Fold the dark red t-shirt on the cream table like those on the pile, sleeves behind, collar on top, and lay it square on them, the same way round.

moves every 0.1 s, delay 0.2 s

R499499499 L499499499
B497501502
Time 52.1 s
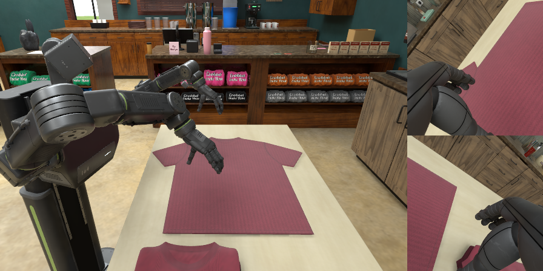C527 R501611418500600500595500469081t513490603i518589604m503590605r489590602l476588586e434549365 L506610528500600500405500531080t513510603i518411604m503410605r489410602l476412586e427599571

B487502509
B474503518
B462505526
L493497502 B452507533
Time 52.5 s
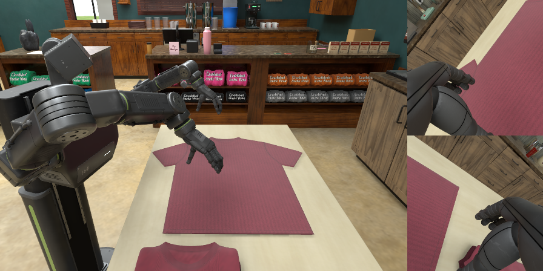C527 R500611421499600500596501471081t513490603i518589604m503590605r489590602l476588586e433549367 L503611531499600500404499529080t513510603i518411604m503410605r489410602l476412586e425599572

B443507539
B437507543
R499500498 B435508545
B435508545
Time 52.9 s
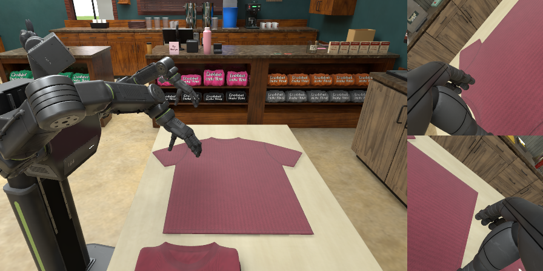C527 R482610443500600500598500481081t513490603i518589604m503590605r489590602l476588586e422548380 L474610552500600500402500519080t513510603i518411604m503410605r489410602l476412586e395600584

B438507543
B443507539
B451506533
B461505527
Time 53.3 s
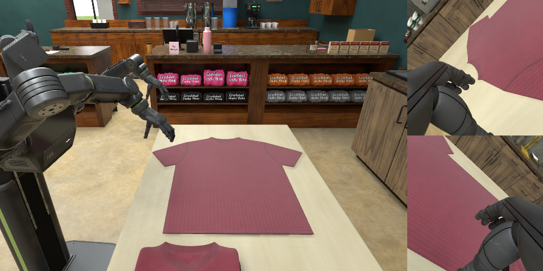C527 R457610466500600500600500494081t513490603i518589604m503590605r489590602l476588586e406549397 L435610574500600500400500507080t513510603i518411604m503410605r489410602l476412586e353599595

B473504519
B486502510
hold
hold
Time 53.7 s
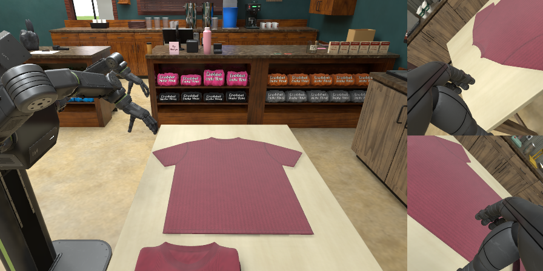C527 R441610478500600500600500501081t513490603i518589604m503590605r489590602l476588586e395549406 L412610584500600500400500500080t513510603i518411604m503410605r489410602l476412586e326599600

hold
hold
hold
hold
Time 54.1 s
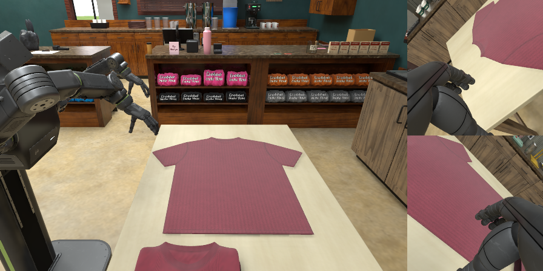C527 R443611477500600500600500501081t513490603i518589604m503590605r489590602l476588586e394549407 L413611583499600500400499499080t513510603i518411604m503410605r489410602l476412586e324599600

hold
hold
R499499499
R498495499e500496501 L498495499e500496500
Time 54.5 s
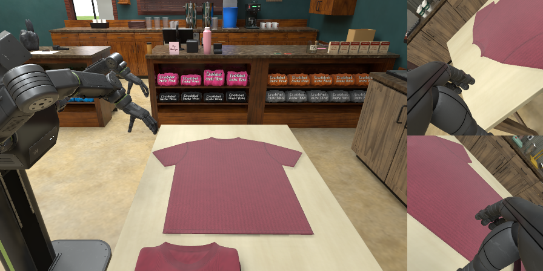C527 R442610478500600500600500501081t513490603i518589604m503590605r489590602l476588586e394549407 L412610584500600500400500499080t513510603i518411604m503410605r489410602l476412586e324599600

R498488499e500490501 L498488499e500489500
R499481499e501482501 L498480499e501482500
R499474499e501476501 L499473499e502476500
R499468499e500472501 L499467499e503472500
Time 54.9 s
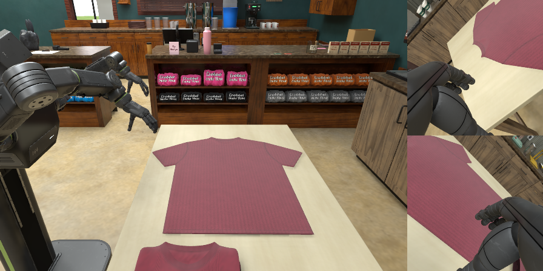C527 R442608478500600500600500501081t513490603i518589604m503590605r489590602l476588586e394547407 L412608584500600500400500499080t513510603i518411604m503410605r489410602l476412586e324598600

R499467499e499472501 L499467499e502471500
R499470499e500474501 L499470499e501472500
R499473499e500475501 L499473499e501474500
R499476499e501476501 L499475499e500476500
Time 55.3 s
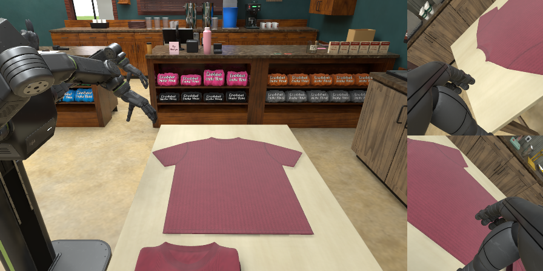C527 R442598478500600500600500501081t513490603i518589604m503590605r489590602l476588586e394538407 L412598584500600500400500499080t513510603i518411604m503410605r489410602l476412586e325589600

R499476499e501476501 L499476499e500476500
R498474499e501475501 L499474499e500475500
R498473499e501474501 L499473499e500474500
R498472498e501474501 L499472499e500473500
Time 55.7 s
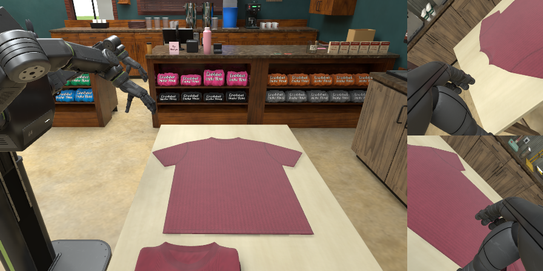C527 R442589478500600500600500501081t513490603i518589604m503590605r489590602l476588586e394529407 L412589584500600500400500499080t513510603i518411604m503410605r489410602l476412586e325580600

R499473498e501474501 L498473498e500473500
R499475499e501475501 L498475498e499474500
R499480499e502476502 L499479499e498475500
R499487499e502483502 L499486499e498482500
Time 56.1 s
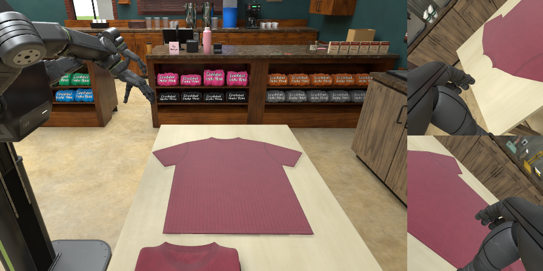C527 R442580478500600500600500501081t513490603i518589604m503590605r489590602l476588586e394520407 L412580584500600500400500499080t513510603i518411604m503410605r489410602l476412586e325571600

hold
hold
hold
R499498495499500500500 L500501497
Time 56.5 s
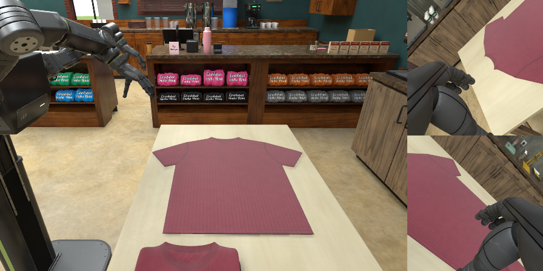C527 R442576478500600500600500501081t513490603i518589604m503590605r489590602l476588586e394513407 L412576584500600500400500499080t513510603i518411604m503410605r489410602l476412586e324564600

R498498491498501500500 L501504494r500502500l500501501
R498498483497502500500 L504510488t500495501i500503501m500502500e505503500
R498498476495503501500e492493493 L507515482t500498501i500502501r500502500e507504501
R498497466492504501500e490491490 L510522476t500493502i500504501m500504500r500502500l500501501e510505501
R497496459490505501500e486487489 L512528471t500499500r500503500e512503501
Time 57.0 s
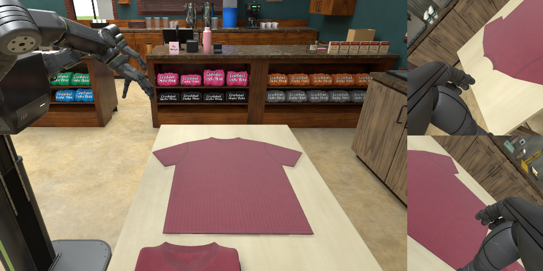C527 R442575475500600497600500499081t513490603i518589604m503590605r489590602l476588586e394513406 L413578582500600500400500499080t513508604i518412605m503411605r490412602l476413586e324565600

R497496455489505501500e485488487 L514532468t500495501i500501500m500501500l500502501e515502501
R497496452489505502500e483487488 L515533466t500491501i500501500m500501500r500503500l500503502e518499501
R497496452489506502500e484489488 L515533466t500499500i500499499m500503500l500502501e520496501
R497497451488506502500e484488490 L515533466t500495501r500504500l500502501e522492500
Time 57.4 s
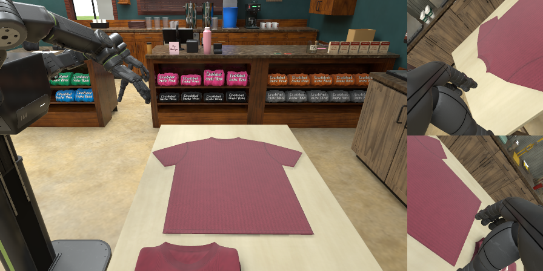C527 R441574460498599486600501494081t513490603i518589604m503590605r489590602l476588586e389509401 L418588572500600500400500499075t513504605i517418606m503414605r490415602l477416588e328566600

R497497451488506502500e486491490 L515534466t500503499i500494498m500502500r500502500e525488500
R498497451488506502500e486492489 L515534466t500499499i500497498m500505500r500504500l500502501
R498496452488505501500e484490493 L515534466i500497498l500502501
R498496452488505501500e484489495 L515533467t500498499i500501498m500505500r500504500l500503501e539469493
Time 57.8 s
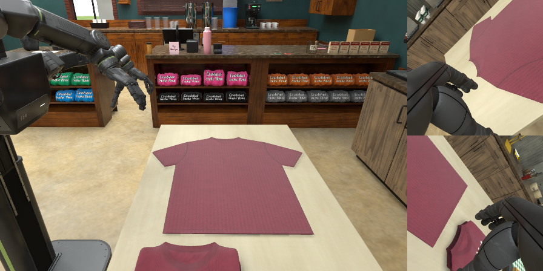C527 R441573443494596473599502487081t513490603i518589604m503590605r489590602l476588586e383505397 L424600561499600500400499499069t513500605i517420607m503417605r490418602l477418589e336564601

R497496452488506501500e486492494 L515533467t500498500i500498499m500501500e544466489
R497497454489506502500e490496491 L514532469t500487501i500501500m500503500r500502500l500502501e547465484
R497497459490505502500 L512529472t500498500i500498499r500502500e545468482
R498498466492504501500 L510524476i500502499l500501501e540474481
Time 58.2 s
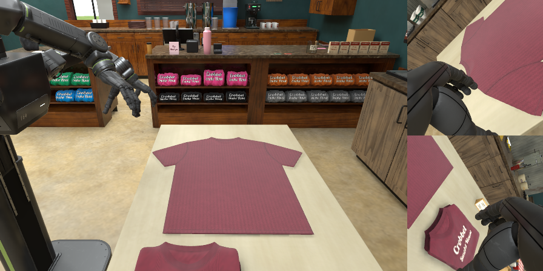C527 R441572426491591460598501480081t513490603i518589604m503590605r489590602l476588586e378502393 L430612549500600500400500499065t513498604i517420606m503422605r490422602l477421590e349554599

R498498475494503501500 L507516482i500501499e531484484
R498499484496502500500 L504510488i500503500e521489488
R498498492 L501505493i500503500
hold
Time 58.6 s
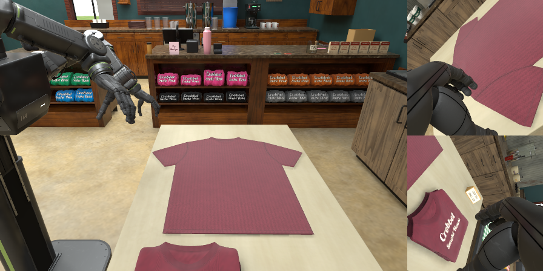C527 R440572415488587453597500475081t513490603i518589604m503590605r489590602l476588586e375502390 L434620542500600500400500499061t513496604i517421605m503424605r490423602l476422591e363545593

hold
hold
R499500499
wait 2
L499498500
R498499499
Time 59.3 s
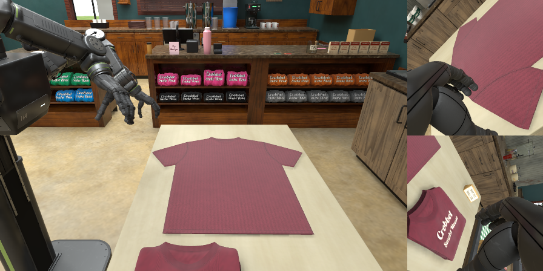C527 R440571414488587452597500475081t513490603i518589604m503590605r489590602l476588586e375502390 L434621541500600500400500499060t513497604i517424605m503424605r490424602l476422591e366543591

hold
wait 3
R499501500501500500500 L498499499
R500505504504501500500
R503512510508503499500
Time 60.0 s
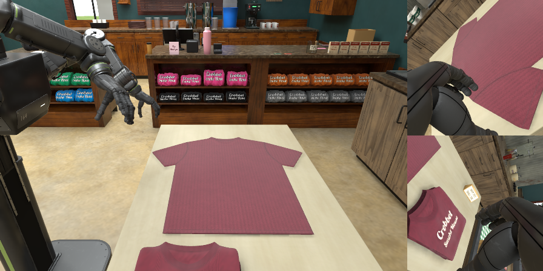C527 R440571414488587452597500475081t513490603i518589604m503590605r489590602l476588586e375502389 L434621541500600500400500499060t513497604i517424605m503424605r490424602l476422591e365543591

R505519518513505499500e517513497
R507525525518507499500e522519495
R508530532524510500500e525525492
R509535537529514500500e528531492
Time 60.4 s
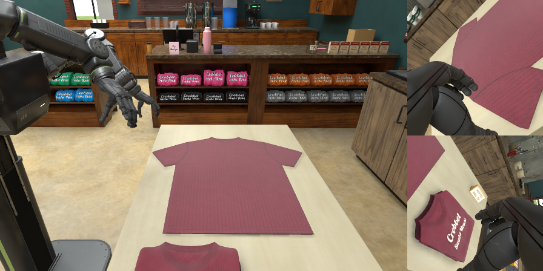C527 R441576418486591462596502471081t513490603i518589604m503590605r489590602l476588586e377504389 L434621541500600500400500499060t513497604i517424605m503424605r490424602l476422591e365543592

R509539542534518501500e530538490 L499499499
R509541546537523503500e531545489
R509542548541529506500e530551488
R510542547544535509500e528558487
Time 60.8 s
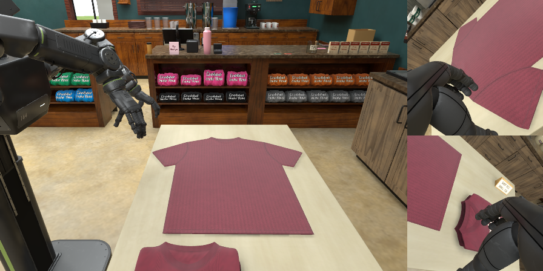C527 R445589433482598498589516458081t513490603i518589604m503590605r489590602l476588586e386513387 L434621541500600500400500499060t513497604i517424605m503424605r490424602l476422591e365543592

R512541544545542513500e524564485
R514540537546548517500e519571483
R517540529546554522500e512575482
R521542517545560526500e504578481
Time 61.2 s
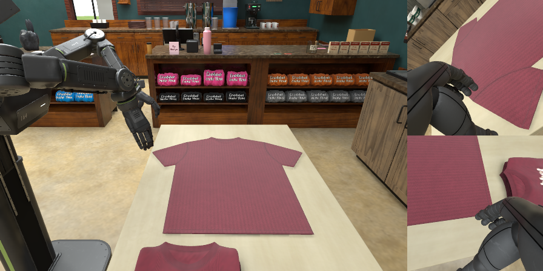C527 R449603452482582554562552442081t513490603i518589604m503590605r489590602l476588586e396532383 L434621541500600500400500499060t513497604i517424605m503424605r490424602l476422591e365543592

R525540507547563531500e496579482
R532528499554564534500e487577481
R544507488565565533500e476576479
R555486473574568531500e472567481
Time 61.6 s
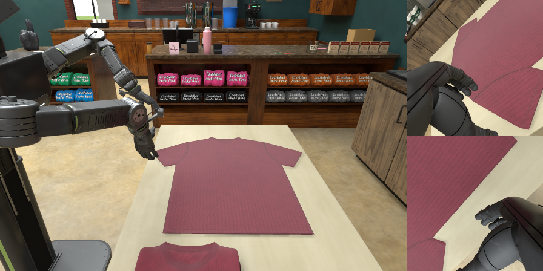C527 R457615460515540591499592460081t513490603i518589604m503590605r489590602l476588586e399558377 L434621541500600500400500499060t513497604i517424605m503424605r490424602l476422591e365543592

R553477469575564532500e473557488
R540477481570555536500e483543499
R528481496565546540500e493532508
R525485497562544544500e499522511
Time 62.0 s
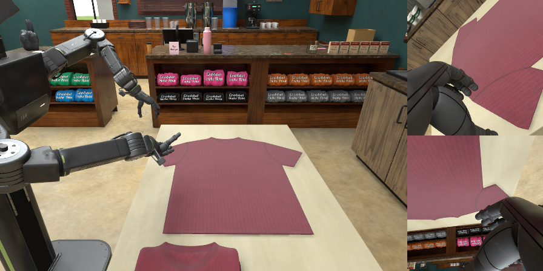C527 R477610453576488564465576556081t513490603i518589604m503590605r489590602l476588586e391581371 L434621540500600500400500499060t513497604i517424605m503424605r490424602l476422591e365543592

R528491483560547548500
R527498464557550550500
R520506454552550549500
R509513453547548546500
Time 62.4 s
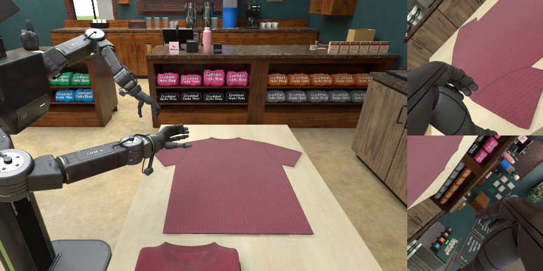C527 R488606447599511509491500600081t513490603i518589604m503590605r489590602l476588586e390589373 L434621541500600500400500499060t513497604i517424605m503424605r490424602l476422591e365543591

R497520458542545544500
R486526464538543541500e500501500
R477532468534540539500
R471536470530538537500
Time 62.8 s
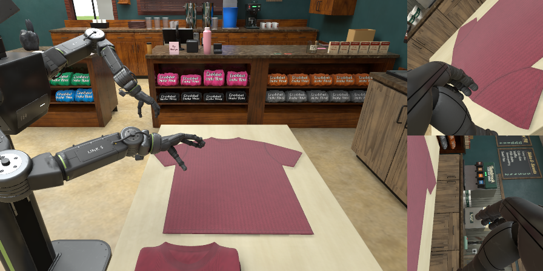C527 R491613430572567480556462574081t513490603i518589604m503590605r489590602l476588586e390589373 L434621541500600500400500499060t513497604i517424605m503424605r490424602l476422591e365543591

R467538471527535535500
R466537474523531531500
R468533478518527526500
R473526483513521521500
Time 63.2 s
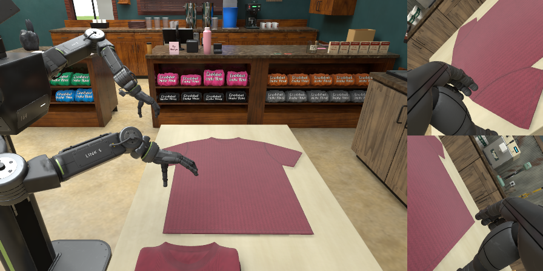C527 R480627420527596487594478528081t513490603i518589604m503590605r489590602l476588586e388591372 L434621541500600500400500499060t513497604i517424605m503424605r490424602l476422591e365543592

R481517489509514514500
R489509494505508508500
R495503498
hold
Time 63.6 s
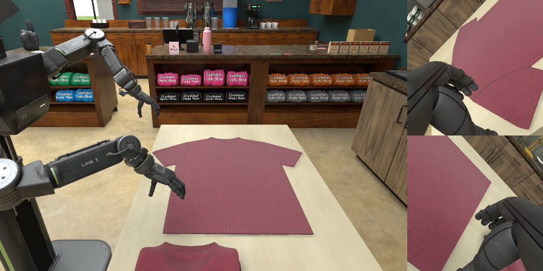C527 R471636415502600500600498502081t513490603i518589604m503590605r489590602l476588586e385593370 L434621541500600500400500499060t513497604i517424605m503424605r490424602l476422591e365543591

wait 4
R499498500
hold
hold
R499499500
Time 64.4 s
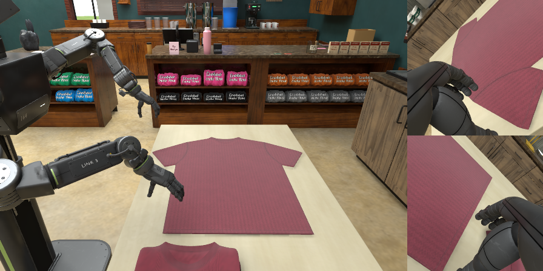C527 R470637415500600500600500500081t513490603i518589604m503590605r489590602l476588586e385594370 L434621541500600500400500499060t513497604i517424605m503424605r490424602l476422591e365543591

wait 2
L499499500
L499499504501499499500
L500498513502497499500
L500496526503494498500e487500506
L500495540504491497500e480502509
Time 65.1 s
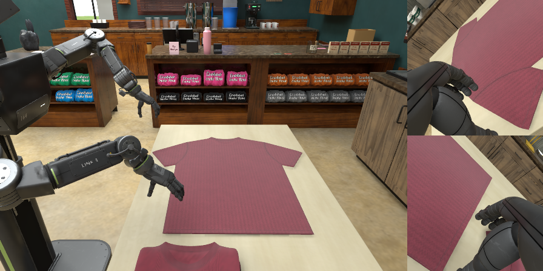C527 R470636415500600500600500500081t513490603i518589604m503590605r489590602l476588586e385594370 L434621541500600500400500499060t513497604i517424605m503424605r490424602l476422591e365543592

L497496552504488497500e472506512
L494498559504486497500e466511514
L490503561503485497500e461518515
L486510558502484498500e462526513
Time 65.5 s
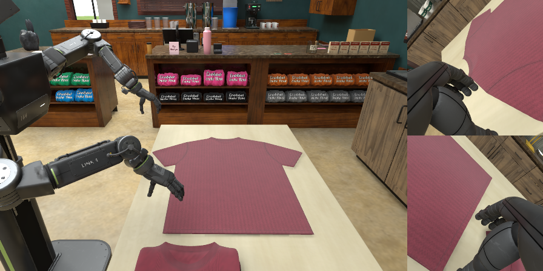C527 R470636415500600500600500500081t513490603i518589604m503590605r489590602l476588586e385593370 L434620553503600504401503490060t513497604i517424605m503424605r490424602l476422591e358544595

L484518549500485499500e466535510
L485527535498488501500e473544507
Re501499501 L488535516496492502500e481552503
L494541496494496503500e492558498
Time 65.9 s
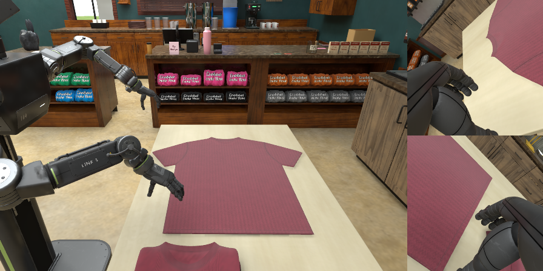C527 R470636415500600500600500500081t513490603i518589604m503590605r489590602l476588586e385594370 L431623573504600506404506472060t513497604i517424605m503424605r490424602l476422591e344553600

L502541475494502503500e503562493
L511538456494507503500e517561487
L518532444496511502500e528554483
L522524436497514501500e535545480
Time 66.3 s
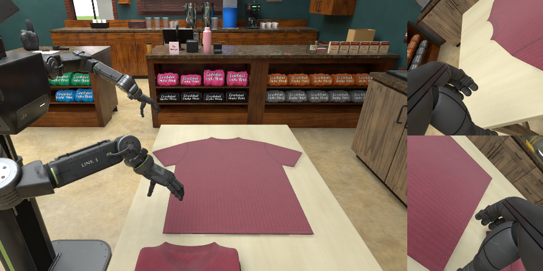C527 R470636415500600500600500500081t513490603i518589604m503590605r489590602l476588586e385593370 L428636575501600500406501466060t513497604i517424605m503424605r490424602l476422591e340572600

L523515434499516500500e540535478
L522508437501516499500e540525478
L519502444502515499500e538516480
L515499454503513498500e533510482
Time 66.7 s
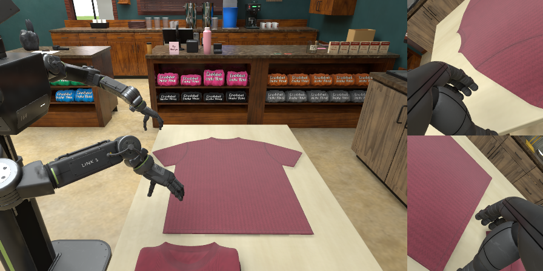C527 R470636415500600500600500500081t513490603i518589604m503590605r489590602l476588586e385593370 L436646554498600496402498480060t513497604i517424605m503424605r490424602l476422591e351589593

L511498465502510498500e525506486
L507498478502507499500
hold
hold
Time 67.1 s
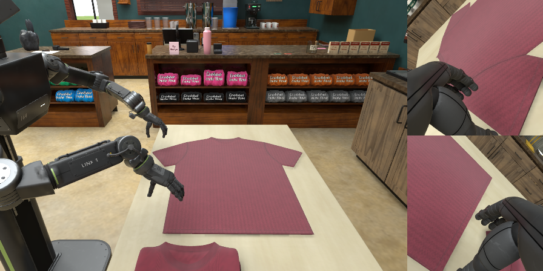C527 R470636415500600500600500500081t513490603i518589604m503590605r489590602l476588586e385593370 L442647536500600500400500497060t513497604i517424605m503424605r490424602l476422591e364593587

hold
R499502500t500501500i500499500m500498500r500499500l500499501 L499501500i500501500m500501500r500501500l500501500
R500506500t500506502i500497501r500494500l500496502 L500504500t500498500i500502500m500503500r500503500l500502501
R502513501t500502501i500498501m500498500r500498500l500499501 L501509500t500495500i500501500m500501500
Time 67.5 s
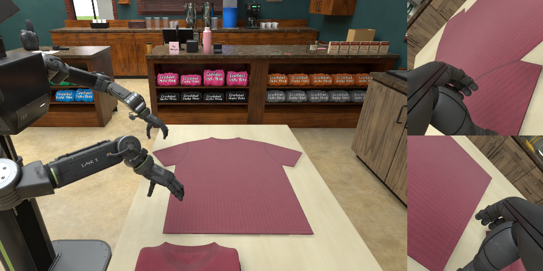C527 R470636415500600500600500500081t513490603i518589604m503590605r489590602l476588586e385593370 L443646535500600500400500500060t513497604i517424605m503424605r490424602l476422591e364594586

R503519501t500506501i500494501m500493500r500495500l500496502 L502513501t500488500i500505500m500503500r500504500l500503501
R504525501t500505500i500494500m500495500r500495500l500494503 L503517501t500497500i500503500m500503500
R504529501t500507500i500494500m500493500r500493500 L504520501t500492500i500505500m500504500r500504500l500504500
R504530501t500508500i500493499m500495500r500490500l501493503 L503521501t500502500i500501500m500502500r500502500l500501500
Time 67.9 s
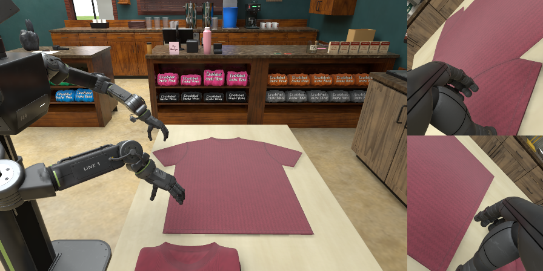C527 R471641415500600500600500500078t513494604i518584606m503585605r490585602l476584588e385595372 L444650535499600500400499499050t513490604i517428605m504426605r490427602l476426592e364595585

R504530501i500491499m500493500r500493500l501497501 L503521501t500497500i500501500r500503500l500502500
R503529500t500504499i500496500m500493500l500496501 L502520500t500502500i501502500m500502500
R502527500t500504498i500495500r500495500l500496501 L502519500m500503500l500502500
R501525500t500502499i500496500m500495500r500495500l500495501 L501517500t500497500i500502500m500501500
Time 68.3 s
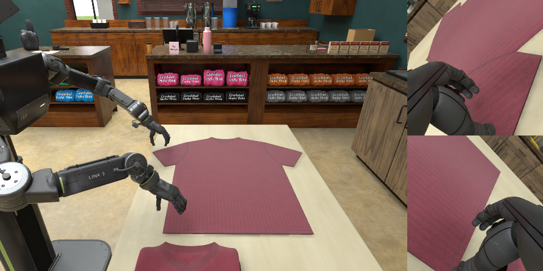C527 R473652416500600500600500501060t513503606i518574605m503577605r490575602l477577591e385599375 L445657535499600500400499499046t513488604i517430605m504429605r490430602l476428592e365598583

R500524500t500504500m500495500r500495500l500495500 L500516500t500501500m500501500
R500522500t500504500i500497500m500495500l500497500 L499515500
R500521500t500509500i500496500m500498500r500498500 L499513500
R499518500t500502500i500499500m500498500 L499511500
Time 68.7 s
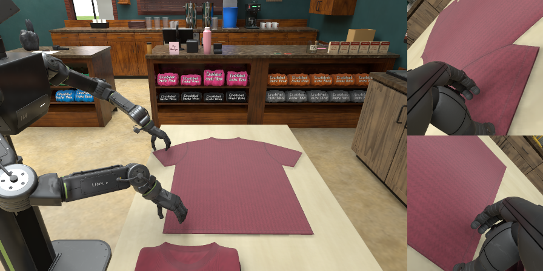C527 R474661416500600500600500500051t513507604i517570605m503571605r490570602l477571592e385602379 L446664536499600500400499500044t513488605i517432605m504431605r490431602l476430592e365601581

R499514500t500505500i500497500m500498500 L499508500
R499509500t500499500i500501500m500499500 L499505500
R499505500t500499500 L499503500
hold
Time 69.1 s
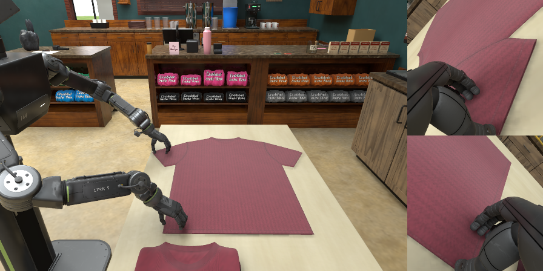C527 R474667416500600500600500500043t513512604i517567605m504568605r490569602l477571592e385605381 L446668536499600500400499500045t513489604i517432605m504431605r490431602l476430592e365603580

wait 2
R499500500 L499500500
R499501500 L499501500
R499502500 L499502500
hold
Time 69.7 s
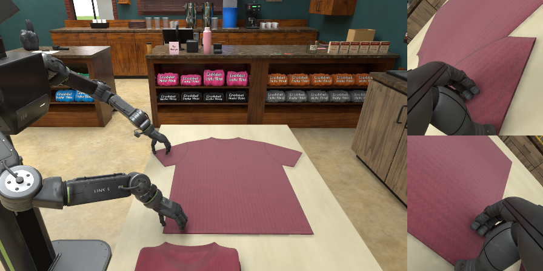C527 R474668416500600500600500500045t513511604i517568605m504568605r490569602l477571592e385605382 L446668536500600500400500499045t513489604i517432605m504431605r490431602l476430592e365603580

hold
Rt500502500i500498500m500498500r500498500l500497500 Lt500498500i500502500m500503500r500502500l500502500
Rt500507500i500496500r500494500l500494500 Lt500492500i500504500m500502500r500506500l500506500
Rt501515498i500493499m500496499l500494500 Lt501484498i500508499m500504499
Rt501519496i500490498m500494499r500495500l500495500 Lt501478495i500512498m500506499r500505500l500504500
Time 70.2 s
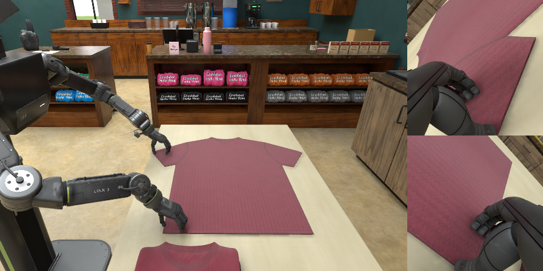C527 R474669416500600500600500500045t513511604i517568605m504568605r490568602l477570592e385605382 L446669536500600500400500500045t513489604i517432605m504432605r490432602l476430592e365603580

Rt501517496i500489498m500494499r500496500l500496500 Lt501481495i500511498m500507499r500504500l500504500
Rt500508498i500493499m500495500r500495500l500495500 L499501499t500492498m500506500r500505500l501505500
Rt500501500i500496500m500496500r500495500l500495500 Lt500500501i500503500r500505500l501505500
Rt499496502i500499501r500495500l500495500 Lt499506503i500500501r500503500l500502500
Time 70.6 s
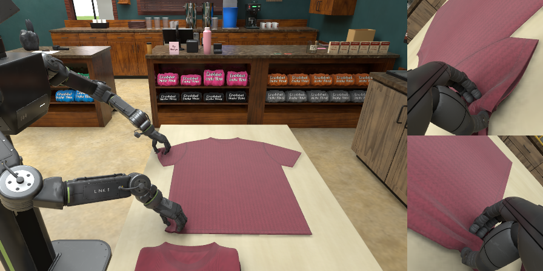C527 R474669416500600500600500500020t514529602i517559604m504563604r490562602l477563592e385606382 L446669536500600500400500499017t514470601i517442604m504438604r490438602l476436592e365603580

Rt500497502i500498501m500498501r500496500 Lt499509503i500498501m500501501r499500500
Rr500497500l500497500 Lt499511503i500497501m500500501r500498500l500498500
Rt500502500i500497500m500498501r500497500 Lt500506502i500499501m500501501r500501500l500501500
Rt500507498i500494499m500496500r500497500l500497500 L499501500t500500501i500499500m500499500r500504500l500504500
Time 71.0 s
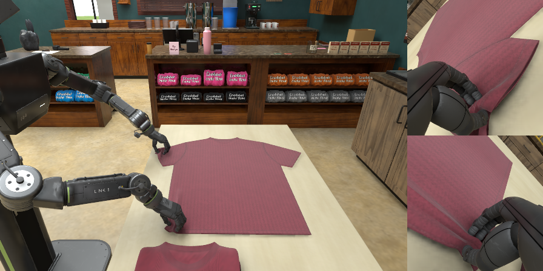C527 R474669416500600500600500500017t513528603i517557605m504559604r490556602l477558592e385606382 L446669536500600500400500499017t513472603i517444604m504441604r490442602l477440592e365603580

Rt500505499i500495499r500497500 Lt501493499i500502500m500501500
Rt500501500i500498500l500497500 Lt501488497i500505499m500503499r500504500l500504500
R499501500t500500501i500498500m500498500r500498500 Lt501487496i500506499m500504499
Rr500498500l500498500 Lt502483494i500509498m500506499r500502500l500502500
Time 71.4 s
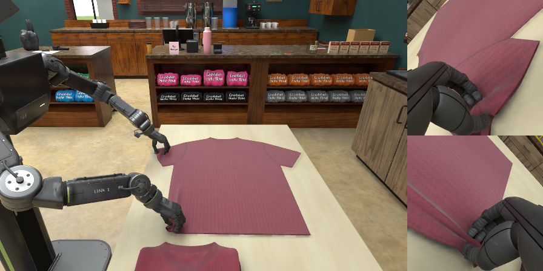C527 R474669416500600500600500500010t513532602i518553604m504555605r490553602l477555592e385606382 L446669536500600500400500499021t513475604i517443605m504440605r489445602l477443592e365603580

Rt500503499i500497499m500498500r500498500l500498500 Lt502485493i500510497m500506499
Rt501510496i500493498m500496499r500498500l500498500 Lt502484492i500511496m500507498r500502500l500502500
Rt501515494i500491497m500495499r500498500 Lt502483490i499513495m500507498r500502500l500502500
Rt503522489i499487495m500493498 Lt502481489i499514494m500506498r500503500l500503500
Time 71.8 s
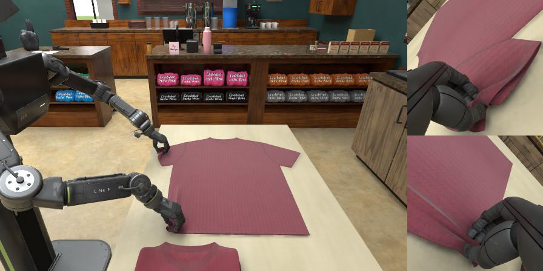C527 R474669416500600500600500500008t514532603i518551604m504554604r490551602l476552592e385606382 L446669536500600500400500499002t514462600i517449604m504445604r489447602l476445592e365603580

Rt503522489i499486495m500493498r500499500l500499500 Li499515494
Rt503522487i499485494m500493497r500498500l500498500 Lt503480489m500505499r500502500
Rt503523487i500484494m500492497 Li500516494l501501500
Rt503523486i499483493m500491497r500498500l501498500 Lt503480488i500517494m500506498r500501500
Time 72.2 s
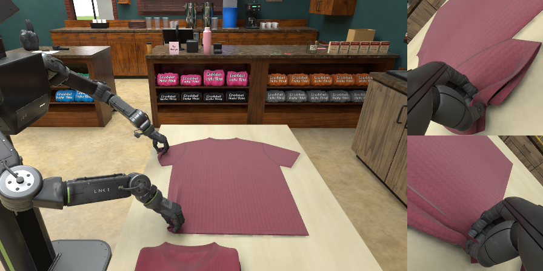C527 R474669416500600500600500500001t514537602i517550604m503551604r490549602l476550592e385606382 L446669535500600500400500500000t514461600i517448604m503449603r489450602l476449592e365603580

Rr500498500l501498500 Lt503479488r500501500l500502500
Rt503524486r500498500 Li500518494r500501500
Ri502482493m501492497l500498500 Li500518493m501506498r500502500
Lt503478487i500519493l500501500
Rt505525486m501492497r500499500 Lm501506498r500502500l500501500
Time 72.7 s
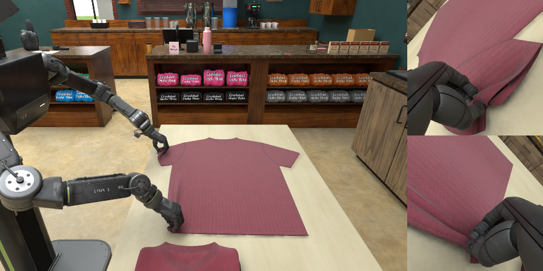C527 R474669416500600500600500500000t512537602i513550604m503549604r490546602l477547592e385606382 L446669536500600500400500499000t514460601i518448605m503450603r490452602l477451592e365603580

Rl500499500 Lt502477486
Rt505526485i503482492m501491496r500499500 Lm500506497l500502500
Ri503481492 Lm500506498r500501500
Rr500499500
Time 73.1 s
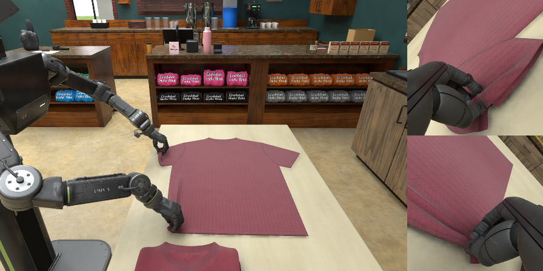C527 R474669416500600500600500500000t513537602i515550605m503549605r490545603l477546592e385606382 L446669536500600500400500499000t515459601i523450605m504452603r490454602l476452592e365603580

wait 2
R498500500 L498500499
R496498500 L496498499r500501500
R493495500 L494494500t502478486i493518492
R490492499 L491490500m500506497
R486488500l500499500 L487486500e496490509
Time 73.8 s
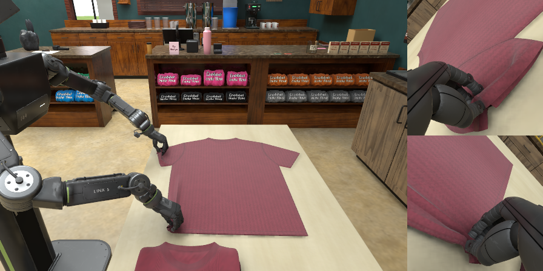C527 R474668416500600500600500500000t513537602i516549605m504549605r490544603l477546592e385606382 L446669535500600500400500499000t515459601i524450605m504452604r489455602l476453592e365603580

R482486500 L484484499
R479488500500500499500 L480485500500500499500i497520492
R476492500 L478488500500500498500
R475495500500500498500 L476491500
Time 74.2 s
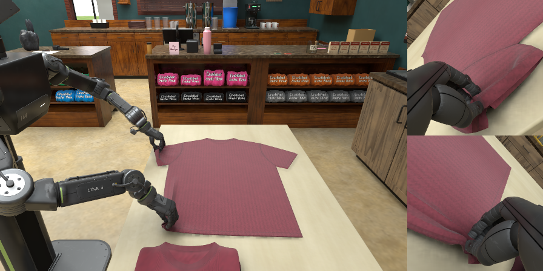C527 R469665416500600500600500500000t513537602i516549605m504549605r490544603l477545592e382605378 L441664535500600500400500499000t513458600i520449605m503453603r490455602l476453592e363600583

R474496500500500497500 L475492500500500497500i503522491
R473497499500500497500 L474493500500500497500l501501500
R472498500500499497500 L473494499499500497500
R472498500500499497500 L472495500499500497500
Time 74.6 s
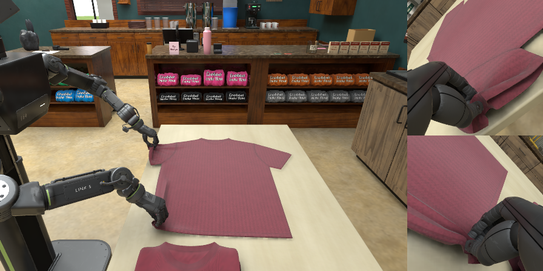C527 R461663416503600500600497500000t513537602i516549605m504549605r490544603l477545592e376605372 L433661535503600500400503499000t514458600i515447606m503452604r490455602l476453592e358598587

R472498500500500497500e483497486 L472495500500500497500
R471498500500500497500 L471495500500500497500
R470498500500500497500r500499500 L471496500500500497500
R470499500500500497500 L470497500500500497500
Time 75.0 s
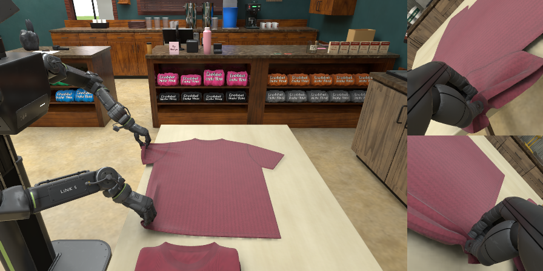C527 R451662416507600500600493501000t513537602i516549605m504549605r490544603l477545592e369605366 L424659535507600500400507499000t514458600i515447606m503452604r490455602l477454592e351595590

R470499500500500497500 L469497500500500497500
R471499500 L469497500500500497500
R472499500501500498500 L471498500
R476500500500500498500 L475499500500500498500
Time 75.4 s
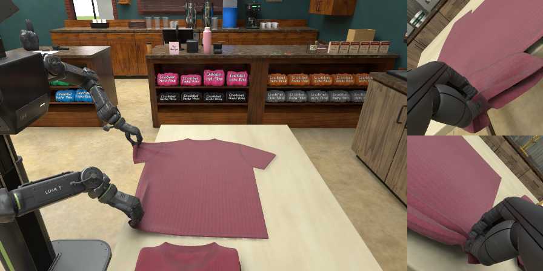C527 R441662416511599500599489501000t513537602i516549605m504549605r490543603l477545592e363604362 L414658535511599500401511499000t514458600i515447606m503452604r490455602l477454592e346591593

R480500500500500498500 L480500500
R486500500 L485500500500500499500
R490500500 L490500500
hold
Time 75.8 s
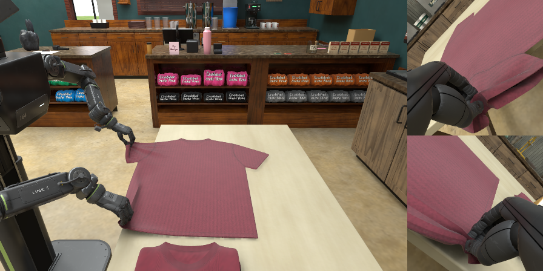C527 R433662415514599500599486501000t513537602i516550605m504549605r490543603l477545592e357604359 L406658535513599500401513499000t514458600i515447606m503452604r490455602l477454592e341588595

L497500500
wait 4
R499498500 L500497500
R500497500500500501500 L502493500
R501496500500500502500 L506487500500500502500
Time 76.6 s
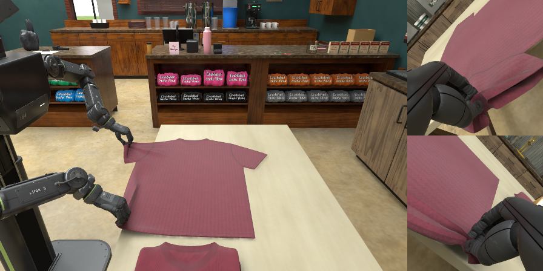C527 R432662415514599500599486501000t513537602i516550605m504549605r490543603l477545592e356603358 L404658535513599500401513499000t514458600i515447606m503452604r490455602l477454592e340587596

R502495500500500503500 L510481500500500503500
R503493500500500504500 L515475499500500504500
R505491499500500505500 L520472499500500505500
R506491499500500506500 L524471499500500507500
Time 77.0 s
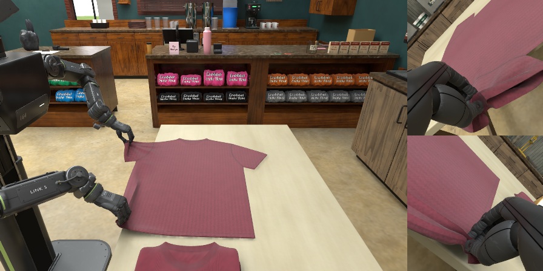C527 R432661416512599500599488501000t513537602i516550605m504549605r490543603l477545592e356603358 L406654535512599500401512499000t514458600i515447606m503452604r490455602l477454592e341585596

R507491499500500507500 L527471500500500507500
R509492500500500508500 L531472500500500508500
R511491500501500508500 L533474500500500508500e526503493
R512492500501500509500 L535477499500500508500
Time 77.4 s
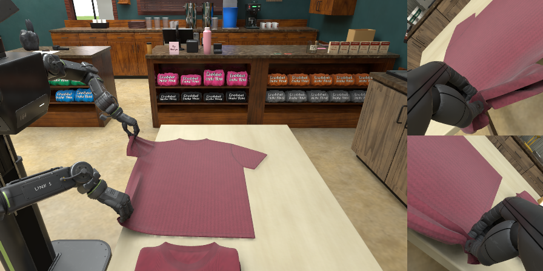C527 R434658415505600500600495501000t513537602i516549605m504549605r490543603l477545592e360602358 L414645535504600500400504499000t514458600i515447606m503452604r490455602l477454592e346584596

R513493500500500509500 L536481499500500508500
R513495500500500508500 L537485499500500508500
R513496500500500508500 L538488499500500508500
R512497499500500507500e517496508 L538491499500500507500e534505483
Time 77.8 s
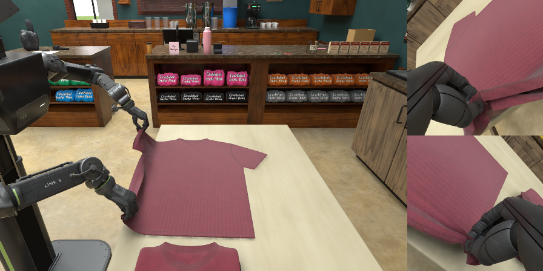C527 R438656415494600500600506501000t513537602i516549605m504549605r490543603l477545592e365601360 L426637535494600500400494499000t514458600i515447606m503452604r490455602l477454592e355586593

R512497500500500507500 L537493499500500507500e535496484
R510498500500500506500 L533495500500500505500e532491486
R509498500500500505500 L528496500501500504500e527490488
R506498500500500504500 L520497500501500503500e520492490
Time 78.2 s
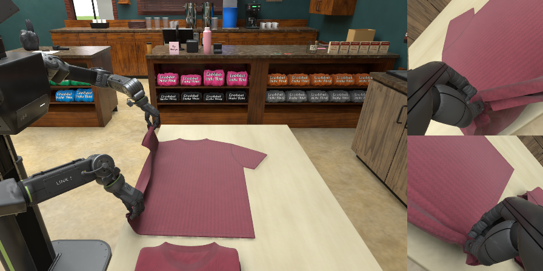C527 R442655416485599500599515501000t513537602i516549605m504549605r490543603l477545592e371600363 L439634535484599499401484499000t514458600i515447606m503453604r490455602l477454592e367588587

R504499499 L513498500e514493493
L506499500500500501500
hold
hold
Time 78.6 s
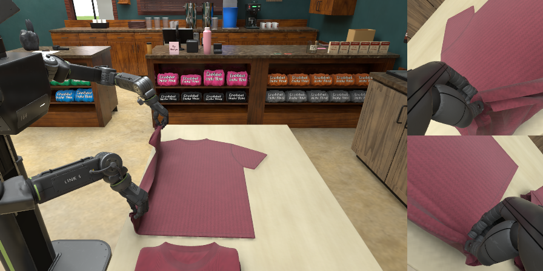C527 R445654416479598500598521501000t513537602i516549605m504548605r490543603l477545592e374600365 L447633535479598500402479499000t514458600i515447606m503453604r490455602l477454592e375585584

hold
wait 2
R497499500 L497499500 B501500500
R496499500 L496499500 B503500500
R494499500 L494499500 B505500500
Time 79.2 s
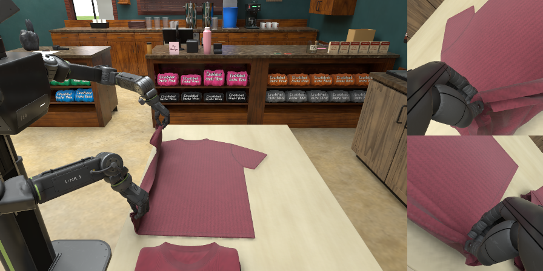C527 R445655415479598500598521501000t513537602i516549605m504548605r490543603l477545592e374600365 L448633535479598500402479499000t514458600i515447606m503453604r490455602l477454592e375584584

R493500500 L493500500 B506500500
R491500500 L491500500 B507500500
R488499500 L488499500 B509500500
R486499500 L486499500 B511500500
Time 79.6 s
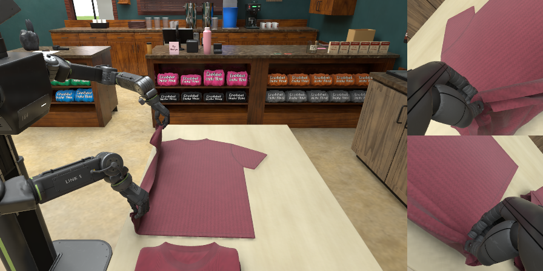C527 R446654416479598500598521501000t513537602i516549605m504548605r490543603l477545592e375600365 L448633535479598500402479499000t514458600i515447606m503453604r490455602l477454592e376584584

R485499500 L485499500 B512500500
R484500500 L485500500 B513500500
R483499499 L483499501 B514500500
R481500499 L481499500 B515500500
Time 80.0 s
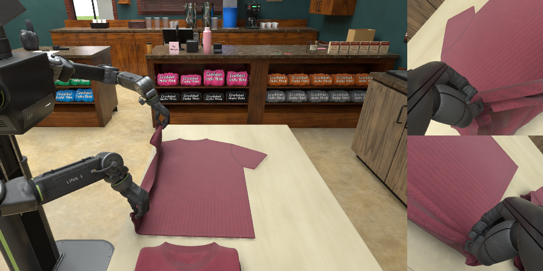C527 R446654416480598500598520501000t513537602i516549605m504548605r490543603l477545592e377599363 L449633535479598500402479499000t514458600i515447606m503453604r490455602l477454592e378584586

R480500500 L480499500 B515500500
R480499500 L480500500 B516500500
R479499500 L479500500 B517500501
R479499500 L479500500 B517500501
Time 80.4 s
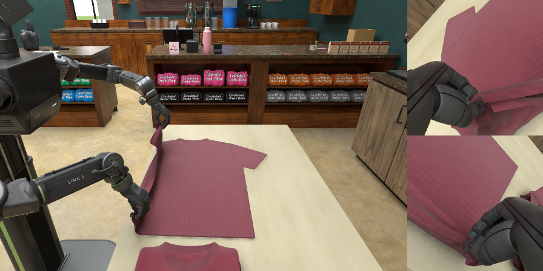C527 R446654415480598500598520501000t513537602i516549605m504548605r490543603l477545592e380599360 L449633535479598500402479499000t514458600i515447606m503453604r490455602l477454592e380583589

R479500500 L479499500 B517500500
R478500500 L479499500 B517500500
R478499500 L478499500 B517500500
R479500500 L479499500 B516500500
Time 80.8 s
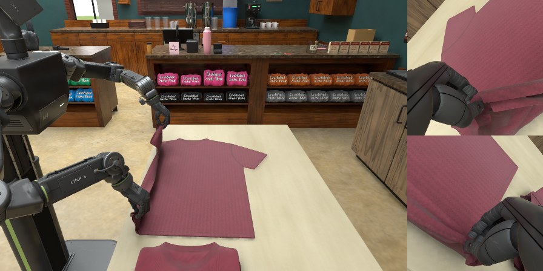C527 R446654416480598500598520501000t513537602i516549605m504548605r490543603l477545592e383597358 L449633536479598500402479499000t514458600i515447606m503453604r490455602l477454592e383581591

R480500500 L479499500 B516500500
R480500500 L480499500 B516499500
R481499500 L481500500 B515499500
R483499500 L483500500 B513500500
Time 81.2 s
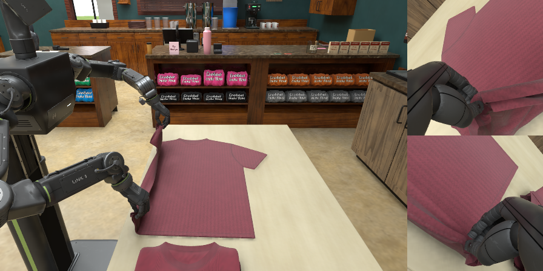C527 R446654416480598500598520501000t513537602i516549605m504548605r490543603l477545592e386596355 L449633536480598500402480499000t514458600i515447606m503453604r490455602l477454592e386579594

R484500500 L484499499 B512500500
R485499500 L485499500 B511500500
R486500500 L487499500 B510500500
R489500499 L489500500 B509500500
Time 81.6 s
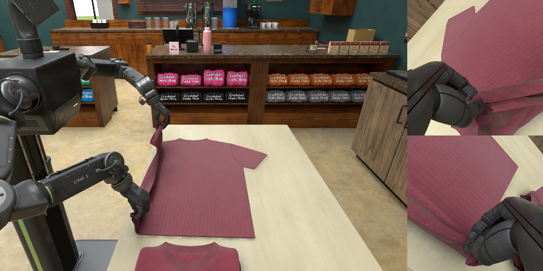C527 R446654415480598500598520501000t513537602i516549605m504548605r490543603l477545592e389595353 L449633535479598500402479499000t514458600i515447606m503453604r490455602l477454592e388578595

R490499500 L490500500 B507500500
R492499500 L492500500 B506500500
R493499500 L493499500 B504500500
hold
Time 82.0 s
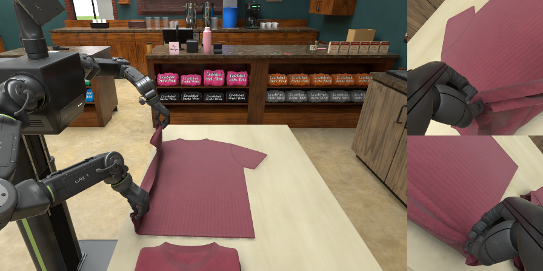C527 R446654415479598500598521501000t513537602i516549605m504548605r490543603l477545592e391594352 L449633535479598500402479499000t514458600i515447606m503453604r490455602l477454592e389576596

hold
L498499500
hold
hold
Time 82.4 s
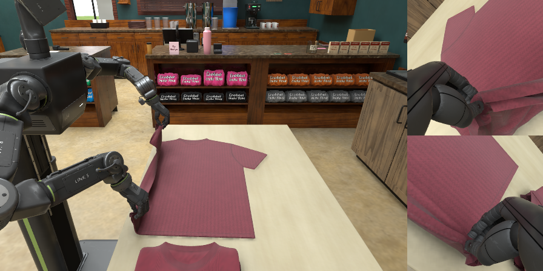C527 R445654415479598500598521501000t513537602i516549605m504548605r490543603l477545592e391593352 L448633535479598500402479499000t514458600i515447606m503453604r490455602l477454592e390576597

hold
hold
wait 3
R500500500500500501500 L501500500500500501500
R501500500500500502500 L505500500500500502500
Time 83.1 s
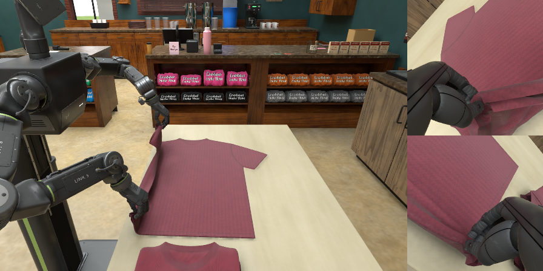C527 R445654415479598500598521501000t513537602i516549605m504548605r490543603l477545592e391593352 L448633536479598500402479499000t514458600i515447606m503453604r490455602l477454592e389576597

R504500500500500504500 L511501500500500503500
R507501500500500506500 L517502499500500505500
R510502500500500508500 L524504500500500507500
R512503500500500510500e517502507 L530506499500500510500e531508487
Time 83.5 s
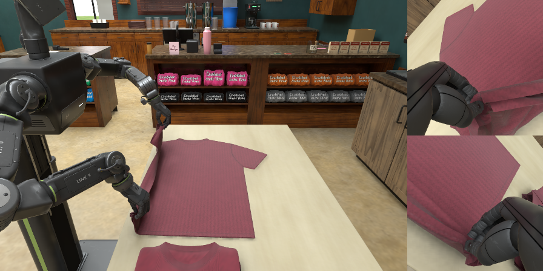C527 R446654416476597500597524501000t513537602i516549605m504548605r490543603l477545592e392594352 L450633536476597500403476499000t514458600i515447606m503453604r490455602l477454592e391577596

R513503500500500512500e522499508 L533509499500500511500e535503484
R513504499500500513500e524497508 L535511500500500511500e538499482
R512504500500500512500e523498509 L534513500500500511500e536499481
R511504500500500511500e521499509 L533514500501500510500e535499479
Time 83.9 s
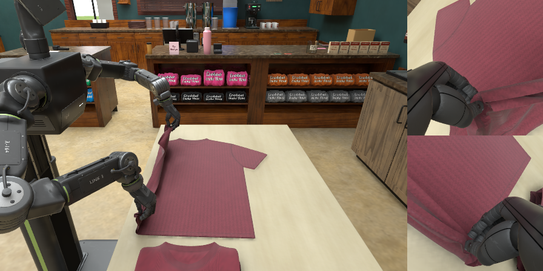C527 R450656416464593500593536501000t513537602i516549605m504548604r490543603l477545592e397595355 L461636536465594499406465499000t514458600i515447606m503453604r490455602l477454592e400580592

R511505500500500510500e519500510 L531517499501500510500e535497477
R511506499500500509500e518500510 L530520500500500509500e534496476
R510507500500500509500e518500511 L529523500500500509500e534495474
R509507500500500509500e518500511 L528525500500500508500e533496471
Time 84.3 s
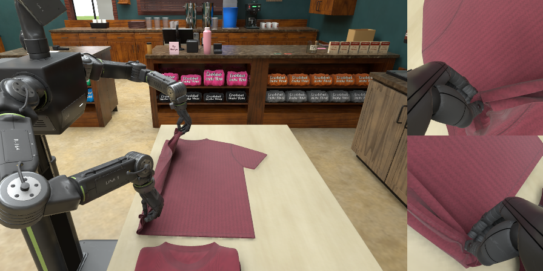C527 R454657416452588499588548501000t513537602i516549605m504548604r490543603l477545592e405594358 L472641536452588500412452499000t514458600i515447606m503453604r490455602l477454592e413579585

R508507500500500509500e517500511 L526527500501500508500e532499468
R508507500500500509500e516500511 L524527500501500508500e529506465
R507508500500500508500e515500511 L522528500500500508500
R506508500500500507500e514499510 L519527500500500507500
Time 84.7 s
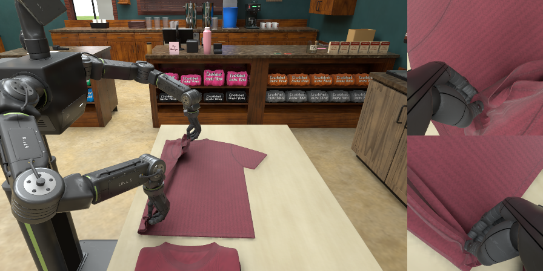C527 R457660416442582499582558501000t513537602i516549605m504548604r490543603l477545592e411594362 L482650536443582500418443499000t514458600i515447606m503453604r490455602l477454592e425578576

R504507500500500506500e512499509 L514526500500500506500
R503505500500500505500e511497507 L510521500501500505500
R502503500e509496505 L506515500
R501502500500500502500e507496504 L503510500500500502500
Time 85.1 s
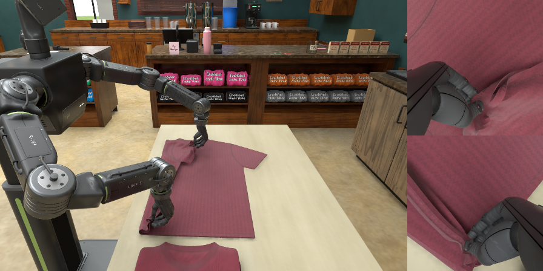C527 R459663416435576499576565501000t514537602i516549605m504548604r490543603l477545592e415594365 L488659536435576499424435500000t514458600i515447606m503453604r490455602l477454592e432583563

L501505500
L500502500500500500500
hold
hold
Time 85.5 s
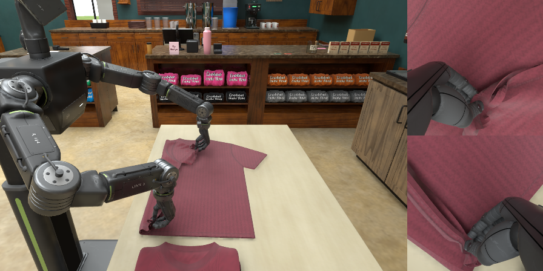C527 R460663416433574499574567501000t514537602i516549605m504548604r490543603l477545592e418593366 L490663536433574499426433500000t514458600i515447606m503453604r490455602l477454592e435586557

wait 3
L501499499
R499500499500500499500e503495499 L503499497500500499500
R500500499500500498500e503494499 L506500495500500498500
R500500499e503493498 L507500494
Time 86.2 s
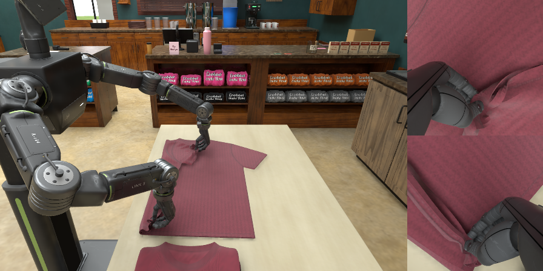C527 R460663416433574499574567501000t514537602i516549605m504548604r490543603l477545592e418593366 L490663536433574500426433499000t514458600i515447606m503453604r490455602l477454592e435586556

R500500499500500498500e503494499 L507501494500500498500
R500500499500500498500e503494499 L506501495500500498500t503479487
R501500499500500497500t502519490i501485494m500493497r500501500l500501500e502494499 L505500497500500497500t502485492i501518493m501504498r500499500l500499500
R502499500500500496500t500504498i501494498m500499499r500505500l500505500e502495499 L504499498500500496500t500501500i502509497m500500501r500496500l499495500
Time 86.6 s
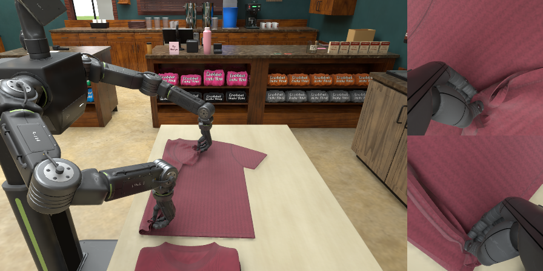C527 R460664415435576499576565501000t514537602i516549605m504548604r490543603l477545592e419590366 L493664534435576500424435499000t514458600i515447606m503453604r490455602l477454592e437586553

R503499500500500495500t499493502i501501500m500502501r500507500l501505500e501496499 L503498500500500495500t499513504i502503499m500497502r500494500l500493500
R503499500500500495500t498490502i500502500m500504501r500507499l500505500 L503498500500500495500t498515504i502502499m500496501r500494500l500495500
R503499500500500496500t498488502i500505500m500506501r500507500l500506500 L502498500500500496500t497518504i501499500m500494501r500494500l500494500
R503499500500500496500t499493501i500503500m500503500r500503500 L502499500500500496500t499509501i500498500m500497500r500497500l500498500
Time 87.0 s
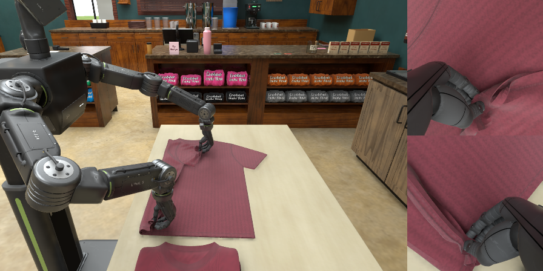C527 R461664415438578499578562501001t514535603i517549605m503548604r490547603l477548592e419588365 L495664533438578500422438499000t515461601i517448606m503452605r490452602l477450592e437586553

R503499500500500496500t500494500i500505500m500504500r500505500l500507500 L503499501500500495500t500506500i500495500m500495500r500495500l500495500
R503499501500500495500t500498500i500502500r500503500l500504500 L503499501500500495500t501500500i500498500m500499500r500498500l500498500
R503498501500500495500t500496500i500505500m500505500r500506500l500506500 L502498500500500495500t500503500i500495500m500495500r500495500l500494500
R503498500500500496500t500498500i500503500m500503500r500503500l500503500 L502498500500500496500t500502500i500497500m500498500r500497500l500497500
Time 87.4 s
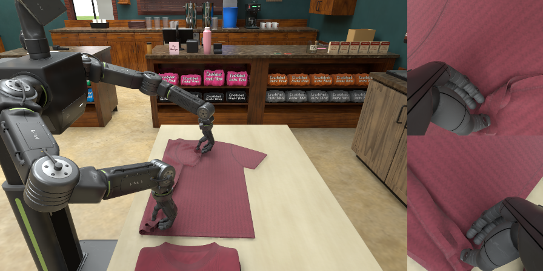C527 R463664415442581499581558501016t512525604i518553605m503553605r490553602l477554592e418588364 L496664533442581500419442499017t512476605i518447605m503447605r489447602l477445592e436586555

R503499500500500496500t500495500i500505500m500505500r500505500l500505500 L502498500500500496500t500505500i500494500m500494500r500494500l500494500
R503499500500500496500t500497500i500502500m500502500r500502500l500502500 L503499500500500496500t500501500i500498500m500499500r500499500l500499500
R503499500500500495500t500494500i500505500m500505500r500505500l500505500 L503499500500500495500t500506500i500494500m500494500r500495500l500494500
R503499500500500495500t500497500i500502500m500502500r500502500l500502500 L503499500500500495500t500502500i500499500m500499500r500499500l500499500
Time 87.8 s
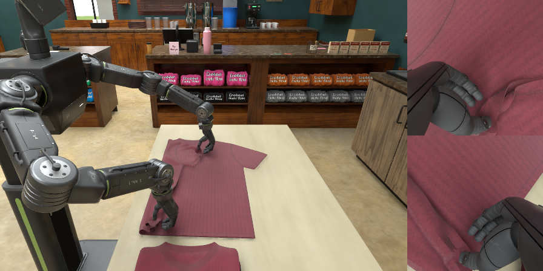C527 R464664415446584499584554501024t512521604i518558605m503558605r490558602l477560592e418588364 L498663533446584500416446499024t512479605i518442605m503443605r489442602l477440592e435586556

R503499500500500495500t500494500i500506500m500506500r500506500l500506500 L502499500500500495500t500507500i500494500m500494500r500494500l500494500
R502499500500500496500 L502499500500500496500r500495500
L501499500
R500499500
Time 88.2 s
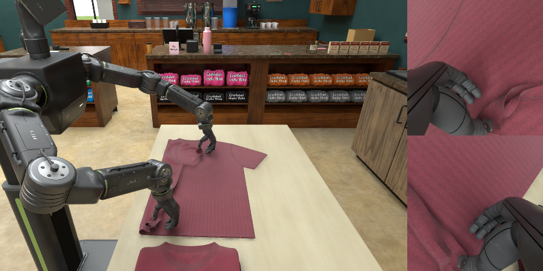C527 R466664415451587499587549501033t512516604i518562605m503562605r490563602l477564592e417588363 L500663533451587500413451499032t512483605i518438605m503438605r489438602l477436592e435585558

hold
hold
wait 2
R495497499500500495500t501497500i500503500m500503500r500503500l500503500 L495497502500500495500t500502500i500497500m500497500r500497500l500497500
R492495498500500490500i500502500 L492494503500500490500i500498500m500498500r500498500l500498499
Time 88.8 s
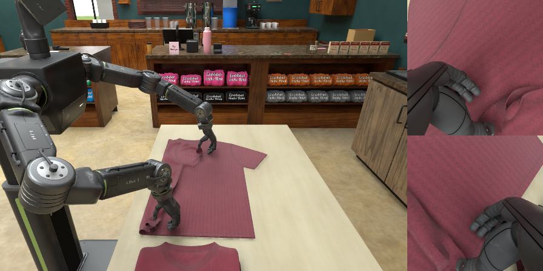C527 R466664415453588500588547501040t512513604i518566605m503566605r490566602l477568592e417588363 L500663533453588500412453499040t512487605i518434605m503435605r489434602l477433592e435585558

R489494497500500487500t500496500i500504500m500504500r500504500l500504500 L489493504499500487500t500504500i500496500m500495500r500496500l500495500
R488494498500500486500t500498500i500502500m500502500r500502500l500502500 L488493504499500486500t500502500i500499500m500498500r500499500l500498500
R489496498500500486500t500496500i500504500m500504500r500504500l501502500 L490495504499500486500t500505500i500496500m500496500r500496500l500496500
R491497498500500486500t500498500i500502500m500502500r500502500l500502500 L492497503500500486500t500502500i500498500m500498500r500498500l501499500
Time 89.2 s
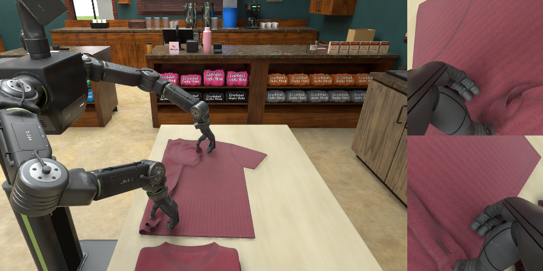C527 R465663414461592500592539501045t513510604i518568605m503569605r490569602l477571592e413587360 L499662534461592500408461499044t512489605i518432605m503432605r489432602l477430592e431584565

R491499499500500487500t500496500i500504500m500503500r500503500l500503500 L493498502500500487500t500504500i500496500m500496500r500496500l500497499
R492499500500500487500t500498500i500502500 L494500501500500487500
R492502499500500487500t500497500i500503500m500503500r500503500 L495502501500500488500t500503500i500497500m500497500r500497500e489501511
R493504500500500488500l500501500 L496504500499500488500t500503500i500497500m500497500r500497500l501500500e491503508
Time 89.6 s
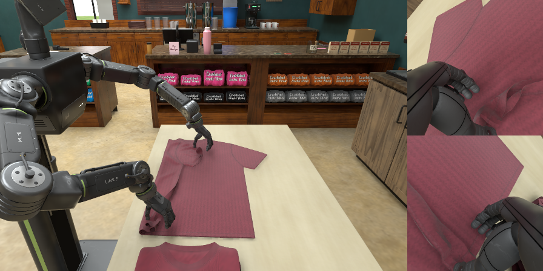C527 R462662414477597500597523501052t513507604i518571605m503572605r490572602l477574592e407587356 L497661535477597500403477499051t512493605i518429605m503429605r489428602l477426592e425583573

R493507500500500488500t500498500i500502500m500502500r500502500l500502499 L496507500500500489500
R494508500500500489500t500498500m500502500r500502500 L496509500500500489500l501500500
R494508500500500489500i500501500 L497509500500500488500
R495507500500500489500 L497508500499500489500
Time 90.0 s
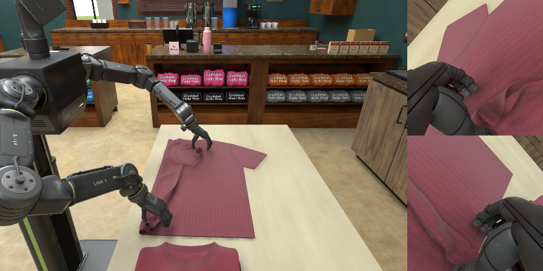C527 R460663414492600500600508501057t513505604i518574605m503574605r489575602l477576592e403588354 L496663535491600500400491499058t512496605i518425605m503425605r489425602l477425591e421584576

R497505500500500491500 L498505500499500491500
R500503500500500494500 L500503500500500494500
R503501500 L504501500
R506501500 L507501500
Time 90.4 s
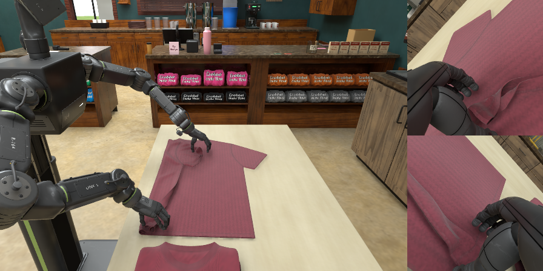C527 R459666414505600500600495501060t513503604i518575605m503576605r489576602l477574592e399591353 L495666535504600500400504499059t512496605i518425605m503424605r489424602l478425591e418588578

R509500500 L510500500
R512500500 L512499500
R514499500e510499504 L514499500
R514499500 L515499500
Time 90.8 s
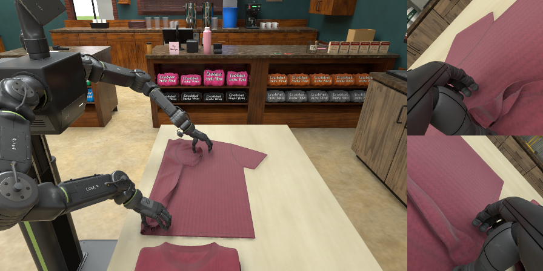C527 R461666414507600500600493501060t513503604i518575605m503576605r489576602l477574592e400591354 L498666535507600500400507499059t512496605i518425605m503424605r489424602l478425591e418589577

R514499500 L515499500
R514499500 L514499500
R513500500 L513499500
R513499500 L512499500
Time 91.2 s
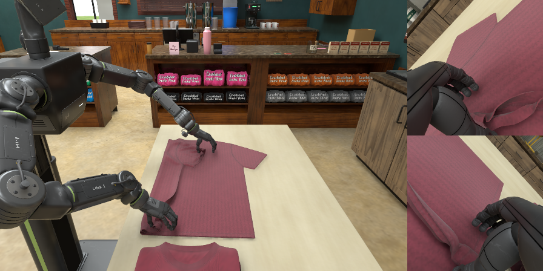C527 R467666414507600500600493501060t513503604i518575605m503576605r489576602l477574592e403591355 L503666535507600500400507499059t512496605i518425605m503424605r489424602l478425591e422589574

R513500500 L512499500
R513499500 L512499500
R513499500 L512500500e510498489
R512499500 L512500500
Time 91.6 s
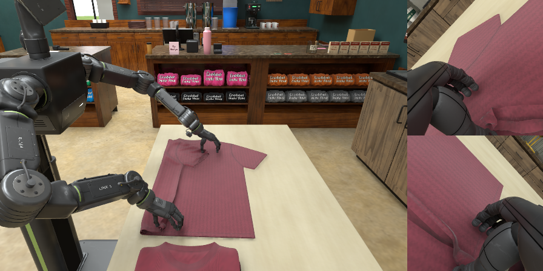C527 R471666414507600500600493501060t513503604i518575605m503576605r489576602l477574592e405592357 L508666535507600500400507499059t512496605i518425605m503424605r489424602l478425591e424589570

R513500500 L512499500
R513500500 L512499500
R513499500 L512499500
R513499500 L512500501
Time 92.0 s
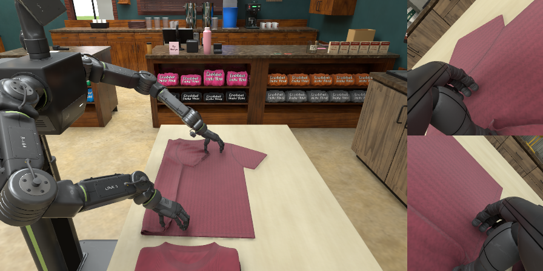C527 R476666414507600500600493501060t513503604i518575605m503576605r489576602l477574592e408592359 L513667535507600500400507499059t512496605i518425605m503424605r489424602l478425591e427589567

R514499500 L512499500
R514499500 L512499500
R514499500e510498506 L512499499
R514497500 L512498499
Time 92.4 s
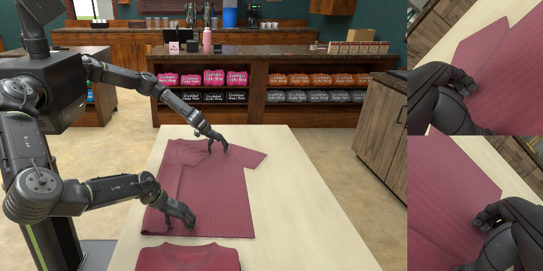C527 R481666414507600500600493501060t513503604i518575605m503576605r489576602l477574592e410593360 L517667536507600500400507499059t512496605i518425605m503424605r489424602l478425591e430589563

R513493500 L511494498
R514488500 L511489498
R513481500 L511483498
R514475500 L512479498
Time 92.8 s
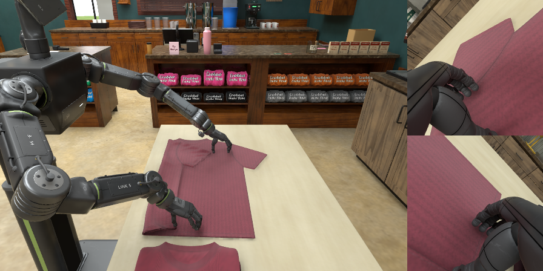C527 R487666414507600500600493501060t513503604i518575605m503576605r489576602l477574592e413592362 L522666535507600500400507499059t512496605i518425605m503424605r489424602l478425591e433589559

R514470500 L512476498
R514470500 L511475497
R509478500 L507482498
hold
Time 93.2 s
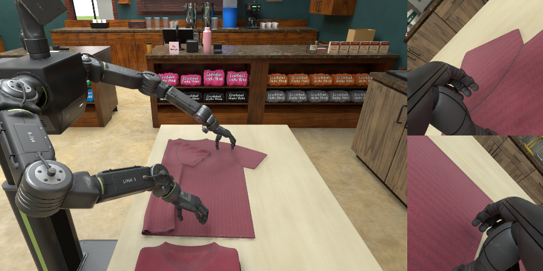C527 R492658414507600500600493501060t513503604i518575605m503576605r489576602l477574592e415589362 L526660535507600500400507499059t512496605i518425605m503424605r489424602l478425591e435586557

R500496501
hold
hold
R499499500 L498499500
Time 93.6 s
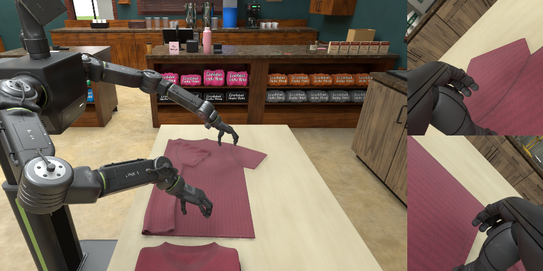C527 R494653414507600500600493501060t513503604i518575605m503576605r489576602l477574592e417587362 L529655534507600500400507499059t512496605i518425605m503424605r489424602l478425591e436584556

hold
B502503496
B508513485
B516527470
R501500503500500500500 B524539457
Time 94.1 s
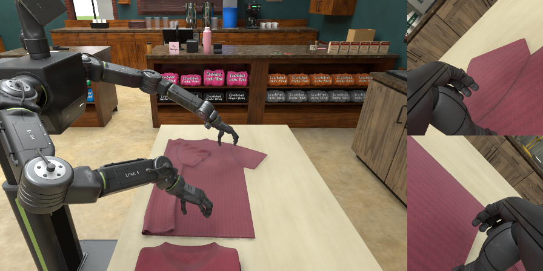C527 R494653414507600500600493501060t513503604i518575605m503576605r489576602l477574592e416587362 L529655534507600500400507499059t512496605i518425605m503424605r489424602l478425591e436584556

B529546449
B530548446
L499499500 B528545449
B523536458
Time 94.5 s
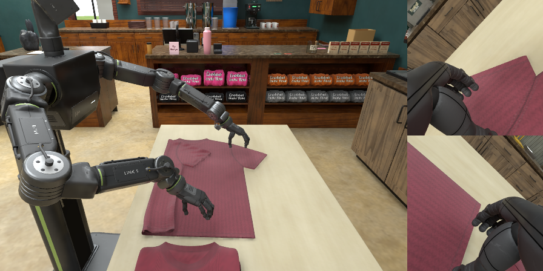C527 R496653413507600499599493489060t513503604i518575605m503576605r489576602l477574592e413587370 L544655528507600499401507511059t512496605i518425605m503424605r489424602l478425591e455585560

B515524472
B506510487
hold
hold
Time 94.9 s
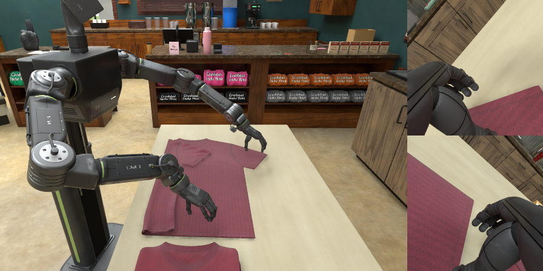C527 R498653411507600498597493477060t513503604i518575605m503576605r489576602l477574592e410587379 L560656520506600498403506523059t512496605i518425605m503424605r489424602l478425591e475584563

hold
hold
hold
hold
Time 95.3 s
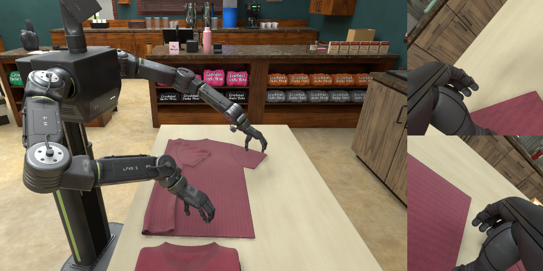C527 R497653410507600499597493477060t513503604i518575605m503576605r489576602l477574592e409587379 L559655518507600499403507523059t512496605i518425605m503424605r489424602l478425591e475584563

hold
hold
hold
hold
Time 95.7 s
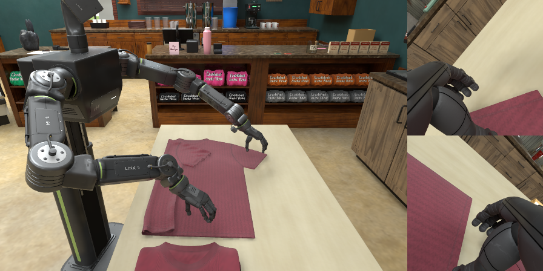C527 R498653411507600499597493477060t513503604i518575605m503576605r489576602l477574592e409587379 L560656519507600499403507523059t512496605i518425605m503424605r489424602l478425591e475584563

hold
hold
L498498500
R499498500e501503499 Le501503501
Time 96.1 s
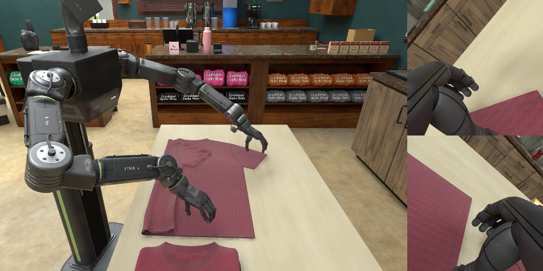C527 R498653410507600499597493477060t513503604i518575605m503576605r489576602l477574592e409587379 L560655519507600499403507523059t512496605i518425605m503424605r489424602l478425591e475584563

Re500506498 Le501505503
Re500509497 Le501508505
Re500511497 Le501509506
Re500513497 L499498501e501511507
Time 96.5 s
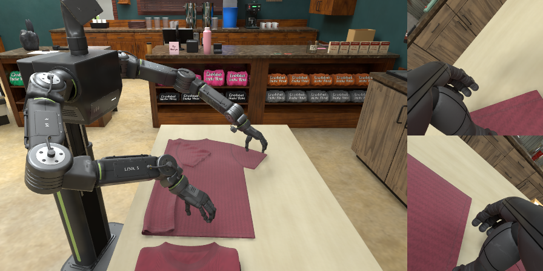C527 R498653410507600498597493477060t513503604i518575605m503576605r489576602l477574592e409588379 L560655519507600499403507523059t512496605i518425605m503424605r489424602l478425591e476585564

Re500514497 Le501512507
Re500514497 Le501512506
Re500514497 Le501512505
Re500514497 Le501512505
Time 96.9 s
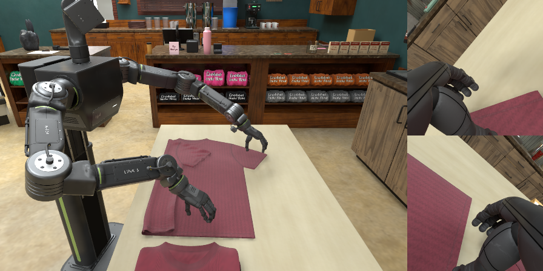C527 R497653410507600498597493477060t513503604i518575605m503576605r489576602l477574592e409592377 L560655519507600499403507523059t512496605i518425605m503424605r489424602l478425591e476588567

Re501514497 Le501512504
R499500501e501512498 L498500500e501511503
Re501510499 Le501509502
hold
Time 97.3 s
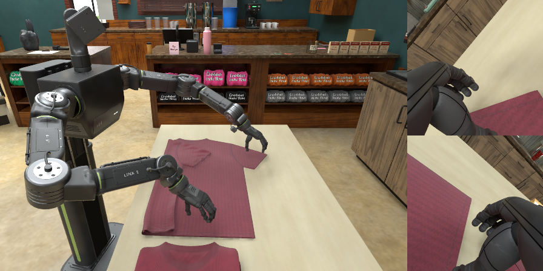C527 R498653410507600499597493477060t513503604i518575605m503576605r489576602l477574592e408597376 L560655519507600499403507523059t512496605i518425605m503424605r489424602l478425591e476592569

hold
hold
R499500500
hold
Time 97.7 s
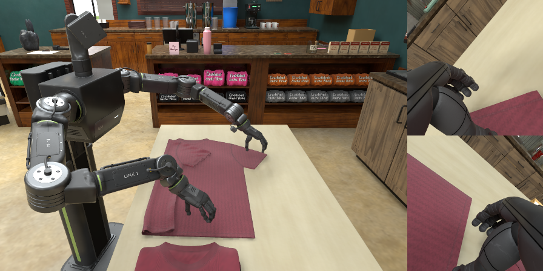C527 R497653410507600499597493477060t513503604i518575605m503576605r489576602l477574592e408599376 L560655519507600499403507523059t512496605i518425605m503424605r489424602l478425591e476594570

hold
R503500501500499500500m500499500r500499500 L500501502l499498500
R509500501500498500500t500501500i500499500m501500500r500498500l500502500 L501501504500499500500t500499500i499502500m500502500r500502500l499499500
R519502502500496501500t500506500i500496500m500499500 L503503508500497501500t501496500
R528503502500495502500t500503500i500497500m500498500r500498500l500499500 L505505511500496501500t501499500i500502500l500503501
R537506502500492502500t500505500i500497500r500498500 L507507514500494502500t501497500i500502500r500502500
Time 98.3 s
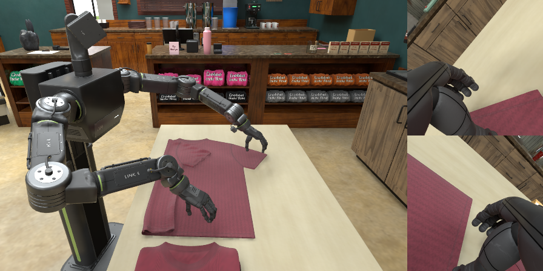C527 R499653411507600499597493478060t513503604i518575605m503575605r489576602l477575592e409599376 L560656519507600499403507523059t512496605i518425605m503425605r489424602l477423591e476595570

R543507502500490502500t500512500i500494500m500495500r500496500l500497500 L509509517500493502500t501487500i500507500m500504500r500504500l500504500
R544509502500489502500t500502500i500498500r500497500 L509510518500492502500t500497500i500503500
R543510502500489502500t500505500i500496500m500498500r500497500l500498500 L508510517500492502500t500492499i500505500m500504500r500504500l500502500
R539511501500490502500t500496500i500501500m500498500 L506510514500492502500t499503500i500501500r500502500
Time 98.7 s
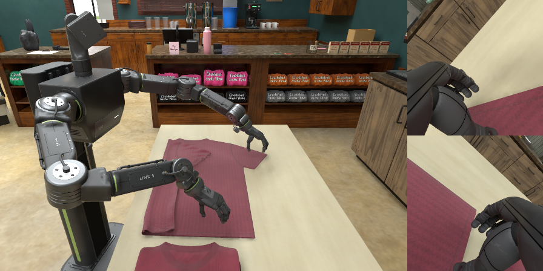C527 R510655411504600499599496486050t513509604i518571605m503573605r490573602l477573592e418600381 L563658524504600499402505517051t513492605i518429605m503427605r489427602l477427592e476596569

R535512499500491502500t500498500i500499500m500498500r500498500l500498500 L505509512501492502500t499502500m500502500l500501500
R530514498l500499500 L504510510501492502500r500501500
R527516498 L502510506501492502500
R519517498m500499500 L501510504500494501500
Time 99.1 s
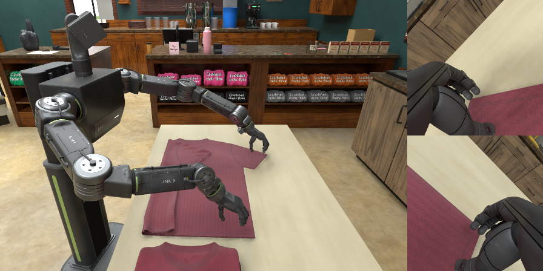C527 R525659412500600500600500499046t513511605i518568605m503570605r490570602l477571592e430602391 L566662529502600499400502507044t513488605i518432605m503431605r489431602l477429592e477598566

R512516499 L499509501500496500500
R505514499 L499509501
R501511500 L498508500
R499509500 L498507500
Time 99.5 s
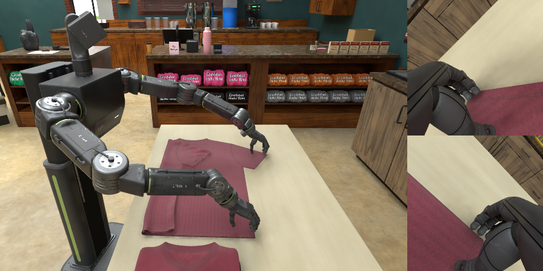C527 R533665411499600500600501501046t513510605i518568605m503568605r490569602l477571592e437604399 L567666531500600500400500500045t512490605i518432605m503432605r489431602l477430592e477600562

R498507500 L498506499
R498505500 L498504500
L498502500
hold
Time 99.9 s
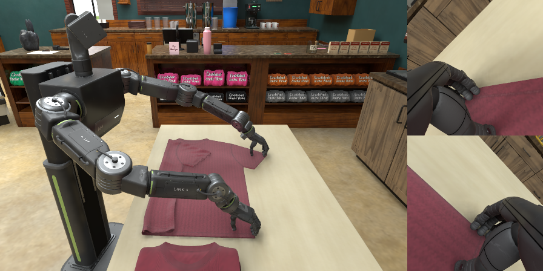C527 R533668411500600500600500501046t513510605i518568605m503568605r490569602l477571592e438606401 L567669531500600500400500499045t512490605i517432605m503432605r489431602l477430592e477602560

Lt501500500
hold
Lm501500500
hold
Rt500502500i500498500m500498500r500497500l500497500 L498502500t501498500i500502500m500502500r500502500l500502500
R498502500t500508500i500496500r500493500l500494500 L497502500t501492499i500504500r500506500l500506500
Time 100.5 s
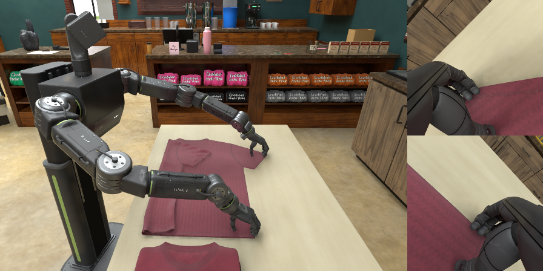C527 R533669411500600500600500501045t513510604i518568605m503568605r490569602l477571592e438606402 L567669531501600500400501499045t512490605i517432605m504432605r489431602l477430592e477602560

R497502500t501517497i500491499m500495499l500494500 L496502500t501482497i500509499m500505499
R496502500t502529493i500485498m500492499l500496500 L495502501t503471492i500516497m500508498r500505500l500505500
R495502501t503533488i499482496m500489498r500496500l500496500 L495502501t503468489i500519496m500511498r500504500l500504500
R495501501t502523491m500490498r500494500l500494500 L495501501t502478492m500510499r500506500l500506500
R494500500t501508498i500492498m500493499r500492500l500492500 L495500500t500493499i500508499m500507500r500508500l500507500
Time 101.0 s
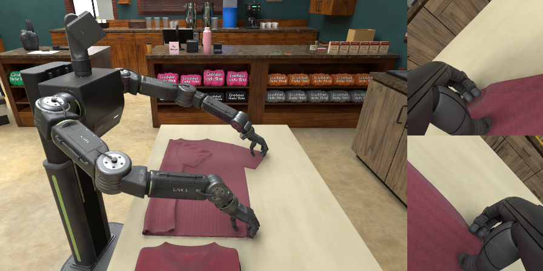C527 R533669411500600500600500501025t513524603i518560604m503563604r490563602l477564592e437607401 L566669531501600500400501499024t513475602i517440604m503436604r489437602l477436592e477602561

Rt499496504i500496500m500497501r500493500l500493500 L494500500t499503503i500504500r500508500l500507500
R495500500t499494504i500497500r500494500l500494500 L494500500t499506504i500503500l500506500
R495500501t499493504i500497500r500495500l500495500 Lt499508504i500500501m500500501r500502500l500502500
R495500501t499494503r500496500l500496500 L495500500t499511504i500497501r500499500l500499500
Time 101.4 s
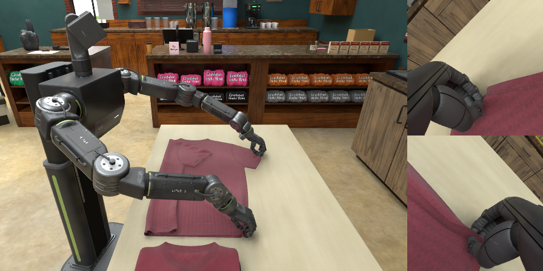C527 R532669411500600500600500501000t515540598i517552604m503554603r490555602l477557592e436607400 L565669531501600500400501499000t514459598i518449603m503446603r489445602l476443592e477602563

R495500500t499495502i500500501m500500501 L495500500t499512504i500495502m500499502r500498500
R495500500t500498501i500499501m500499501r500498500l500498500 L494501500t499508503i500498502m500500502r500500499l501500500
R495500500t500505498i500496499m500497500e500498497 L494501500t500501501i500498501m500499501r500504500l501504500
R495501500t501511496i500492498m500495499r500498500l500498500 Lt501490497i500504499m500502499r500505500l500505500
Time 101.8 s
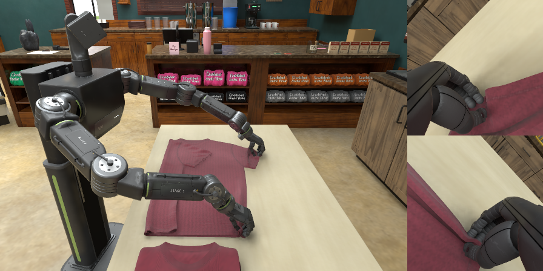C527 R530669411500600500600500501006t513533602i517551604m503553604r490550602l477551592e435607399 L564669531501600500400501499009t513469603i517449604m503446604r489446602l476444592e476601564

R496501500t502518492i500489496m500494498 L495502501t502480493i500510497m500506498r500505500l500505500
R496500500t502519491i499488496m500494498 L495502501t503474488i499514495m500508497
R495500500t503522488i499485494m500493497r500498500l500498500 L494501500t503478487i499513494m500507497
R495501500t503523487i499484493m500492497 L494501500t504482489i499513494m500506498r500502500l500502500
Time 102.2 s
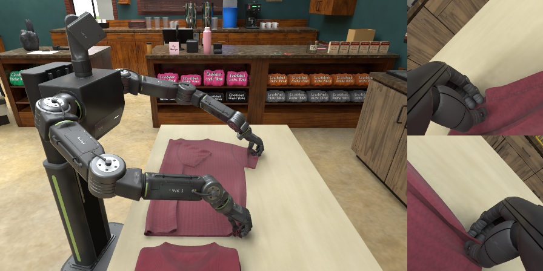C527 R529669411500600500600500501001t514536601i518549604m503550604r490548602l477550592e434606397 L563669531501600500400501499001t513463602i518451604m503448604r489451602l477449592e476601566

R495501500i499483493r500498500l500498500 L495501500t504484490i500514494
R496501500t503523487r500498500l500498500 L495501501
R496501500t503523486i500482492m501493497 Lt504484490i500515494m501505498r500501500l500502500
Rr500498500 Lt504484490i498514494r500501500
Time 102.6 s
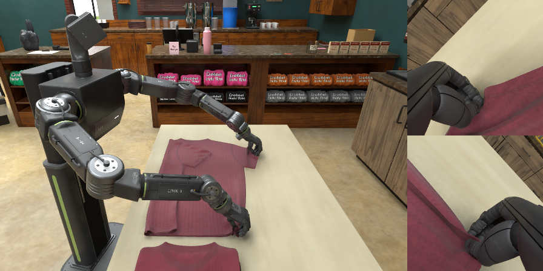C527 R528669411500600500600500501000t514538601i517549605m503548604r490546602l477548592e433606396 L561669531501600500400501499000t512455598i517452604m503453603r489453602l477451592e476601567

R498501500t505524486i503481492l500499500 Lt500513506i498496502m500498502r500502500l500502500
Rm501493497 Lt500512507i498497503m500501502r500505500l500505500
Lt501511507l500505500
Rm501493497l500499500 Li500500502m500503501r500505500l500506500
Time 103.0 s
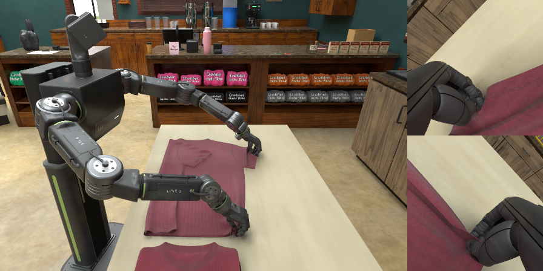C527 R528669411500600500600500501000t513538601i515550605m503547604r490544602l476546592e433606395 L561669531500600500400500499000t512452597i518457603m503453603r489454602l477453592e475601568

Ri494482492m501493497r500499500 Lt501507505i500502501m500504501r500504500l501504500
Lt501506504i499503500m500505500
Lt501504503i499505499m501506500
Lt502501501i499504499m501503499
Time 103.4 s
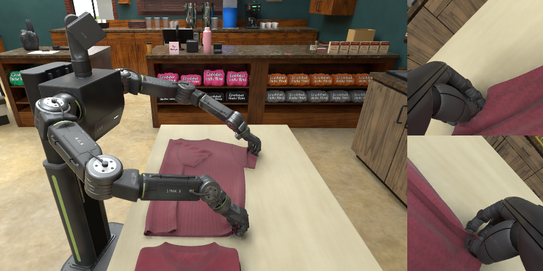C527 R527669411500600500600500501000t515540601i522549605m503546604r490543602l476545592e433606395 L561669531501600500400501499000t511455601i518457605m503455605r489460602l476459592e475601568

R500500500i501479491 L499500500500500500500t503489494i498512495m501506496
Lt505475486i497520490m501511494
Lt506472482i497523488m502513493
Rl501499500 L499500500t506473483
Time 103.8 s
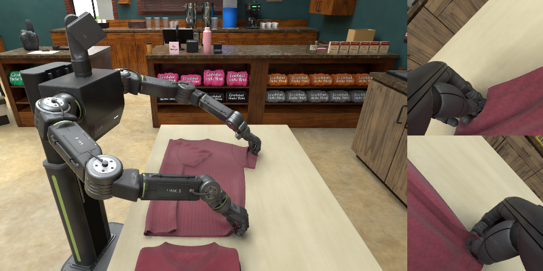C527 R527669411500600500600500501000t514540601i516551606m503546603r490543602l476545592e433606395 L561669531501600500400501499000t511455602i518456606m503457606r489462602l477460592e475601568

Li496521489
Lm502511494
Li497519490
Lt506479486m501504498
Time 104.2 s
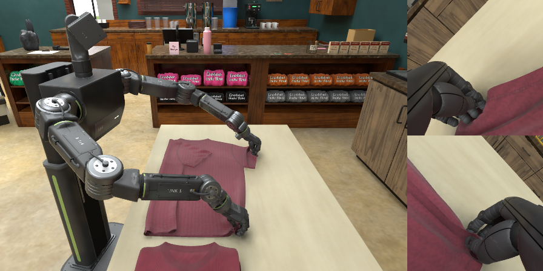C527 R528669411500600500600500501000t516540601i521549606m503546604r490543602l477544592e433606395 L561669531501600500400501499000t511450601i518459605m502461604r489462602l477460592e475601568

Rt501520488i495481492 Li497518491
Rt500516492i495484494m500495499 L500499500t505488492i497514493m500501499r500498500l499498500
Rt499513494i495486495m500496499 Lt503501500i498507497m500498501l500497500
Rt499512495r500499500 L501500500t502519505i499496500m499491503r500492500l499491500
Rt500511495i499486495l500499500 L501500500t502516505i500496501r500496500l500495500
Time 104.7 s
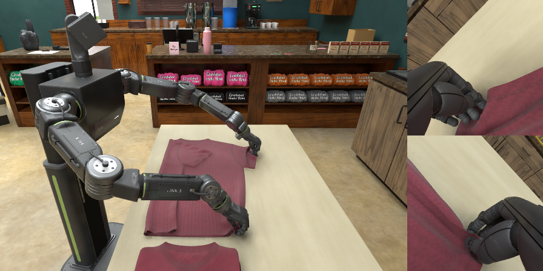C527 R528669411500600500600500501000t515540601i519550606m503545604r490543602l477544592e433606395 L561669531501600500400501499000t511448599i519459605m503465602r489461602l477460592e475601568

Rt500510496m501497499 L502500500t501520505i500489501m499488503r500493500l500492500
Rt500509496i499487495 L502499500t501515505i500493501m499490504r500499500l500498500
Rt500508496 L502500500t501521506i500487501m499486505r500494500l500495500
Rt500508497i499488496 L501499500t501518506i500492502m499489506r500499500l500499500
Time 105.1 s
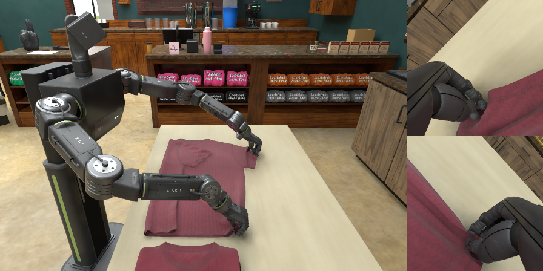C527 R528669411500600500600500501000t515540602i518550606m503545604r490542602l477543592e433606395 L562669531501600500400501499000t512451599i518459604m504465600r489454602l477452592e476601567

L501499500t501523506i500488502m499483506r500493500l500494500
Rt500508497m500498499 L502499500500500499500t501519507i500493503m499489506r500499500l500499500
Rr500499500 Lt501524507i501487503m499481506r500494500l500494500
L502500500t501520507i500492503m499487506r500501500l501501500
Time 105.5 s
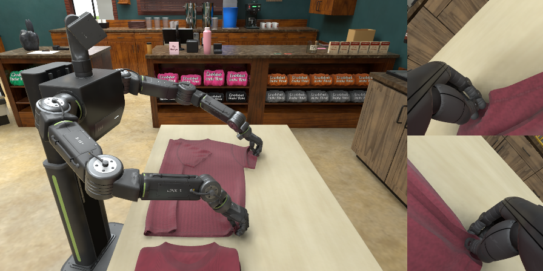C527 R528669411500600500600500501000t515540602i519550606m503545605r490542602l477543592e433606395 L563669531501600500400501499000t512451597i518458602m504465598r489450602l476448592e476601566

Lt501525507i501486503m499480507r500495500l501495500
L502499500t501520507i500491503m499486507r500501500l500502500
L502499500t500526507i501486503m499481507r500495500l500496500
Lt500521508i500490504m499488507r500502500l500502500
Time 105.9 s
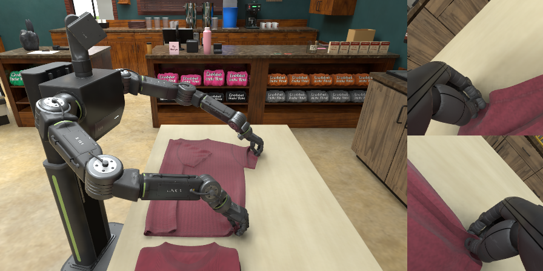C527 R528669411500600500600500501000t515540602i519550606m503545605r490541602l477543592e433606395 L564669531501600500400501499000t512452597i518458602m504464597r489447602l477445592e476602565

Rt499507497 L501500500t500527508i501485504m499485507r500496500l500496500
L501500500t500522508i500489504m499485509r500502500l500501500
L502499500t500527508i500484504m499481508r500496500l500495500
Lt501531507i500481503m499476508r500491500l500491500
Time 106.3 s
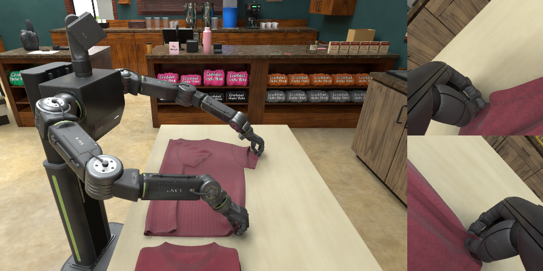C527 R528669411500600500600500501000t515540602i519550606m503545605r490541602l477543592e433606395 L565669531501600500400501499000t512452597i518458602m504463597r489445602l477444592e476602564

L501499500500500498500t501535508i501478504m498470508l500487500
L499500500m499471508r500490500l500489499
L499501500500500498500t501533508i501478504m499474508r500493500
Lt501534508i501478504m499475509
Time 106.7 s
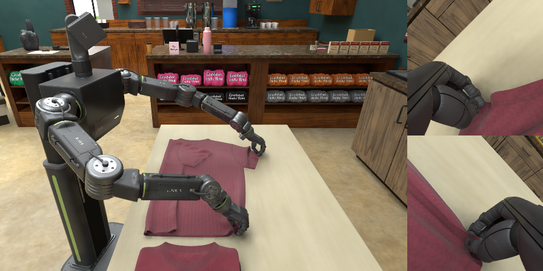C527 R528669411500600500600500501000t515540602i519550606m503545605r490541602l477543592e433606395 L566669531502600500400502499000t512453596i518457601m504460596r489437602l477433592e477602562

Lt500529505i499481502m500481506l500499500
L498501500t499517501i498489501
Lt499514500i499495500
Lt500512500i500499500
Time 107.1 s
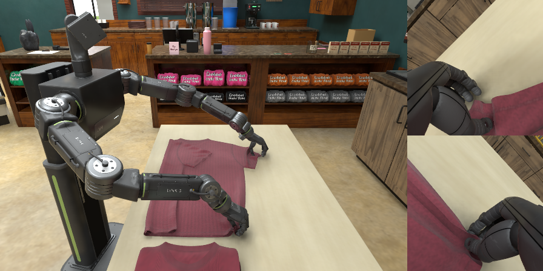C527 R528668411500600500600500501000t515540602i519550606m503545605r490541602l477543592e433606395 L566669531504600500400504499037t513483604i519433605m503434605r489431602l477429591e476602563

Lt500510500i500501500m500499500
hold
hold
Lt501502500
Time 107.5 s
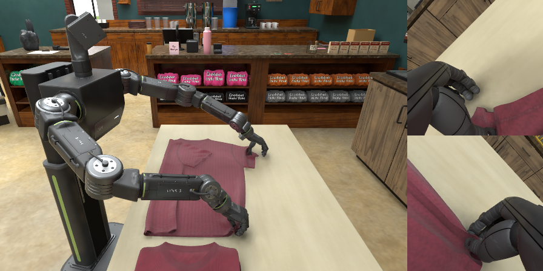C527 R528669411500600500600500501000t515540602i519550606m503545605r490541602l477543592e433606395 L566669531503600500400503499050t512494604i518431605m503432605r489431602l477429592e476602563

hold
Lm500501500r500501500l500501500
Lt501494501i500502500m500502500r500502500l500502500
hold
Lt500493501i500502500
Lt500495500m500501500
hold
Lt501500500l500501500
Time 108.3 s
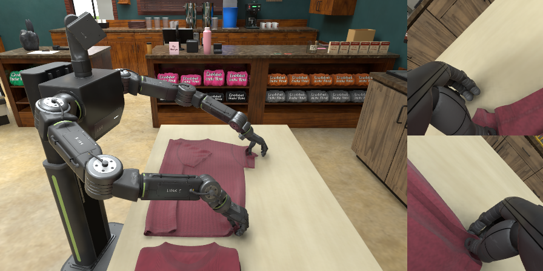C527 R528668411500600500600500501000t515540602i519550606m503545605r490541602l477543592e433606395 L566669531503600500400503499046t512492605i518433605m503433605r489433602l476431592e476602563

Lt501495500i500504500m500502500r500506500l500507500
Lt501497500i500501500m500500499r501500500l501500500
Lt501496500i500502500m500501500r500502500l500502500
Lt501490499i500504499m500503499r500504500l500503500
Lt501494500i500501500m500502500r500501500l500501500
Lt501498500m500499500
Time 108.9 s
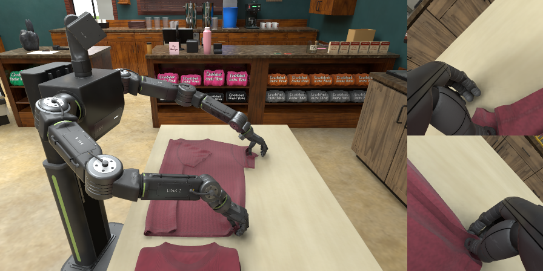C527 R528668411500600500600500501000t515540602i519550606m503545605r490541602l477543592e433606395 L566669531503600500400503499045t512492604i518435606m503434605r490435602l477434592e476602563

Lt501495500i500503500m500501500r500504500l500504500
Lt500497500i500499500m500500501r500499500l500499500
Li500501500r500504500l500504500
Lt501492500i500503500m500502500r500503500l500503500
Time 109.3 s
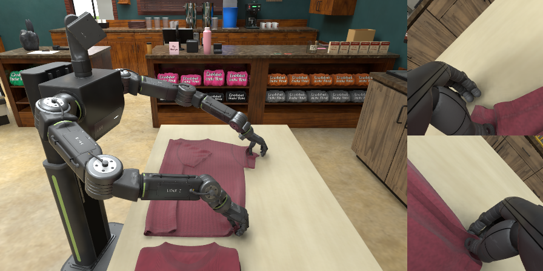C527 R528668411500600500600500501000t515540602i519550606m503545605r490541602l477543592e433606395 L566669531503600500400503499039t512488604i517437605m503435605r490437602l477436592e476602563

Lt501499500i500501500m500501500r500501500l500501500
Lt501493499i500503499m500503499r500503500l500503500
Lt500497500i500501500m500503500r500499500l500499500
Lm500501500r500503500l500503500
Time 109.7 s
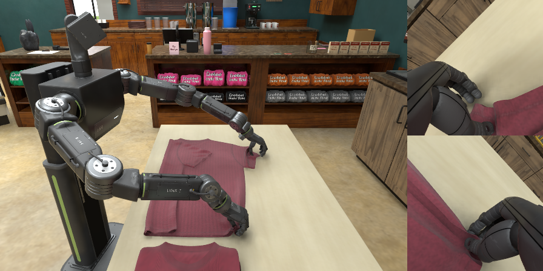C527 R528668411500600500600500501000t515540602i519550606m503545605r490541602l477543592e433606395 L566669531503600500400503499034t512485604i517440605m503437605r490441602l476439592e476602563

Lt501493500i500504500m500501500
Lt501486497i500507498m500503499r500504500l500504500
Lt502484497i500508498m500504499
Lt501487497i500507499m500505499r500503500l501503500
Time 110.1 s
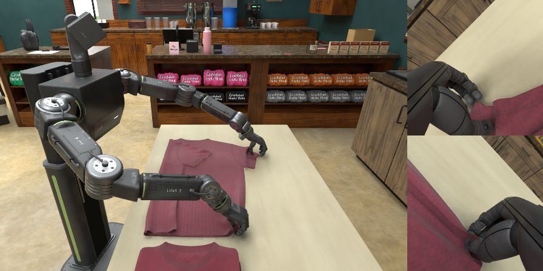C527 R528668411500600500600500501000t515540602i519550606m503545605r490541602l477543592e433606395 L566669531503600500400503499028t512482604i517442605m503439605r490443602l476442592e476602563

Lr500503500l501503500
Li500503500m500503500r500503500l500503500
Lt500500501m500503500r500504500l500504500
hold
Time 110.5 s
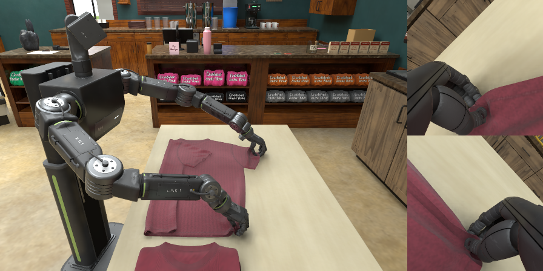C527 R528669411500600500600500501000t515540602i519550606m503545605r490541602l477543592e433606395 L566669531503600500400503499007t514467601i517450604m503444604r490447602l477445592e476603563

Lr500503500l500503500
Lt500499500i500502500m500502500r500503500l500502500
Lt500495499i500504500m500503500l500502500
Li500505499
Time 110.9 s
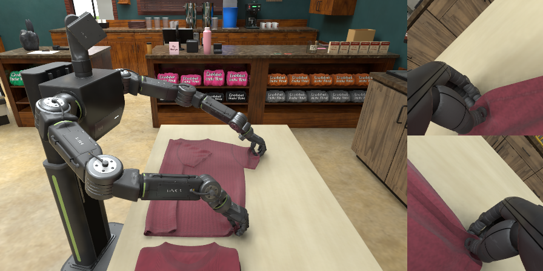C527 R528669411500600500600500501000t515540602i519550606m503545605r490541602l477543592e433606395 L566669531503600500400503499005t514467602i517451604m503447604r490451602l477449592e476602563

Lt500495498m500503499r500502500l500502500
Lt500495498i500505498m500503499r500502500l500503500
Lr500502500
hold
Lt500495498i499505499m500502500
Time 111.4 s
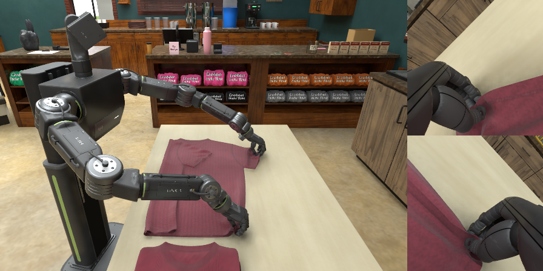C527 R528669411500600500600500501000t515540602i519550606m503545605r490541602l477543592e433606395 L566669531503600500400503499001t514465601i518453604m503450604r490453602l477452592e476602563

hold
Lr500501500
Lt501494498i500506498m500503499l500501500
Lt501493498
Lr500501500
hold
Lr500501500l500501500
hold
Li499507498
hold
Lt500493498r500501500
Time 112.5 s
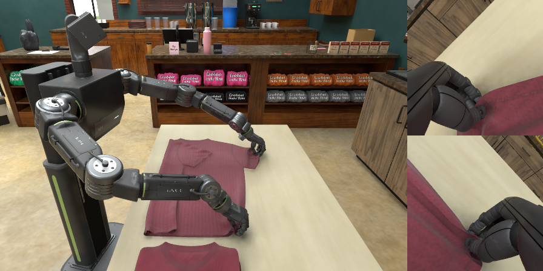C527 R528669411500600500600500501000t515540602i519550606m503545605r490541602l477543592e433606395 L566669531503600500400503499000t514465602i518454605m503451604r490456602l476455592e476602563

Lt501492497m501503499
hold
R499500501 L499498500m500504499
R499499501 L499494500
R498497500500500499500 L498488500
R498495500 L497482500i500507497r500501500l500501500
R497492500500500498500 L495476501t501491497
R497490501500500498500 L493471501
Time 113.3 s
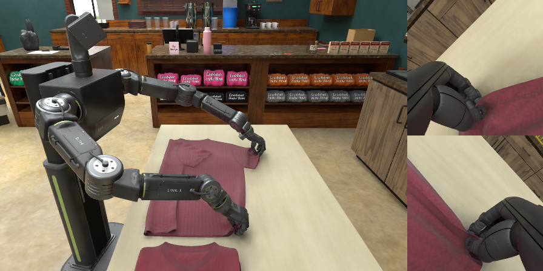C527 R528668411500600500600500501000t515540602i519550606m503545605r490541602l477543592e433606395 L566668531503600500400503499000t513465602i517454605m503452605r490457602l476455592e476602564

R497489501500500497500 L490466500500500499500
R496489501500500497500 L487463500i499508497e497481520
R495489500500500496500 L483461500500500498500e496479523
R494489500 L479462500500500497500m501504499
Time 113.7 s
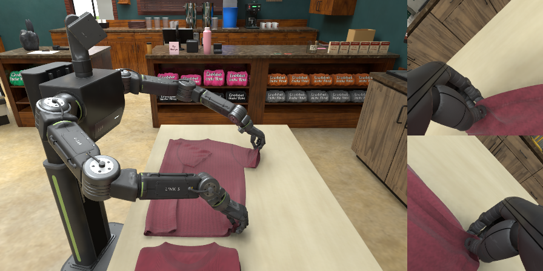C527 R527666411503600500600497501000t515540602i519550607m503545605r490541602l477543592e431605393 L564659531504600500400504499000t514465603i518454605m503452605r490458602l476456592e476597569

R493489500500500496500 L476463500500500497500
R492490500 L474466501500500497500
R491491500501500496500 L472468501500500497500l501501500
R490491500501500497500 L469470500500500497500
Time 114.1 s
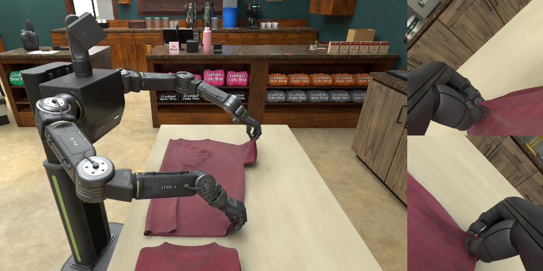C527 R526662411507600500600493501000t515540602i519550607m503545605r490541602l477543592e429604390 L558646531507600500400507499000t513465603i517454605m503452605r490458602l476456592e474590579

R490491500500500496500 L467471500500500497500
R490492500500500497500 L465474500500500498500
R489493500500500497500 L463478500500500498500
R489494501500500497500 L462481500500500497500e488491518
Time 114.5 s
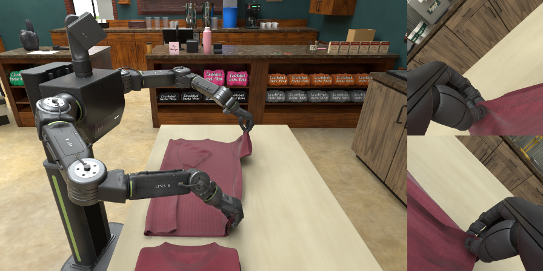C527 R523659411511599500599489500000t515540602i519550607m503545605r490541602l477543592e425603387 L548635531512599500401512499000t513465603i517454605m504452605r490458602l477457592e469586588

R489495501500500496500 L461484500500500497500
R489495500500500496500 L460487501500500497500
R489496500500500496500 L462491500500500497500
R490497500500500496500 L465493500500500497500
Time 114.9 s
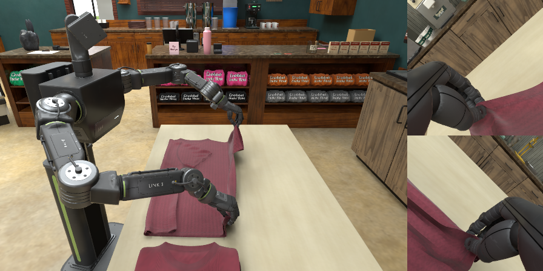C527 R520657411515599500599485500000t515540602i519550607m503545605r490541602l477543592e421603384 L536628530516599500401516499000t513465603i517454605m504452605r490458602l477457592e464584595

R491498500 L471496500
R493499500500500498500 L476497500500501498500
R495499500 L483498500
R497499500500500499500 L488499500
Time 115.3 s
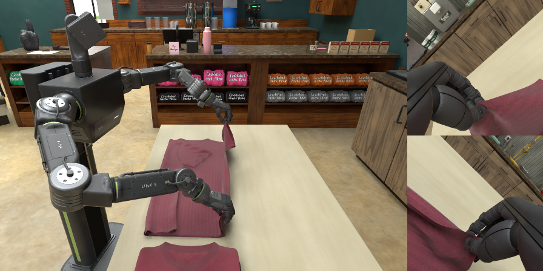C527 R517656411519598500598481500000t515540602i519550607m503545605r490541602l477543592e417604381 L524625530520598500402520499000t513465603i517454605m504452605r490458602l477457592e460583600

R498499500
hold
hold
hold
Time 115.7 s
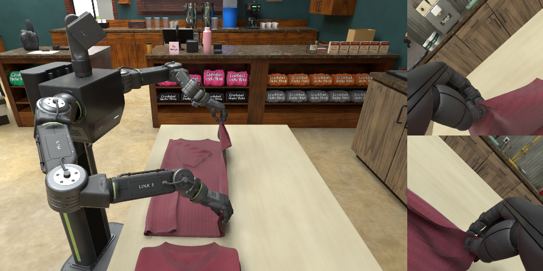C527 R516656411521598500598479500000t515540602i519550607m503545605r490541602l477543592e416604381 L519625530521598500402521500000t513465603i517454605m504452605r490458602l477457592e458584601

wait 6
R498499499 L500499499 B499499502
R498499498 L502499497 B499498504
R498499496500501499500 L503499496500501500500 B498497506
R498500495500502499500 L505499494500502500500 B497496507
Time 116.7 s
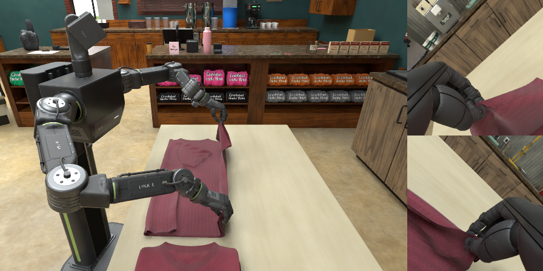C527 R516656411520598500598480501000t515540602i519550607m503545605r490541602l477543592e416604381 L519625531521598500402521499000t513465603i517454605m504452605r490458602l477457592e458583601

R497500493500502500500 L507499493 B496495509
R496499492500503500500 L508499491500503499500 B495494511
R497499491500503500500 L509499490500503499500 B495493513
R497499490500504500500 L511499489500504500500 B494492515
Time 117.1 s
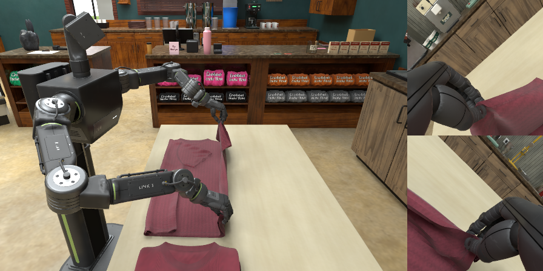C527 R516656411521598500598479501000t515540602i519550607m503545605r490541602l477543592e416604380 L519625531520598500402520499000t513465603i517454605m504452605r490458602l477457592e456584600

R497499489500504500500 L513499488500504500500 B494491517
R496499487500504500500 L514500487500505500500e511496488 B493491518
R495499487500505500500 L514499485500505499500e512497486 B492490519
R495499486500505500500 L516499485500505499500 B492489521
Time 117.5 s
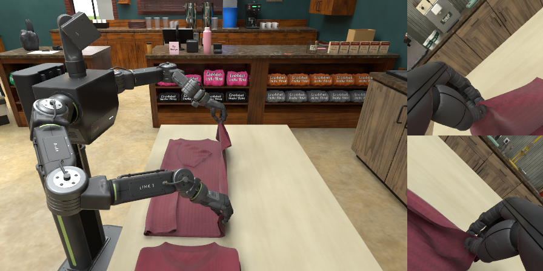C527 R516656411521598500598479501000t515540602i519550607m503545605r490541602l477543592e417604378 L519625531520598500402520499000t513465603i517454605m504452605r490458602l477457592e452584598

R495499486500505500500 L516499484500505500500 B492488522
R495500484500505500500 L518499483499505500500 B491488523
R495500483500506500500e495497496 L519500482500506500500 B491488523
R494499484500506500500e496496496 L519499482500506499500 B491487524
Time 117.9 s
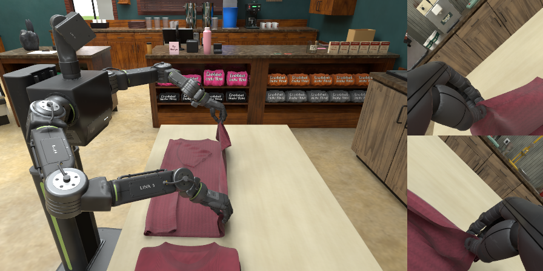C527 R516656411521598501598479501000t515540602i519550607m503545605r490541602l477543592e418604376 L519625531520598501402520499000t513465603i517454605m504452605r490458602l477457592e446583595

R495499484500506500500 L519499482500506499500 B491487525
R495500483500506500500 L520499481500506499500 B490487525
R495499482500506500500 L520499481500506500500 B490487525
R494499483499506500500 L520499482499506500500 B490487525
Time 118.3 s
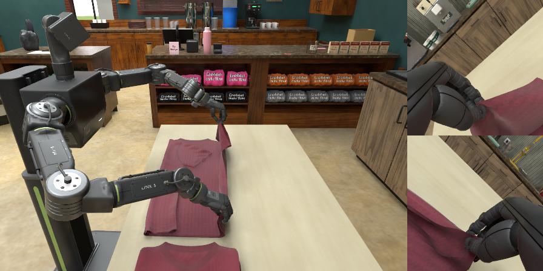C527 R516656411521598501598479501000t515540602i519550607m503545605r490541602l477543592e419603373 L519625531521598501402521499000t513465603i517454605m504452605r490458602l477457592e439583590

R495499483499506500500 L519499482499506500500 B491487525
R495499484500506500500 L519499482500506499500 B491487524
R496499484500506500500 L519499482500506499500 B491487524
R495499484500506500500 L518499482500506499500 B491488523
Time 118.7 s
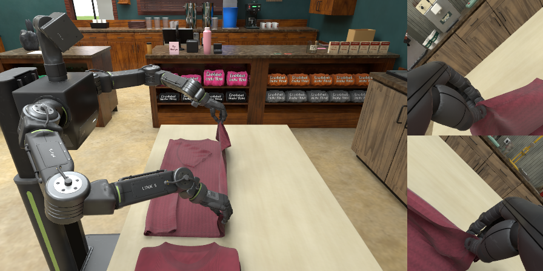C527 R516656411521598500598479501000t515540602i519550607m503545605r490541602l477543592e421602370 L519625531520598500402520499000t513465603i517454605m504452605r490458602l477457592e432584584

R495499484500506499500 L517499483500505499500e514497481 B491488522
R495499486500505499500 L517499484500505499500 B492489521
R495499486500505500500 L516499485500505499500 B492489520
R496499487500505500500e498496498 L515498486500505500500 B493490519
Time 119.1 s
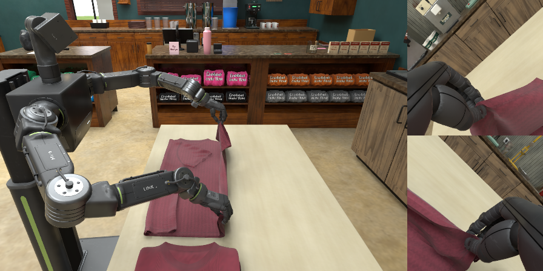C527 R515656411521598500598479501000t515540602i519550607m503545605r490541602l477543592e422602367 L519625530521598500402521499000t513465603i517454605m504452605r490458602l477457592e427584577

R496500488500505500500 L514499488500504500500 B493491517
R496499489500504500500 L512499489500504500500 B494492516
R496499491500503500500 L511500490500503499500 B494493514
R497498492499503500500 L509499491499503499500 B495493513
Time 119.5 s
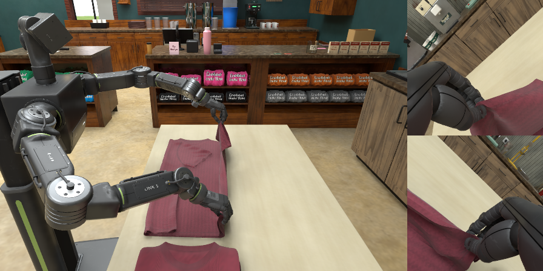C527 R515656410521598501598479500000t515540602i519550607m503545605r490541602l477543592e424601365 L519625530520598501402520499000t513465603i517454605m504452605r490458602l477457592e423583571

R497499493 L508499492500503499500 B496494511
R498499494500502500500 L506499494 B497495509
R498500496500502500500 L505500495500502500500 B497497506
R498499497 L503499497 B498498505
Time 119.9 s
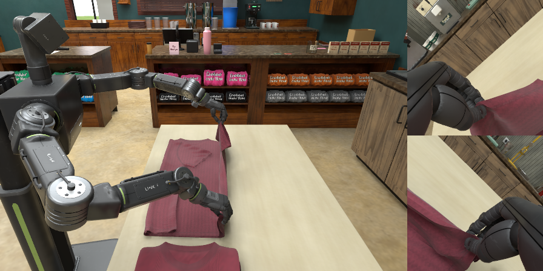C527 R515656410521598500598479501000t515540602i519550607m503545605r490541602l477543592e425601364 L519625530521598500402521500000t513465603i517454605m504452605r490458602l477457592e421583566

L501499498
hold
hold
hold
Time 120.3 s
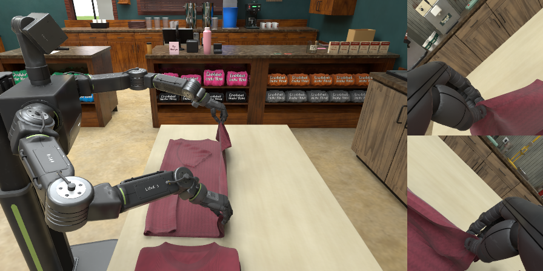C527 R515656410521598500598479500000t515540602i519550607m503545605r490541602l477543592e426601363 L520625529521598500402521500000t513465603i517454605m504452605r490458602l477457592e420583564

hold
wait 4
R498499501 L496499501
R497499501 L492500501
R496499501500500499500 L486500501500500499500
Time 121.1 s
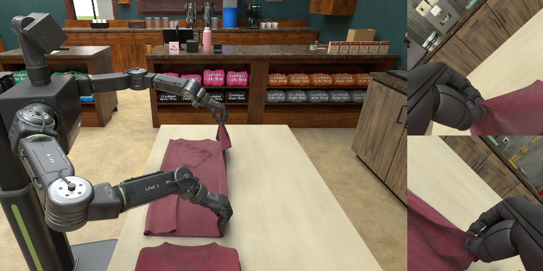C527 R515656410521598500598479500000t515540602i519550607m503545605r490541602l477543592e426601363 L520625529521598500402521500000t513465603i517454605m504452605r490458602l477457592e420583564

R494499501500500498500 L480502502500500498500
R492499501500500497500 L472504502500500497500
R490500501500500497500 L466506502500500497500
R489500502500500497500 L461508502500500497500
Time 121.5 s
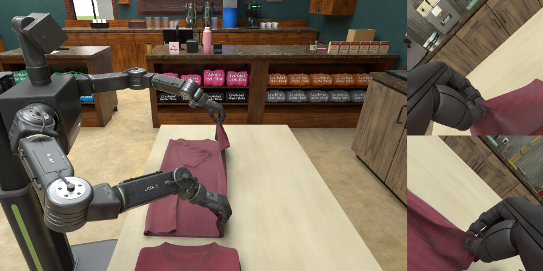C527 R515656410522598500598478500000t515540602i519550607m503545605r490541602l477543592e425601363 L516625530522598500402522500000t513465603i517454605m504452605r490458602l477457592e418584567

R489501502500500496500 L459510502499500497500
R489502502500500496500 L458513502499500497500e477508523
R490503501500500495500 L458515502500500496500e476508522
R490504501500500495500 L459518501500500496500
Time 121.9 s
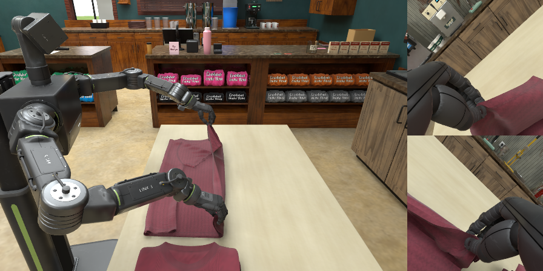C527 R511656411525597500597475500000t515540602i519550607m503545605r490541602l477543592e423601361 L504628530526597500403526499000t513465603i517454605m504452605r490458602l477457592e410586576

R490504500500500495500 L459521501500500495500
R490504500500500495500 L461525501500500495500
R491505500500500495500 L462528501500500495500
R491506501500499495500 L465530500500500496500
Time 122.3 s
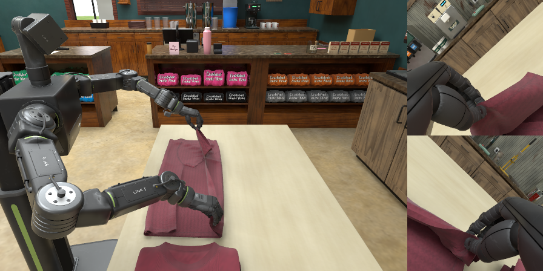C527 R508658411531595500595469500000t515540602i519550607m503545605r490541602l477543592e420602359 L490634530531595500405531499000t513465603i517454605m504452605r490458602l477457592e401590584

R491507500500499495500 L467530500499500496500
R491507500500500496500 L469532500500500496500
R492507500500500496500 L471533500500500496500i500509497e483518504
R493507501500500497500 L474533500500500497500
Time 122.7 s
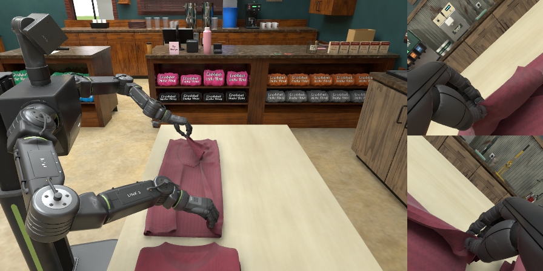C527 R506660411537593500593463501000t515540602i519550607m503545605r490541602l477543592e418603358 L478644530537593500407537499000t513465603i517454605m504452605r490458602l477457592e393597588

R493508500500500497500 L478532500500501497500r500501500
R494507500 L482528500t500490496m500504498
R495506500500500498500 L485524500500500498500
R497504500 L490517500
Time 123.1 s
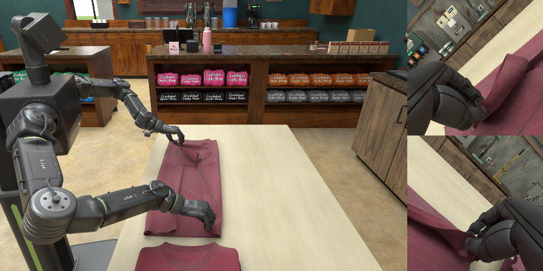C527 R504662411540591501591460501000t515540602i519550607m503545605r490541602l477543592e417605358 L469655530541591500409541499000t514465603i518454605m504452605r490458602l477457592e387604589

L493511500
R499501500
hold
L499500501
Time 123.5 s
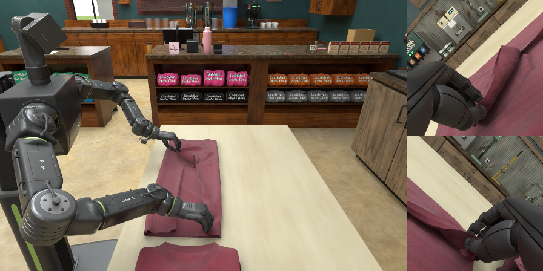C527 R502664411542591501591458501000t515540602i519550607m503545605r490541602l477543592e416606358 L465662530542591500409542499000t514465603i518454605m503452605r490459602l477457592e384608589

hold
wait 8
R499499500500500499500 L500498500
L501497500500500499500
R498499500 L503495499500500498500
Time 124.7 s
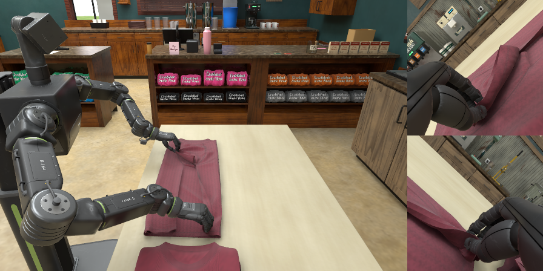C527 R503664411542591501591458501000t515540602i519550607m503545605r490541602l477543592e416606358 L465663530542591501409542499000t514465603i518454605m503452605r490459602l477457592e384608589

R498499500500500499500 L505493499500500497500
R498499500500500498500 L508490499500500496500
R499499500500500497500 L510487499500500496500
R499499500500500497500 L513485499500500495500
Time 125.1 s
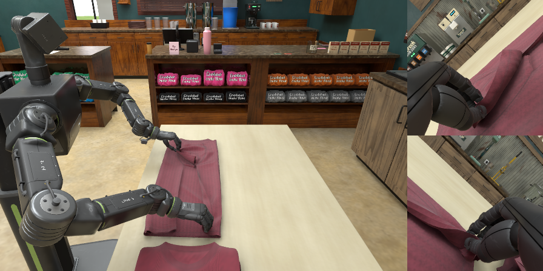C527 R502664411543590501590457501000t515540602i519550607m503545605r490541602l477543592e416606358 L467661530544590501410544499000t514465603i518454605m503452605r490459602l477457592e384608589

R499500500500500497500 L515483499500500494500e508496498
R498500500500500497500 L517483499500500493500e509496497
R498499501500500496500 L519482498500500492500
R498499501500500496500 L521481498500500492500
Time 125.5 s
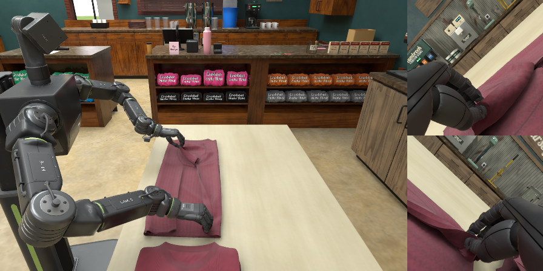C527 R502664411546589501589454501000t515540602i519550607m503545605r490541602l477543592e415606358 L472656530549587501413549499000t514465603i518454605m503452605r490459602l477457592e386608588

R498499501500500496500 L523480499500500492500
R498500500500500496500 L522481499500500491500
R498499500500500496500 L520483500500500491500
R499499500500500496500 L512490499500500492500
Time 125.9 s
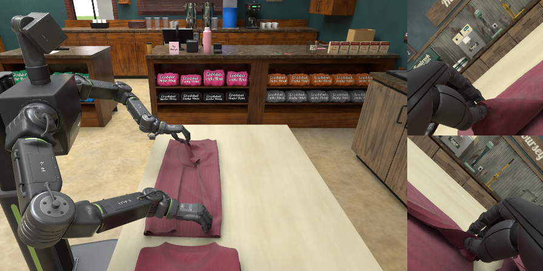C527 R502664411550587501587450501000t515540602i519550607m503545605r490541602l477543592e415607358 L480649529557582501418557500000t514465603i518454605m503452605r490459602l477457592e390607587

R499499500500500497500 L503498499500500493500m500504498
R498499500500500497500 L492508498499500494500
R498499500500500496500 L485516498
R498499500500500496500 L480521498500500496500e491512500
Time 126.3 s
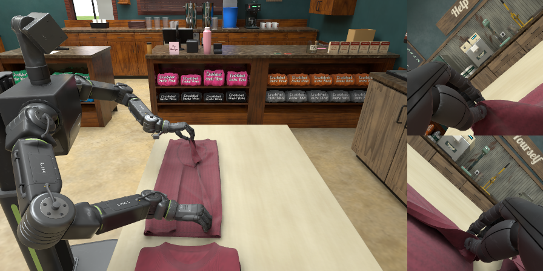C527 R502664411554584501584446501000t515540602i519550607m503545605r490541602l477543592e414608358 L484646529565576501424565500000t514465603i518454605m503452605r490459602l477457592e391608585

R499499500500500496500 L478523498500500497500
R499500500500500497500 L479523499
R499499500500500496500 L480521499
R498499500 L483518499
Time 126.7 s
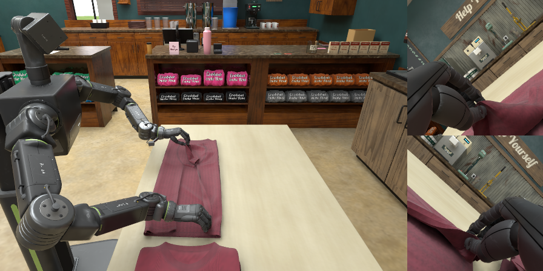C527 R502664411557582501582443501000t515540602i519550607m503545605r490541602l477543592e414609358 L478653528568573501427568499000t514465603i518454605m503453605r490459602l477457592e388612585

R498499500500500497500 L486516499500500501500
L489513500
R499500500500500498500 L491510500
L493507500
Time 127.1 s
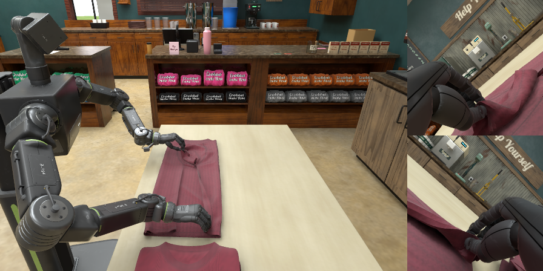C527 R502664411560580501580440501000t515540602i519550607m503545605r490541602l477543592e413610358 L473660528568574501426568499000t514465603i518454605m503453605r490459602l477457592e385616585

L495505500
R499499500499500499500
hold
hold
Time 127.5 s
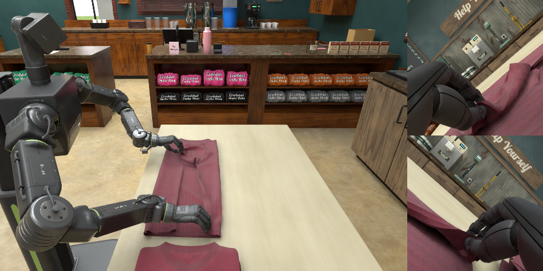C527 R502664411561579501579439501000t515540602i519550607m503545605r490541602l477543592e413610358 L471662528567574501426567499000t514465603i518454605m503453605r490459602l477457592e383617585

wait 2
R499499501500500502500 L496499501500500502500
R499499501501500503500 L494499501500500504500
R499499500501500505500 L491500502500500506500
R500499500500500506500 L489500502500500506500
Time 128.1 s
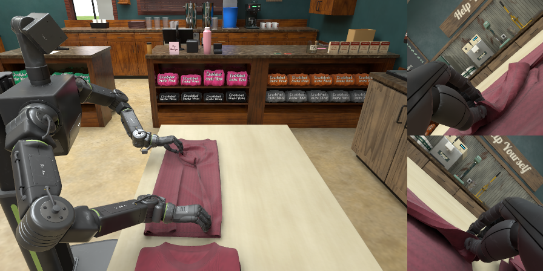C527 R502664411561579500579439501000t515540602i519550607m503545605r490541602l477543592e413610358 L470663528567574501426567499000t514465603i518454605m503453605r490459602l477457592e383617585

R500499500500500507500 L489500502500500506500
R500499500500500506500 L491500501500500506500
R500498500500500506500t499503499i498490497m501499500r500502500l500502500 L495499501500500506500t500494498i499506498m500503499r500498500l499498500
R500497500500500506500t498496501i499495498m501502500r500506500l500504500 L497498501500500507500t499501500i499500499m500499499r500493500l499494500
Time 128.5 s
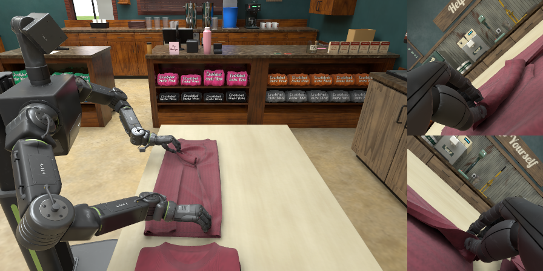C527 R502664411556583501583444501000t515540602i519550607m503545605r490541602l477543592e414609358 L467663528561579500421561499000t514465603i518454605m503453605r490459602l477457592e382615587

R501497500500500507500t498488502i499501498m500506500r500510500l499509500 L498497500500500507500t499507502i500495500m500496500r500490500l500493500
R500497500500500508500t498490502i499499498m500504500r500507500l500504500 L498497500500500508500m501497500r500493500l500494500
R501497500500500508500t498486501i499506499m500508500r500509500l500508500 L499497500500500508500t500511501i500492500m501494500r500493500l500493500e507489502
R500497500500500508500t499494501i500503501m500503501r500504500 L499497500500500508500t500505500i500497500m500498500r500497500l500495500
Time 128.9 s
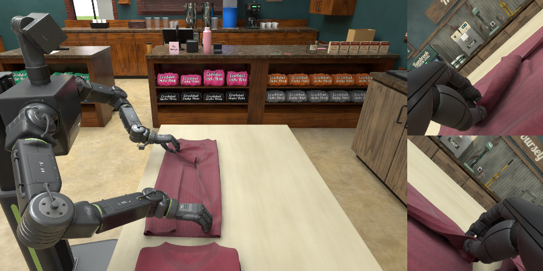C527 R502664411549587501587451501001t514535603i518549606m504548605r490546602l477547592e414607357 L465663528555584500416555499002t513467603i517453605m503451605r490453602l476453592e382613588

R501497500500500507500t500492500i500507500m500507500r500508500l500509500 L499496500500500507500t500506500i500494500m500494500r500493500l500493500
R500497500500500507500t500498500i500503500m500502500r500503500l500505500 L498496500500500507500t500502500i500498500m500498500r500496500
R501496500500500508500t500494500i500507500m500507500r500508500l500508500 L498497500500500507500t500506500i500494500m500494500r500493500l500493500
R500497500500500508500t500499500i500502500m500502500r500502500l500503500 L499497500500500508500t500502500i500498500m500498500r500498500l500497500
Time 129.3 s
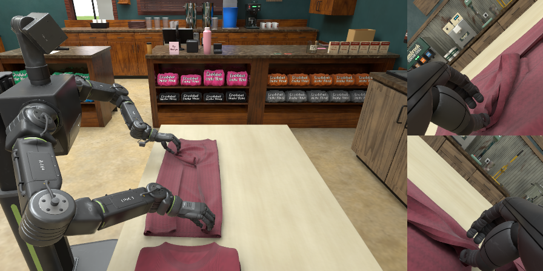C527 R502663411541591501591459501018t512524605i518554605m503554605r490554602l477555592e416605357 L465662528547588500412547499016t513475604i518447605m503447605r489447602l477445592e384610588

R501497500500500508500t500494500i500507500m500507500r500507500l500507500 L499497500500500508500t500507500i500494500m500493500r500494500l500494500
R501498500500500507500t500498500i500502500m500502500r500501500l500502500 L499497500500500508500t500502500i500498500m500498500r500498500l500498500
R501497500500500507500t500493500i500507500m500507500r500507500l500507500 L498497500500500508500t500507500i500493500m500493500r500493500l500493500
R500497501500500508500t500498500i500501500m500502500r500502500l500502500 L498497500500500507500t500502500i500498500m500498500r500498500l500498500
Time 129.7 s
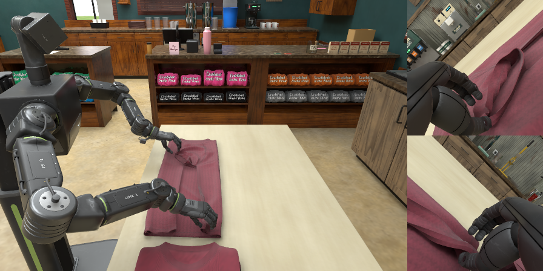C527 R502663411532595501595468501027t512520605i518559605m503559605r490560602l477561592e417604358 L465661528538592500408538499025t513480604i518442605m503442605r489441602l476440592e385608588

R500496501500500508500t500493500i500506500m500507500r500507500l500506500 L498497500500500507500t500507500i500493500m500493500r500493500l501494500
R501497501500500508500t500498500i500501500m500501500r500501500l500501500 L498497500500500507500t500502500i500498500m500498500r500498500l501498500
R501497500500500507500t500493500i500507500m500506500r500506500l500506500e508493503 L499497501500501508500t500507500i500493500m500493500r500493500l501494500
R501497500500500507500t500493500i500507500m500506500r500507500l500507500 L499497501500500508500l500496500
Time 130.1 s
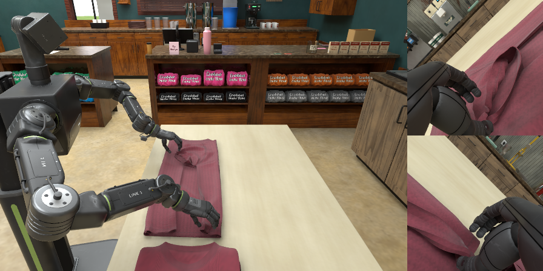C527 R503662411523597500597477501037t512515605i518564605m503565605r489565602l477567592e419602358 L464661528530595500405530499036t512485604i518437605m503436605r489436602l477434592e387605589

Ll500496500
Rm500504500
hold
hold
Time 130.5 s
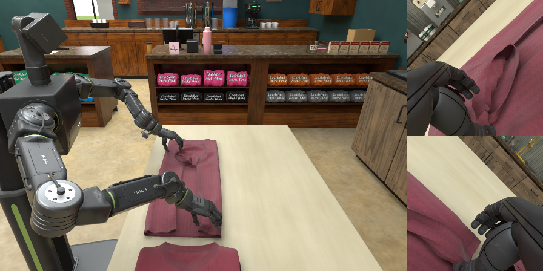C527 R503661411515599500599485501052t512507605i518572605m503572605r489573603l476575592e421600359 L464660528521598500402521499048t512491604i518430605m503430605r489429603l477428592e389603589

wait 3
L499500501
hold
hold
R499499502500500503500 L503494500500498504500t500498500i500501500r500503500l500503500
R499499503500500505500 L508488499500495508500t501493500i500503500m500501500r500506500l500506500
R500499504500500507500 L512484498500493511500t500497500m500502500r500502500l500501500
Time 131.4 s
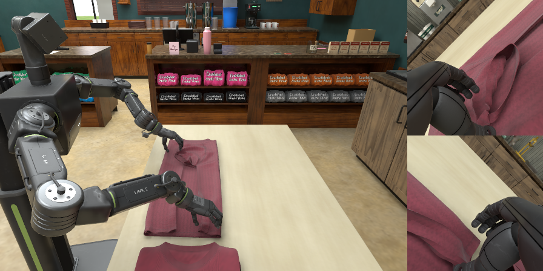C527 R503661411514599500599486501055t512506605i518573605m503573605r489574602l476575592e421600359 L464660529521598500402521499049t512491604i518430605m503429605r489429602l477428592e389603589

R500500504500500507500 L515485497499492512500t500495500i500505500m500505500r500505500l500503500e525487488
R500500505500500507500 L516488496499492512500i500505500l500503500e526487486
R500500505500500507500 L518492495499492512500t500496500i500505500m500505500r500505500l500503500
R500499504500500507500 L521495494499492511500m500505500l500503500
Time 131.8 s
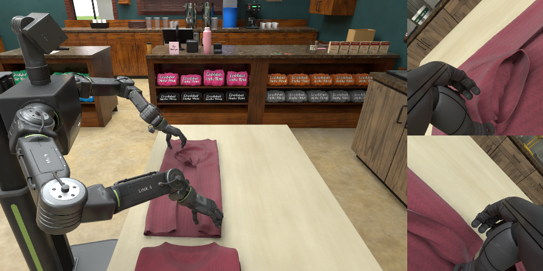C527 R503662412506600500600494501055t512506605i518573605m503573605r489574602l476575592e423600361 L468656528508600500401508491041t513486604i518434605m503432605r489434603l477432592e395600586

R499499503500500507500 L525498493499491509500i500501500m500501500l500503500
R499500503500500506500 L529499491498491508500t500493499i500504500m500501500
R499501503500500505500t500501500i500499500r500499500l500499500 L531501490498491508500t500501500i499500500r500501500
R499503503500500504500m500499500 L528501491498491509500t500496500i500502500m500502500
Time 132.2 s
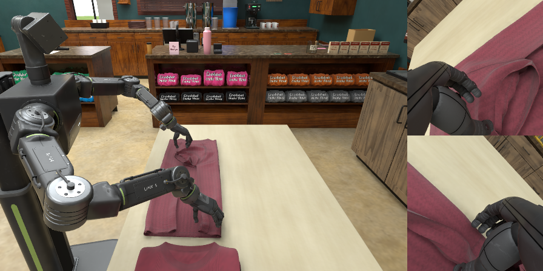C527 R503662413498600500600502501055t512506605i518573605m503573605r489574602l476575592e425600363 L475654526495600499402495480034t513483604i518438605m503437605r489438603l477436592e404597580

R499504503500500503500m500499500r500498500l500499500 L523503493498491508500t500502500e524495474
R499505503500500503500t501505500i500497500m500498500 L516505495499493506500t500498500i500502500m500500501
R499505502500500504500t500501500i500499500m500498500l500499500 L510509497499496503500t500501500i501500500m500502500
R499505502500500504500t500504500i500498500 L506513498499497502500i500499500
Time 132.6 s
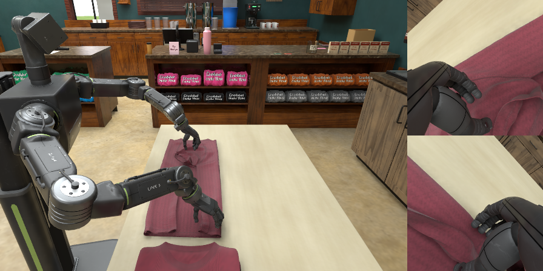C527 R503663414493600500600507501053t512507605i518572605m503573605r489572602l477574592e427600364 L485655523484599495406484470029t513481604i518440605m503438605r489439603l477437592e413597571

R498504502500500504500t500499500i500501500 L503517499i500499500
R498503502500500503500 L502517498500498501500
R497502502i500501500 L500515498500498501500
R495501501 L498509498
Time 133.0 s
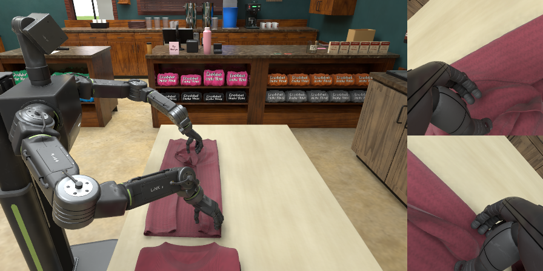C527 R503665415488599500599512501049t513509605i518570605m503571605r489572602l477573592e428601366 L487660522482598493408481467029t513481604i518439605m504439605r489439603l477437592e416598567

R492500501499500501500 L494505498
R489499500 L489502497
R487499501 L484502497
R485499501 L479501497e495498508
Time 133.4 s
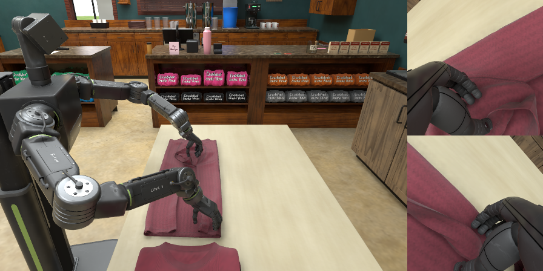C527 R501666415486599500599514501050t512508605i518571605m503571605r489572602l477573592e428602366 L487664521481598493408480466029t513481604i518439605m504440605r489439603l477437592e417600565

R484499500 L477501497e495493509
R483499500 L476500496e497489508
R483500501 L477500496e497491507
R484500501 L479500497e497494506
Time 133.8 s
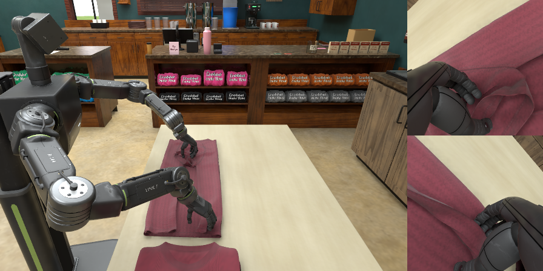C527 R496666415486599500599514500050t512508605i518571605m503571605r489572602l477573592e426601364 L480664519481598493408480466029t513481604i518439605m504440605r489439603l477437592e415599568

R485500501 L480500498e497494506
R485499501 L481500498e498493505
R484499501 L482499498e498492505
R483499501 L482500498e498493504
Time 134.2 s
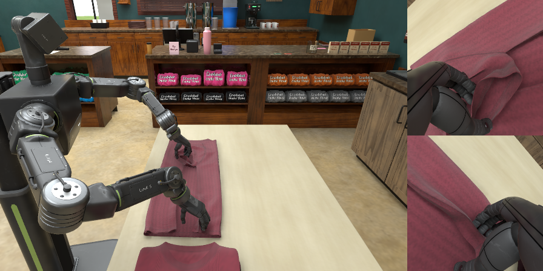C527 R491666415486599500599514500050t512508605i518571605m503571605r489572602l477573592e424600361 L473665518481598493408480466029t513481604i518439605m504440605r489439603l477437592e413597571

R482499502 L482500498e498493504
R482499502 L482500498e499492503
R483500502 L482500499e499492503
R484499501 L483500499e499492503
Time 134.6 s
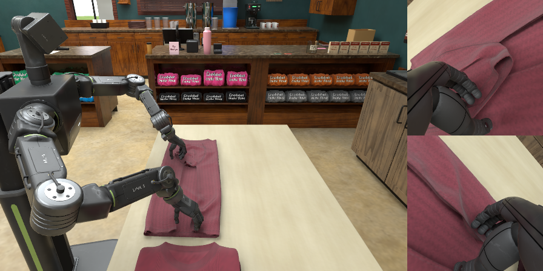C527 R485666415486599499599514500050t512508605i518571605m503571605r489572602l477573592e421599359 L467665517481598493408480466029t513481604i518439605m504440605r489439603l477437592e413594572

R484499500 L483500499e499491503
R485499500 L484500498e499492503
R486500500 L485499498e501492500
R487500500 L485500498
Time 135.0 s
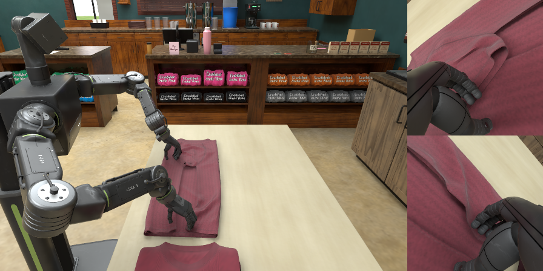C527 R480666415486599500599514500050t512508605i518571605m503571605r489572602l477573592e419599357 L461665516481598493408480466029t513481604i518439605m504440605r489439603l477437592e412591574

R489499499 L486500498
R491497498500500499500 L487499498e500497500
R492494497500500498500 L487498498e500494501
R492489496 L488493498500500499500e501489500
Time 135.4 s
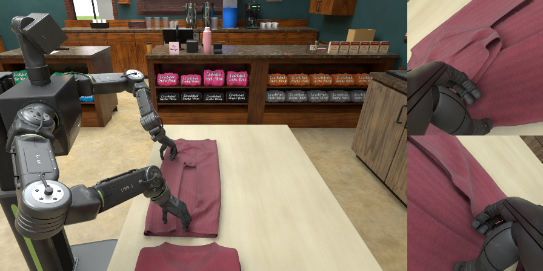C527 R476666415486599500599514500050t512508605i518571605m503571605r489572602l477573592e416598355 L456665515481598493408480466029t513481604i518439605m504440605r489439603l477437592e412589574

R493483496500500497500 L488489498501500498500e501485501
R494476495500500497500 L489482497501500497500e503480498
R494472495500500497500 L490478497501500497500e502474497
R495470494500500497500 L491475497501500497500e503469496
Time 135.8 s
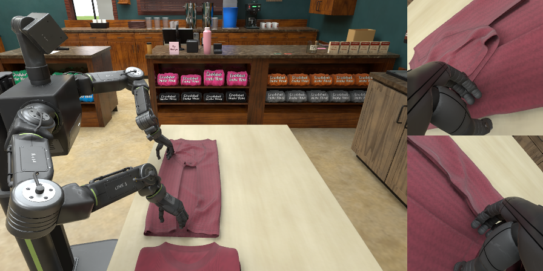C527 R474662414489599500599511500050t512508605i518571605m503571605r489572602l477573592e414595353 L453662515483598494408482465029t513481604i518439605m504440605r489439603l477437592e412586575

R495470495500500497500 L491475498501500497500e502469495
R496478497 L493482498e501477497
L496490499
hold
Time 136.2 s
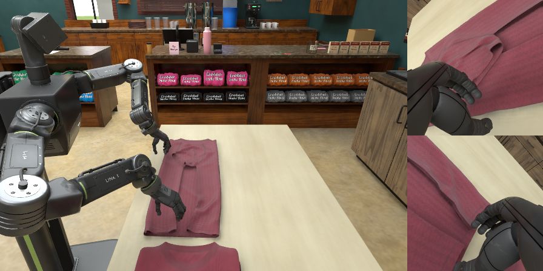C527 R473652411493600500600507500050t512508605i518571605m503571605r489572602l477573592e410591351 L450654514487599495407486465029t513481604i518439605m504440605r489439603l477437592e413576574

hold
hold
hold
R499499500
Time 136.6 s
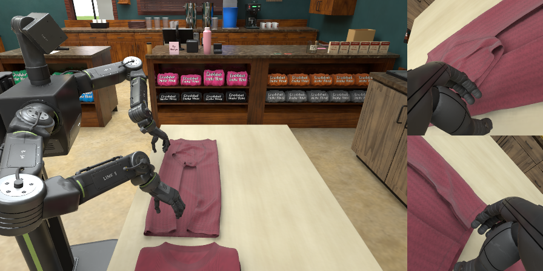C527 R472650411493600500600507500050t513508605i518571605m503571605r489572602l477573592e409590350 L449653513487599495407486465029t513481604i518439605m504440605r489439603l477437592e413573573

R499497500 L499497501
R499491500e501492500 L499491501e500492500
R499482501e500484500 L499482501e500484500
R499473501e500475500 L499473500e500475500
R499467501e500472500 L498468500e500471500
R499467500e500471500 L499468500e500470500
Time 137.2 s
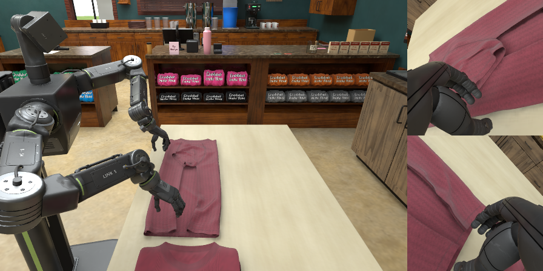C527 R472648411493600500600507500050t512508605i518571605m503571605r489572602l477573592e409587350 L450650513487599495407486465029t513481604i518439605m504440605r489439603l477437592e412571573

R499469500e500471500 L499469501e500471500
R499473500e501472500 L499473501e501473499
R499479501e502475501 L499480501e502477498
hold
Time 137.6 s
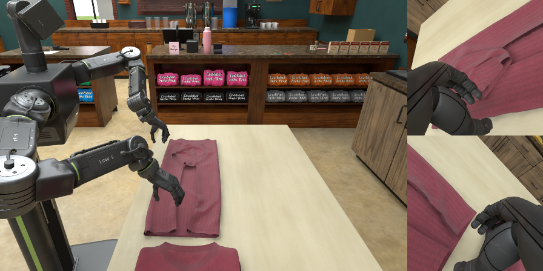C527 R472637411493600500600507500050t512508605i518571605m503571605r489572602l477573592e408577350 L450639513487599495407486465029t513481604i518439605m504440605r489439603l477437592e412561573

L499496500
hold
hold
hold
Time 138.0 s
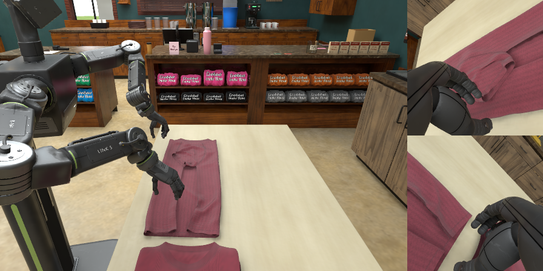C527 R472632411493600500600507500050t513508605i518571605m503571605r489572602l477573592e409571350 L449634513487599495407486465029t513481604i518439605m504440605r489439603l477437592e413555573

hold
B499498501
B497493504
B494486509
B491479514
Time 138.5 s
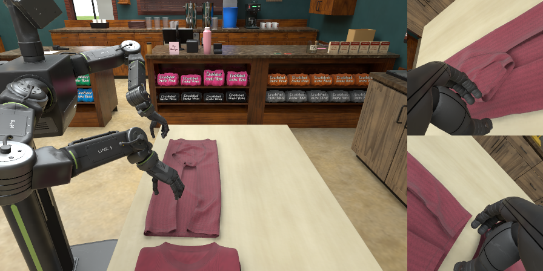C527 R472632411493600500600507501050t513508605i518571605m503571605r489572602l477573592e409571350 L449634513487599495407486465029t513481604i518439605m504440605r489439603l477437592e413555573

B488472518
B485465522
B483459526
L499499499 B481453530
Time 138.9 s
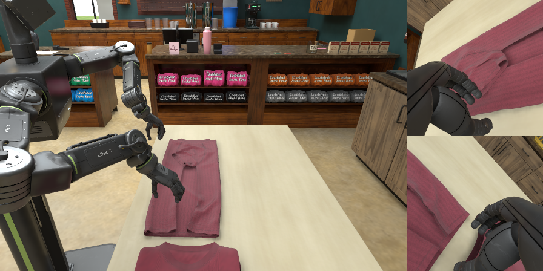C527 R473631407493600499600507505050t512508605i518571605m503571605r489572602l477573592e411571343 L445634507487599494409486461029t513481604i518439605m504440605r489439603l477437592e407555566

B479448533
B477443536
B475440538
B474437540
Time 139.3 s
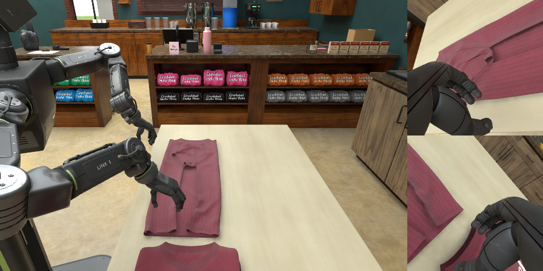C527 R474632395493600499599507515050t513508605i518571605m503571605r489572602l477573592e421571324 L437634492488599493413486452029t513481604i518439605m504440605r489439603l477437592e391555545

B474434542
B473432543
B473431544
B473431544
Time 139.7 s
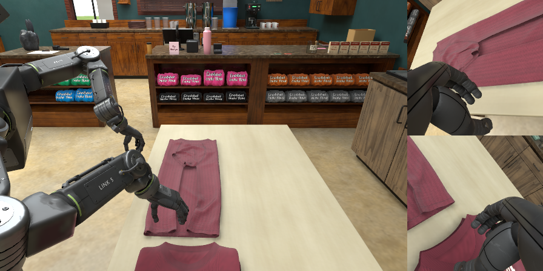C527 R477631383494600498596507526050t513508605i518571605m503571605r489572602l477573592e430571310 L429634476489599492419486443029t513481604i518439605m504440605r489439603l477437592e381555527

B473432543
B473434542
B474436541
B475438539
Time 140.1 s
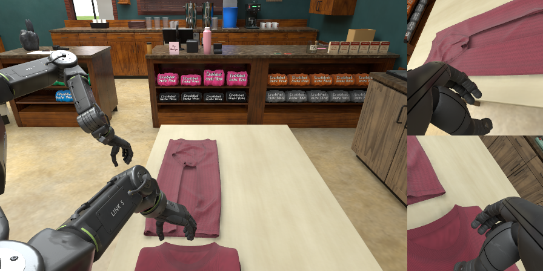C527 R483632369494600497592507538050t512508605i518571605m503571605r489572602l477573592e445571291 L424634455490599490427486433029t513481604i518439605m504440605r489439603l477437592e368555500

B477442536
B479447534
B480452531
B482457527
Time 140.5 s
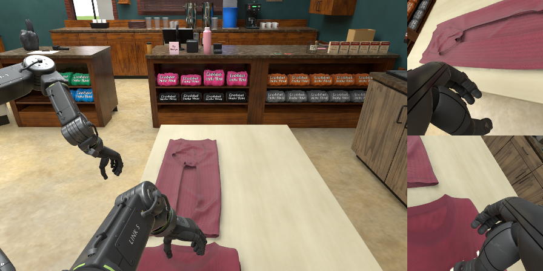C527 R489632357494600497588507548050t512508605i518571605m503571605r489572602l477573592e460571275 L420634436491599489435486425029t513481604i518439605m504440605r489439603l477437592e360555474

B485464523
B488470519
B490477515
B493484511
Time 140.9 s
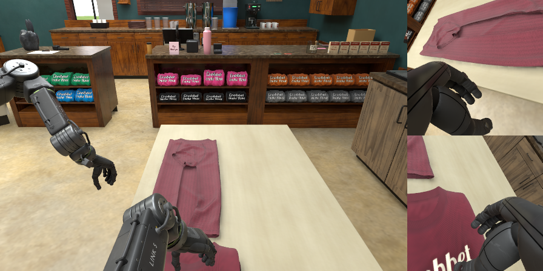C527 R494632350494600496584507554050t512508605i518571605m503571605r489572602l477573592e473571265 L419634423492599489441486421029t513481604i518439605m504440605r489439603l477437592e356555456

B496491506
hold
hold
hold
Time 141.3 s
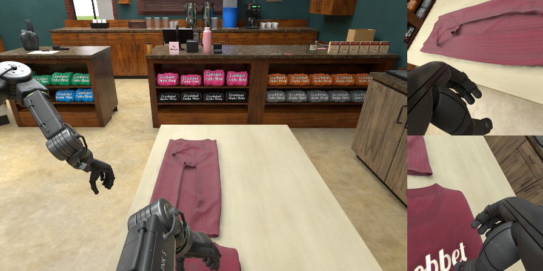C527 R496632348494600496582507557050t512508605i518571605m503571605r489572602l477573592e478571262 L419634419492599488443486419029t513481604i518439605m504440605r489439603l477437592e355555448

hold
hold
R499499502500499500500i500499500r500499500 L501500499
R500499508500498500500t500501500l500499500 L503500499t500501500m500499500
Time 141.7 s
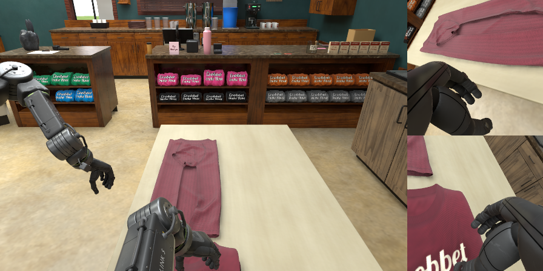C527 R496632348494600496582507557050t512508605i518571605m503571605r489572602l477573592e478571261 L419634419492599488443486419029t513481604i518439605m504440605r489439603l477437592e355555448

R501499517501495499500m500499500 L507501498501499499500
R502500525501492499500t501500500m500499500r500498500l500498500 L512502497502498499500i500499500r500499500l500499500
R504500533502489499500t500505500i500497500m500498500 L517504496502497499500t500501500e525498491
R506501541502487499500t500502500i500498500m500498500l500498500 L521506495502497498500t500501500m500499500e530494488
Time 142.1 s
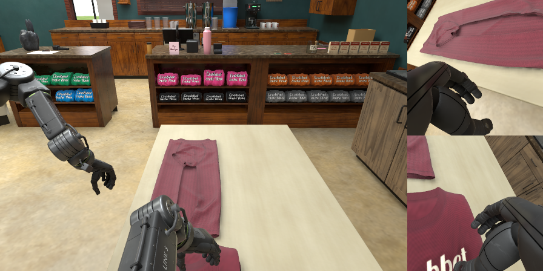C527 R496632351495600496580506560049t513509605i518570605m503571605r490571602l477572592e479572263 L421634419493599489443487419030t513482604i518439605m504439605r489439603l477437592e356555447

R507502549502484499500t500504500i500497500r500499500 L526507494503497498500i500499500e533497486
R507504555503481498500t500501500m500498500r500498500l500499500 L529509493504496497500t500502500i500499500m500499500r500499500l500499500e535503484
R507506558503478498500t500504500i500498500m500499500 L531511492504496497500e538503480
R507507558504476498500t500501500m500498500r500498500l500498500 L532513491505495497500i500499500m500499500l500499500e540504477
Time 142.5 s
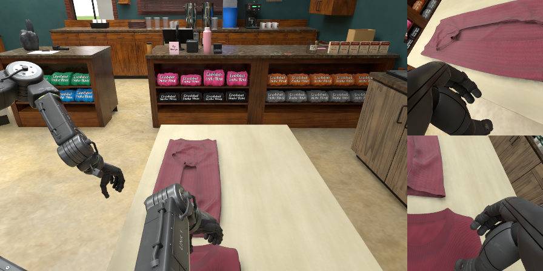C527 R498632366496600497569505572044t513512605i518568605m503569605r490569602l477570592e483577273 L429637417494600492446490416032t512483604i518438605m503438605r489438603l477436592e366554444

R507509555504476498500t500504500i500498500 L531514491505495497500e538508476
R507510551504476497500t500499500m500498500r500498500 L529514491505495497500i500499500m500499500r500499500l500499500
R506512545504476497500t500499500 L526516492505495497500
R505513539504476497500t499500500r500498500l500499500 L524517492505495497500
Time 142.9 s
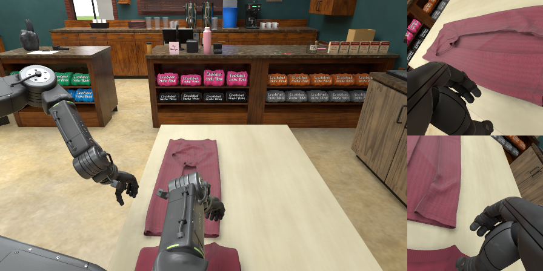C527 R501635386498600500546501589039t513515605i518566605m503567605r490567603l477568592e486582288 L441642415497600497451496413035t512484604i518437605m503437605r489437603l477435592e379555437

R505514532504476498500t499500500m500499500 L522517492505495496500
R505516526504477498500t500501500l500499500 L520518492505495496500
R504520519504482498500t501505499i500497500m500498500 L519520492504497497500
R503526515504488498500t500501500i501500500m500499500r500499500l500499500 L517522491504499498500
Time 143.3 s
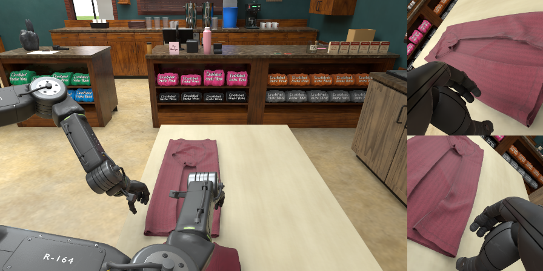C527 R503640400500600503519497598039t512514605i518565605m503565605r490565603l476567592e486585301 L450648412501600503457503410035t512484604i518437605m503437605r489436603l477435592e389562430

R503533512504492499500t500505500i500498500m500498500 L516524492504500498500e511532483
R502537510504494499500t500498500i500500501m500499500 L513525492503500497500e506536486
R501536507504496499500i500499500 L509524494503500498500e500538490
R499532504503497499500 L504522496502500498500e498533492
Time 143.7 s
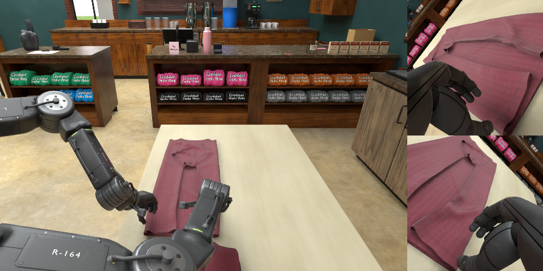C527 R505652406500600509502491600034t513518604i518564605m503563605r490564603l476566592e483592310 L457657409503600508459509409035t512484604i518437605m503437605r489436603l477435592e395574422

R498527501 L501519498e495528495
R498523500i500501500 L499516499e495523496
R499519500 L499514500e495519497
R499516500 L498512501e496517497
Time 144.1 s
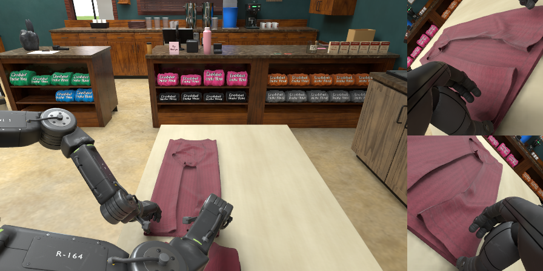C527 R505662407500599511500489599036t513515604i518563605m503563605r490564603l476566592e480597313 L459663408504599510459511410035t512484604i518436605m503437605r489436603l477435592e394582420

R499512500 L499509500e496515498
R499509500 L498507500e496513498
R498506499 L499505500e496511498
R498503499 Le497510498
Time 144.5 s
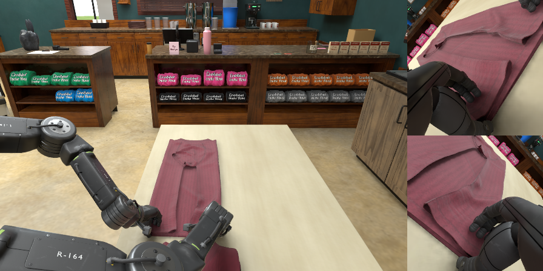C527 R506667407500599511500489599036t513515604i518564605m503563605r490564603l476566592e478600316 L459668409504599510459511410035t512484604i518437605m503437605r489436603l477435592e392588419

R498502499 L499502500
R498502500500499500500
R499502500m500501500
Rt501499501 Lt501502501
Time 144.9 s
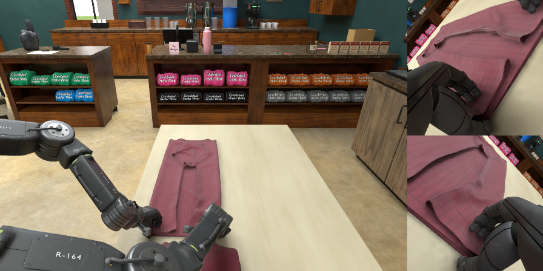C527 R505668407500599511500489599036t512515604i518564605m503563605r490564603l476566592e477601316 L459668408505599510459511410035t512484604i518436605m503436605r489436603l477435592e391591419

hold
hold
R498502501501500500500t500502500i500498500m500499500r500495500l501495500 L499502501501500500500t501498500i500502500m500501500r500505500l500504500
Rt501507499i500496500m500498500r500494500l501494500 L499503501502500499500t501492499i500505500m500502500r500506500l500506500
R499503502502500500500t501513498i500493499m500496499l500494500 L500503502t501485497i500508499m500504499
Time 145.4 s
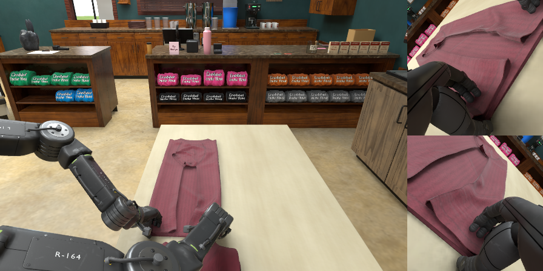C527 R506668407500599511499489599036t513515605i518564605m503564605r490564603l476566592e477601317 L459668408505599510459511410035t512484605i518436605m503436605r489436603l477435592e391591419

R499503502502500500500r500497500 L500503503502500499500t502481496i500509498m500505499r500503500
R499502503502500500500t501515496i499492498m500495499r500497500l500497500 L500502504502500499500t501484496i500508498m500506499r500503500l500503500
R498501502502500500500t501513496i499492498m500494499r500496500l500497500 L500500502502500499500t501490497i500507498m500505499r500504500l500504500
R498500502502500500500l500497500 L499500501502500499500m500504500r500504500
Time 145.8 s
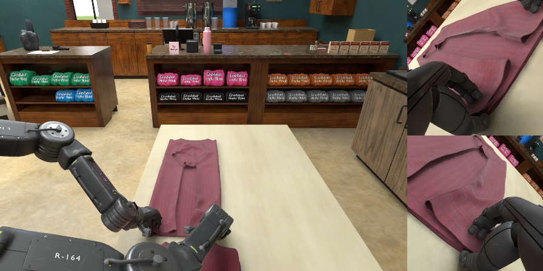C527 R506669407500599513499487599023t513524603i518558605m503561605r490558603l477560592e477602317 L459669409505599511459513410018t513472603i518443605m503440604r489442603l477440592e391592419

R498500501502500500500i500494499m500496500r500497500l500497500 L499500501502500499500i500505499m500504500r500503500l500504499
R498500501502500500500t500503500m500496500r500497500l500497500 L499500501r500503500
R498500501502500500500t500504500i500495500m500496500l500497500 L500500501502500499500t500496499i499505500m500503500l500502500
R498500501502500500500i500495499r500497500l500497500 L500500501t500495499m500503500r500502500l500502500
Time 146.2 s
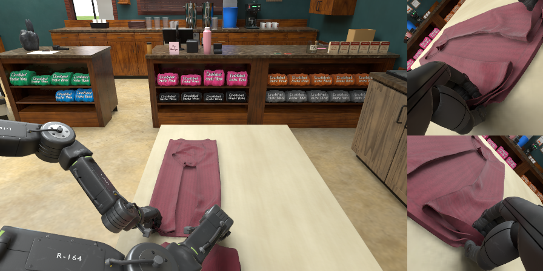C527 R506669408500599515499485599006t514535600i517552603m503556604r490554602l477556592e476603317 L460669410507599514459516410006t514465601i518448603m503445604r489446603l477445592e391592419

R498500502t500506498i500494499m500496499r500497500l500497500 L500500502t500494498i500505499r500502500
R499500502501500499500m500496500r500497500l500497500 L500500502501500499500t500493498i500506499m500504500r500503500l500503500
R499500502501500500500t500506498 L500500502502500499500i500506498m500503499
R499500502502500500500i500494498m500496499r500498499l500498500 L499500502t500492497i500506498m500503499r500503499
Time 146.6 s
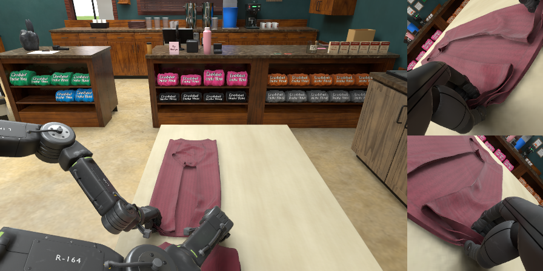C527 R505669409500598518499482598004t514535601i517550604m503554604r490552603l477553592e476603317 L460669410507598516459517410004t514465601i517449604m503447604r489448603l477447592e391592418

Rt500508497r500498500l500498500 L500500502i500507498m500503499l500502500
R499500502502500500500i500493498m500496499r500498500 L500500503501500499500
Rr500498500 L500500502502500499500t500492497r500502500
R498500501 Lt500491497
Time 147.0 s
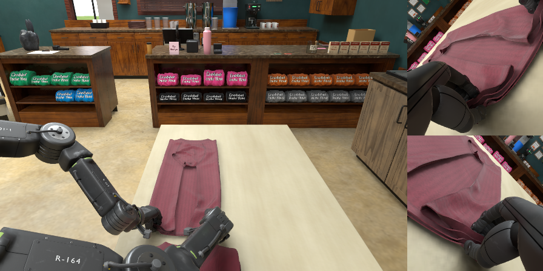C527 R506669410500598520499480598002t514536601i517550604m503551604r490549602l476550592e475604317 L460669411508598518459519411002t514465601i518450604m503449604r489451602l476450592e392592418

Rt500508497l501499500 L499500501i499507498m500503500
Rt500509497r500499500 Ll501501500
Ri500493498 Lt500490496i500508497m500503499r500502500
Rm500497499l500499500 Li500509497m500504498l500502500
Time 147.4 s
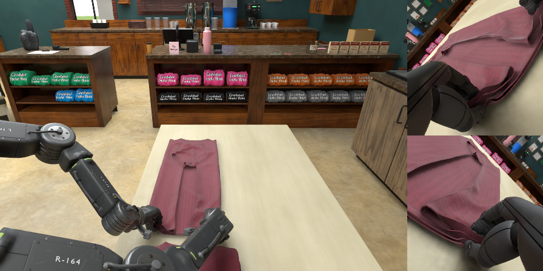C527 R505669410500598521499479598002t514536602i518550604m503550604r490547602l477549592e475604318 L460669411509598519459521411002t514464602i517450605m503450605r489452602l476451592e392593418

Ri499492497m500496499r500498500 Lr500502500
Rt500509496i499491497l500499500
Rt500510496l500499500 Lm501503499
hold
hold
Rm501496499
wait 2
Ri500491497l500499500
R499499500 L499499500
R499497501500501500500 L499497501e502495501
R499493502r500499500 L499493502499501500500e501491504
R499487503499502500500t500511496 L499487502499502501500
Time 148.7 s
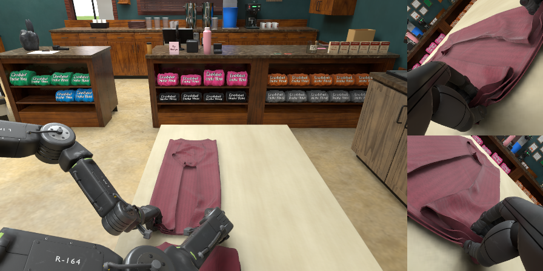C527 R505669410500598521499479598001t515536602i518550605m504549605r489546603l477546592e475604318 L460669412509598519459521411002t515465602i518450605m504451604r489454603l476453592e392592418

R498480504498502500500 L499481503498503501500
R498473506497502499500m500496498r500499499 L499475505498504501500
R498469509498503500500i499490497 L499470508497504501500
R500466513499503500500r500499500e510479506 L499467512498503501500e495474518
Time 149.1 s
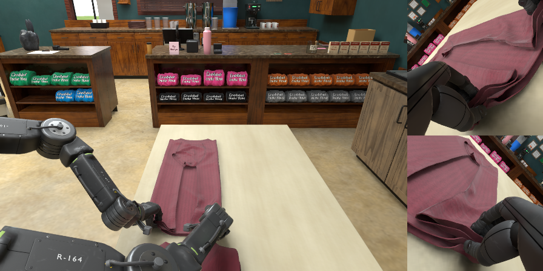C527 R506665411500598520501480598001t515536602i518550605m504549605r489545603l477546592e476602317 L461665412508598518458520412001t515465602i518450605m504451604r489454603l476453592e392589420

R499465516499503500500t500511495r500499500l500499500e508480510 L499466515498502501500e498466515
R499465519499503500500m500495498e506481513 L500465517498502501500e496464513
R499465520500503500500t500512495i500490496e503483516 L500465519e494468514
R499466522500503500500 L500467521499502501500e489474515
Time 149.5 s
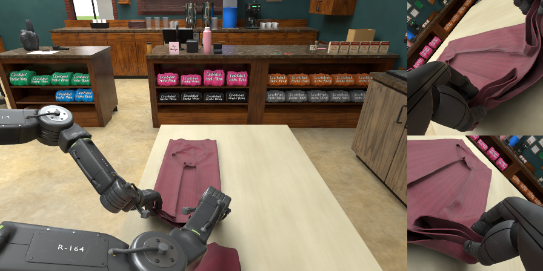C527 R506655415501598518504482598001t514536603i517549605m503549605r489545602l477546592e480595318 L461655416508599515454517413001t515465602i517450605m504451604r489454603l476453592e390580426

R499466523500503500500r500499500 L499468522499502501500e487477515
R499467523500503500500 L499468523t500489496e488478513
R499468523500503499500 L500468523498501501500
R499469523500504499500 L500468523498500501500
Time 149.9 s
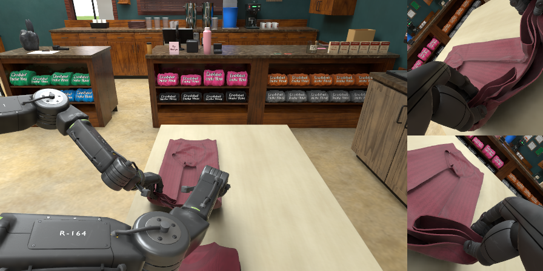C527 R506643423501599517508483598001t514536603i517549605m503548605r489544602l477545592e481589323 L461643423507599513452515414001t515465602i517450605m504451604r489454603l476453592e387570431

R499469524 L500470523498500501500m500504499r500501500
R499469525501503500500 L499470524498500501500i500510497l500501500e490476507
R499471524501503500500 L499471525e493473504
R498473523 L500473523499500501500t500489495r500501499e493476503
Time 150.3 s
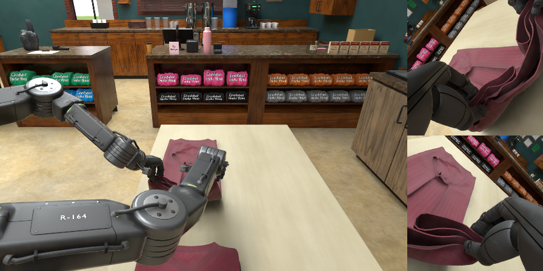C527 R506632431502599517512483598001t514536603i517549605m503548605r489544602l477545592e480584331 L461632431506599511451512414001t515464602i518450605m504451605r489454603l476453592e382563435

R499475521500503499500 L500476521499500501500t500488495m500504498
R498480518 L499480518r500501500
R498486513 L499485514499500500500
R498490509501501500500 L499490509499500500500i499510496
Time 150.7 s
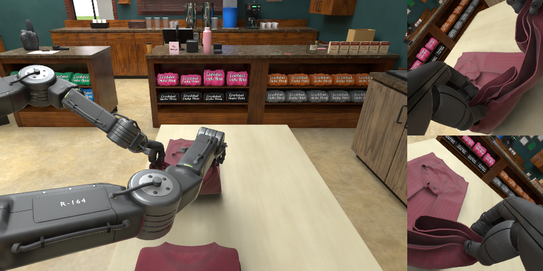C527 R506623440503598517515482597001t514536603i517549605m503548605r489544602l477545592e477579339 L461623439505599509451510414001t515465603i518450605m504451605r489455602l476454592e379555437

R499494504 L499494505
hold
hold
hold
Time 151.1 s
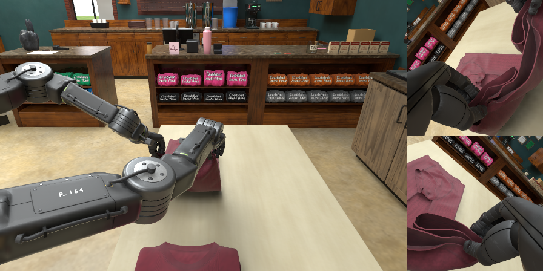C527 R506619444503598518516482597001t514536603i517549605m503548605r489544602l477545592e474577344 L461619443504600508451509414001t515465603i518450605m504451605r489455603l476454592e377553438

hold
hold
R497498498 L499499498
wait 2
R498499498
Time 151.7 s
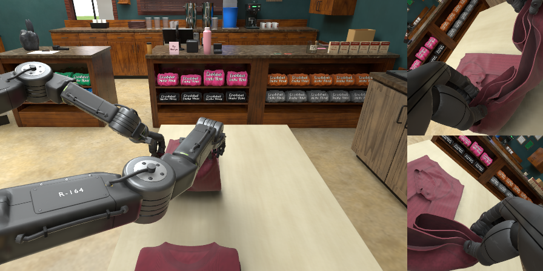C527 R506619444503598518516482597001t514536603i517549605m503548605r489544602l477545592e474577344 L461619443504600508451509413001t515465603i518450605m504451605r489455603l476454592e377553438

hold
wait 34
B501502500
B506506500
B514514500
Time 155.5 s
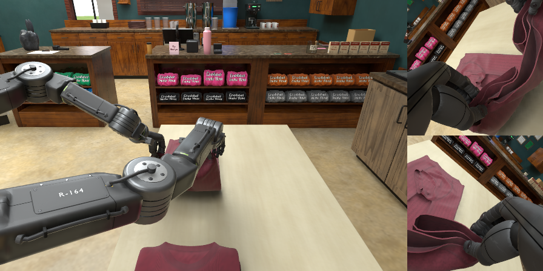C527 R506619444503598518516482597001t514536603i517549605m503548605r489544602l477545592e475577344 L461619443504600508451509413001t515465603i518450605m504451605r489455603l476454592e377553438

R498500501499500500500 B523522500
B530529500
B536535500
B541540500
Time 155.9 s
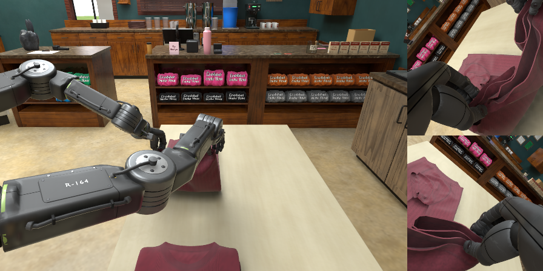C527 R506619452503598518516482597001t514536603i517549605m503548605r489544602l477545592e474577352 L461618452504600508451509414001t515465603i518450605m504451605r489455603l476454592e377553445

B545545500
B547547500
B549549500
B549549500
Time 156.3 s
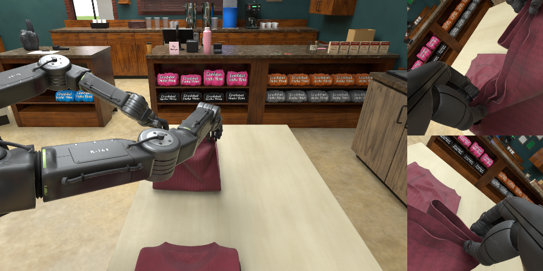C527 R506619478503598517516482597001t514536603i517549605m503548605r489544602l477545592e474576375 L461619477504600508451509414001t515465603i518450605m504451605r489455603l476454592e377553469

B548547500
B545544500
B542541500
B537536500
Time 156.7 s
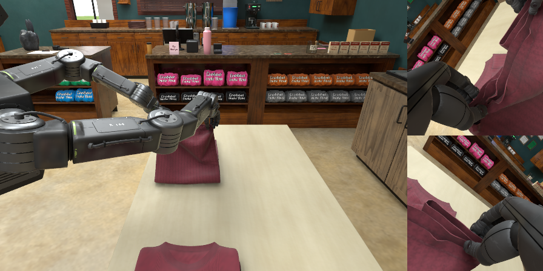C527 R505619507503599517516483597001t514536603i517549605m503548605r489544602l477545592e473576404 L460619507504600508451509413001t515465603i518450605m504451605r489455603l476454592e376553498

B530530500
B523523500
B516516500
B508508500
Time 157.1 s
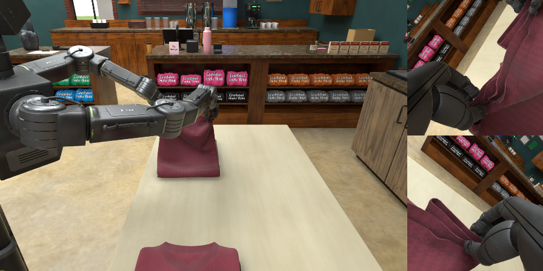C527 R505619528503599517516483597001t514536603i517549605m503548605r489544602l477545592e473576425 L460619528504600508451509413001t515465603i518450605m504451605r489455603l476454592e376553520

hold
hold
hold
hold
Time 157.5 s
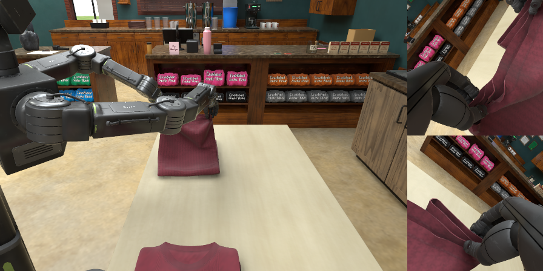C527 R504619532503598517516483597001t514536603i517549605m503548605r489544602l477545592e473576431 L460619531504600508451509414001t515465603i518450605m504451605r489455603l476454592e375552526

hold
hold
hold
hold
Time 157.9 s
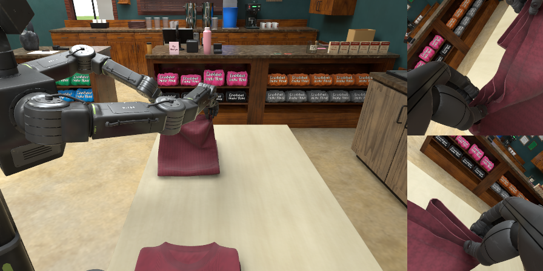C527 R505619532503598517516483597001t514536603i517549605m503548605r489544602l477545592e473576432 L460619531504600508451509413001t515465603i518450605m504451605r489455603l476454592e376553526

hold
hold
hold
hold
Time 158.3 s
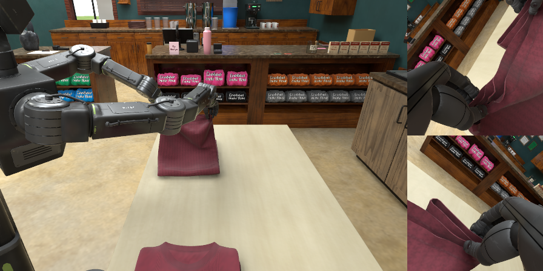C527 R504619531503598517516483597001t514536603i517549605m503548605r489544602l477545592e473576432 L460619531504600508451509414001t515465603i518450605m504451605r489455603l476454592e376553526

R498499498
R498499496 L499499497 B501501500
R498499495 L498499496 B502501501
R498499494 L498499495 B504502501
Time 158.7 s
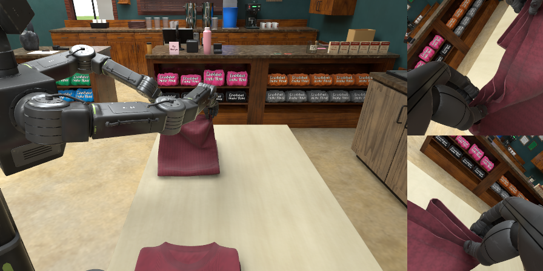C527 R504619531503598517516483597001t514536603i517549605m503548605r489544602l477545592e473576432 L460619531504600508451509414001t515465603i518450605m504451605r489455603l476454592e376553526

R497499493 L498499494 B505502501
R498499491 L499499492 B505503501
R497499489 L498500490 B506503501
R497499487 L497499488500501500500 B507504502
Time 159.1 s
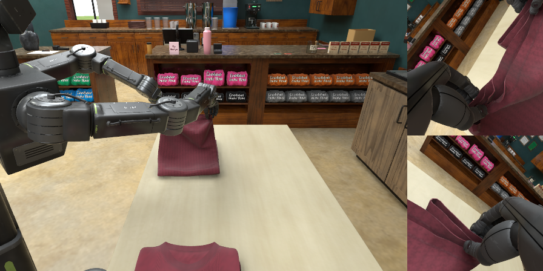C527 R504619532503598517516483597001t514536603i517549605m503548605r489544602l477545592e475577431 L460619531504600508451509413001t515465603i518450605m504451605r489455603l476454592e376553527

R497499486500501500500 L497499487 B508504502
R497499486 L498499487 B509505502
R497499484 L497499485 B510505502
R497499482 L497499484 B511506502
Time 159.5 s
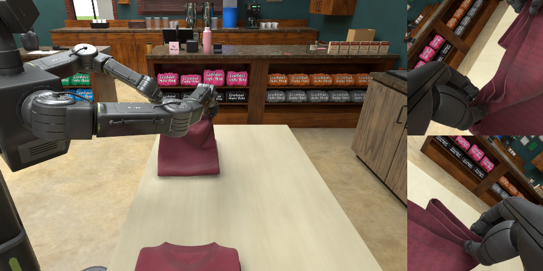C527 R505619531503598517516483597001t514536603i517549605m503548605r489544602l477545592e478577430 L460619531504600508451509413001t515465603i518450605m504451605r489455603l476454592e377552530

R496499481 L497499483500501500500 B512506503
R496499480 L497499481 B513506503
R496499480500501500500 L497500481 B513507503
R497499479 L497500479e508498494 B513507503
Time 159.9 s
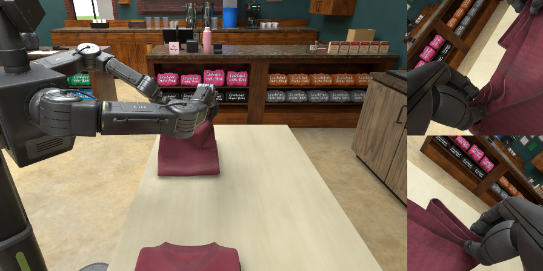C527 R505619532503598517516482597001t514536603i517549605m503548605r489544602l477545592e483578429 L460619532504600508451509413001t515465603i518450605m504451605r489455603l476454592e379552534

R496499478 L496499479500501500500 B514507503
R495499477 L496499478 B514507503
R496500476 L496499478 B515508503
R496499476500501501500 L496499478 B515508503
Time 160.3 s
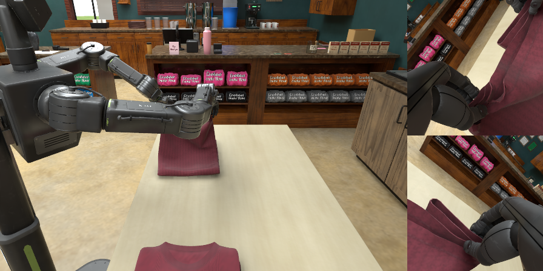C527 R505619532503598518516482597001t514536603i517549605m503548605r489544602l477545592e488578428 L460619531504600508451509413001t515465603i518450605m504451605r489455603l476454592e381552539

R496499476e505496477 L496499477500501500500 B516508504
R496499476 L496500477 B515508504
R496499475500501500500 L496500476e510495491 B516509503
R495499475 L496499476500501500500e511491489 B516509503
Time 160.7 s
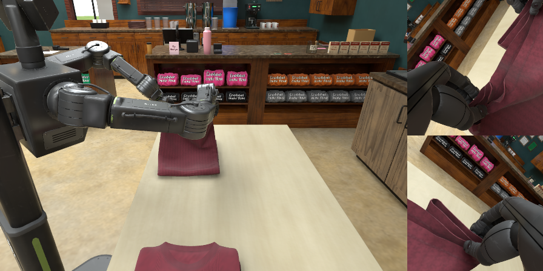C527 R505619532503598518516482597001t514536603i517549605m503548605r489544602l477545592e492578427 L460619532504600508451509413001t515465603i518450605m504451605r489455603l476454592e385551544

R495499475 L496499476e511488488 B516508503
R496499476 L496499477e511490488 B515508504
R496499475499501500500 L496499477e511489487 B515508504
R496499476 L496499477500501500500e511490487 B515508503
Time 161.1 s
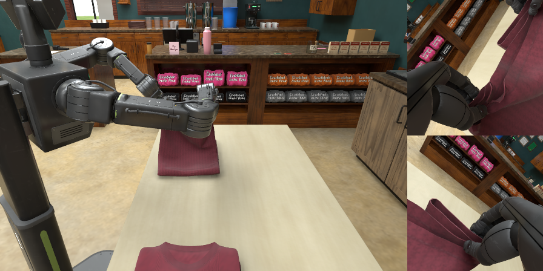C527 R505619532503598518516482597001t514536603i517549605m503548605r489544602l477545592e495577427 L460619532504600508451509413001t515465603i518450605m504451605r489455603l476454592e389549548

R495499477 L496499479e510490487 B515507503
R496499478 L496499479e510491487 B514507503
R496499478500500500500 L496500479e510492487 B514507503
R496499479500501500500 L496499480499501500500e509493488 B513507503
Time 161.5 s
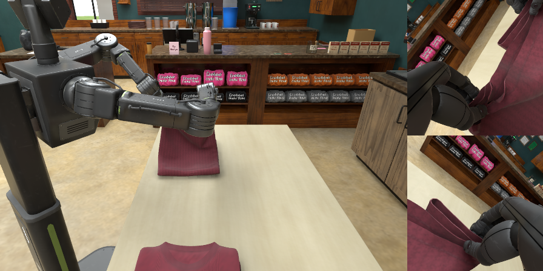C527 R505619532503598517516483597001t514536603i517549605m503548605r489544602l477545592e497576427 L460619532504600508451509413001t515465603i518450605m504451605r489455603l476454592e393545551

R496499480 L496499481e508492488 B513507503
R496499481 L496499483e508494488 B512507503
R496499482 L497499483500501500500e508495488 B511506502
R497499483 L497500484e508496489 B510505502
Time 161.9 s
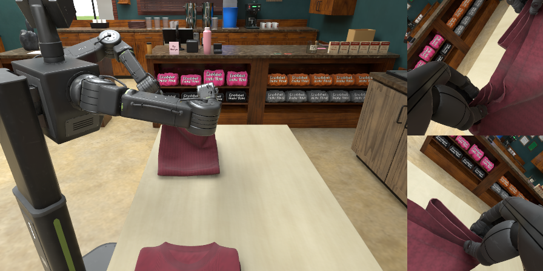C527 R505619532503598517516482597001t514536603i517549605m503548605r489544602l477545592e499575427 L460619532504600508451509413001t515465603i518450605m504451605r489455603l476454592e397542553

R497499484 L497499484e507495489 B510505502
R497499486500501500500 L497499486e506495490 B509505502
R497499488 L497499488 B508504502
R497499489 L497499490 B507504502
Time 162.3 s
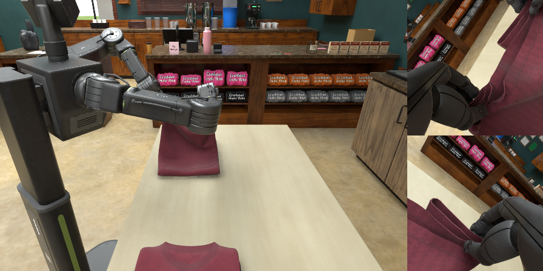C527 R505619532503598517515482597001t514536603i517549605m503548605r489544602l477545592e499574427 L461619531504600508451509413001t515465603i518450605m504451605r489455603l476454592e400540554

R498499490 L497499491 B506503502
R497499492 L498499492 B504503501
R498499493 L498499494500501500500e503498495 B503502501
R498499495 L498499495e503497494 B503501500
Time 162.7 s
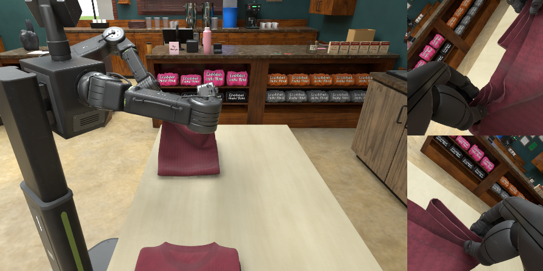C527 R505619532503598517516483597001t514536603i517549605m503548605r489544602l477545592e499573427 L460619531504600508451509413001t515465603i518450605m504451605r489455603l476454592e402539555

R498499497 L498499497
hold
R498499499
hold
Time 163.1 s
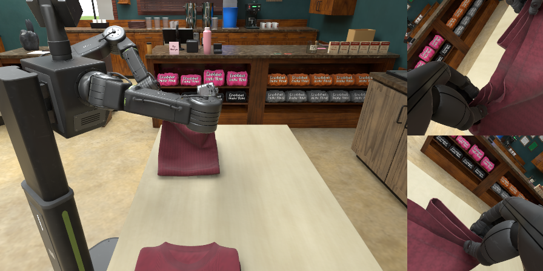C527 R505619531503598517516483597001t514536603i517549605m503548605r489544602l477545592e499573427 L461619531504600508451509413001t515465603i518450605m504451605r489455603l476454592e403538555

hold
hold
hold
hold
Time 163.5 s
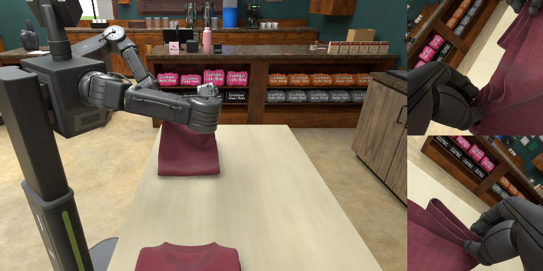C527 R505619531503598517516483597001t514536603i517549605m503548605r489544602l477545592e499573426 L461619531504600508451509413001t515465603i518450605m504451605r489455603l476454592e403538555

hold
R498500501 L498500501
R499502503499500500500 L498502503499500500500
R499505507497500500500 L497505507498499501500e497511510
R500508512496499500500 L497509511497499501500e495514514
R500512517494499501500 L496513516496498502500e492519519
R501516520493499501500 L496516519495498502500e490522521
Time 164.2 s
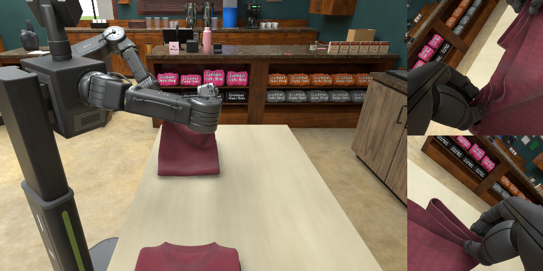C527 R505620532503599516516484597001t514536603i517549605m503548605r489544602l477545592e500573428 L460620531504600507451508413001t515465603i518450605m504451605r489455603l476454592e403539556

R501520522492499501500 L495520522494498503500
R501522523492499501500 L495522524494498503500e490515516
R501523524491499501500 L496523524494498503500e491512513
R502523523491499501500 L496524523493497504500e492512511
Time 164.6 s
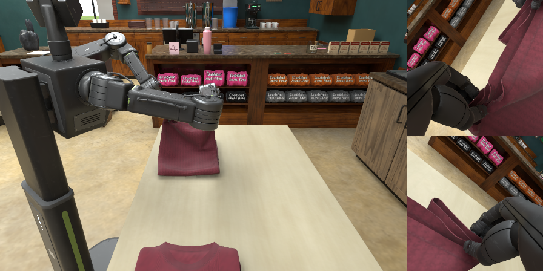C527 R506625538501600508515492599001t514536603i517549605m503548605r489543602l477545592e501576437 L459625538501600501453501412001t515465603i518450605m504451605r489455603l476454592e399546563

R502524522490499501500 L497524523492497504500
R502525522489498501500 L497526522491497504500
R502525522488498501500 L498526522491497504500e488526515
R502526521488498500500 L498527521491497504500
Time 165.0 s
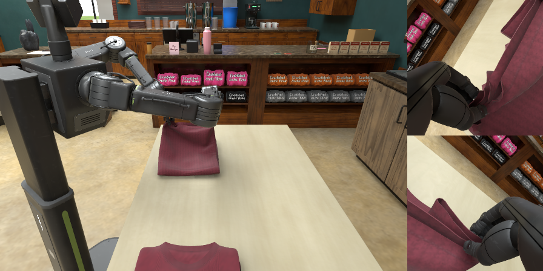C527 R507635547499600495513505599001t514536603i517549605m503548605r489543602l477545592e500580454 L458635546496600491456490411001t515465603i518450605m504451605r489455603l476454592e395552568

R501526520488499500500 L498528521491497504500
R501527519489499501500 L498528519491498504500
R501528518489499501500 L498529518491498504500
R501528517489498501500 L499528517491498504500
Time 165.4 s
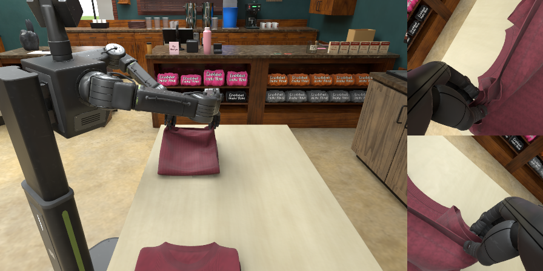C527 R508643553498598482511518598001t514535603i517549605m503548605r489543602l477545592e497582465 L458643553492598481460479411001t515465603i518450605m504451605r489455603l476454592e393559572

R500527515490498500500 L499528515491498504500e494532502
R499526513491499500500 L499526514491498503500e495532501
R499523511492499500500 L499523511492498503500i499510497
R499518508493499500500 L499518508494498502500
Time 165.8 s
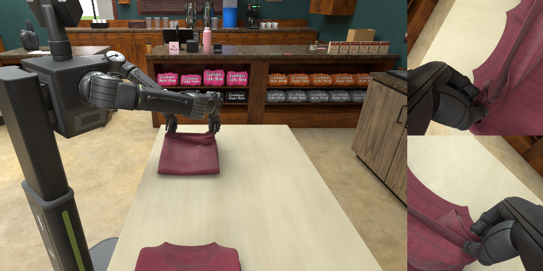C527 R509653559497595469508531595001t514535603i517549605m503548605r489543602l477545592e489586481 L458653558487594470463467413001t515465603i518450605m504451605r489455603l476454592e391568573

R499512505 L499513505496499501500
R498507501497500499500 L499508502498499501500m500504499r500501499l501501500
R498503499
Lt500487495
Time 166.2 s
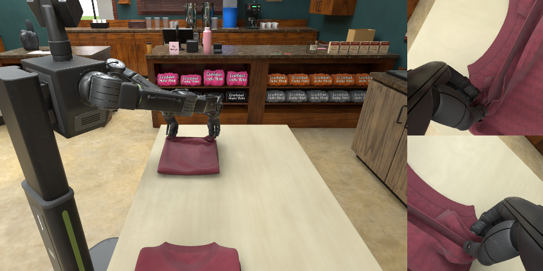C527 R509661563496592461507539592001t514535603i517549605m503548605r489543602l477545592e479588495 L458661562485591461466459415001t515465603i518451605m504452604r489455603l476454592e389576573

R499499498 Lm500504498
L499499500i499510496
Lt500486494i499511496r501501500l500501500
hold
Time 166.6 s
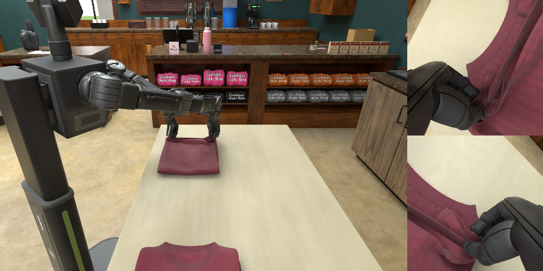C527 R509662563497591459507541591001t514535603i517549605m503548605r489543602l477545592e475589498 L458662562484591461467458416001t515465603i518451606m503452605r489456602l477455592e390577572

hold
hold
R498498497
R497497497
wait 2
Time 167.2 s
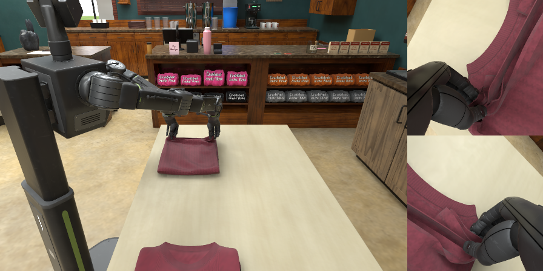C527 R509662563497591460507541591001t514535603i517549605m503548605r489543602l477545592e475589498 L458662562484591461467458416001t514465603i517451606m503452605r490457602l477456592e390577572

hold
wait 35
R499499498501500500500 L500500500
R500500499 L501501502
R501500500503501500500 L503501503501500499500
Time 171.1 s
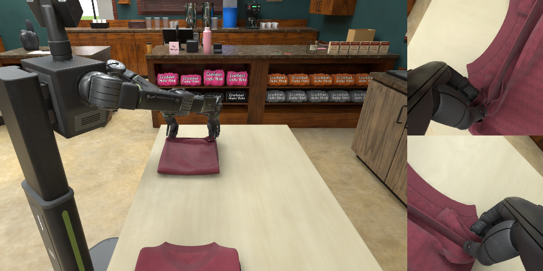C527 R509661563497591459508541591001t514535603i517549605m503548605r489543602l477545592e476589497 L458662562484591461467458416001t514465603i517451606m503452605r490457602l477456592e390577572

R501501501503501499500 L504501504
R501500501504501499500 L504501504
R501500501 L503501503501500500500t500487494
R500499500503501500500t500508497i500492498m500497499r500501500l500501500 L501501503502500499500t500491496i500508497m500503499r500499500l500498500
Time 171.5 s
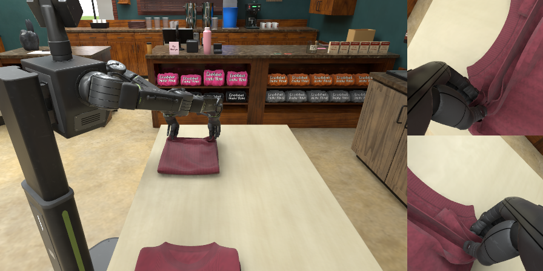C527 R510662563497592462508538592001t514535603i517549605m503548605r489543602l477545592e476589497 L459662563485591461467459415001t514465603i517451606m503452605r490457602l477456592e390577572

R498498500504500500500t499499500i500498499m500501500r500506500l500506500 L499499502504499498500t499500500i501503499m500499500r499495500l500495500
R497497500504500500500t498492501i500502500m500504500r500507500l500508500 L498498502505499498500t498507501i501498499m500496500r500493500l500494500
R498497499504499499500t498492501m500503500r500507500l500505500 L499498501505499498500t498507502i500498500r500493500l500495500
R498497499504499499500t498488501i500507500m500506500r500508500l500507500 L499498501505499498500t498512501i500493500m500494500r500492500l500494500
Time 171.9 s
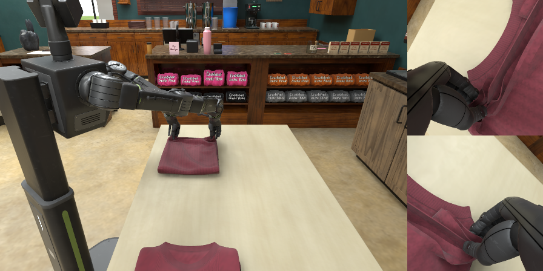C527 R510662565497594465509535593001t514535603i518549605m503548605r489545602l477546592e476589497 L460663564486592463467461414001t514465603i517451605m503452605r490455602l477454592e391578571

R498498499504499499500t499495501i500504500m500503500r500504500l500504500 L499498501505498498500t499506500i500497500m500498500r500496500l500495500
R498498500504499500500t500493500i500507500m500506500r500507500l500508500 L499498501505498498500t500507500i500494500m500494501r500493500l500491500
R498497500504499500500t500498500i500503500m500503500r500503500l500504500 L499498501505498498500t500501500i500499500m500498500r500498500l500496500
R498497500504500500500t500494500i500507500m500507500r500507500l500507500 L498498501504499499500t500506500i500493500m500493500r500493500l500492500
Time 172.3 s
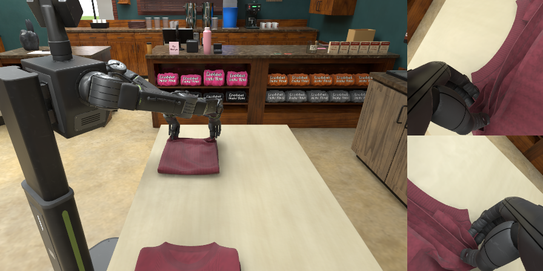C527 R510662565498595470508530595017t512524604i518554605m503554605r489554602l477555592e480590492 L460662565489594469467467412017t512476605i518446605m503446605r490447602l477447592e391577571

R498497500504500500500t500498500i500502500m500503500r500502500l500502500 L498498501505499499500t500502500i500498500m500498500r500498500l500498500
R498497500504500500500t500493500i500507500m500507500r500507500l500507500 L498498501505499498500t500507500i500493500m500493500r500493500l500493500
R498497500504499499500t500498500i500502500m500502500r500502500l500502500 L499498501505499498500t500502500i500499500m500498500r500498500l500498500
R498498500504499499500t500493500i500507500m500507500r500507500l500507500 L499498501504498498500t500507500i500493500m500493500r500493500l500493500
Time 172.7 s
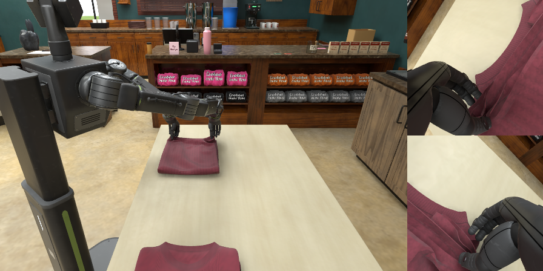C527 R510662566498597474508526596027t512520604i518560605m503560605r489560602l477561592e482590490 L460662566491596474468472409026t512480605i518441605m503441605r490441602l477439592e391576571

R498498500504499499500t500497500i500502500m500502500r500502500l500502500 L499498501504498498500t500502500i500498500m500499500r500498500l500498500
R499498500504499500500t500492500i500507500m500507500r500507500l501505500 L498498501505498498500t501507500i500493500m500494500r500493500l500493500
R498498500504499500500i500506500m500506500r500506500l500506500 L498498501505499498500t501507500i500493500m500493500r500493500l501496500
R498498500i500505500 Li500494500r500494500
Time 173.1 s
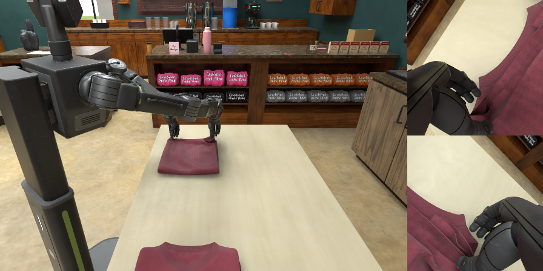C527 R510661566499598479507521597038t512515604i518565605m503565605r489565602l476567592e483591487 L460661567493598479470478407036t512485605i518436605m503436605r490436602l477434592e391575571

R498498500502500500500t500497500 Ll500497500
Lm500499500
hold
hold
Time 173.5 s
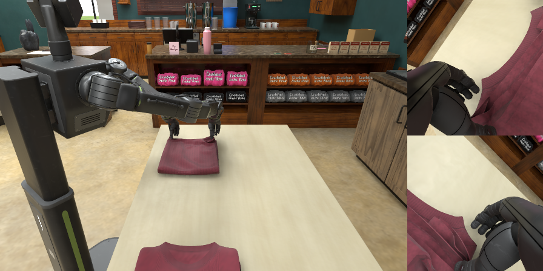C527 R510661567499598482506518598049t512509604i518570605m503571605r489571602l476573592e484591486 L460661567495598483470482406049t513491605i518430605m503429605r489429602l477429592e392575571

L499499499
hold
R499499499
R499499500
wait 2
R498499499
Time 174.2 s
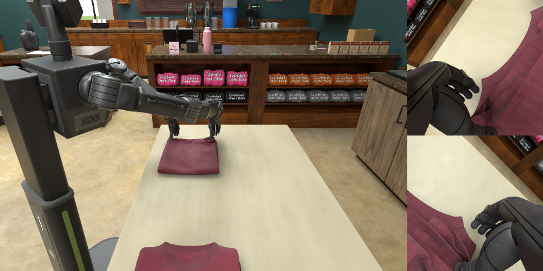C527 R510661567499598483506517598050t512508604i518570605m503571605r489571602l476573592e484592486 L460661567495598483470482406050t513492605i518430605m503429605r489429602l477427592e392575571

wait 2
R498498500
R498496502
R498494504
R498491505
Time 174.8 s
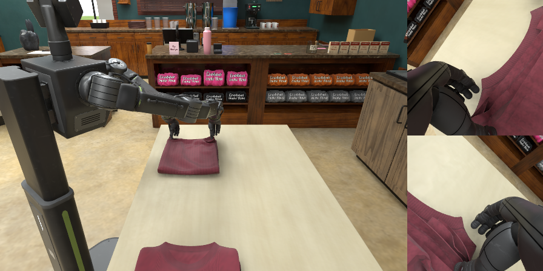C527 R510661567499598483506517598050t512508604i518570605m503571605r489571602l476573592e484592486 L460661567495598483470482406050t513492605i518430605m503429605r489429602l477427592e392575571

R498490505
R498489504
R498488502
R497487499e504492500
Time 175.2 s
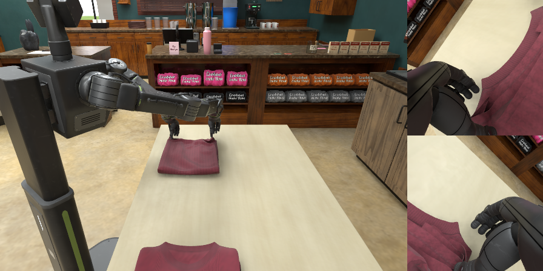C527 R510659569499598483506517598050t512508604i518570605m503571605r489571602l476573592e483591488 L460661567495598483470482406050t513492605i518430605m503429605r489429602l477427592e392575571

R497487497
R497488496
R497491496
R498493497
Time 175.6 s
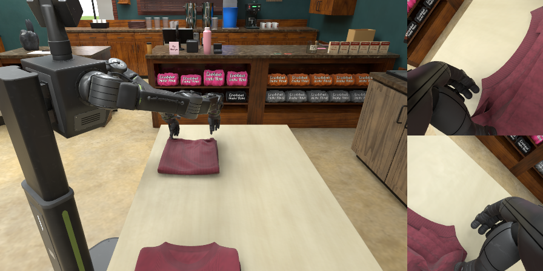C527 R510655570499598483506517598050t512508604i518570605m503571605r489571602l476573592e485588487 L460661567495598483470482406050t513492605i518430605m503429605r489429602l477427592e392575571

R498495498
R498497499
hold
hold
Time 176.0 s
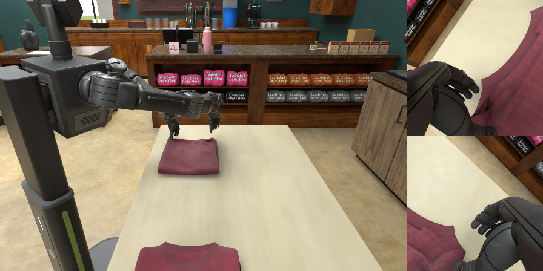C527 R510653569499598483506517598050t512508604i518570605m503571605r489571602l476573592e486587485 L460661567495598483470482406050t513492605i518430605m503429605r489429602l477427592e392575571

R498499497
R498499496t500499500i500501500m500501500r500501500l501501500 L499499500500499500500t500501500i500499500m500499500r500499500l500499500
R497500493
R497501490500499500500t500498500i500502500m500502500r500502500l500502500 L498500499501498500500t500502500i500498500m500498500r500498500l500498500
R497503486t500498500i500502500r500502500 L498500499501497500500i500498500r500498500
R497505485501498500500t500498500i500502500m500502500r500502500 L498500499501496500500t500503500i500497500m500498500r500497500l500498499
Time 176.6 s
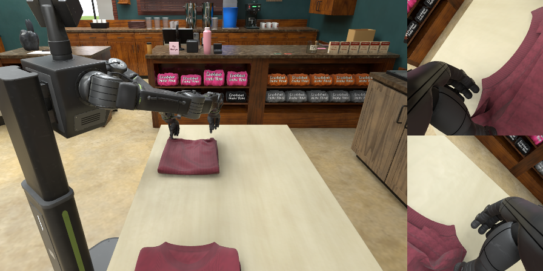C527 R509653568499599483506517598051t512507604i518571605m503572605r489572602l477574592e487587484 L460661567495598483471482406051t513492605i518429605m503429605r489429602l477427592e392575571

R497507485501498500500t500497500i500503500m500503500r500503500l500502499 L498500500501496500500m500498500
R496509487501498500500 L497501500501495500500t500503500i500498500m500498500r500498500l500498499
R496512491501498500500t500496500i500504500m500503500r500504500l500504498 L497501500501495500500i500498500m500498500r500498500
R497514495t500498500i500502500r500502500 L497501500501495499500t500503500i500497500m500497500r500497500l500495498
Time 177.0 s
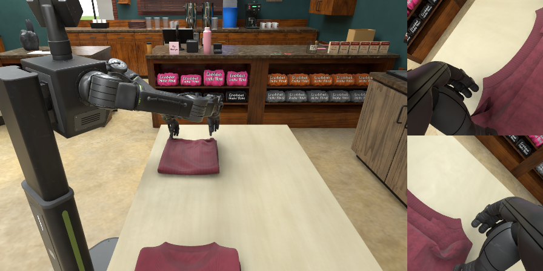C527 R509654564499599484504516599056t512505604i518573605m503574605r489574602l477574592e490588478 L460661567496599484475483405056t513495605i518426605m503427605r489426602l477426592e392575571

R498517498502500500500t500496500i500503500m501503500r500503500l499506498 L497502500501496499500
R498518500 L497503501501496499500t500503500i500498500m500497500r500498500l499495498
R498514503 L497504502501496500500i500498500r500498500l499495498
R498510505m500501500 L498505503501496500500
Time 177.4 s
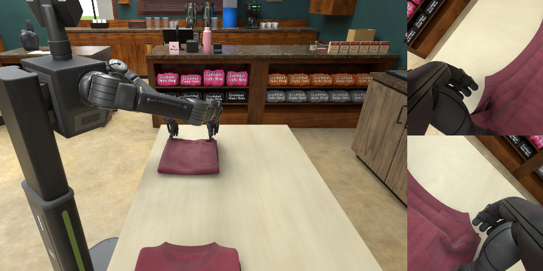C527 R508660561499599485503515599062t512502604i518577605m503577605r489577602l477576591e490591477 L459662567497599485480485403061t513498605i518423605m503424605r489423602l478425592e393576570

R499505510 L498505503501496500500
R500503514 L498506502501496500500
R500502515 L498506502
R499503513 L498506502
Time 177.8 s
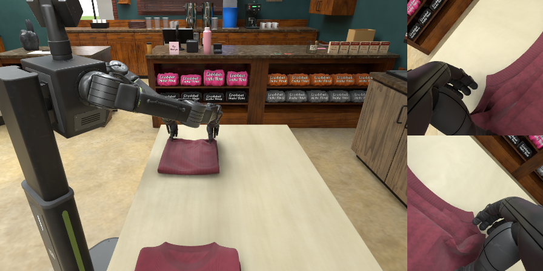C527 R508664563499599486503514599066t512500604i518578605m504578605r489579602l476580590e487593480 L459664568498599486485486402065t513499605i518422605m503422605r489421602l477424591e393578569

R499503509 L498505502
R499504505 L498504501
R499505502 L499504501
R499505501 L499504501
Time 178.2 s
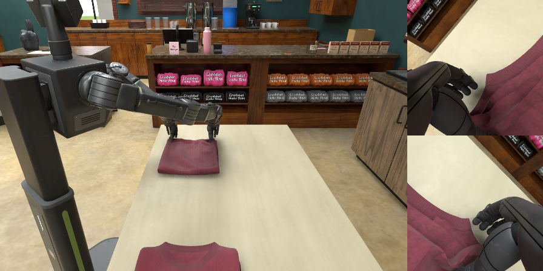C527 R509666568499599486503514599066t512500604i518578605m504579605r489579602l476580590e482594487 L458666569498599486487486402065t513500605i518422605m503422605r489421602l477423591e393579569

R499504500 L499504501
R499502499 L499503501
R498501499
R498501499t501501500 L499502500m500499500
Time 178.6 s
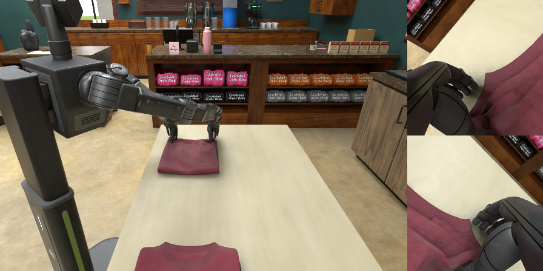C527 R509668569499599486503514599067t512499604i518578605m504579605r489579602l476580590e479595490 L458668570498599486487486402065t513500605i518422605m503422605r489421602l477423591e393581568

hold
Lm501498501
Ri500501500m500501501 Lt499500500
Rt500502500
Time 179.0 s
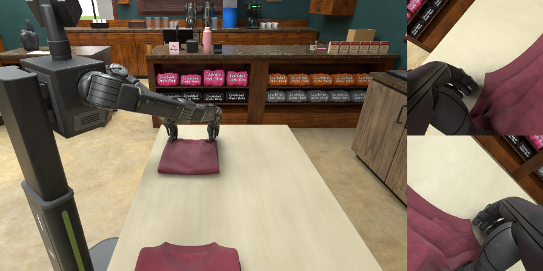C527 R509668569499599486503514599066t513499604i518578605m504578605r489579602l476580590e478595491 L458668570498599487487487402066t513500605i518422605m503422605r489421602l477423591e393581568

Lt499499500
Lm501497501
hold
Lt500499500
Rt500501501 Lm500496500
Rm500502501
hold
Rm500503501 Lm500496501
Lt500499500
Lm501495501
hold
Rt500501499
Rm499504500
Rt500500499i500498500m500501500r500499500l501498501 Lt500497500i500502500m500499500r500502500l500499500
R498502497t500502500m500500499r500496500l501496502 Lt500495500m500501500r500506500l500503501
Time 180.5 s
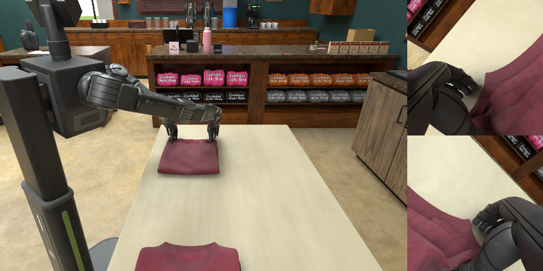C527 R509668570500599487503513599065t513501605i518579605m503578606r489579602l476580590e478595491 L458668570498599487487487402066t513500604i518421605m503422605r489421602l477423591e394581568

R499502496499500500500t500508501i500495501m500497500r500493500l500493502 L499502499498500500500t500489501i500505501m500503500r500506500
R498501495498500500500t500515500i500492500m500495500 L499501497t501483500i500509500m500505500r500506500l500504501
R498501494t501518500i499490500m500494500r500496500 L498501495497500500500t501480499i500511500m500507500l500503500
R498501494497500500500t501518499i499488500m500494500r500497500l500498500 L498502495497500500500t501484498i500512500m500506500r500503500l500503500
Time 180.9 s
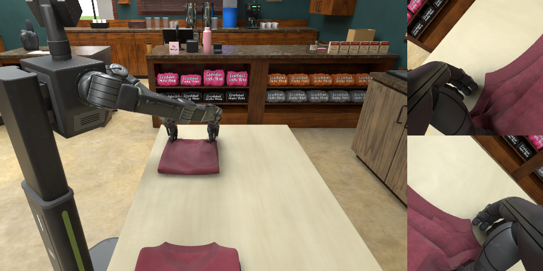C527 R509668569500599486503514599064t513502604i518577605m503578605r489575602l477576591e478595491 L458668570498599487487487402061t513496604i518423605m503423605r489426602l477425592e393581568

R499501494497500500500t501519497i500487499m500491499r500494500l500495500 L498501496497500500500t500487497i500511499m500508499r500507500l500507500
R499501495497500500500i500488499m500491500r500492500l500492500 L499501496497500500500t500494499m500508500r500510500l500509500
R499501495497500500500t500508498m500492500r500491500 L499501496t500498500r500509500l499507500
R498500496497500500500t500502499i500497500m500497500r500495500l500496500 L499500497497500501500t500502500i500501500r500504500
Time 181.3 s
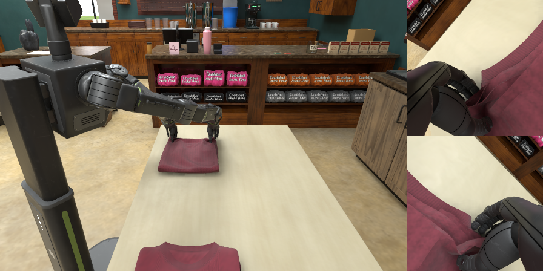C527 R509668568499599484503516599036t513519604i517566605m503570605r489570602l477571592e479595490 L458668568498599484487484402034t514479604i518434605m503431605r489431602l477430592e393581569

R498500495497500500500t499496501i500501500m500499500r500499500l500499500 L499500497t500505501i500499501m500501500r500499500l499500500
R498500495497500500500t499491502i500504501r500502500l500501500 L499500496497500501500t499508501i500498500r500497500l500498500
R499500495497500500500t499493502i500501501m500499501r500499500l500499500 L498501495497500500500t499505501i500500501m500501500r500499500l501500500
R499500494497500500500t500495501m500498501 L498501495496500500500t500500501i500501500r500505500l501504500
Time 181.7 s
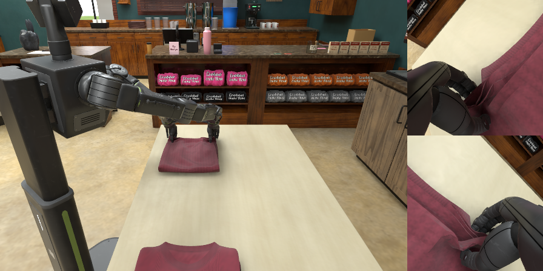C527 R509668567499598481503519598025t513524603i517560605m503563605r489562602l476564592e479594490 L458668567498598481488481403027t513478603i518438605m503437605r489438602l476436592e393581569

R499501494496500500500t500500501m500499500l501500500 L498501496496501500500t500493499i500504500
R498502494495500500500t500502500i500498500r500496500l500496500 L499502496495501501500t501486498i500508499m500503500
R498502494494500500500t501511498i500494499m500498499r500495500l500494500 L499502496495500501500t501481494i500511498m500505499r500502500l500502500
R498502494494500500500t501519495i500489498m500495499r500495500 L499501496494500501500t501483495i500510498m500506499r500502500l500503500
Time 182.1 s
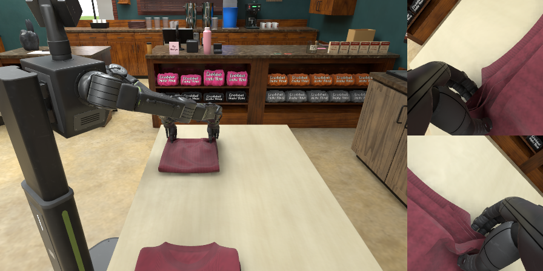C527 R509668566499597478503522597032t513518605i517562606m503562605r489562602l477564592e479594491 L458668566498597477487477403029t513480604i518438605m503438605r489440602l477439592e392581569

R499502494494500500500t502521493i500488497m500494498 L499501496494500501500i499508498m500506499r500503500l500504500
R498500494m500494499r500497500l500497500 L499500496t501491497i499507498r500504500l500504500
R498499494497500500500t501513495i500492498r500496500 L498499496t501491497m500505499r500504500l500503500
R498499494m500496500l500497500 L498499496i500507499l500503500
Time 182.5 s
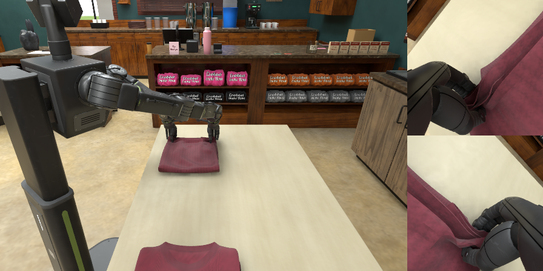C527 R509668565499596471503529596015t513529603i518555604m503558604r489557603l476558592e476593495 L458668565496596471487471405010t513466601i518446604m503442604r489443602l477442592e391582570

R498499494 L499499496t501490496i500508498m500504499r500502500
R498499494t501511496i499492498m500496499r500497499l501498500 L499499496m500504499r500502500l500502500
Rt501512496 Li500508498
Rr500497499l500498500 Lt502490496i500508498m500504499l500501500
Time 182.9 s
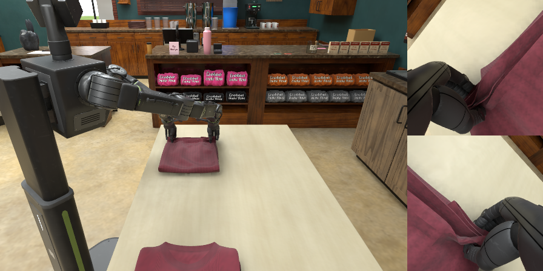C527 R509668564499595469503531595010t513532602i518554604m503556604r489555603l476555592e477593494 L457668564496595469487469406007t513466601i517446604m504445604r489447602l477446592e391582570

Ri500492498m500496499 Lt502489496r500501500l500501500
Rt501512495r501497500 Li500509498l500501500
Lm500504499r500501500l500501500
Rt501513495i500491498l500499500 Lt502488495m500505499r500501500l500501500
Li500510497r500502500l500501500
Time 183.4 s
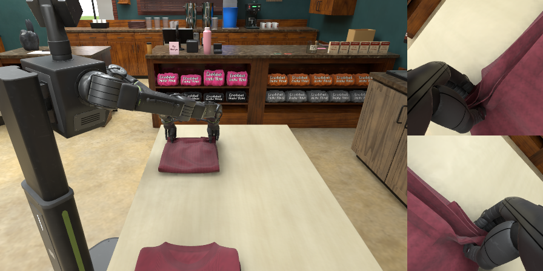C527 R509668563499595469503531595009t513533602i517553604m503554604r490553603l476553592e478593493 L457668563496595469487469406007t513466602i517447605m504446604r489449602l477448592e391582570

Rm500496499r500497499 Lm500505499l500501500
Rt501514495l501499500 Ll500501500
Ri500491497 Lt501487495l500501500
Rm501495499l500499500
Rr500497500 Li499510497m500505499r500501500l500501500
Rt501515494i499490497l500499500 Lt502486494
Lm500506498
Rr500497499 Li500511497r500501500l500501500
hold
R499499497 L499499499t502485494
R499496497501500500500 L499496499501500500500i499511496m500506498r500501500
R499491497502500499500l500499500 L499491499502501500500l500501500
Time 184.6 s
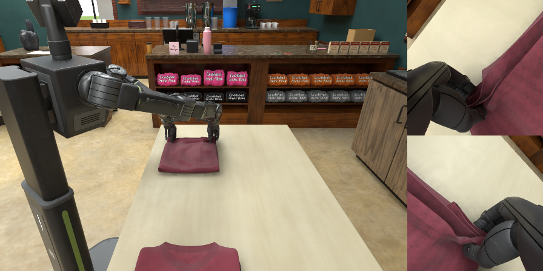C527 R509668563499595469503531595008t514532603i517552605m504553604r489551603l477550592e478593493 L457668563496595469487469406006t513466603i518448605m504447605r489452602l477451592e391582570

R499486496504501499500m500495499 L499485498503502499500
R499480496505501500500e520491479 L499480497504502499500t502484493r500501500e501485503
R499476495505501500500t501515494i500490497r500497499 L499476496505502499500
R499473495506501500500t501516494 L498474495506503499500
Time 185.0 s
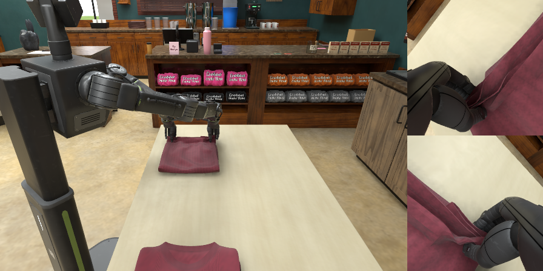C527 R509665563500596471503529596007t514533603i517552605m504552605r489550603l477550592e482592489 L457665563496596471486471405006t513466603i518449605m503448605r489452603l476452592e391580570

R499473494506501500500m500495498 L498474495506503499500
R499473493506501500500t501516493i499489496l500499500 L498474495506503499500
R499474493505501500500r501497500 L498474494505503499500
R499473492505501500500t501516493 L498474493505503499500e503477500
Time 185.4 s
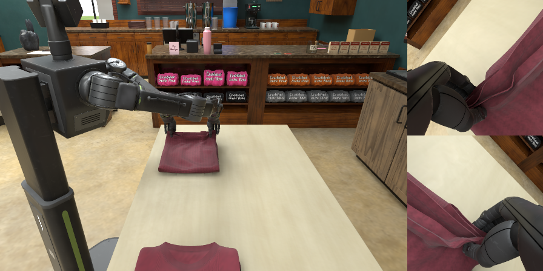C527 R509657562500597478504522597006t514533603i518552605m504552605r489549602l477549592e489588480 L457657562496597478483477404005t513466603i518449605m503448605r489453603l476452592e391574572

R499474492506501500500 L498474492505503499500e507472497
R498475491506501500500 L498476492505502499500e509473495
R498479492505500500500 L499479492505502499500e506480495
R499483493503500500500 L499483493504502500500e504484496
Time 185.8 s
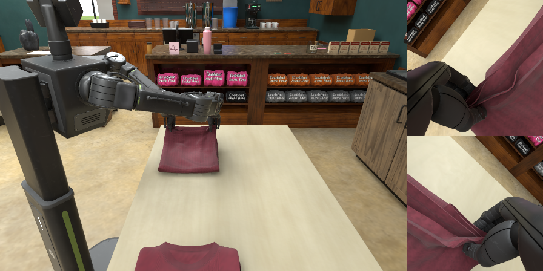C527 R509647559500599485506515599006t514533603i517552605m504552605r490549603l477548592e495584470 L457647560497599485479485403005t513466603i518449605m503448605r489453603l476452592e392564572

R499489495502500500500 L498489495e504488496
R499493497r500498499 L498494498e503492497
hold
hold
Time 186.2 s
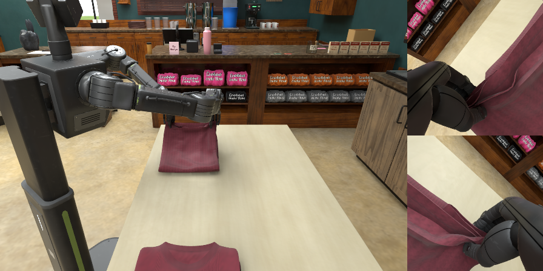C527 R509642557500599489506511599006t514533603i517552605m504552605r490549603l477548592e497583466 L457642558497599489477489403005t513466603i518449605m503448605r489453603l476452592e394560571

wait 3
R498499500
R498499501
hold
hold
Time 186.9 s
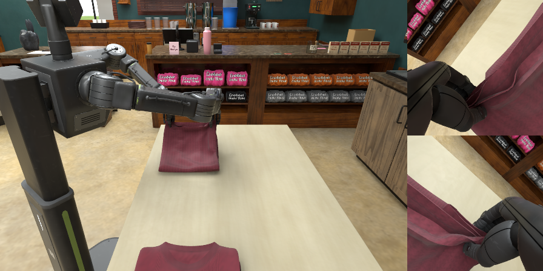C527 R509642557499599489506511599006t514533603i517552605m504552605r490548603l477548592e497582466 L457642558497599489477489403005t513466603i518449605m503448605r489453603l476452592e394558570

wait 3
R499497500 L499496500
R499491500e500491502 L499491500e500493500
R499484500e500484502 L498484500501500499500e500485500
R498476499e500478502 L498477499e500479500
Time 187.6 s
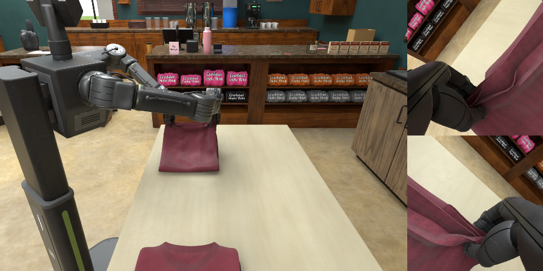C527 R509641557499599489506511599006t514533603i517552605m504552605r490548603l477548592e497582466 L457642558497599489477489403005t513466603i518449605m503448605r489453603l476452592e394558570

R498470499e500475501 L498470499e499475501
R498472499e499476502 L498472499500500500500e499476501
R499472500e499475502 L498473500e500475500
R499474500e499476502 L499475500e500476500
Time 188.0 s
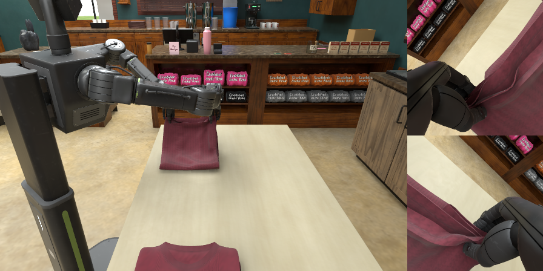C527 R509634557499599489506511599006t514533603i517552605m504552605r490548603l477548592e497575466 L457634557498599490477490403005t513466603i518449605m503448605r489453603l476452592e394552570

R499475500e499477502 L499475500e500476500
R498476499e499478502 L499476500e500478500
R498475499e499477502 L498475500e500477500
R498474499e499476502 L498475500e500476500
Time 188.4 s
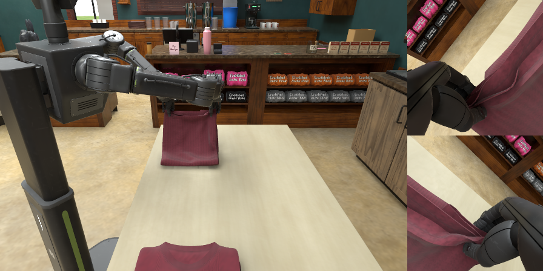C527 R509625557499599489506511599006t514533603i517552605m504552605r490548603l477548592e497567466 L457625558497599490477490403005t513466603i518449605m503448605r489453603l476452592e394543571

R498474500e499475503 L498474500e500475500
R498474500e499475503 L498474500e500476500
R499475500e499476503 L498475500e500477500
R499476500e499477502 L498476499e500478500
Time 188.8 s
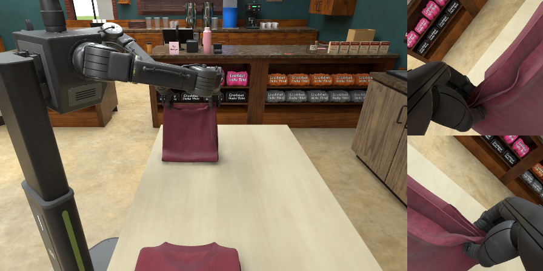C527 R509617557499599489506511599006t514533603i517552605m504552605r490548603l477548592e497558466 L457617558497599490477490403005t513466603i518449605m503448605r489453603l476452592e394534571

R499477499e499479502 L499477499e500479500
R498477499e499479502 L499477499e501479500
R498477499e499478502 L499478500e501479500
R498480500e498479503 L498481500e501480499
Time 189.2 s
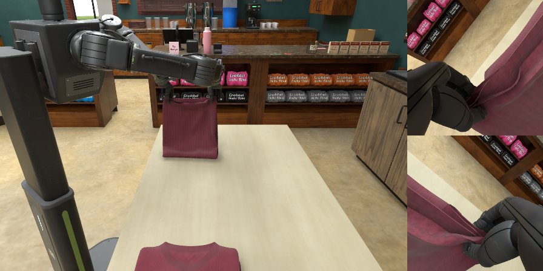C527 R509609557499599489506511599006t514533603i517552605m504552605r490548603l477548592e497550466 L457609557497599490477490403005t513466603i518449605m503448605r489453603l476452592e394526571

R498486500e498484504 L498487500e501485499
hold
hold
hold
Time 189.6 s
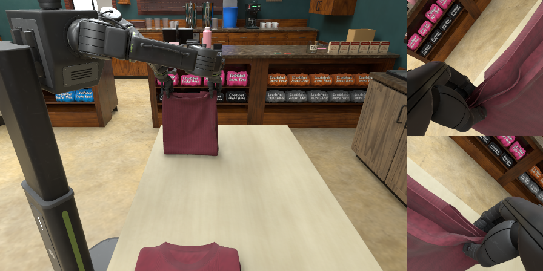C527 R509602557499599489506511599006t514533603i517552605m504552605r490548603l477548592e497543466 L457602558498599490477490403005t513466603i518449605m503448605r489453603l476452592e394519570

hold
hold
hold
hold
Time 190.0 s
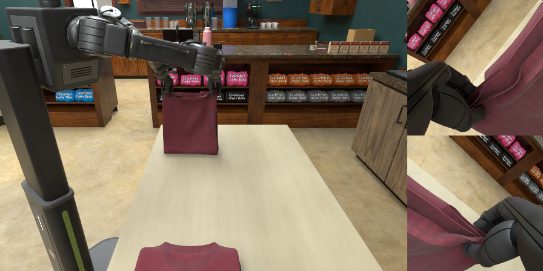C527 R509602557499599489506511599006t514533603i517552605m504552605r490548603l477548592e497542466 L457602558497599490477490403005t513466603i518449605m503448605r489453603l476452592e394518570

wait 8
R498497499 L498497499
R499496498 L498496498
R499493497501500500500 L498493496500501500500
R499491496 L498491495
R499487495 L498488494501502499500e501490498
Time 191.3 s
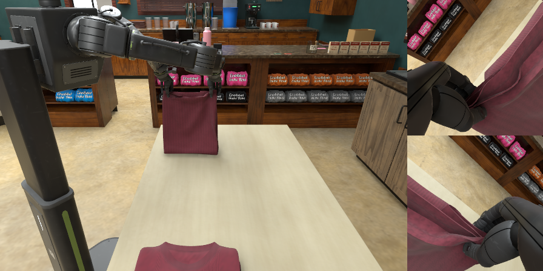C527 R509601557499599489506511599006t514533603i517552605m504552605r490548603l477548592e497542466 L457601557497599490477490403005t513466603i518449605m503448605r489453603l476452592e394518570

R498484494501500500500 L498485493502502499500e502484496
R498481493502500499500 L498482492502502499500e504479493
R498479491503500499500 L498479492502502499500e502478494
R498477490 L498477492502503499500e501480495
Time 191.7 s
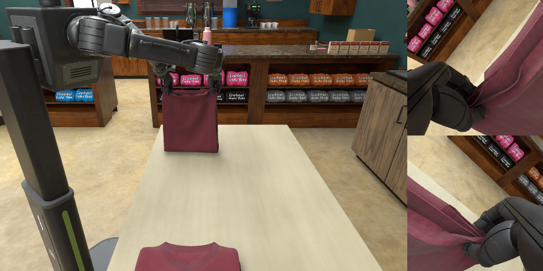C527 R509598556499600490506510599006t514533603i517552605m504552605r490548603l477548592e498540464 L457598556498600491475491404005t513466603i518449605m503448605r489453603l476452592e394515570

R498475490503500500500 L498475492502503499500e500477494
R497474491503500500500 L498474494503504500500e500472491
R497474491503501500500 L498474497503504499500e498475493
R496474491503504500500 L497474501503506499500e493478498
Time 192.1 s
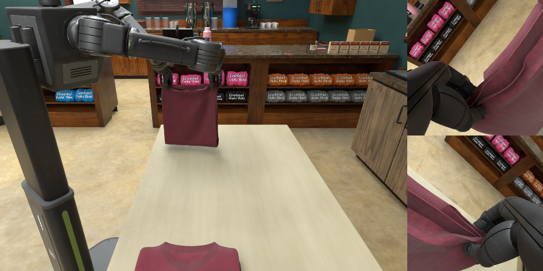C527 R509591553500600494506506600006t514533603i517552605m504552605r490548603l477548592e500537458 L457591553499600494472493404005t514466603i518448605m503448605r489453603l476452592e395507568

R495474492502507500500 L497475505502508499500e488483504
R493475494502509500500 L496475512501510500500e483484508
R491476495501509500500 L496477517501511499500
R491479496502510500500 L495479522501511499500e476493516
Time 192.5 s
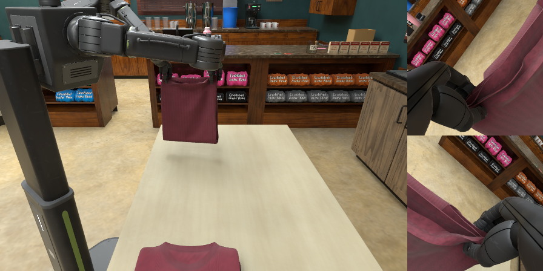C527 R509582550500600498510502599006t513533603i517552605m504552605r490548603l477548592e501534453 L457582553499600497465497406005t514466603i518448605m503448605r489453603l476452592e393498566

R490482497502510500500 L495482525502511499500e475496517
R490486499501510500500 L495486526502511499500
R489490501500510500500 L494490526501511499500
R488493503500510500500 L493493526501511500500
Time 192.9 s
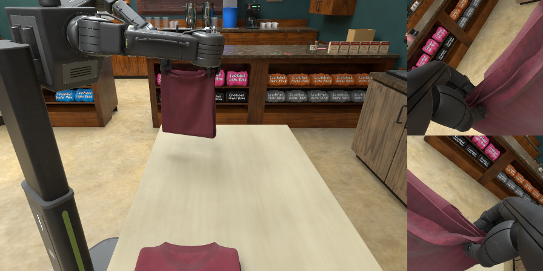C527 R506574548500600500522500598006t513533603i517552605m504552605r490548603l477548592e502531450 L456574560500600498453499412005t514466603i518448605m503448605r489453603l476452592e385495571

R486494505500511500500 L493494528500511500500
R483494506500511500500 L492495529500511500500
R481495507500511499500 L492496530500511499500
R479496508500511499500 L491496531500511499500
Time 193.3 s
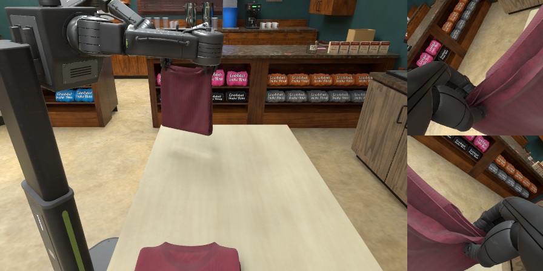C527 R503572549500600500534500594006t513533603i517552605m504552605r490548603l477548592e502530452 L455572569500600500442500419005t515466603i518448605m503448605r489453603l476452592e377494576

R478496508500511500500 L491497531500511499500e478502509
R477497508500511500500 L492497531500511500500
R477497508500512500500e497494521 L493497531501511500500
R476498508500512500500e497488521 L495497529500511500500
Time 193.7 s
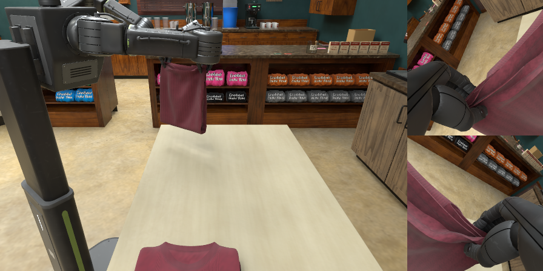C527 R496571552500600500546500589006t512533603i517552605m504552605r490548603l477548592e501530456 L452571580500600499431500427005t515466603i518448605m503448605r489453603l476452592e368495580

R477498509500511500500e496482524 L496498528500511499500
R477499508500511500500t503516493m500494498e495484524 L497499526500511499500e487514508
R477499508500511500500e494484525 L498499525501512499500e488519509
R476499508500512500500e492483526 L498499524501513500500e490517508
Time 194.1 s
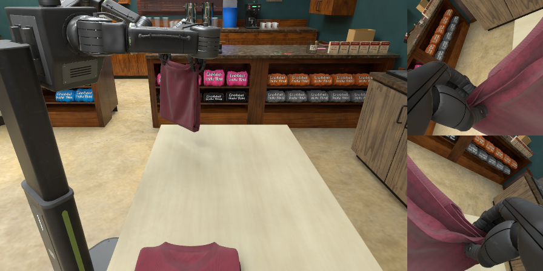C527 R489570555500600500558500582006t512533603i517552605m504552605r490548603l477548592e500527463 L450570590500600499422500437005t515465603i518448605m503448605r489453603l476452592e362496582

R476499508500512500500e490482528 L498499524500513500500
R476499508500512500500e489482528 L499499523500513500500
R476499508500511500500e487481529 L499499523500512500500
R475499508500511500500e485478529 L500500521500512500500
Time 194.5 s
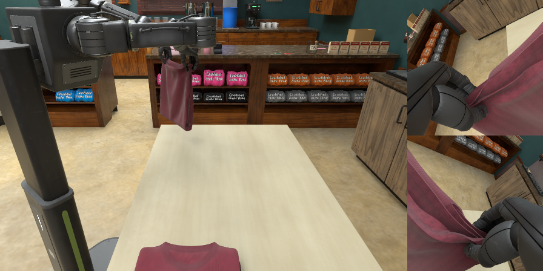C527 R481570558500600500569500572006t511533603i517552605m503552605r490548603l477548592e498521472 L450570599500600500413500450005t516465603i517448605m503448605r489453603l476452592e358501585

R476498508500511500500e482474530 L500499520500512499500
R477499508500510500500e481474528 L500499518501511499500
R479498507500509500500e481477525 L501498517501510499500
R481499506500508500500e481481523 L501499514501509500500
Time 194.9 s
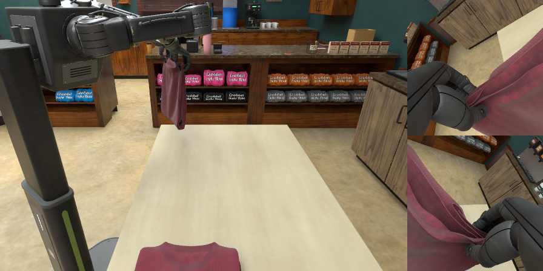C527 R472570561500600500578500562006t511533603i517552605m503552605r490549603l477548592e493514481 L450570607500600499407499463005t516465603i517448605m503448605r489453603l476452592e357506586

R483499505500508500500e482483520 L501500511500508500500
R486499504500507500500e484486517 L501499509500507500500
R487499503500505500500e485488515 L501499507500506500500
R489498502500504500500e488492512 L501499506501505500500
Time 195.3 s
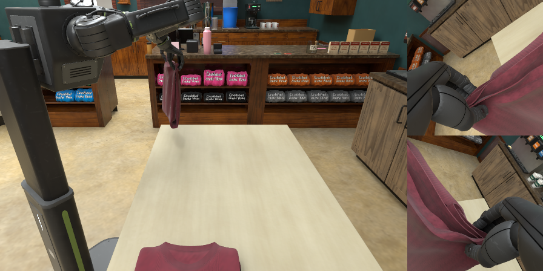C527 R466570564500600500584500554006t511534603i517552605m503552605r490549603l477548592e486506489 L450570613500600500403500474004t516465603i517448605m503448605r489453603l476452592e358511587

R491499501500503500500e490493509 L501499504501504500500
R494499500500503500500e491492507 L501498502
R496499500e493493505
Re495496504 L500499499500501500500
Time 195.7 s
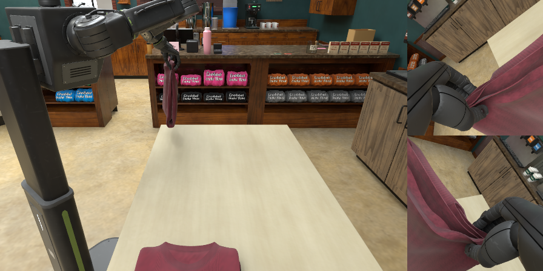C527 R462570566500600500587500549006t511534603i517552605m503552605r490549603l477548592e482502493 L451570616500600500402500480004t516465603i517448605m503448605r489453603l476452592e359513587

hold
hold
hold
hold
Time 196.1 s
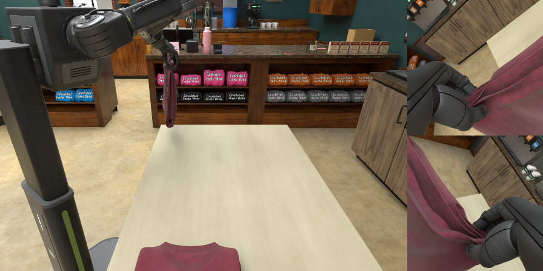C527 R461570566500600500588500548006t511534603i517552605m503552605r490549603l477548592e480500495 L451570617500600500402500482004t516465603i517448605m503448605r489453603l476452592e359514587

hold
R500499497
R501499496 L500498497
hold
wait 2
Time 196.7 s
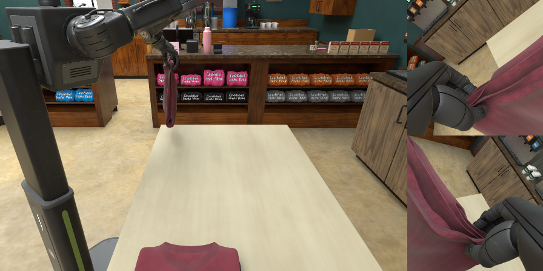C527 R461570566500600500588500548006t511534603i517552605m503552605r490549603l477548592e480500494 L451570617500600500402500482004t516465603i517448605m503448605r489453603l476452592e359514587

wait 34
B499499495
B498497485
B497495473
R501499496 B496493463
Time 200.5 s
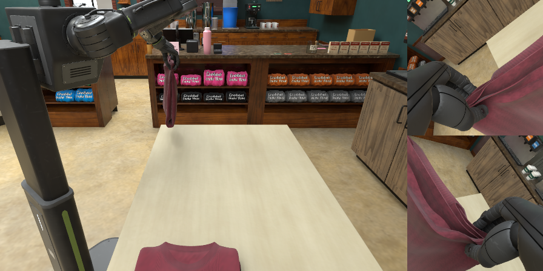C527 R462570565500600500588500547006t511534603i517552605m503552605r490549603l477548592e481500492 L453570616500600500401500483004t516465603i517448605m503448605r489453603l476452592e362514586

B494492453
B493490444
B492489437
Rl500499500 B491487431
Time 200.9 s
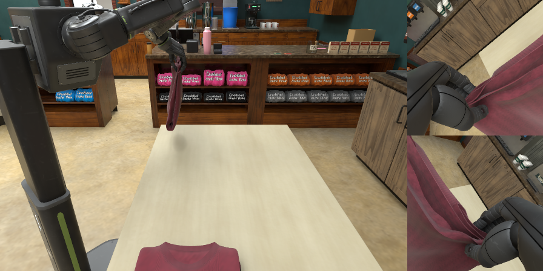C527 R472570553500600500592500538006t511534603i517552605m503552605r490549603l477548592e484500479 L468570605500600500400500492004t516465603i517448605m503448605r489453603l476452592e373514584

B490487425
B490486420
B489486418
B489485418
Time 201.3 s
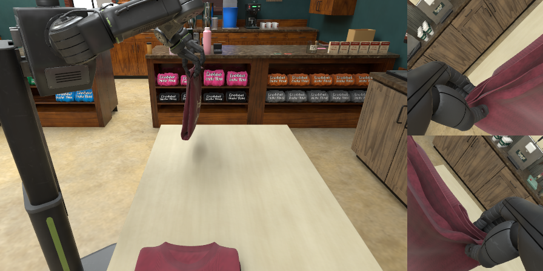C527 R489570526500600500598500519006t510534603i517551605m503552605r490549603l477548592e486500451 L495570577500600500401500512004t517465603i517448605m503448605r489453603l476452592e398514576

B489485419
B490486421
B490487425
B491488430
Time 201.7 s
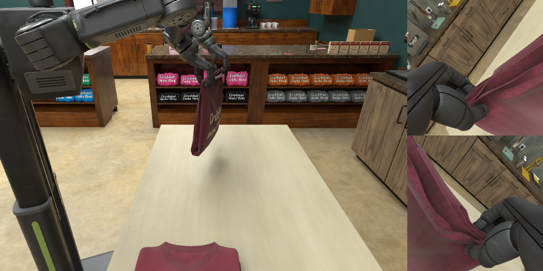C527 R501570488500600500600500495006t510534603i517551605m503552605r490548603l477547592e481500418 L520570537500600500407500536004t517465603i517448605m503449605r489453603l476452592e426514559

B492489436
B493490444
B494491454
B496493464
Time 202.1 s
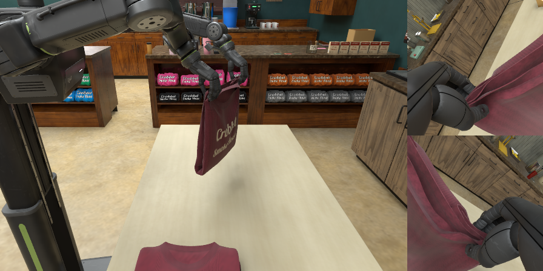C527 R505570455500600500597500475006t510534603i517551605m503552605r490548603l477547592e470500390 L533570499500600500416500554004t517465603i517448605m503449605r489453603l476452592e446514540

B497496474
B498498484
B499499493
B501498492
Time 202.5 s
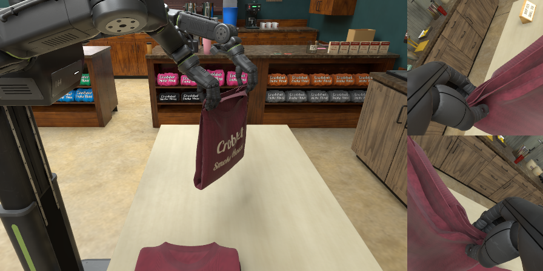C527 R504570436500600500593500464005t510534603i517551605m503552605r490548603l477547592e462500376 L537570477500600500423500563004t517465603i517448605m503449605r489453603l476452592e455514528

B503496483
B504494471
B505492460
B506489450
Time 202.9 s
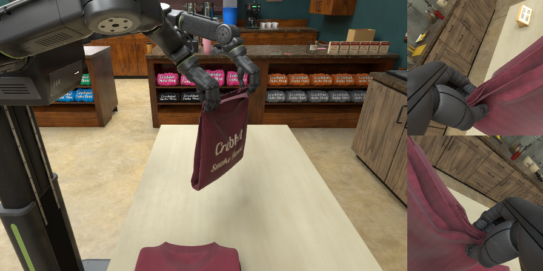C527 R504570433500600499592499461005t510534603i517551605m503552605r490548603l477547592e460500372 L538570472500600499425501566004t517465603i517448605m503449605r489453603l476452592e458514524

B507487441
B508486434
B509485428
Rr500497499 B509484424
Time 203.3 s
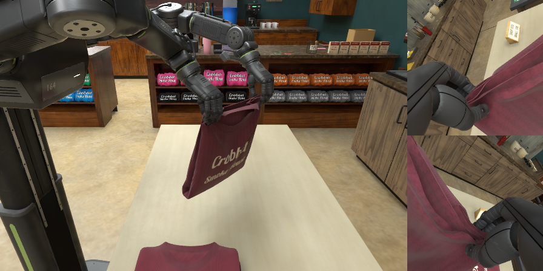C527 R504570409500600500586500448005t510534603i517551605m503552605r490548603l477547592e452500356 L544570443500600500435500576004t517465603i517448605m503449605r489453603l476452592e471514507

B509483420
B509483418
B510482418
B510482419
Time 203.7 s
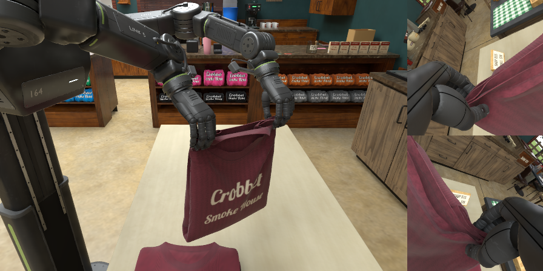C527 R498570374500600500572500431005t510534603i517551605m503552605r489548603l477547592e436500334 L544570398500600500453500588004t518465603i517448605m503449605r489453603l476452592e487514477

B509483422
B508485426
B508486432
B507487440
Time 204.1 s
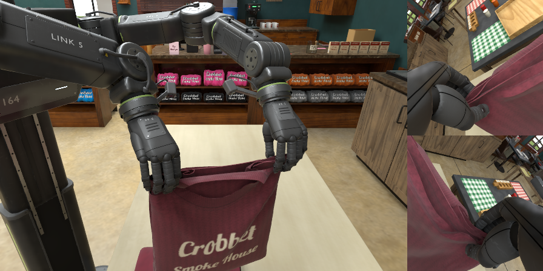C527 R483570337500600500554500416005t510534603i517551605m503552605r489548603l477547592e413500314 L533570350500600500475500597004t518465603i517448605m503449605r489453603l476452592e497514441

B506489448
B505491457
B504493467
B503495478
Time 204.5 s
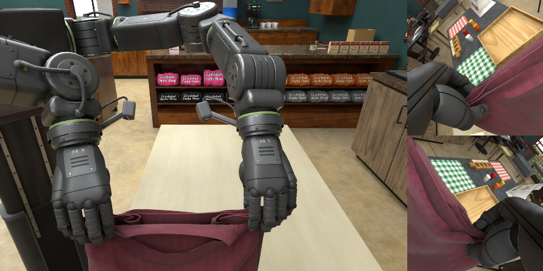C527 R465570313500600500538500407005t510534603i517551605m503552605r489548603l477547592e393500303 L517570317500600500493500600004t518465603i517448605m503449605r489453603l476452592e498514412

B502498489
hold
hold
hold
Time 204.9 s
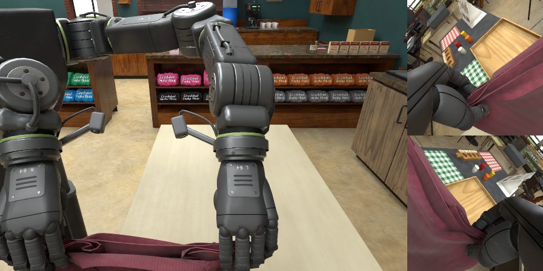C527 R457570304500600500531500405005t510534603i517551605m503552605r489548603l477547592e384500299 L509570304500600500500500600004t518465603i517448605m503449605r489453603l476452592e497514401

hold
hold
hold
hold
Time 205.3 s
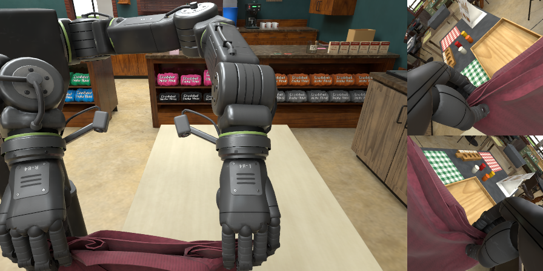C527 R458570305500600500531500405005t510534603i517551605m503552605r489548603l477547592e384500299 L510570305500600500500500600004t518465603i517448605m503449605r489453603l476452592e497514401

hold
hold
hold
hold
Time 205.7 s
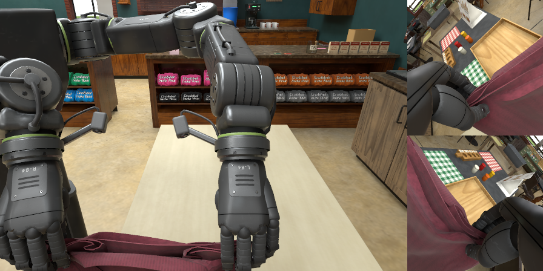C527 R458570305500600500531500405005t510534603i517551605m503552605r489548603l477547592e384500299 L510570305500600500500500600004t518465603i517448605m503449605r489453603l476452592e497514401

hold
hold
hold
hold
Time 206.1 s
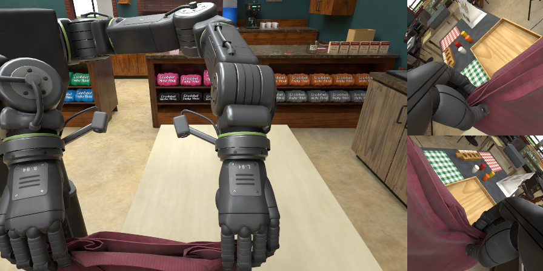C527 R458570305500600500531500405005t510534603i517551605m503552605r489548603l477547592e384500299 L510570305500600500500500600004t518465603i517448605m503449605r489453603l476452592e497514401

hold
hold
hold
hold
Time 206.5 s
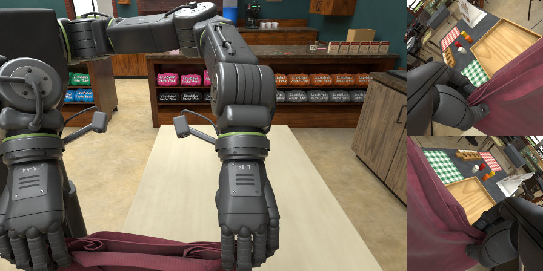C527 R458570305500600500531500405005t510534603i517551605m503552605r489548603l477547592e384500299 L510570305500600500500500600004t518465603i517448605m503449605r489453603l476452592e497514401

hold
hold
hold
hold
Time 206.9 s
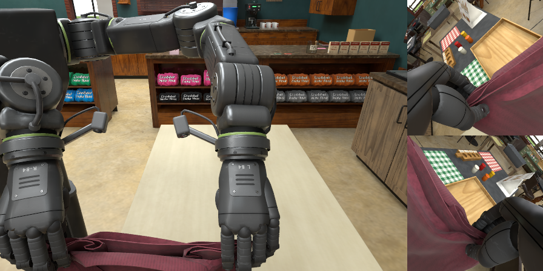C527 R458570305500600500531500405005t510534603i517551605m503552605r489548603l477547592e384500299 L510570305500600500500500600004t518465603i517448605m503449605r489453603l476452592e497514401

hold
hold
hold
R499500500 L499500501
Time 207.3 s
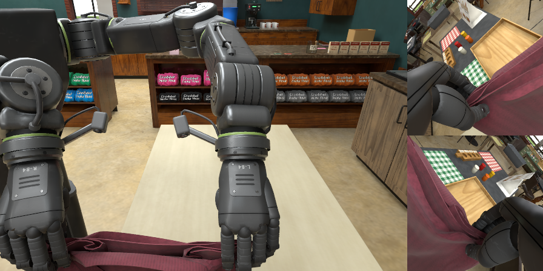C527 R458570305500600500531500405005t510534603i517551605m503552605r489548603l477547592e384500299 L510570305500600500500500600004t518465603i517448605m503449605r489453603l476452592e497514401

R500502500e503497503 L500502500
R502505499e506496505 L502505500
R504508499500499500500e508497506 L503508499
R505511498e508503504 L505511499
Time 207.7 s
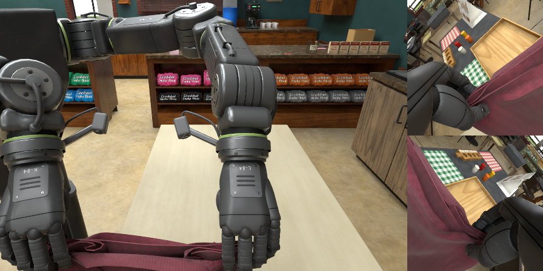C527 R458571305500600500531500405005t510534603i517551605m503552605r489548603l477547592e385500299 L510571305500600500500500600004t518465603i517448605m503449605r489453603l476452592e497514401

R506513497500498500500 L506513498
R506516497 L506516498
R506517498500498500500 L505516499500499499500
R503517500500498499500 L503517501
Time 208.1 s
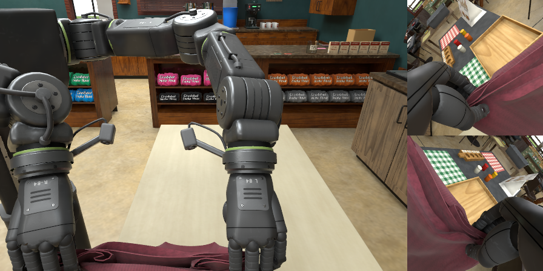C527 R461575304500600500533500405005t510534603i517551605m503552605r489548603l477547592e387499301 L513575304500600500500500600004t518465603i517448605m503449605r489453603l476452592e497517399

R502516504500497499500 L501515505499499499500
R500514512499497499500 L500514513498500500500
R500512520498497499500 L500512521498500500500
R500511526497498499500 L500510526497500500500
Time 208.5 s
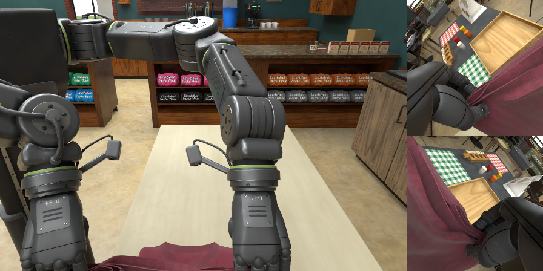C527 R463581304500600500535500406005t510534603i517551605m503552605r489548603l477547592e389504301 L514581305500600500499501600004t518465603i517448605m503449605r489453603l476452592e497521398

R500510527498498499500e514503510 L500510528
R500510527499497499500e514504510 L499509527498500500500
R499509525500497500500 L499509526498500500500
R498509525500497500500 L499508525498500500500
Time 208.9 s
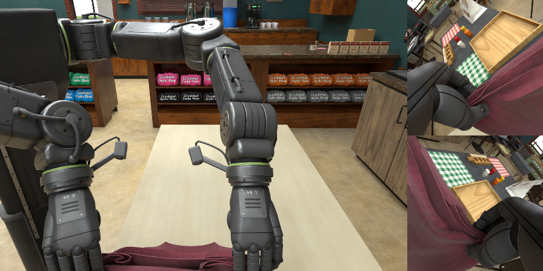C527 R463586314502600497539497408005t510534603i517551605m503552605r489548603l477547592e394506304 L515586314500600496499504600004t518465603i517448605m503449605r489453603l476452592e500522409

R498508525500497500500 L498508525498500500500e505502523
R498508525500497500500 L498508525498500500500e505501522
R499508524500497500500e512503511 L498508525498500500500e503502521
R498509524500497500500e511508509 L499509525498500500500e503504521
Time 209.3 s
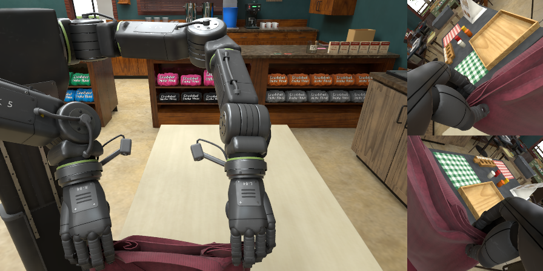C527 R463588321501600497542497409005t510534603i517551605m503552605r489548603l477547592e397507307 L515588321501600494499506600004t518465603i517448605m503449605r489453603l476452592e502522416

R499510523500497499500e509516505 L499509524498500500500i500512496e503505520
R498511523500497499500e507523502 L498511523498500500500e502506519
R498513522499497499500e507525503 L498512522498500501500e500506518
R498513521499497499500e509519506 L498513520498500500500m500505498e501508518
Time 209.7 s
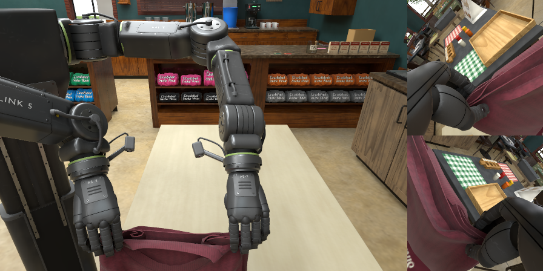C527 R463592329502600497545496411005t510534603i517551605m503552605r489548603l477547592e401510310 L515592330501600491499509600004t518465602i518448605m503449605r489453603l476452592e503523424

R499513519499497499500e510513509 L498513520498500500500r500501500e500509517
R499512517499497499500e510509510 L498512517498501500500e500508513
R499511515499497499500e510507511 L498510515
R498509512 L499508512499500500500
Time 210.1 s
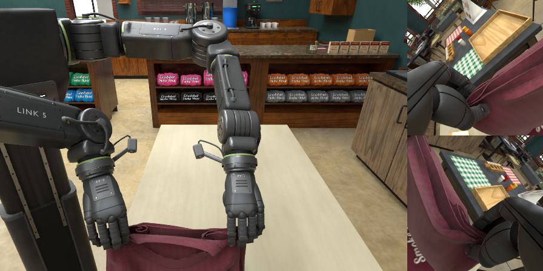C527 R463597336503600496548495412005t510534603i517551605m503552605r489548603l477547592e404516311 L515597337501599488499512599003t518465602i518448605m503449605r489454603l476452592e503525431

R498507508 L498507509499500500500
R498505505499499500500 L498505506
R498502504 L498502504
R498501503
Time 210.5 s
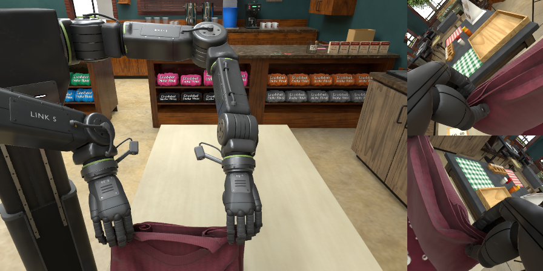C527 R463600340504600495550494414005t510534603i517551605m503552605r489548603l477547592e406518314 L515600341500599487499513599003t518465602i518448605m503449605r489454603l476452592e503526435

hold
hold
L497499500
hold
hold
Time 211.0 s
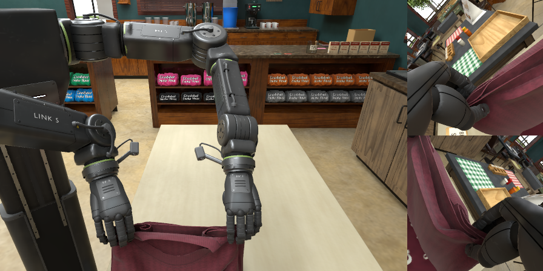C527 R463601341503600494551493414005t511534603i517551605m503552605r489548603l477547592e407519315 L515601342500599486499514599003t518465602i518448605m503449605r489454603l476452592e503527436

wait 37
R499499499 L498499500 B499501500
R499499498 L498499499
R499499497 L499499498 B498502499
R499499497 L499499497 B497502499
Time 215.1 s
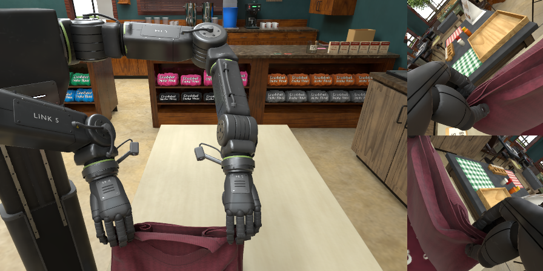C527 R463601341503600494551493414005t511534603i517551605m503552605r489548603l477547592e407519315 L515601341500599486499514599003t518465602i518448605m503449605r489454603l476452592e503527436

R499499495 L499498495 B495503499
R499499494 L499498495 B495504499
R499499493 L499498494500499500500 B494505498
R500499492500499500500 L499499493 B493505498
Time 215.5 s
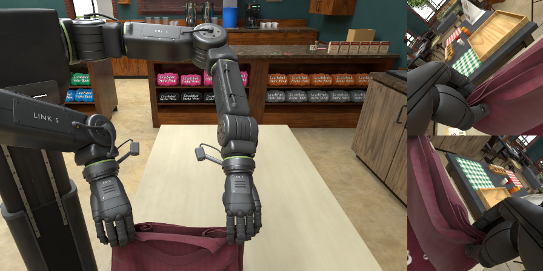C527 R463601341503600494550493414005t510534603i517551605m503552605r489548603l477547592e406519316 L515601342500599487500513599003t518465602i518448605m503449605r489454603l476452592e503527436

R500499491 L499499491 B492505498
R500499490 L499498490 B492506498
R500499489 L500498489 B491507498
R500499488 L500498489499499500500 B490508498
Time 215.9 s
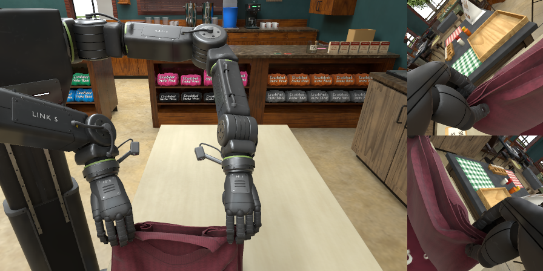C527 R463601341503600494551493414005t511534603i517551605m503552605r489548603l477547592e404519318 L515601342500599487499513599003t518465602i518448605m503449605r489454603l476452592e503528436

R500499487500499499500 L501499489 B490508497
R501499487 L500499488 B489508497
R501499485e495497495 L500499486500499499500 B489508497
R500499484500499500500 L500498486 B488509497
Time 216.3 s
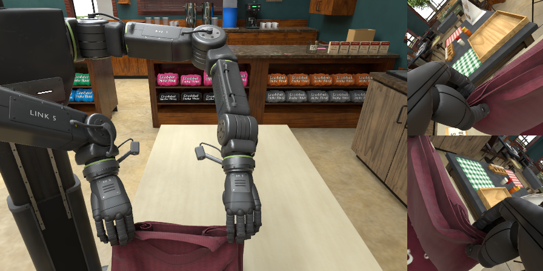C527 R463601342503600494550493414005t511534603i517551605m503552605r489548603l477547592e402519321 L515601342500599486499514599003t518465602i518448605m503449605r489454603l476452592e503528437

R500499484 L500498486 B488510497
R501499483 L501499486 B487510497
R502499484 L501499485500499500500 B487510497
R502499483500499500500 L501499485 B486510496
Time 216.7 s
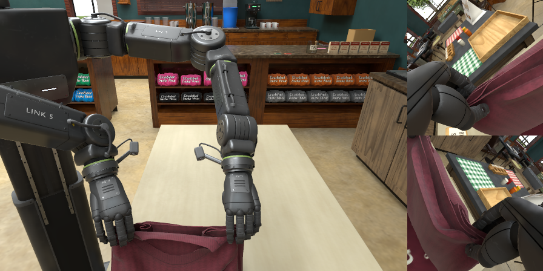C527 R463601341504600494550493414005t511534603i517551605m503552605r489548603l477547592e399518325 L515601342500599486499514599003t518465602i518448605m503449605r489454603l476452592e502529437

R501499482 L501498484 B486510496
R501499482 L501498484500499499500 B486510496
R501499482 L501498483 B486511497
R501499482500499499500e497500497 L501499483 B486511496
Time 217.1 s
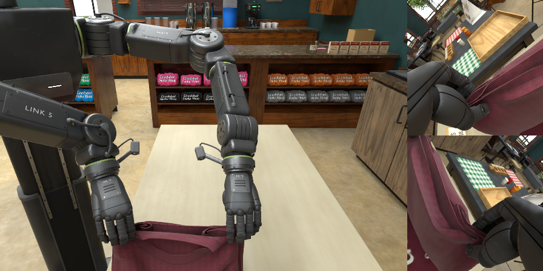C527 R463601342503600495550494414005t511534603i517551605m503552605r489548603l477547592e395518330 L515601342500599486500514599003t518465602i518448605m503449605r489454603l476452592e501531438

R502499482 L502499484500499500500 B486511496
R502498483 L501499484 B486511496
R501499482500499500500 L501498484 B486511497
R501499482 L500498484499499500500 B486510497
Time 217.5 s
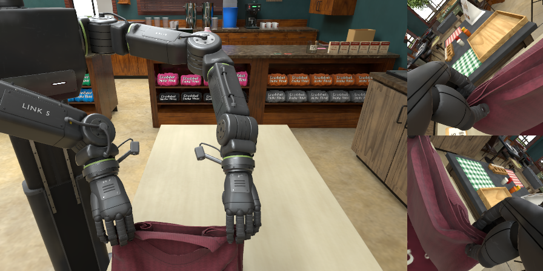C527 R463601342504600495550493414005t511534603i517551605m503552605r489548603l477547592e392518335 L515601342500599487500513599003t518465602i518448605m503449605r489454603l476452592e500533438

R501499482 L500498484 B486510497
R501499482499499500500 L501499485500499499500 B486510496
R501499484 L501499485500499499500 B487510496
R501499484 L501499486 B488509497
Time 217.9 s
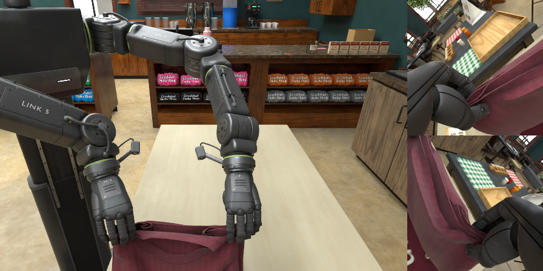C527 R464601342503600495550494414005t511534603i517551605m503552605r489548603l477547592e389518341 L515601342500599486500514599003t518465602i518448605m503449605r489454603l476452592e497535439

R501499484500499499500e499500499 L501499486 B488509497
R501499484e499500499 L500499486500499500500 B488509497
R500499486 L500498487 B488509497
R500498487 L500497489 B489508497
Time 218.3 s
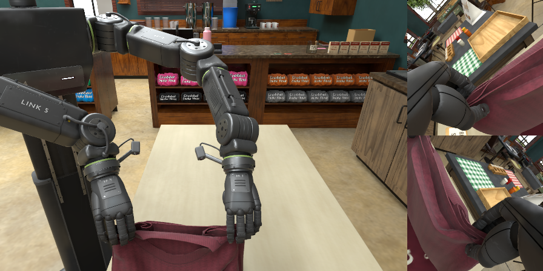C527 R464601342503600494550493414005t511534603i517551605m503552605r489548603l477547592e387518347 L515601342500599486500514599003t518465602i518448605m503449605r489454603l476452592e494537438

R500499488 L500498489500499499500 B490508497
R500499488500499500500 L500499490 B491507498
R500500488 L500499490 B492506498
R500499489 L500499491 B492506498
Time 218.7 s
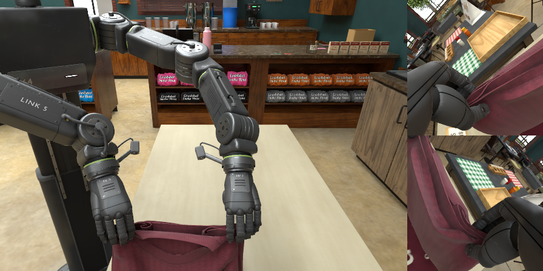C527 R463601342504600494550493414005t511534603i517551605m503552605r489548603l477547592e386518352 L515601342500599486500514599003t518465602i518448605m503449605r489454603l476452592e491538438

R500499491 L499498492500499500500 B493506498
R499499493 L499498494 B493505498
R499499494 L499498496 B494504498
R499499494 L498498496 B495503499
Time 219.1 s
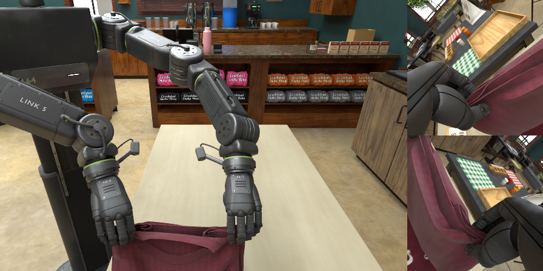C527 R464601341504600494550493414005t511534603i517551605m503552605r489548603l477547592e385519356 L515601342500599487500513599003t518465602i518448605m503449605r489454603l476452592e487540436

R499499495 L498498497 B497503499
R499499496 L498499497 B497502499
hold
R499499499 B499501500
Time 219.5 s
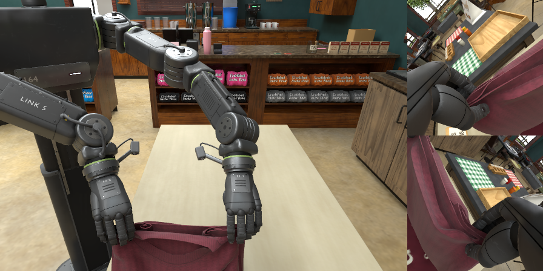C527 R463601342504600494550493414005t511534603i517551605m503552605r489548603l477547592e384520358 L515601342500599486500514599003t518465602i518448605m503449605r489454603l476452592e484541434

hold
hold
hold
R498499501
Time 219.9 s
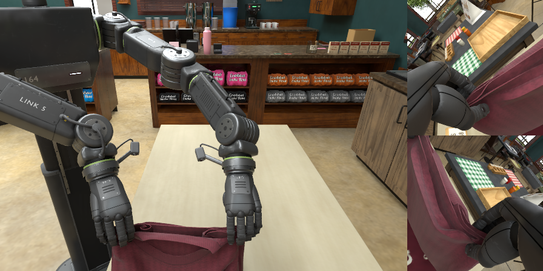C527 R463601341504600494550493414005t511534603i517551605m503552605r489548603l477547592e384520359 L515601341500599487500513599003t518465602i518448605m503449605r489454603l476452592e482541433

hold
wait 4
R499498501e500504500 Le501503500
Re499505500 Le504505502
Re498507499 L497497503e506507504
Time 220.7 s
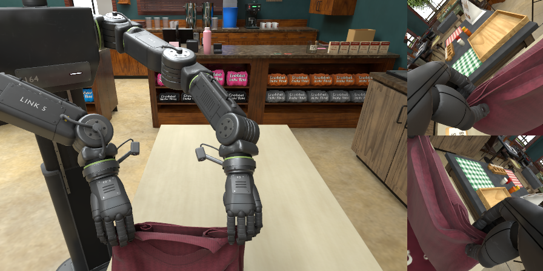C527 R463601341504600494550493414005t511534603i517551605m503552605r489548603l477547592e384520359 L515601341500599486500514599003t518465602i518448605m503449605r489454603l476452592e483541434

Re497507499 Le506507504
Re497508499 Le506508503
Re497509499 Le505509502
Re497509500 Le504509501
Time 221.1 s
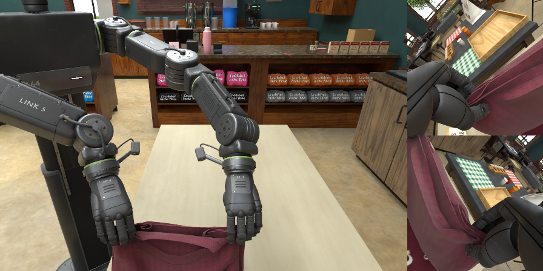C527 R464601341504600494550493414005t510534603i517551605m503552605r489548603l477547592e383521358 L515601341500599486500514599003t518465602i518448605m503449605r489454603l476452592e485543436

Re497509500 Le503509501
Re497510500 Le503509500
Re497510500 L498498502e503509501
Re497511500 Le502511500
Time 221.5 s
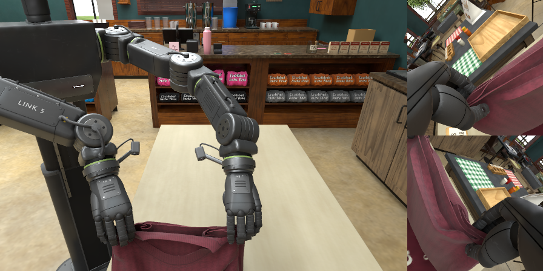C527 R464601341504600494550493414005t510534603i517551605m503552605r489548603l477547592e382524358 L515601341500599486500514599003t518465602i518448605m503449605r489454603l476452592e488545438

Re497511501 Le501512499
R498499500e497512501 L498499501e501512499
R498500501e497511501 Le500511499
Re499509501
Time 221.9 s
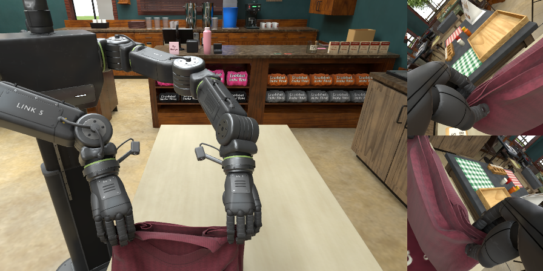C527 R464601341504600494550493414005t510534603i517551605m503552605r489548603l477547592e380527358 L515601342500599486500514599003t518465602i518448605m503449605r489454603l476452592e489548439

hold
hold
hold
hold
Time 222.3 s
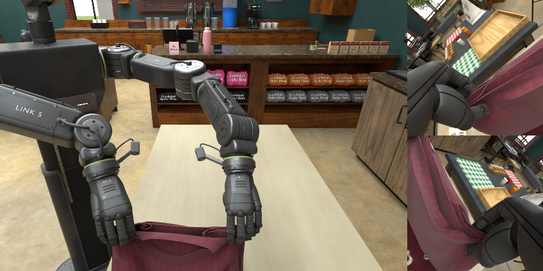C527 R464601341504600494550493414005t510534603i517551605m503552605r489548603l477547592e379529358 L515601341500599487500513599003t518465602i518448605m503449605r489454603l476452592e490551440

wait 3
R498501502 L498500503
R498502503e500509498 L498501504499500500500
R499505506499500499500e500513497 L498504507
R499507508498500499500e501515497 L498507510498500500500
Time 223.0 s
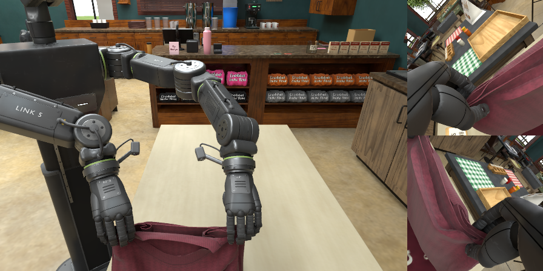C527 R463601341504600494550493414005t510534603i517551605m503552605r489548603l477547592e379529358 L515601342500599486500514599003t518465602i518448605m503449605r489454603l476452592e490551440

R499511512497501498500 L498511514497500500500
R498514515496501498500 L498514516496500500500
R498518518496501497500 L498517519495500500500
R498521520495501497500 L498520521494500500500
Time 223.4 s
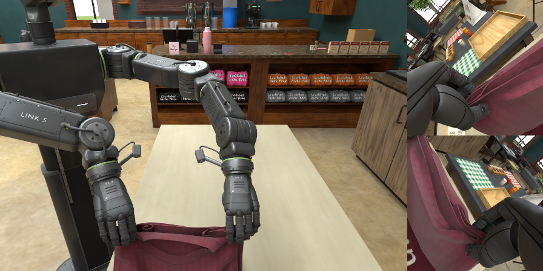C527 R463604344505600492549490414005t510534603i517551605m503552605r489548603l477547592e379533357 L515604345500599484499516599003t518465602i518448605m503449605r489454603l476452592e493552444

R499523521495501497500 L498522522494500500500
R499523522495501497500 L499523522494500500500
R499523522495501497500e515514508 L499523522494500501500
R498524522495501497500 L499523522493500501500
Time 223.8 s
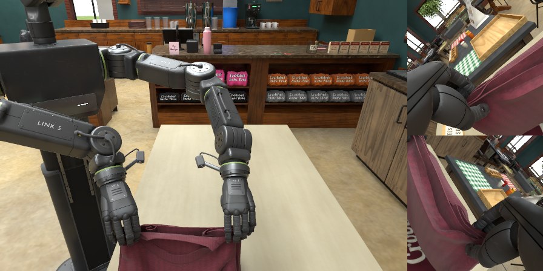C527 R463611351508599486548484414005t510534603i517551605m503552605r489548603l477547592e382537358 L515611351501597477499523597003t518465602i518448606m503449605r489454603l476452592e497555453

R498524521495502497500 L499524522493500500500
R498525521495502497500 L499524521493500500500
R499525520495501498500i500489496 L498525521493500500500
R499525519494501498500 L498525520493500500500
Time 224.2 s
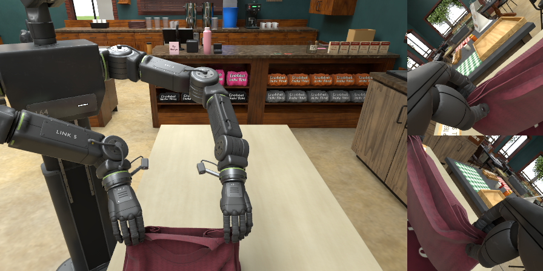C527 R464620358511597480546477414005t510534603i517551605m503552605r489548603l477547592e387542361 L515620358500595469499531595003t518465602i518448606m503449605r489454603l476452592e500561462

R499525519494501497500e509532509 L498525520492500500500
R498526520494502497500e508536510 L498525519492500500500
R498527519495502497500e513528515 L498526519492500500500
R498527518494502497500e522514523 L498526518492500500500
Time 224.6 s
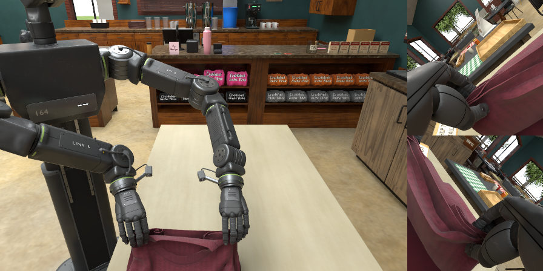C527 R464629364514595473544470415005t511534603i518551605m503552605r489548603l477547592e391551365 L515629365500592461499539592003t518464602i518448606m503449605r489454603l476452592e499570470

R498527517494502497500e529506530 L499526518492500500500
R498526517493502497500e530504534 L499526517491500500500
R499523515493502497500e526503534 L499524515492500500500
R498520512494502497500e522506532 L499522513493500499500
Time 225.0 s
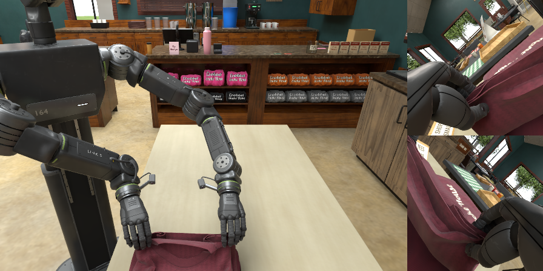C527 R464639370516593466540462417005t511534602i518551605m503552605r489548603l477547592e397558371 L515638371500588452499548588003t518464602i518448606m503449605r489454603l476452592e494584477

R498517509495501497500e517508527 L498517510494500499500
R498514508496501498500e512507522 L498514508495500499500
R499509506 L499510506496500500500
R500505504 L499506504
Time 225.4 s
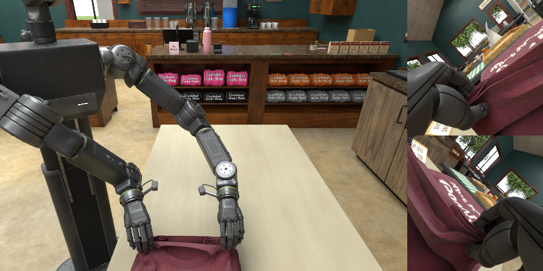C527 R463646374519589459538455419005t511535602i518551605m503552605r489548603l477547592e406559382 L515646375500584445500555584003t518464602i518448606m503449605r489454603l476452592e487596480

hold
R499501500 Lt497486494
hold
hold
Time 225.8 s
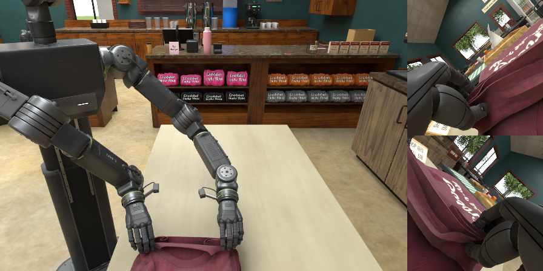C527 R464648375519589458537454419005t511535602i518551605m503552605r489548603l477547592e407561386 L515648376500582443500557582003t518464602i518448606m503449605r489454603l476452592e483600481

Ll500501500
hold
hold
L499499500
hold
hold
L499499500
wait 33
R499500501 L499500501
R499502502501500500500 L500501501502499500500
R499503503502500500500e497506497 L500502502503499500500
R500503503503500501500e495508494 L500502502503500499500
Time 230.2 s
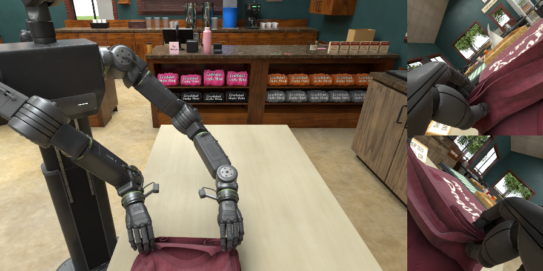C527 R464648375519589458537454419005t511535602i518551605m503552605r489548603l477547592e407562386 L515648376500582443500557582003t518464602i518447606m503449605r489454603l476453592e483600480

R500501502503501501500t504515494e495506494 L499501503503500499500t497488495i499512496
R500500503503501501500t504514494i499489496e495505494 L499500503504500500500m501505498
R498499503503501501500t503510496i499491497m500495498r500499499l500502500e496503495 L499498503505500500500t496493497i500509497m501504499r500499500l500498500
R498499504503501501500t502499500i499498499m500499499r500503499l500505500e496503495 L499498503505500500500t495502501i500504499m501500500r500495500l500495500
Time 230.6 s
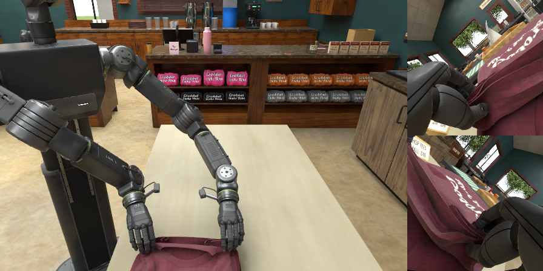C527 R464649376518590460537457418005t511535602i518551605m503552605r489548603l477547592e406563385 L516649377501584446499554584003t518464602i518447606m503449605r489454603l476453592e484599481

R498499504504501501500t502491502i499502500m500502500r500506499l500507500e497501496 L499498503505500500500t495510502i500499500m500498500r500493499l500494500
R498499503504501501500t502491502e497502496 L498498503505500500500t495509502i500499500l500494500
R498498502504501501500t502489501i500505500m500505500r500508500l500506500 L499497503505500500500t496512501i500495500m499495500r500493500l500493500
R498498503503501501500t501494501i500503500m500502500r500503500 L498497503505500500500t497506500i500499500m500499500r500498500l501497500
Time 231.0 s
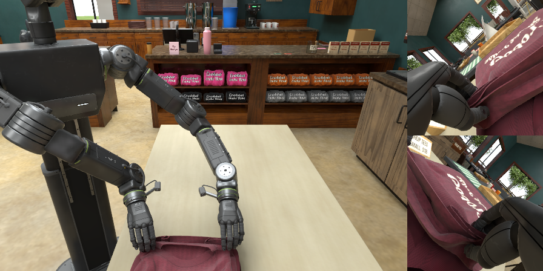C527 R464649377516592464537460416009t512531603i518552605m503552605r489551602l477552592e405564383 L516649378500587450499550587008t515469604i517448606m504448605r489450602l476449592e487595482

R499498503503501501500t500494500i500505500m500505500r500506500l500507500e497502496 L498497503505500500500t499507500i500494500m500494500r500494500l501493500
R499498503503501502500t499499500i500502500m500502500r500502500l500503500e495503495 L498497503504500500500t500500499i500499500m500499500r500498500l500498500
R499498502504501502500t499496500i500505500m500506500r500506500l500506500 L499498502505500500500t501504500i500494500m500494500r500493500l500493500
R498498502504501502500t500499500i500501500m500502500r500501500l500502500e495502494 L499497502506501500500t501500500i500499500m500499500r500498500l500499500
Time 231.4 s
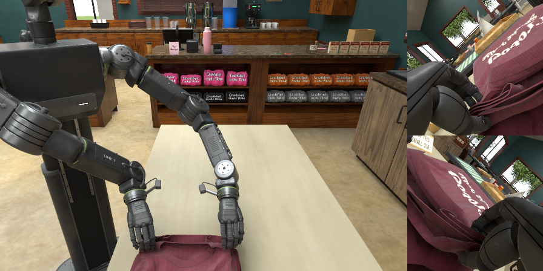C527 R464649378514593467536464414023t513521605i517557605m503556605r489557602l477558592e404564382 L516649379500590456499544590022t512479605i517444606m503444605r489445602l477443592e490591482

R498497502505501501500t500494500i500506500m500506500r500506500l500506500 L498497501507501500500t501506500i500494500m500494500r500493500l500494500
R498497502506501502500t500498500i500501500m500501500r500501500l500501500e492503491 L498496502508500500500t500501500i500499500m500499500r500499500l500499500
R498496501506501502500t500493500i500507500m500506500r500506500l500506500 L499495502508500500500t500506500i500494500m500494500r500494500l500494500
R498496502507501502500t500498500i500501500m500501500r500501500l500501500e492504491 L499495502508500499500t500501500i500499500m500499500r500499500l500499500
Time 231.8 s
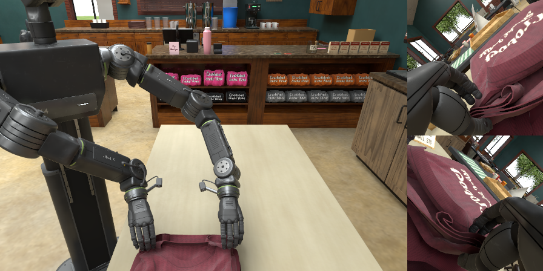C527 R464649379511595472536470412030t513518605i517560605m503561605r489561602l477563592e403565380 L515648379500592462499538592029t513481605i517440606m503440605r489439602l477438592e493586481

R498496502506501502500t500493500i500507500m500507500r500507500l500506499e492504492 L498496502509500499500t500506500i500494500m500494500r500494500l500494500e510478488
R498496502507501502500t500499500i500501500m500502500r500502500l500501499e492505492 L498495502509500500500t500501500i500499500m500499500r500499500l500499500e509477488
R498496501506501502500t500494500i500506500m500507500r500507500l500507500e493503493 L499494501509500500500t500506500i500494500m500494500r500494500l500494500
R498496501506501502500t500499500i500501500m500501500r500501500l500502500e492505493 L499494501508500500500t500501500i500499500m500499500r500499500l500499500
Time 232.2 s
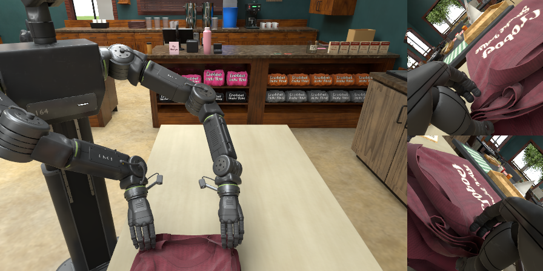C527 R463647380508597479536478409040t512513605i517565605m503565605r489566602l476567592e400566376 L516648380500596471499529596037t512485605i517436606m503436606r489435602l477434592e497579479

R498495501506501502500t500493500i500507500m500506500r500506500l501504500e492505493 L498494501508500500500t500507500i500494500m500494500r500494500l500494499
R498495501506501502500t500493500i500506500m500506500r500506500l501503499e493504494 L498495501508500500500t500508500i500492500m500493500r500493500l500494499
Ri500506500e495503496 L498496501
R499498501502500501500
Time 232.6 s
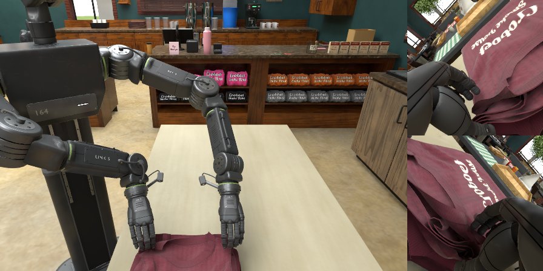C527 R463646381505599486535486407048t512509605i518570605m503570605r489570602l477572592e397567374 L516646381500598481499519598045t512490605i517432606m503431606r489431602l477429592e499572475

R499499501 Ll501499500
hold
hold
hold
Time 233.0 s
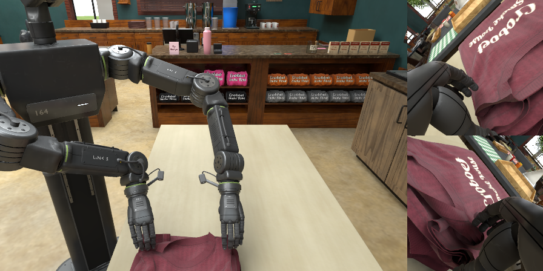C527 R463645381503599490535490407060t512503605i518576605m503576605r489576602l477575591e396568373 L516646381500599486499514599059t512497605i518424606m503425606r489424602l476423591e500570474

Rt500501500m500499500r500498500
Rt501506500i500497500m500498500r500494500l500497501
Rt501509500i500495500m500497500 L498498500501500500500
Rl500496500
Ri500496500m500497500r500496500l500496500
Ri500497500m500496500r500495500l500495500
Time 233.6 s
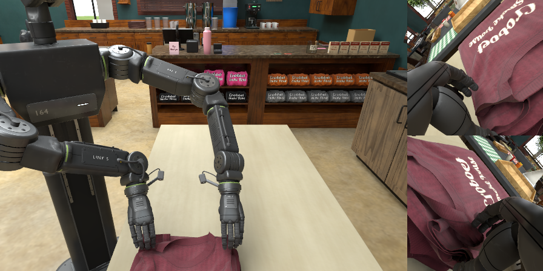C527 R463645381503599490535489407052t513509605i518572605m503573605r489571602l477573592e396568373 L516645381500599486499514599060t512497605i518424606m503425606r489424602l477424591e500570473

Rm500496500r500494500l500495500 L498499501
Ri500498500m500497500
Rm500497500r500496500l500497500
Rl500498500
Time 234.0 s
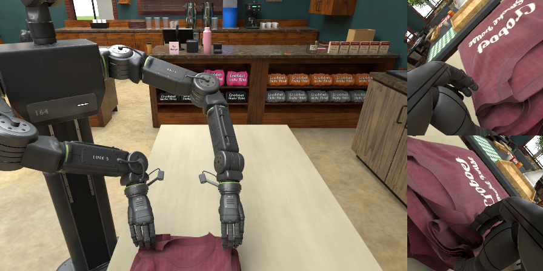C527 R463645381503599490535489407045t513511605i518569605m503569605r489565602l477567592e396568373 L516645381500599486499514599060t512497605i518424606m503425606r489424602l477424591e500569473

Ri500499500l500498500
Ri500498500m500498500r500498500l500498500
hold
Rl500498500
Rt499501500i500499500m500499500r500499500
Rr500499500
hold
Ri500499500m500499500r500499500l500499500
Rt500501500r500499500
Ri500499500m500499500l500499500
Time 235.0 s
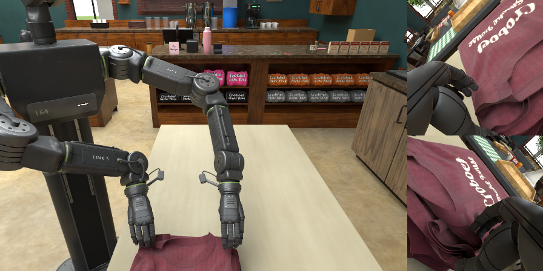C527 R463645381503599490535489407040t512513605i517565606m503565605r489560602l477561592e396568373 L516645381500599486499514599060t512497605i518424606m503425606r489424602l477424591e500569473

Ri500499500m500499500r500499500l500499500
Rt500501500r500499500
Ri500499500m500499500l500499500
Rt500501500i500499500r500499500l500499500
Rt500501500m500499500
Ri500499500r500499500l500499500
Rt500502500i500499500m500499500r500499500l500499500
Rm500499500r500499500
Ri500499500r500499500l500499500
Ri500498500m500499500r500499500l500499500
Rt500501500m500499500r500499500
Rr500499500l500499500
Rt500502500i500499500m500498500r500499500l500498500
R499499499r500499500 L498499500t500499500
R499497495502500500500t500498500i500502500m500502500r500503501l500503501e495503496 L496499497502500499500t500498500i500499500m500501500
R501494490504501501500t500500499i500501500m500501500r500504500l500505500e490506493 L494498494504500499500t501493500i500502500m500502500r500501500l499500500
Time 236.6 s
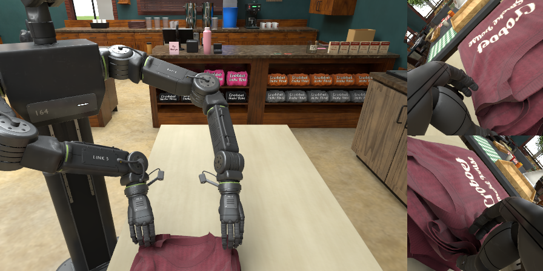C527 R463645381503599490535489407032t513517605i517561605m503561605r489556602l477557592e396568373 L516645381500599486499514599060t512497605i518424606m503425606r489424602l477424591e500569473

R501493486505501501500t500494500i500507500m500508500r500510500l500512500e490507492 L492498492506500500500t500499500m500501500
R501494484505501501500t500499500i500501500m500502500r500506500l500507499e491506493 L492498491506500500500t500496500i500502500m500502500
R501495485505501501500t500494500i500506500m500506500r500509500l500508499e493505495 L493498492507500500500t500502500m500500499l500499500
R502496487505501502500t500499500i500501500m500501500r500503500l500502500e494505497 L493498493507500500500r500501500l500499500
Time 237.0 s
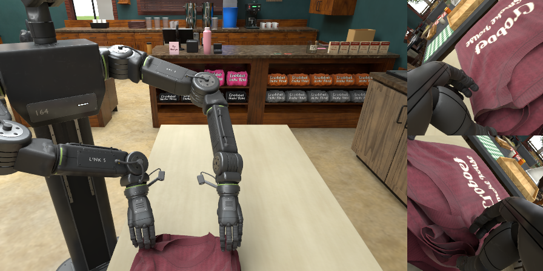C527 R464644378502600494534494406038t513514605i517565606m503564605r489562602l477565592e394569371 L514645379500600491499509600055t513493605i517426606m503426606r489425602l477425592e500568470

R502497489505502502500t500494500i500506500m500506500r500507500l500506500 L494498495507500499500i500501500
R501498490504502501500t500499500i500501500m500501500r500501500l500501500 L494499495506500499500t500501500i500500499m500501501r500502500l500501500
R501500492504501501500t500495500i500505500m500505500r500505500l501503500 L495499496506500499500t500498500i500499500m500501501r500501500
R501501494504501501500t500498500i500501500m500501500r500502500 L495500497505500500500t500492500i500501500m500502500r500501500l500501500
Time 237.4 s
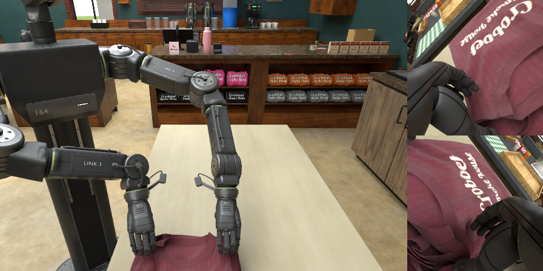C527 R465643373500600501532501405047t513510605i517569606m503569605r489570602l476572592e391570369 L513645377500600500499500600055t513494605i517426606m503426605r489426602l477425592e499566464

R501504495505500501500t500497500i500503500m500503500r500503500l500503500 L496501498505500500500t500500499i500501500m500501500r500501500
R500506496505500501500t500499500i500501500m500501500r500501500l500500499e499509502 L496502498504500500500t500495500i500505500m500502500r500502500l499498499
R500509497504500501500e498513504 L496503498504500500500t500503500i500502500m500501500l500498499
R500510497504500501500t500501500i500499500m500499500r500499500l500499500e498514505 L496504499504500500500t500501500l499498499
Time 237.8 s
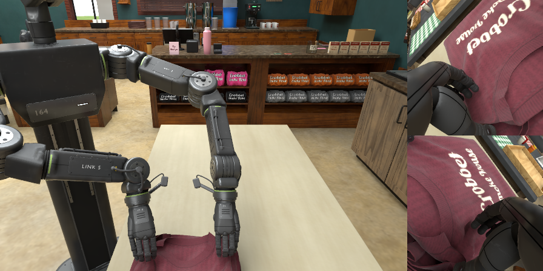C527 R466644371498600506532506405051t513507605i517571606m503571605r489572602l477574592e391571369 L512646376500600506499494600051t513491604i517427606m503428605r489427602l478429593e498565461

R500510497504500501500t500505500r500494500l500496500e499513506 L497505499504500500500
R500508498504500501500t500501500r500499500l500500501e499512505 L496505500504500500500
R499506500503500501500t500503500i500499500m500499500r500496500l500496500e499511505 L497504500504500499500
R499503502t500507499i500496499m500497499r500496500l500496500e499509504 L497502501
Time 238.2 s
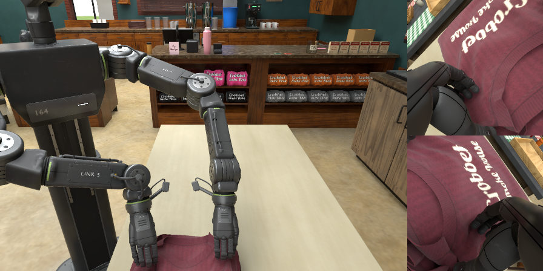C527 R466647370496599511531512406049t513509605i517571606m503571605r489569602l477571592e390575370 L511648376499599510499490599050t513492604i517429606m503429605r489429602l477430593e497566458

R498501506t500506500i500497500 L497501503502500499500
R498500509t500504500m500497500r500496500l500497500 L498500506501500500500
R499500513i500498500m500497500r500496500l500496500 L498500509
R499500515 L498500512
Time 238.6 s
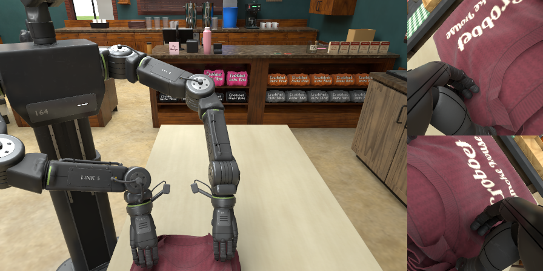C527 R466649371495599513531514406041t513514604i517568605m503568605r489565602l477567592e389578371 L511649376500599514499486599051t513492604i517429606m503429605r489429602l477430593e497566457

R499500517m500498500r500497500l500497500 L498500514i500501500
R498500518i500499500m500498500r500498500l500498500 L499499516
R498500517r500498500 L499499515e504495510
R498500516 L499499515
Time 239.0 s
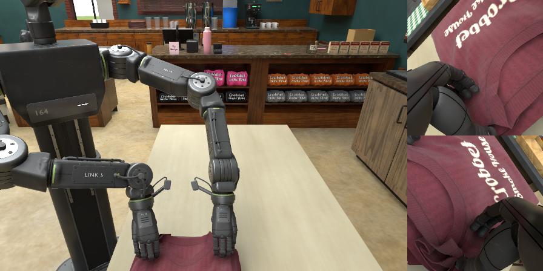C527 R466649377496599513531514406039t513515605i517566605m503565605r489561602l477563592e390579373 L510649381500599514499486599050t513492604i517429606m503429605r489429602l477430593e498565461

R499500515i500499500l500499500 L498500513
R499501515r500499500 L499501513
R499501515m500499500 L498500512
R499501515t500495500i500504500m500505500r500510500l500509500 L499500513
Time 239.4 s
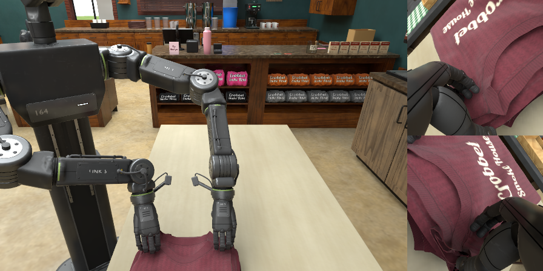C527 R466649382496599513531514406038t513515605i517565605m503565605r489560602l477562592e391580374 L511650385500599514499486599050t513492604i517429606m503429605r489429602l477430593e500564464

R498501515t500493500i500505500m500506500r501512499l500511500 L498500512
R498501515r501514499e506498505 L498500512
R499501514i500503500r500506499e507495504 L498500512
R499501514e508494504 L499500512
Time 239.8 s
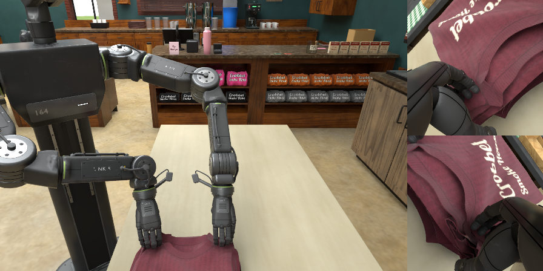C527 R466650387496599513531514406047t513510605i517569605m503569605r490570602l477570592e392581376 L511650389500599514499486599050t513492604i517430606m503429605r489429602l477430593e501563467

R499501514i501501500r500499500e507496505 L499501513
R499500515r500498500e507496506 L499501513
R499500515i501499500r500497501e507496506 L498500513
R498500514e507496506 L498500512
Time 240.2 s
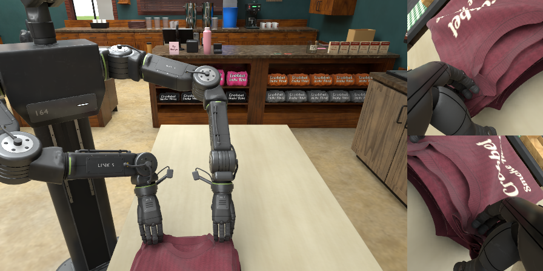C527 R466650391496599513531514406051t513508605i518572605m503571605r490574602l477572592e394579377 L511650393500599514499486599050t513492604i517430606m503429605r489429602l477430593e501563471

R498500514e507496506 L498499512
R499500514i500498500r500499500e507496506 L498499512
R499498514e508495506 L498498513
R499496513500499500500e507492504 L498496513
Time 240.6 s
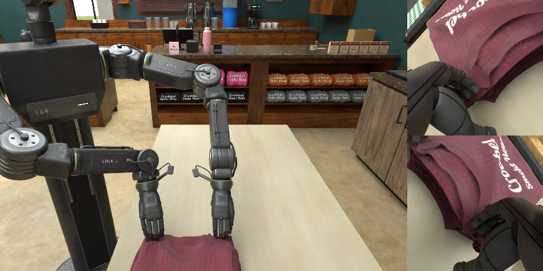C527 R466651397496599513531514406051t513508605i518571605m503571605r490571602l477572592e396578379 L511651397500599514499486599050t513492604i517430606m503429605r489429602l477430593e502562474

R498491513e508488503 L499491513
R498487513500498500500e508483501 L498487513
R498482513i500501500e510479501 L498482514
R498479513500498500500e511475501 L498478514
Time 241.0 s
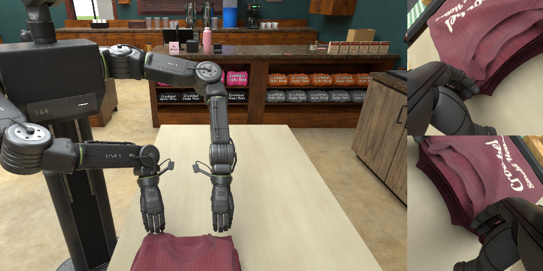C527 R466649401496599513532514406050t513508605i518570605m503571605r490571602l477572592e399575380 L511649402500599514499486599050t513492604i517430606m503429605r489429602l477430593e503561479

R498477513e510474501 L499475514
R498476513e509474502 L499475513
R498482509e507480502 L498482509
R499490505500499500500e504490502
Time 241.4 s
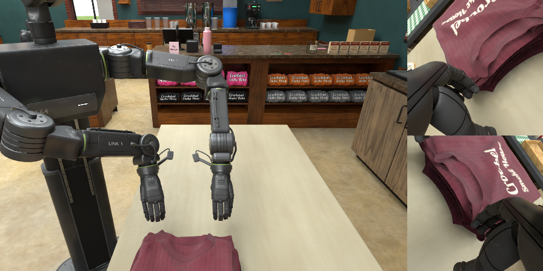C527 R466642405496599513534513407051t513508605i518571605m503571605r490571602l477572592e402567380 L511642406500599514499486599050t513492604i517430606m503429605r489429602l477430593e503557485

hold
hold
L498499500
hold
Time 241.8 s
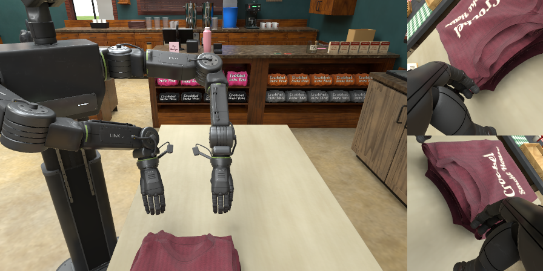C527 R466639407495599513535514407051t513508605i518571605m503571605r490571602l477572592e404562381 L510639408500599514499486599050t513492604i517430606m503429605r489429602l477430593e503555489

hold
hold
L498499501
hold
hold
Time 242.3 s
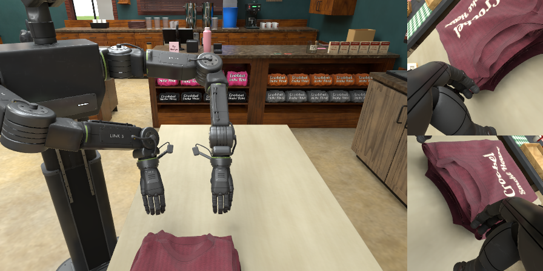C527 R466639407495599513535514407051t513508605i518571605m503571605r490571602l477572592e404562381 L510639408500599514499486599050t513492604i517430606m503429605r489429602l477430593e503555489

R497496500l500501500 L499497502
R496493499500498500500t500499500m500501500r500501500 L499493503499500501500t500501500i500499500m500499500r500499500l500496499
R493487498499497501500e499486495 L500488505499500502500
R490481497498495501500t500498500i499502500m500502500r500502500l500502500e499478493 L501482507498500503500t500502500i500498500m500498500r500498500
R487473495496493502500r500502500e498469491 L501476510498500504500i500498500l500497499
R484468494495490502500t500497500i500503500m500503500r500503500l500502499e496465489 L502470513497500504500t500503500i500497500m500498500r500498500l500497499e498491520
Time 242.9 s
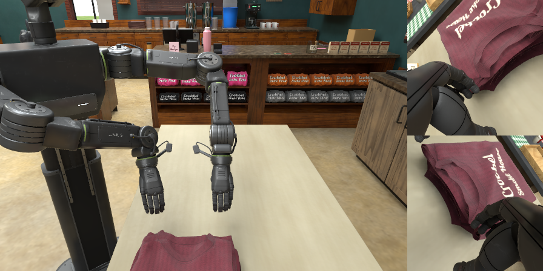C527 R465637407495599512536514408051t513507605i518571605m503571605r490572602l477573592e403560379 L511637409499599513499487599051t512493604i517429606m503428605r489428602l477428592e503554491

R482464493495489502500i500502500e493462489 L502467514497499505500e499492514
R481462493495489502500t500497500i500502500m500503500r500502500l500502499e491460489 L503465514497499506500t500503500i500497500m500498500r500498500l499497499e497490521
R481462493495489502500i500502500r500502500l501500500e490461491 L503466515497499506500m500498500r500498500
R482462492495489503500t500497500i500503500m500503500r500503500l501501500e488461492 L503465515497500506500t500503500i500498500m500497500r500497500l500497499
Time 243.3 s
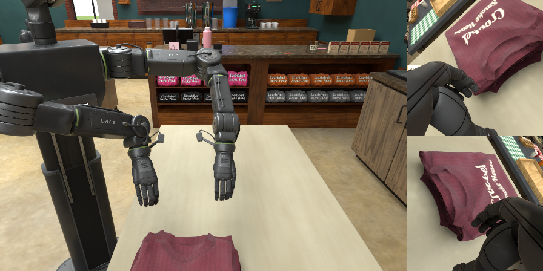C527 R460627405492599507546509411056t513505605i518574605m503574605r490574602l477575591e402549376 L512628413494599510500490599056t512495604i517426606m503426605r489426602l477425592e503551498

R482462493495489503500t500498500e486463492 L503466515497500506500i500498500
R482462493495489503500t500497500i500503500m500503500r500503500l500503499e485465493 L503465515497500506500t500503500i500497500m500497500r500497500l500497499
R481461493495490503500e483466493 L503465515498500506500
R481462492495490502500t500497500i500502500m500502500r500502500l499503499e481466494 L502465515498500505500t500503500i500498500m500497500r500497500l500498499
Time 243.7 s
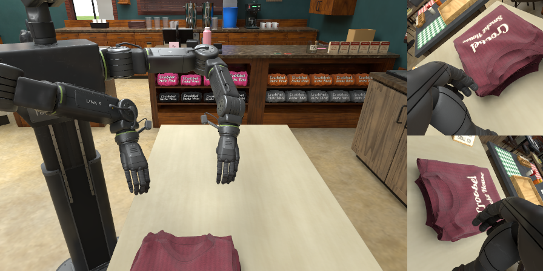C527 R454614402489599499557505418062t513502605i518576605m503577605r489577602l477577591e398535372 L513616418487599506500494600061t512498604i518424606m503424605r489423602l477422591e501549506

R481462493495490502500e480465496 L502466514497500505500
R482464493495489502500i500502500m500502500r500502500l500502499e479459502 L502468514497499505500i500498500m500498500l500498499
R484468494495491502500t500499500e482458508 L502471512498499505500
R487474495496492502500e484461512 L502476510498500505500t500501500r500499500
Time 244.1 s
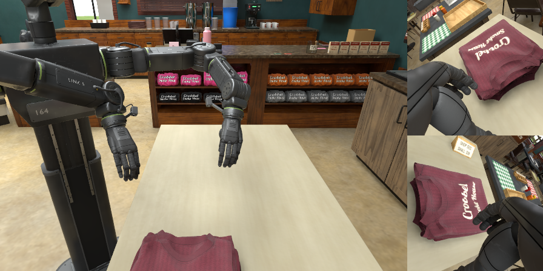C527 R448601399488599492567502425067t513499605i518579605m503579605r489579602l476580590e391522370 L514604423480598503500497600067t512501604i518421606m503421605r489420602l477421590e498548513

R490481497498495502500e488470511 L501482508
R493487498499497501500e492479509 L501488505499500502500
R496493499499498501500e496488506
hold
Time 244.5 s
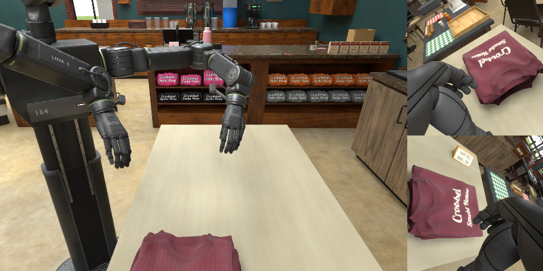C527 R444591397487598485574500433070t512498605i518580605m503580605r489581602l477579590e385509373 L515596426475597500500500600070t512502604i518420606m503420605r489419602l477421590e497547516

R498499500
hold
hold
hold
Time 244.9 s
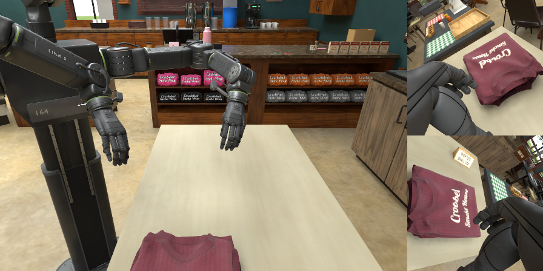C527 R443589396486598484575500434070t512498605i518580605m503580605r489581602l477579590e384506374 L515594427474597500499500600070t512502604i518420606m503420605r489419602l477421590e496547517

hold
hold
hold
hold
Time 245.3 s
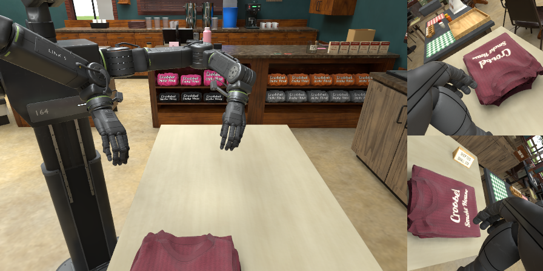C527 R443589396486598484575500434070t512498605i518580605m503580605r489581602l477579590e384506374 L515594427474597500499500600070t512502604i518420606m503420605r489419602l477421590e496547517

hold
hold
hold
hold
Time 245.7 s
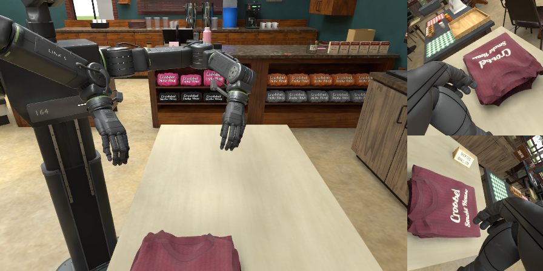C527 R443589396486598484575500434070t512498605i518580605m503580605r489581602l477579590e384506374 L515594427474597500499500600070t512502604i518420606m503420605r489419602l477421590e496547517

done
